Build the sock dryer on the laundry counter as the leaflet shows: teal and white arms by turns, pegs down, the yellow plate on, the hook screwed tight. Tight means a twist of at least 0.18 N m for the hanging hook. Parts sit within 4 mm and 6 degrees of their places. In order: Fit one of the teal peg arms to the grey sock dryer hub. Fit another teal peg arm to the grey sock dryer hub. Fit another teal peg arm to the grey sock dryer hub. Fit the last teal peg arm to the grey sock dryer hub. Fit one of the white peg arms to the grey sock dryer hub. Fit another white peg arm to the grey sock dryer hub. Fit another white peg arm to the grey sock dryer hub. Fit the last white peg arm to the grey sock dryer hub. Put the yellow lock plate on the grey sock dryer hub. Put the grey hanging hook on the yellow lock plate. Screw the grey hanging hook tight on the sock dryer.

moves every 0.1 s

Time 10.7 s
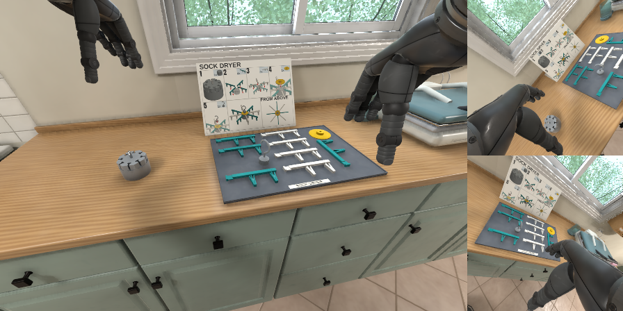C536 R546533310500600500518500598096t515488623i521606624m504606625r487607622l472604602e608526269 L447517343500600500482500402096t515512623i521394624m504394625r487393622l472396602e400529295 E511528

R501500498 L501499498
L501500499
L501500499
R501500499e499498501 L501500499e497500499
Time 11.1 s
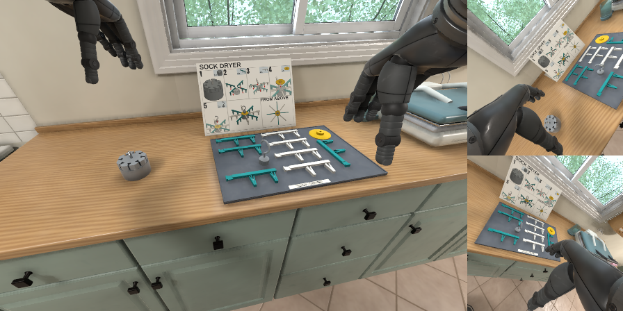C536 R546534310500600500518500598096t515488623i521606624m504606625r487607622l472604602e608526269 L446517343500600500482500402096t515512623i521394624m504394625r487393622l472396602e400529295 E511528

R501500499e500497500 Le495499497
Re501495498 Le494496496
Re501495498 L501501498e494497496
Re501493497 Le493495495
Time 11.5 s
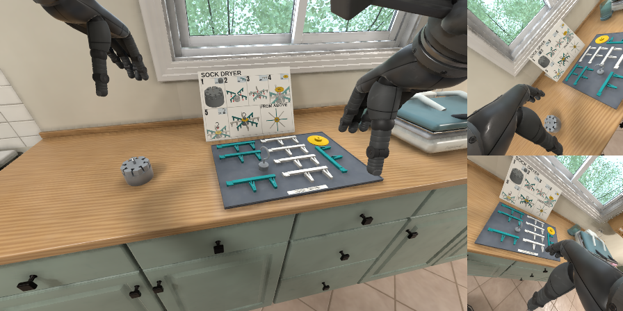C534 R547539313501600500518500598096t515488623i521606624m504606625r487607622l472604602e609530271 L447522346500600500482500402096t515512623i521394624m504394625r487393622l472396602e399532296 E511528

Re501492497 Le492495495
Re502491497 Le492493494
Re502490496 Le491492493
Re502491497 Le491492493
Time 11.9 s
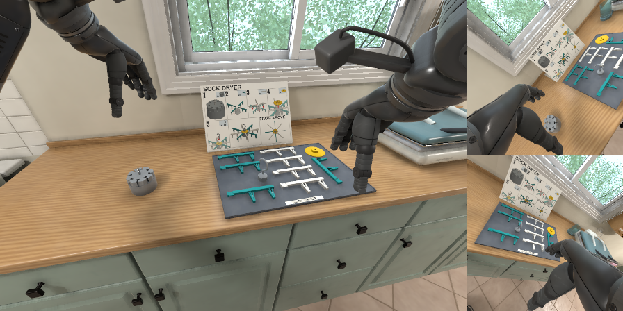C533 R548547317501600500518500598096t515488623i521606624m504606625r487607622l472604602e612535272 L448531350500600500482500402096t515512623i521394624m504394625r487393622l472396602e397538298 E511528

R501501499e502490497 Le491491492
Re502488496 Le491489492
Re502488496 Le490489491
Re501488497 Le491490492
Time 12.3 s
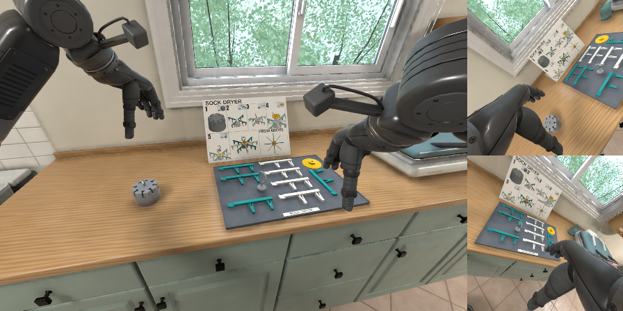C531 R549558321500600500518500598096t515488623i521606624m504606625r487607622l472604602e614541274 L449541354500600500482500402096t515512623i521394624m504394625r487393622l472396602e394544299 E511528

Re501488498 Le491489492
Re501487498 Le491488491
Re501487498 Le491487491
Re501486498 Le491486491
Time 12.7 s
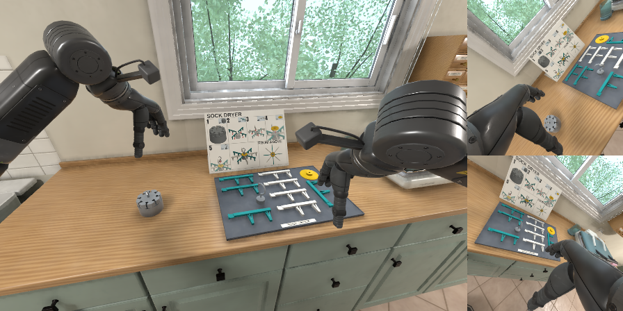C529 R549568325501600500518500598096t515488623i521606624m504606625r487607622l472604602e617547275 L450552357500600500482500402096t515512623i521394624m504394625r487393622l472396602e392549299 E511528

R501499498e500487499 L501499498e492486492
Re500488500 Le493487492
Re499489500 Le494489494
Re499491501 Le495491495
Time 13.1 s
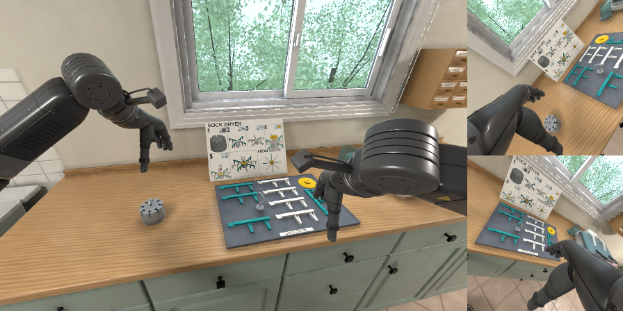C529 R550577326501600500518500598096t515488623i521606624m504606625r487607622l472604602e618551275 L450561359500600500482500402096t515512623i521394624m504394625r487393622l472396602e389553298 E511528

Re499491502 L501498498e496492495
Re498492502 Le496491496
Re498494502 Le497493497
R501499498e498496503 Le498495498
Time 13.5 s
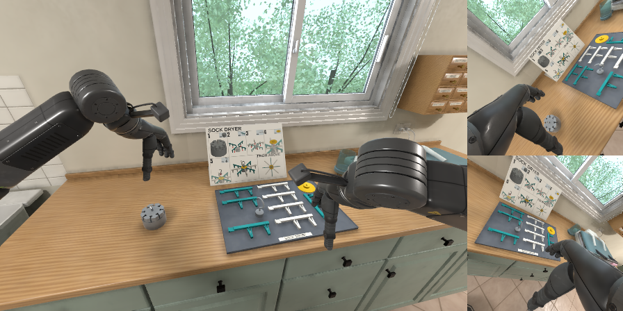C528 R550583327500600500518500598096t515488623i521606624m504606625r487607622l472604602e619553275 L450566359500600500482500402096t515512623i521394624m504394625r487393622l472396602e388555297 E511528

Re496496504
hold
hold
hold
R501498499
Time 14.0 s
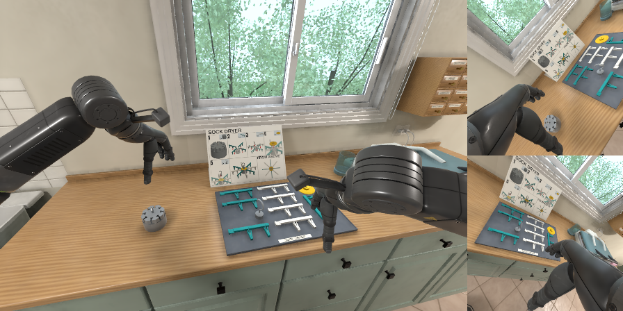C528 R550584327501600500518500598096t515488623i521606624m504606625r487607622l472604602e619554275 L450568360500600500482500402096t515512623i521394624m504394625r487393622l472396602e388556296 E511528

hold
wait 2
B504500505
B514501516
L501499500 B527502531
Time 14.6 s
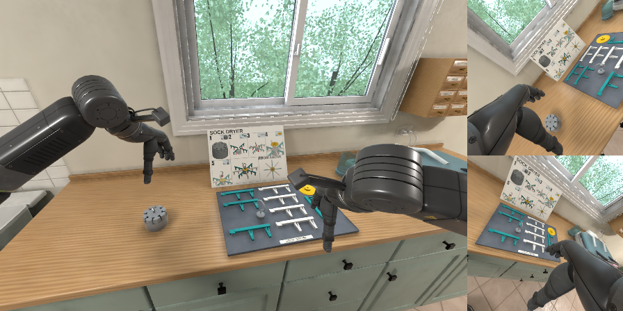C528 R550584328500600500518500598096t515488623i521606624m504606625r487607622l472604602e619554277 L450567360500600500482500402096t515512623i521394624m504394625r487393622l472396602e387556299 E511528

B539504544
B548506555
B555507562
B557507564
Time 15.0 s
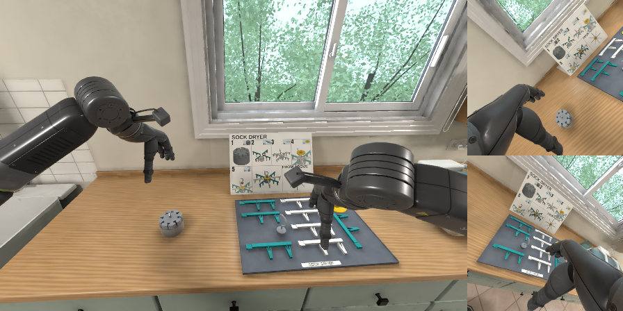C528 R549585329500600500518500598096t515488623i521606624m504606625r487607622l472604602e617554278 L449568362500600500482500402096t515512623i521394624m504394625r487393622l472396602e387556299 E511528

B555507562
B550506558
B541505548
B531503537
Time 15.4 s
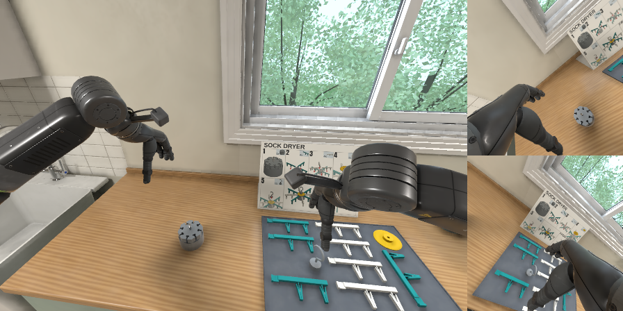C528 R549585327500600499518501598096t515488623i521606624m504606625r487607622l472604602e617554276 L449568360500600500482500402096t515512623i521394624m504394625r487393622l472396602e386556296 E511528

B519502523
hold
hold
hold
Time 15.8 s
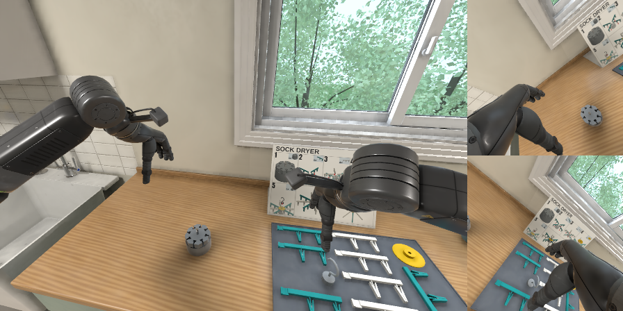C528 R549584327501600500518500598096t515488623i521606624m504606625r487607622l472604602e618554276 L449568360500600500482500402096t515512623i521394624m504394625r487393622l472396602e386556296 E511528

hold
hold
hold
hold
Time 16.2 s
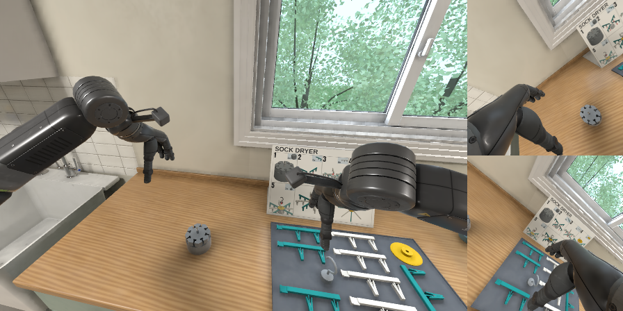C528 R549584328500600500518500598096t515488623i521606624m504606625r487607622l472604602e617554277 L449568361500600500482500402096t515512623i521394624m504394625r487393622l472396602e387556298 E511528

hold
hold
hold
hold
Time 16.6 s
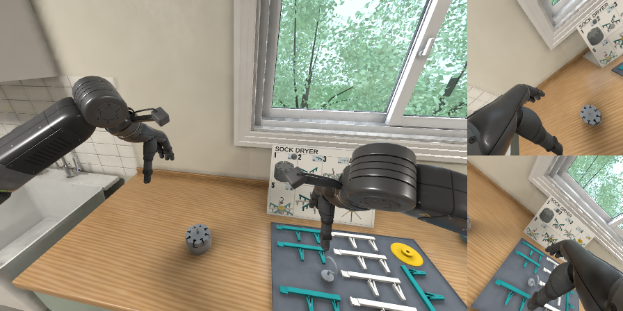C528 R549584328500600500518500598096t515488623i521606624m504606625r487607622l472604602e617554277 L449568361500600500482500402096t515512623i521394624m504394625r487393622l472396602e387556298 E511528

E500501
E493514
E482539
E469565
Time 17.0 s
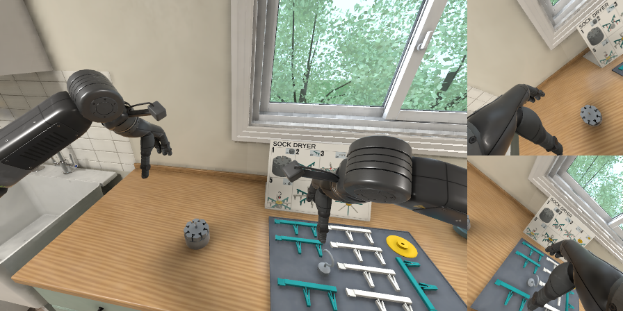C531 R547583330500600500516500599096t515488623i521606624m504606625r487607622l472604602e616553280 L446567360500600500484500401096t515512623i521394624m504394625r487393622l472396602e385555296 E509531

E463578
E468568
hold
hold
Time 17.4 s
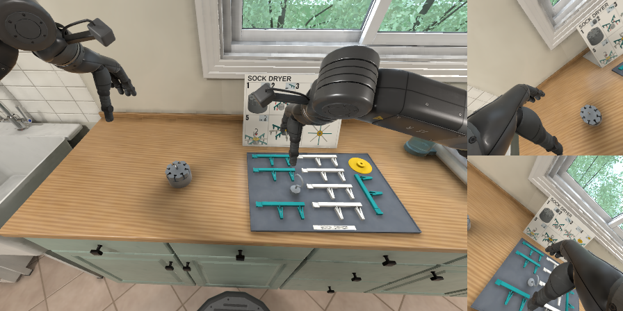C546 R534578337500600500503500600096t515488623i521606624m504606625r487607622l472604602e609548297 L430561354500600500497500400096t515512623i521394624m504394625r487393622l472396602e378550283 E502546

hold
hold
hold
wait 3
Li501500500r500507501l500501500
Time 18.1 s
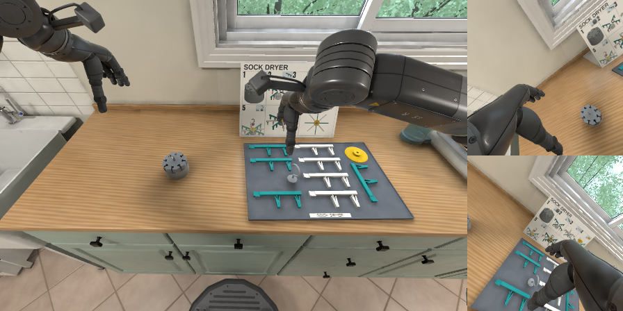C548 R531577338500600500501500600096t515488623i521606624m504606625r487607622l472604602e607547299 L428560353500600500499500400096t515512623i521394624m504394625r487393622l472396602e377549281 E501548

Li502500500m501500500r500533498l502518507
Lm502500500r502562474l505549500
Li502500500r502556453l507563475
Lr503532452l505545455
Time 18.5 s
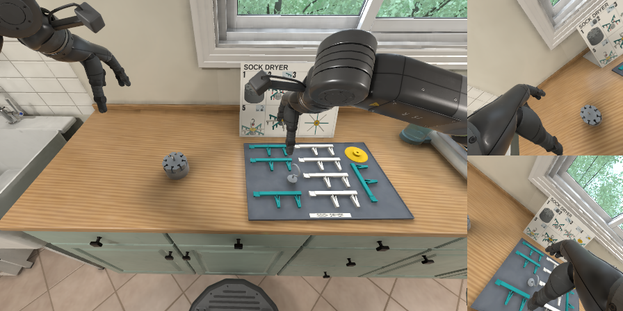C548 R531577338500600500501500600096t515488623i521606624m504606625r487607622l472604602e607547299 L428560353500600500499500400096t515512623i523395624m506394625r490458587l477455593e377549281 E501548

Ll503517458
Ll500501479
Ll501500496
Lr501500498l501500498
Ri501500500r500494501l500499500
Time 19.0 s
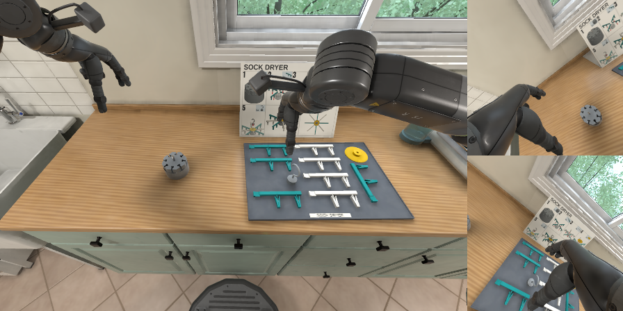C548 R531577338500600500501500600096t515488623i521606624m504606625r487607622l472604602e607547299 L428560353500600500499500400096t515512623i524395624m506394625r490461570l479462561e377549281 E501548

Ri502500500m501500500r500467498l502482507 Lr500500498
Rm502500500r502438474l505451500 Lr500500498
Ri502500500r502444453l507437475
Rr503468451l505455455
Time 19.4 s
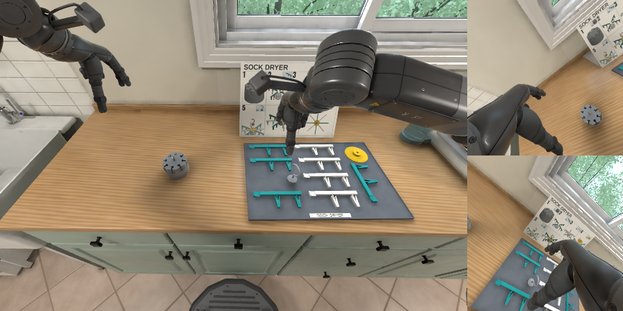C548 R531577338500600500501500600096t515488623i523605624m506606625r490542587l477545593e607547299 L428560353500600500499500400096t515512623i524395624m506394625r490461568l479462560e377549281 E501548

Rl503483458 Lr500499499
Rr500499491l500499479
Rr501500498l501500496 Lr500499499
Rr501500498l501500498
R498501498499500502500r500500498
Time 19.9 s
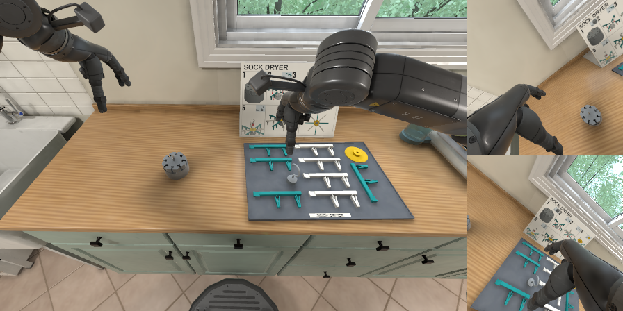C548 R531577338500600500501500600096t515488623i524605624m506606625r490540570l479538562e607547299 L428560353500600500499500400096t515512623i524395624m506394625r490460567l479462560e377549281 E501548

R494503497497501506500r500500498
R488506496494503510500r500500498e501502500
R483507495491505515500e500502500
R477508494488507520500e500503500
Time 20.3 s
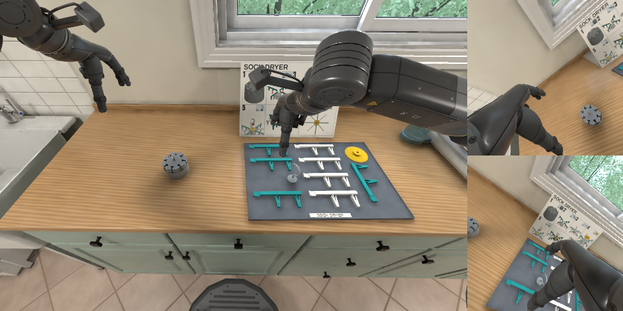C548 R527579337489599493504507600096t515488623i524605624m506606625r490539567l479538560e607547299 L428560353500600500499500400096t515512623i524395624m506394625r490460566l479462560e377549281 E501548

R472508492484510525500r500501499e500506500
R467506491480513529500e501508500
R464502491476516532500e500508500 Le500500500
R461497493472520536500e501509500
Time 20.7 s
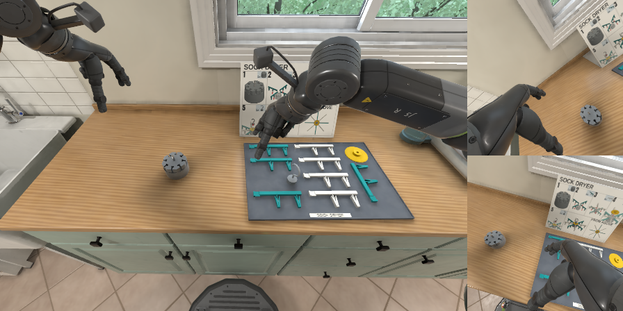C548 R513581333454585474512535593096t515488623i524605624m506606625r490540566l479538560e607550300 L428560353500600500499500400096t515512623i524395624m506394625r490460566l479462560e377549281 E501548

R460491497467524539500e500509500
R461483503462528541500e502510499
R465476511457532543500e501512499
R471469523451536544500e501514499
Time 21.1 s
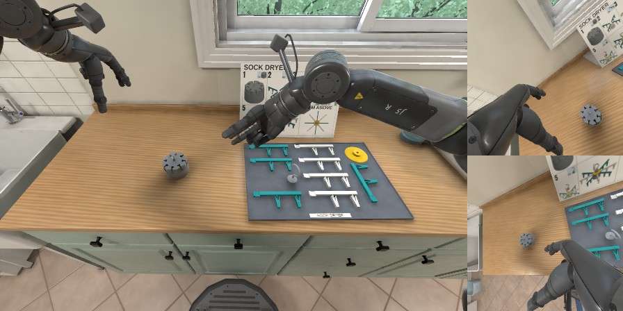C548 R496574333411535470510579561096t515488623i524605624m506606625r490540566l479538560e607554300 L428561353500600500499500400096t515512623i524395624m506394625r490460566l479462560e377549281 E501548

R481466535446538545500e502514498
R492467549443540546500e500515499
R505471561440541547500e500514499
R518477571437542548500e501514498
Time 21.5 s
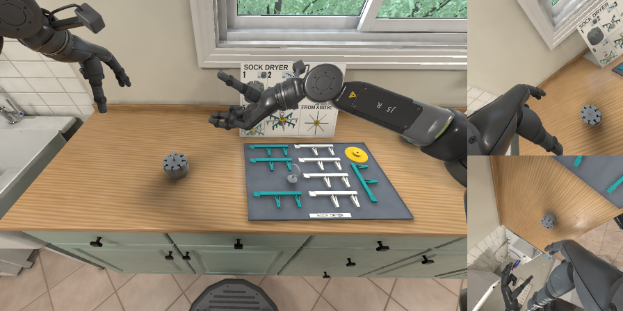C548 R491560352406472519471596496096t515488623i524605624m506606625r490540566l479538560e607559299 L428561353500600500499500400096t515512623i524395624m506394625r490460566l479462560e377549281 E501548

R531486576436541550500e499515499
R542499577436540551500e499514499
R551511574438539553500
R554521566442537552500
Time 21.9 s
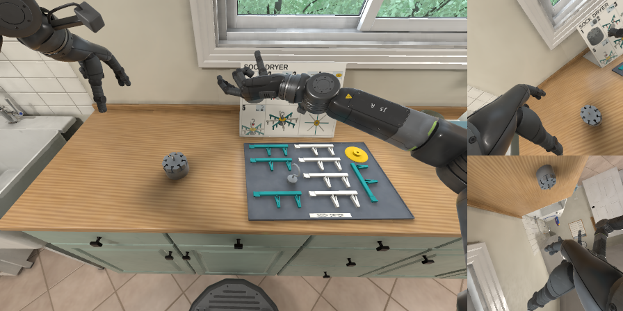C548 R506558384457472586413536468096t515488623i524605624m506606625r490540566l479538560e607563299 L428560353500600500499500400096t515512623i524395624m506394625r490460566l479462560e377549281 E501548

R554529556446536551500
R550536544450533548500
R545541532454532546500
R539544521458530542500
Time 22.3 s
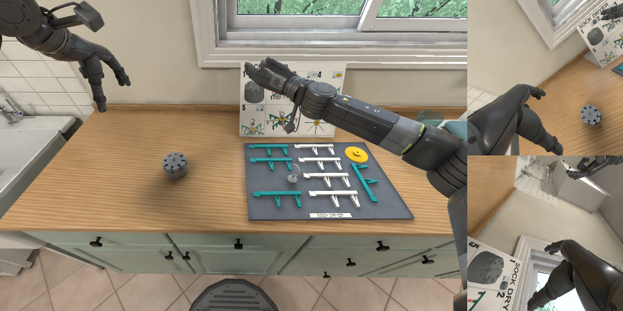C548 R526573403501525597407466510096t515488623i524605624m506606625r490540566l479538560e605567300 L428560353500600500499500400096t515512623i524395624m506394625r490460566l479462560e377549281 E501548

R533545513462529538500
R527545505465527534500
R520543499468525531500e493507503
R516539494472523526500e494504503
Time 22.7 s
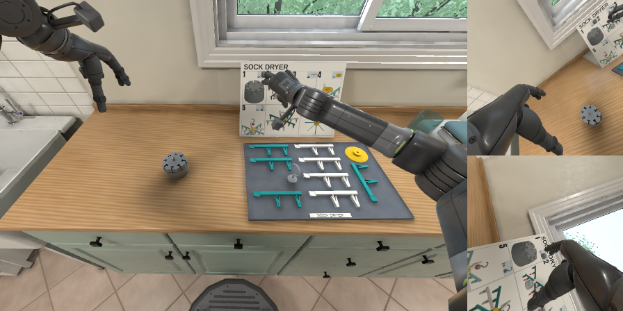C548 R537592406509570571441447561096t515488623i524605624m506606625r490540566l479538560e603571300 L428560353500600500499500400096t515512623i524395624m506394625r490460566l479462560e377549280 E501548

R512535492475520522500e495503502
R509530490479517518500e495504502
R506524490482514515500e496503502
R504518491486511511500e496503502
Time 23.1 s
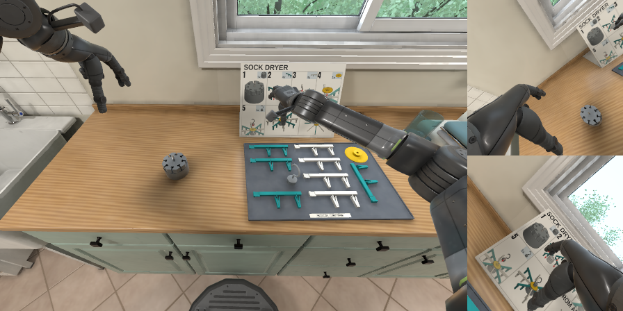C548 R541605402503589545471457586096t515488623i524605624m506606625r490540566l479538560e601572301 L428561353500600500499500400096t515512623i524395624m506394625r490460566l479462560e377549280 E501548

R503512493490508507500e497501502
R502506495495505504500
hold
hold
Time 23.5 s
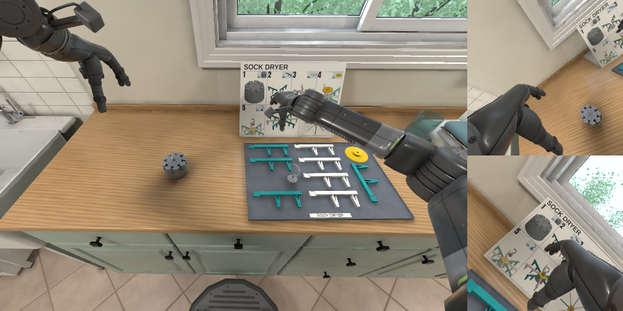C548 R541609400499593537481464591096t515488623i524605624m506606625r490540566l479538560e601573301 L428560353500600500499500400096t515512623i524395624m506394625r490460566l479462560e377549280 E501548

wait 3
R501498498
R502497498
hold
hold
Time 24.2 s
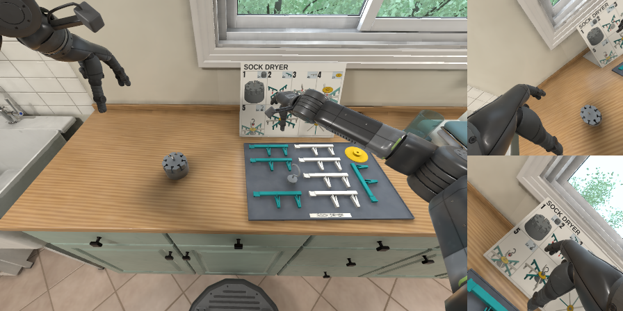C548 R542609399500593537481464591096t515488623i524605624m506606625r490540566l479538560e601572301 L428560353500600500499500400096t515512623i524395624m506394625r490460566l479462560e377549280 E501548

hold
R500500498499500500500t500503501i500494501m500497500
R501501498498501500500t500509501i500488501m500491500
R501503497496501500500t500512501i500486501m500488500
R501505496495502501500t500511500i500488500m500488500
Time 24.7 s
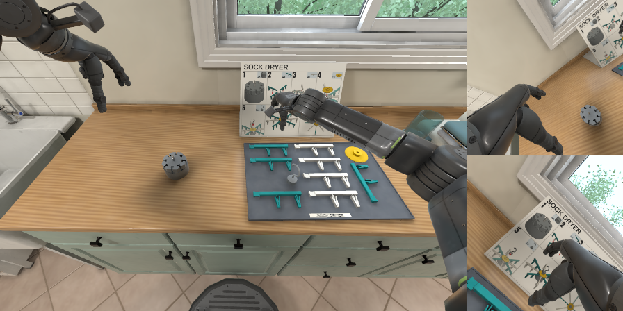C548 R542609399500594534482466592085t515496624i524594626m506598625r490540566l479538560e601572301 L428560353500600500499500400096t515512623i524395624m506394625r490460566l479462560e377549280 E501548

R501507495494503501500t500511500i500489500m500488500
R502508494493503501500t500513500i500489500m500488500
R502507494493503500500t500514500i500489500m500488500
R502507494493503500500t500512500i500488500m500488500
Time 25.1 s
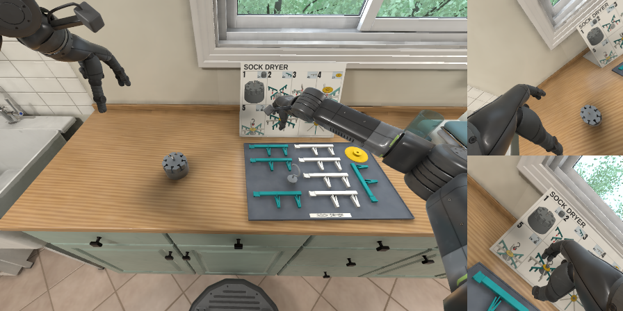C548 R542613397500596526485474595056t515511624i524580626m506583625r490540566l479538560e600572302 L428560353500600500499500400096t515512623i524395624m506394625r490460566l479462560e377549280 E501548

R501507494493503501500t500511500i500488500m500488500
R502508495493503501500t500509500i500489500m501488500
R502507495493503501500t500509500i500494500m501490500
R503507495494503500500t500508500i500496500m500495500
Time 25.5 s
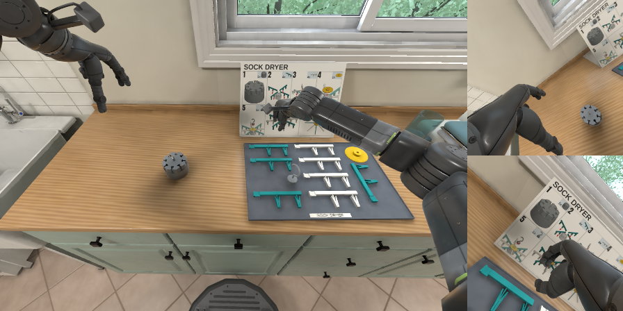C548 R543616395500599517489483598030t515523624i524567626m507569625r490540566l479538560e598572303 L428560353500600500499500400096t515512623i524395624m506394625r490460566l479462560e377549280 E501548

R502507494494503500500t500503500m500497500
R502508494493503500500m500499500
R502508494493503501500t500504499i499497499m500496499r500500499l500501499
R502508495493503501500t500502500i500500499m500499500r499500500
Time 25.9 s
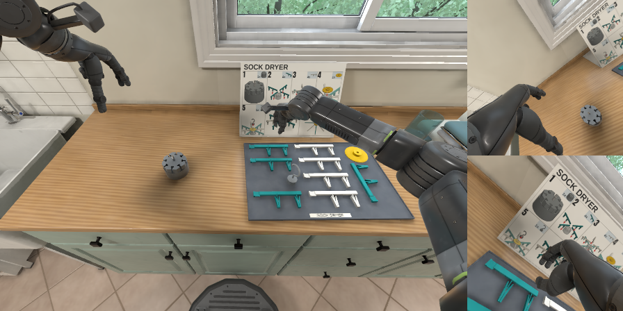C548 R543619393501600509493491599023t515527624i524565626m507565625r490540566l479539560e597572304 L428560353500600500499500400096t515512623i524395624m506394625r490460566l479462560e377549280 E501548

R502509495494503501500i500501500
R502511495494503500500
R502517496496503500500
R501522497497502500500
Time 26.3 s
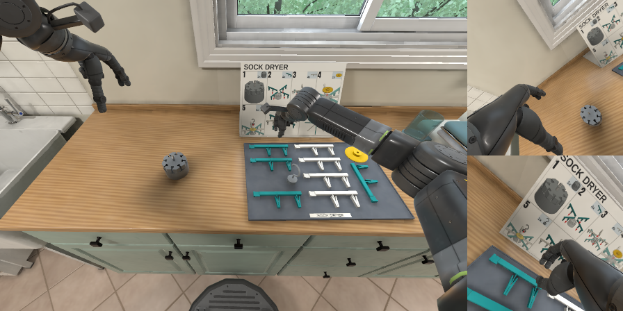C548 R544624391500600501497499600022t515528624i524566625m506565625r490540566l479539559e595573304 L428560353500600500499500400096t515512623i524395624m506394625r490460566l479462560e377549280 E501548

R501522498e496507500
R501517499e497504500
R501509499
hold
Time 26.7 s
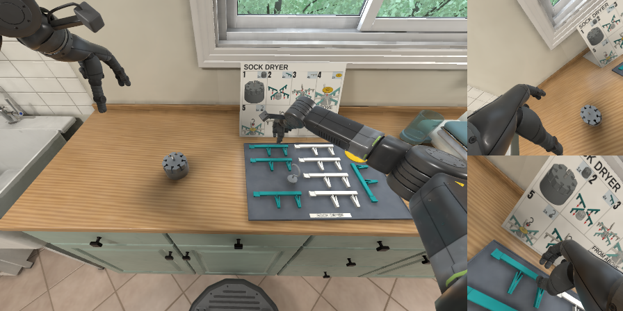C548 R544631391500600500498500600022t515528624i524566626m506565625r490540566l479539559e594576304 L428560353500600500499500400096t515512623i524395624m506394625r490460566l479462560e377549280 E501548

hold
hold
R501502499
R502506499
R501511498
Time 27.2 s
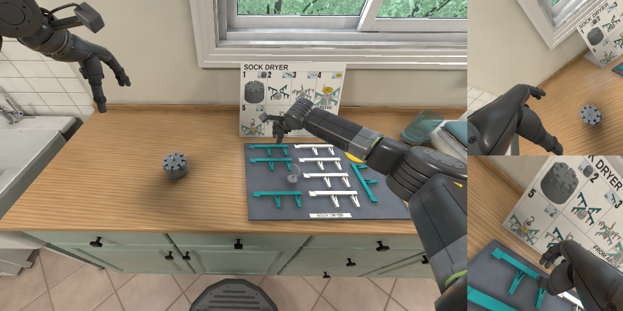C548 R544632391500600500498500600022t515528624i524566626m506565625r490540566l479539559e594576304 L428560353500600500499500400096t515512623i524395624m506394625r490460566l479462560e377549280 E501548

R501514498
R500514498
R501511498
hold
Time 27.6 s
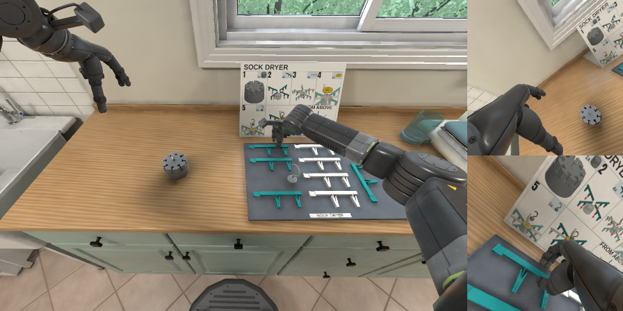C548 R544637391500600500498500600022t515528624i524566626m506565625r490540566l479539559e593579304 L428561353500600500499500400096t515512623i524395624m506394625r490460566l479462560e377549280 E501548

R501502499
hold
hold
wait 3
R500500499
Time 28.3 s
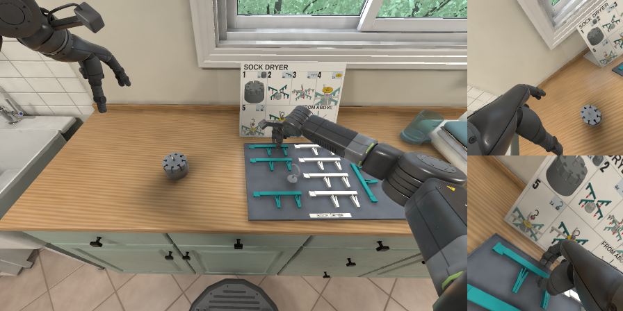C548 R544638391500600500498500600022t515528624i524566626m506565625r490540566l479539559e593579304 L428560353500600500499500400096t515512623i524395624m506394625r490460566l479462560e377549280 E501548

R500501499
R501502498
R501503498
R501503499
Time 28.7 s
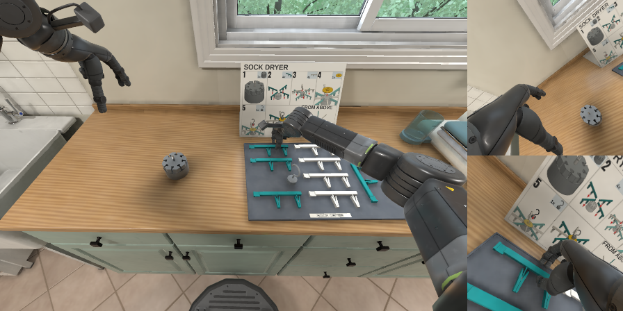C548 R544639391500600500498500600022t515528624i524566626m506565625r490540566l479539559e593580303 L428561353500600500499500400096t515512623i524395624m506394625r490460566l479462560e377549280 E501548

R501503499
R501499499
hold
hold
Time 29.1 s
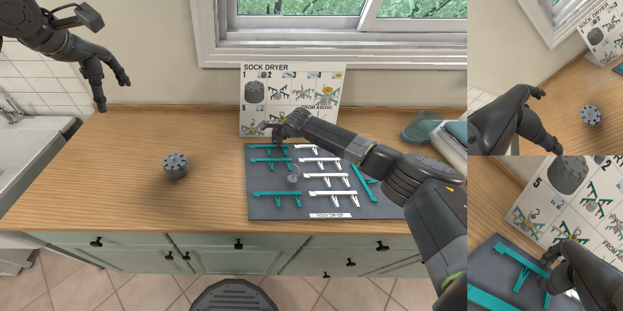C548 R544639391500600500498500600022t515528624i524565625m506565625r490540566l479539559e593580304 L428561353500600500499500400096t515512623i524395624m506394625r490460566l479462560e377549281 E501548

hold
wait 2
R501500499t500505500i500495500m500495500
R501501499
Rt500505500i500494500m500495500
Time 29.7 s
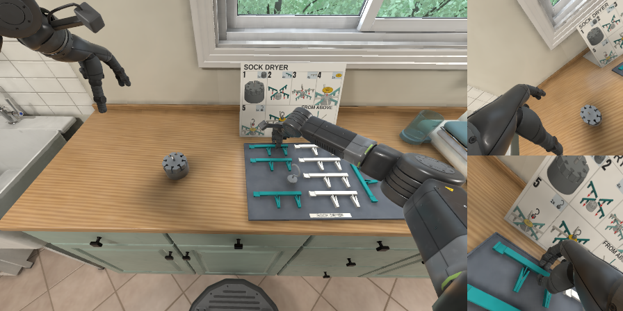C548 R544640391500600500498500600014t515532624i524561625m506561625r490540566l479539559e592580304 L428560353500600500499500400096t515512623i524395624m506394625r490460566l479462560e377549280 E501548

Rt500505500i500494500m500495500
Ri500495500m500495500
Rt500501499i500499499m500499499
Rt500506498i499498499m500498498r500500499
R501497499t501512496i499496498m499496497r500500497l500500497 L503500500500500499500t500495501i500508501m500506500
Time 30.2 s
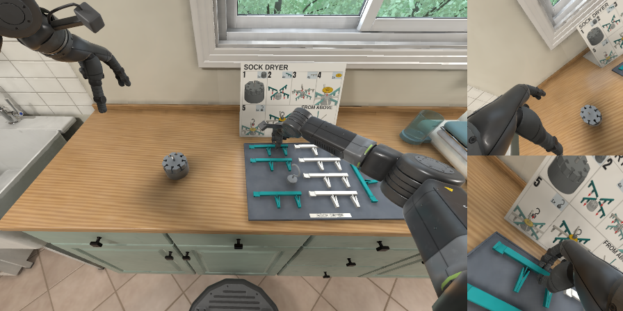C548 R544640391500600500498500600011t515533624i524559625m507559625r490540566l479539559e592580304 L428560353500600500499500400096t515512623i524395624m506394625r490460566l479462560e377549280 E501548

R501492499t501514496i499494498m499494498 L508503502499500498500t500489501i500514501m500511500
R500483498501499500500m499494498r500500497l501500497 L516508506497500496500t500489501i500514501m500512500
R497473498503498499500i499493498r500500497l501501498 L525514511495500494500t500487500i500511500m500512500
R492467495509496496500m500494497l501501498 L532518515494499491500t500488500i500511500m500512500
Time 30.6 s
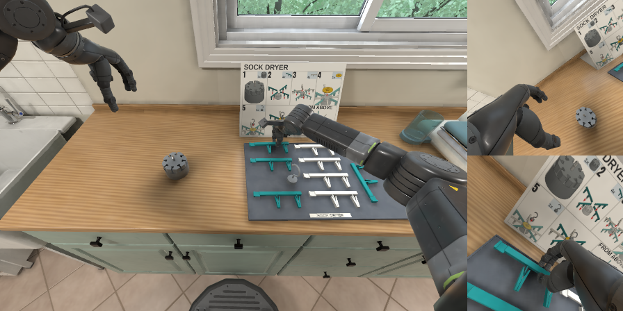C548 R544635390501600501497499600009t515534624i524558625m506559625r490540562l479540556e594578304 L433563356505600496499497400076t515500624i524410626m506407625r490460566l479462560e379550284 E501548

R485464492517492493500r500500497l500500498 L536520517493499490500t500487500i500511500m500512500
R478465489524489489500r500501497l500500498 L536521517492499490500t500487500i500511500m500512500
R473465487528487488500 L537521517493499490500t500488500i500512500m500512500
R471466486530486487500r500501497l500501498e506503495 L537522517493499490500t500490500i500512500m500512500
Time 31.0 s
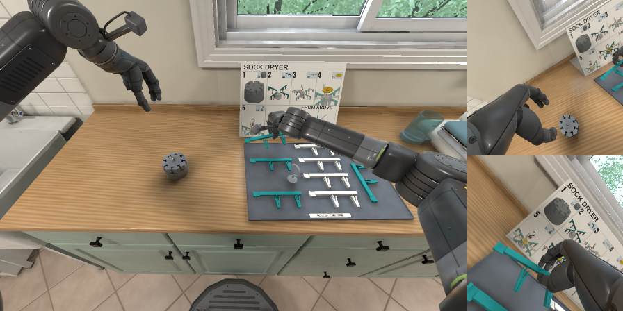C548 R536622388511595529483473595009t515534624i524558626m506558625r490541559l478540553e598577301 L446572362518598487499487401046t515484624i524424626m506422625r490460566l479462560e386553293 E501548

R471466486531485487500e505505495 L537522518493499489500t500491500i500506500m500512500
R471467486531485487500e502506496 L537523518493499489500t500491500i500506500m501505500
R472469487531486487500r500501499l500501499e500508497 L537523518493499489500t500497500m501505500
R473470487530486487500 L537522517493499490500t500497500
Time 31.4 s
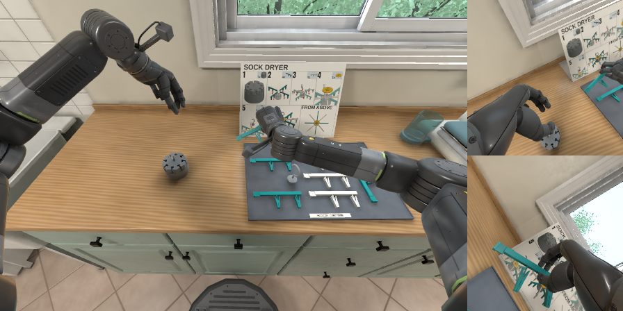C548 R526609385516574566460444573009t515534624i524558626m506558625r490541557l478541552e599579300 L460580369532592478498477403026t515474624i524433626m507432625r490460566l479462560e395558300 E501548

R474471488529486487500 L537523517493499490500t500498499i500503499m500503499l500499499
R478474490525488489500r500501499 L537522517493499490500t501489497i499506498m499505498r500500498l500499498
R484482493518492492500 L536522517493499489500t500499500i500501500m500501500r499500500l500500499e529513515
R490489495511495496500 L536522517493499489500t500494499i499502499m500503499r500500499l500500499e531511515
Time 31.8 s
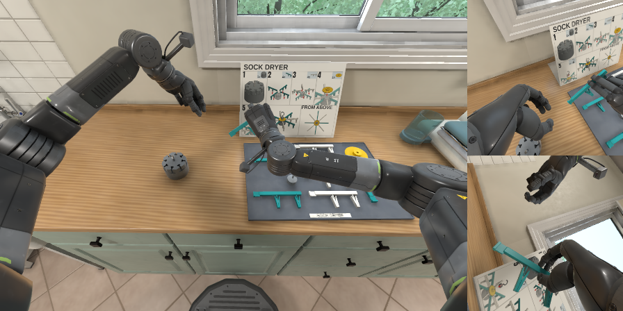C548 R517598382512547588442432545009t515534624i524558626m506558625r490542556l478542551e599582299 L475589376544585469495468405015t516468623i523438624m506437624r490460565l479461559e406563307 E501548

L536523518493499489500t501491498i499504499m500505499r500500497l500500498
L536523517493499490500t500502501i500498501m500498501r500500501l500500501
L535521516494499490500i501496501r500500501
L530518513495499492500t499508502
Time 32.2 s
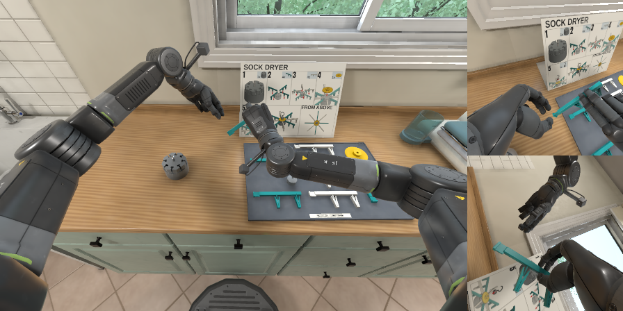C548 R516597382511543590441430541009t515534624i524558626m506558625r490543556l478542551e599582299 L488598382555574462490460409016t516468624i523437625m506436625r490460566l479461559e419568312 E501548

L522513509496499494500
L513507505
L505503501499500498500
hold
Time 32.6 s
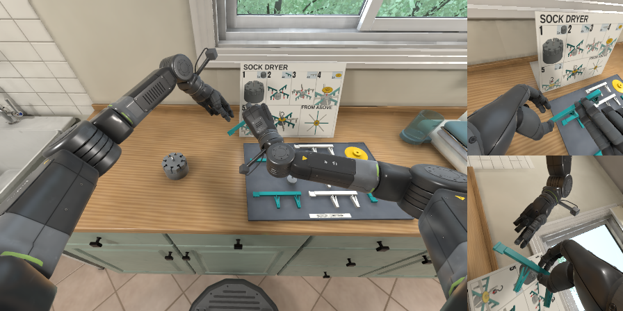C548 R516597381511543590441430541009t515534624i524558626m506558625r490543556l478542551e598582298 L495601385559570459488457410021t515471624i524435625m506435626r490460566l479461560e426570314 E501548

hold
hold
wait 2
L500498499
R499499499 L499497498
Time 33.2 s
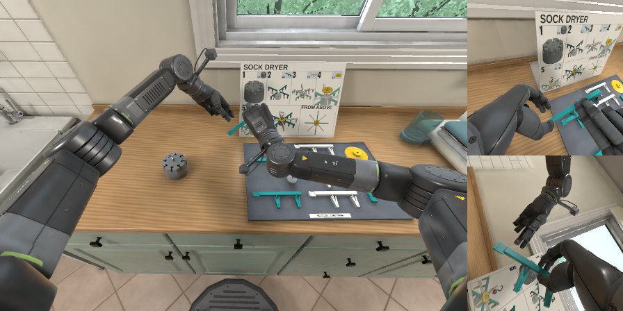C548 R516597382511543590441430541009t515534624i524558626m506558625r490543556l478542551e599582299 L495601385560569459488457410021t515471624i524435625m506435626r490460566l479461560e426570314 E501548

hold
hold
hold
L502501498
L505504496501500500500
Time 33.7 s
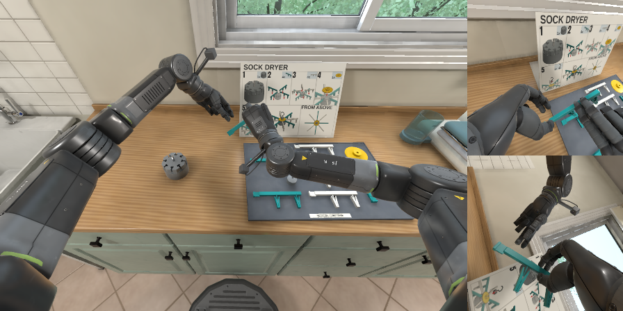C548 R516597382511543590441430541009t515534624i524558626m506558625r490543556l478542551e598582299 L494601385560569459488457410021t515471624i524435625m506435626r490460566l479461560e426570314 E501548

L509509494501501499500
L511513493501501498500
L511513492
L510512492t500497500i500502500m500503500
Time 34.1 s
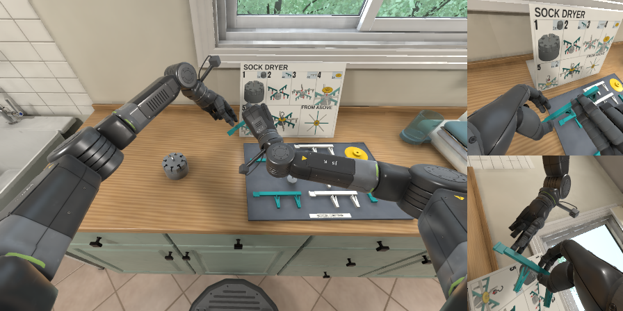C548 R516597382511543590441430541009t515534624i524558626m506558625r490543556l478542551e598582299 L498606383560568459487458410021t515471624i524435625m506435626r490460566l479461560e426573313 E501548

L507508493t500495500i500504500m500506500
L505505495i500504500
L503502497t500496500i500504500m500506500
Rt502513496i498493497m500495498 Lt500496500i500504500m500506500
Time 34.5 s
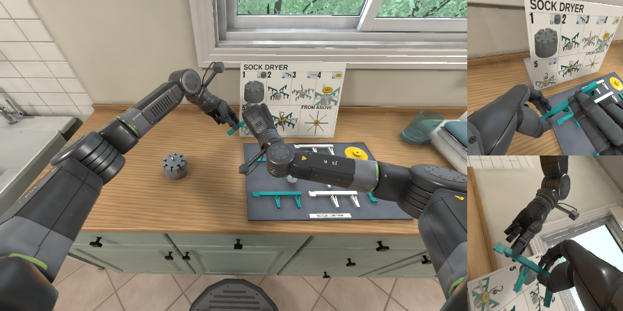C548 R516597382511543590441430541009t515534624i524558626m506558625r490543556l478542551e598582299 L501608382560569459487458410012t515467624i524439625m506441626r490460566l479461560e426575312 E501548

Li500504500m500506500
Lt500501500i500505500m500501499
Li500505500
Li500505500
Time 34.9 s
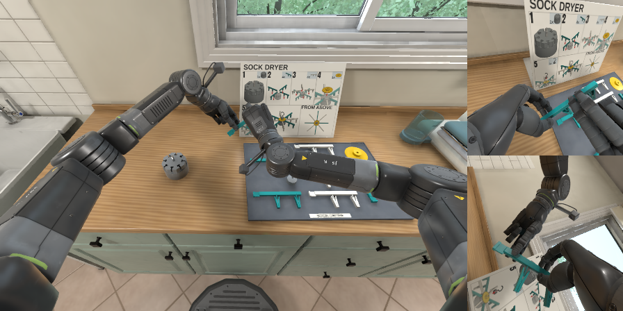C548 R516597382511543590441430541009t515534624i523558625m507559625r490543556l478542551e598582299 L501608382560569459487458410008t515467625i524444626m507443625r490460566l479461560e426575312 E501548

Lt500496499i499501499m500502499
Lt500489498i499502499m499505499r500500499l500500499
Lt501484496i498504498m499507498r500500497l501500497
Lt501484495i499506497m499507497
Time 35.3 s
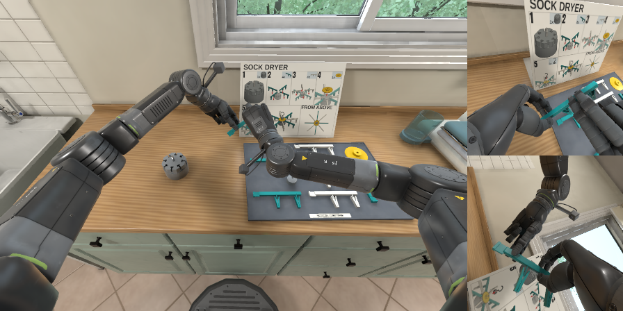C548 R516597382511543590441430541009t515534624i523558625m507559625r490543556l478542551e598582299 L501608382560568459487458410006t515465625i524444626m506444625r490460565l479461559e426575312 E501548

Li499508497m500508496r500500497l501499497
Lr500500497l501500497
Rt501510497i499495499m499496499
Rt500503499i500498499m500499499 Lr500500497l500500498
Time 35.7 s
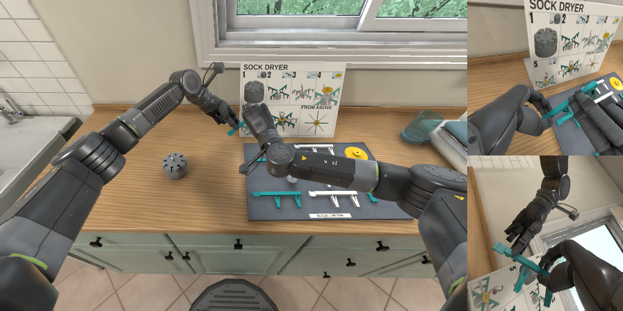C548 R516597382511543590441430541009t515534624i523558625m507559625r490543556l478542551e598582299 L501608382560569459487458410005t515465624i524445625m507445625r490460561l479461555e426575312 E501548

R499498498t500499500i500501500m500501500
Rt500499500 Lr500499497l500500498
Rt500498500i500502500m500502500
Rt500498500i500502500m500503500 Ll500499498
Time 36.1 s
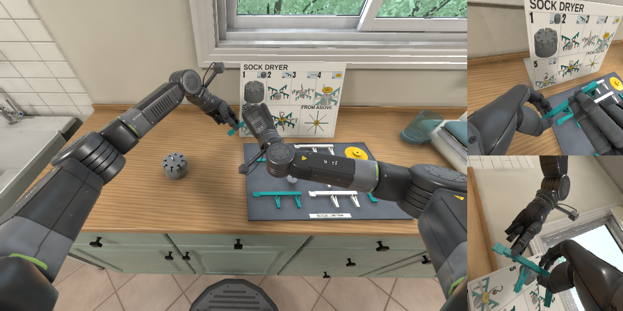C548 R516597381511543590441430541014t515532624i523560625m507561625r490543556l478542551e598582299 L501608382560569459487458410005t515465624i524445625m507445625r491459558l479461553e426575312 E501548

R500498497t500495500i500505500m500505500r500499501l500499501 Lr499499498
R499495490t500496500r500497503l500500503
R498491481t500498500r500498506l500499504
R499490475498501500500i500502500r500499504l501498506 Lm499508496r500498499l500499499
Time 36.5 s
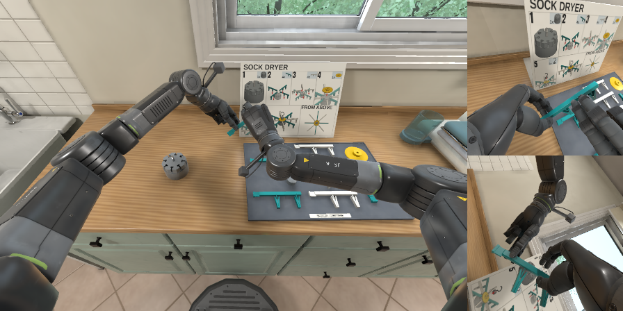C548 R515595377511543590441430541022t515528624i523564625m507565625r490540560l478541555e599582298 L501608382560569459487458410005t515465624i524445625m507445625r490458556l478459552e426575312 E501548

R502492475495503501500r500500503e505495499 L499498498501500500500
R511503483486508504500r500500502l500500502e504492501 L493497498503497500500
R520514492479512507500r500500502l500500502 L485496498506494500500
R527522499473515510500r500500502 L471494495512490502500e457502485
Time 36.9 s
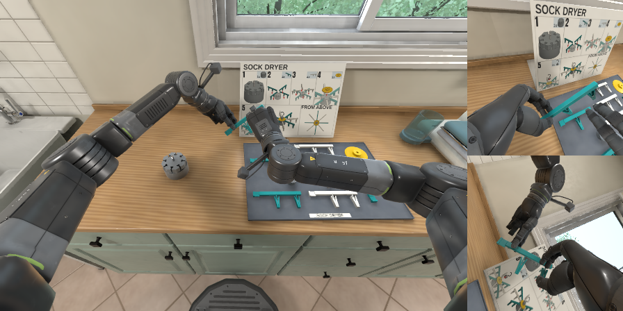C548 R521598372517560578450437559022t515528624i523565625m507565625r490540563l478540558e601580298 L497608382562571466491463408005t515465624i524445625m507445625r490457556l478458551e422576311 E501548

R529526501471516510500r500500502 L459493489517488506500
R530526501470516510500r500500502 L454496478518492515500
R530526501470516510500r500500502 L455501469515499524500
R531527502470516511500e503493501 L459505464512504530500
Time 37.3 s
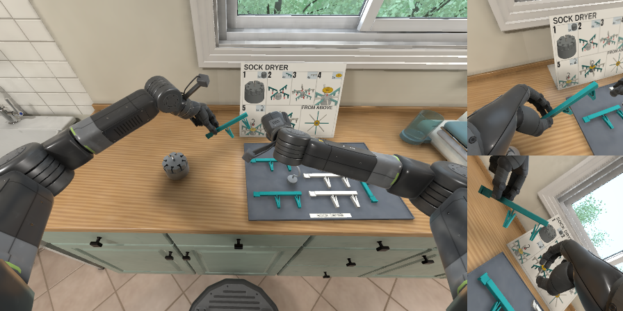C548 R533610372520587545473461588022t515528624i523565625m507565625r490540565l478540559e603579297 L481608374546588488504484401005t515465624i524445625m507445625r490457556l478458551e404574303 E501548

R533528503470516511500 L460507464511506533500
R531529503471516510500 L464510466510506531500
R528529503474514509500 L467512469509505528500
R519531501481510506500 L475518476506504521500
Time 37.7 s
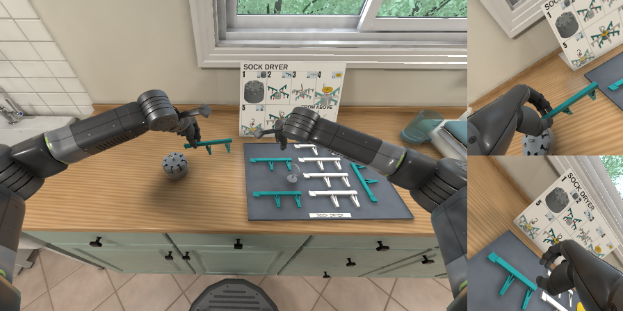C548 R543621372514599507494493600022t515528624i523565625m507565625r490540566l478540559e603577298 L466612363510599498502498400005t515465624i524445625m507445625r490457556l478458551e394570298 E501548

R512531500489506504500 L483522484504503514500
R505525499 L491525491501502508500e498507496
R502517499499501500500 L496525496e501507498
R500508499 L499519499e502507499
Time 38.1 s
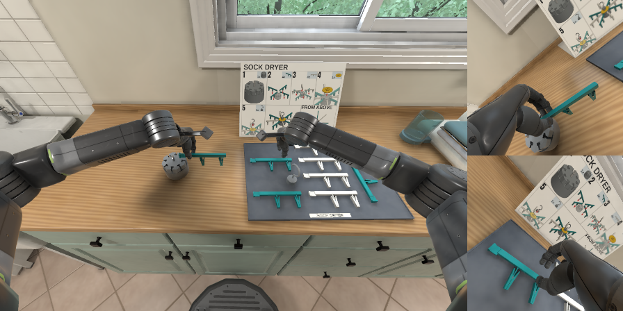C548 R545630372512599500498500600022t515528624i523565625m507565625r490540566l478540559e602581297 L462622360500600500500500400005t515465624i524445625m507445625r490457556l478458551e392573296 E501548

L501514499e502505500
hold
L500501499
hold
L500499499
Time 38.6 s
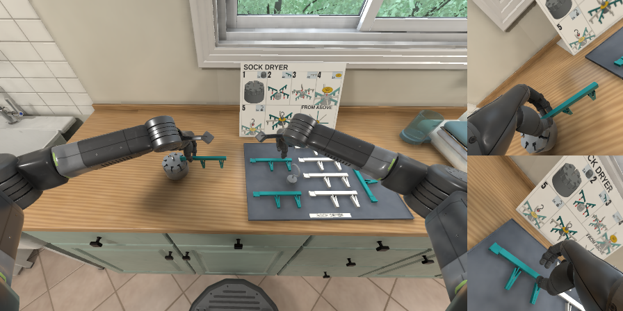C548 R545631372513599500498500600022t515528624i523565625m507565625r490540566l478540559e602581297 L462625360500600500499500400005t515465624i524445625m507445625r490457556l478458551e393574295 E501548

hold
L500500499
L500501500
L500502501501501499500
L501503500
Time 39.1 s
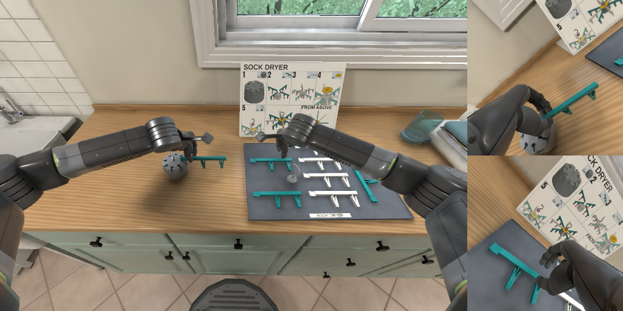C548 R545631372513599500498500600022t515528624i523565625m507565625r490540566l478540559e602581297 L462626360501600500499500400005t515465624i524445625m507445625r490457556l478458551e393574295 E501548

L500503499
L501502499
hold
L501500500
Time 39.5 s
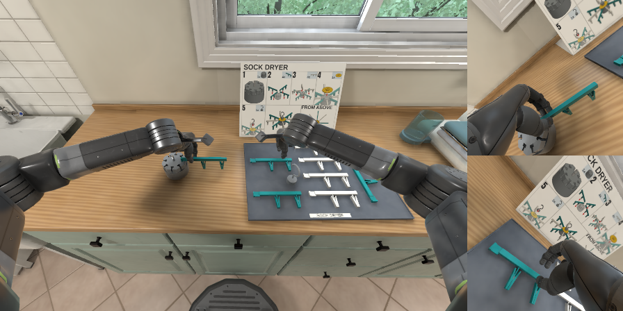C548 R545631372513599500498500600022t515528624i523565625m507565625r490540566l478540559e602581297 L462627360501600500499500400005t515465624i524445625m507445625r490457556l478458551e393575295 E501548

L499500500
L499500499
hold
L499499497
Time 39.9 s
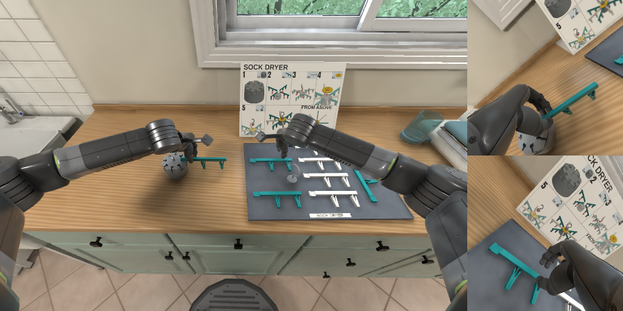C548 R545631372513599500498500600022t515528624i523565625m507565625r490540566l478540559e602581297 L462627360501600500499500400005t515465624i524445625m507445625r490457556l478458551e393575295 E501548

L500499497
hold
L501500499
L502500500
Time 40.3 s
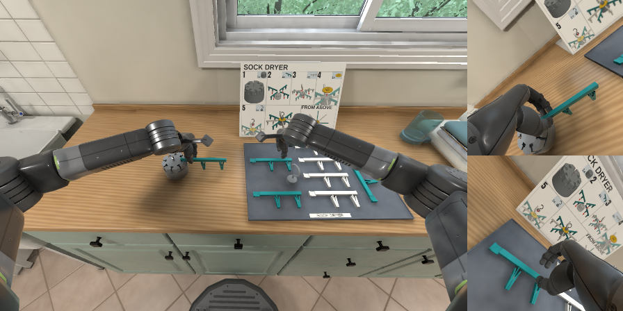C548 R545631372513599500498500600022t515528624i523565625m507565625r490540566l478540559e602581297 L462627360501600500499500400005t515465624i524445625m507445625r490457556l478458551e392575295 E501548

L501500500
L500500499
L499501499
L500503499
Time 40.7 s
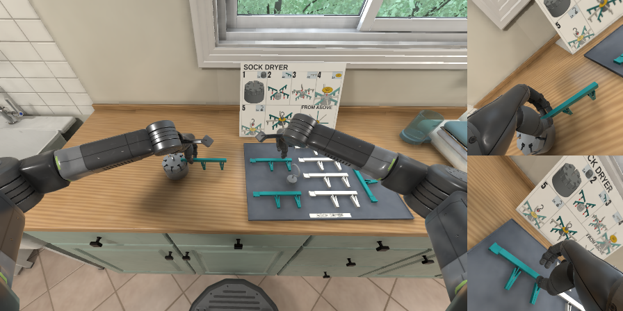C548 R545631372513599500498500600022t515528624i523565625m507565625r490540566l478540559e602581297 L462628360501600500499500400005t515465624i524445625m507445625r490457556l478458551e393575295 E501548

L500504499
L500505499
L500505499t502485495m499509496
L500504499
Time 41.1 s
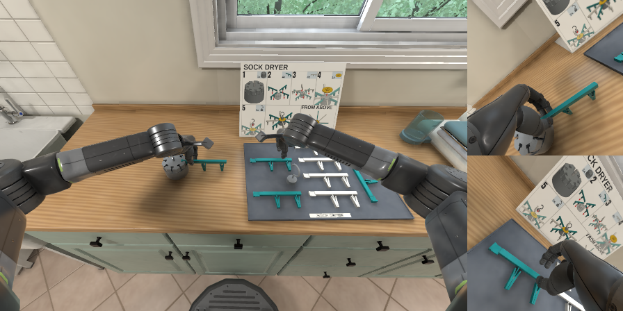C548 R545631372513599500498500600022t515528624i523565625m507565625r490540566l478540559e602581297 L462630360501600500499500400005t516465624i524445625m506445625r490457556l478458551e393576294 E501548

L500503499
hold
hold
L500499499
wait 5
R500502499 L500498499t501490497i499504498m499506497
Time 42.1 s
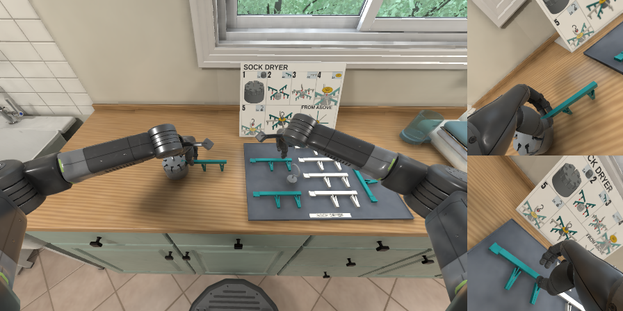C548 R545631372513599500498500600022t515528624i523565625m507565625r490540566l478540559e602581297 L462631360501600500499500400005t516465625i524445625m506445625r490457556l478458551e393577294 E501548

R500507499 Lt500498500i500501500m500501500
R500513499 Lt500501500i500499500m500499500
R500516499 Lt500501500i500499500m500498500
R500516499 Lt500501500i500498500m500498500
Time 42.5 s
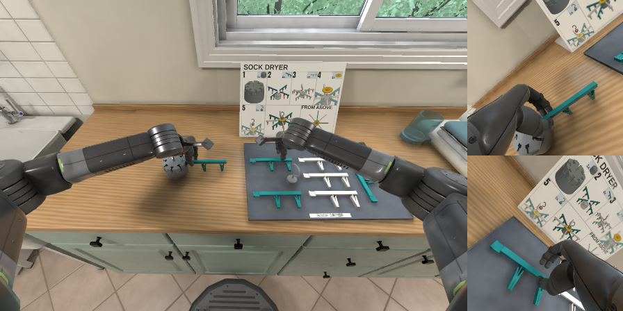C548 R545635372513599500498500600022t515528624i523565625m507565625r490540566l478540559e602583296 L462630360501600500499500400008t516467625i524443625m506444625r490457556l478458551e393577294 E501548

R500515498t500503500i500498500m500497500 L500497498t500502500i500497500m500497500
R500511499t500505500i500495500m500495500 L500489498t500506499i500492500m500492500r500501502l500501501
R501507499t500505500m500495500 L500479499r500504503l501502505
Rt500505500i500495500m500494500 L500469499t500503500i499495500m500494500r500501505l500501504
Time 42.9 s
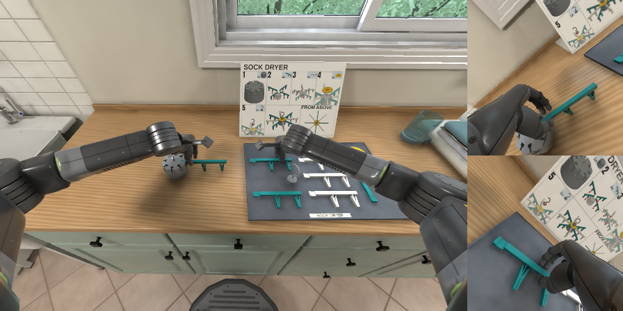C548 R545640372513599501498500600014t515532624i523562625m507561625r490540566l478540559e601585296 L462627360501600500499500400019t516472624i524437625m506437625r490458557l478460552e393575295 E501548

Rt500505500i500495500m500494500 L500465500r500501503l501502504
Rt500500499i500495500m500499500 L500470499r500499505l500501504
Ri500494500 L501479499l501501504
Rt501507498i500498499m499496498 L501489499l500499503
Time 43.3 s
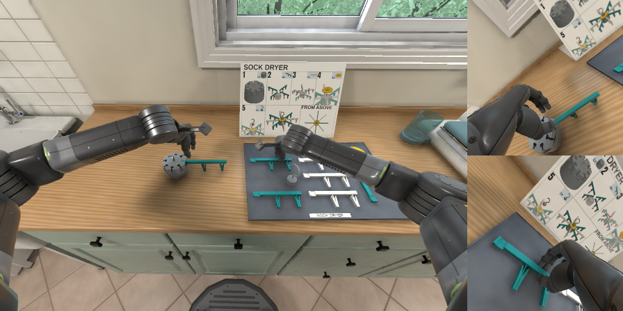C548 R545640372512599501498499600012t515532624i524558626m507559626r490540566l478540559e601585296 L462617360501600500499500400022t515472625i524435625m506435625r490459563l478461558e392571296 E501548

Rt501513497i499497498m499493497r500501498l501500498 Lr500500502l500500502
Rt502517496i499496498m499492497r500500497 Ll500500501
Ri499494498l501501497
Rt501514496r500500497 Lr500501501
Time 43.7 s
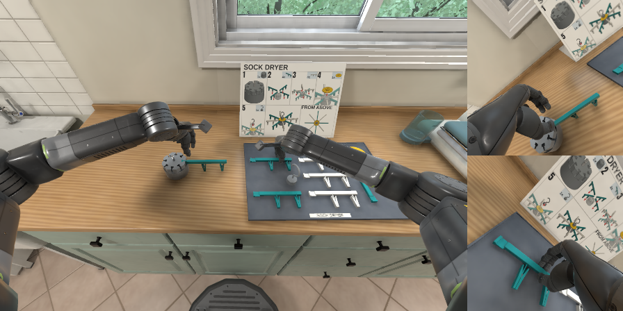C548 R545640372512599501498499600009t515535625i524559626m506558626r490540563l479540557e601585296 L462615360501600500499500400022t515472625i524435625m506435625r490459565l478461560e392571296 E501548

R501499498r500500497l501500498 L500498498500502501500
R501494498r500500497l500500498 L499495497501507501500
R500486498 L498490493502515501500
R500477499r500500497l500500498 L497485489503524501500
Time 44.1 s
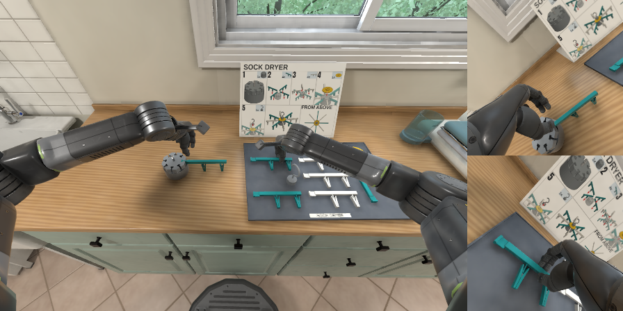C548 R545638371512599500498500600009t515535625i524559626m506558626r490540560l479540555e601584296 L462614359500600501490501400022t515472625i523435625m506435625r490460566l478461560e390570294 E501548

R499476499 L497481485504531502500e479484483
R499482499r500501497l500501498 L496479485504535502500
R494487496503499501500 L496478485504536502500
R487486492509496502500 L496478485504537502500
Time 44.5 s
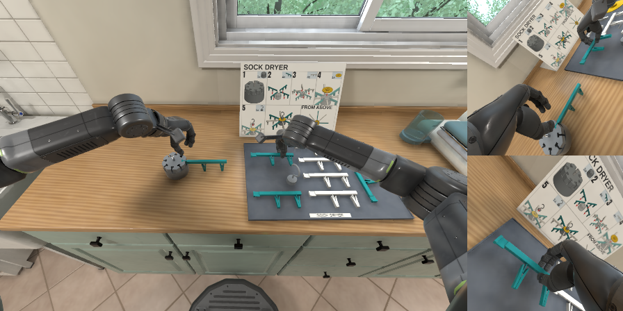C548 R545631371512599501498499600009t515535625i524559626m506558626r490541557l478541552e602582297 L460607355498600507450505414022t516472625i523435625m506435625r490460566l478461560e383564288 E501548

R475480487517493503500r499501499l500501498e508502493 L496478484505537502500
R464474481525491504500 L496477484505536502500
R456468477530489505500 L496477484505537502500
R452466475532487506500r500502499 L496477484504537503500
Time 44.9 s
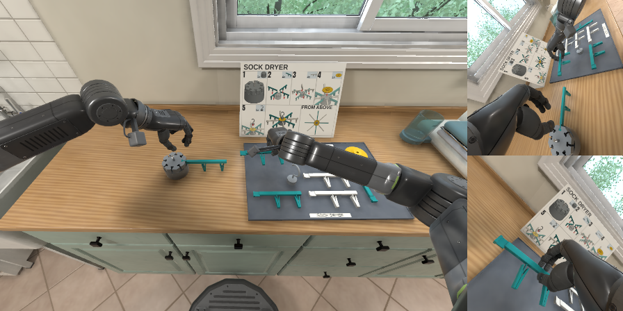C548 R532622366506595530488471595009t515535625i524559626m506558626r490542556l478542551e605585294 L459599349500599513416507447022t516472625i523435625m506435625r490460566l478461560e378561282 E501548

R453466476532487506500 L495479485504537503500
R452467476532487506500e491522494 L496478485504537503500
R452467477533487506500e486522496 L496479485504537502500
R452467477533487506500e483523497 L496478485504537503500
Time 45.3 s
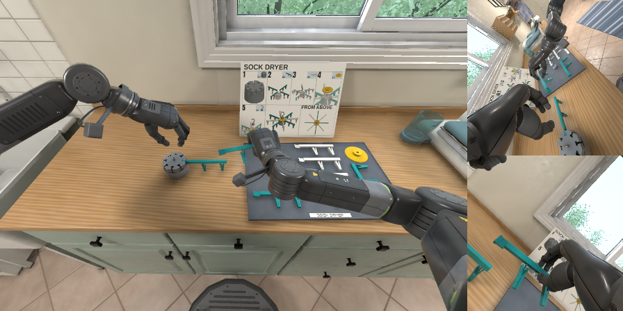C548 R514609359491575566477434572009t515535625i524559626m506558626r490543556l478542550e602592291 L458591344504598518401506492022t516472625i523435625m506435625r490460566l478461560e378560283 E501548

R452467477534487506500e480523497 L496478485504537503500
R452468477534487506500e477522499 L496478485504537503500
R453469478533487506500e474519502 L496478485504537503500
R453469479533487506500e472515506 L496479485504537503500
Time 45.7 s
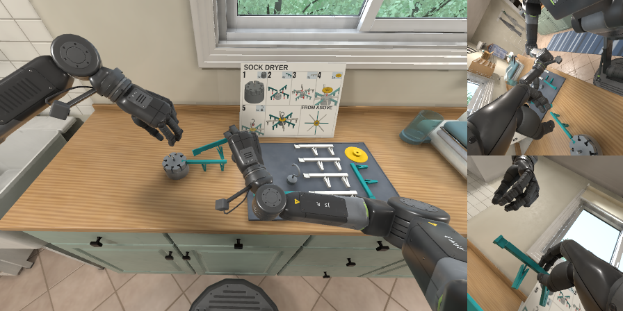C548 R495596352473540588475409534009t515535625i524559626m506558626r490543556l478542550e594600291 L456583339511597520408502539022t516472625i523435625m506435625r490460566l478461560e382558287 E501548

R453469480533488506500e470510510 L496479485504537503500
R454470480532488505500e468504513 L496479485504536503500
R462474483527489504500e471499514 L497482487504530503500
R473481488520492503500e479496512 L498487490503522503500
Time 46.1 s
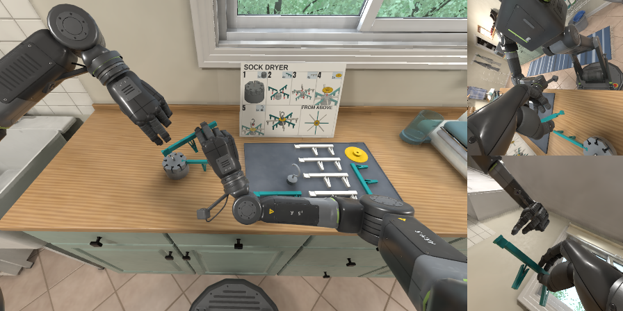C548 R478583345458501591480402492009t515535625i524559626m506558626r490543556l478542550e582603295 L455576334517596520434496575022t516472625i523435625m506435625r490460566l478461560e386555293 E501548

R485488493512495502500 L500492494501513502500
R494494496
L501498498500502501500
hold
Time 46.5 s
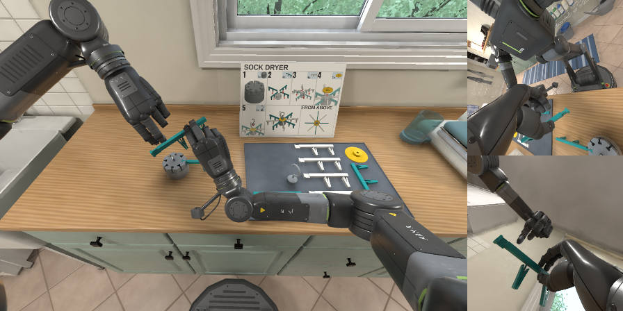C548 R473580343454491588482403481009t515535625i524559626m506558626r490543556l478542550e579602297 L454574332518597519444495582022t516472625i523435625m506435625r490460566l478461560e388554294 E501548

hold
L501499499
hold
R502499499 L502499499
R503499500 L503499499
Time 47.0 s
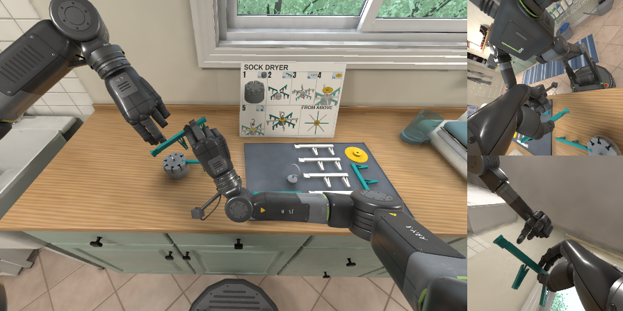C548 R474580343454491588482403481009t515535625i524559626m506558626r490543556l478542550e579602297 L454574333518597519444494583022t516472625i523435625m506435625r490460566l478461560e388554294 E501548

R503499499500500501500t500513495i498493497m500492496
hold
R501499499
hold
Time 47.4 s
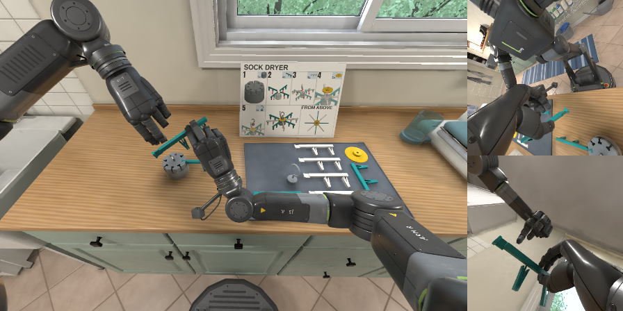C548 R474581343454491588483403481009t514534624i523558625m507558625r490543556l478542550e579602297 L455574333518597519444494583022t516472625i523435625m506435625r490460566l478461560e388554295 E501548

L501500499
L502503499499499499500
L503506500
L505512501498499498500
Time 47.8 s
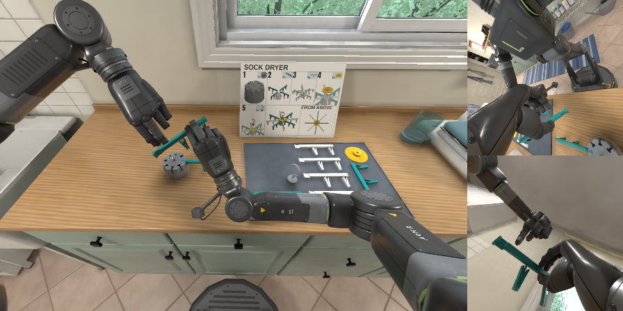C548 R474580343454491588483403481009t514534624i523558625m507558625r490543556l478542550e579602297 L455576333518597518443496582022t516472625i523435625m506435625r490460566l478461560e388555295 E501548

L506516503497499498500
Rt501514496i499495498m499493497 L506518502497499498500
L505516502t499496500i500503500m500503500
L504512501t499494500i500505500m500505500
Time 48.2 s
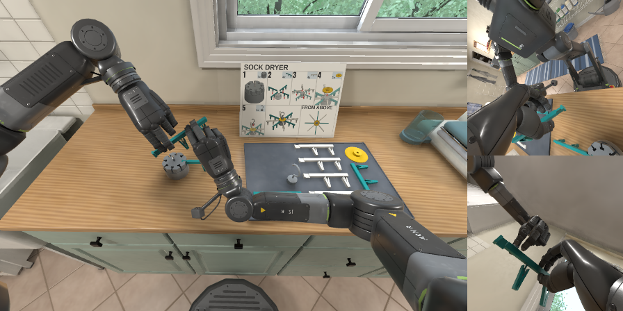C548 R474581343454491588483403481009t514534624i523558625m506558625r490543556l478542550e579602297 L457582334520597515442499582019t515471625i524436625m506436625r490460566l478461560e389559295 E501548

L503507500t500494500
L502503499t500494500i500505500m500505500
Lt500494500i500505500m500505500
Lt500494500i500505500m500505500
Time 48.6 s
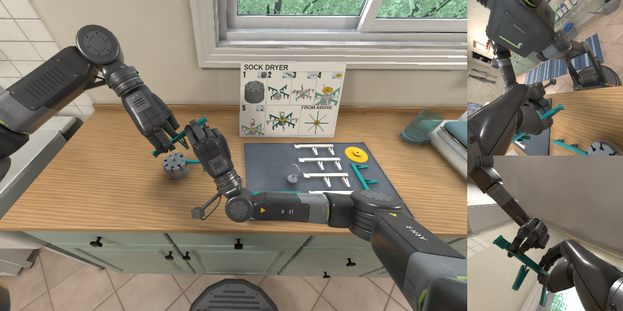C548 R474580343454491588483403481009t514534624i523558625m506558625r490543556l478542550e579602297 L457584334520597515442499582007t515465625i524442626m506442626r490460566l478461560e389560295 E501548

Lt500499499i500501500m500505500
Lt501493498i499503499m500502499
Lt501487495i499505498m500504497r500500498l501499498
Lt502482494i499507497m499505496r500500497
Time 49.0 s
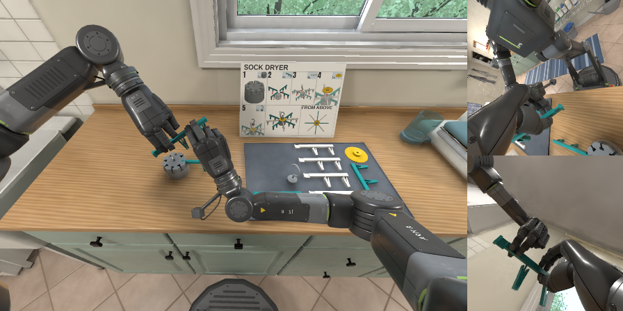C548 R474581343454491588483403481009t514534624i523558625m506558625r490543556l478542550e579602297 L457584334520597515442499582006t515463625i524443626m507443625r490460565l479461559e389560295 E501548

Lm499506497l501500497
Li499508497m499507497r500500497l501500497
Lr500500497
Ll500500498
Lr500500497l500500498
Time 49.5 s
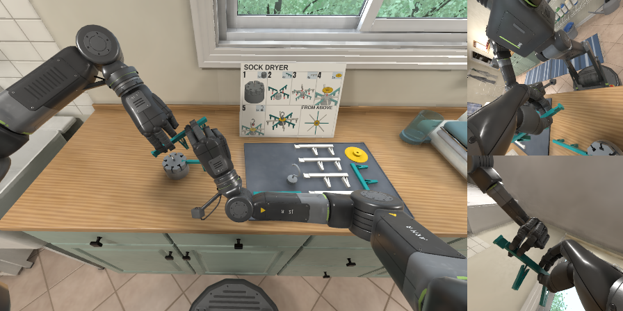C548 R474580343454491588483403481009t514534624i523558625m506558625r490543556l478542550e579602297 L457584334520597515442499582005t515463625i524443625m506443625r490460560l479460555e389560295 E501548

Rt500510497i500496499m500494497
R501499498t500503499i500499500m500498499 Lr500499497l500499498
Rt500499500i500501500m500501500
R502499498t500499500m500501500
Rt500498500i500502500m500502500 Lr499499499l500499498
Rt500498500i500503500m500502500
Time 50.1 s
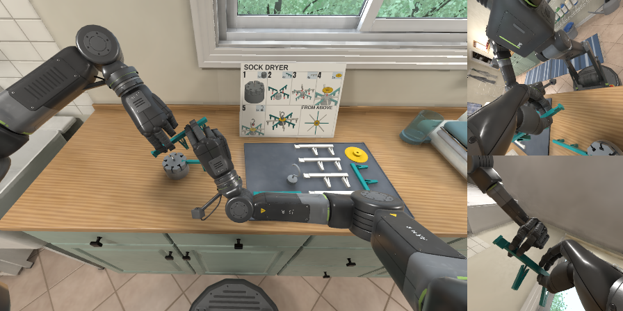C548 R474581343454491588483403481013t514532625i523560625m506560626r490543556l478542550e579602297 L457584334520597515442499582005t515463625i524443625m506443625r490459557l479459552e389560295 E501548

R502499497t500495500i500505500m500506500r500499501l500499501
R506499489t500497500r500499502l501497503 Li498508497r500499499
R511501480r500498506l500499504
R519502476497501501500t501500500r500499504l501498504
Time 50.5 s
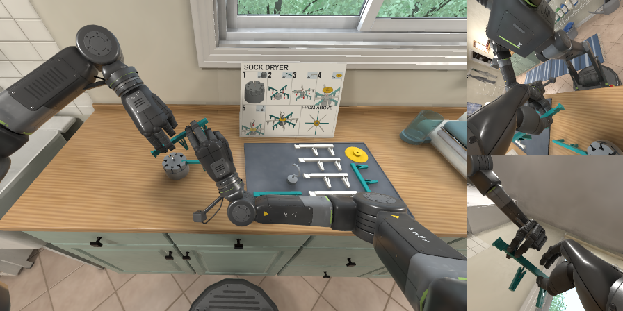C548 R476581340454491588483403481022t514528624i523564625m506565626r490542558l478540553e582603295 L457584334520597515442499582005t515463625i524443625m506443625r490458556l478459551e389560295 E501548

R526504481492502502500r500497504l500499505 L501499500500499500500
R537506497483504504500r500499505e528502483 L500503506499495501500
R548510513475506505500l500500503e534497483 L498509515498490501500
R554511524470508506500l501500502e536492484 L495518528495482502500e503502503
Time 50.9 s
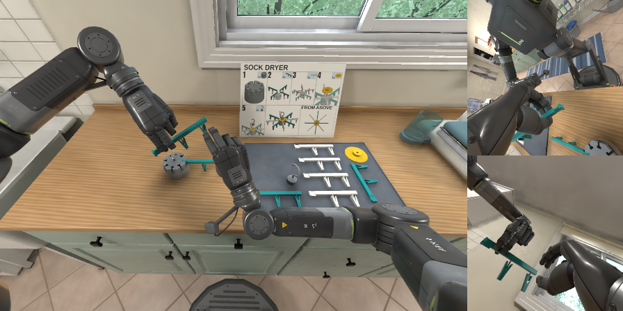C548 R488584338458507591486401501022t515528625i523565625m506566626r490540564l478539558e592604289 L456586337519597515438500578005t515463625i524443625m506443625r490458556l478459551e389560296 E501548

R557512527467509507500r500500502e536488484 L492526540493474503500
R556511527467509507500r500500501e535482487 L490530547492469504500
R556511527467509507500l500500501e535475490 L488533550493467505500
R556511527467509507500e534471492 L488533551493467505500
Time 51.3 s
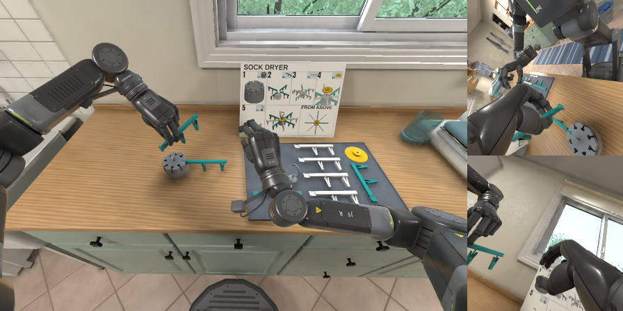C548 R509590349466542584496410543022t515528625i523565625m506566626r490540566l479539559e605597284 L452597353510599510414503551005t515463625i524443625m506443625r490458556l478459551e392562298 E501548

R556511527467509507500e532467492 L488533551493467504500
R558512526468510507500e530466491 L489533548493469504500
R558513523470512507500e526467492 L490533542494473504500
R558514519472515507500e521472492 L493532531496480503500
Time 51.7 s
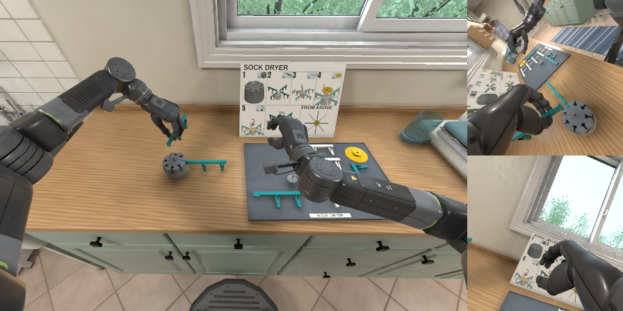C548 R531596358471570565511435575022t515528625i523565625m506566626r490540566l479539560e617585280 L447610371502600502401502513005t515463625i524443625m506443625r490458556l478459551e400564304 E501548

R557514515474517507500e517477492 L496531521498486502500
R557514510476520507500e513482492 L498529510
R557516506478522507500e511486492 L499526503500497501500
R559516502481526506500e508490493 L499520499
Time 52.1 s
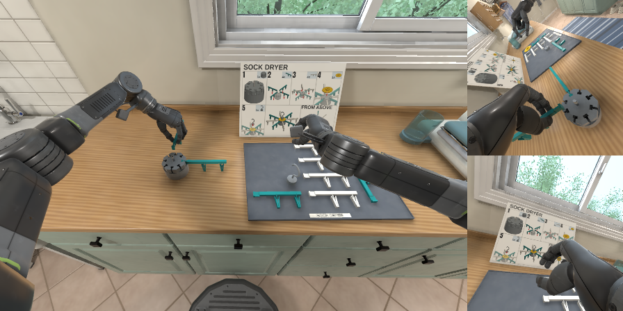C548 R552603362477586546536463586022t515528625i523565625m506566626r490540566l479539560e622578277 L446621376500600499400500501005t515463625i524443625m506443625r490458556l478459551e405569306 E501548

R559517499483528506500e506493494 L500513499
R559517494485531504500e504498495 L500506499501500500500
R558518492487532504500e503499496
R559518490487534503500e501499499
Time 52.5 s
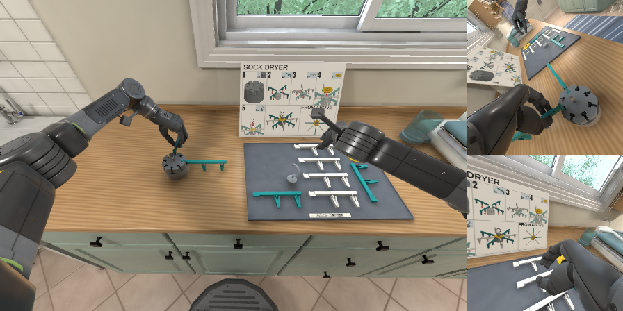C548 R575610361486593535569483571022t515528625i523565625m506566626r490540566l479539560e624576275 L446625377500600500400500500005t515463625i524443625m506443625r490458556l478459551e405570306 E501548

R560518490488534502500e500499500
R559518490487534502500e499500502
R559519490487534502500 L500499499
R557519491488533502500
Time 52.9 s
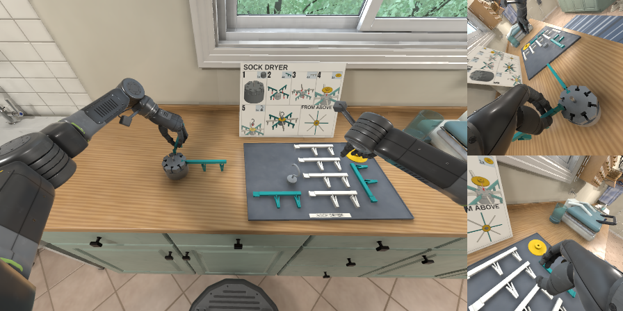C548 R598617358496597523593496536022t515528625i523565625m506566626r490540566l479539560e625576274 L445625377500600500400500500005t515463625i524443625m506443625r490458556l478459551e405570306 E501548

R552520491489530502500
R538524493492521501500
R523526496495513501500
R509524498
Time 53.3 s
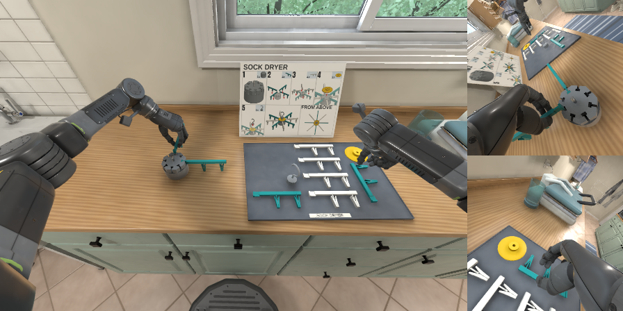C548 R614626355499599512600500507022t515528625i523565625m506566626r490540566l479539560e623578276 L446625376500600500400500500005t515463625i524443625m506443625r490458556l478459551e405570305 E501548

R502517498
R499508499
R499502499
hold
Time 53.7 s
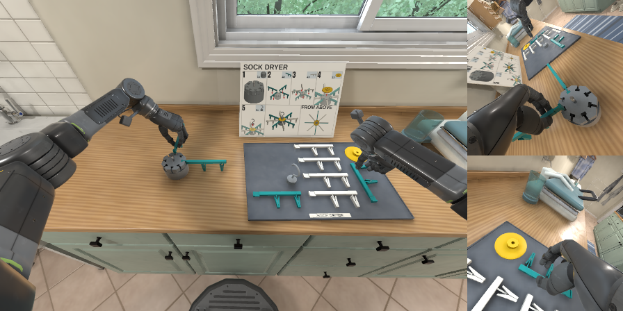C548 R615631355499599512600500505022t515528625i523565625m506566626r490540566l479539560e622580275 L446625376500600500400500500005t515463625i524443625m506443625r490458556l478459551e405570306 E501548

hold
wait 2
R498498499 L498499499
hold
R498498499
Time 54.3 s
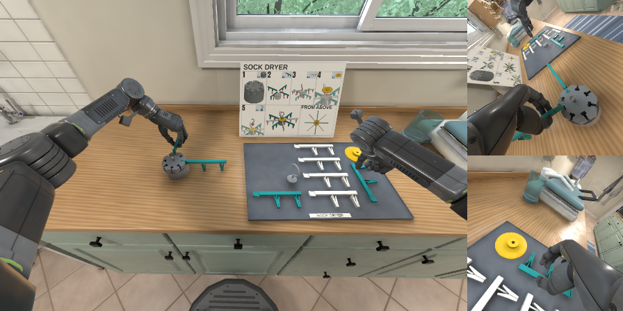C548 R614631355499599512600500505022t515528625i523565625m506566626r490540566l479539560e622580276 L445625377500600500400500500005t515463625i524443625m506443625r490458556l478459551e405570305 E501548

hold
hold
L500499498501500499500
L499501497503499497500
L499502497503499497500
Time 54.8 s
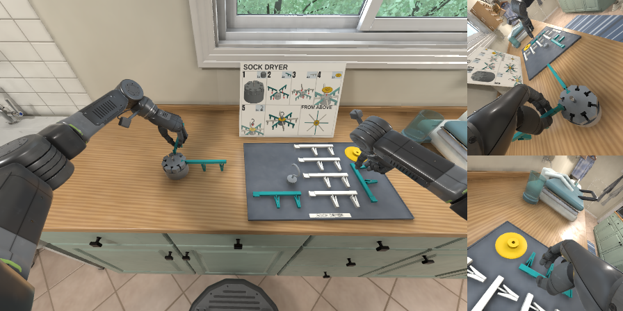C548 R614631355499599512600500505022t515528625i523565625m506566626r490540566l479539560e622580275 L445625376502600502400502500005t515463625i524443625m506443625r490458556l478459551e404571305 E501548

L498504497
L500503499
hold
L500500500
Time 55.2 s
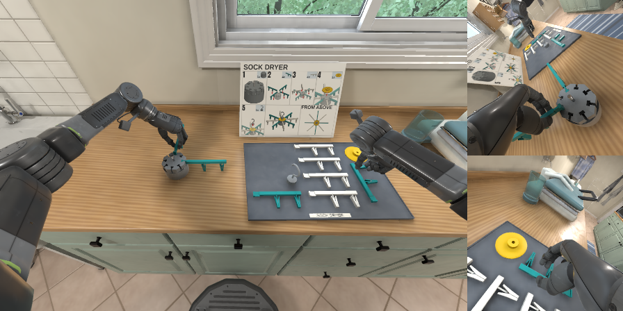C548 R614631355499599512600500505022t515528625i523565625m506566626r490540566l479539560e622580276 L445627376503600503400503499005t515463625i524443625m506443625r490458556l478459551e403572304 E501548

L499500499
L499500498
L499500497
hold
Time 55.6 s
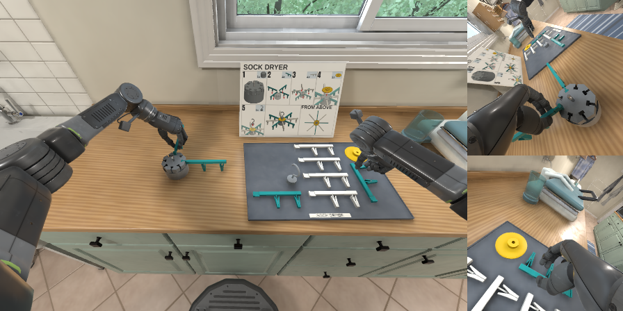C548 R614631355499599512600500505022t515528625i523565625m506566626r490540566l479539560e622580276 L445627376503600503400503499005t515463625i524443625m506443625r490458556l478459551e403572304 E501548

L500500498
hold
L501500499
L501499500
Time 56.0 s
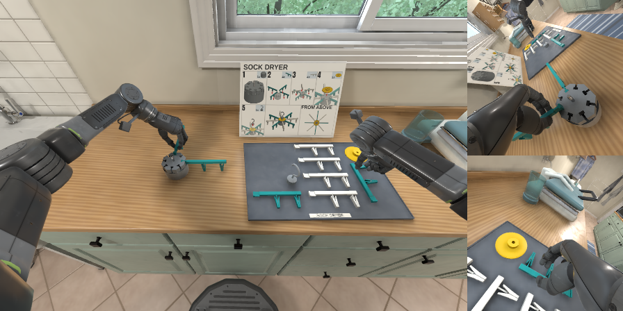C548 R614631355499599512600500505022t515528625i523565625m506566626r490540566l479539560e622580276 L445627376503600503400503499005t515463625i524443625m506443625r490458556l478459551e403572304 E501548

L500499500
L499499500
L498500499
L499502498
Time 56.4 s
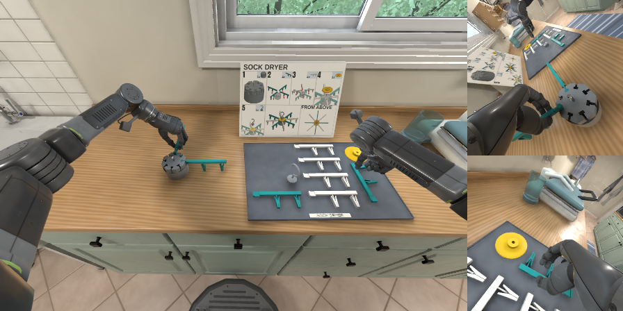C548 R614631355499599512600500505022t515528625i523565625m506566626r490540566l479539560e622580276 L445628376503600503400503499005t515463625i524443625m506443625r490458556l478459551e404572304 E501548

L499504498
L500505499
L499505499
L500504499
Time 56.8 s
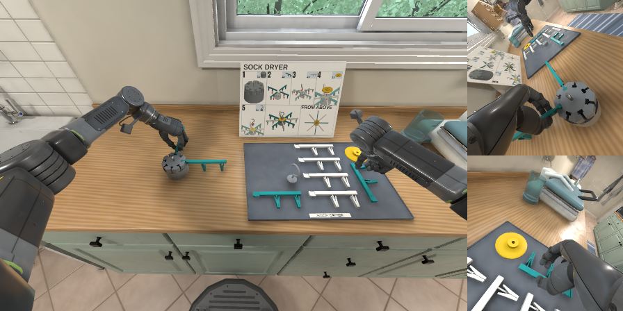C548 R614631355499599512600500505022t515528625i523565625m506566626r490540566l479539560e622580276 L445630376503600503400503499005t515463625i524443625m506443625r490458556l478459551e404573304 E501548

L499504499
L500502499
hold
hold
L499499499
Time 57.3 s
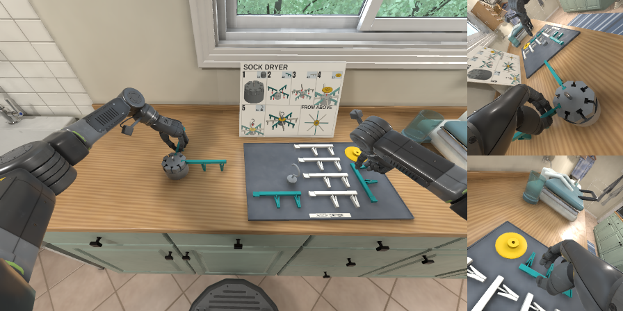C548 R614631355499599512600500505022t515528625i523565625m506566626r490540566l479539560e622580276 L445631376503600503400503499005t515463625i524443625m506443625r490458556l478459551e404574304 E501548

hold
R499499499 Lt501489496i498506498m500506497r500499500
R499502499 Lt500496499i499502499m500502499
R499507499 L500498499t500501500i500499500m500499500r500501500
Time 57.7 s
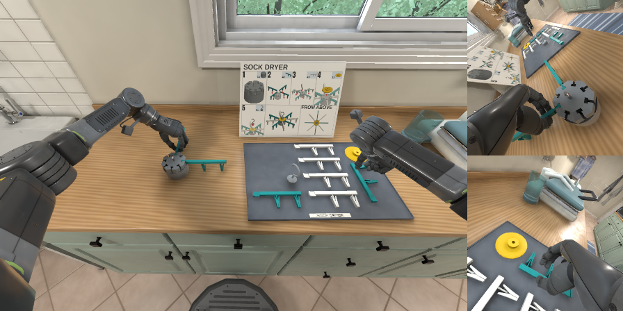C548 R614631355499599512600500505022t515528625i523565625m506566626r490540566l479539560e622580276 L445631376503600503400503499006t515464625i523443625m506443625r490457556l478459551e404574304 E501548

R500513499500501500500 Lt500501500i501499500m500498500r500501500
R500516499 Lt500502500i501498500m500498500
R500516499e497503502 Lt500502500i500498500m500498500
R500514499t500503500i501499501m500496500 L499497498t500506500i500494500m500495500r500500501l500501501
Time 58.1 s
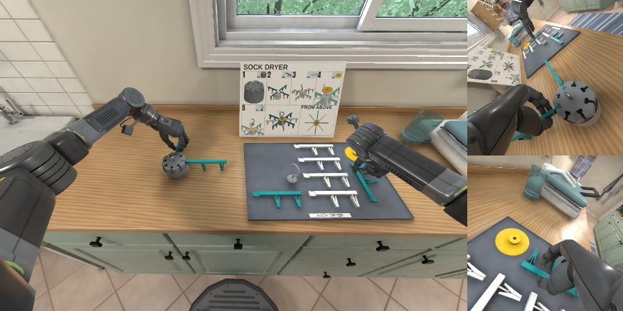C548 R614637355499599512600500504022t515528625i523565625m506566626r490540566l479539560e621582276 L445631376503600503400503499010t515466625i524441625m506440625r490458556l478459551e404574304 E501548

R499510499t500505500i501496501m500494500 L499489498t500506500m500495500r500502503l501502503
R499506499t500505500i500495500 L499479498m500496500r500501506l500502505
R499502499t500505500i500493500m500494500 L500469499
R499502499t500505500i500493499m500495500 L500465499m500499500r500500503l500500502
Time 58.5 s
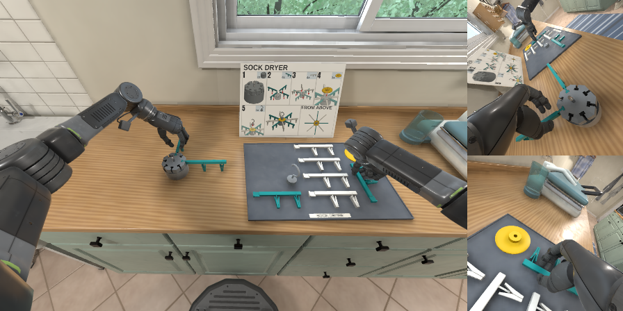C548 R614640355499599512600500504012t515533625i524560626m507560625r490540566l479539560e621583276 L445625376503600503400503499021t514472625i524435625m506435625r490460561l478461555e403572304 E501548

Rt500500499i500494500m499500500 L500471499r500500502l500499503
Rt500506498i499498499m500499499l500500499 L499479500r500500502
Rt501511496i499497498m500497498r500500498l500501498 L499490499r500500502
Rt501516495i499495497m500495498r500500497l501500497 Lr500500502l501500501
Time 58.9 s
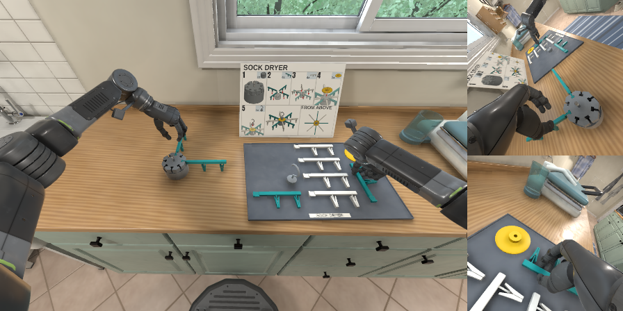C548 R614640355499599512600500504010t515533624i524558626m506559624r490540566l478539559e621583276 L445616376503600503400503499022t514472625i524435625m506435625r490460564l478460558e402568304 E501548

Rt501514496r500500497l501501497 Lr500500502
Rr500500497 Ll500501501
Ri498494498r500500497l501501498 Ll500501501
R499498498r500500497l500500498 L504499497500500499500
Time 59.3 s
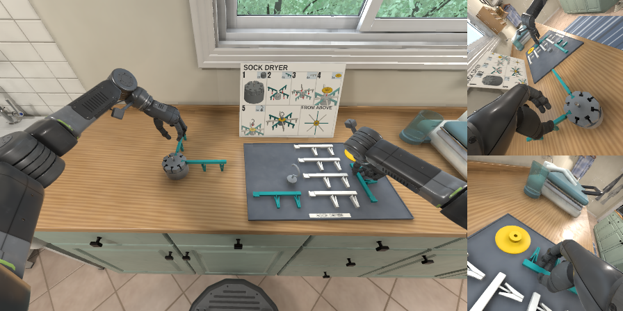C548 R614640355499599512600500504009t515534624i524558625m507559624r490540561l479540555e621583276 L445616376503600503400503499022t514472625i524435625m506435625r490460566l478461559e402568304 E501548

R499493498 L510498494500500497500
R497484500500499501500r500500497l500500498 L522498489499499495500e495503496
R493472502500499503500 L535497482498498492500
R483466506499497509500t502512496i499493498m499494498r500501497l500501498 L546496476497498489500
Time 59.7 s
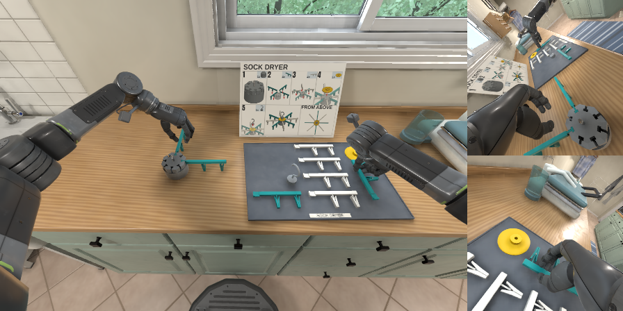C548 R612634356497599512600503505009t515535624i523559625m507559625r490540558l479540553e621581276 L455616372510600501401510498022t514472625i524435625m506435625r490460566l479461559e400569302 E501548

R470465512497495516500 L551496473497497487500
R457467518496493523500 L554497472496497487500
R450468521495492526500r499501499l500501499e486493524 L555497472496497487500e501514495
R448469521495491527500e483493525 L556497472496497486500e502514497
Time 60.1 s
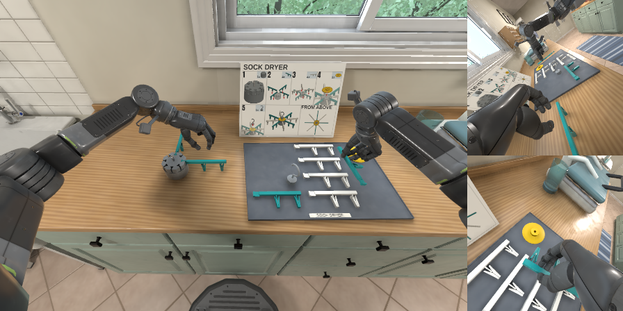C548 R596622362468595505594531513009t515535624i523559626m506559625r490541557l478541552e618579282 L476614362526597497404526493022t514472625i524435625m506435625r490460566l479461559e399575300 E501548

R448470521496491527500e480494527 L556496471497497486500
R447474519496492526500r500502499e477498526 L554497471497497487500
R446478516496494525500e475499526 L552496472497498487500
R446485512495496522500 L543498477497498489500
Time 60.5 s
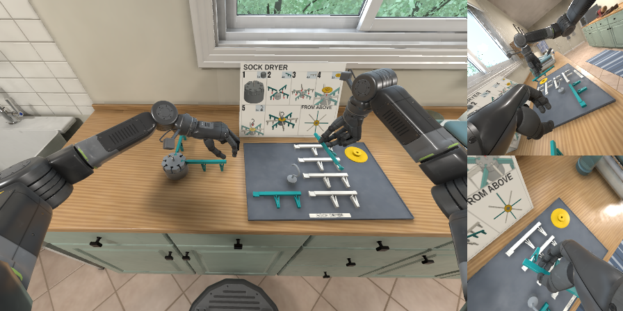C548 R575612369439579495577561519009t515535624i523559626m506559625r490543556l478542551e610577292 L497613352542591495410541489022t514472625i524435625m506435625r490460566l479461559e401581299 E501548

R445490510496498520500 L531498483498498492500
R443496507496500517500 L518498490499499495500
R442501503496502515500 L507499495
R440507499495504513500
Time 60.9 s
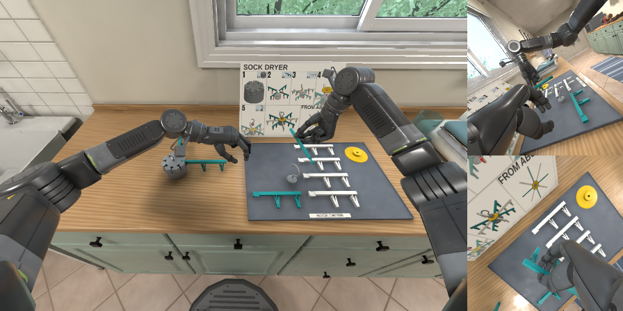C548 R553611371423563491562578514009t515535624i523559626m506559625r490543556l478542551e600580298 L504613348547588494412546487022t514472625i524435625m506435625r490460566l479461559e403584299 E501548

R439513496495506511500
R438518493495507508500
R439520491495508507500e475519505
R439521491495508506500e474518504
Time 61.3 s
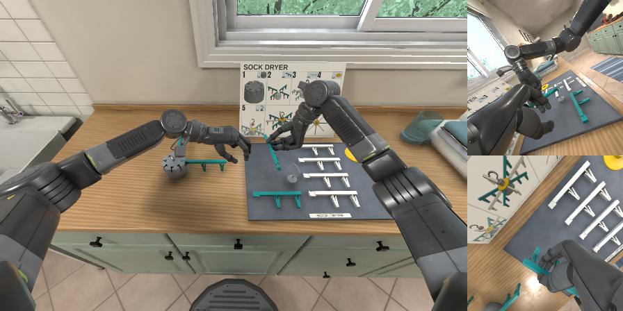C548 R529617369416554494554584503009t515535624i523559626m506559625r490543556l478542551e591587301 L505613348547588494412546487022t514472625i524435625m506435625r490460566l479461559e403584299 E501548

R441520491495508507500e473518503
R450517492496507505500e475516502 L500498499
R463512494497505504500e481511501
R479507496498503502500
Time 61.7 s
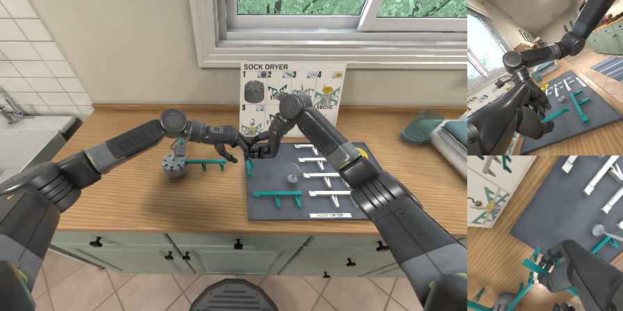C548 R512623366412548499548587494009t515535624i523559626m506559625r490543556l478542551e582593301 L505613348547588494412546487022t514472625i524435625m506435625r490460566l479461559e404584299 E501548

hold
R499500498
R501499499t500512496m500494497
hold
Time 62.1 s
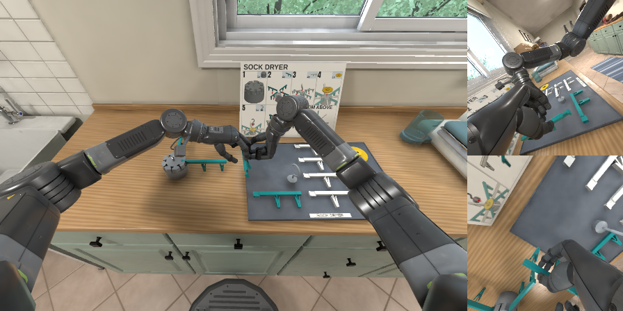C548 R511624366412548499548588493009t515535624i523559626m506559625r490543556l478542551e581594301 L505613348547588494412546487022t514472625i524435625m506435625r490460566l479461559e403584299 E501548

L501500499
L502502498500500501500
L503506498500501502500
L506511498500502503500
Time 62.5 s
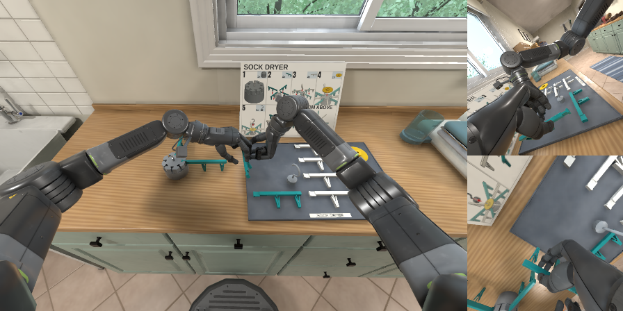C548 R511624366412548499548588494009t514535624i523558626m506559625r490543556l478542551e581594302 L505614348546589493412545488022t514472625i524435625m506435625r490460566l479461559e404584299 E501548

L508515498500503504500
L508515498
L507513498t501495500i499503500m500503500
L505510498t501493500i499505500m500505500
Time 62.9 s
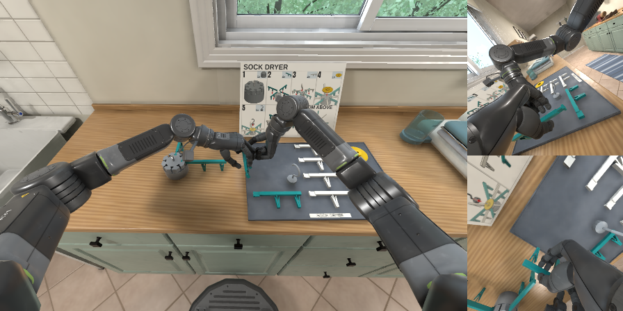C548 R511624366412548499548588494009t514535624i523558626m506559625r490543556l478542551e580594301 L508620348543590492410542490018t515470625i524437625m506436625r490460566l479461559e407586301 E501548

L503506498500500500500m500505500
L502502498t500494500i500505500m500505500
Lt500494500i500505500m500505500
Rt502512496 Lt500494500i500505500m500505500
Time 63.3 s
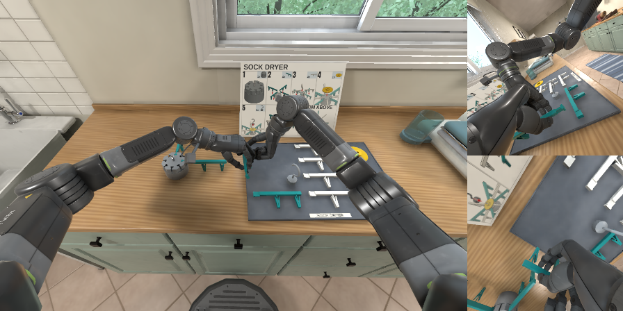C548 R511624366412548499548588494009t514535624i523558626m506559625r490543556l478542551e581594302 L509622348543590492410542490007t515464625i524442626m506441626r490460566l479461559e408587301 E501548

Lt500496498i500502499m500501499
Lt501491496i499503498m500503498r500500499l500500499
Rt501506499i500497499m500497499 Lt501485494i499506497m500505496r500500497l501500497
Rt499500500i500499500m500500501 Lt501484495m500507497
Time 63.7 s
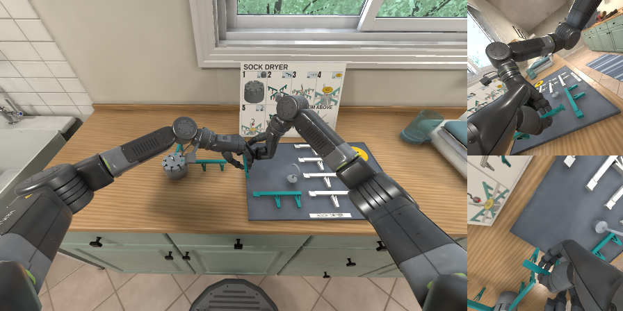C548 R511624366412548499548588494010t514534624i524558626m506559625r490543556l478542551e581594301 L509622348543590492410542490005t515462624i524442625m507442625r490460564l479461558e408587301 E501548

R501498499t500499500i500501500m500501500 Lt501486495i499507498r500500497l501499497
Rt500499500i500502500m500502500 Lr500500497l501499497
Rt500498499i500503499m500503499
Rt500498500i500503500m500503500 Lm499507497r500500497l500500498
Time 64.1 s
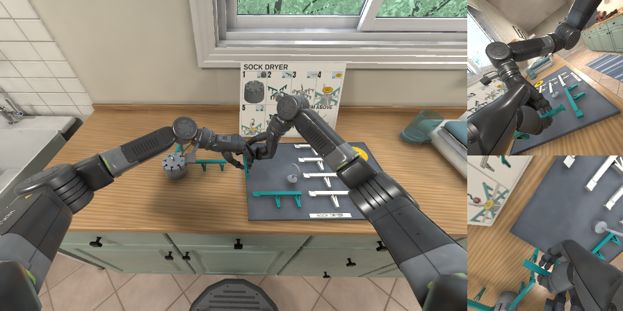C548 R511624366412548499548588494014t514532624i524561625m506562625r490543556l478542551e581594301 L509622348543590492410542490005t515462624i524442625m507442625r490460561l479460554e408587301 E501548

R506496499t500496500i500505500m500504500r500499504l501498502 Lr500500497l500500498
R515491499t501497500l501498503
R522487499501498499500r500498507l500498506
R523485498501495497500t501499500l500499505 L499498499r499499498l500499499
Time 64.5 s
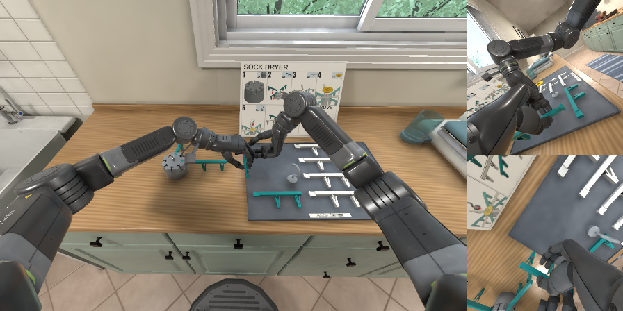C548 R516621366413548498548587495021t515529624i524565626m506565625r490541561l478539556e583593301 L509622348543590492410542490005t515462624i524442625m506442625r491460558l479460553e408587301 E501548

R515487498503489493500r500500503 L493495503499496501500
R502491497504481487500r500500502 L482490508498490503500
R491496496506474482500r500500502l501500502 L467484515496482505500r500499499l500499499e473475495
R486497496507470480500 L454478520495476507500
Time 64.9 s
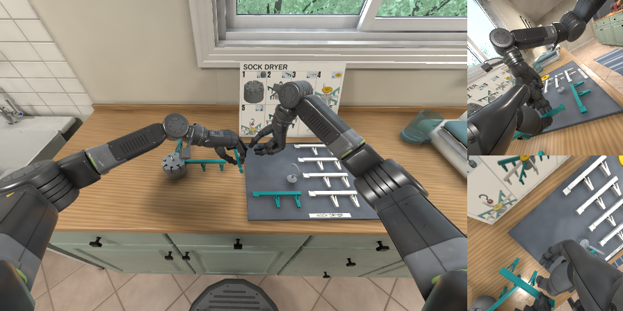C548 R518619365425563480562578514022t515528624i524565626m506565625r490541565l479539559e582587305 L500618352540592495411537474005t515462624i524442625m506442625r490459557l478459551e403583299 E501548

R486497495507470480500 L446475522494471508500
R486497495507470480500r500499501 L444476521493469509500t502486495r500498499
R486497494507470479500 L444481517493468510500
R486498493507470479500e478471514 L442485514494468510500
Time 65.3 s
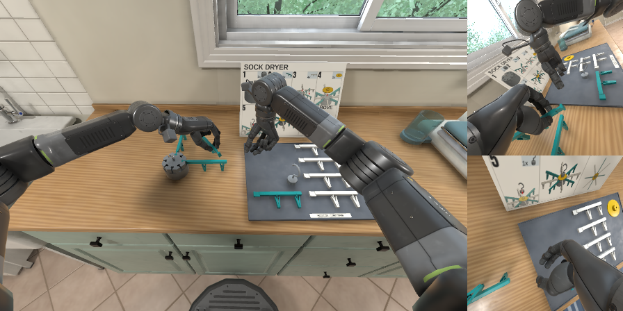C548 R514619362456582463568557546022t515528624i524565626m506565625r490540566l479539560e573579311 L479610359530596501425524438005t516462624i524442625m506442625r490457556l478458551e390569294 E501548

R486498493507470480500e481465514 L440491508494467510500
R487498493507470480500e481469511 L438496504494466510500
R486499493507471480500e476480508 L438502499494466511500
R486499492507471480500e477486505 L437504497495466511500
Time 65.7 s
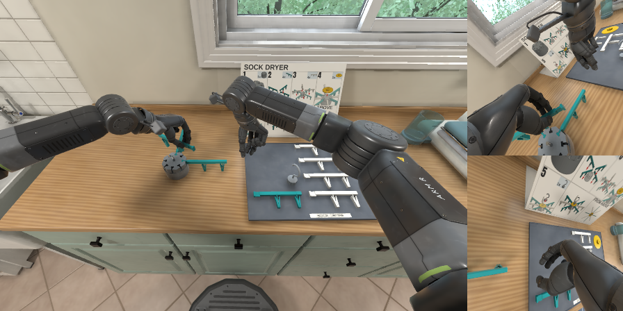C548 R510619360495592461556535575022t515528624i524565626m506565625r490540566l479539560e566568315 L455610361516599504456510411005t516462624i524442625m506442625r490457556l478458551e380561285 E501548

R486500492507470480500 L438506496495467511500
R487500491507470480500 L442507496495469510500
R487500490506470480500 L452511497496474509500
R488501490506470481500 L464517498497480507500
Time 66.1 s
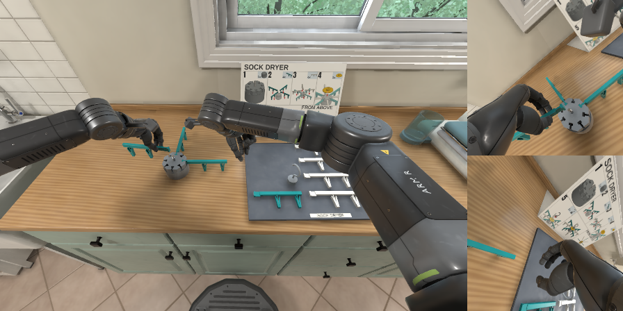C548 R507620358532591475529516594022t515528624i524565626m506565625r490540566l479539560e558564316 L434614360503600502492502400005t516462624i524442625m506442625r490457556l478458551e376559278 E501548

R490501490505470483500 L478523498497487505500
R494501490504470484500 L490526498
R497501489502469486500e502489501 L498524498e502506502
R500501489500468489500e510488501 L502518499e502503503
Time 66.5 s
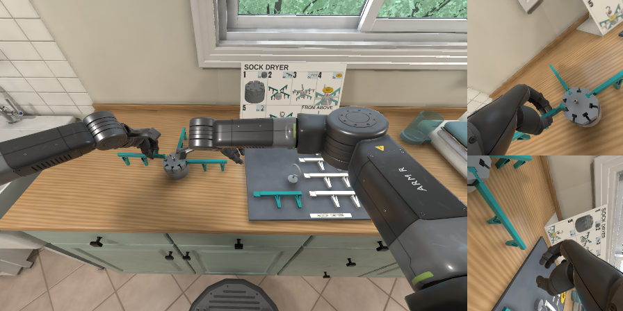C548 R505620355556583497492509599022t515528624i524565626m506565625r490540566l479539560e556562316 L429623359500600500500500400005t516462624i524442625m506442625r490457556l478458551e376562277 E501548

R502500491498474493500e512489501 L501511499
R503500494498486496500 L502504499
hold
hold
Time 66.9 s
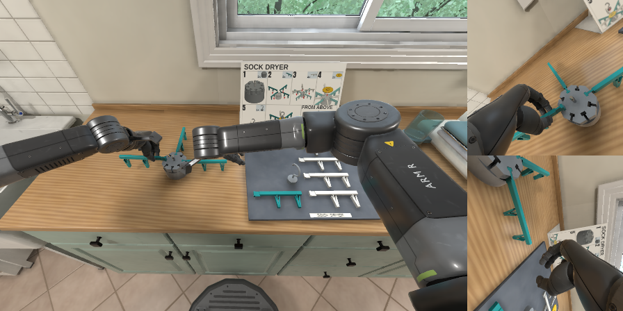C548 R505620354560580506474512596022t515528624i524565626m506565625r490540566l479539560e559559317 L429625360500600500500500400005t516462624i524442625m506442625r490457556l478458551e376562278 E501548

hold
hold
hold
R503500498 L502498499t501487496i498508497
hold
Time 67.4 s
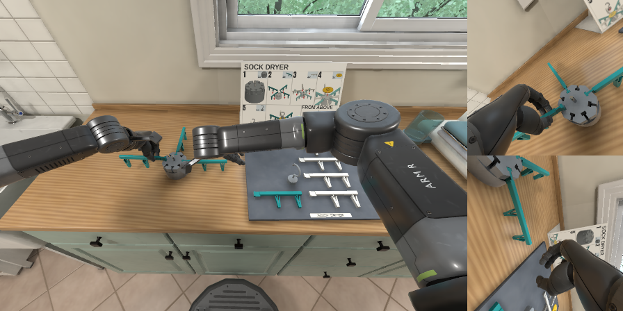C548 R505620354560580506475512596022t515528624i524565626m506565625r490540566l479539560e559559316 L429625360500600500500500400005t516462624i524442625m506442625r490457556l478458551e376562278 E501548

hold
hold
R505499495498488499500
R509500492495475497500
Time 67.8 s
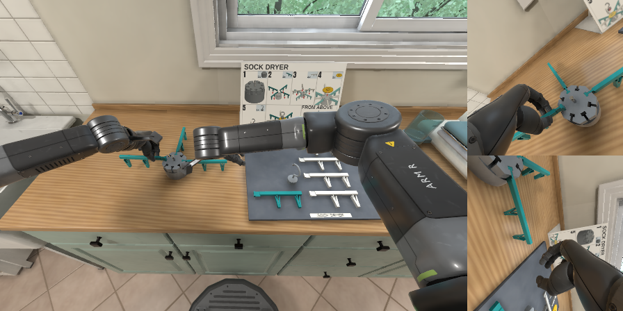C548 R506620353560580508471513595022t515528624i524565626m506565625r490540566l479539560e561559316 L429625360500600500500500400005t515462625i523442625m506442625r490457556l478458551e376562278 E501548

R514500489492467497500
R516499489489466498500
R518499489487467499500e545487491
R519499489486467500500
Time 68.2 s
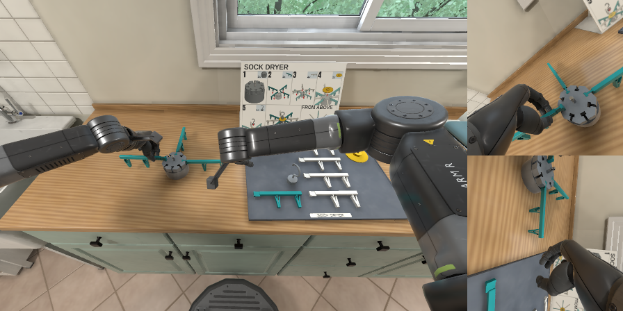C548 R511621350556579523435525572022t515528624i524565626m506565625r490540566l479539560e576555315 L429625360500600500500500400005t515462625i523442625m506442625r490457556l478458551e376562278 E501548

R520499489485467500500
R520500489485466500500
R521499490485466500500
R520499490485466500500
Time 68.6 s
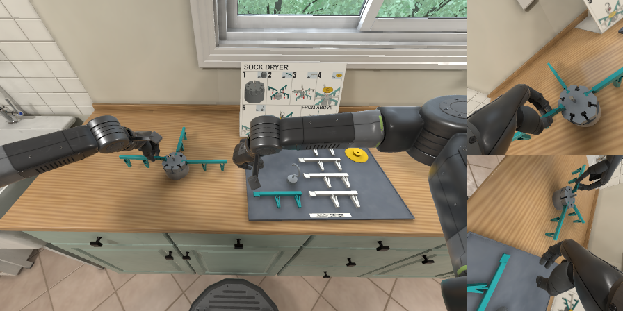C548 R518621347545584530412536531022t515528624i524565626m506565625r490540566l479539560e591552309 L429625360500600500500500400005t515462625i523442625m506442625r490457556l478458551e376562278 E501548

R520499490485466500500
R520500490485467499500
R521499491485467499500
R521500491485466499500
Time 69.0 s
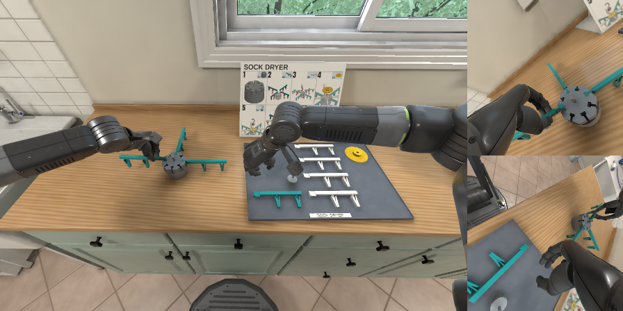C548 R524621343533589530409539485022t515528624i524565626m506565625r490540566l479539560e599552305 L429625360500600500500500400005t515462625i523442625m506442625r490457556l478458551e376562278 E501548

R520500491485466500500
R520500491485466500500e500505500
R520499491485466499500
R520500491485465499500
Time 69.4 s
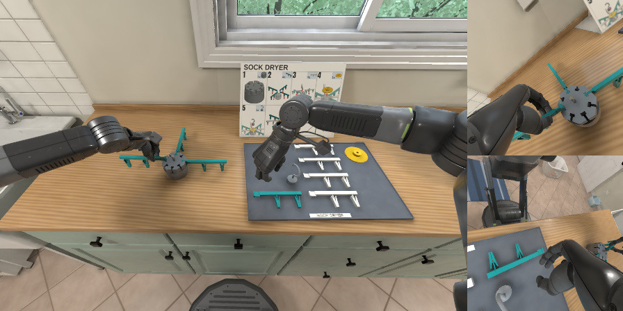C548 R531622340521595524426532441022t515528624i524565626m506565625r490540566l479539560e600554305 L429625360500600500500500400005t515462625i523442625m506442625r490457556l478458551e376562278 E501548

R519500491485465499500
R519500492485466499500
R519500492486466499500e484503509
R519501492486466499500e483502509
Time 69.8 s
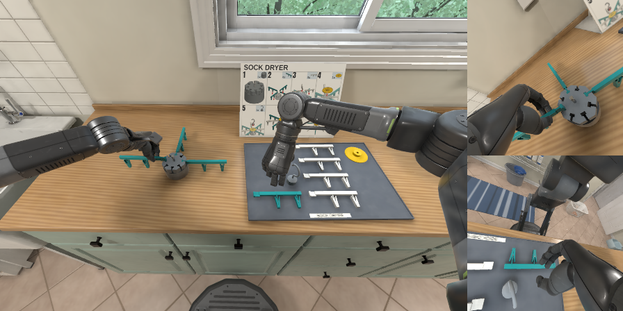C548 R538622337513598513460517410022t515528624i524565626m506565625r490540566l479539560e596557307 L429625360500600500500500400005t515462625i523442625m506442625r490457556l478458551e376562278 E501548

R519502492486468499500e484502508
R517504492487471499500
R512513494491478499500
R508520496495486499500
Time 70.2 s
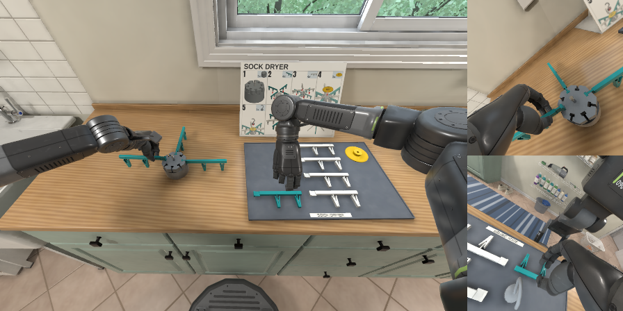C548 R544624334511599502497502400022t515528624i524565626m506565625r490540566l479539560e591558309 L429625360500600500500500400005t515462625i523442625m506442625r490457556l478458551e376562278 E501548

R504522498
R502517499499498499500
R501509499
hold
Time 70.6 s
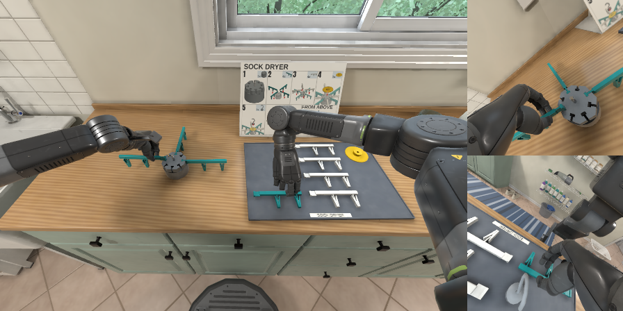C548 R545631334512599500503499400022t515528624i524565626m506565625r490540566l479539560e588562310 L429625360500600500500500400005t515462625i523442625m506442625r490457556l478458551e376562278 E501548

hold
hold
L501499499501499499500
L501500499502498498500
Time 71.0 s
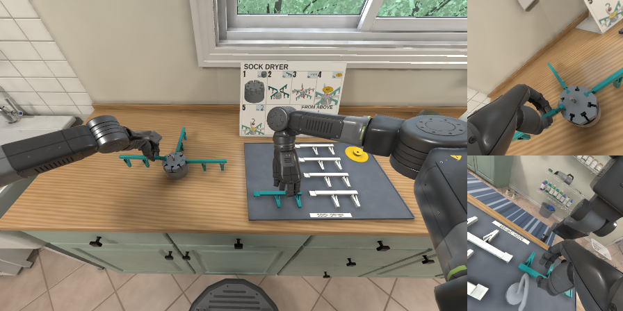C548 R545631334512599500503500400022t515528624i524565626m506565625r490540566l479539560e588562310 L429625360501600500501500400005t515462625i523442625m506442625r490457556l478458551e375562278 E501548

L500501499
L500502499501499499500
hold
L500501499
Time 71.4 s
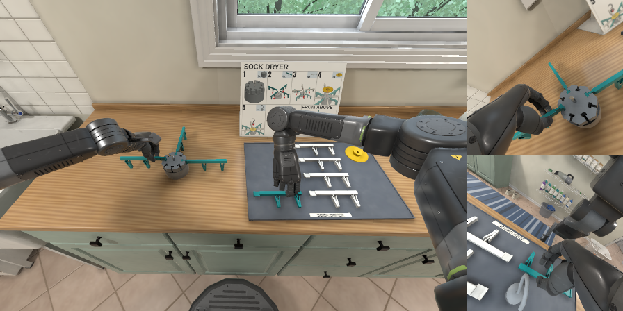C548 R545631334512599500502500400022t515528624i524565626m506565625r490540566l479539560e588562310 L429626360502600502502501400005t515463625i523443625m506442625r490457556l478458551e375563277 E501548

hold
L501501498
hold
L502500498
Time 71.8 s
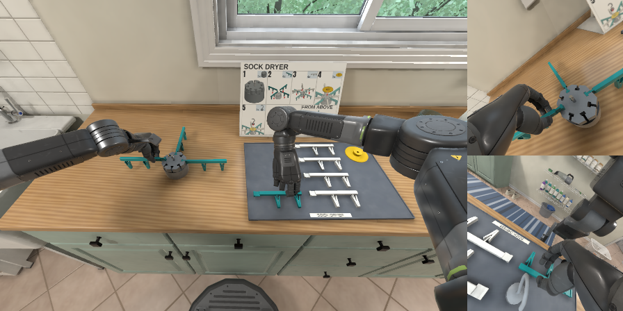C548 R545631334512599500502500400022t515528624i524565626m506565625r490540566l479539560e588562310 L429626359502600502502501400005t515463625i523443625m506442625r490457556l478458551e375563277 E501548

L502499499
L503499500
L502499500
L501499500
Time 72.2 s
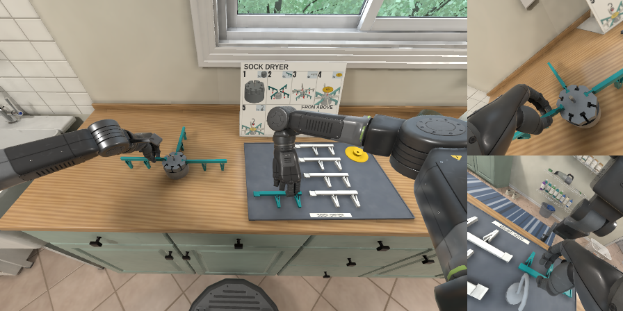C548 R545631334512599500502500400022t515528624i524565626m506565625r490540566l479539560e588562310 L429627360502600501502501400005t515463625i523443625m506442625r490457556l478458551e375563277 E501548

L499499500
L499499499
L500499498
L501500498t502486495i499506498
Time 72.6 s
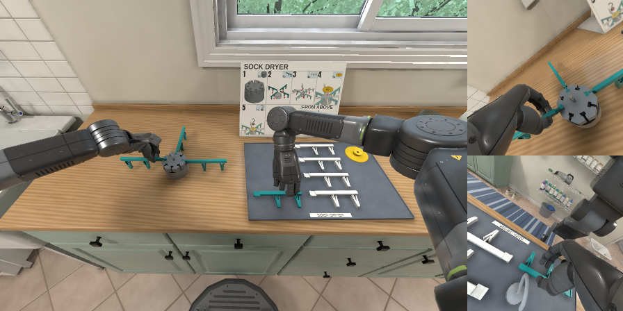C548 R545631334512599500502500400022t515528624i524565626m506565625r490540566l479539560e588562310 L429627360502600502502501400005t515463625i523443625m506442625r490457556l478458551e375563277 E501548

L502502498
L502503499
L502504499
L501504499
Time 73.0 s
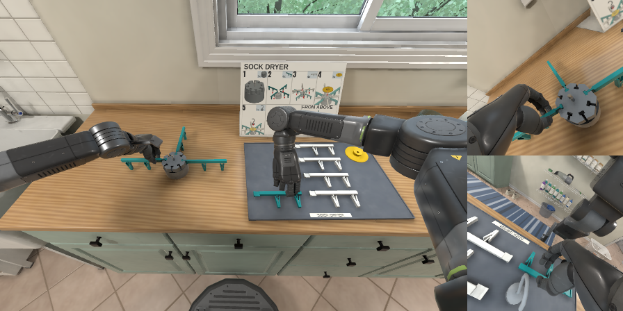C548 R545631334512599500502500400022t515528624i524565626m506565625r490540566l479539560e588562310 L429628360502600501502501400005t515462624i523442625m506442625r490457556l478458551e375564277 E501548

L501504499
L501504499
hold
L501499499
hold
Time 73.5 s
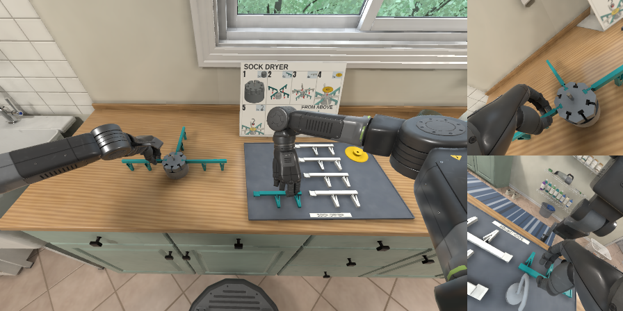C548 R545631334512599500502500400022t515528624i524565626m506565625r490540566l479539560e588562310 L429630360502600502502502400005t515462624i523442625m506442625r490457556l478458551e376564277 E501548

hold
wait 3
R501500499 Lt502488496
R501503499 L501498499t501494498i500503499m500503498
R501507499 Lt500501500i500499500m500499500
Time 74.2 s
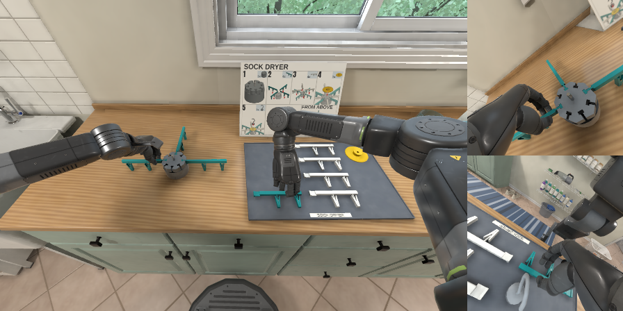C548 R545632334512599500502500400022t515528624i524565626m506565625r490540566l479539560e588562310 L429630360502600501502501400006t515463625i523442625m506442625r490457556l478458551e376564277 E501548

R501512499
R502515499 L501498499t500501500i500498500m500498500
R502517499 Lt500502500i500498500m500498500
R502515499t500502500i500497500m500497500 L501496499t500503500i500497500m500497500
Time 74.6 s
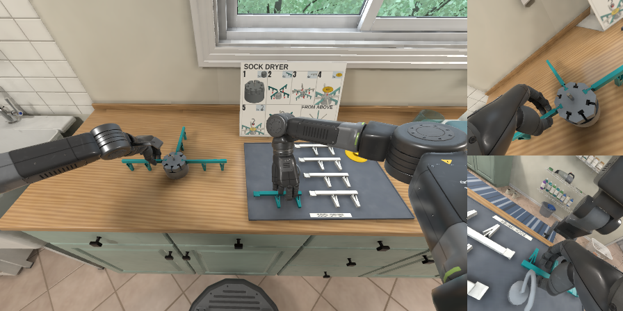C548 R545638334512599500502500400022t515528624i524565626m506565625r490540566l479539560e587565310 L429629360502600501502501400010t515465625i523440625m506439625r490457556l478458551e376564277 E501548

R501510499t500504500i500494500m500495500 L501488499t500507500i500494500m500495500r500501502l500501501
R501506499t500504500m500495500 L501479499i500496500r500502506l500502505
Rt500504500i500494500m500495500 L501469499r500502504l500501504
Rt500504500i500494499m500496500 L501465499r500503504l500501503
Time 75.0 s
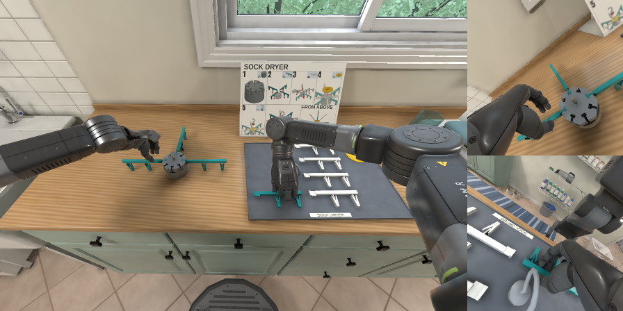C548 R545640334512599500503500400012t515532624i524559626m506559625r490540566l479539560e587567310 L429622360502600502502502400021t515471625i523435625m506435625r490459560l478460555e375562277 E501548

R501502500t500499500i500494500m500496501 L501470499r500501505l501502503
Rt500502499i500498499m500501500 L501479499
Rt501508498i499497499m500499500r500500499l500500499 L501490499l501501503
Rt501514496i499496498m500498499r500500497l500500497 L501495500r500500502
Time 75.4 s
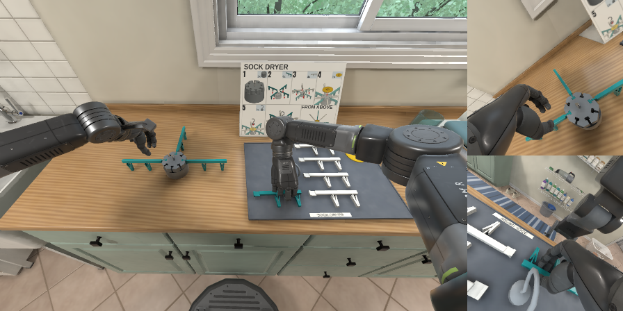C548 R545640334512599500503500400010t515533624i524557626m506558624r490540565l479539559e587567310 L429615360502600502502502400021t515471625i523435625m506435625r490460565l479462558e374560277 E501548

Rt501514496i498494498m500496499l501500497
Ri498493497m499495498r500500497 Ll500499501
Rr500500497l501501497
R501499499 L504498497499500500500
R501493499t502512496i499493498r500500497 L510496494497501499500
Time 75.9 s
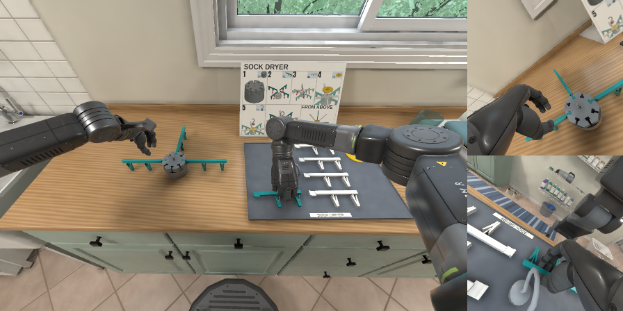C548 R545640334512599500503500400009t514534624i523557625m506558624r490540561l479540555e587567310 L429615360502600501502501400021t515471625i523435625m506435625r490460566l479461559e375560277 E501548

R498484499502501500500r500500497l500500498 L521491489494502498500
R494472497505501499500e505481501 L533486482489503497500
R483465492511500498500r500501498l500500498 L544483476486503497500
R469462486520499496500 L550482473484504497500e518489527
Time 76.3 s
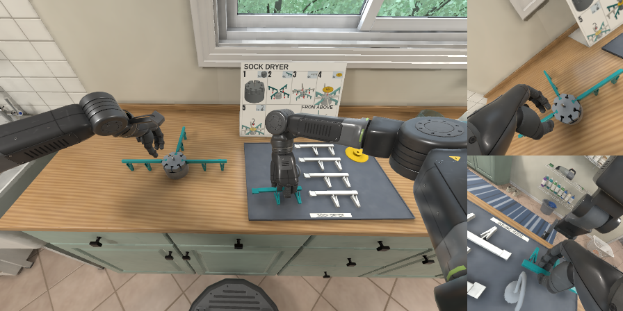C548 R542631333514599506502506400009t515534624i524557626m506558624r490540558l479540553e589561310 L440611353506599489499489401021t515471625i523435625m506435625r490460566l479461559e377558281 E501548

R456462482527499494500 L552481472483504497500
R448462479532500493500r499501499l500501499 L552481472482504496500
R445463479533500494500 L552481472482504496500
R445464479533500494500e453465512 L552482472482504496500
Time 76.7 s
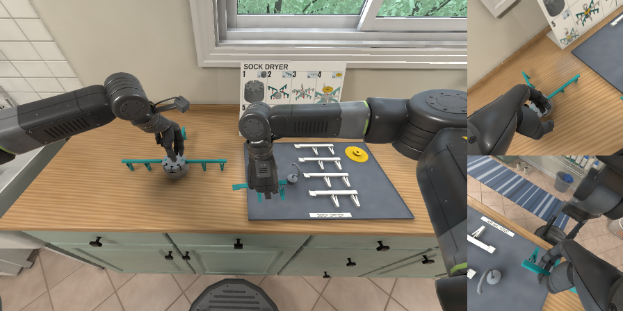C548 R525617328521588543505543410009t515534624i524557626m506558624r490541557l479541552e582549313 L459604343509594467493468406021t515471625i523435625m506435625r490460566l479461559e386555293 E501548

R447465480533500494500r500501499l500501499e443464510 L551482472483504496500
R450467481532500494500e436465506 L549483474484504496500
R457472483527499495500e440472501 L541486477486503497500
R468478487520499496500 L531489483490503498500
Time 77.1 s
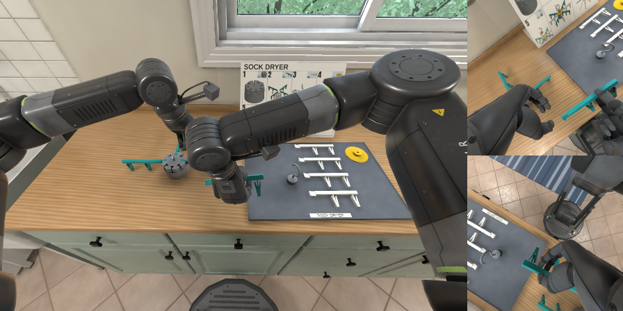C548 R506604322526562574510575434009t515534624i524557626m506558624r490542556l478542551e560537315 L478598333511585448486449415021t515471625i523435625m506435625r490460566l479461559e398553302 E501548

R482487492512500498500 L518493490494501499500
L510496495
R500498499502500500500
hold
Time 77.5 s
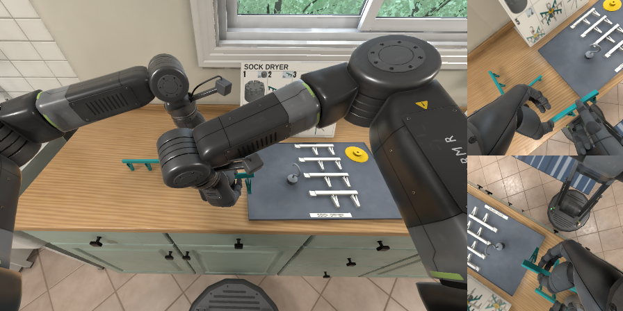C548 R501601321527553581512581443009t515534624i524557626m506558624r490542556l478542551e552534314 L482596330512581443485445418021t515471625i523435625m506435625r490460566l479461559e401553305 E501548

hold
L500499499
hold
L500499499
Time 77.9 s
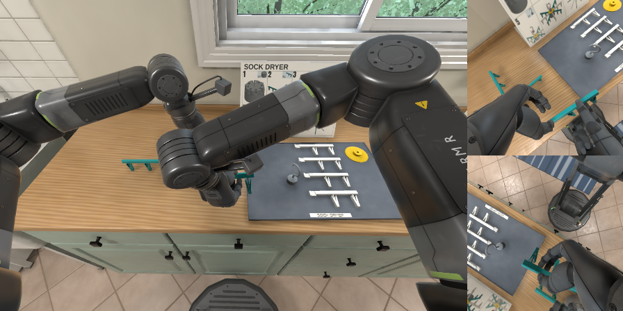C548 R501601321527552581512581443009t515534624i524557626m506558624r490542556l478542551e552534314 L482596330512581443485445418021t515471625i523435625m506435625r490460566l479461559e401553305 E501548

L500500499
hold
hold
hold
L501501497
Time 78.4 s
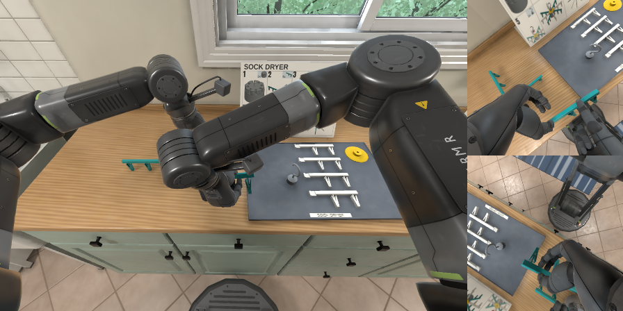C548 R501601321527553581512581443009t515534624i524557626m506558624r490542556l478542551e552534314 L482596330512581443485445418021t515471625i523435625m506435625r490460566l479461559e401553305 E501548

L501505494501499499500
L502510490501498499500
L502514487502497499500
L502515487
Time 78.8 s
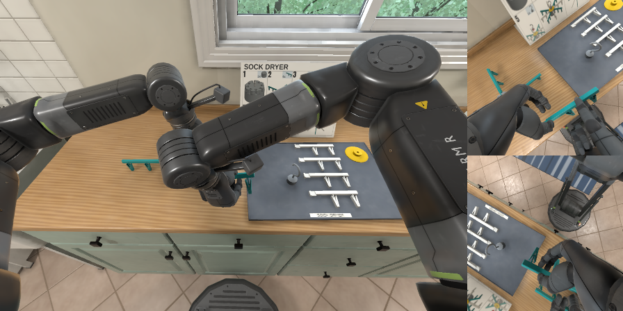C548 R501601321527553581512581443009t515534624i524557626m506558624r490542556l478542551e552534314 L482600327514582444486446417021t515471625i523435625m506435625r490460566l479461559e399555303 E501548

L503514489t500496500i500503500m500503500
L503510491t500494500i500505500m500505500
R501499499 L503506494i500505500m500505500
L502502496t500495500i500505500m500505500
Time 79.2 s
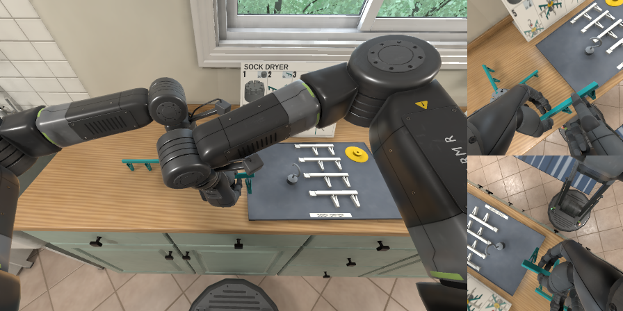C548 R501601321527553581512581443009t515534624i524557626m506558624r490542556l478542551e552534314 L483604324514582445487447416012t515467625i523439625m506439625r490460566l479461559e398557303 E501548

Lt500495500i500505500m500505500
Lt500495500i500505500m500505500
Lt500500499i500501500m500503500
Lt500493498i499503499m500502499r500500499
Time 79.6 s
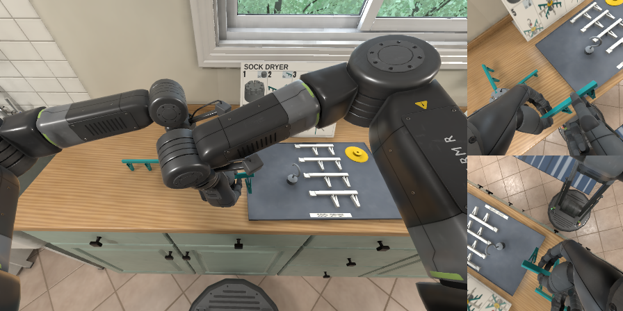C548 R501601321527553581512581443009t514534624i524557626m506559624r490542556l478542551e552534314 L483605324514582445487447416007t515465625i524443626m507443626r490460566l479461559e398557303 E501548

Lt501488495i499505497m499504497r500500497l500500498
Lt502483494i499507497m499506496l501500497
Lt502485495r500500497
L502499499r500500497l501499497
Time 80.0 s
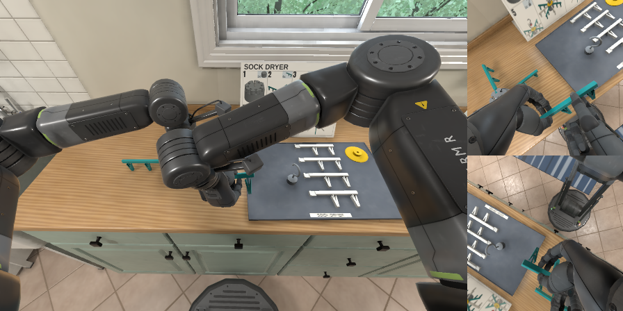C548 R501601321527553581512581443009t515534624i524557626m506558624r490542556l478542551e552534314 L483605324514582445487447416005t515463624i524443625m506443625r490460563l479461557e398557303 E501548

Lr500500497
Lr500500497l500500498
Lr500500497l500500498
hold
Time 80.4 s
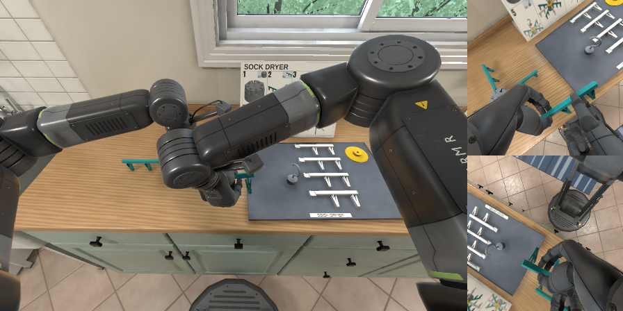C548 R501601321527553581512581443009t515534624i524557626m506558624r490542556l478542551e552534314 L483605324514582445487447416005t515463624i524443625m506443625r490460560l479460554e398557303 E501548

Rt501506499i499496499m500497499 Lr500499498l500499498
R501498498t499500500i500499500m500499500
Rt500499500i500501500m500501500
Rt500499500i500502500m500502500 Lr499499499l500499499
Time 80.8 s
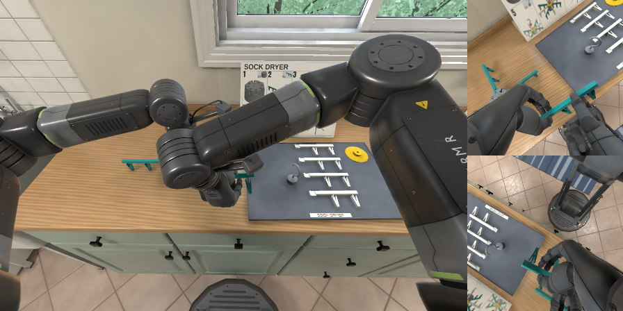C548 R501601320527552581512581443012t514532624i524558626m506559625r490542556l478542551e552534314 L483605324514582445487447416005t515463624i524443625m506443625r491459558l479459552e398557303 E501548

Rt500498500i500503500m500503500
Rt500498500i500503500m500503500
R499496494t500497500i500503500m500503500 Lr500499499l500499499
R496490485t500499500
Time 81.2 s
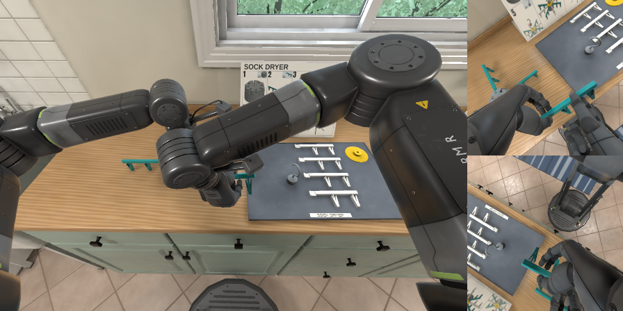C548 R501600320527553581512581443017t514530624i524562626m506563625r490542556l478542551e552533314 L483605324514582445487447416005t515463624i524443625m506443625r490459557l478458552e398557303 E501548

R493486478t501499500i500504500r500499502l500499501e490504500
R493484476m500501500r500498506l501498505e490508501 L500499500501500500500t501486495i498508497r500499499
R496488481500501500500m500501500l500499504 L498501505503502498500
R500493491500502501500t500499500i500501499l500499503 L494504513507507497500
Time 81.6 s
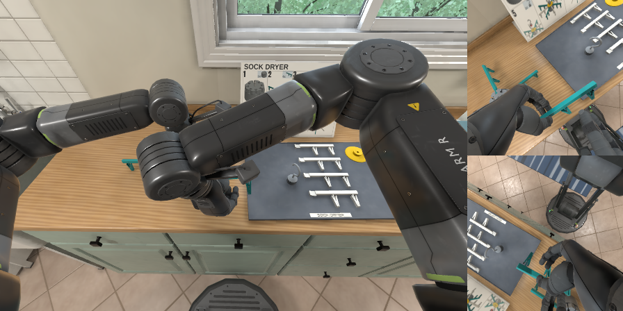C548 R498595312527553581512581443020t515529624i524565626m506564625r490540561l478540554e549535314 L483605325515583446486448416005t515463624i523443625m506443625r490458556l478458551e398558303 E501548

R507500502501506503500m500501500r500500502l500500502e507495499 L487509524513514494500e486505488
R515504513502513507500r500500502e520495500 L481513534519520492500e479509483
R525506521504521511500r500500502 L476514538521525491500e475513478
R532508527505527514500r500500502l500500502 L474512533521528491500e478514478
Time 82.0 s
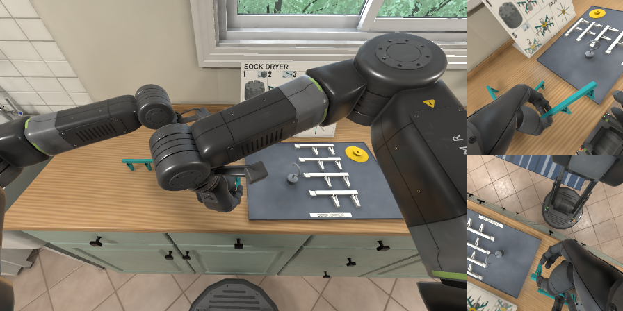C548 R503596316535553577497583444022t515529624i524566625m506565625r490540563l478540556e555533314 L476610337512591461462468413005t515463624i523443625m506443625r490457556l478458551e392561297 E501548

R537510531505531516500r500500502 L473509523518530493500e479511478
R538510534506532517500r500500502 L472505513516532495500e481508479
R538510534506532518500l501500501 L471501504514534496500e483504481
R538509533506532517500l501500501e553519490 L471498499512536497500
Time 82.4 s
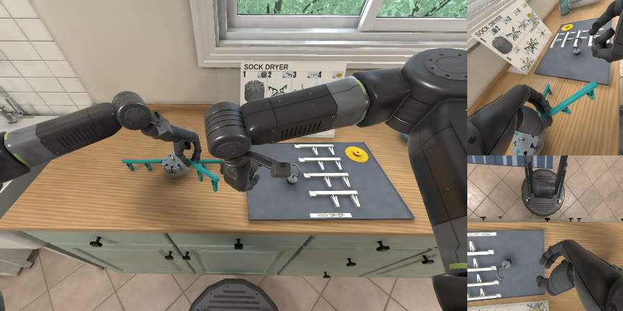C548 R517601328552558563459581459022t515529624i524566625m506565625r490540566l478540558e575538313 L465613344506597478428489432005t515463624i523443625m506443625r490457556l478458551e384564289 E501548

R539509533506532517500e549524488 L470498497511536498500
R539509533506532517500l500499501e547521485 L471497496511536499500
R540510534506532517500e543518483 L471499496511535499500
R540510534506532517500e540514481 L473502496511533499500
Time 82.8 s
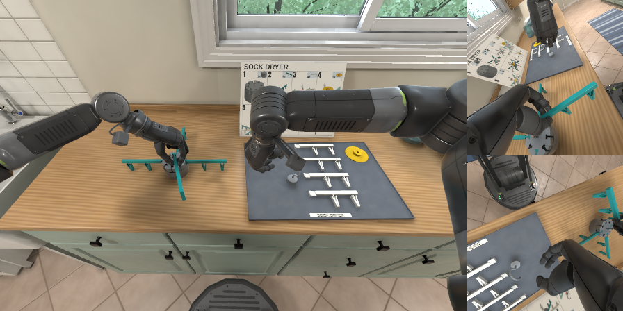C548 R531605340561567543430571489022t515529624i524566625m506565625r490540566l479539559e593546308 L453612343500600490404498471005t515463624i523443625m506443625r490457556l478458551e380565284 E501548

R540509533506531517500 L477506497509528499500
R540509533506532517500 L483513498506521500500
R541509533506532517500 L490519498503513500500
R541509534506532517500 L496524499502506500500
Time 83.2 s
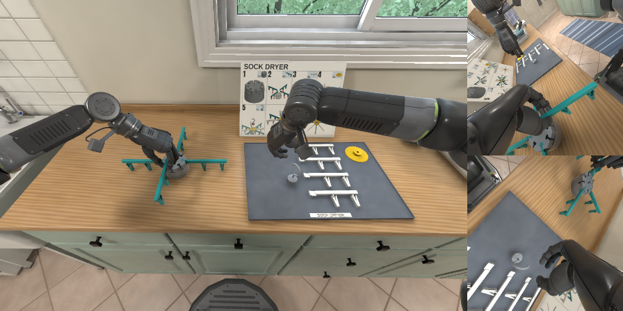C548 R546609353558578522419553526022t515529624i524566625m506565625r490540566l478539559e605551301 L446617343500600499400500499005t515463624i523443625m506443625r490457556l478458551e379567283 E501548

R541509533506531517500 L500524499
R542509533506532517500 L501519499
R542509532506532517500 L501510499
R542509533506532517500e513509487
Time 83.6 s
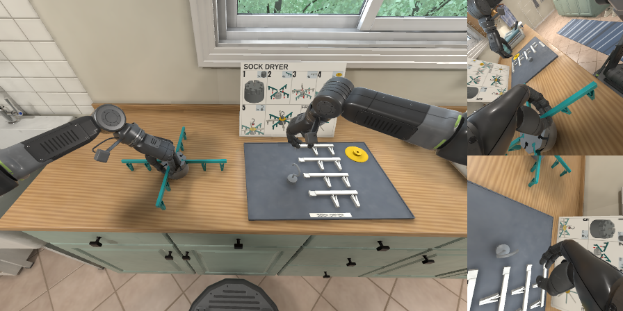C548 R561613365546589506428533561022t515529624i524566625m506565625r490540566l478539559e613556295 L446624343500600500400500501005t515463624i523443625m506443625r490457556l478458551e380570282 E501548

R541509532506531517500
R541510532506532517500 L500499499
R542510532507532517500
R541510531507532516500
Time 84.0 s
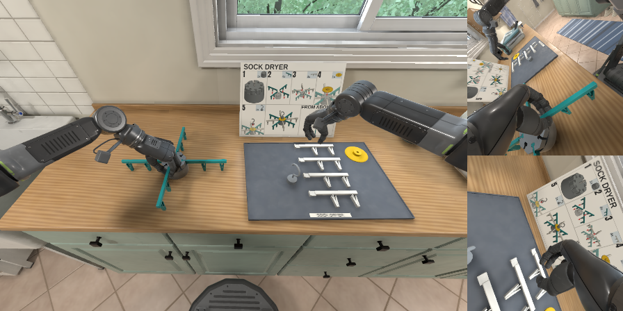C548 R575618378525597498455514588022t515529624i524566625m506565625r490540566l478539559e616560291 L446625343500600500400500501005t515463624i523443625m506443625r490457556l478458551e380570282 E501548

R540510530506531516500
R539511529506530516500
R531515523505525513500
R521522515503517508500
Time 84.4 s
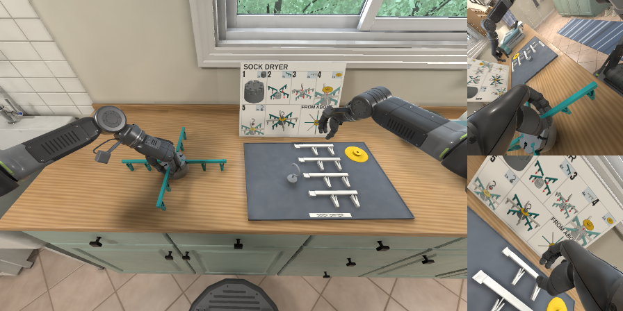C548 R589623389504600498490502600022t515529624i524566625m506565625r490540566l478539559e615565291 L446625343500600500400500501005t515463624i523443625m506443625r490457556l478458551e380570282 E501548

R509524508502509504500
R503520502e496507502
R500513500e497504502
R499505499e499499500
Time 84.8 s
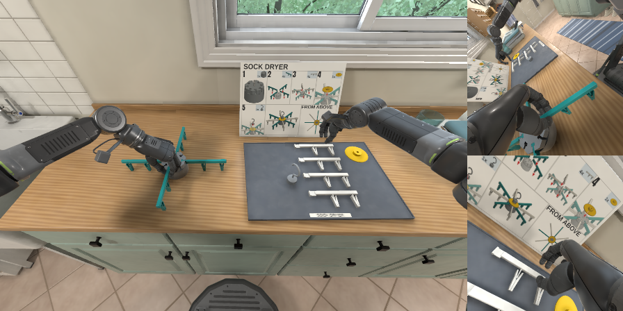C548 R591631391500600500498500600022t515529624i524566625m506565625r490540566l478539559e613568292 L446625343500600500400500501005t515463624i523443625m506443625r490457556l478458551e380570282 E501548

Re499500500
hold
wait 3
R499498499 L499499499
hold
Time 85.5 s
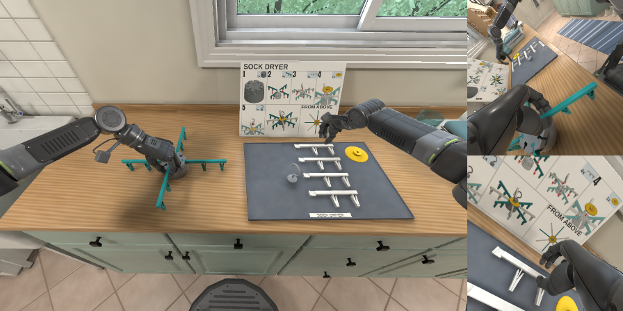C548 R591631391500600500498500600022t515529624i524566625m506565625r490540566l478539559e613568292 L446625343500600500400500501005t515463624i523443625m506443625r490457556l478458551e380570282 E501548

hold
R499499499
L499500499499501500500
L499502499
L499503499
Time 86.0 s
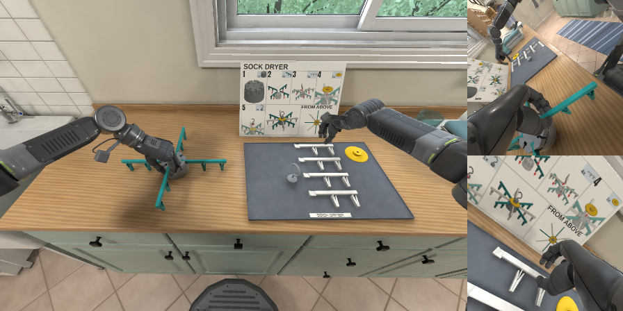C548 R591631391500600500498500600022t515529624i524566625m506565625r490540566l478539559e613568292 L445625343500600499400500502005t515463624i523443625m506443625r490457556l478458551e380570282 E501548

L500503498
L500502498
L500502498
L500501498
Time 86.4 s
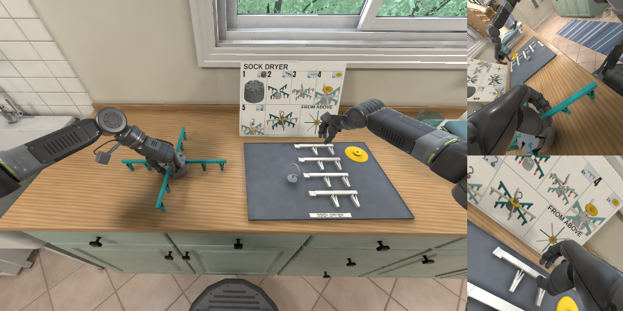C548 R591631391500600500498500600022t515529624i524566625m506565625r490540566l478539559e613568292 L445626343500600499400500502005t515463624i523443625m506443625r490457556l478458551e380571282 E501548

hold
L501500499
hold
L501500500
L499500500
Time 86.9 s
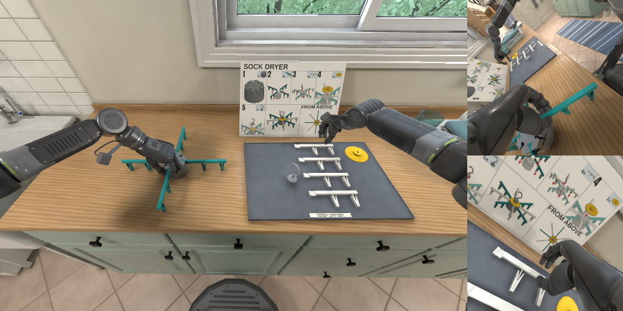C548 R591631391500600500498500600022t515529624i524566625m506565625r490540566l478539559e613568292 L445627343500600499400500502005t515463624i523443625m506443625r490457556l478458551e380571282 E501548

hold
L498499499
L499499498
Lt500487495m500506498
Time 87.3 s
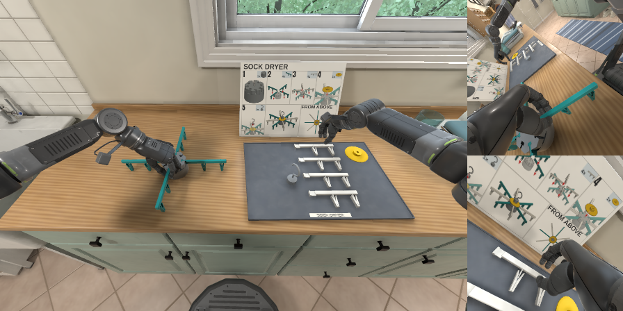C548 R591631391500600500498500600022t515529624i524566625m506565625r490540566l478539559e613568292 L445627343500600499400500502005t515463624i523443625m506443625r490457556l478458551e380571282 E501548

L500500498
L500500498
L501501499
L501502499
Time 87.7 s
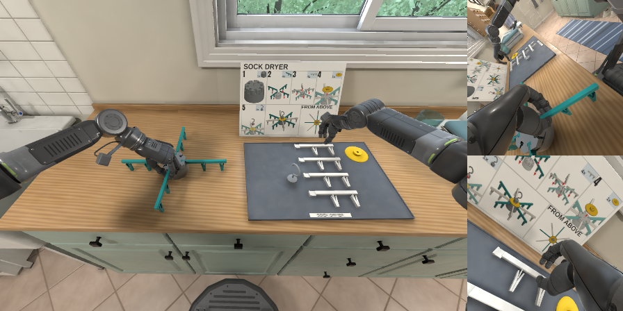C548 R591631391500600500498500600022t515529624i524566625m506565625r490540566l478539559e613568292 L445628343500600499400500502005t514463624i523443625m506442625r490457556l478458551e380571282 E501548

L500503500
L500504499
L500505499
L500505499
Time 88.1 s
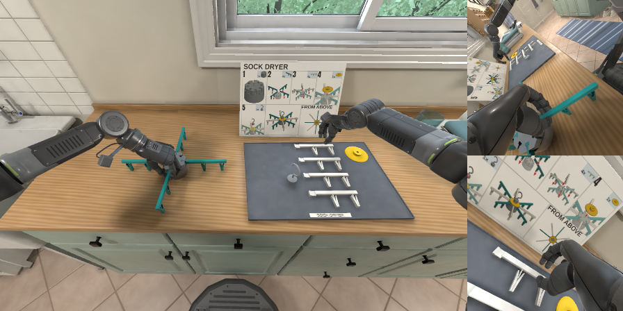C548 R591631391500600500498500600022t515529624i524566625m506565625r490540566l478539559e613568292 L445629343500600499400500502005t514463624i523443625m506443625r490457556l478458551e380572282 E501548

L500504499
L500502499t502486495
L500501499
hold
hold
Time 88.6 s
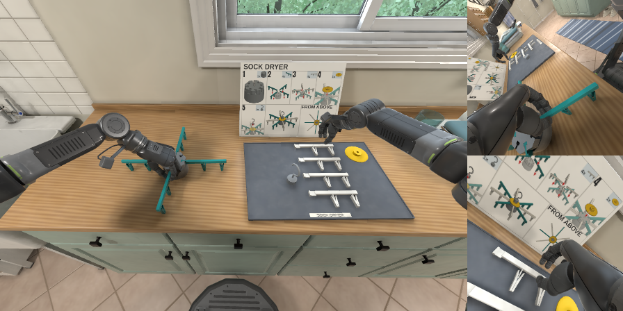C548 R591631391500600500498500600022t515529624i524566625m506565625r490540566l478539559e613568292 L445631343500600499400500502005t515463624i523443625m506443625r490457556l478458551e380573282 E501548

L500499499
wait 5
R500502499 Lt501493498i499504499m500503499
R501506499 L500498499t501500500i500501500m500501500
R501513499 Lt500501500i500499500m500499500
R501516499 Lt500501500i500498500m500498500
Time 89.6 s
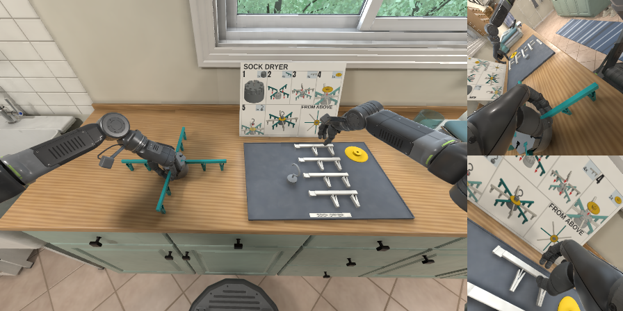C548 R591634391500600500498500600022t515529624i524566625m506565625r490540566l478539559e613569292 L445630343500600499400500502008t515465624i523442625m506442626r490457556l478458551e380573282 E501548

R500517499 Lt500501500i500497500m500497500
R500514499t500502500i500498500m500498500 L500497499t500502500i500497500m500497500
R500510499t500504500i500496500m500496500 L500489499t500506500i500495500m500494500r500500503l501502502
R499507499t500504500 L500479499i500495500r500501504l500501502
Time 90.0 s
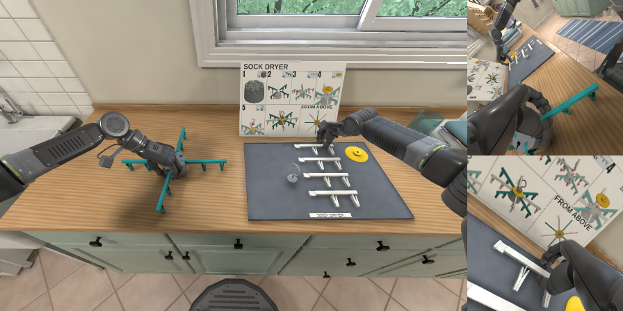C548 R591640391500600500498500600018t515530624i524564625m506563625r490540566l478539559e611572293 L445629343500600499400500502014t515467624i523439625m506438625r490458556l478458551e380572282 E501548

Rt500504500i500497500m500496500 L500469499r500502507l500501504
Rt500505500i500496500m500496500 L500465499l500501503
Rm500496500 L500471500r500500504l501503504
Rt501506500i500496501m500496501 L500479500r500500502l501502503
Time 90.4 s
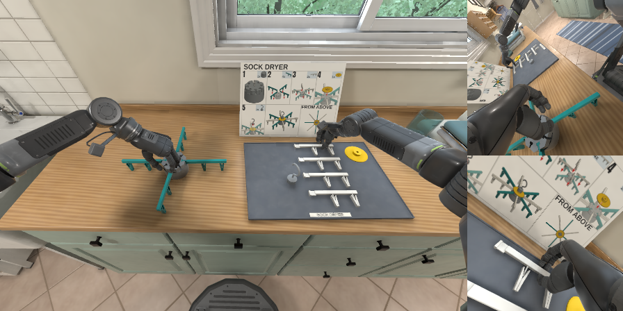C548 R591640392500600500498500600013t514532625i524559625m506559625r490540566l478539559e611572294 L445618343500600500400500502021t515471624i523435625m507435625r490459563l478460556e380569283 E501548

Rt501502499i500496500m501500500 Lr500500502l501501504
Rt501502499i500495500 L501495499r500500502
Rt501507498i500498499m500498499 Lr500500502
Rt502513497i499497498m499495498r500500499l501501499
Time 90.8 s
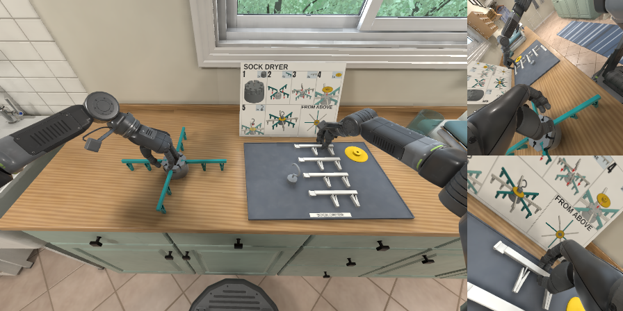C548 R591640392500600500498500600012t514531625i524556626m507558625r490540566l478539559e611572294 L445616343500600499400500502021t515471624i523435625m507435625r490459566l479461559e379568283 E501548

Rt502518496i499495498m499493498r500500497l501500497
R501500498t502517495i498494498 L503498501498499500500
R501495498m500493497r500500497l501500497 L507495503495496500500
R499484498501499500500i498493497r500500497l501500497 L516490508490490501500
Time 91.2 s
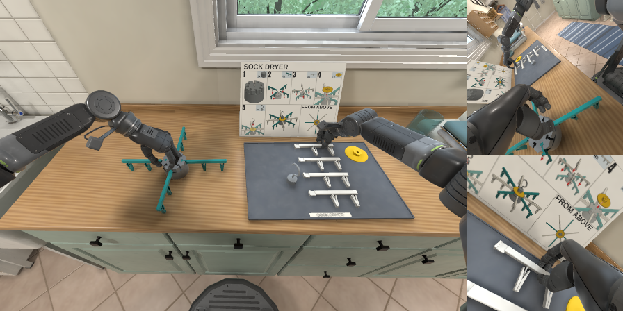C548 R591639391500600500498500600009t514534625i524558626m506558626r490540563l479539557e611572293 L446615344500600497400500500021t515471624i523435625m507435625r490459566l479461560e380568284 E501548

R494471497502498499500 L525484512484484501500
R483460493504496496500r500500497l500500498 L533478514478479501500e527492532
R470455487506492493500 L536476516475476502500e532489535
R459453483509489490500i499493498r500501497l500501498 L537476517474475502500e534487534
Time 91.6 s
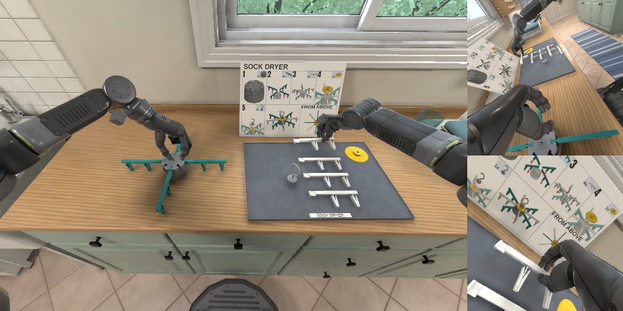C548 R586627389505600504493496600009t514534625i523557625m506557625r490540560l479539554e615567290 L457608348503596472403496476021t515471624i523435625m507435625r490459566l479461560e389565294 E501548

R453453481510488489500 L537477518475475502500e535489531
R451453480510487488500 L537477517475475502500
R450453480510487488500r499501498l500501499e499483504 L537477517475474502500
R451454480510487488500e497482506 L537477517474474502500
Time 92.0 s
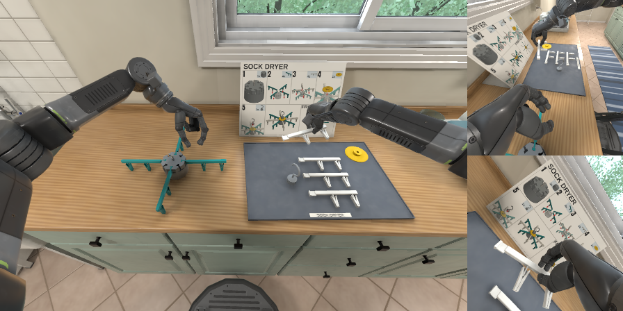C548 R569609382518596520475485596009t514534625i524558626m507557625r490541558l479540552e617561289 L471599354515582444416481450021t515471624i523435625m507435625r490459566l479461560e402561305 E501548

R451454481510487489500 L536477517474475502500
R451454480510487489500r500502499l500501499 L536477516474475502500
R451453480510487489500 L536477515475475502500
R452453480510487488500 L536478514475474502500
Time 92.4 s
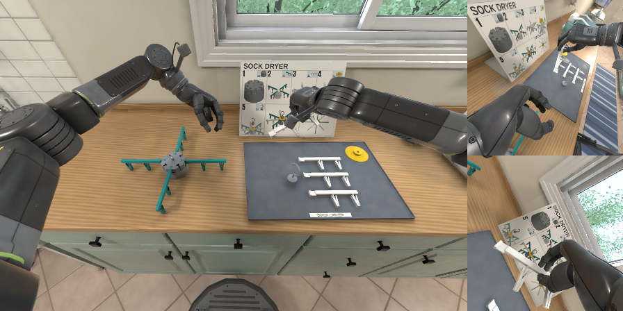C548 R551592376526589536457477587009t514534625i524558626m507557625r490542556l478542551e614555292 L486590360534560428436459436021t515471624i523435625m507435625r490459566l479461560e414558312 E501548

R452454480510487488500 L535479514475475501500
R452455480510487488500e480476517 L534478514475475501500
R453456481510488489500 L534479513475476501500
R461462484508490491500 L528482510479479502500
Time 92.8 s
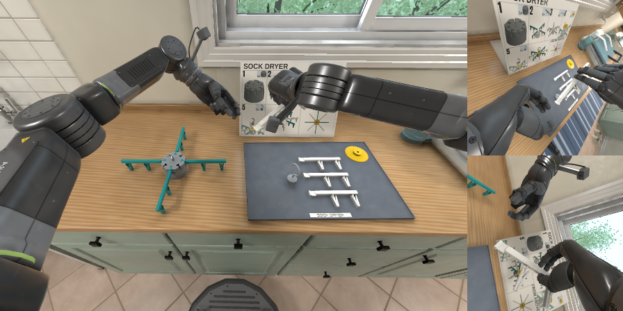C548 R534575369532579553439474575009t514534625i524558626m507557625r490543556l478542551e607547299 L500581366557536426457436436021t515471624i523435625m507434625r490459566l479461560e425556315 E501548

R471472487506492493500 L521487506485485501500
R483483492 L512491503491491501500
R493492496501498498500
hold
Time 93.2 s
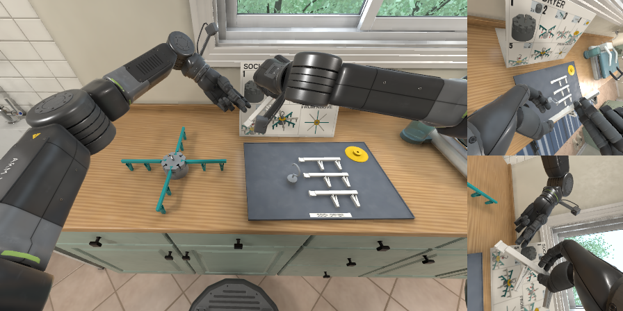C548 R526567366533574559433474569009t514534625i524558626m507557625r490543556l478542551e603543301 L506578368567526431467427441021t515471624i523435625m507434625r490459566l479461560e429554316 E501548

R500499499t501514496m499492496 L499499499
hold
hold
hold
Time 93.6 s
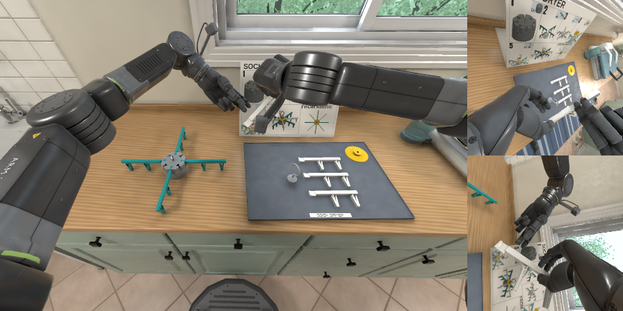C548 R526567366533574559432474569009t514533625i524557626m506557625r490543556l478542551e603543301 L506578368567526431467427441021t515471624i523435625m507434625r490459566l479461560e429554316 E501548

hold
hold
L499499498
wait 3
L502500496
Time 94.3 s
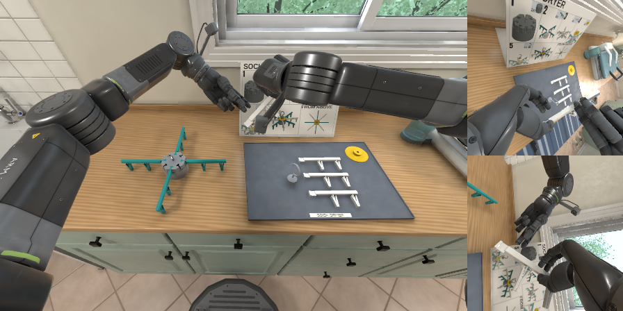C548 R526567366533574559432474569009t514533625i524557626m506557625r490543556l478542551e603543301 L506578368567526431467427440021t515471624i523435625m507434625r490459566l479461560e429554316 E501548

L506501494
L510503490501501500500e499500500
L513504488e499501500
L513504486e497501500
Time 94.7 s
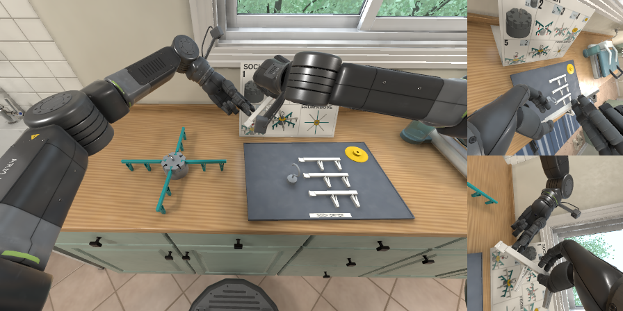C548 R526568366533574559432474569009t514533625i524557626m506557625r490543556l478542551e603543301 L510580365567527430467427440021t515471624i523435625m507434625r490459566l479461560e428555316 E501548

L512504486500501500500t500497500i500503500m500503500
L508503489t500495500i500505500m500505500
L505501493m500505500
L502500496t500496500i500505500m500506500
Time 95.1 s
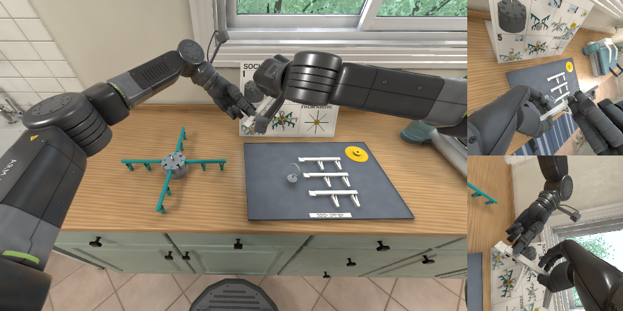C548 R526567366533574559432474569009t514533625i524557626m506557625r490543556l478542551e603543301 L513581362566527430466427441012t515467624i523439625m507439626r490459566l479461560e427556316 E501548

Lt500496500i500505500m500506500
Lt500496500i500505500m500506500
Lt501500500i500506500m500503500
Lt500497499i500502499m500502499
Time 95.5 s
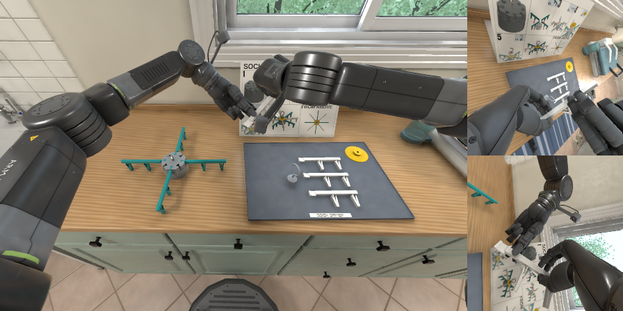C548 R526567366533574559432474569009t514533625i524557625m506557625r490543556l478542551e603543301 L513581361566527430466427441007t515467625i524444626m507444626r490459566l479461560e427556316 E501548

Lt501491497i499503498m499504497r500500498l500499499
Rt500515496 Lt501484495i499505498m499506497r500500497l500500497
Lt501484495i499506498m499506497l501500497
Lm500507497r500500497l501500497
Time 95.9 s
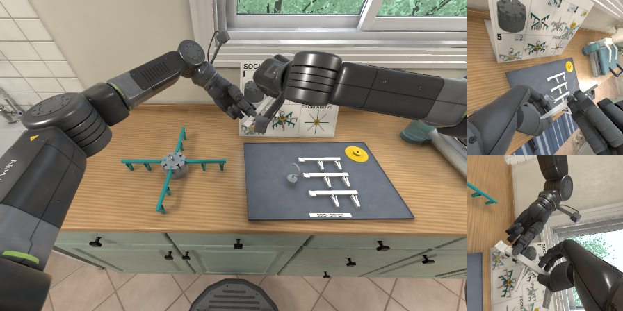C548 R526567366533574559432474569009t514533625i524557625m506557625r490543556l478542551e603543301 L513581361566527430466427441005t515464624i524444626m506444626r490459563l479461556e427556316 E501548

Li498507497r500500497l501499497
hold
Lr500500497l500500498
Rt500511496i499495498m500494497 Ll500500498
Rt500504499i500498499m500498499
R499498498t500499500i500501500m500501500 Lr500499497l500499498
Rt500499500i500501500m500501500
Rt500498500i500502500m500502500
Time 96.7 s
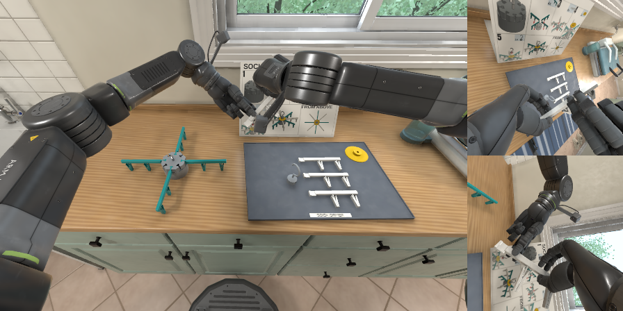C548 R525567366533574559432474569012t514531625i524559626m506558625r490543556l478542551e603542301 L513581361566527430466427441005t515464624i523444625m507444625r491459557l479460552e427556316 E501548

Rt500498500i500502500m500502500
R499497498t500495500i500506500m500506500r500499501l500499501 Lr499499499l500499499
R496490492t501496500i500506500r500497503
R493483486t501498499r500498506l501498505
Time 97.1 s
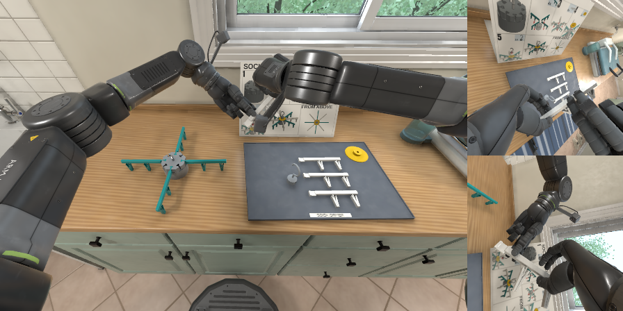C548 R525566366533574559432474569021t514527625i524564625m506563625r490541557l478541552e602542301 L513581361566527430466427441005t515464624i523444625m507444625r490458556l478459551e427556316 E501548

R490479482m500502500r500500505l500499504
R490480483t501501499r500500504l501498504 L498499499
R494487489l501498503 L493501500502498503500
R501496495500501501500r500500502l501499503 L486505501504495508500
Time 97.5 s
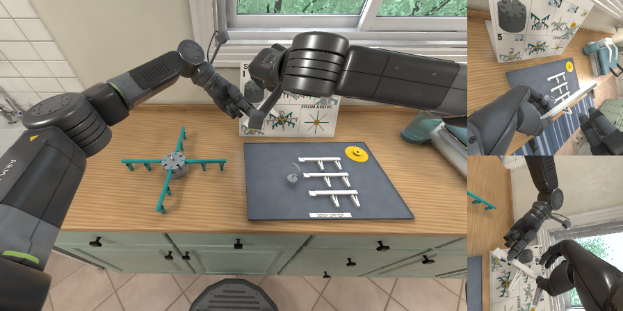C548 R522559360533573559432474569023t515528624i524566626m506565625r490540563l479539557e600538302 L513581362566527430467427440005t515464624i523444625m507444625r490458556l478459551e426555316 E501548

R512509500498503503500r500500502 L475511502508492515500
R523519503495506506500r500500502 L465516503511489522500
R535530506492509508500r500500502l500500501e523517486 L457519504514487526500e469471488
R543536507491511510500l500501501e527520481 L455520504514485528500
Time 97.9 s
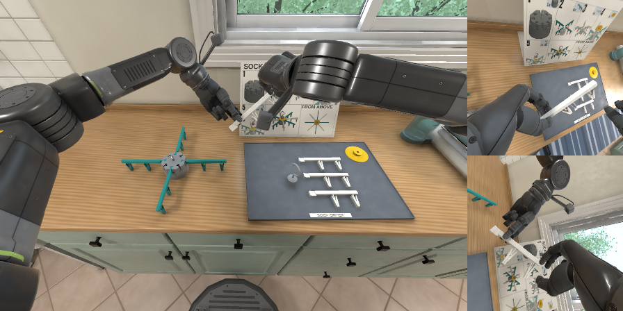C548 R529566361532579553439474575022t515528624i524566626m506565625r490540565l479538559e606542299 L501587363565552444494430429005t515464624i523444625m507444625r490458556l478459551e416548312 E501548

R548541508490513511500r500500501e529523478 L454522504514485529500
R548541508490512511500e527523477 L455522505514485529500
R548541509490512511500e525521477 L455522505515486529500
R549541509490512511500e523519475 L455523506515485530500
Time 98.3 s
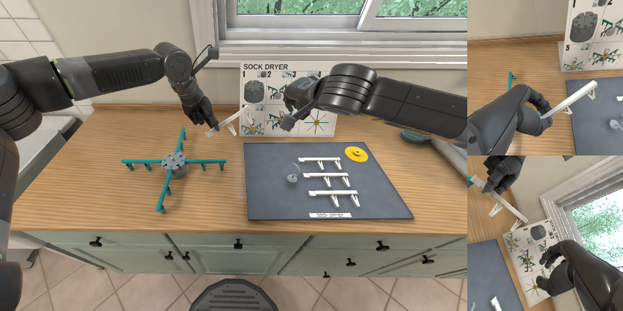C548 R547582364527589537455477586022t515528624i524566626m506565625r490540566l479539559e616550291 L483597367548581468532449420005t515464624i523444625m507444625r490458556l478459551e409537308 E501548

R548542509490513511500e521518476 L455524505515485530500
R549541509491513511500e518515477 L456524505514485529500
R548542509491513511500 L460525504513487527500
R549541508490512511500 L466526504511488524500
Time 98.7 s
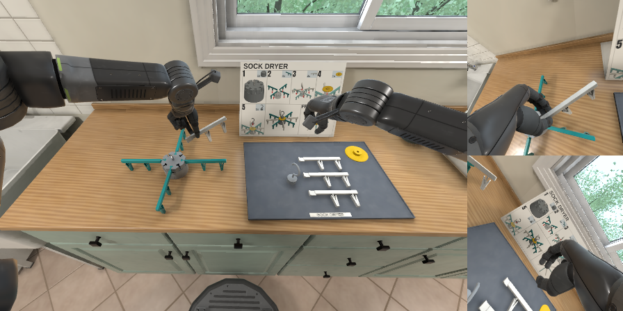C548 R565598368518596521473484595022t515528624i524566626m506565625r490540566l479539559e623556282 L465607370518598490560481423005t515464624i523444625m507444625r490458556l478459551e412532308 E501548

R548541508490512511500 L475528503509491518500
R548541508490512511500 L483528501506494512500
R546541508491512510500 L490528500503497507500
R542541507492511509500 L495526499
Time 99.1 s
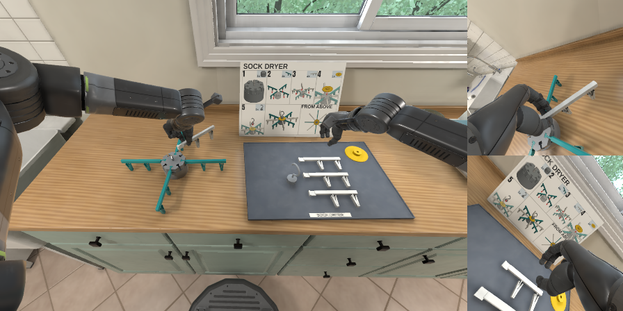C548 R583615371506600506490495599022t515528624i524566626m506565625r490540566l479539559e626561278 L457618371500600500569500428005t515464624i523444625m507444625r490458556l478459551e416536311 E501548

R530538505494508507500 L498520499
R517535502497505504500e497508503 L499513499
R506526500 L499506499
R502518499500501500500 L499502499
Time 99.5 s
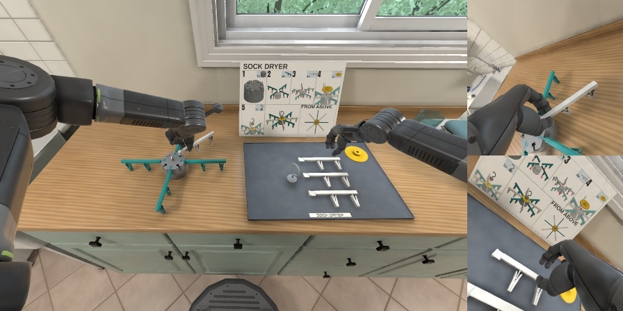C548 R591629372500600500498500600022t515528624i524566626m506565625r490540566l479539559e625564277 L457624371499600500569500428005t515464624i523444625m507444625r490458556l478459551e417540312 E501548

R499508499
hold
hold
R499499499
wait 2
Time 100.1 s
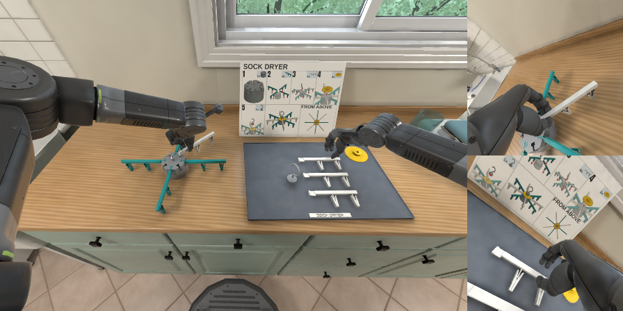C548 R591631372500600500498500600022t515528624i524566626m506565625r490540566l479539559e625565278 L457625371499600500569500428005t515464624i523444625m507444625r490458556l478459551e417540312 E501548

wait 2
L498500499
L498501500501502500500
L498503499
L499504499
L500504499501500500500
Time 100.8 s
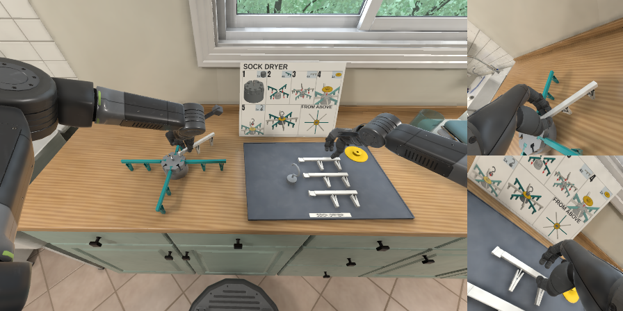C548 R591631372500600500498500600022t515528624i524566626m506565625r490540566l479539559e625565278 L457626371499600500568501427005t515464624i523444625m507444625r490458556l478459551e417540312 E501548

L500502500
hold
L498500500
L498500499
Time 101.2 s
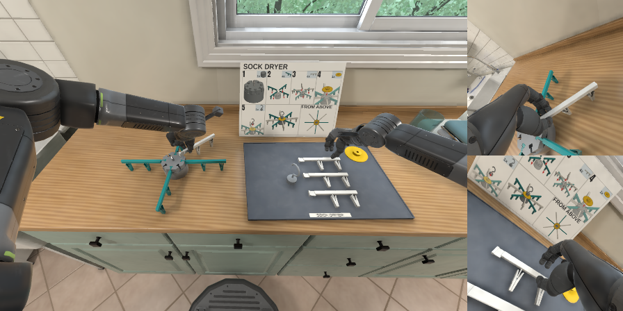C548 R591631372500600500498500600022t515528624i524566626m506565625r490540566l479539559e625565278 L457627372499600501568502427005t515464624i523444625m507444625r490458556l478459551e417541312 E501548

hold
L498500498
L499500497
hold
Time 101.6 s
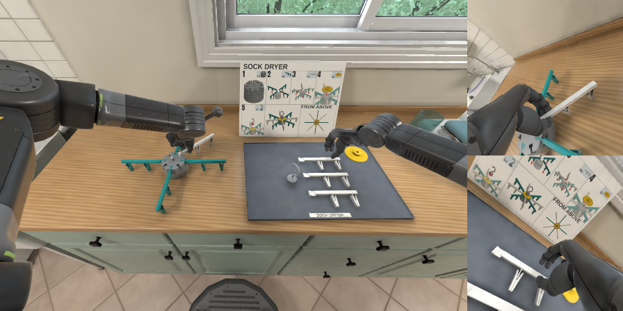C548 R591631372500600500498500600022t515528624i524566626m506565625r490540566l479539559e625565278 L457627371499600501568502427005t515464624i523444625m507444625r490458556l478459551e417541312 E501548

L501500498
L501500500
hold
L499499500
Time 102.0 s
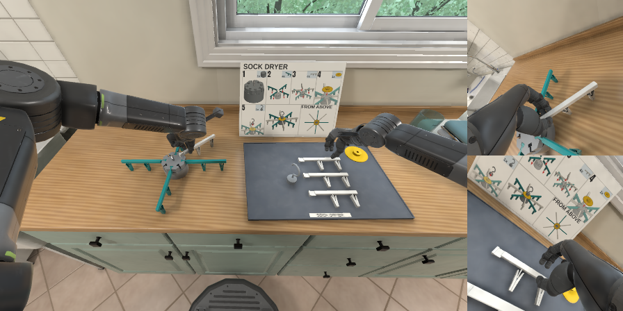C548 R591631372500600500498500600022t515528624i524566626m506565625r490540566l479539559e625565278 L457627371499600501568502427005t515464624i523444625m507444625r490458556l478459551e417541312 E501548

L498500499
L498502499e498505500
L498504499e496511500
L499504499
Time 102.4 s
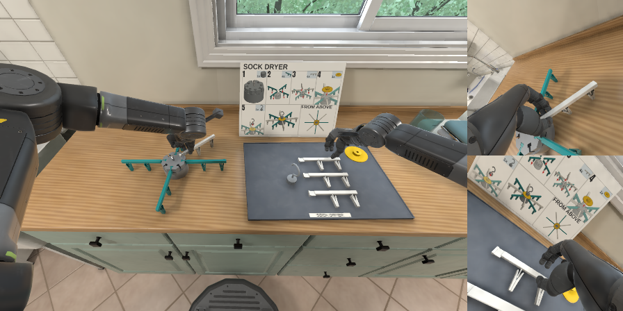C548 R591631372500600500498500600022t515528624i524566626m506565625r490540566l479539559e625565278 L457628371499600501568501427005t515464624i523444625m507444625r490458556l478459551e416543312 E501548

L498505499
L499504499
R499498499 L499504499
L499503499
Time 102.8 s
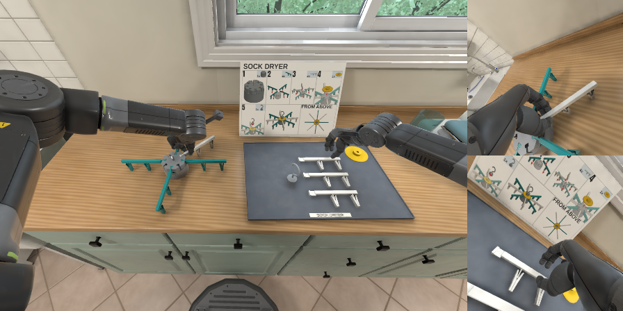C548 R591631372500600500498500600022t515528624i524566626m506565625r490540566l479539559e625565278 L457630371499600501568501427005t515464624i523444625m507444625r490458556l478459551e416545312 E501548

L499501499
Li500506498m499507497r500499500
L499499499
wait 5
R499502499 L499499499t500493498i499503499m500503499
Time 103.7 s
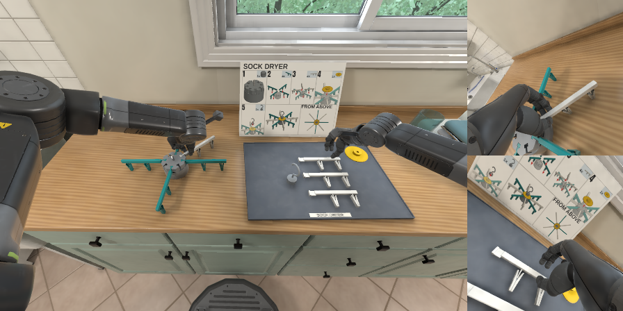C548 R591631372500600500498500600022t515528624i524566626m506565625r490540566l479539559e625565278 L457630371499600501568501427005t515464624i524444625m506444625r490457556l478459551e416545312 E501548

R499506499 L499498499t499500500i500501500m500501500
R499512499 Lt500501500i500499500m500499500
R498515499 Lt500501500i500498500m500498500
R498516499 Lt500501500i500497500m500497500
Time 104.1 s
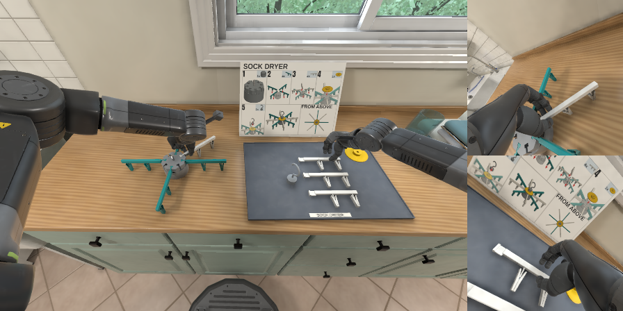C548 R591636372500600500498500600022t515528624i524566626m506565625r490540566l479539559e624567278 L457630371499600501568501427009t515466625i524442626m507442626r490457556l478459551e416545312 E501548

R499514499t500502500i500497500m500497500 L499497499t500502500i500497500m500497500
R499510499t500504500i500494500m500495500 L499489499t500507500i500493500m500493500r500501502l500500502
R499506499m500495500 L499479499t500505500r500502506l500501503
Rt500503500i500494500m500495500 L499469499r500501505l501502506
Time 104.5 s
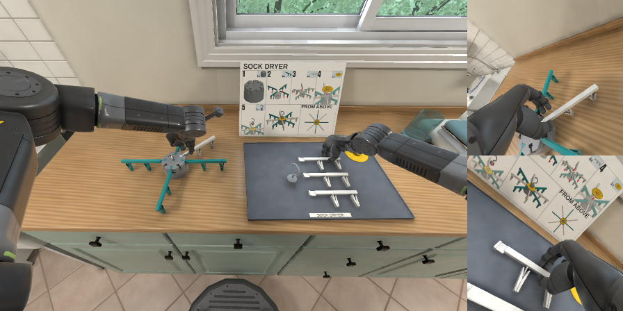C548 R591639373500600500498500600014t515531624i524561626m506561625r490540566l479539559e624569279 L457625371499600501568502427021t515472625i524435626m507436626r490459560l478459553e416543312 E501548

Rt500503500i500494500m500495500 L499466499r500501503l500501504
Ri500494500m500495500 L499471499r500500502
Rt500499500i500495499m500500499 L499480499r500500502l500500502e499487497
Rt500505499i499497499m500498499 L499489499r500500502
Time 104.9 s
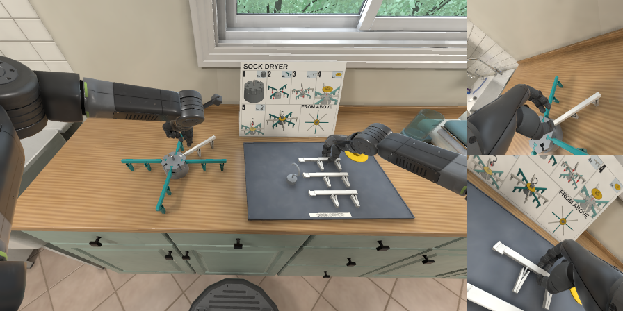C548 R591639373500600501498499600012t515531624i525557626m506558625r490540566l479539559e624569279 L457616371499600501568502427022t515472625i524434626m507435626r490459563l478460557e414538310 E501548

Rt501510497i498496498m500497498r500500497l500500498 Lr500500502
Rt501515496i498495498m500494498 Lr500500502l500500502
Rt501513496r500500497l501500497
Ri499493497m499493497r500500497 Lr500501501
R500499498r500500497l501501498 L502497500499501499500r500501501l501501501
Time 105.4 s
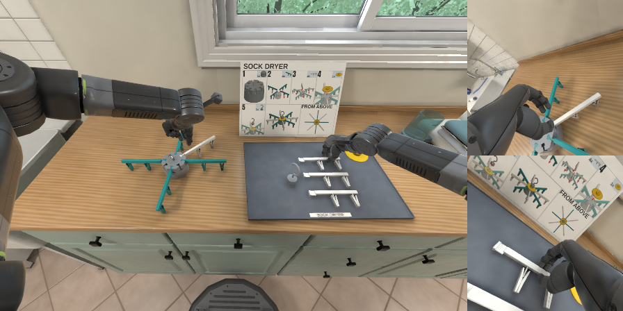C548 R591639373500600500498500600009t515533624i524557626m506557625r490540562l479539556e624569279 L457615371499600501568501427022t515472625i524434626m507435626r490459565l478460559e414537310 E501548

R500494497r500500497l500500498 L508493500496502496500
R497484497500499500500 L518485500492504492500
R492471498503498500500t502513496i499494498r500500497l500500498 L530476500486507487500
R479463498506496500500 L539468500482509483500
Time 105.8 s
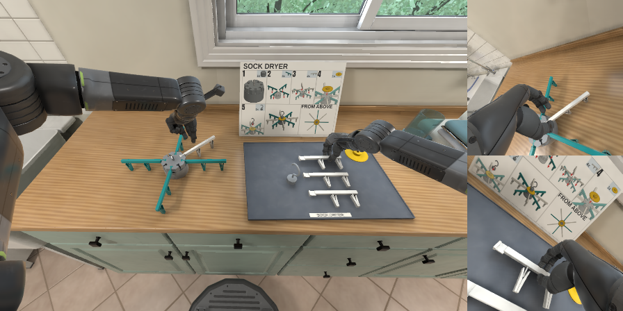C548 R590635372500600501497499600009t515533624i524557625m506557625r490540559l479540554e624567278 L463611371508599491564488424022t515472625i524434626m507435626r490460566l479461560e415536310 E501548

R464461497511493500500 L544465500479510480500
R450463496514490501500r500501498l500501498e502495498 L546464500479511479500
R444463496517489501500e500496501 L547465501478511479500
R442463496517489501500 L547466501479511479500
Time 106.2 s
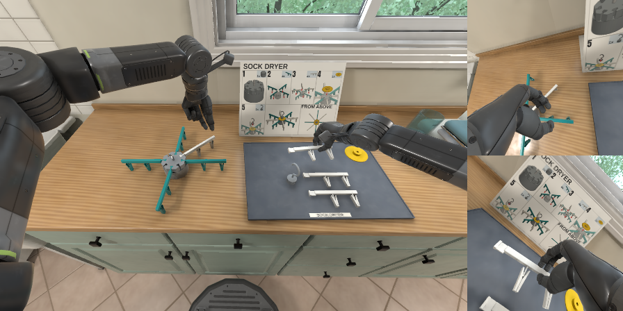C548 R574621372498598518486482597009t515533624i524557625m506557625r490541557l479541552e626565277 L482597371530588463546453425022t515472625i524434626m507435626r490460566l479461560e422537313 E501548

R442464496518488501500r499501499l500501499 L546468500479510480500
R442464496518488501500 L539472499483509483500
R442464495518488501500 L528480499488506487500
R441464495517488501500t501513496r500502499 L515488499493504492500
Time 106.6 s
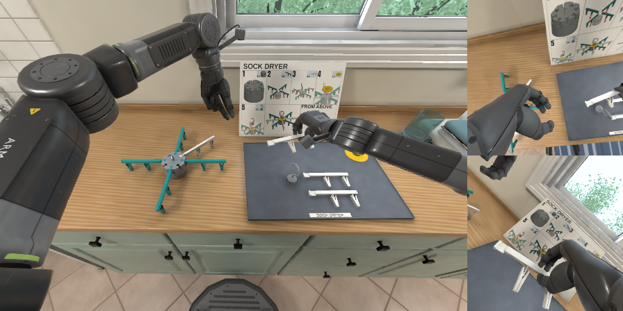C548 R552607371492592539472460588009t515533624i524557625m506557625r490542556l478542551e623568279 L498586370542568440524428434022t515472625i524434626m507435626r490460566l479461560e438541317 E501548

R442465496517489501500
R442465496517489501500e482510520
R444466496517489501500e482508520
R452470496515490501500e483506518
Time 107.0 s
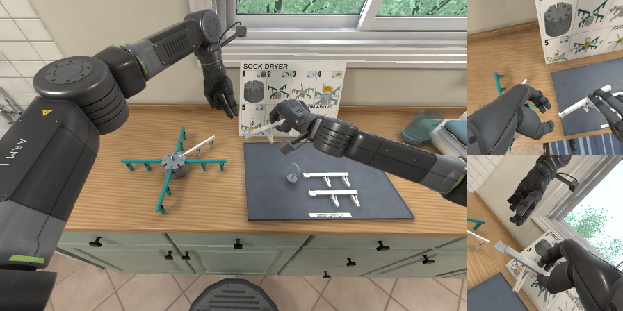C548 R531594370484581556461442572009t515533624i524557625m506557625r490543555l478542551e617571286 L499585370543565438520426436022t515472625i524434626m507435626r490460566l479461560e442541317 E501548

R465478497511492501500
R480487498507496501500
R491493499
hold
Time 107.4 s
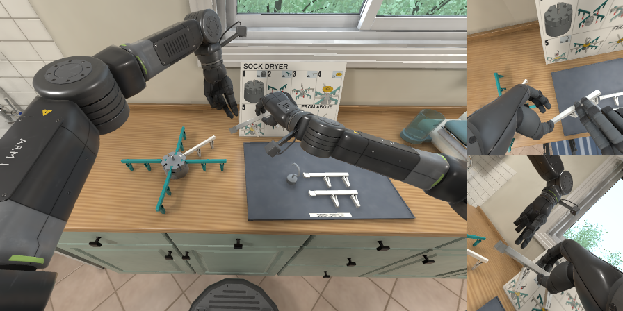C548 R521588370479574564457435563009t515533624i524557625m506557625r490543555l478542551e613573290 L499585370543565438520426436022t515472625i524434626m507435626r490460566l479461560e442541317 E501548

hold
hold
L500501496
L502504494499500500500
L506508490
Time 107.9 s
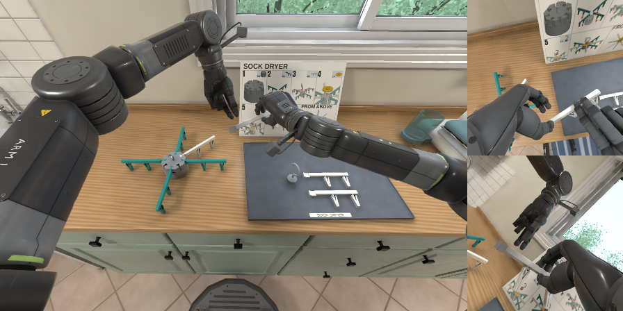C548 R521588370479574564458434562009t515533624i524557625m506557625r490543555l478542551e613573290 L500586370543565438520426436022t515472625i524434626m507435626r490460566l479461560e441542317 E501548

L508511488498500500500
L508512486e495502500
L506510487t500496500i499504500m500504500e494502500
L504507490t500494500i499506500m500506500e495502500
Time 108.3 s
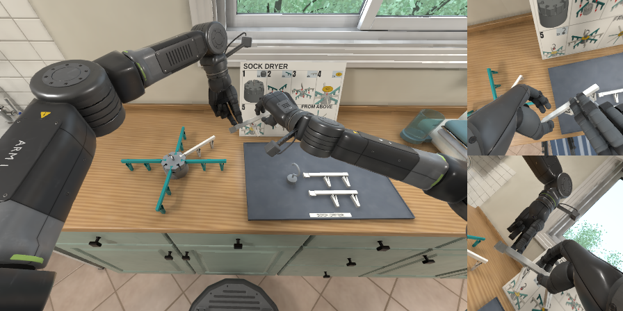C548 R521588370479574564458434563009t515533624i524557625m506557625r490543555l478542551e613573290 L503590365543564436521425438021t515471625i524435626m507435626r490460566l479461560e439543317 E501548

L502504494i500506500m500506500e498503500
L501502496t500494500i500506500m500507500
L500500498t500495500i500506500m500507500
Lt500495500i500506500m500507499
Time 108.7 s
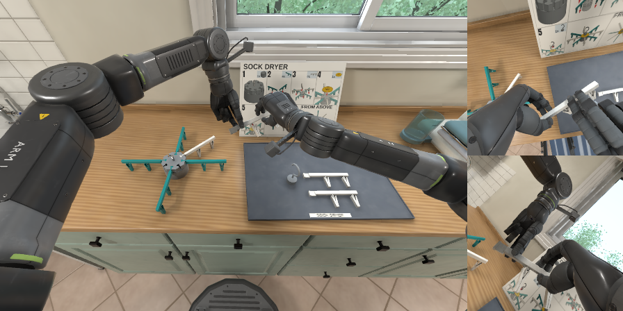C548 R521588370479574564458434563009t515533624i524557625m506557625r490543555l478542551e613573290 L504592364543564436521425438008t515465625i524442626m507443627r490460566l479461560e438544317 E501548

Lt500498499i500504499m500503498
Lt501491497m499504497r500500499l500500499
Lt502485495i499505498m499506497r500500497l500500497
Lt502482494i498506498m499508497l501500497
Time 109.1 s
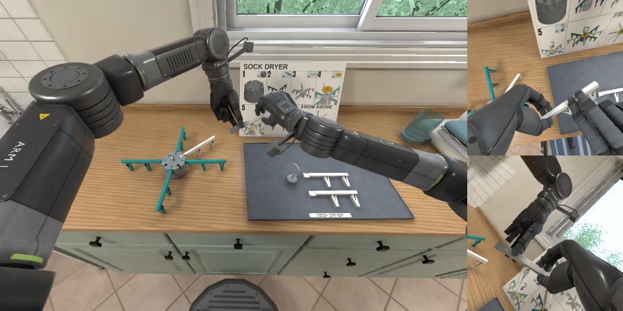C548 R521588370479574564458434563009t515533624i524557625m506557625r490543555l478542551e613573290 L504592364543564436521425438006t515465625i524444626m506444626r490460565l479461559e438544317 E501548

Li498507497r500500497
Li498508497m499509496r500500497l501499497
hold
Lr500500497
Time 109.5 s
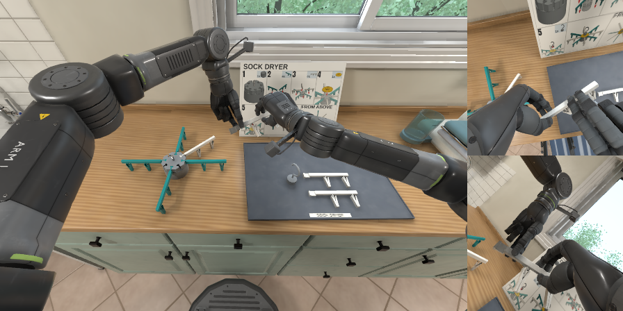C548 R521588370479574564458434563009t515533624i524557625m506557625r490543555l478542551e613573290 L504592364543564436520425438005t515464625i524444626m506444626r490460561l479460555e438544317 E501548

Lm500508496r500500497l500500498
Rt501510498i499495499m500495498
R499499498t500503499i500498499m500498499 Lr500499497l500500498
R499498498t500499500i500501500m500501500
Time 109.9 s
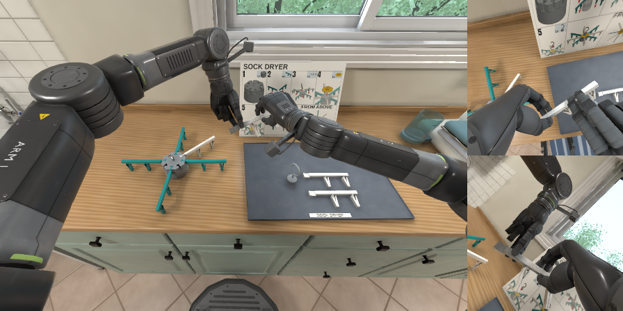C548 R521588370479574564458434563010t515532624i524557626m506557625r490543555l478542551e613573290 L504592364543564436520425438005t515464625i524444626m507445626r490460558l479460553e438544317 E501548

Rt500499500
Rt500499500i500502500m500502500 Lr499499499l500499499
Rt500498500i500503500m500503500
R499497497t500495500i500506500m500506500r500499501l500499501
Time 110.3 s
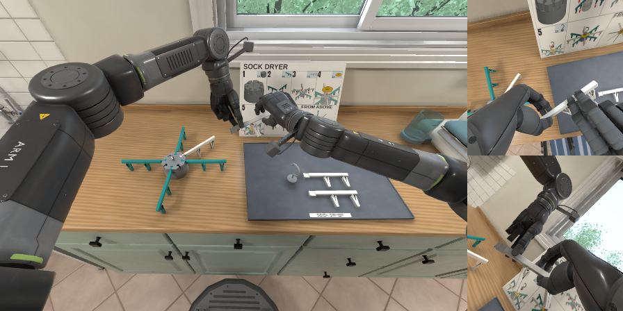C548 R521588370479574564458434563015t515530624i524560625m506560625r490543555l478542551e613573290 L504592364543564436520425438005t515464625i524444626m507445626r490459557l478459552e438544317 E501548

R501490490i500506500r500499502 Lr500498499l500499499
R505482484t500498500m500504500r500498506l501498505
R512482480498501499500t500501500i499502500r500499504l501499503
R520490481495503499500r500498507l500500504 L498499498501501499500
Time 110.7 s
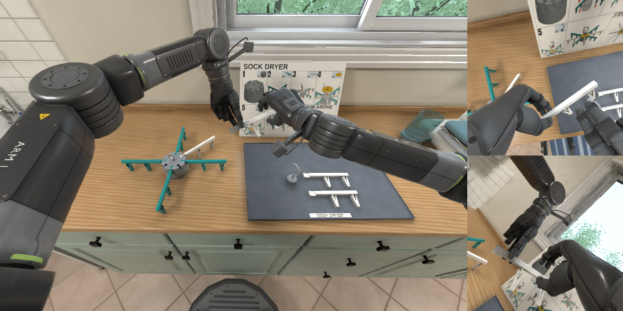C548 R524583364480575563458436564023t515527624i524565625m506565625r490541560l479540555e616570288 L504592364543564436520425438005t515464625i524444626m507445626r490457556l478459551e438544317 E501548

R533506484490506499500r500499505l500499504 L493500497502506497500
R545520489486509500500r500499505 L487502497504513495500
R552530492483511499500r500500502l501499503e523489471 L479505496507521493500
R554533493482512499500e519488473 L473507494509528490500
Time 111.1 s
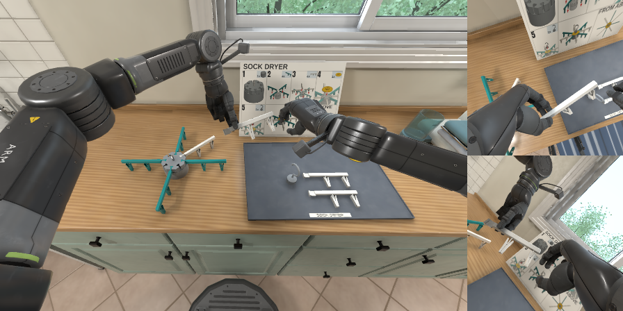C548 R542591360487585550466449579022t515528624i523565625m506565625r490540566l479539559e624566279 L499593363535566433503428431005t515464625i524444626m507445626r490457556l478459551e433545317 E501548

R553533493482512499500 L469508492511532489500
R553532493482512499500 L468507492511533488500
R554533493482511499500 L468508492511533488500
R554532493482511499500 L469507492511534488500e475512493
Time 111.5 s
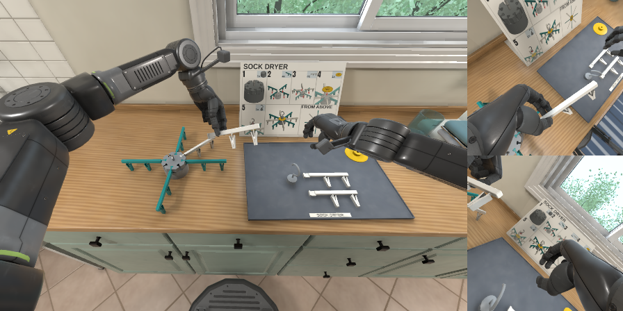C548 R563604358494595531478469592022t515528624i523565625m506565625r490540566l479539559e630563269 L487597360516572432462441429005t515464625i524444626m507445626r490457556l478459551e422550315 E501548

R555533493482512499500 L469507492511534488500e477510493
R554533493483512499500e506494487 L469507491511534488500
R552534493483511498500e504497491 L468509491511533489500
R548531494485510498500 L468506490511534489500
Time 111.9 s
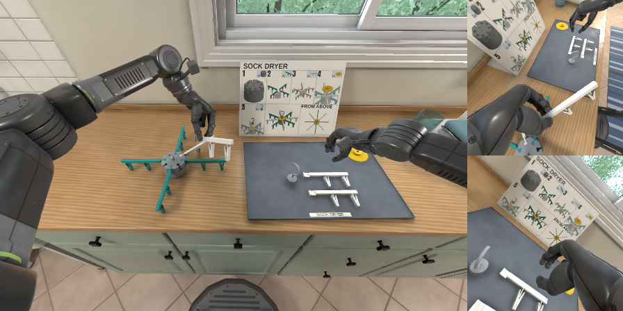C548 R583617355499600509492491599022t515528624i523565625m506565625r490540566l479539559e633561264 L475600358499580441427459446005t515464625i524444626m507445626r490457556l478459551e413554312 E501548

R536534495488508499500 L467507490511534488500
R522533496493505499500 L467508490511534488500
R508527498 L467508490511534488500
R502519498 L467508490511534489500
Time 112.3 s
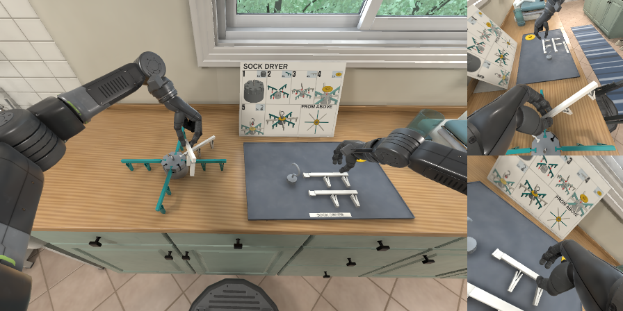C548 R591629354500600500498500600022t515528624i523565625m506565625r490540566l479539559e633563263 L462604355488589456405477479005t515464625i524444626m507445626r490457556l478459551e406559308 E501548

R499509499500500500500 L466507490511534489500
L466507490511534488500
L466508490511534488500
L466508490511534488500e487506491
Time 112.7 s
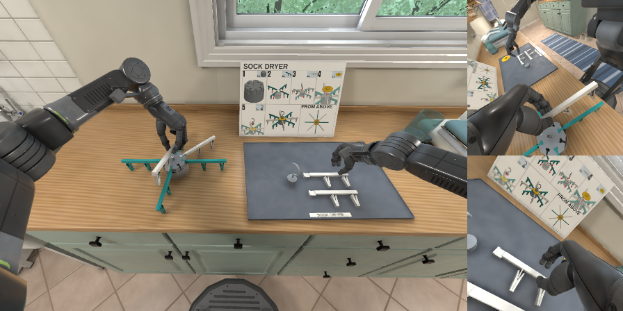C548 R591631354500600500498500600022t515528624i523565625m506565625r490540566l479539559e633564263 L450607352487596476402492520005t515464625i524444626m507445626r490457556l478459551e400563304 E501548

L466508490511534489500e487503491
L466508490510533489500e487502490
L468510490510531490500
L471512491509529490500
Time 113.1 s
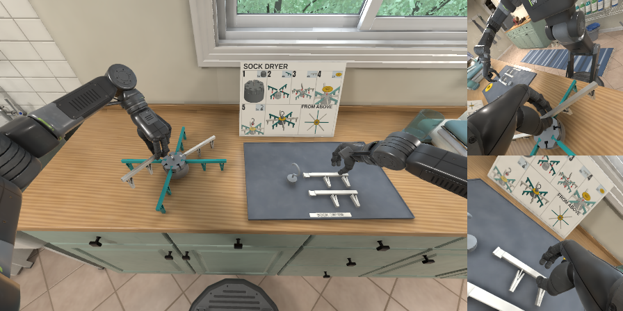C548 R591631354500600500498500600022t515528624i523565625m506565625r490540566l479539559e633564264 L438611349494600494418499558005t515464625i524444626m507445626r490457556l478459551e395564300 E501548

L478516494507523492500
L484521496505515495500
L492525497503508498500
L496526498
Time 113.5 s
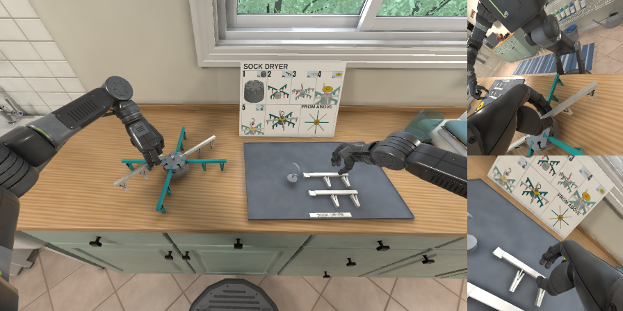C548 R591631354500600500498500600022t515528624i523565625m506565625r490540566l479539559e633564264 L433619348500600500431500572005t515464625i524444626m507445626r490457556l478459551e393568298 E501548

L500520499
L500514499
L500506499
hold
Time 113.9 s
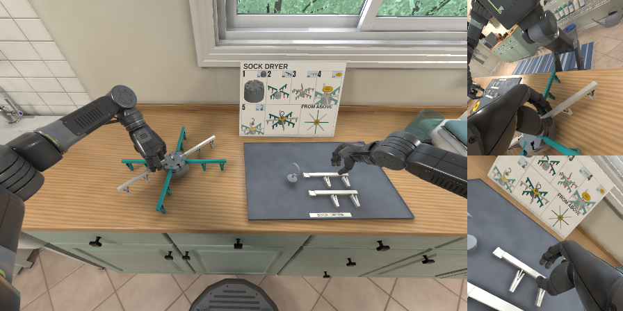C548 R591631354500600500498500600022t515528624i523565625m506565625r490540566l479539559e633564264 L433624348500600500431500572005t515464625i524444626m507445626r490457556l478459551e394571297 E501548

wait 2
L500500499499501499500
L501502499498502498500
L501503499
L501503499
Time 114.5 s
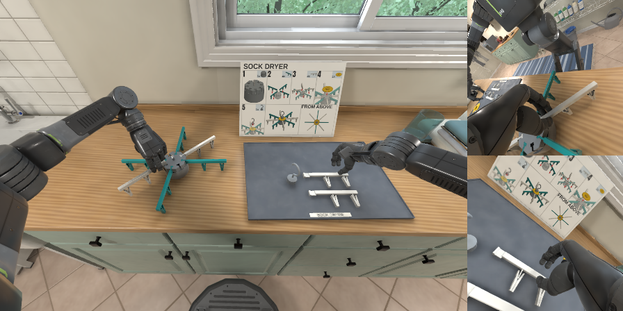C548 R591631354500600500498500600022t515528624i523565625m506565625r490540566l479539559e633564264 L433625348502600499432502573005t515464625i524444626m507445626r490457556l478459551e395571298 E501548

L500502498
L499502498
L499501498t500484494m499507497
L500500498
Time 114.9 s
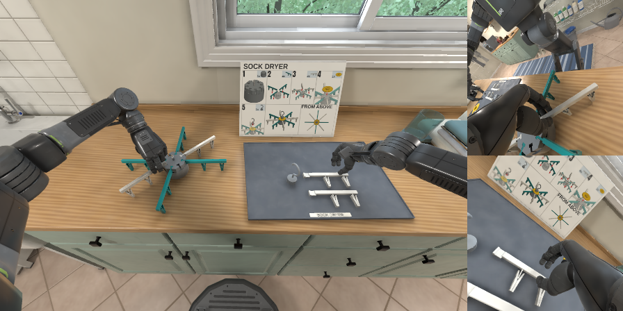C548 R591631354500600500498500600022t515528624i523565625m506565625r490540566l479539559e633564264 L433626348502600499432502573005t515464625i524444626m506445626r490457556l478459551e395572298 E501548

L501500499
L500500500
hold
L499499500
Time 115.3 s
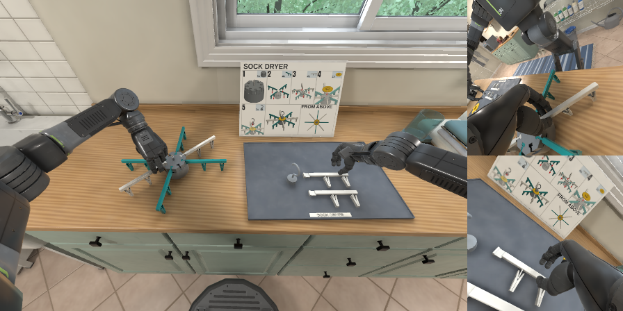C548 R591631354500600500498500600022t515528624i523565625m506565625r490540566l479539559e633564264 L434627348502600499432502573005t514464624i524444626m506444626r490457556l478459551e395572298 E501548

L499499500
L498499499
L498500498
hold
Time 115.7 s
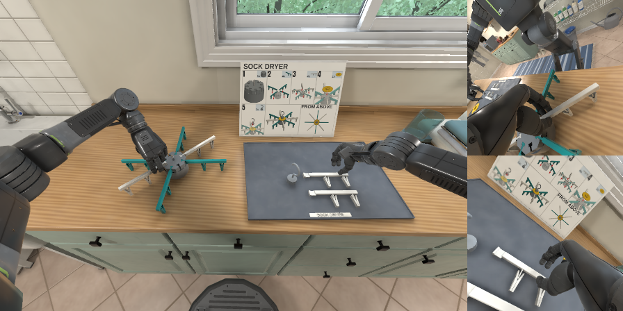C548 R591631354500600500498500600022t515528624i523565625m506565625r490540566l479539559e633564264 L433627348502600499432502573005t514464624i524444626m506444626r490457556l478459551e395572298 E501548

L500501498
L500501499
L500503499t502484495i498508497
L500504499
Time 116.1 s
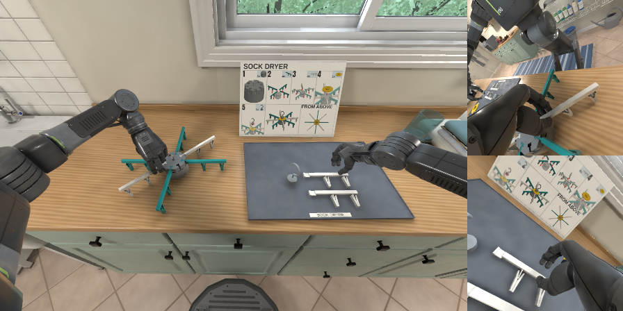C548 R591631354500600500498500600022t515528624i523565625m506565625r490540566l479539559e633564264 L433628348502600499432502573005t514464624i524444626m506444626r490457556l478459551e395572298 E501548

L500505499
L500504499
L500504499
L500504499
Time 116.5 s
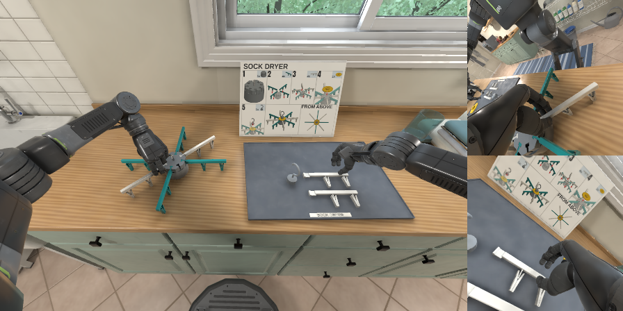C548 R591631354500600500498500600022t515528624i523565625m506565625r490540566l479539559e633564264 L434630348502600499432502573005t514464625i523444626m506444626r490457556l478459551e395573298 E501548

hold
hold
L499499499
hold
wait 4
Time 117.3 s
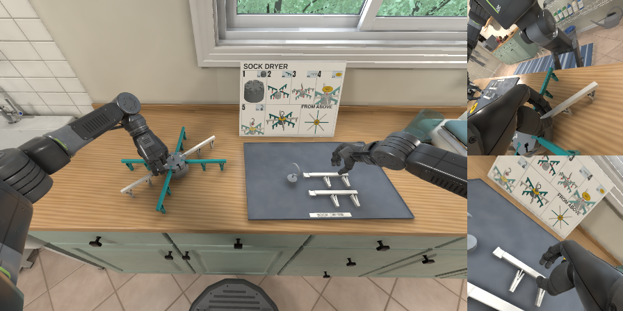C548 R591631354500600500498500600022t515528624i523565625m506565625r490540566l479539559e633564264 L434630348502600499432502573005t514464625i523444626m506444626r490457556l478459551e396573298 E501548

R500502499 Lt501492497i499504498m500504498
R500506499 L499498499t501500500i500501500m500501500
R500513499 Lt500501500i500499500m500499500
R500516499 Lt500501500i500498500m500498500
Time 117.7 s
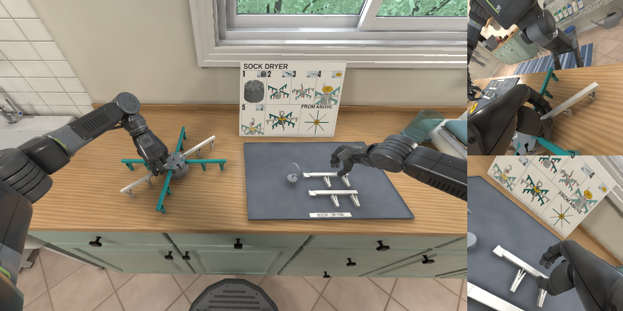C548 R592634354500600500498500600022t515528624i523565625m506565625r490540566l479539559e632564264 L433630348502600499432502573008t514466625i523443626m506443627r490457556l478459551e395573298 E501548

R500517498 Lt500501500i500497500m500497500
R499514499t500503500i500497500m500497500 L500497499t500502500i500497500m500497500
R499510499t500505500i500495500m500495500 L500489499t500507500i500492500m500492500r500501504l500501503
R500507499i500495500 L500479499t500505500i500494500m500493499
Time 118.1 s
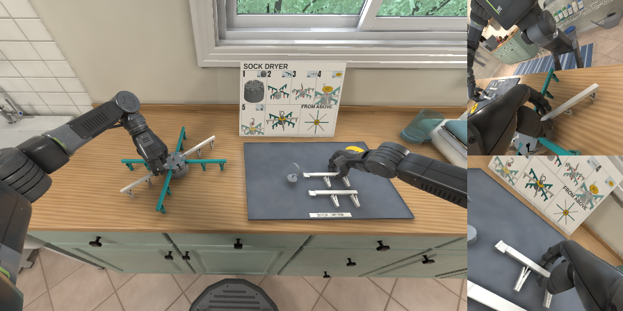C548 R591639354500600500498500600016t515531624i523562626m506562625r490540566l479539559e632567265 L434628348502600499432502573018t514470625i523437626m506437626r490458558l478459552e395573298 E501548

Rt500505500i500494500m500495500 L499469499t501503500m500495499r500502507l501502506
Rt500505500i500494500m500495500 L500466499
Rt500505500i500494500m500495500 L500471500r500500503l500500503
Rt500502499i500498499m500499499 L501480500r500500502l500500502
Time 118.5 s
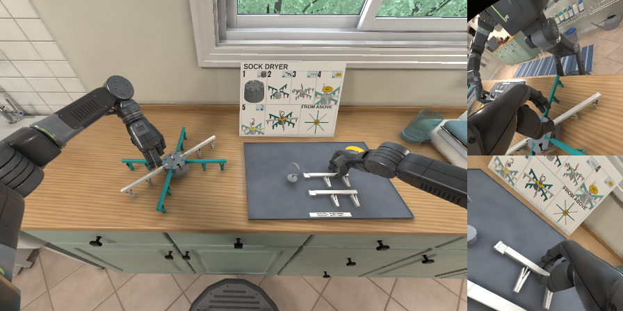C548 R592639354500600500498500600011t515532625i524557626m506558626r490540566l479539559e632567265 L434617349502600499432502573022t515472625i523435626m506434625r490459563l478460557e394569299 E501548

R500503499t501508497i499497498m500498498 L500489499r500500502
Rt501513496i499495498m500496498r500500497l500500498
Rt502516496i499494498m500495498l501500497 Ll501500501
Rt502515496r500500497 Lr500501501
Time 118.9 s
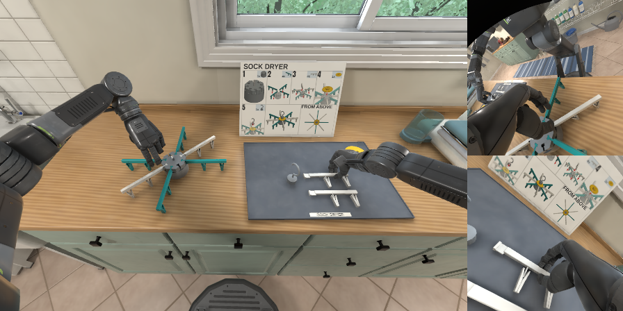C548 R592639354500600500498500600009t515533625i524557626m506558625r490540563l479539557e632567265 L434615348502600499432502573022t515472625i523435626m506434625r490459565l479461559e394568299 E501548

Ri499494498r500500497l501501497 L500500500
R500499499r500500497 L504501502500498501500l500500501
R500494499r500500497l500500498 L510502504501495502500
R500486499m500494498r500500497l500500498 L522504509502488503500
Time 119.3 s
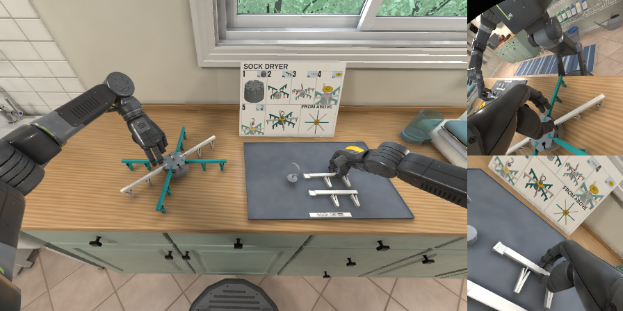C548 R591639354500600500498500600009t515534625i524557626m506558625r490540560l479539554e632567265 L436616349500600499429501570022t515472625i523435626m506434626r490460566l479461560e395568299 E501548

R500477499 L536506515503479505500e510502507
R500476499m500494497r500501497l500501498 L548508519504472507500e514501510
R498483499 L554510522505468508500e518500513
R492488502502501497500 L556510524505466508500
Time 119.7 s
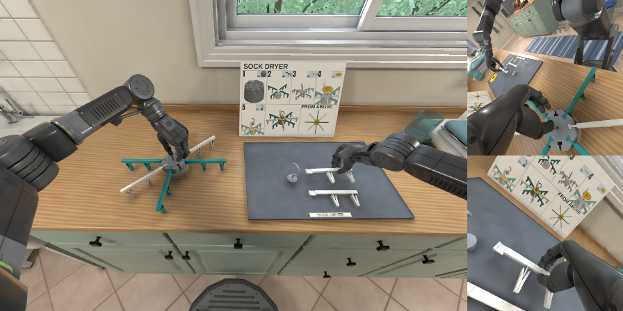C548 R591632354500600500498500600009t515534625i524557626m507558625r491541557l479540552e632564264 L453619357490599502409490541022t515472625i523435626m506434626r490460566l479461560e399569302 E501548

R482488508505501493500r499501499l500501499 L555508524504466507500
R468483515508502487500 L551505523502466507500
R456477520511503482500 L547501521500466506500
R446473524514504479500r500502499l500501499e469512552 L542496520498466505500
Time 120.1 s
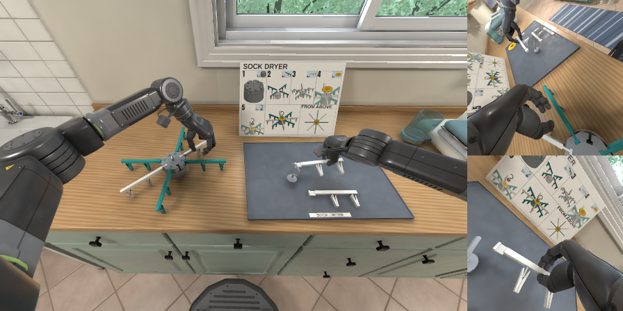C548 R580625360517598511500489599009t515534625i524557626m507558625r490541557l478541551e628567272 L471621366481598496402481498022t515472625i523435626m506434626r490460566l479461560e409569308 E501548

R443471525516504478500e460510558 L538492518495467503500
R443470524517503478500e454509557 L532487516493468502500
R443470520518501480500e452508551 L529483514490468501500
R444471515519498484500e455507541 L524478512488468500500
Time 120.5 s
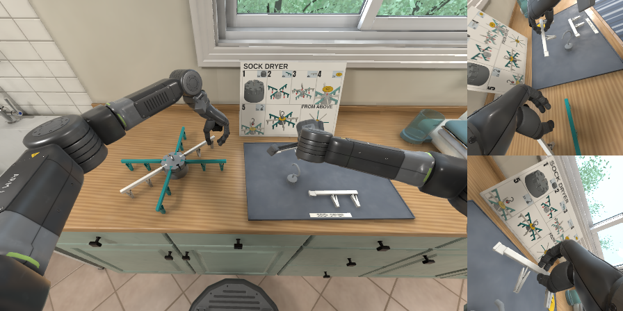C548 R560614369543585531497467594009t515534625i524557626m507558625r490543556l478542551e612570292 L484616371484596478411476461022t515472625i523435626m506434626r490460566l479461560e421565313 E501548

R444471509520494488500e460505532 L521476510486468498500
R445472502522490491500e468504523 L519474508486468497500
R444472496524486495500e475504516 L519474508486468496500
R445472492525483498500e481504511 L518473508486468497500
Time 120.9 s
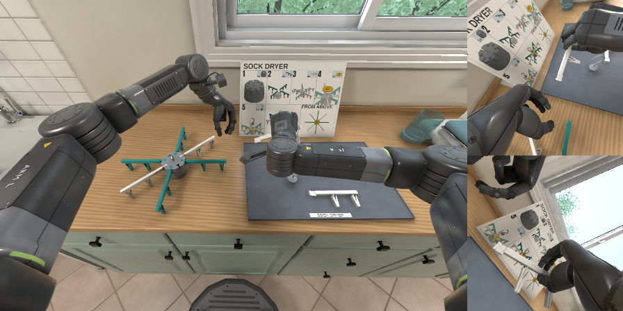C548 R539603371544567559481442580009t515534625i524557626m507558625r490543556l478542551e600572302 L492607375501590457433469433022t515472625i523435626m506434626r490460566l479461560e429561316 E501548

R447472491524481499500e485504508 L518474508485468497500
R456477491521483500500e489503506 L518474507485469497500
R468482493515487500500 L517476507486470497500
R481489495509492500500 L514479505488474497500
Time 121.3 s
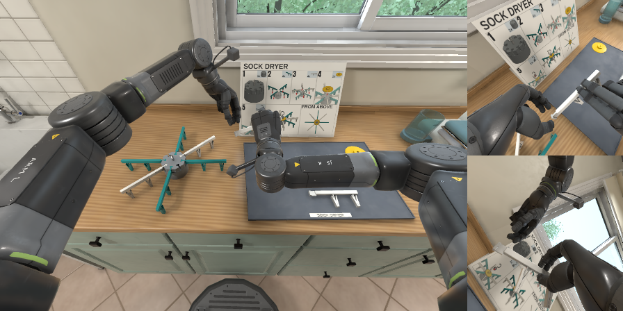C548 R523594369530550581467425558009t515534625i524557626m507558625r490543556l478542551e595573304 L500598377525580445461456419022t515472625i523435626m506434626r490460566l479461560e436556317 E501548

R491494498505496500500 L510485503491481498500
L505491501495489499500
L502495500
hold
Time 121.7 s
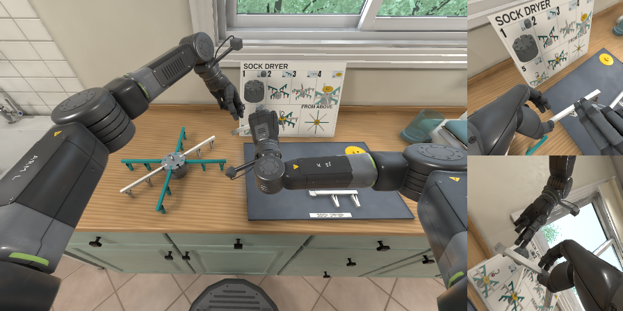C548 R522594369528548583466424555009t515534625i524557626m507558625r490543556l478542551e594573304 L502594378534576444472452417022t515472625i523435626m506434626r490460566l479461560e438554317 E501548

hold
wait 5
L501502496500500499500
L502506494
L505511491499500498500
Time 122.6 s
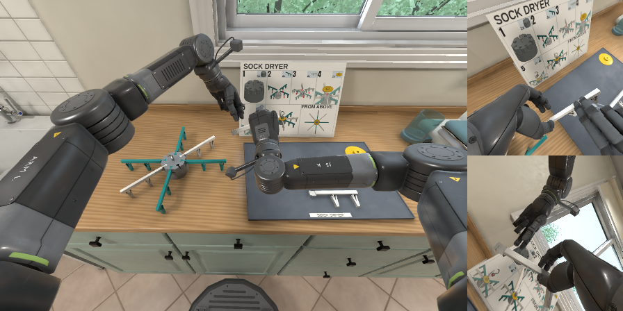C548 R522594369528548583466424555009t515534625i524557626m507558625r490543556l478542551e594573304 L502595378534576444472452417022t515472625i523435626m506434626r490460566l479461560e437555317 E501548

L506513490499501498500
Rt503514496 L507515488499501498500e494507499
L506513489t500496500i500504500m500503500e493506498
L504509491t500494500i500507500m500505500
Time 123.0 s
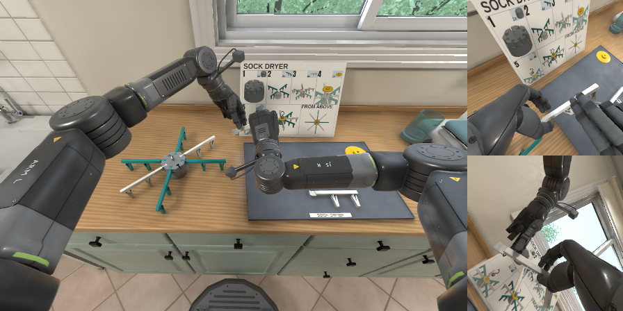C548 R522594369528548583466424555009t516534625i524557626m507558625r490543556l478542551e594573304 L505601374535574443470451418021t515471625i523435626m506435626r490460566l479461560e435558317 E501548

L503505493t500494500m500505500
Lt500494500i500507500m500506500
Lt500494500i500507500m500506500
Lt500494500i500504500m500506500
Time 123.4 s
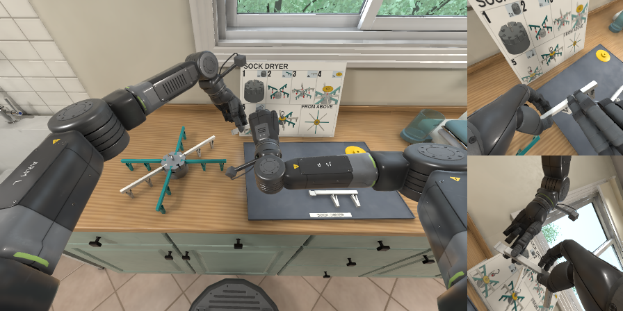C548 R522594369528548583466424555009t516534625i524557626m507558625r490543556l478542551e594573304 L506603373535574443470452418008t515465625i524443627m506442626r490460566l479461560e434559317 E501548

Lt500499499i500501499m500506500
Lt500493498i499506498m500502499
Lt501487495i499509497m500504497r500499498l500500498
Lt501481494i498511497m500505496r500500497
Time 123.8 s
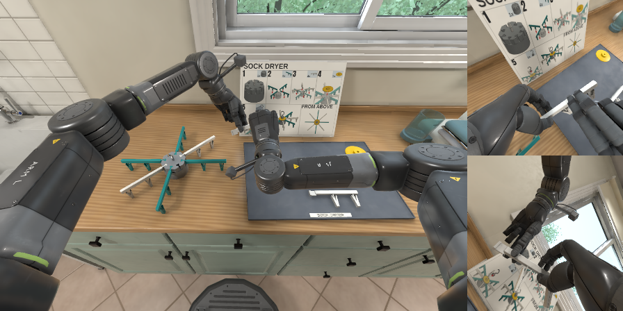C548 R522594369528548583466424555009t516534625i524557626m507558625r490543556l478542551e594573304 L506603373535574443470452418006t515465625i524444626m506444626r490460565l479461559e434559317 E501548

Ll501500497
Lt501482494i497511496m499506497r500500497
Lr500500497l501499497
hold
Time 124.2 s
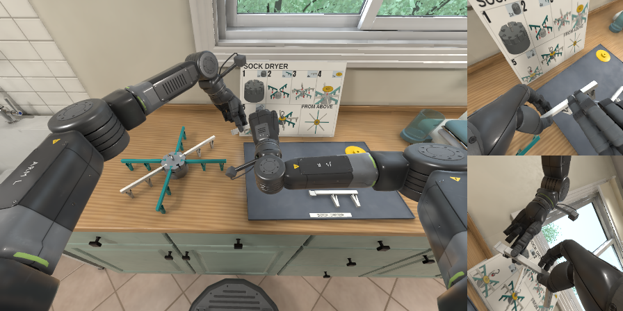C548 R522594369528548583466424555009t516534625i524557626m507558625r490543556l478542551e594573304 L506603373535574443470452418005t515464625i524444627m506444625r490460562l479460556e434559317 E501548

Lr500500497l500500498
Rt501510497i499495498m499496498 Ll500500498
R499499498t500504499i500498499m500499499
Rt500499500i500501500m500501500 Lr500499498l500499498
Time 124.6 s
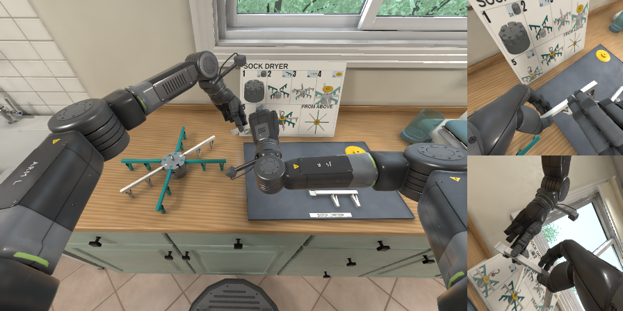C548 R522594369528548583466424555010t515533625i524558626m507558625r490543556l478542551e594573304 L506603373535574443470452418005t515464625i524444627m506444625r490460559l479460553e434559317 E501548

R499498498t500499500i500501500m500501500
Rt500498500i500502500m500502500
Rt500498500i500502500m500502500 Lt502483494r500499498l500499499
R499498497t500495500i500507500m500505500r500499501l500499501
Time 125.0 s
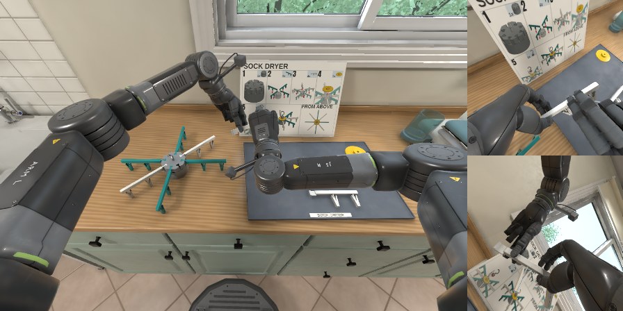C548 R522593369528548583466424555014t515531625i524560626m507560625r490543556l478542551e594573304 L506603373535574443470452418005t515464625i524444626m506443625r490459557l478459552e434559317 E501548

R497494489m500505500r500499502
R494489481i499504500r500498506l501498505 Lr499498499l500500499
R492486476t500500499r500499504l501499504e496496503
R492486477t500501500r500497505l501498506 L497499498501500500500
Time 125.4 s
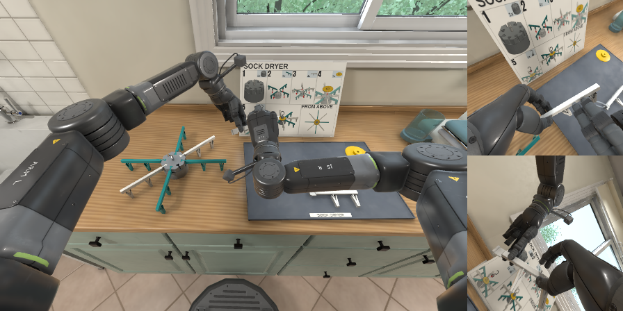C548 R520591363528548583466424555023t515527625i524566626m507565625r490541560l479540555e594573305 L506603373535574443470452418005t515464625i524444626m506443625r490457556l478458551e434559317 E501548

R496491484499500500500t500501500r500498503 L490501494504503501500
R502497491497501500500r500499503l500499504 L479503488509507502500
R515505493491503502500r500500502l500500502 L465504480515512503500
R528510490484505504500 L453505473520516504500
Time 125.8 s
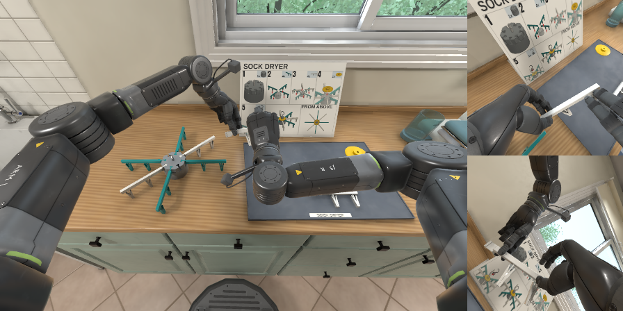C548 R521590359528552581467426559022t515528625i523565626m507565625r490539564l478539559e594573304 L499604369529581449464459416005t515464625i524444626m506443625r490457556l478458551e423560314 E501548

R542515486477506506500r500501501e536494479 L446507468523518505500
R551519483473507507500r500501501e542490473 L445508466524520506500
R556521482472508508500r500501501e546488467 L445508466523520506500
R558522482472508509500e544488462 L446509466523520506500
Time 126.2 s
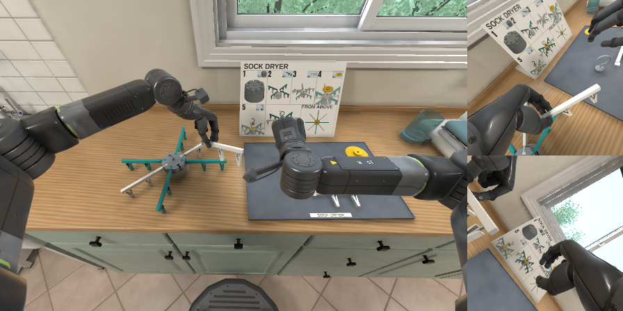C548 R539598353529577557479447582022t515528625i523565626m507565625r490540565l479539559e609570295 L478608359512595471446482418005t515464625i524444626m506443625r490457556l478458551e398561303 E501548

R557522483474507510500e545487456 L449510469522518506500
R556523482476505510500e542487451 L454513472519516505500
R557524482479504510500e540485446 L464517478515513504500
R558524481481504511500 L475522484510509503500
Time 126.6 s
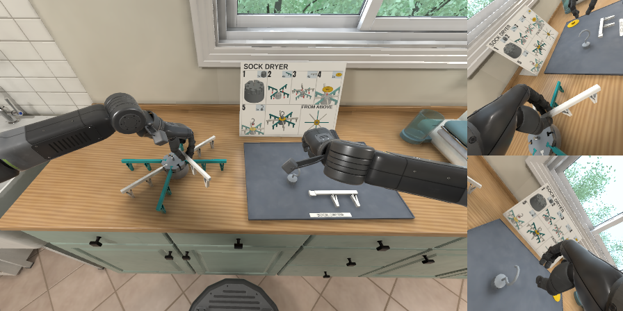C548 R560607346522594527490474596022t515528625i523565626m507565625r490540566l479539559e626565278 L460613349501600496430498428005t515464625i524444626m506443625r490457556l478458551e381563286 E501548

R558524481484503512500 L488525492
R559525481486503512500 L496526497
R557526482488502512500 L500521499500500500500
R552526484489502511500 L500514499
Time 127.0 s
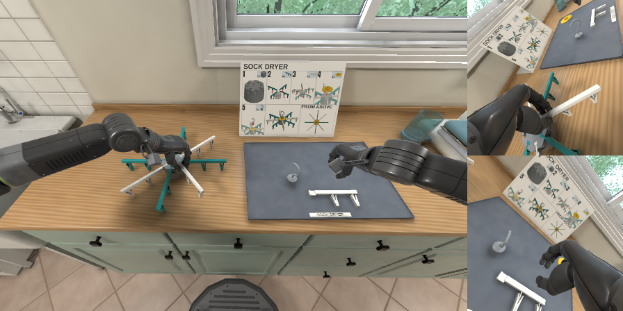C548 R581617339508599508497492600022t515528625i523565626m507565625r490540566l479539559e636560256 L457623347500600500427500431005t515464625i524444626m506443625r490457556l478458551e379566282 E501548

R538528488492501508500 L499506500t504483494i497511496
R523529492495501505500
R508525496498500502500 L499500500
R502518499
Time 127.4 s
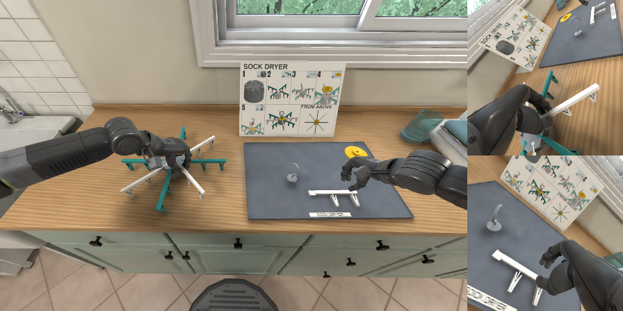C548 R592628335500600500498500600022t515528625i523565626m507565625r490540566l479539559e637559249 L457625348500600500427500431005t515464625i524444627m506443625r490457556l478458551e378567283 E501548

R499509499
R499503499
hold
hold
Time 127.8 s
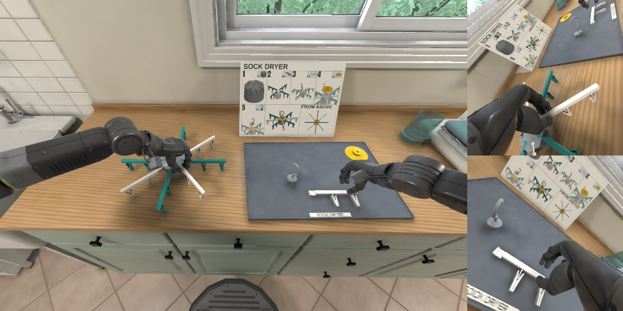C548 R592631335500600500498500600022t515528625i523565626m507565625r490540566l479539559e637560249 L457625348500600500427500431005t515464625i524444627m506443625r490457556l478458551e379567282 E501548

hold
hold
hold
L500499500
L500499501
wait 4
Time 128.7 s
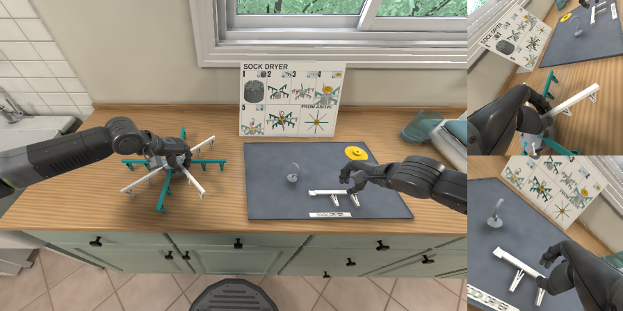C548 R592631335500600500498500600022t515528625i523565626m507565625r490540566l479539559e637560249 L457625348500600500427500431005t515464625i524444627m506443625r490457556l478458551e379567283 E501548

L499500499500500498500
L499501499500499497500
L499503499500499496500
L499503499501498495500
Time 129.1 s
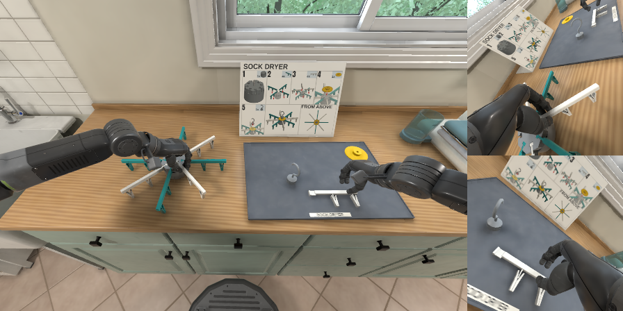C548 R592631335500600500498500600022t515528625i523565626m507565625r490540566l479539559e637560249 L457626348503600500428502431005t515464625i524444627m506443625r490457556l478458551e378568282 E501548

L499503500
L499502499
L500501499
L501501499
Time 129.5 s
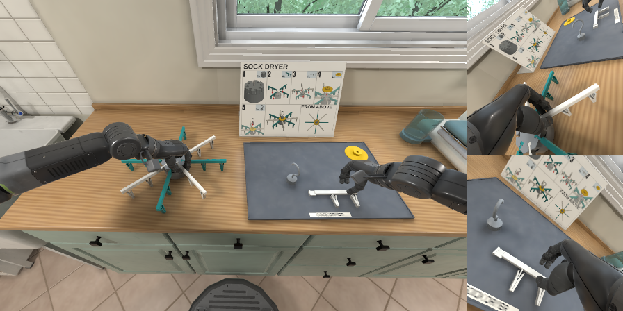C548 R592631335500600500498500600022t515528625i523565626m507565625r490540566l479539559e637560249 L457627348506600501429505430005t515464625i524444627m506443625r490457556l478458551e378568281 E501548

hold
L500501500
L499500501
hold
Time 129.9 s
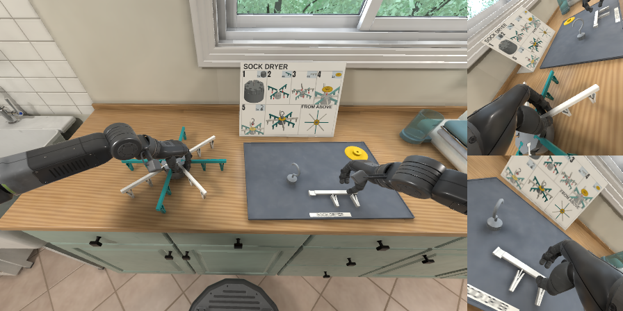C548 R592631335500600500498500600022t515528625i523565626m507565625r490540566l479539559e637560249 L457627348506600501429505430005t515464625i524444627m506443625r490457556l478458551e378569281 E501548

L498500500
L498500499
L498500498
L500499497
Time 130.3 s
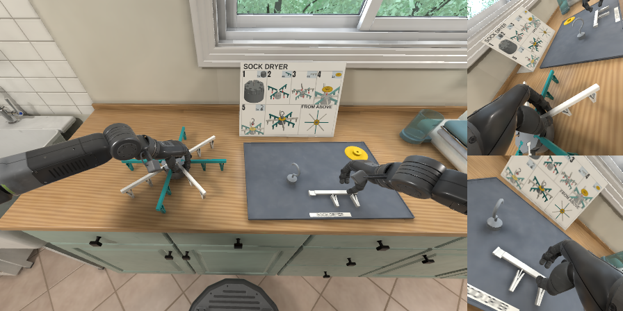C548 R592631335500600500498500600022t515528625i523565626m507565625r490540566l479539559e637560249 L457627348506600501429505430005t515464625i524444627m506443625r490457556l478458551e378569281 E501548

hold
L501500499
L500501500
L500502500
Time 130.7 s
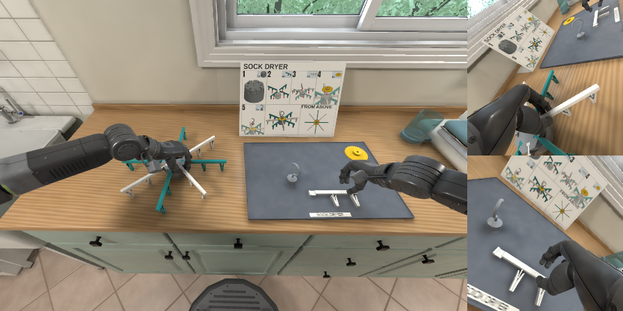C548 R592631335500600500498500600022t515528625i523565626m507565625r490540566l479539559e637560249 L457627348506600501429505430005t515464625i524444627m506443625r490457556l478458551e378569281 E501548

L499503500
L499504500
L499505500
L500505499e501498502
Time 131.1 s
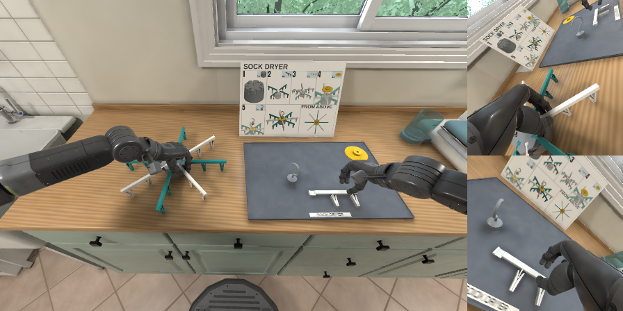C548 R592631335500600500498500600022t515528625i523565626m507565625r490540566l479539559e637560249 L457629348506600501429505430005t515464625i524444627m506443625r490457556l478458551e378569281 E501548

L500505499
L500503499
L499502499
Lt502483494
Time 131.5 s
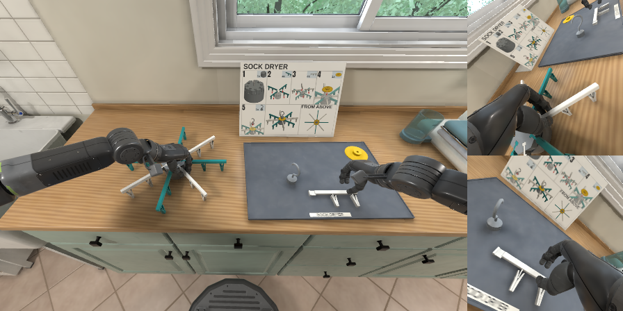C548 R592631335500600500498500600022t515528625i523565626m507565625r490540566l479539559e637560249 L457631348506600501429505430005t515464625i524444627m506443625r490457556l478458551e378569281 E501548

hold
hold
R500503500 L499500500t501491498i499506498m500503499
R500507500 L499499500t501500500i500501500m500501500
R499513500 Lt500501500i500499500m500499500
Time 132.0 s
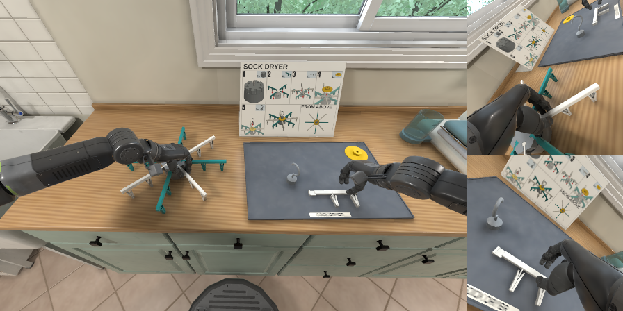C548 R592632335500600500498500600022t515528625i523565626m507565625r490540566l479539559e637560250 L457631348506600501429505430006t515465625i524444627m506443626r490457556l478458551e378569281 E501548

R499516499 Lt500501500i500498500m500498500
R499516499 Lt500501500i499498500m500497500
R500514499t500503500i500496500m499497500 L500498499t500502500i499497500m500497500
R500510500t500506500i500494500m499495500 L500489499t500508499i499491499m500492500r500502504l500501503
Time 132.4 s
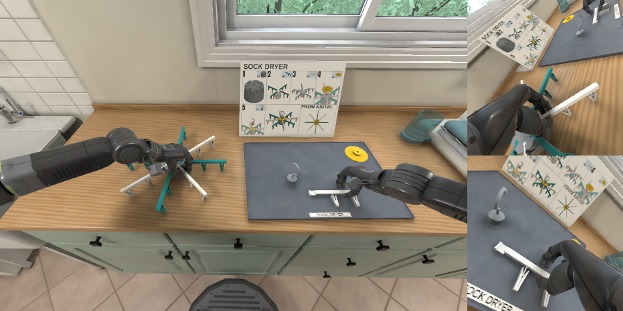C548 R592638335500600500498500600021t515528625i523565626m507565625r490540566l479539559e637562251 L457631348506600501429505430011t515466625i523441627m506440626r490457556l478458551e378569281 E501548

R500507500i500494500 L500479499t500506499i500492499m500494500
Rt500505500i500494500m500495500 L499469500i501495499m500496500r500502507l501502506
Rt500506500i500494500m500495500 L500466500t500501500r500500504l501501503
R500502499t500504499i500498499m500495500 L500470500r500500504
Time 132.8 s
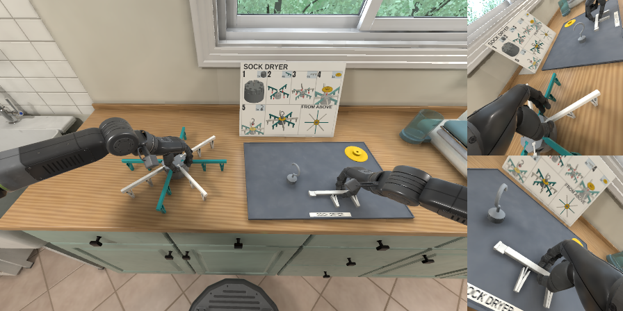C548 R592639335500600500498500600011t515533625i524558626m506559626r490540566l479539559e637562252 L457621348506600501429505430023t515472624i524434626m506434626r490459562l478461556e377566281 E501548

Ri500497499m500499500 L501480500l500500502
Rt501509497i499495498m500498498r500500499l500500499 L500490500r500500502
Rt501514496i499493498m500496497r500500497l501500497 Lr500500502
Rt502516495i499492497m500495497 Ll501500502
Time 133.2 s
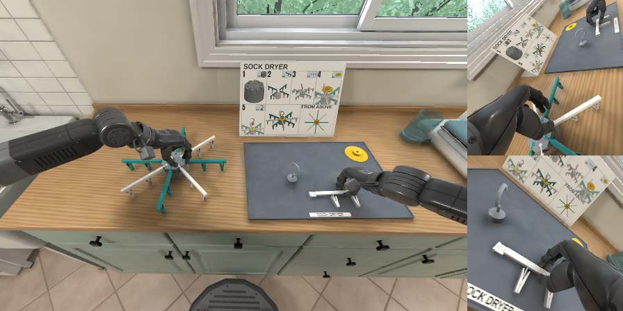C548 R592639335500600500498500600010t515533625i524557626m506558625r490540565l479539558e637562252 L457616348506600501429505430023t515472625i524434626m506434626r490459564l478461558e377564281 E501548

Rr500500497 Lr500501501
Rm500495498r500500497l501501497 Lr500501501
Ri498493498
Rr500500497
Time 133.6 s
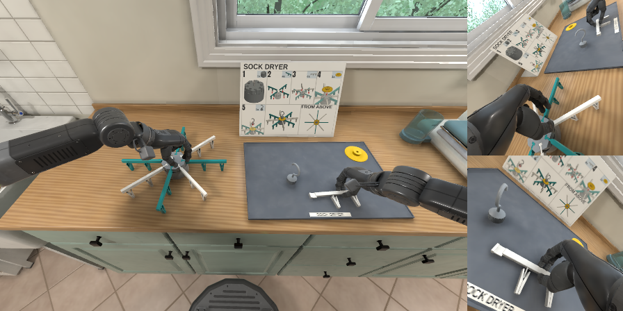C548 R592639335500600500498500600009t515534625i524557626m507558625r490540561l479540555e637562252 L457616348506600501429505430023t515472625i524434626m506434626r490460566l479461559e377564281 E501548

Rr500500497l500500498 L500500501
hold
hold
Rr499501498l500501498
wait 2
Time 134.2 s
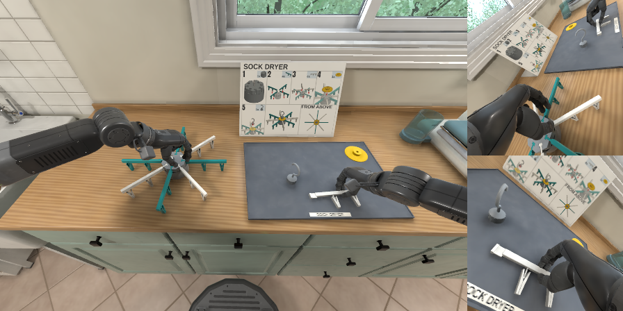C548 R592639335500600500498500600009t514534625i524557626m507558625r490541557l479541552e637562252 L457616348506600501429505430023t515472625i524434626m506434626r490460566l479461559e377564281 E501548

R501496500 L502495500501504499500
R500489500t503515495m499494497r500502499l500501499 L504489499502508497500
R496477501502499500500 L507478498505516494500
R488467501504496500500 L509469495507523491500
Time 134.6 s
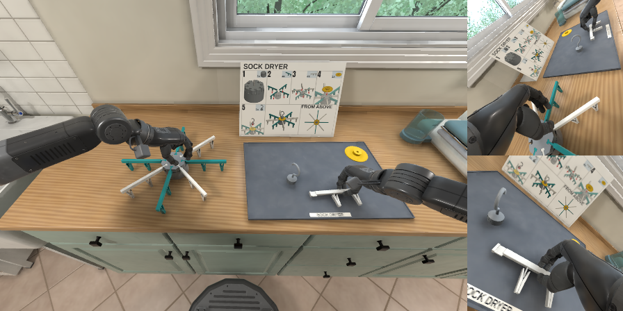C548 R591636335500600500498500600009t515534624i524557626m506558625r490542556l478542551e637561250 L458613348509600503423509437023t515472625i524434626m506434626r490460566l479461559e376564280 E501548

R474461502509492500500 L510463494509528490500
R460459505513489501500 L511460494510530489500
R450459506516486502500 L513459495510531488500
R448459508517485502500 L513460495510531488500
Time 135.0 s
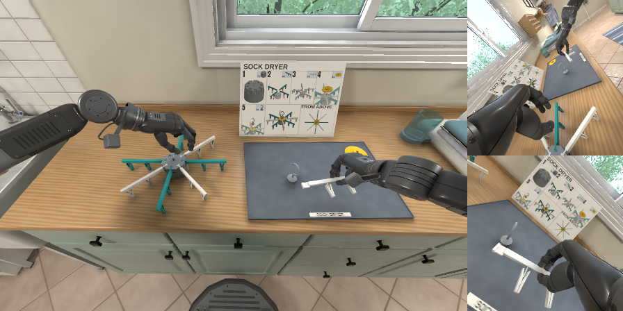C548 R579621337498599515485485598009t515534624i524557626m506558625r490543556l478542550e637560250 L464598346525596509408526472023t515472625i524434626m506434626r490460566l479461559e377564281 E501548

R447459508518484502500e497500514 L513460495510532488500e513504517
R447460508518484502500 L513460495510532488500e516504520
R448460507518484502500 L514460496510532488500e521503525
R447461507518484502500 L514460496510531489500e525502528
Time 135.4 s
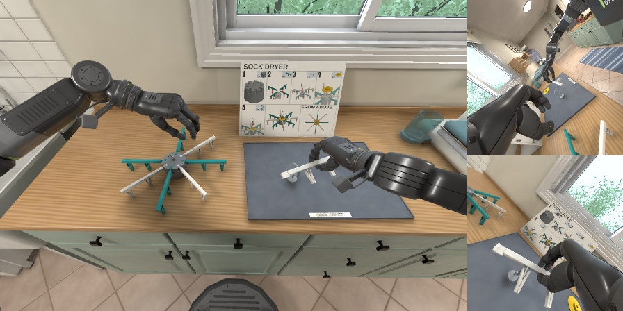C548 R559606341490593536467463587009t515534624i524557626m506558625r490543556l478542550e636561256 L469583344543590507410541515023t515472625i524434626m506434626r490460566l479461559e383566288 E501548

R448460507518484502500 L514460496510531489500e529498531
R448460507518484502500 L513460496510531489500e532496531
R449460507518485502500 L513462496509530489500e535493531
R447460507519484502500 L513464496509528490500e535491528
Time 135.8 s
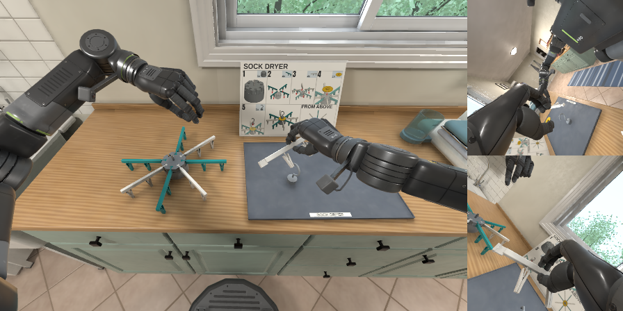C548 R539591344479582553452444567009t515534624i524557626m506558625r490543556l478542550e632563267 L475568343557582498431549553023t515472625i524434626m506434626r490460566l479461559e394565299 E501548

R448460508519484502500 L510472496507521493500e529491522
R448460508518484501500 L507482497505515495500e521492515
R448460508518485502500 L503490497
R447461507518485502500 L500496498
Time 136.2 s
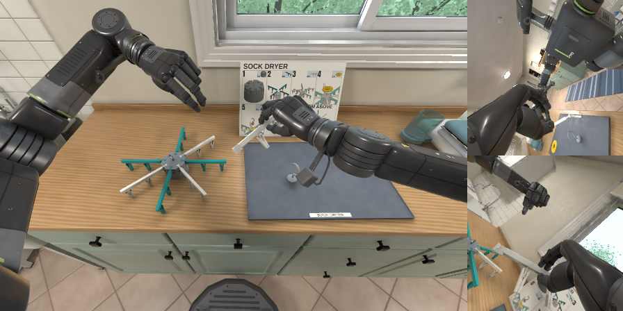C548 R519576348465568565442430541009t515534624i524557626m506558625r490543556l478542550e624566280 L478560342562578491449549571023t515472625i524434626m506434626r490460566l479461559e402562305 E501548

R449462508518485502500
R452463507517485502500
R464471506513489501500
R475480503509492501500
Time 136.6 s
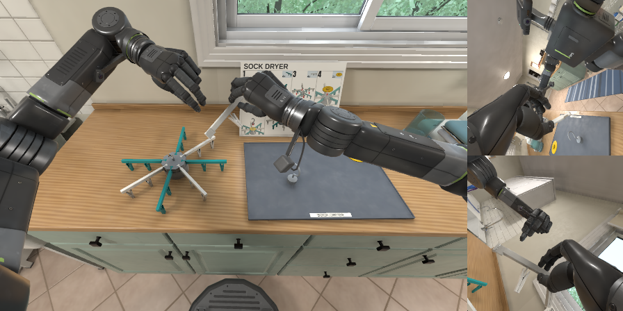C548 R501563351451553570438423515009t515534624i524557626m506558625r490543556l478542550e614567292 L478560342562578491448549570023t515472625i524434626m506434626r490460566l479461559e403561305 E501548

R489489501505496501500
R496495499
Rt503514496i498491497m500495498
hold
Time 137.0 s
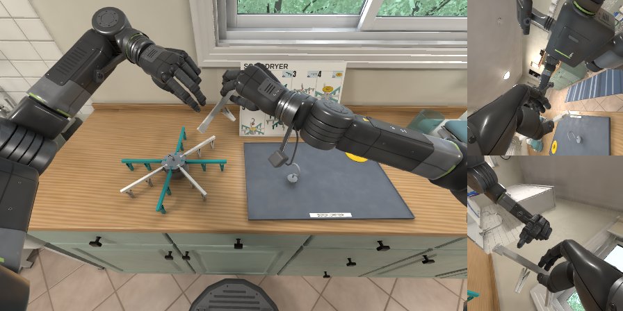C548 R497560352448549570438422509009t515534624i524557626m506558625r490543556l478542550e612567294 L478560342562578491448549570023t515472625i524434626m506434626r490460566l479461559e402561305 E501548

hold
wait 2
L501498498
L501498497
hold
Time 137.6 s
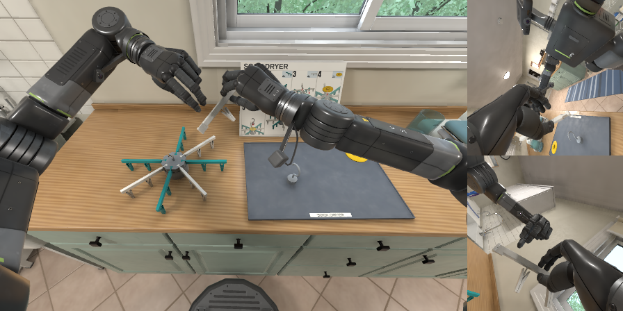C548 R497560352448549570438422509009t515534625i524557626m506558625r490543556l478542550e612567294 L478560341562578491448549570023t515472625i524434626m506434626r490460566l479461559e402561305 E501548

hold
hold
L502502499500501499500
L504506499501502498500
L508511499502502497500
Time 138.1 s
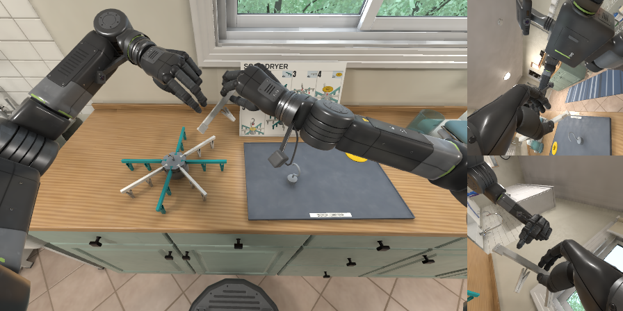C548 R497560352448549570438422509009t515534625i524557626m506558625r490543556l478542550e612567294 L479561341563577491450549571023t515472625i524434626m506434626r490460566l479461559e403562305 E501548

L510515499502502497500
L512516498502502497500
L511513498t500496500i500504500m500503500
L509509498t500494500i500506500m500506500
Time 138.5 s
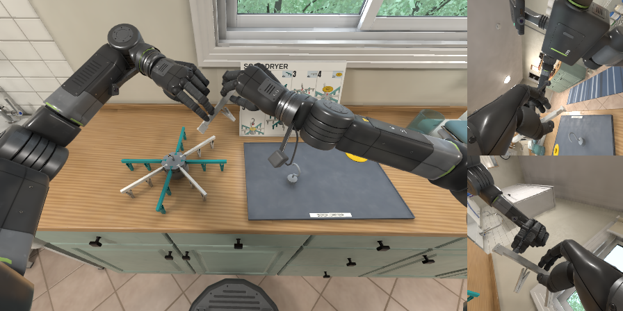C548 R497560352448549570438422509009t515534625i524557626m506558625r490543556l478542550e612567294 L483566341565575491453549573022t515472625i524435626m506435626r490460566l479461559e405566306 E501548

L506506498t500494500
Lt500494500i500506500m500506500
Lt500495500i500506500m500506500
Lt500495500i500506500m500506500
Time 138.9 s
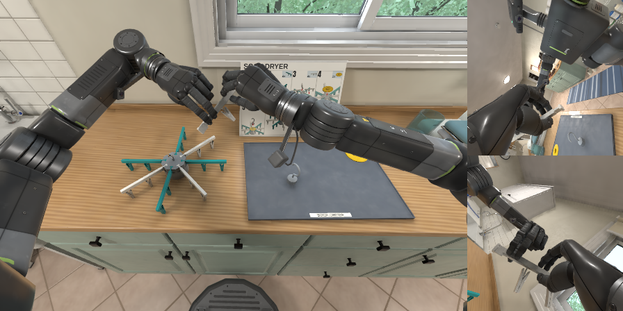C548 R497560352448549570438422509009t515534625i524557626m506558625r490543556l478542550e612567294 L484568341565575491453549573008t515465625i524442626m506442626r490460566l479461559e405567306 E501548

Lt500498499i499502499m500501499
Lt501491497i499503498m500503498r500500499l500500499
Lt502486495i498505498m500505497r500500497l500500497
Lt502484494i498507497m500507496
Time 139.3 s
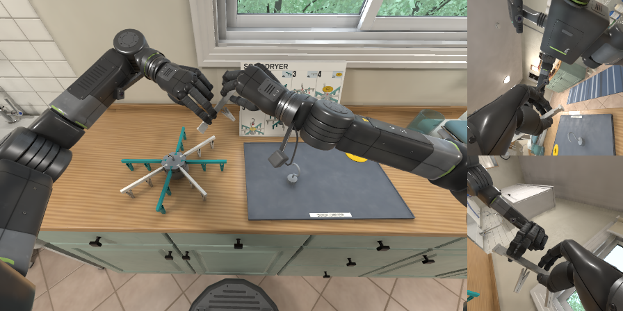C548 R497560352448549570438422509009t515534625i524557626m506558625r490543556l478542550e612567294 L484568341565575491453549573006t515464624i524443626m506443626r490460565l479461558e405567306 E501548

Lr500500497
Li499508497m499508496r500500497l501499498
Lm499507497l501499498
Lt501486495r500500497l501499498
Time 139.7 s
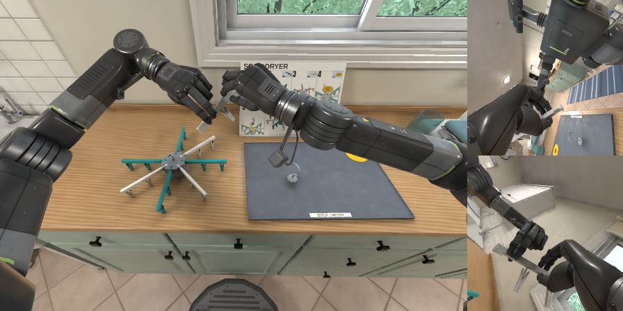C548 R497560352448549570438422509009t515534625i524557626m506558625r490543556l478542550e612567294 L484568341565575491453549573005t515463624i524443625m506443625r490460561l479460555e405567306 E501548

Lr500499497l500500498
Rt501511497i499494498m500497499
Rt500504499i500498499m500499500 Lr500499497l500500498
Rt500499500i500501500m500501500
R501499498t500499500i500501500m500501500
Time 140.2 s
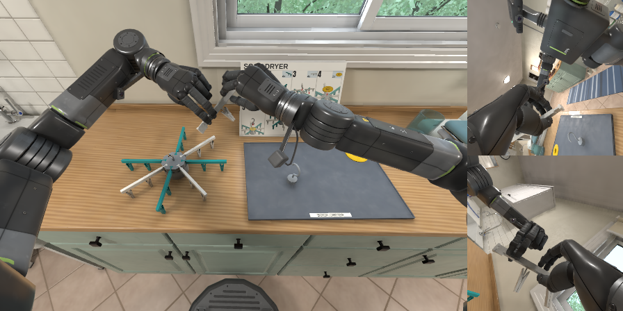C548 R497560352448549570438422509011t515533625i524558626m507559625r490543556l478542550e612567294 L484568341565575491453549573005t515463624i524443625m506443625r490459557l479460552e405567306 E501548

Rt500498500i499502500m500502500 Lr500499499l500499499
Rt500498500i500502500m500503500
R501497497t500495500i500507500m500506500r500499502l500499501
R506493490t500497500m500504500r500497503l501497503 Lr499499499l500499499
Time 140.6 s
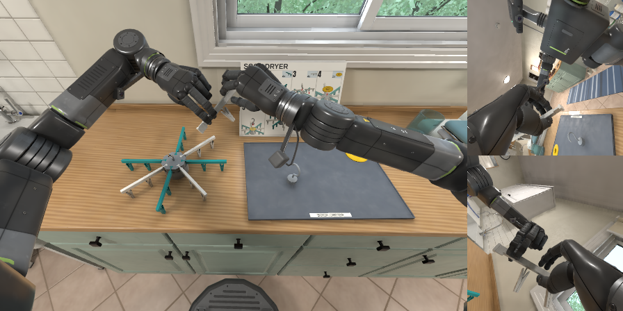C548 R498560351448549570438422509017t515530625i524561626m507562625r490542556l478542551e612567293 L484568341565575491453549573005t515463624i524443625m506443625r490458557l478459551e405567306 E501548

R512488483i500505499m500503500r500498506l500499504e514487489
R521489481499503500500i500501499r500499504l500499503
R528495485496507501500i500501499m500501500r500500503l500500506 L500499498
R538507496491513503500t500494499i500506500m500506500r500500502 L496503501499496502500
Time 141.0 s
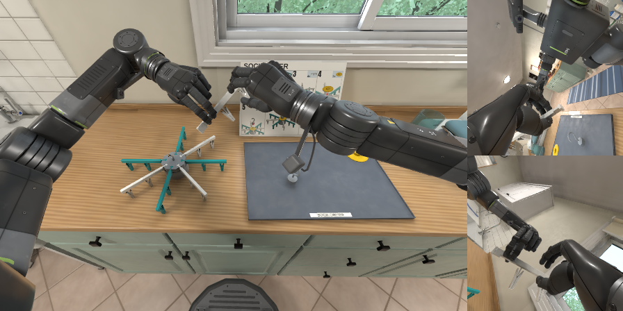C548 R505556346451550571439422513023t515528625i524566625m507565625r490540561l478539555e618563288 L484568341565575491453549573005t515463624i524443625m506443625r489457556l478458551e405567306 E501548

R547519506487519505500t500490499i500510500m500510500r500500502 L490508505497491504500
R553527513485523506500t500491500r500500502 L480517511494482508500e476499485
R554529515485524506500r500500502 L472523515492475510500
R553528516485524506500r500500502e513502477 L466527518491470512500
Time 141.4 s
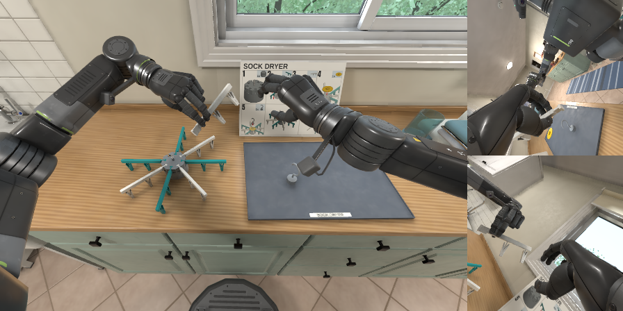C548 R524566350466560572452423542041t515519624i524575625m507575625r490540564l478539559e625567277 L478574345559581498435549559005t515463624i524443625m506443625r489457556l478458551e397568301 E501548

R552528516485524506500r500500502e511498481 L465528518491469512500
R553528516485524506500e510497483 L465529520490468513500
R554529516485524506500e507500486 L465530520490468513500
R555529516484524505500 L466530521490468513500
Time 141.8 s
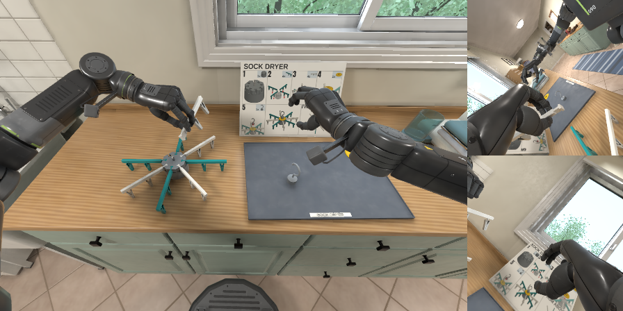C548 R545577356482572567475431568042t515518625i524575625m507575625r490540566l478539559e630566270 L464586353544590508411541521005t515463624i524443625m506443625r489457556l478458551e387567292 E501548

R555528517484524505500 L466529521491468513500
R555528517484524505500 L466529521491468513500
R554528516485524506500 L466529521491468513500
R555528517485524506500 L466530521490468514500
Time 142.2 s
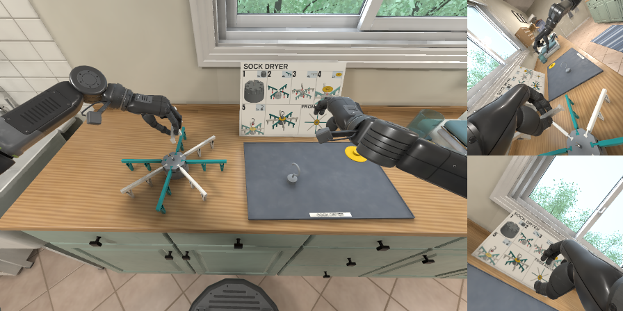C548 R566589363496584554504446584042t515518625i524576625m507575625r490540566l478539559e631566268 L451598362524597510406526478005t515463624i524443625m506443625r489457556l478458551e381565286 E501548

R555529517485524506500 L467530522490468513500
R556529517484524506500e497499508 L469530521491470512500e500490501
R555529517485524506500e495499511 L473530518493474511500e501493502
R556528517485524505500 L479529513495481509500
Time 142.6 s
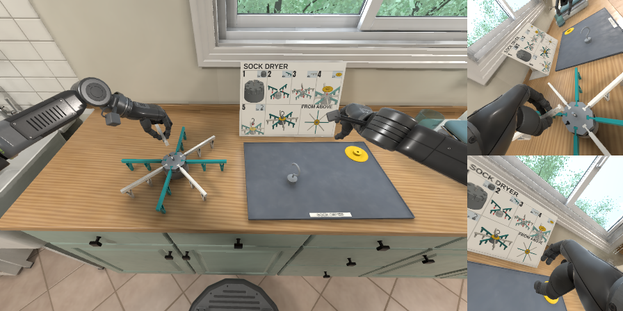C548 R587601369502593536534465587042t515518625i524576625m507575625r490540566l478539559e630566270 L438610369506600503419507441005t515463624i524444625m506443625r489457556l478458551e381562286 E501548

R556528517485524505500 L486529508497487506500
R555528517485523505500 L493528503498493503500
R556528517485524506500 L497527500
R554529517485523506500 L499521499
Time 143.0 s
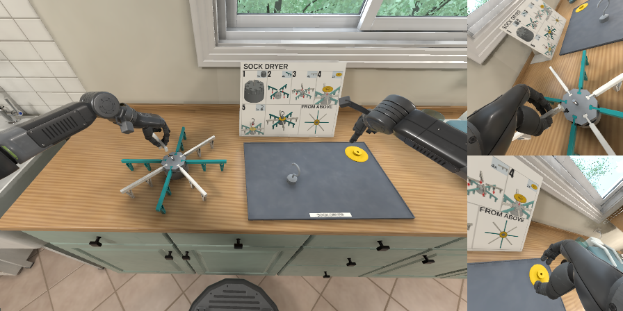C548 R608612376503599515562486577042t515518625i524576625m507575625r490540566l478539559e625569277 L434621371500600500427500431005t515463624i524444625m506443625r489457556l478458551e382565287 E501548

R550529516487521505500 L500513499
R537531511490516503500 L500505499
R522531506494510501500e485507517 L500501499
R509526502
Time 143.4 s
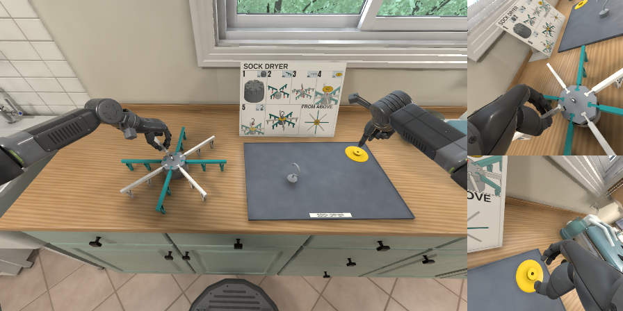C548 R623624380499600500578501563042t515518625i524576625m507575625r490540566l478539559e618571285 L434624371500600500427500432005t515463624i524444625m506443625r489457556l478458551e382567287 E501548

R503518500
R501508499
R500503499
hold
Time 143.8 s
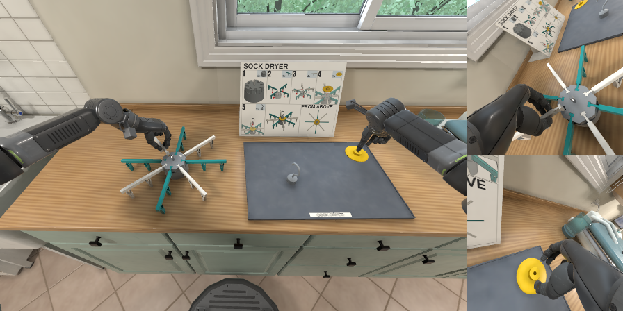C548 R624629380500600500579500562042t515518625i524576625m507575625r490540566l478539559e617573286 L434624371500600500427500432005t515463624i524444625m506443625r489457556l478458551e382566287 E501548

hold
hold
hold
L500499498502499500500
L501500498503499499500
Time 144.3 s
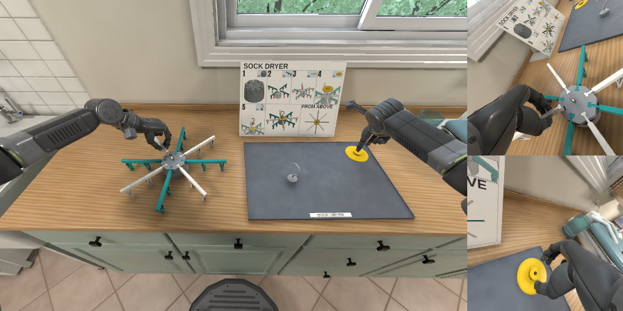C548 R624629380500600500578500562042t515518625i524576625m507575625r490540566l478539559e617573286 L434624371500600501428501431005t515463624i524444625m506443625r489457556l478458551e382566286 E501548

L501502498504499499500
L500502498504499499500
L500502498
L500502499
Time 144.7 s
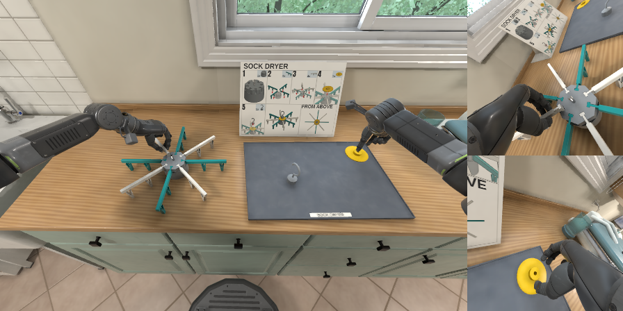C548 R624629380500600500578500562042t515518625i524576625m507575625r490540566l478539559e617573286 L434625371501600505428504430005t515463624i524444625m506443625r489457556l478458551e381567285 E501548

L500502500t502486495m500508496r500499500
L499501500
hold
L499499498
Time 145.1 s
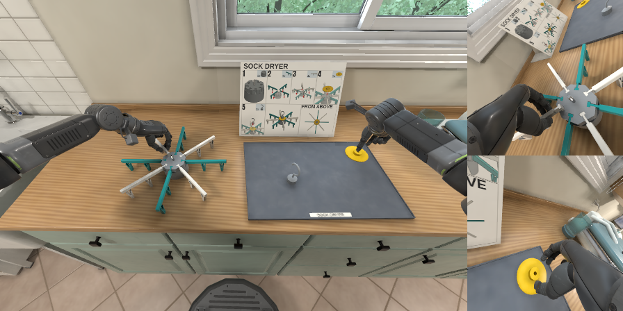C548 R624629380500600500578500562042t515518625i524576625m507575625r490540566l478539559e617573286 L434626371501600505428504430005t515463624i524444625m507443625r490457556l478458551e381568285 E501548

L499500497
L500500497
L501500498
L502499500
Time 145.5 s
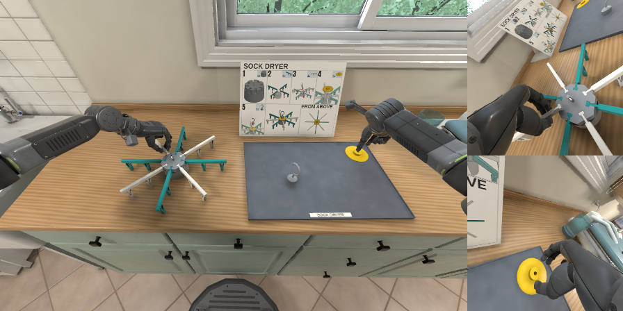C548 R624629380500600500578500562042t515518625i524576625m507575625r490540566l478539559e617573286 L434626371501600505428504430005t515463624i524444625m507443625r490457556l478458551e381568284 E501548

L501499501
hold
L499499500
L499500499
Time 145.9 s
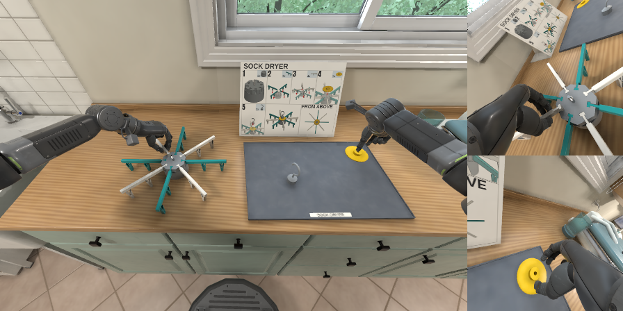C548 R624629380500600500578500562042t515518625i524576625m507575625r490540566l478539559e617573286 L434627371501600505428504430005t515464624i524444625m507443625r490457556l478458551e381568285 E501548

hold
L499501498
L499503498
L500504498
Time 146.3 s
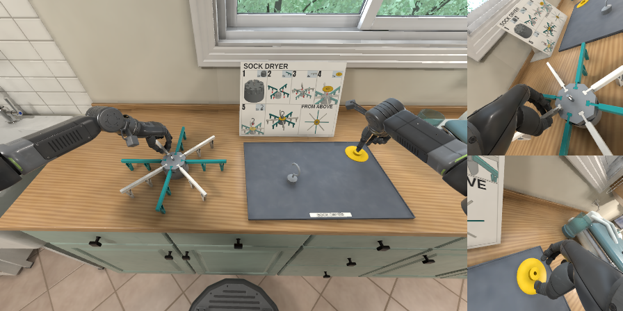C548 R624629380500600500578500562042t515518625i524576625m507575625r490540566l478539559e617573286 L434628371501600505428504430005t515463624i524444625m507443625r490457556l478458551e381568285 E501548

L500505499
L500505499
L500504499
L500503499
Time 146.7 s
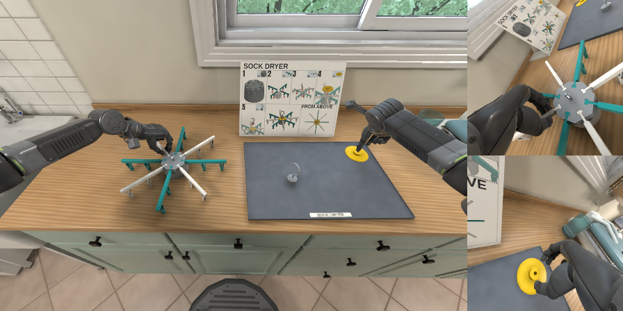C548 R624629380500600500578500562042t515518625i524576625m507575625r490540566l478539559e617573286 L434630371501600505428504430005t515464624i524444625m507443625r490457556l478458551e381569285 E501548

hold
hold
hold
R500502499 Lt501493498i499504499m499504498
R499506499 Lt500501500i500501500m500501500
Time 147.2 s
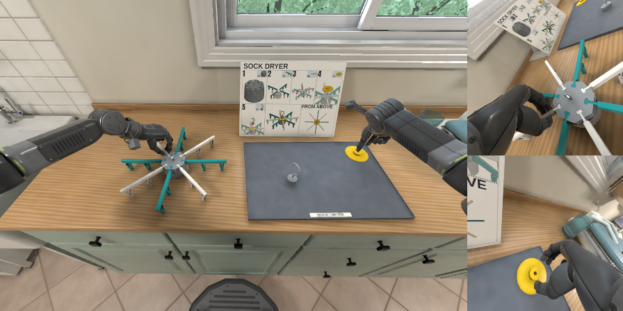C548 R624629380500600500578500562042t515518625i524576625m507575625r490540566l478539559e617573286 L434630371501600505428504430005t515464624i524444625m507443625r490457556l478458551e381569285 E501548

R499513499 Li500499500m500499500
R499516500 L499499499t500501500i500498500m500498500
R500517499 Lt500501500i500497500m500497500
R500514499t500504500i500498500m500497500 L499497499t500502500i500497500m500497500
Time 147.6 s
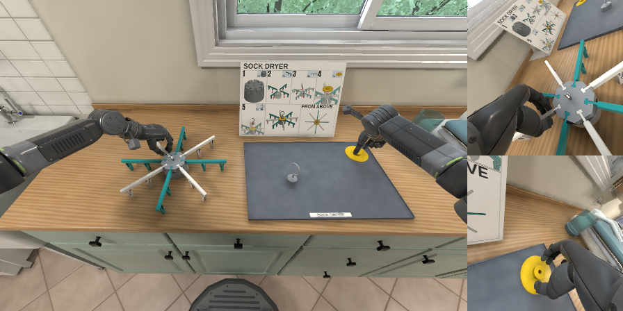C548 R623635380500600500578500562042t515518625i524576625m507575625r490540566l478539559e616575287 L434630371501600505428504430009t515466624i524441626m507441625r490457556l478458551e381569285 E501548

R500510499t500506500i500495500m500495500 L500489499t500506500i500493500m500494500r500502503l501502503e499493500
R500507499t500506500 L500478499r500501503l500501503e498490500
Rt500506500i500495500m500495500 L500468499r500502507l500501503e497486500
Rt500505500i500496500m500495500 L500466499i499499500r500500504l501502506e497486500
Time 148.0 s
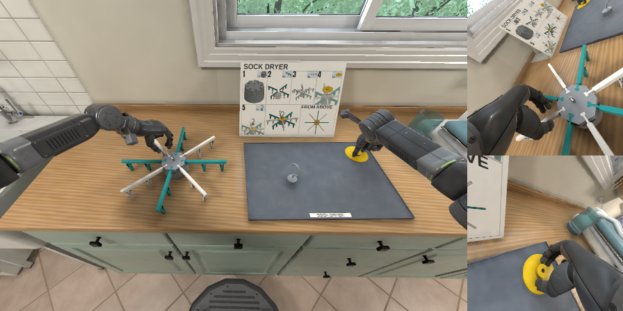C548 R624638381500600500578500562032t515523625i524570625m507570625r490540566l478539559e616577287 L434624371501600505428504430021t515471624i524435626m507435625r490458559l478459554e381567285 E501548

Rt500505500i500496500m500495500 L501470499l501502505e498489500
Rt500506499i500496500m500495500 L501480499r500500502
Rt500507499i500495500m499500500 L501489499r500500502l500500502
Ri500495500 Lr500500502
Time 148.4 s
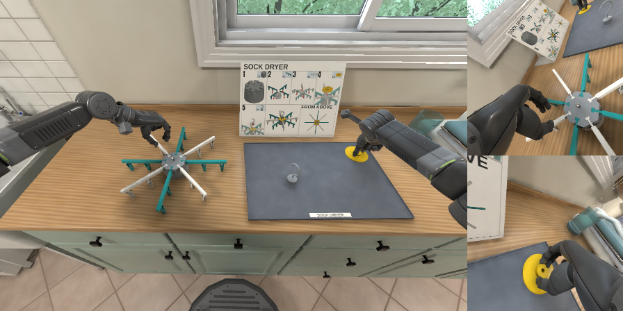C548 R624639381500600500578500562025t514527625i524566625m507566626r490540566l478539559e615577287 L434616371501600505428504430021t515472624i523435626m507435625r490459563l478461559e380563285 E501548

Rt501503499i500499500m500498499 Lr500500502
Rt501508498i499498499m500495499r500500499
Rt502512497i499495498m500493498r500500497l501500497 Lr500501501
R500499499t502514496i499494498m500493498 L495501502501499500500r500501501
R500494498r500500497 L485505507501498501500
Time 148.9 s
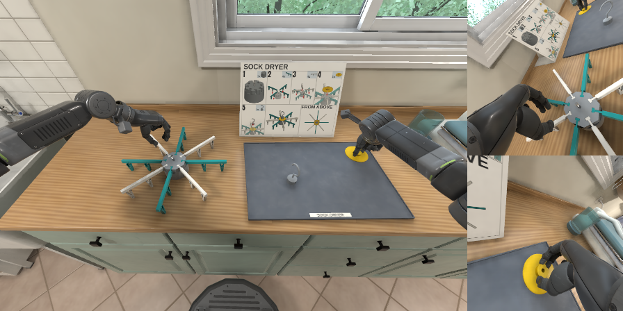C548 R624639381500600500578500562022t514528624i524565625m506566625r490540563l479540557e615577287 L434616372501600505428505430021t515472624i523435626m507435625r490459566l478461559e380563285 E501548

R498485499r500500497l501501498 L481506508
R495475499500499500500t501511498i499495499l501501498 L488504504501499501500
R485472497500496500500t501508498i499496499m500495498r500500497l500500498 L496500500
R470475495500491500500r500500497l500500498
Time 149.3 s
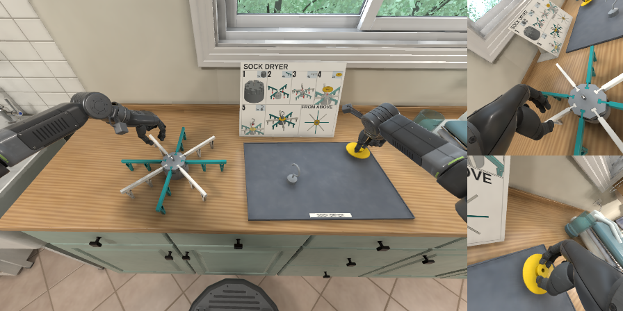C548 R622632380500600500577500563022t515528624i524565625m507566625r490540560l479540555e617574286 L429618374500600506430504429021t515472624i523435626m507435625r490460566l478461559e380564284 E501548

R454481494500486500500t501509498l500500498
R442486493500483500500r500501498l500501498e502496499
R436490492500481500500t501511498r500501498l500501498e500497502
R434491492500480500500t501512497i499495499m499494498
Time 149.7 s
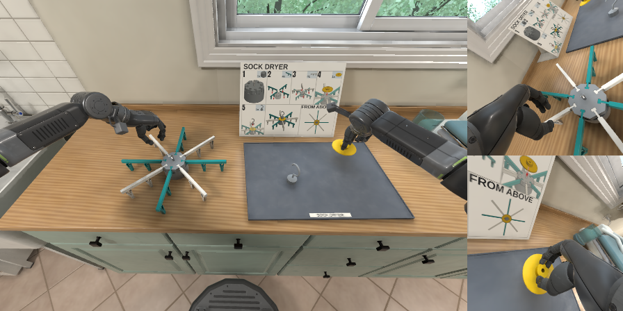C548 R602626378500600500563499578022t515528624i524565625m507566625r490541558l479541552e618573285 L429618374500600506430504429021t515472624i523435626m507435625r490460566l478461559e380564284 E501548

R434491492500480501500t501513496i499494498r499501499l500501499
R434490492500481501500
R434491492499481501500t500511497i499495498r500502499
R434491492499480500500t500508498i500496499m500495499e486500515
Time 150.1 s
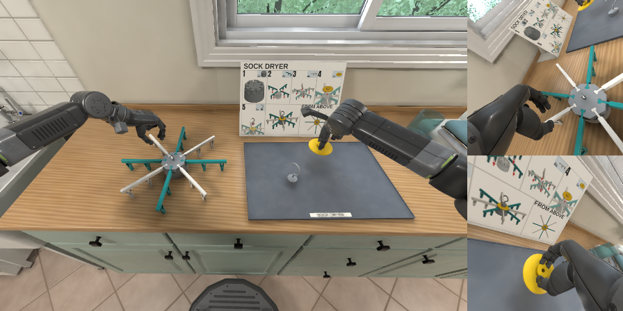C548 R577623375500600500542500591022t515529624i524565625m506566625r490542556l478542551e615574288 L429617374500600506430504429021t515472624i523435626m507435625r490460566l478461559e380564284 E501548

R434491492500480500500e484499517
R435490492500480500500e482499518
R435491492500481501500r499501500e478503519
R435490492500481501500e476501520
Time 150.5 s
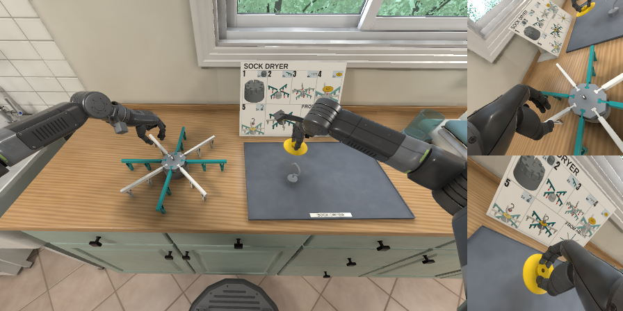C548 R553620372500600500517500599022t515528624i524565625m506566626r490543556l478542551e609574295 L429617374500600506430504429021t515472624i523435626m507435625r490460566l478461559e380564284 E501548

R435491492500481501500e473500521
R435491492500480500500e471499521
R435491492500480500500e468500521
R435491492500481500500e466498521
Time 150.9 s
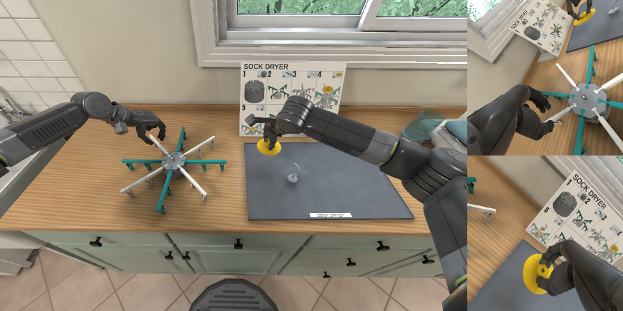C548 R528617369500600500491500600022t515528624i524565625m506566626r490543556l478542551e598574302 L429618374500600507430505429021t515472624i523435626m507435625r490460566l478461559e380564284 E501548

R435491491500481501500
R436490491500481501500
R436490491500480501500
R436490492500481500500
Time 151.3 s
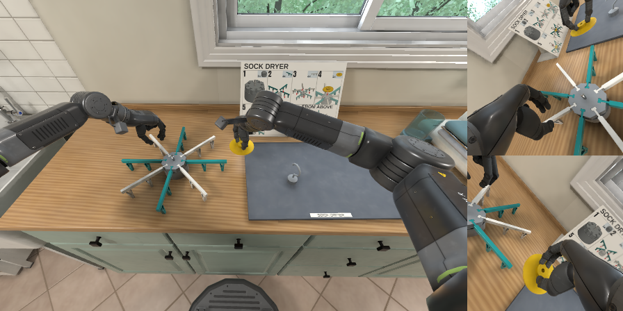C548 R504614366500600499467501594022t515528624i524565625m506566626r490543556l478542551e584573309 L429617374500600506430505429021t515472624i523435626m507435625r490460566l478461559e380564284 E501548

R435491492501481500500e455494514
R435490492501480501500e453491513
R436490492501481501500
R436491491500481501500t500511497i499495499m500494497
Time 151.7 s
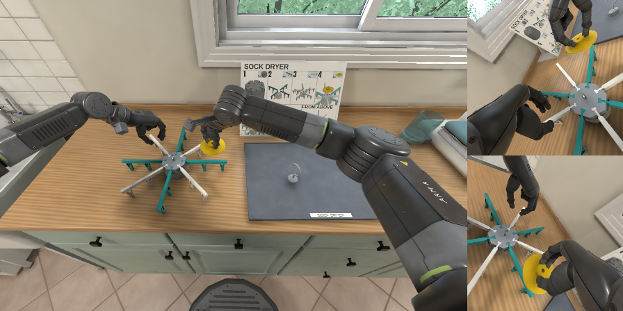C548 R479611363501600500444501583022t515528624i524565625m506566626r490543556l478542551e566570314 L429618374500600506430505429021t515472624i523435626m507435625r490460566l478461559e380564284 E501548

R436490491500481501500t500512497m500493497
R437491491500481501500t500513497i499494499e448481502
R442494492500482501500e451474500
R453500494501485500500t501513497e457479497
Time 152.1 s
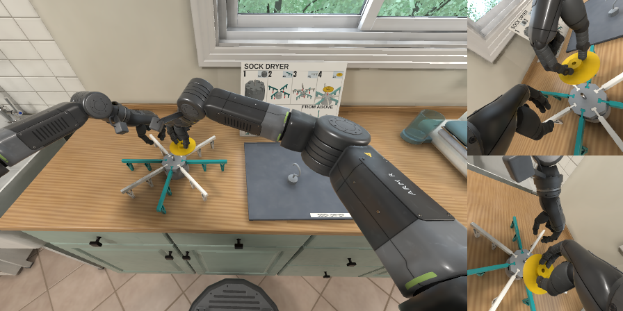C548 R455608360500600499425501566022t514528624i524565625m506566625r490543556l478542551e547564315 L430617374500600506430505429021t515472624i523435626m507435625r490460566l478461559e381564284 E501548

R469509496501490500500
R484518497
R495520498500498501500
R501516499t501509498i499497499m500495498
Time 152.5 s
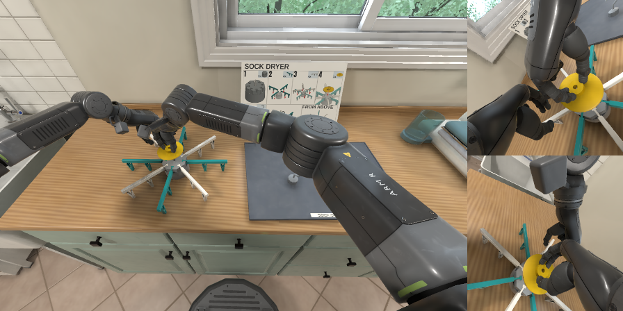C548 R446614359501600500419501559022t514528624i524565625m506566625r490543556l478542551e539565313 L430617374500600506430505429021t515472624i523435626m507435625r490460566l478461559e381564284 E501548

R501510499
hold
hold
hold
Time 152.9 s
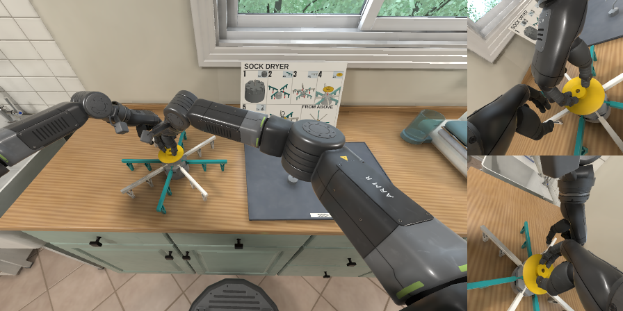C548 R446616359500600500419500559022t514528624i524565625m506566625r490543556l478542551e538567313 L430617374500600507430505429021t515472624i523435626m507435625r490460566l478461559e381564284 E501548

hold
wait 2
R503499499 L502499499
L502498499
hold
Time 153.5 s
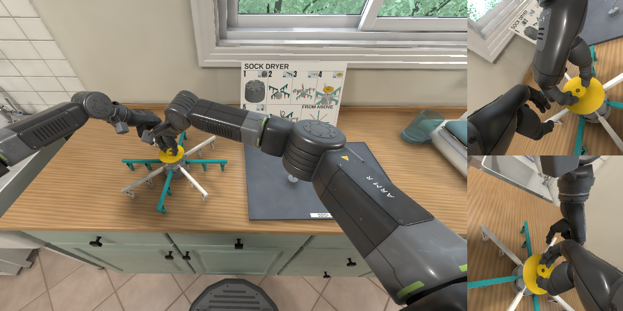C548 R446617359500600500419500559022t514528624i524565625m506566625r490543556l478542551e539567313 L430617374500600506430505429021t515472624i523435626m507435625r490460566l478461559e381564284 E501548

L502498499
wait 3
R502499499
R502500499501500501500
R502502499502500501500
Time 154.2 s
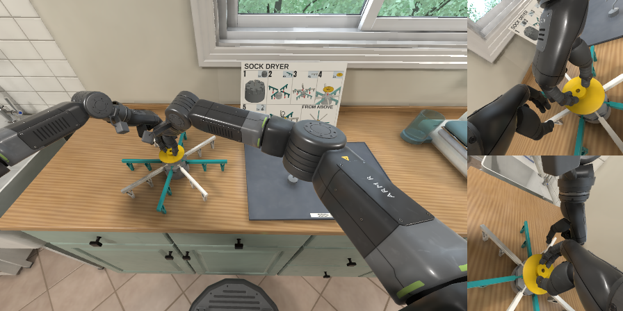C548 R447617359500600500419500559022t514528624i524565625m506566625r490543556l478542551e539567313 L430617374500600506430505429021t515472624i523435626m507435625r490460566l478461559e381564284 E501548

R502503499
R502503499501500501500
R502503499
R501503498
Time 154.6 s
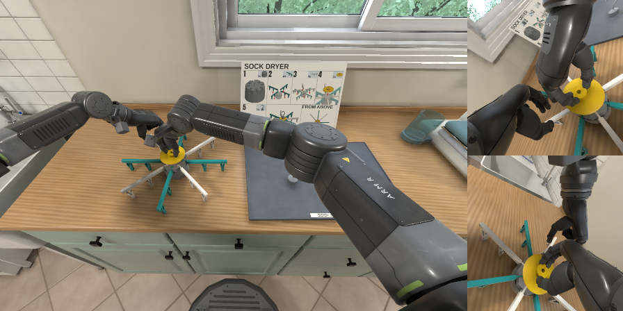C548 R447619359499600501419498559022t514528624i524565625m506566625r490543556l478542551e540568313 L430617374500600506430505429021t515472624i523435626m507435625r490460566l478461559e381564284 E501548

R501502498
R501503499
R501504499
R501504499
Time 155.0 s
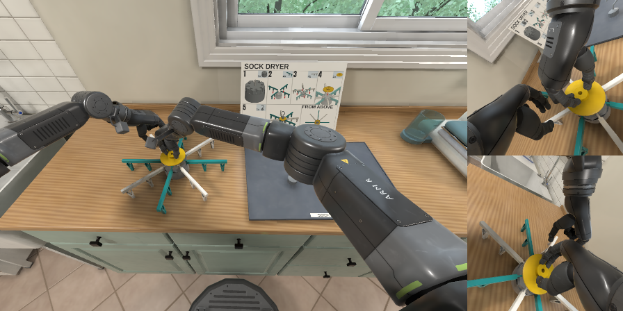C548 R447620359499600501419498559022t515528624i524565625m506566625r490543556l478542551e540569313 L430617374500600507430505429021t515472624i523435626m507435625r490460566l478461559e381564284 E501548

R501504499
R501504499
R501505499
R501504499
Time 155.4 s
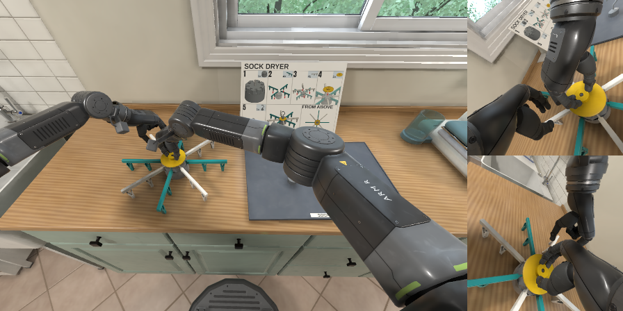C548 R447622359499600501419498559022t515528624i524565625m506566625r490543556l478542551e539570313 L430617374500600506430505429021t515472624i523435626m507435625r490460566l478461559e381564284 E501548

R502504499
R502504499
R502505499
R501505499
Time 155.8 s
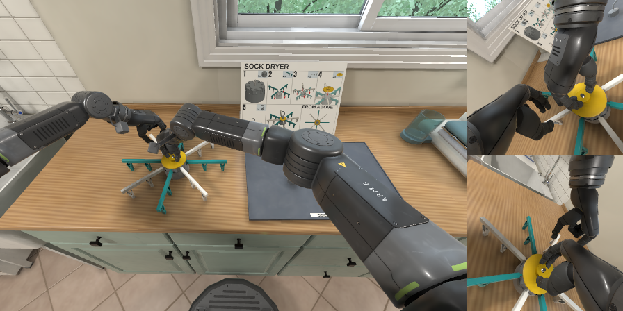C548 R447625359499600501419498559022t515528624i524565625m506566625r490543556l478542551e540572312 L430617374500600506430505429021t515472624i523435626m507435625r490460566l478461559e381564284 E501548

R501504499
hold
R501498499t501510498i500496499
hold
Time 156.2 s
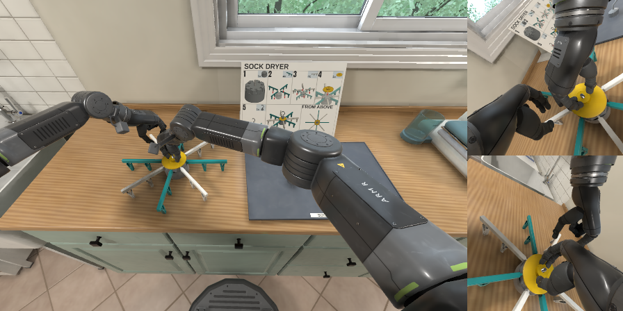C548 R447625359499600501419498559022t515528624i524565625m506566625r490543556l478542551e539572312 L430617374500600507430505429021t515472624i523435626m507435625r490460566l478461559e381564284 E501548

hold
hold
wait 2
Rt500506498i499497499m500497499 Lt500504500i500496500m500496500
Rt500501500i500499500m500499500 Lt500510500i500490500m500490500
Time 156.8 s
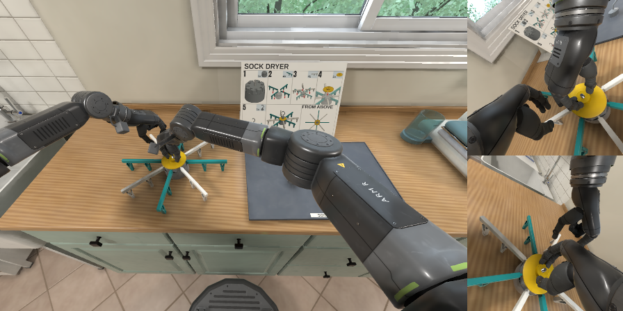C548 R447625359499600501419498559022t515528625i524565625m506566625r490543556l478542551e539572312 L430617374500600506430505429023t515472624i523434626m507434625r490460566l478461559e381564284 E501548

R501498498t500499500i500501500m500501500 Lt500512500i500488500m500488500
Rt500499500i500502500m500502500
Rt500498500i500503500m500502500 Lt500504500
R502496499t500498500i500503500m500503500
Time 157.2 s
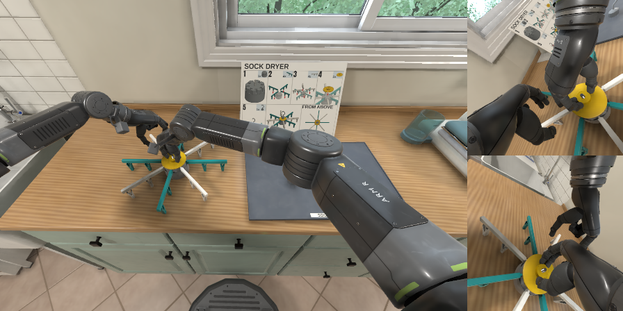C548 R447625359499600501419498559026t515526625i524567625m506568625r490543556l478542551e539572312 L430617374500600506430505429045t515483624i523423626m507423625r490460566l478461559e381564284 E501548

R502486499t500493500i500507500m500507500r500498502l500499502
R502474500t500492500i500508500m500508500r500499503l501498503
R505463501500501500500r500498507l501498506
R511459503499502500500r500500505l500499503e509472506 L502498499
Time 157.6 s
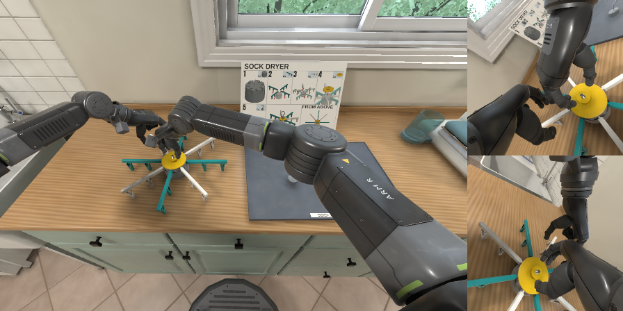C548 R447617359499600502419498559042t514519625i524575625m506576625r490542560l479540554e540568313 L430617374500600506430505429046t515484624i523422626m507422625r490460566l478461559e381564284 E501548

R524461508498504501500r500499503e519470508 L507498497500501500500
R536465513497505501500r500500502l500500502e527475507 L516497496
R547468518496506502500i499500500r500500502e535484505 L532496492499503500500
R551470520496507502500r500500502e535489503 L547494489498505500500
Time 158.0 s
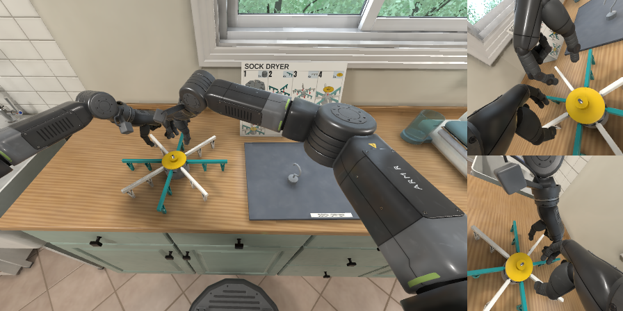C548 R458604364497600498423499564044t514517625i524576625m506576625r490541564l478540557e551559316 L435617373500600506429504430046t515484624i523422626m507422625r490460566l478461559e382564286 E501548

R554471521495508502500r500500502l501500502e535490501 L558494486497506499500
R554471521495508502500e532489500 L561493485498507499500
R554471521495508502500r500499501e530488499 L563493485498507499500
R554472521495507502500e528487498 L563493484498507499500
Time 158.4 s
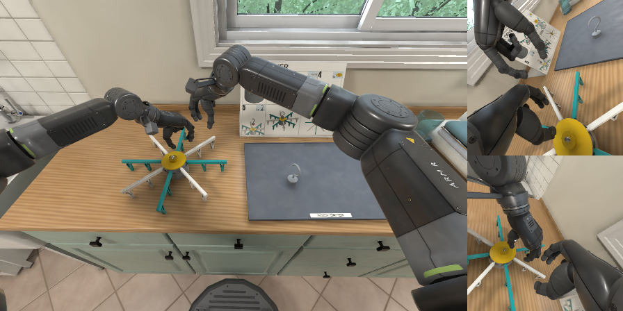C548 R478594372494600493430501572044t514517625i523576625m506576625r490541566l479540559e564555316 L457615368502600503423503436046t515484624i523422626m507422625r490460566l478461559e387564292 E501548

R553470521496507502500e525489497 L564493484497506499500
R553471520496507502500e521492497 L563492485497506499500
R552472520496508502500 L564493485497507500500
R549475518495507502500 L564493485498507500500
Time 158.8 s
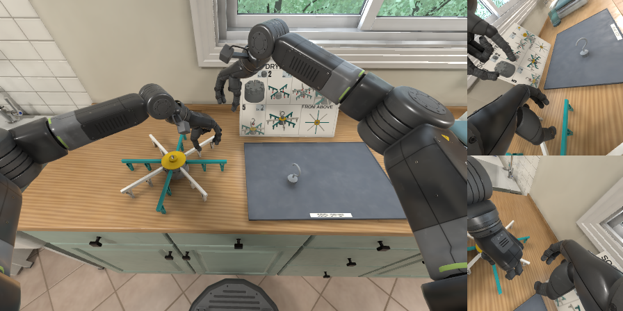C548 R497583381490599488437503578044t514517625i523576625m506576625r490540566l479540559e573552315 L480613363503600499418501443046t515484624i523422626m507422625r490460566l478461559e398563302 E501548

R538480514496506501500 L564494485498507499500
R525486508 L564493484498507499500
R512492503 L563493484498507499500e544496521
L563492484498507499500
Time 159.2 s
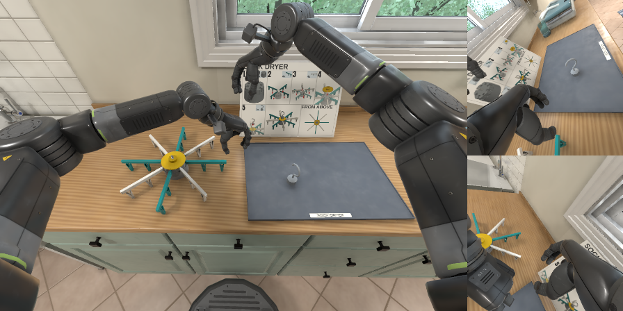C548 R508577385489598485442506581044t514517625i523576625m506576625r490540566l479540559e575549314 L504611357503600496413500451046t515484624i523422626m507422625r490460566l478461559e413563310 E501548

L563493485498506499500
L564493485498506499500
R500499499 L563493485498506499500
L562493484497507499500
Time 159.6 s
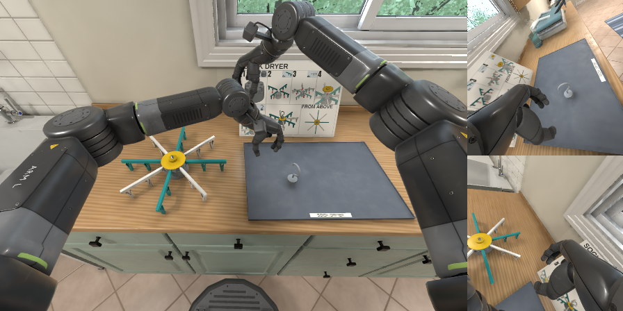C548 R508577385489598485442506581044t514517625i523576625m506576625r490540566l479540559e575549314 L525609353503600493410500457046t515484624i523422626m507422625r490460566l478461559e433562316 E501548

L559495485498507499500e554499503
L555499486498506498500e551499500
L540508490499504499500e537504497
L523517493
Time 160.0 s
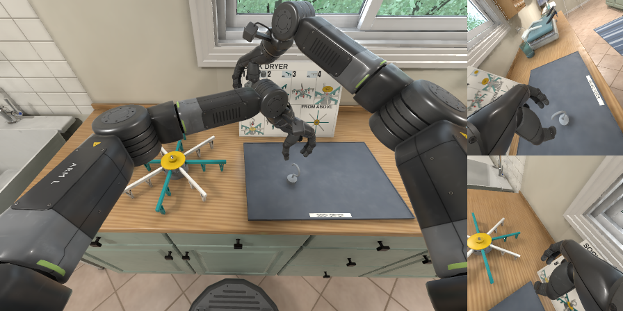C548 R508577385489598485442506581044t514517625i523576625m506576625r490540566l479540559e575549314 L547608348504599489406500465046t515484624i523422626m507422625r490460566l478461559e451562317 E501548

L508520497
L501515498
L499508499
L499503499
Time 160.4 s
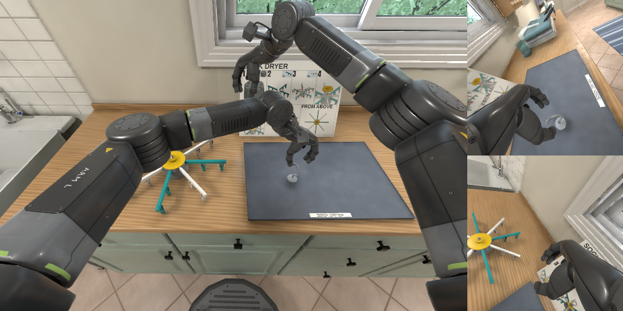C548 R508577385489598485442506581044t514517625i523576625m506576625r490540566l479540559e575549314 L551615347504599488406499466046t515484624i523422626m507422625r490460566l478461559e454566316 E501548

hold
L499499499
hold
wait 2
R497499499 L497498499
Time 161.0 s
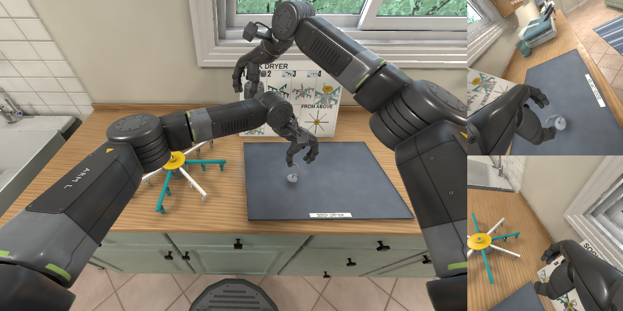C548 R508577385489598485442506581044t514517625i523576625m506576625r490540566l479540559e575549314 L551615347504599489406500466046t515484624i523422626m507422625r490460566l478461559e454566316 E501548

R496499498 L496498499
hold
hold
R499499499
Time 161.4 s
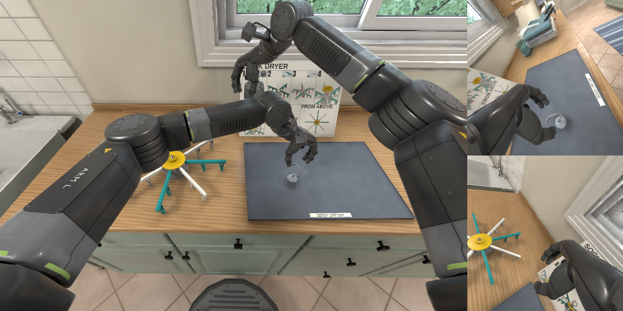C548 R507577385489598485442506581044t514517625i523576625m506576625r490540566l479540559e575549314 L550615347504599489406500466046t515484624i523422626m507422625r490460566l478461559e453566316 E501548

hold
L499500499
L499502499
L499505499
L499511498500499499500
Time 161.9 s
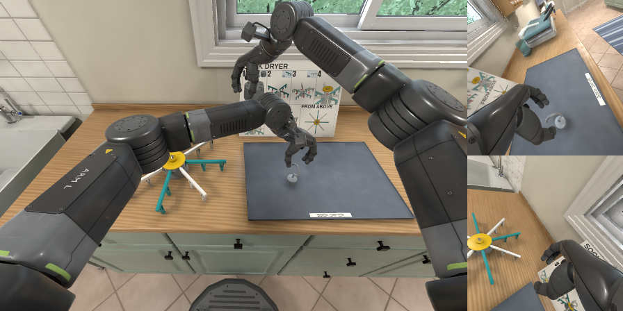C548 R507577385489598485442506581044t514517625i523576625m506576625r490540566l479540559e574549314 L551616347504599489406500466046t515484624i523422626m507422625r490460566l478461559e453567316 E501548

L499517498
L499523498500498500500
L499525499
L499528498
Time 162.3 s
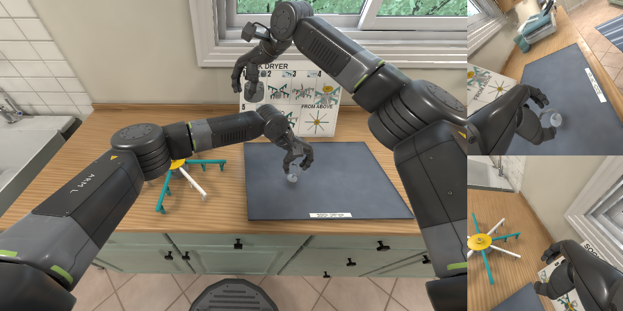C548 R507577385489598485442506581044t514517625i523576625m506576625r490540566l479540559e574549314 L550625347504599488407500464046t515484624i523422626m507422625r490460566l478461559e454571315 E501548

L499529499e504514496
L499529498
L499526499
L499520498
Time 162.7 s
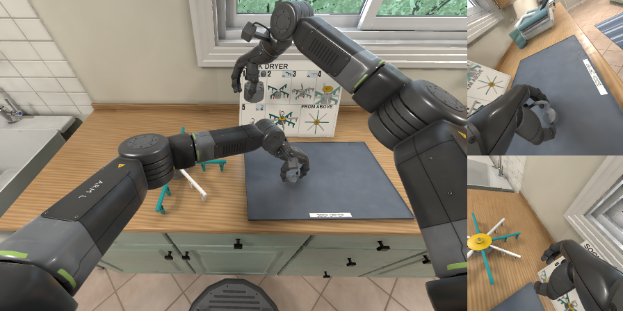C548 R507577385489598485442506581044t514517625i523576625m506576625r490540566l479540559e574549314 L551636347504599488407500464046t515484624i523422626m507422625r490460566l478461559e455577313 E501548

L499513499
L499506499
hold
hold
Lt500496500i500503500m499503500
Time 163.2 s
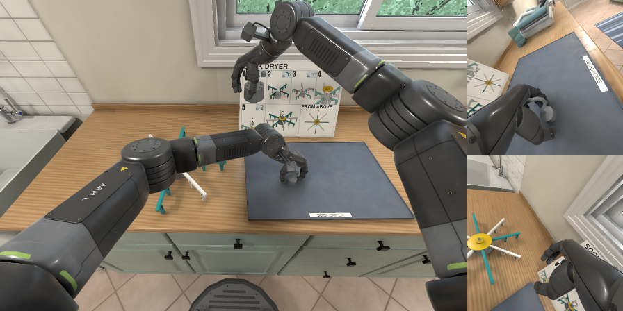C548 R507577385489598485442506581044t514517625i523576625m506576625r490540566l479540559e574549314 L551639347504599489407500464046t515484624i523422626m507422625r490460566l478461559e455579313 E501548

Lt500494500i500505500m499505500
Lt500494500i500505500m500505500
Lt500495500i500506500m500505500
Lt500496500i500506500m500505500
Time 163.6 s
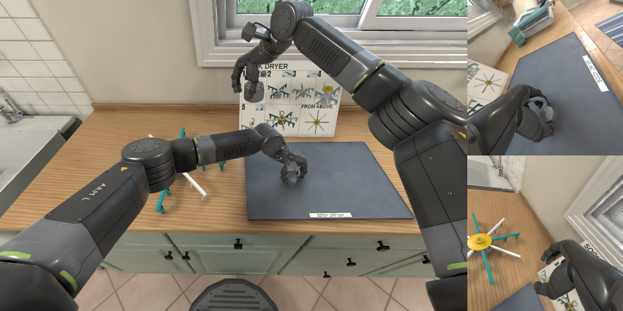C548 R507577385489598485442506581044t514517625i523576625m506576625r490540566l479540559e574549314 L551639347504599489407500464033t515477624i523429626m506428625r490460566l478461559e455579313 E501548

Lt500496500i500506500m500505500
Lt500496500i500506500m500505500
Lt500501500i500501500m500505500
Lt500498499i500502499m500501499
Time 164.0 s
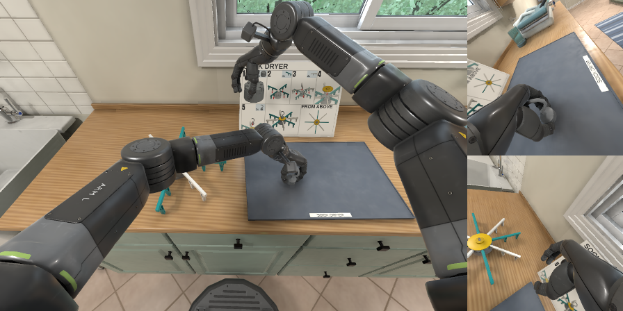C548 R507577385489598485442506581044t514517625i523576625m506576625r490540566l479540559e574549314 L551639347504599489407500464029t515477625i524433626m506433626r490460566l478461559e455579313 E501548

Lt501491498i500505499m500502499r500500499l501500499
Lt502484496i499507498m500504498r500500497l501500497
Lt501486497
Li499507498m500506498r500500497
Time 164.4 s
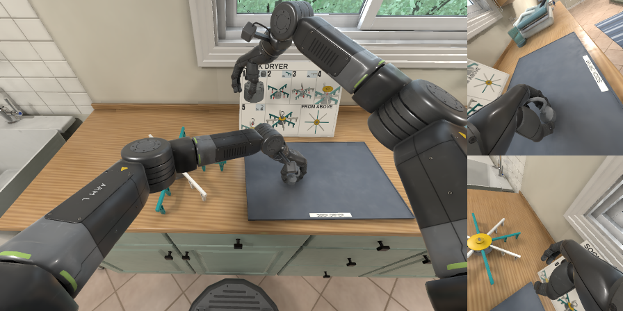C548 R507577385489598485442506581044t514517625i523576625m506576625r490540566l479540559e574549314 L550639347504599489407500464026t515474624i524433626m506433625r490460563l479461557e455579313 E501548

Li499508498r500500497l501499497
Rt501506500i500495500m500495500 L499496499t501486497
L499491499i499508498r500500497
Ri500495500m500495500 L497483499r500499497l500500498
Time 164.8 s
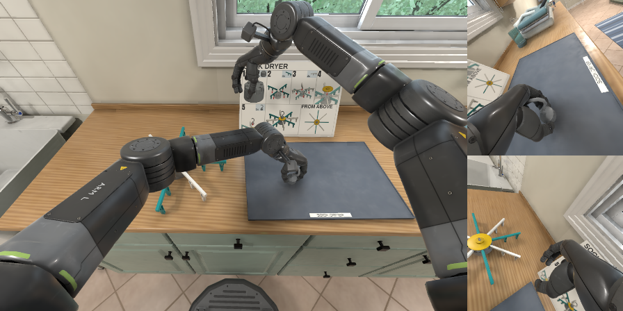C548 R507577385489598485442506581035t515522625i523572625m506572625r490540566l479540559e574549314 L550637347504599489407500464026t515474624i524433626m506433625r490460560l479460554e455578313 E501548

Rt500505500i500495500m500495500 L494475499501499500500m500506498l500500498
Rt500505500i500495500m500495500 L484472501505497502500
Rt500505499i500498500m500498499 L468475503510494504500t502486497r500499498l500499498e467474509
Rt500502500i500498500m500498500 L452481505514491506500t502484496i498509498m499507498e455475507
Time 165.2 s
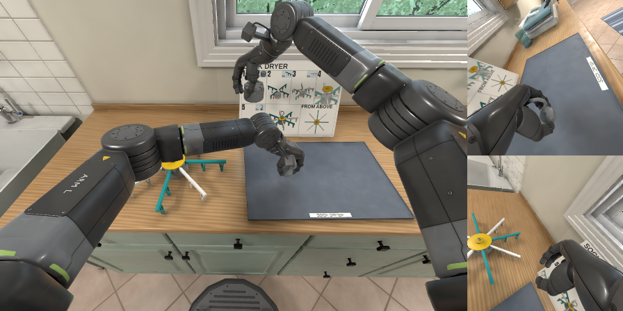C548 R507577385489598485442506581025t515527624i523567625m506568625r490540566l479540559e574549314 L543628348501600497409500459026t515474624i524433626m507433625r490459558l479459552e448572315 E501548

R498499498500501500500 L440486506517489506500t502482495i498510497m499508497r500499498e447479503
L436488506518488507500i498511497l500499499e447485498
L434490506517488507500r499499499e449489494
L435488507514489505500e450491490
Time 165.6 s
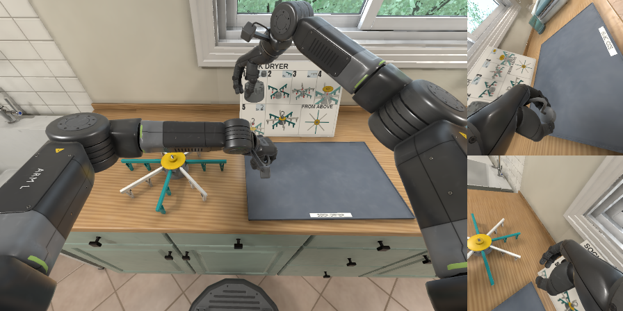C548 R507577385489598485442506581024t515527625i523566625m506567625r490540566l479540559e575549314 L519624351491598519416503446025t515474624i524433625m506434625r490458556l478458551e428565315 E501548

L435489508510490504500e448493486
L434487508506491502500e447492482
R500499499 L434486508501491500500e446489478
L433484508497492497500e447486474
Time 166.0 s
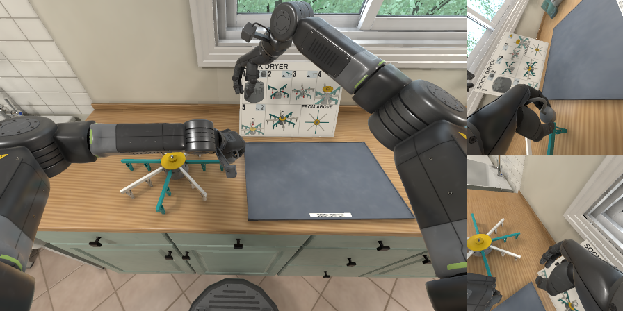C548 R507577385489598485442506581024t515527625i523566625m506567625r490540566l479540559e575549314 L494619355488596524423506437025t515474624i524433625m506434625r489458556l478458551e408562308 E501548

L434484508493493495500
R498500497501499500500 L434484507490494493500
R494503494503497499500 L434482508487494491500
R485509486508493496500 L434482508486495490500
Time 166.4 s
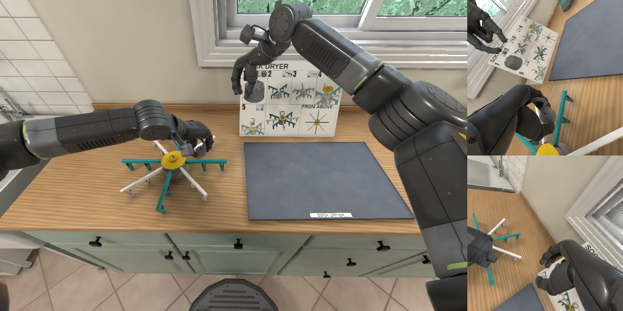C548 R506578384490599487440504580024t515527625i523566625m506567625r490540566l479540559e575549314 L469613357496599510429505430025t515474624i524433625m506434625r489458556l478458551e390557296 E501548

R473516477514489493500 L434482508485495490500
R462522468519485491500 L440487507487495491500
R456526463521482490500e500509500 L449494505489496493500
R454529461522481489500e492509502 L465505503492498495500
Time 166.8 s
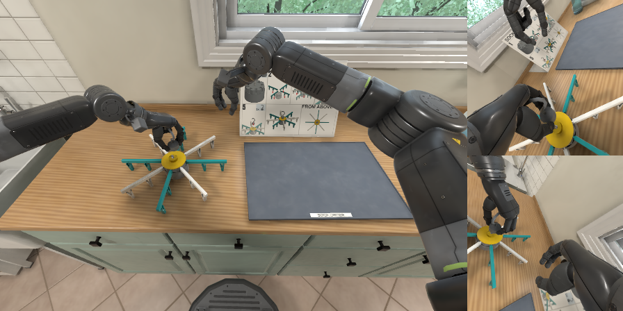C548 R492587374502599510426495567024t515527625i523566625m506567625r490540566l479540559e577553314 L448610359507600495433501426025t515474624i524433625m506434625r489458556l478458551e380556285 E501548

R454530461523480489500e487509503 L481515501495499497500
R453530460523480489500e481510504 L494519500
R455531460523480489500e477512504 L500518499
R454530460523480489500e471514504 L501510499
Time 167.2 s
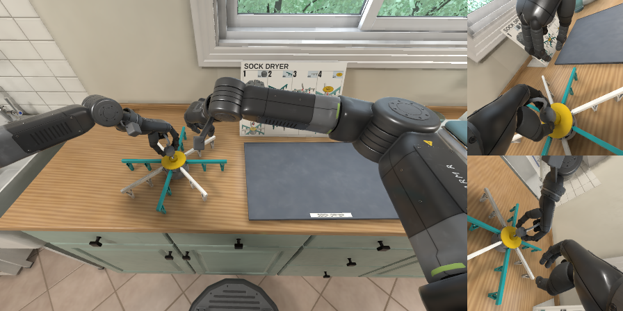C548 R475599360509591541410490543024t515527625i523566625m506567625r490540566l479540559e571557315 L445617359509599492434500425025t515474624i524433625m506434625r489458556l478458551e379559283 E501548

R455530461523481489500e467515503
R455532461523481489500e462517502
R456531462523481489500e459517500
R460531465521482490500
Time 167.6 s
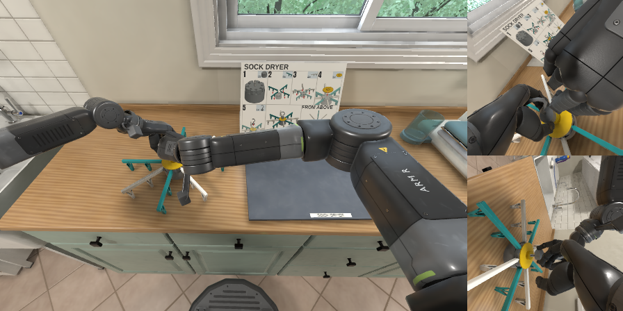C548 R458611347507573568401495516024t515527625i523566625m506567625r490540566l479540559e558563316 L445618360509599492434500425025t515474624i524433625m506434625r489458556l478458551e379559283 E501548

R468529472518485492500e468527495
R479528480512490494500e480536492
R490526488506495497500e490540490 L502499499
R497520495502498499500e497532491
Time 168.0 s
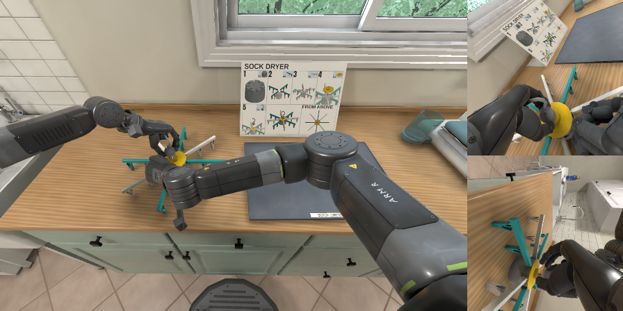C548 R450620340503562578400500504024t515527625i523566625m506567625r490540566l479540559e550574314 L445617360509599492434500425025t515474624i524433625m506434625r489458556l478458551e380559284 E501548

R501515499e501525492
R501508500e501516495
R501503499
hold
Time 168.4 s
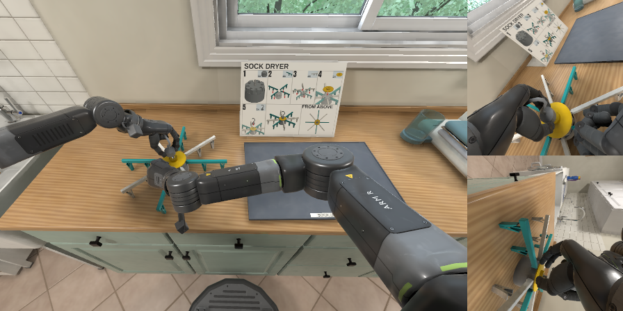C548 R450623341503562579400500504024t515527625i523566625m506567625r490540566l479540559e550581311 L445617360509599492434500425025t515474624i524433625m506434625r489458556l478458551e379559284 E501548

hold
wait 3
R502498499 L502499499
R503498499 L504499499
hold
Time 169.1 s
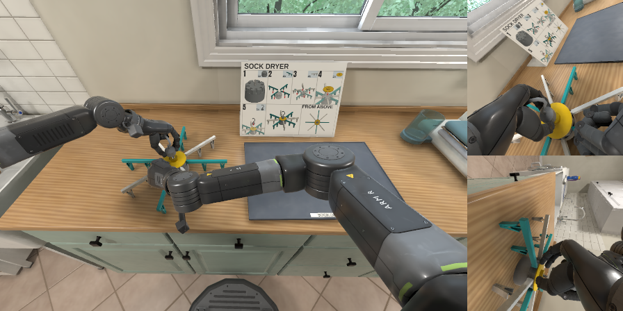C548 R450623341503562578400500504024t515527625i523566625m506567625r490540566l479540559e550581311 L446617360509599492434500425025t515474624i524433625m506434625r489458556l478458551e380559284 E501548

hold
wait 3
L501500498
L502501498
L502503498501500500500t501481495r500499500
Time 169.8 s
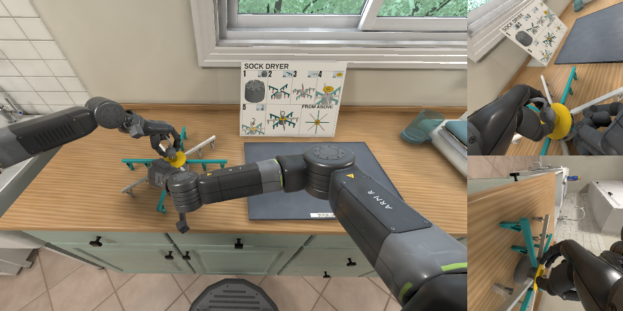C548 R450623341503562578400500504024t515527625i523566625m506567625r490540566l479540559e550581311 L446618360509599492434500425025t515474624i524433625m506434625r489458556l478458551e380559284 E501548

L502503499
L502503499
L501502499
L501502499
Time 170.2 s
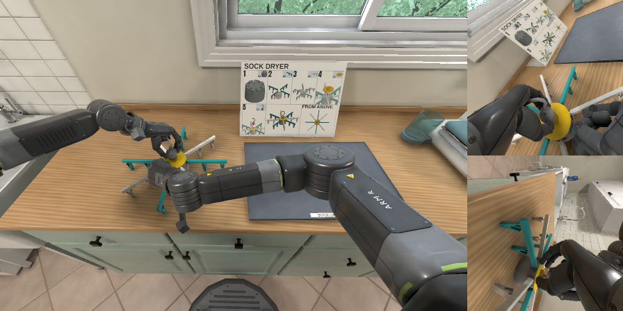C548 R450623341503562578400500504024t515527625i523566625m506567625r490540566l479540559e550581311 L446619360509599493434501425025t514474624i524433625m506433625r490457556l478458551e380560284 E501548

L501503499
L501503499t501485496i499509497m501505498e500498500
L501503499t501487497i499508498m501504499
L501502499
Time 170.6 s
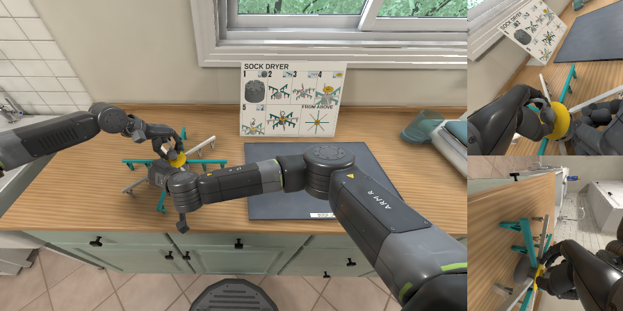C548 R450624341503562578400500504024t515527625i523566625m506567625r490540566l479540559e550581311 L446621360509599493434501425026t514474624i524433625m507433625r490457556l478458551e380560284 E501548

L502502499m500505499
hold
L501499499t502484496i498509498m499507498
hold
hold
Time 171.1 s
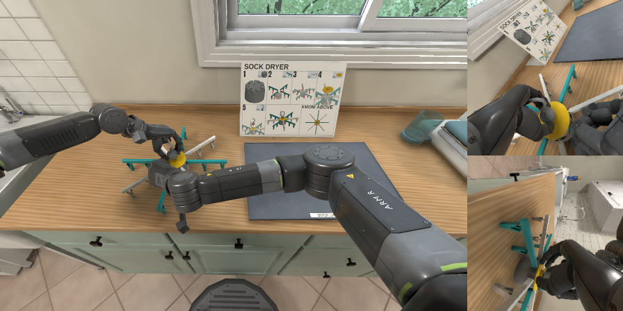C548 R450624341503562578400500504024t515527625i523566625m506567625r490540566l479540559e550581312 L446621360509599493434501425026t514474624i523433626m506433625r490457556l478458551e380560284 E501548

L501499499
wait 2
R502501499
R503503499501501501500e501511496
R503506499e501516494
R502507500e501517493 L501499499500501500500t502483495i499510497
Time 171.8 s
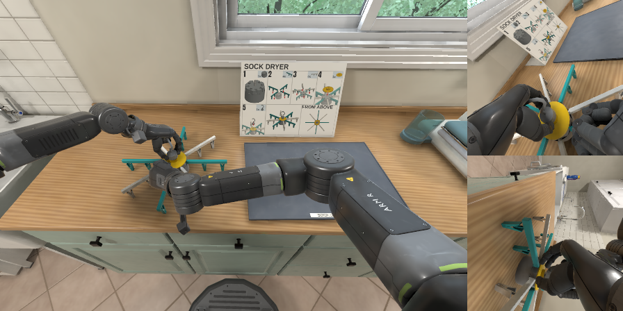C548 R451625341503562579400500504024t515527625i523566625m506567625r490540566l479540559e551584310 L446621360509599493434501425026t514474624i523433626m506433625r490457556l478458551e380560284 E501548

R501508500e499511495 L501499499500507501500t502481495i499511497m500508497
R501509501e499508496 L501499500500515501500
R502509500e499506497 L502500500500526500500t502482495
Ri502503501 L502500500500534500500
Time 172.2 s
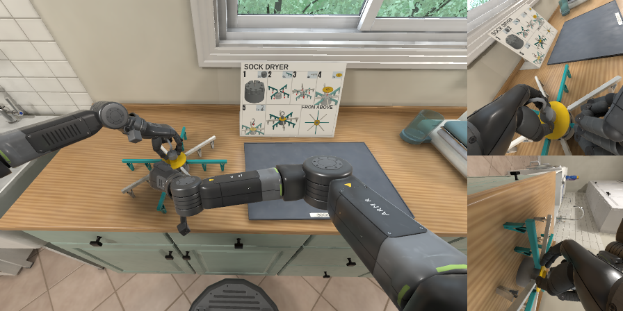C548 R450626341502561579400498504023t515527625i522563624m506567625r490540566l479540559e551587309 L446622360507599491422500438025t514474624i524433626m506433625r490457556l478458551e382561287 E501548

L502500500500539500500t502485496i499510497m500506498
Ri502505502 L502499500500540500500t502487497i499508498m500505498
Ri503505502 L502499500500541500500
Ri503506502 L502500500500541500500t502485496i498509498m500506498
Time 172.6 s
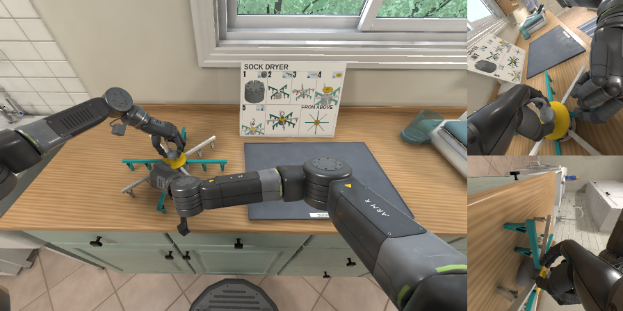C548 R450626341502561580400498504023t515527625i522563625m506567625r490540566l479540559e551588309 L446622360502599489401501484026t515474624i524433626m506433625r490457556l478458551e390565295 E501548

L502500499500540500500e535501528
Ri504507502 L502499499500540500500t501483495i499510497
Ri504508502 L502499499500541501500t501481495i499511497m500507498
Ri505508502 L502500499500540501500
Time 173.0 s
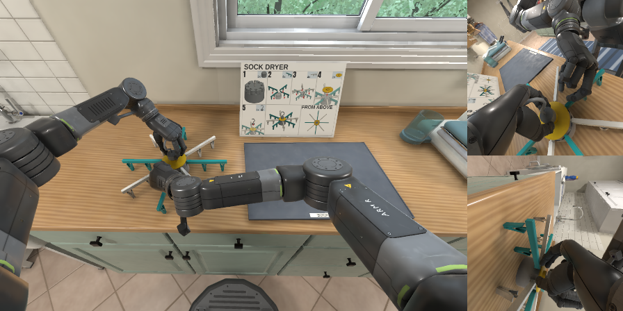C548 R450626341502561580400498504023t515527625i522563625m506567625r490540566l479540559e551588309 L446622360497599489406501535025t515474624i524434626m506434625r490457556l478458551e404566306 E501548

Ri505509502 L502499499500533501500
Ri505509502 L501499499500525500500t501486496i499508498m500505498
Ri505509502 L500499499500514501500t500495499i500503499m500501499
Ri505510502 L500498499500506501500t500501500i500499500m500499500
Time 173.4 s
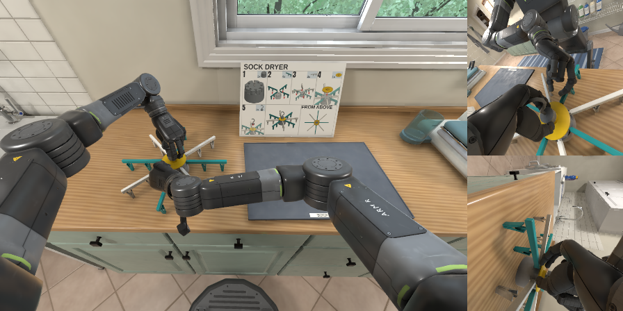C548 R450626341502560580400498504023t515527625i523564625m506567625r490540566l479540559e550588309 L446622360494599491424501565026t515475624i524434626m506434625r490457556l478458551e414565311 E501548

Lt500501500i500498500m500498500
Ri505510502 L500498500t500501500i500498500m500498500
Ri505511502 L500496500t500501500i500497500m500497500
L500491500t500505500i500494500m500494500r500501501l500501501
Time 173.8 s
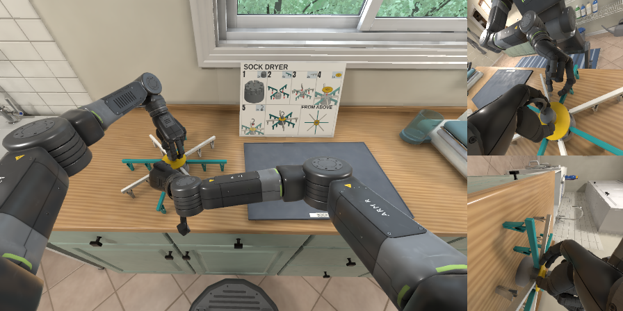C548 R450626341502560580400498504023t515527625i524564625m506567625r490540566l479540559e551588309 L446621360493599491425501566031t515477624i524431626m506431625r490457556l478458551e415565311 E501548

Ri505512502 L500481500t500510500i500489500m500489500r500500503e496487500
L501472499501500500500t500510500i500489500m500489500r500501504l500501504
Ri505512502 L502468497503500498500r500501503l501503505
L503470495505500495500r500502506l501501506
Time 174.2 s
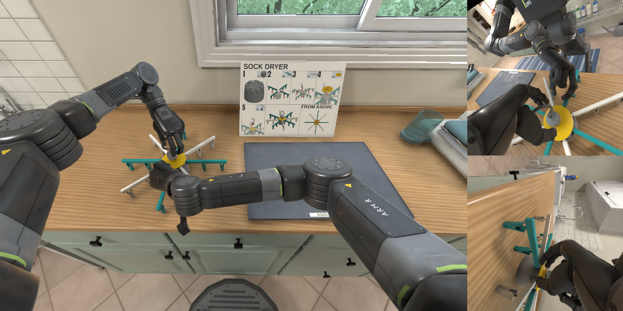C548 R450626341502560580400498504024t515527625i524565625m506567625r490540566l479540559e550588309 L446612360493599492425500566052t514487625i524420626m506420625r490458560l478460554e412560311 E501548

Ri505512502 L502476495506500494500
Ri505512502 L502484495506500495500r500501504l500499503
L501492497504500497500r500500502l500500502
Ri505513502 Lr500500502
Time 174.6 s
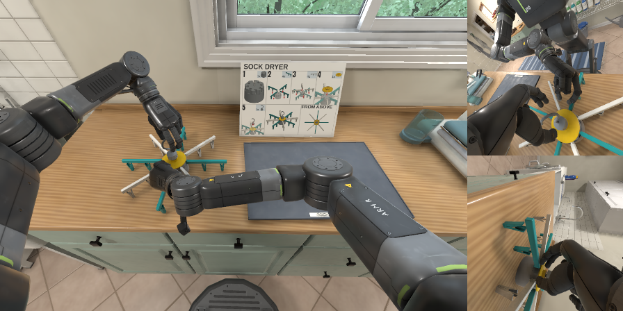C548 R450626341502560580400498504024t515527625i524565625m506567625r490540566l479540559e551588309 L447606359500600500425500566054t514488624i524419626m506419625r490460565l478460559e405558308 E501548

L501499500
hold
Ri505513502
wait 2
Ri505514503 L499500500
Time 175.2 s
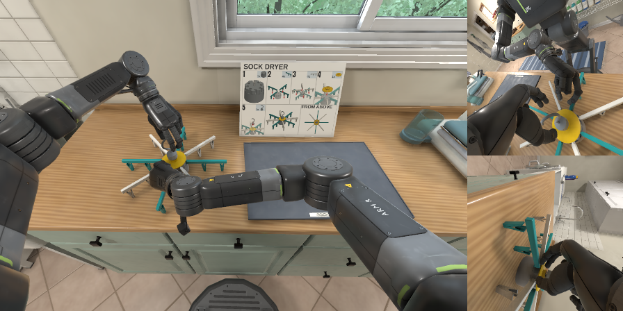C548 R450626341502560580400498504024t515527625i524566625m506567625r490540566l479540559e551588309 L447606359500600500425500566054t514488624i524419626m506419625r490459566l478461559e405558308 E501548

hold
L499500500
Ri505514502
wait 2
Ri505514501 L505499502500498500500
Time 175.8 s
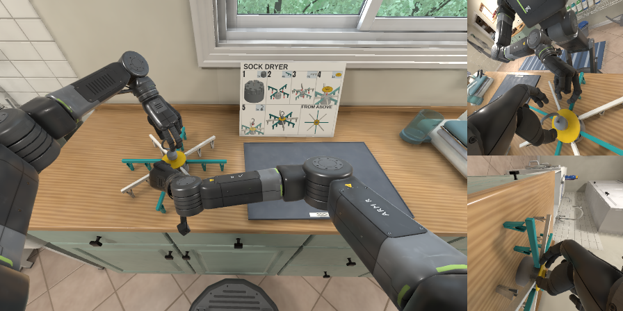C548 R450626341502560580400498504024t515527625i524566626m506567625r490540566l479540559e551588309 L447606359500600500425500566054t514488624i524419626m506419625r490459566l478461559e405558308 E501548

L510499503500497500500
L517499503500495500500
L520500501500493500500
L521500498500492500500
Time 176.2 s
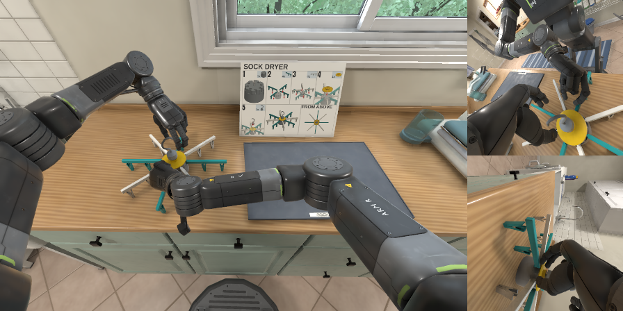C548 R450626341502560580400498504024t515527625i524566625m506567625r490540566l479540559e551588309 L452606360500600500421500562054t514488624i524419626m506419625r490459566l478461559e406559308 E501548

L519500494500491500500
L515499489500491500500
L510499485500492499500t500497500e483499490
L503499483500492499500t500496500
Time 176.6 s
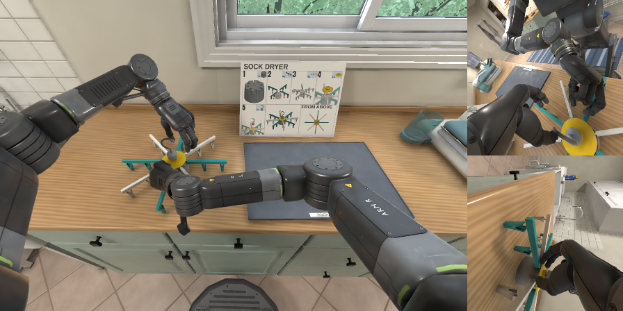C548 R450626341502560580400498504024t515527625i524566625m506567625r490540566l479540559e551588309 L458606357499600500415500552058t514492624i524419626m506419625r490459566l478461559e403559306 E501548

L498499483500492499500t501494500
L492500486500491500500
L486500491500491500500t504495500
L482500497500491500500
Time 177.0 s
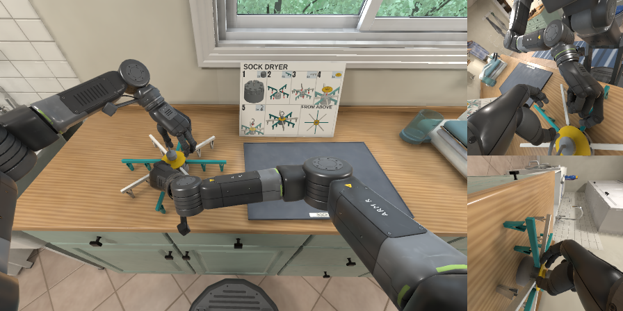C548 R450626341502560580400497504025t515527625i524568625m506567625r490540566l479540559e550588309 L456606352500600500410500543051t513485624i524419626m506419625r490459566l478461559e395559301 E501548

L481500503500491500500
L483500510500492500500t503503500
L486500516500492500500t501504500
Ri505510503 L492500520500492500500t500505500
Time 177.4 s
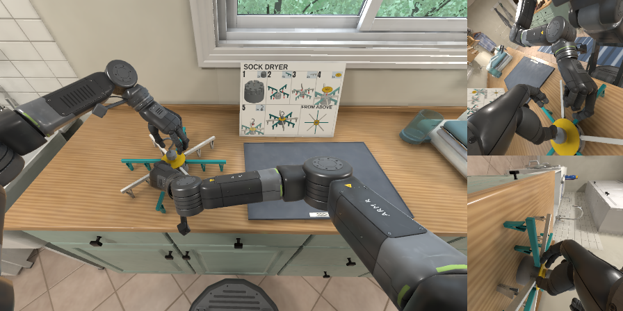C548 R450626342502560580400498504025t515527625i524568625m506567625r490540566l479540559e551588310 L450606354500600500406500533049t518483624i524419626m506419625r490459566l478461559e392559299 E501548

L498500522500491500500t498506500
L506500521500491500500t497506500
L511500519500492500500t496506500
R502510501i506510501 L516500514500492500500e510496508
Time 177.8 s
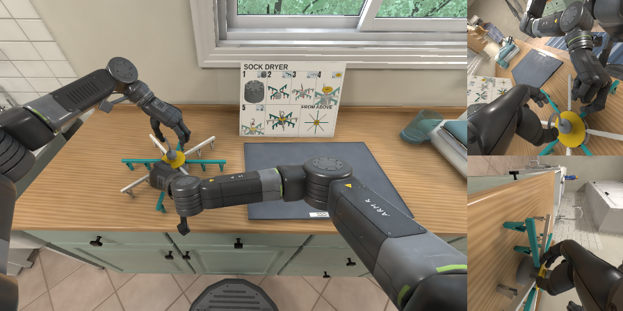C548 R450626341502560580400497504025t515527625i524567627m506567625r490540566l479540559e551588310 L451606362500600500402500522055t518489624i524419626m506419625r490459566l478461559e396560302 E501548

L519500509501492500500t495502500
L520499502501492500500
Ri505510501 L519499495500492500500t495497500
L515499489500492500500t497495500
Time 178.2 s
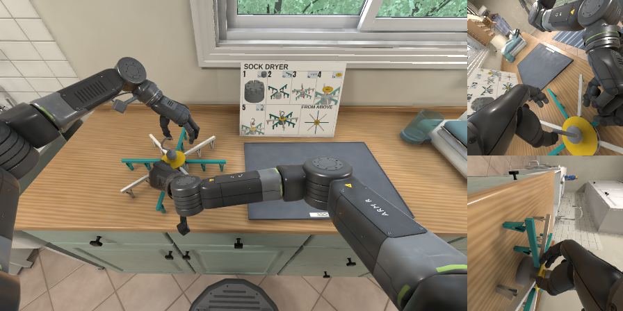C548 R450625341502560580400497504024t515527625i524567626m506567625r490540566l479540559e551588309 L457606363500600500401500511059t514493624i524419626m506419625r490459566l478461559e397559303 E501548

Ri505510501 L510500485500492500500t499494500
Ri505510501 L503500484500492500500t501493500
L496500484500492500500t503494500
L490500487500491500500t504495500
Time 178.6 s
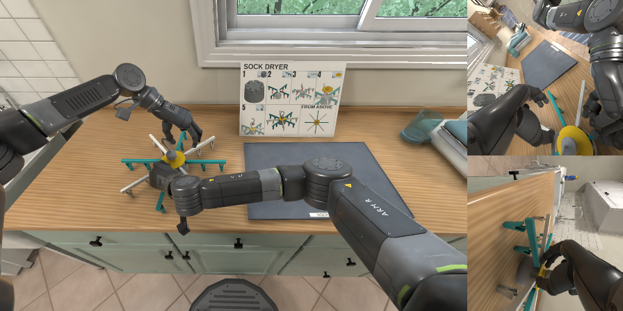C548 R450626341501560580400497504025t515527625i524567626m506567625r490540566l479540559e551588309 L459606358500600500400500501053t511487624i524419626m506419625r490459566l478461559e392559298 E501548

Ri505509501 L485500491500491500500t505498501
L482500497500491500500t505501501
Ri504508501 L480500503500492500500
Ri504507501 L482500510500492500500t502505500
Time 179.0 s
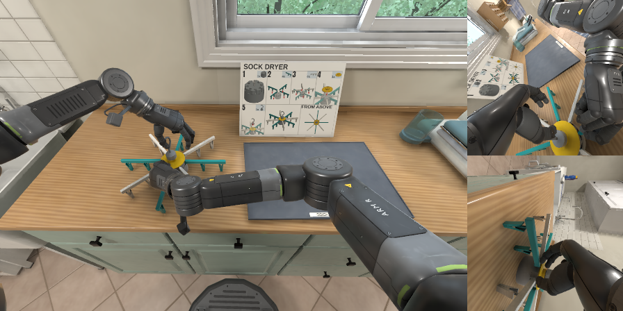C548 R450626342502560580400497504025t515527625i524568625m506567625r490540566l479540559e551588309 L453606356500600500401500489049t517483625i524419626m506419625r490459566l478461559e386558293 E501548

L486500516500492500500t500506500
Ri504506501 L493499520500491500500t499506500e504498504
L498499522500491500500t498505500e507497507
Ri504506502 L505499521500492500500t496505500e510497510
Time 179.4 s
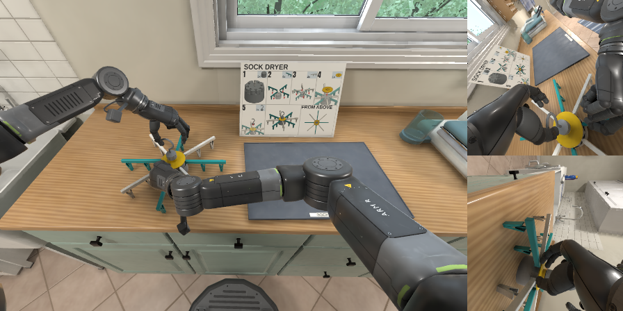C548 R450626342502560580400497504025t515527625i524568625m506567625r490540566l479540559e551588309 L450607363500600500402500478053t519487625i524419626m506419625r490459566l478461559e387558294 E501548

L510500519500492500500e510499509
Ri504505502 L516499513500492500500t495502499e509499508
L517499509500492500500t494499499e506497505
L516499504501494500500t494496499
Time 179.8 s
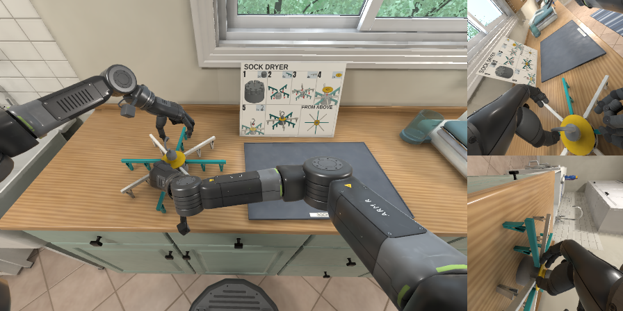C548 R450626341502560580400497504025t515527625i524567626m506567625r490540566l479540559e551588309 L454607368500600499405500468060t517494624i524419626m506419625r490459566l478461559e391558297 E501548

L513499500501495500500t495494500
L509499498t498493500
Lt501493500
Ri504506501 Lt502494500
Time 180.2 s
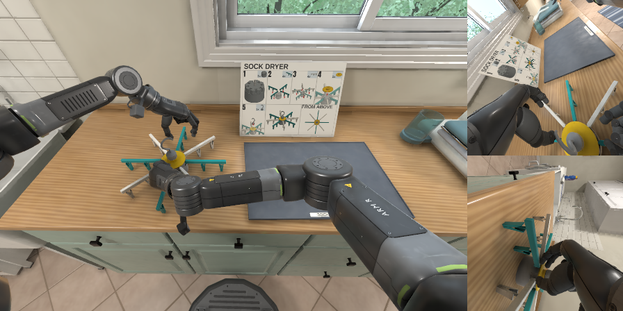C548 R450625341502560580400497504025t515527625i524567626m506567625r490540566l479540559e551588309 L457606368500600500407500463055t511489624i524419626m506419625r490459566l478461559e391557298 E501548

Lt503495500
Lt504496501
hold
Lt504498501
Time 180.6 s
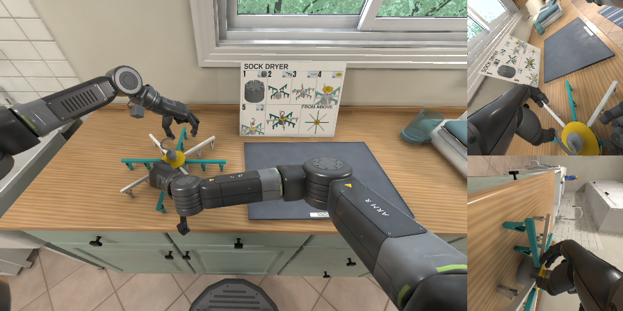C548 R450625341501560580400497504025t515527625i524567625m506567625r490540566l479540559e551588309 L457606368500600500407500463051t513485624i524419626m506419625r490459566l478461559e391557298 E501548

Lt504500500
Lt504500500
Lt504501500
hold
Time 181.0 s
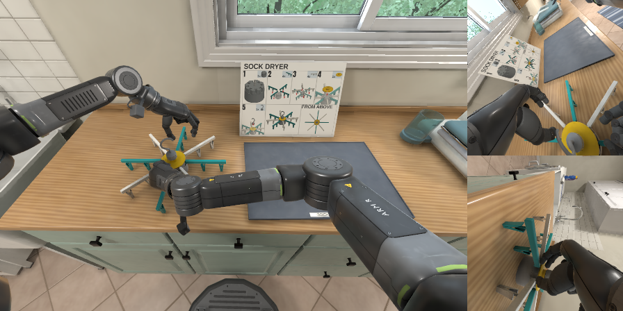C548 R450625341501560580400497504025t515527625i524567625m506567625r490540566l479540559e551588309 L457606368500600500407500464051t515485624i524419626m506419625r490459566l478461559e391557298 E501548

Ri504505502 Lt503502500
hold
Ri503505501 Lt502503500
L502499498500499500500
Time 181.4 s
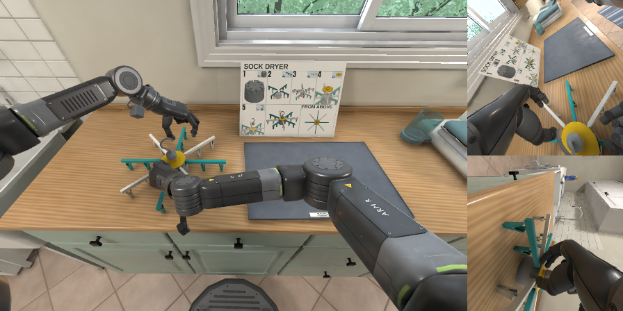C548 R450625341501560580400497504024t515527625i524566626m506567625r490540566l479540559e551588309 L457606368500600500407500464052t515486624i524419626m506419625r490459566l478461559e391557298 E501548

L503499496500498500500t502503500
L504499493500497500500t502503500
Ri504505501 L504499489500495500500t502503500
L503499485500494500500
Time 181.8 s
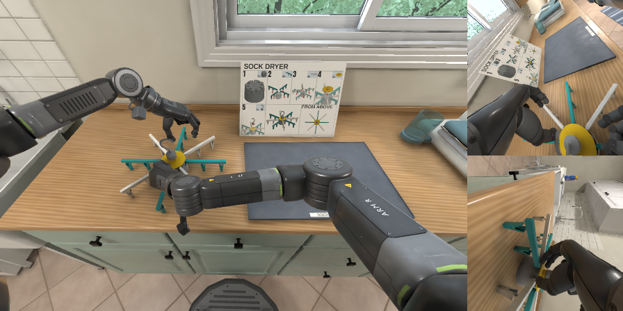C548 R450626341501560580400497504025t515527625i524567625m506567625r490540566l479540559e551588309 L458606366500600500408500460053t515487624i524419626m506419625r490459566l478461559e390556296 E501548

L500499483500494500500
L495499484500494500500
L490499487500494500500
Ri504504502 L485500491500494500500t501503500
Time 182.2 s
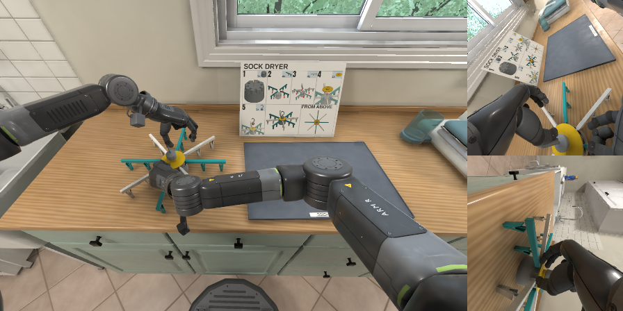C548 R449626341502560580400497504025t515527625i524567625m506567625r490540566l479540559e551588309 L457606360500600500412500453053t517487624i524419626m506419625r490459566l478461559e385555292 E501548

L483500496500494500500
L483500502499494500500t499503500
L483499508500494500500t498503500
L487499511500495500500t497503500
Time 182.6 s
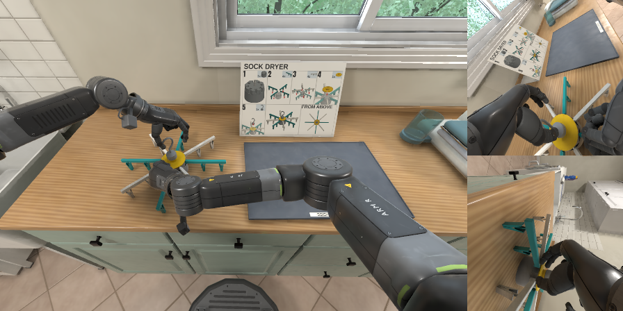C548 R450625341502560580400497504024t515527625i524566626m506567625r490540566l479540559e551588310 L450606360500600500415500447054t518488624i524419626m506419625r490459566l478461559e382555289 E501548

L491499511500496500500t496503500
L495499508500497500500t496502500
Lt496501500
Ri504504501 L500500502t496500500
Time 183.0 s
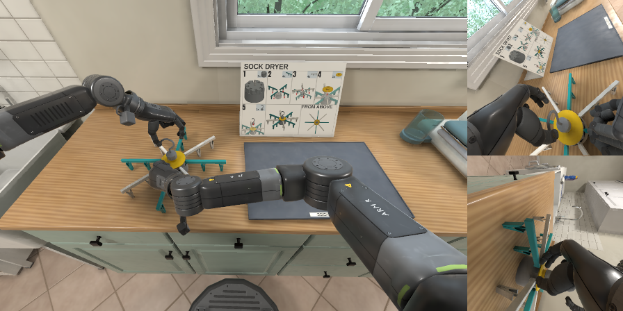C548 R450625341501560580400497504024t515527625i524566626m506567625r490540566l479540559e551588309 L447606363500600500418500443056t516490624i524419626m506419625r490459566l478461559e382556288 E501548

Lt496499500
Lt497498500
Ri503505500
Lt498497500
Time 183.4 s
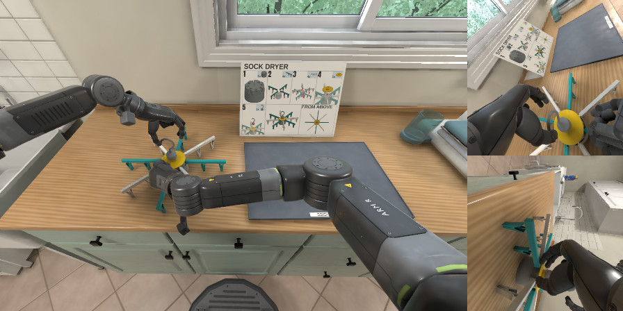C548 R450625341502560580400497504024t515527625i524566626m506567625r490540566l479540559e551588309 L447606363500600500418500443056t514490625i524419626m506419625r490459566l478461559e382556289 E501548

hold
Lt498497500
hold
Lt499497499
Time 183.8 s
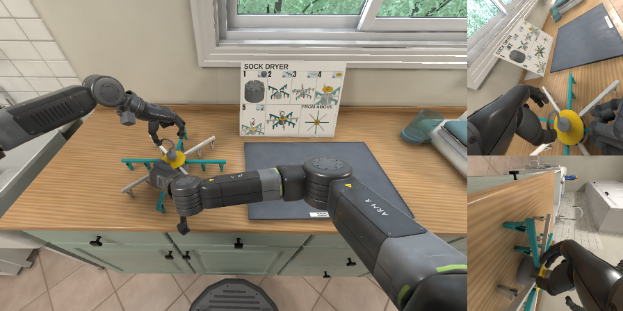C548 R450626341502560580400497504025t515527625i524567625m506567625r490540566l479540559e551588309 L447606363500600500418500443055t514489625i524419626m506419625r490459566l478461559e382556289 E501548

Ri504504502
Ri504503502 L501499502
L500499506500499500500t500497500e503496504
L501499511500497500500
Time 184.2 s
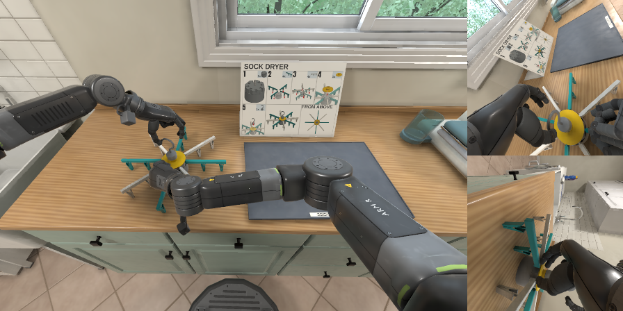C548 R450625341502560580400497504024t515527625i524566626m506567625r490540566l479540559e551588310 L447606364500600500418500443054t514488624i524419626m506419625r490459566l478461559e383555289 E501548

L503499515500495500500
L507500516500495500500
L511499515500494500500
L515499511500494500500
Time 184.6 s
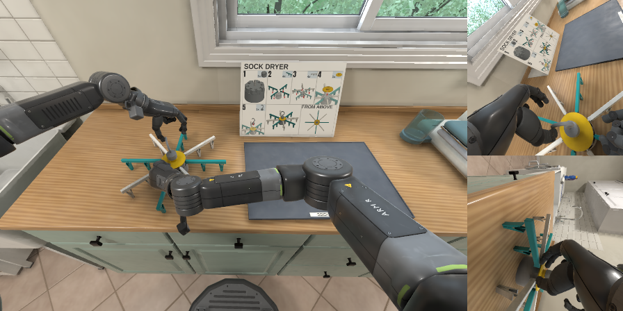C548 R450625341502560580400497504024t515527625i524566626m506567625r490540566l479540559e551588309 L449606370500600500422500437054t515488624i524419626m506419625r490459566l478461559e386555293 E501548

L517499506500494500500t499497500
L518500499500495500500
Ri503505501 L516500493500495500500
L513500489500495500500t502497500
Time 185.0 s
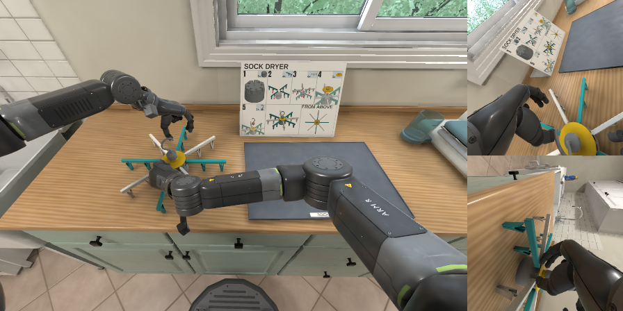C548 R450625341501560580400497504024t515527625i524566626m506567625r490540566l479540559e551588309 L455606370500600500427500432053t512487624i524419626m506419625r490459566l478461559e388554295 E501548

L508499486500494501500t503497500
L503500484500494501500t504499500
L496500483500494500500t504501501
L490501485500494500500t504503501
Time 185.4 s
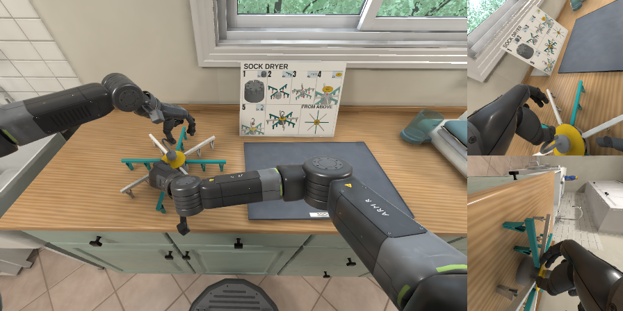C548 R449625341501560580400497504024t515527625i524567626m506567625r490540566l479540559e551588309 L456606365500600500432500427049t514483624i524419626m506419625r490459566l478461559e385553292 E501548

L485500488500494500500t503504501
L483500493500494500500t501506500
L481499499500494500500t499506500e490495489
L483499505500494500500t498506500e495496493
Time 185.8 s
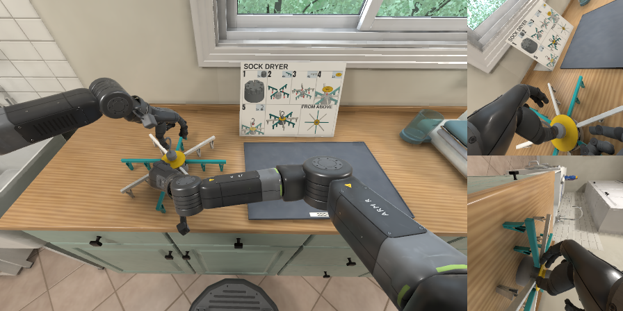C548 R450626341502560580400497504024t515527625i524567625m506567625r490540566l479540559e551588309 L450607362500600500438500421052t518486625i524419626m506419625r490459566l478461559e381552287 E501548

L485499511500495500500t497505500
L489500512500496500500t496504500
hold
Ri504504501 Lt496501499
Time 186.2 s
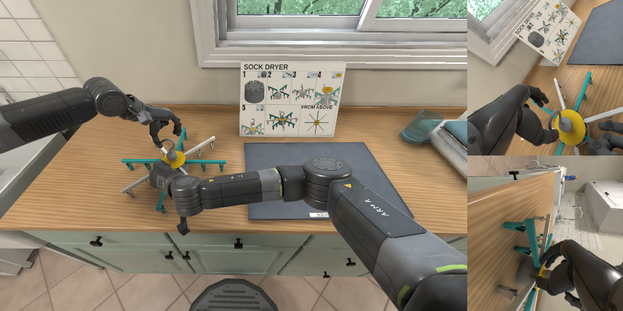C548 R450626341502560580400497504024t515527625i524566625m506567625r490540566l479540559e551588309 L445607365500600500443500418057t517491625i524419626m506419625r490459566l478461559e381552287 E501548

Lt496499499
Lt496498499
Lt497497500
hold
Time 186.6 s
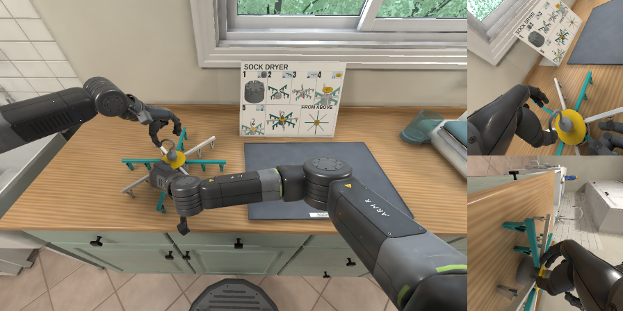C548 R450626341502560580400497504024t515527625i524566625m506567625r490540566l479540559e551588309 L446607365500600500443500418057t514491624i524419626m506419625r490459566l478461559e381552287 E501548

L501499501t499496500
L501499502t499496500
Ri504504501 Lt499496500
Lt499495500
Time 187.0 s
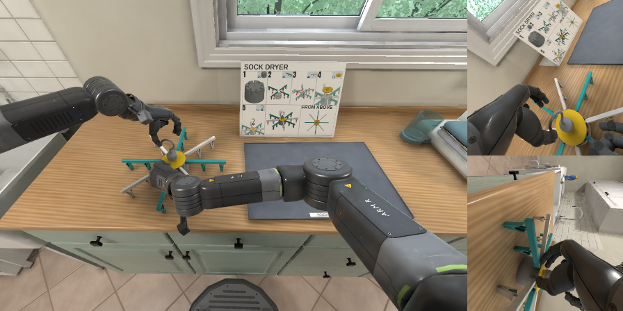C548 R450626341502560580400497504024t515527625i524566625m506567625r490540566l479540559e551588309 L445607366500600500443500418056t514490624i524419626m506419625r490459566l478461559e381552287 E501548

hold
Lt500496500
Lt500496500
Lt501496500
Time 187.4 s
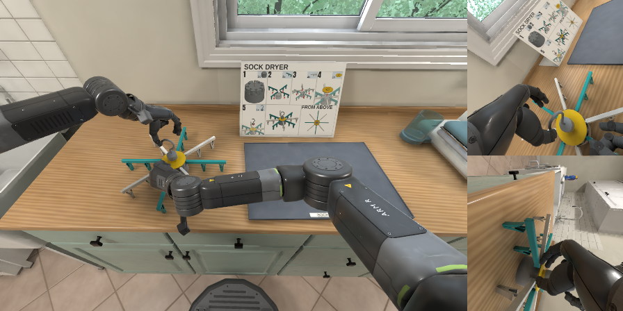C548 R450626341502560580400497504024t515527625i524566625m506567625r490540566l479540559e551588309 L446607366500600500443500418054t514488624i524419626m506419625r490459566l478461559e381552287 E501548

L501499501
L501499503500499500500
L501499506500498500500t501496500
L500499507
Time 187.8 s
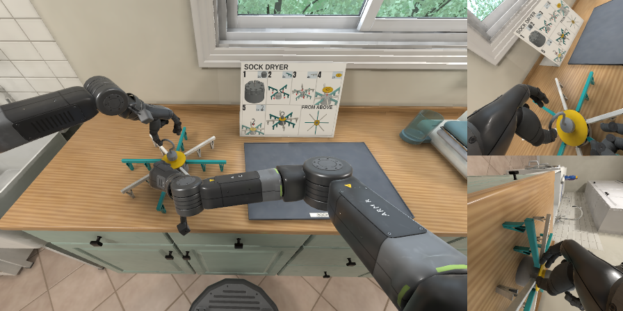C548 R450626341502560580400497504024t515527625i524566625m506567625r490540566l479540559e551588309 L446607366500600500443500418054t514488624i524419626m506419625r490459566l478461559e381552288 E501548

L500499507500498500500t501496500
L500499507500498500500
L501500507500498501500
L502500507500498501500
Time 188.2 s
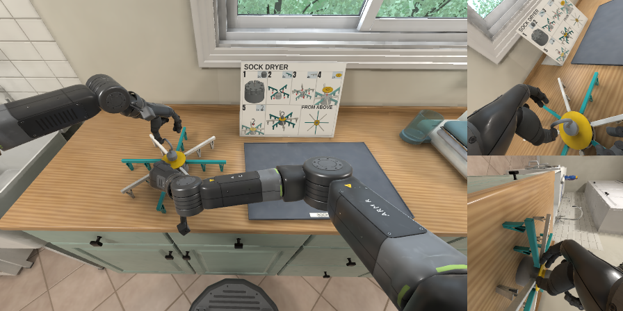C548 R450626341502560580400497504024t515527625i524566625m506567625r490540566l479540559e551588309 L445607369500600500445500416054t516488625i524419626m506419625r490459566l478461559e383552289 E501548

Ri503505501 L503499507500498500500
Ri503504500 L504499506500498500500
L504499506500498500500t499496499
L504500506500498500500
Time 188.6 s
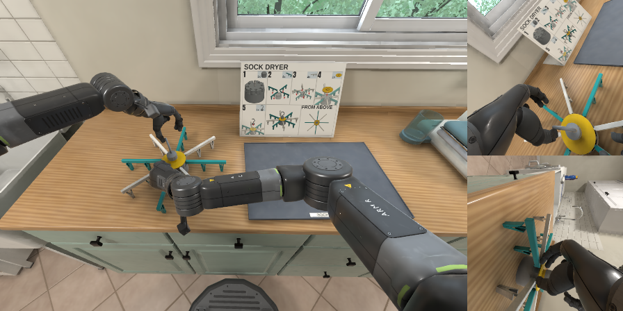C548 R450626342502560580400497504025t515527625i524567625m506567625r490540566l479540559e551588309 L446607371500600500448500415056t516489625i524419626m506419625r490459566l478461559e384552291 E501548

Ri503504501 L505499506500498500500
L507499505500498500500t499493500
Ri503504502 L509499504501498500500t500492500
L509499503501497500500t501491500
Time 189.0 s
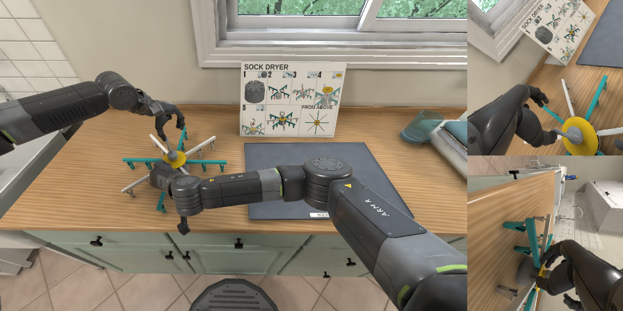C548 R450626342502560580400498504024t515527625i524566624m506567625r490540566l479540559e551588309 L448607373500600500450500413057t513491624i524419626m506419625r490459566l478461559e386552292 E501548

L509499502
L509499501500498500500t504491500
L509500500500498500500t505491500
Ri504506502 L509500498500497500500t506491500
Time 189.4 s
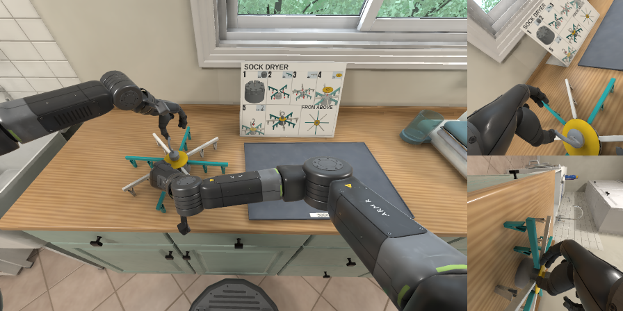C548 R450626342502560580400498504023t515527625i523564625m506567625r490540566l479540559e551588309 L450607374500600500453500412052t512486624i524419626m506419625r490459566l478461559e387552294 E501548

Ri504507502 L509500497
Ri504508502 L509500496500498500500t506499500
L509501495500498499500t508500500
Ri505510503 L508501493500497499500t508502501
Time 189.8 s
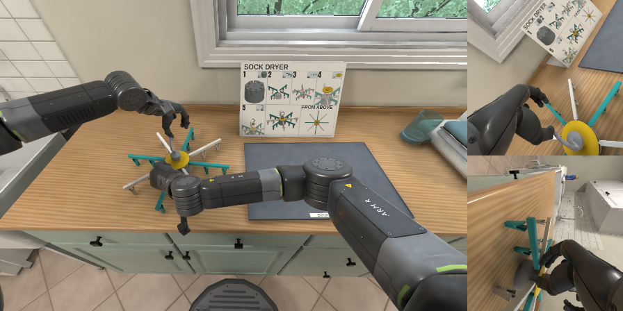C548 R450626341502560580400498504022t515527625i523562624m506567625r490540566l479540559e551588309 L452607373500600501455501411047t512481624i524419626m506419625r490459566l478461559e388552294 E501548

Ri505512503 L507501492499497500500t509503501
Ri505513503 L506501491499497500500t509506501
Ri505514503 L505502492499497500500t509508501
R501499500500500500500i505515503 L500499500500500500500t509510501
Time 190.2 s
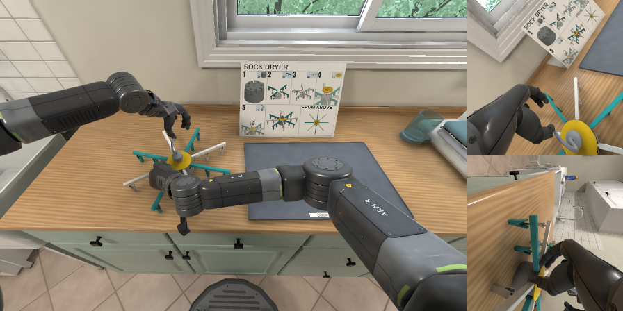C548 R450626341502561580400498504022t515527625i523561625m506567625r490540566l479540559e551588309 L453606371500600501458501409045t513479624i524419626m506419625r490459566l478461559e387552294 E501548

Ri505516503 Lt509512501
Ri504516502 Lt508513500
Ri499501500 Lt503509500
Ri496492499 Lt498504500
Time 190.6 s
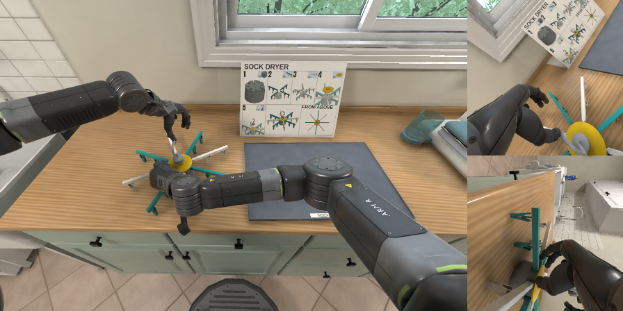C548 R450626341502561579400498504030t515527625i528577627m506567625r490540566l479540559e551588308 L453606372500600501457500410056t522490624i524419626m506419625r490459566l478461559e388552293 E501548

Ri496490498 Lt496502500
Ri498493498 Lt496500500
R501496499 L500494500t496498500
R501493499i500499500 L498487501500501500500t497496500
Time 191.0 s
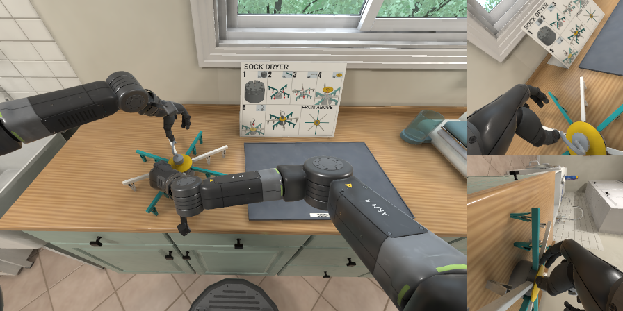C548 R450626341502561580400498504025t515527625i524567625m506567625r490540566l479540559e551588309 L453606372500600500457500410058t518492625i524419626m506419625r490459566l478461559e388552294 E501548

R500490497500504500500e493504497 L498478500500504500500
R500489494500509499500e486513492 L499474496499509500500t499497500
R498492489499517498500 L500479490498519499500
R499495486498523497500 L500488485497529498500
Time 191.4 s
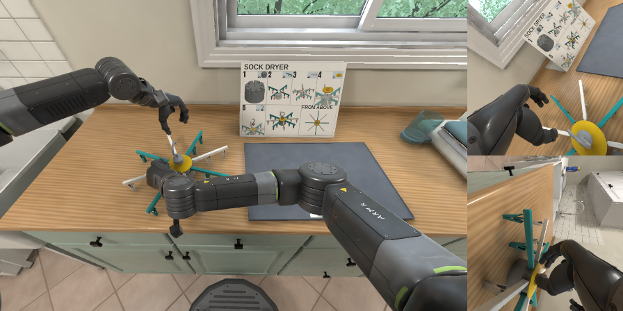C548 R450623339511561578401499515024t515527625i524566626m506567625r490540566l479540559e547591307 L452598371500600499447499415054t516488625i524419626m506419625r490459566l478461559e386549293 E501548

R499500488499520498500 L499496482496535498500
R500503493500513498500 L499498482496537498500
R502504498 L500498482496538498500
L502498482496538497500
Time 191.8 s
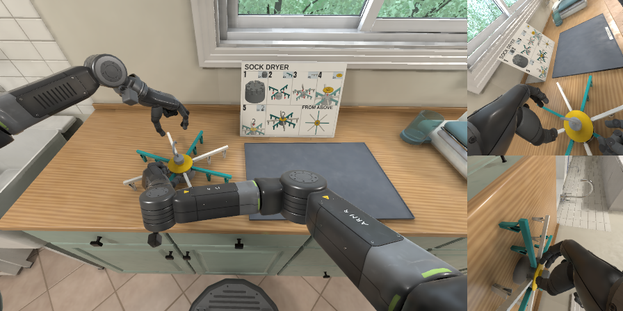C548 R451624337527561574406502533024t515527625i524566626m506567625r490540566l479540559e539593304 L452597364501600494415498448054t515488625i524419626m506419625r490459566l478461559e387553293 E501548

L502497482496537497500e512506512
L501498482497535498500e512503511
L500497485498528499500
L500498489498520499500
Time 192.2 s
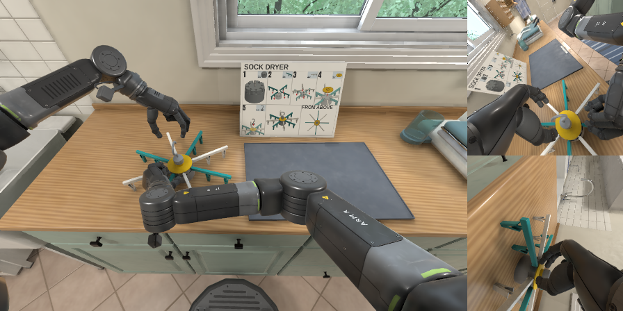C548 R451624336527561574406502533024t515527625i524566626m506567625r490540566l479540559e538593303 L452597358501599489400500490054t515488625i524419626m506419625r490459566l478461559e391555297 E501548

L500499494498511500500
hold
hold
hold
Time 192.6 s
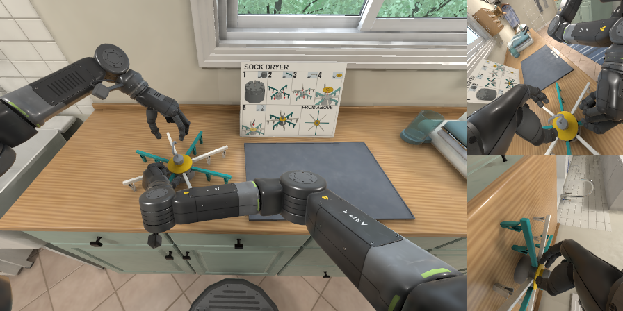C548 R451624336527561574406502533024t515527625i524566626m506567625r490540566l479540559e538593303 L452597356500599487400500500054t515488625i524419626m506419625r490459566l478461559e393555298 E501548

hold
hold
L501498498
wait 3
R501501499500500501500 L501502498t500495500i500505500m500505500
R502503499 L502505498
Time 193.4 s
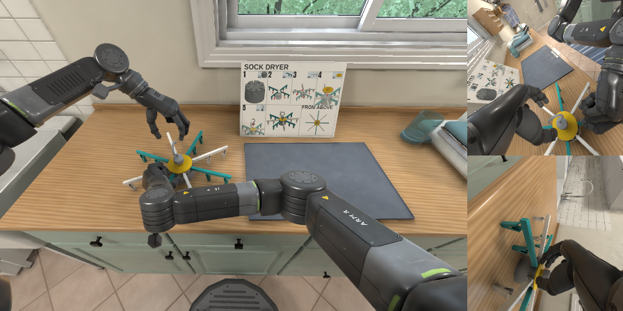C548 R451624336527561574406502533024t515527625i524566626m506567625r490540566l479540559e538594303 L452597356500599488400500500052t515487625i524419626m506419625r490459566l478461559e392555298 E501548

R502506499500499501500 L502511498t499500500i500501500m500501500
R502507500 L502516499t500491499i500504499m500504499r500500499l501500499
R502508500 L501521499t500499500i500501500m500501500r500501500l501500500
R502509500e501509495 L501522499t500493499i500505499m500504499r500500499
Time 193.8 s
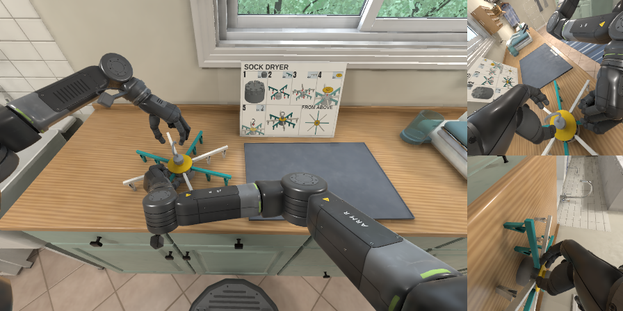C548 R450626336525561575405500532024t515527625i523565625m506567625r490540566l479540559e539595303 L452603356500599487400500500041t515480624i524424625m506424625r490460566l479461559e392558298 E501548

R503509500 L501524499t500503500i500499500m500499500r500500501
L501524500i500499500
R504508501499501499500i502503501 L501526500m500498501e500509498
L501526500e500509498
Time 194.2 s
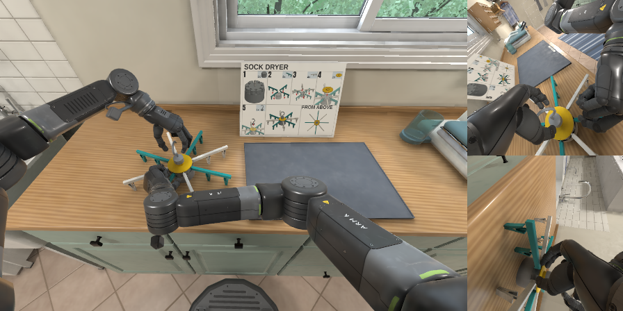C548 R450626337525561575405499532023t515527625i522564625m506567625r490540566l479540559e539596302 L452612357500599488400500500043t515482624i524424625m506424625r490460566l479461559e393562298 E501548

Ri502504501 L501526499e501510499
Ri503505502 L501524500e502510500
L500518500
L500512500
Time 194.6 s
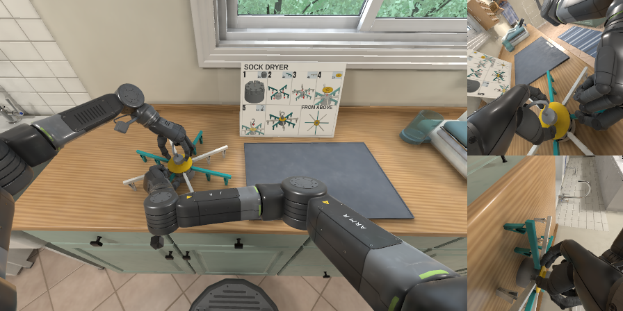C548 R450626337525561575405498532023t515527625i522564625m506567625r490540566l479540559e539597302 L452621356500599487400500500044t515483624i524424625m506423625r490460567l479461559e393565298 E501548

Ri504506502 L501506500
L501502500
Ri505507502
Lt500497500i500503500m500503500
Lt500495500i500505500m500505500
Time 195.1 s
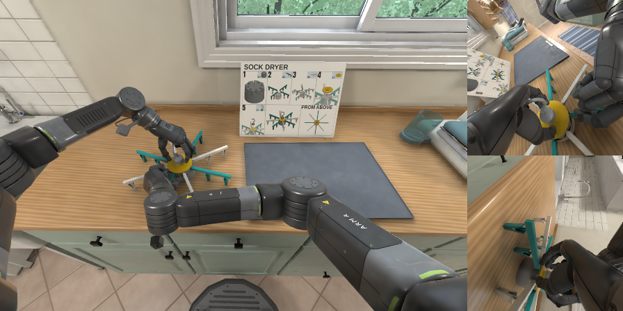C548 R450626337525561576405498532023t515527625i523564625m506567625r490540566l479540559e539597302 L452623357500599488400500500043t515483624i524424625m506424625r490460567l479461559e393566298 E501548

Ri505508501 Lm500505500
Lt500496500i500505500m500505500
Lt500496500i500505500m500505500
Ri505509502 Lm500505500
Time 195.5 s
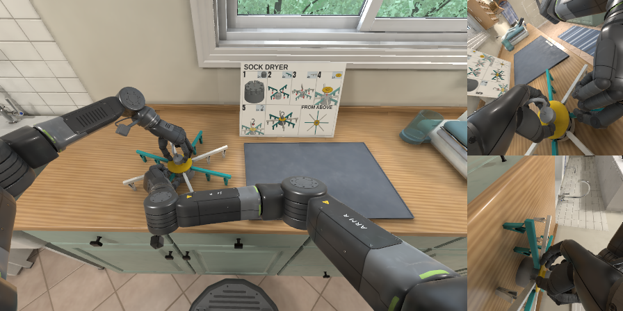C548 R450626337525561576405498532023t515527625i524565624m506567625r490540566l479540559e539597302 L452623356500599488400500500031t515477624i524431625m506430625r490460567l479461559e393566298 E501548

Lt500496500i500505500m500505500
Lt500501500i499500500m500502500
Ri505509502 Lt501485496i499507498m500507497r500500498l500500499
Ri505510502 Lt503469489i498515495m500515493r500500497l500500497
Lt505458480i498522492m499520490
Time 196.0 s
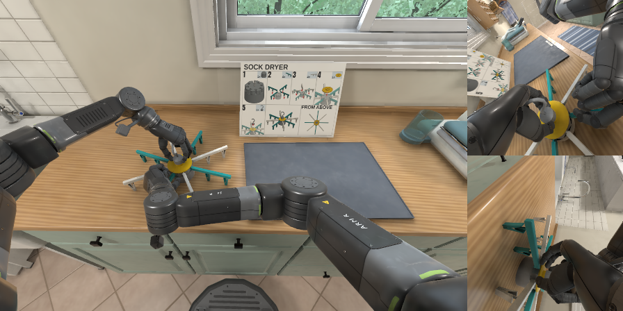C548 R450626337525561576405498532024t515527625i524565625m506567625r490540566l479540559e539597302 L452623356500599488400500500025t516474624i524434625m506434625r490460564l479461558e393566298 E501548

Lt504459481r500500497
Li497522492m499521490r500500497l501499498
Ri505511503 Ll501499498
Lt504460481r500500497l501499498
Ll500500498
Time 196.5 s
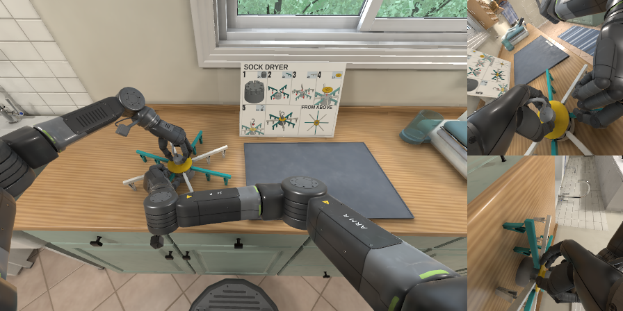C548 R450626337525561576405498532024t515527625i524565625m506567625r490540566l479540559e539597303 L452623356500599488400500500023t516473624i525434625m505434625r490460561l479460555e393566298 E501548

Lr500499497l500500498
Ri505512502
L501499501r500499497l500499498
L501499502
Ri505513502
Lt503463484i496519493m501519492r500499499l500499499
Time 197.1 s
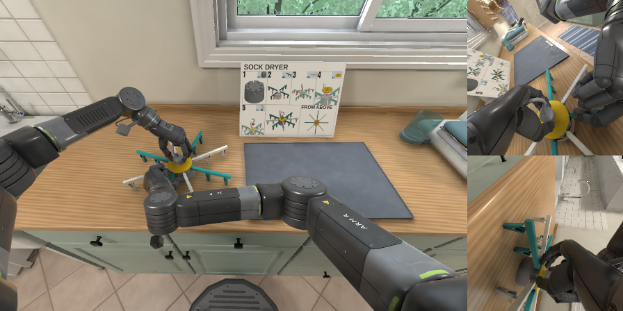C548 R450626337525561576405498532024t515527625i524565626m506567625r490540566l479540559e539597303 L452623357500599487400500500023t516473624i525434625m505434625r490459557l478459552e393566299 E501548

Lt504459481i496521492m501520491
hold
L501499501500504500500r499499499
L501499500500510500500i496522492m498521490
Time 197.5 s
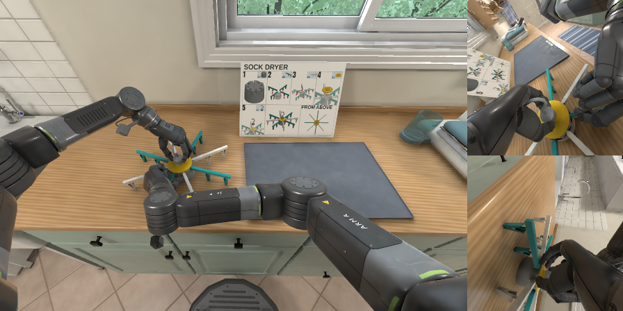C548 R450626337525561576405498532024t515527625i524565626m506567625r490540566l479540559e539597303 L452623357500599488400500501024t516473624i525434625m507434625r490458556l478458551e394566299 E501548

Ri505513502 L501499500500516500500
Ri505514501 L501499500500520500500
L501500500500522500500
L501500500500522500500
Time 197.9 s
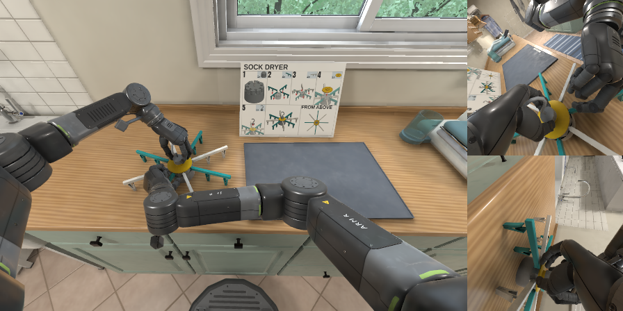C548 R450626337525561576405498532024t515527625i524566625m506567625r490540566l479540559e539597302 L452623357497599489403500524024t518473624i524433625m506435625r490457556l478458551e399567303 E501548

L501500500500522500500
L501500499499522500500
L500500499499520501500t500460481m500519491e520497511
L500500499500517501500
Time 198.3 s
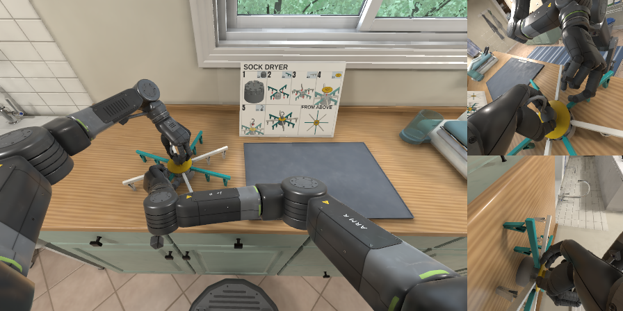C548 R450626337525561576405498532025t515527625i524567625m506567625r490540566l479540559e539597302 L452623357495599489413501549023t520473624i523433625m505435625r490457556l478458551e407567308 E501548

Ri505512503 L500500499500512501500t498460480
L499500499500507501500
hold
Lt496460480
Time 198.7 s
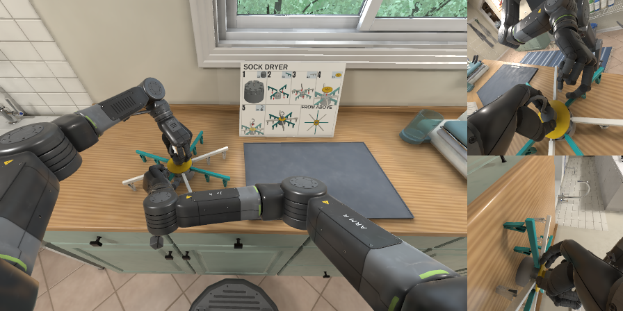C548 R450626337524561576405498532025t515527625i524567626m506567625r490540566l479540559e539597302 L452623357493599490419500558023t520473624i523433625m506435625r490457556l478458551e410566309 E501548

Ri505511502
L499500499500501501500
L499500499500507500500
L499500499500513500500t495460481
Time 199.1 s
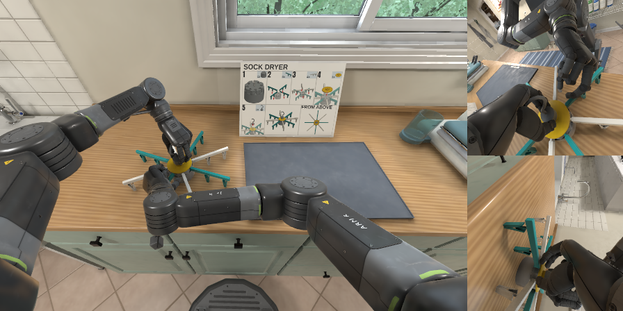C548 R450626337524561576405498532025t515527625i524567626m506567625r490540566l479540559e539597302 L452623357493599490420500560023t520473624i523433625m505435625r490457556l478458551e410566310 E501548

Ri505511502 L499500500500514501500
Ri505510501 L499500500500511501500
L499500500500506501500
hold
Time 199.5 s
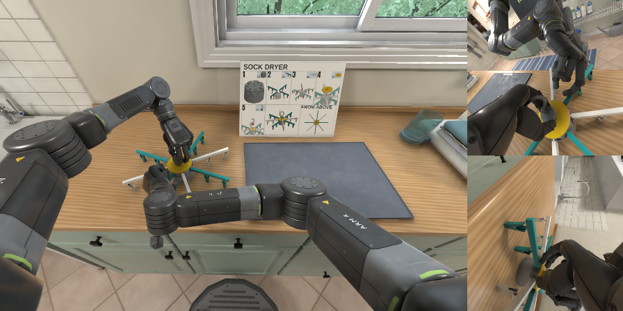C548 R449626337524561576405498532025t515527625i524568626m506567625r490540566l479540559e538597302 L452623357493599491429501570023t520473624i523433625m505436625r490457556l478458551e414566311 E501548

Ri505509501 Lt494460481
L498500500500501501500
Ri505508502
Lt493460481
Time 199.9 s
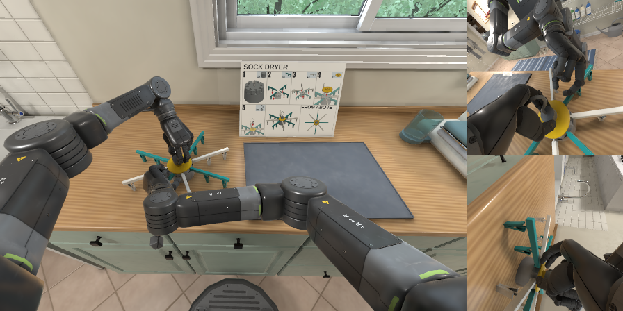C548 R450626337524561576405498532025t515527625i524568625m506567625r490540566l479540559e539597302 L452623357492599491429501571023t519473624i523433625m505435625r490457556l478458551e414566311 E501548

Lt492462482i498521493m500517492
Ri505507501 L499500500500500501500t490469487i498517494m500514494r500499500
L499500500500498501500t489475491i499514496m501511496
L499500500500494501500t490479493i499512497m501509497
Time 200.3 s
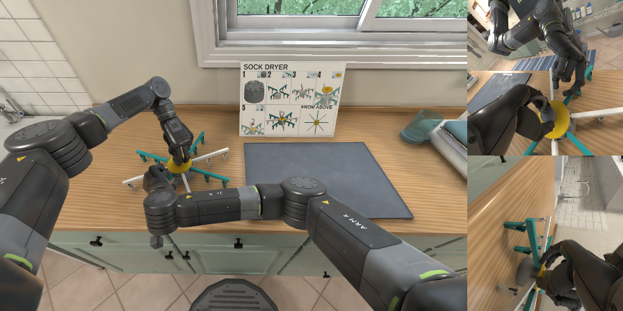C548 R450626337524561576405498532025t515527625i524567626m506567625r490540566l479540559e539597302 L452623357492599491428501570023t514472624i524433625m505435625r490457556l478458551e414566311 E501548

L499500500500491501500t493482494i499511497m501508497
R502507501498501497500i504506502 L498500500500488501500t496484495m501507497e487498494
R500504500497502496500 L499500500500486500500t498486496i499510498
L499500501500486500500t500487497i499509498m500506498
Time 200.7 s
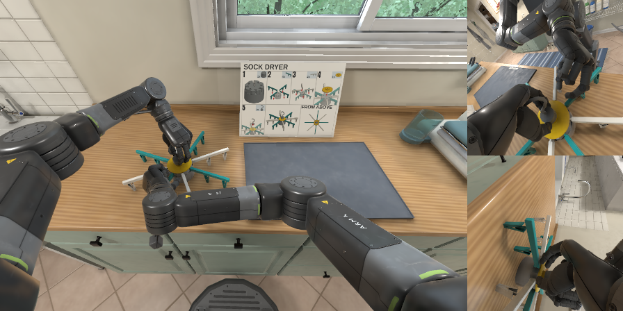C548 R449626337525561575406499533025t515527625i524567626m506567625r490540566l479540559e538596302 L452623357493599490419500559023t510472623i524433625m507434625r490457556l478458551e410566309 E501548

R500504500i504506501 L499500500500487500500t501488497
L500500500501489501500t502488497i498508498
L500500500501492501500t504489497
Ri503507501 L500500501501495500500
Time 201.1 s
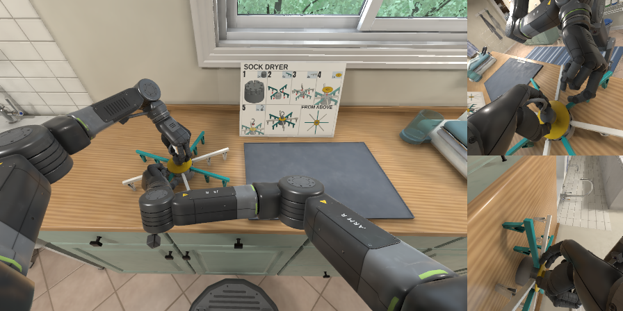C548 R449625337527561574406501534024t515527625i525566626m506567625r490540566l479540559e537596302 L452623356494599489412500547023t508472623i525434625m507434625r490457556l478458551e406566307 E501548

Lt506489498i498507498
L501500500500499500500
Ri502507501 L501500500t508489498
hold
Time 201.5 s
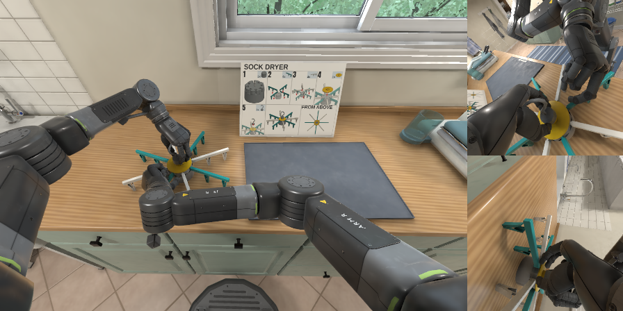C548 R449625337527561574406501534024t515527625i524567626m506567625r490540566l479540559e537596302 L452623357495599489411500546023t509473624i524434625m507434625r490457556l478458551e406566307 E501548

Lt505493499i499504499m500504499
Ri502506501 L501499500t500499500i500501500m500501500
Lt499501500i500499500m500499500
Lt500501500i500498500m500498500
Lt500502500i500498500m500498500
Lt500503500i500498500m500497500
R502503499 L501496499t502507500i499492500m500493500r500502502l500501502
R502499499 L501490499t504509501i499490500m499490500r500503504
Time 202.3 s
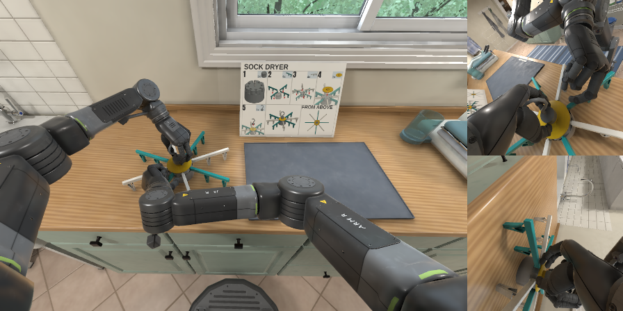C548 R449626337527561574406501534024t515527625i524567625m506567625r490540566l479540559e537596302 L452623357494599489411500545033t509477624i525430626m507429626r490457556l478458551e406566307 E501548

R501492498 L501480499t505507501r500502507l501502506
R499482493i502505501 L501465499l501501503
R499471489i500501500 L500453498t503502500r500500503l501502504e495478500
R505463487501500500500i498496499 L500447497r500500502l501501503e495474500
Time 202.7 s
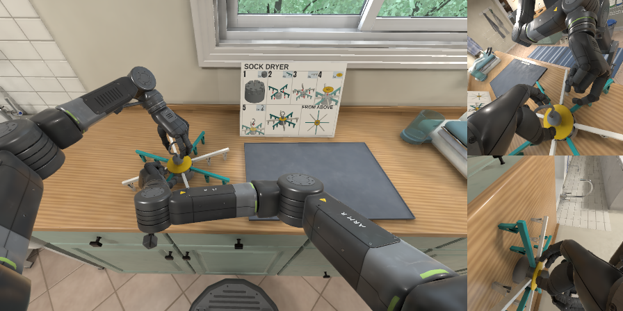C548 R449620334528562574406502534027t515527625i526572626m506567625r490540566l479540559e536594302 L452612356495599489411500545048t514484625i524422626m506421626r490459563l479460556e405562306 E501548

R516459490i498495499 L500448492r500500502e493474498
R530457494502500501500e521476518 L498451485500499501500r500500502l500500502
R541454499502499501500i499498500e533462524 L495452476501498501500r500500502
R547453501503499501500e541456525 L491456465501498501500l500500501
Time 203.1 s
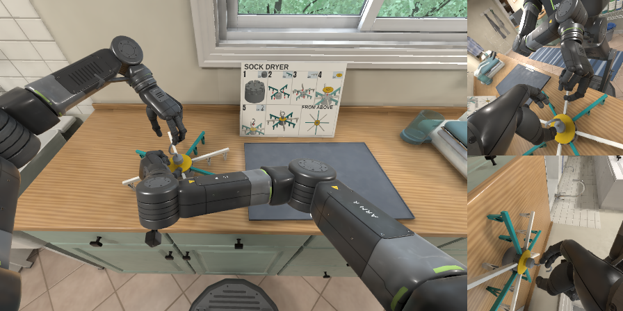C548 R456607332527561575406500533025t515527625i524567625m506567625r490540566l479540559e543586309 L451595353494599490410499545048t515485624i524422626m506421626r490459565l479461559e399553304 E501548

R549452501503499501500i500499500e543463518 L488457456501498501500
R550452501503500502500e543473511 L486459450501497501500
R550452501502500502500e544478506 L486459449501497501500
R550453502502500501500e543479503 L487461451501497502500
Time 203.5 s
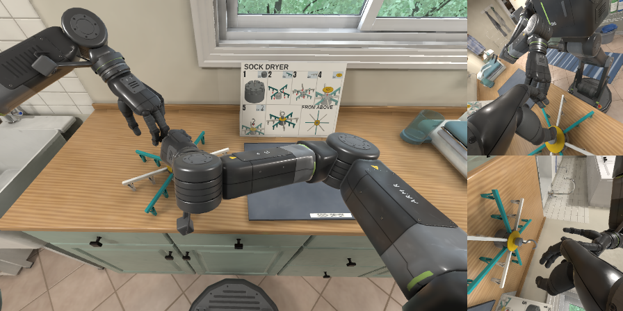C548 R476587333524558578405497532024t515527625i524566625m506567625r490540566l479540559e560574314 L446578335493599492409497541048t515485624i524422626m506421626r490459566l479461560e386547292 E501548

R550453502502499501500e544477500 L489465456501497502500
R549455502503499501500 L493475467
R544458501 L495484479
R532469501502500501500 L499492491
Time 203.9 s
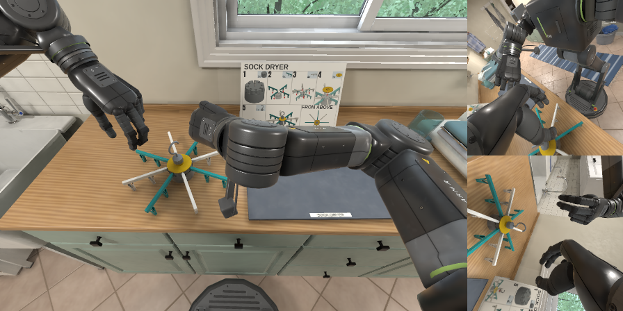C548 R492572335522556580405494530024t515527625i524566625m506567625r490540566l479540559e577566314 L442568323491599493408494538048t515485624i524422626m506421626r490459566l479461560e379544284 E501548

R520480501 L500497497
R510491500 L500499499
hold
hold
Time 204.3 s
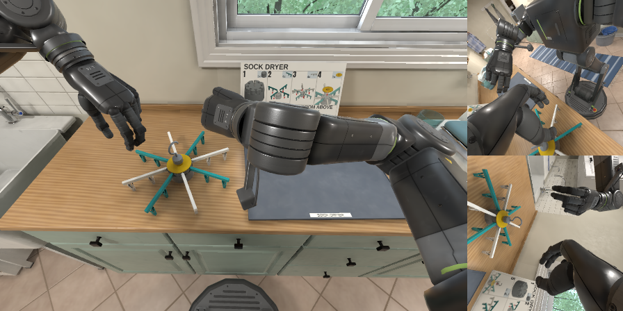C548 R498566335522556580405493530024t515527625i524566625m506567625r490540566l479540559e581564312 L441567321491599493408495539048t515485624i524422626m506421626r490459566l479461560e379544283 E501548

hold
hold
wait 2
L502499498
hold
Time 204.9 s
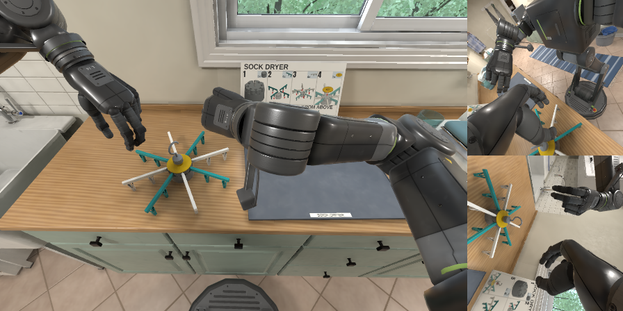C548 R498566335522556580405493530024t515527625i524566625m506567625r490540566l479540559e581564313 L442567321491599492408495539048t515485624i524422626m506421626r490459566l479461560e379544283 E501548

hold
hold
hold
hold
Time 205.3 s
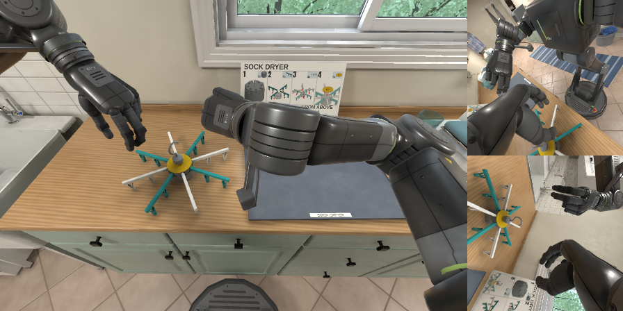C548 R498566335522556580405494530024t515527625i524566625m506567625r490540566l479540559e581564313 L442567321491599493408495539048t515485624i524422626m506421626r490459566l479461560e379544283 E501548

R501499499
hold
hold
hold
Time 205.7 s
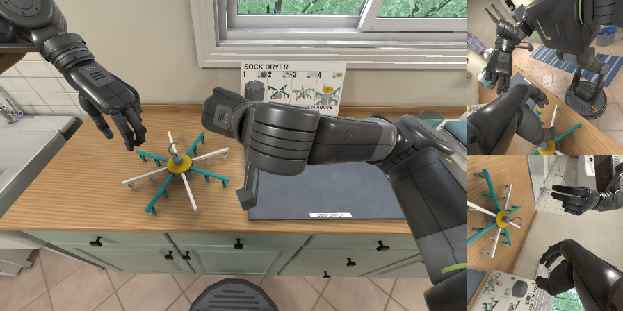C548 R498566335522556580405494530024t515527625i524566625m506567625r490540566l479540559e581564313 L442567321491599492408495539048t515485624i524422626m506421626r490459566l479461560e379544283 E501548

done
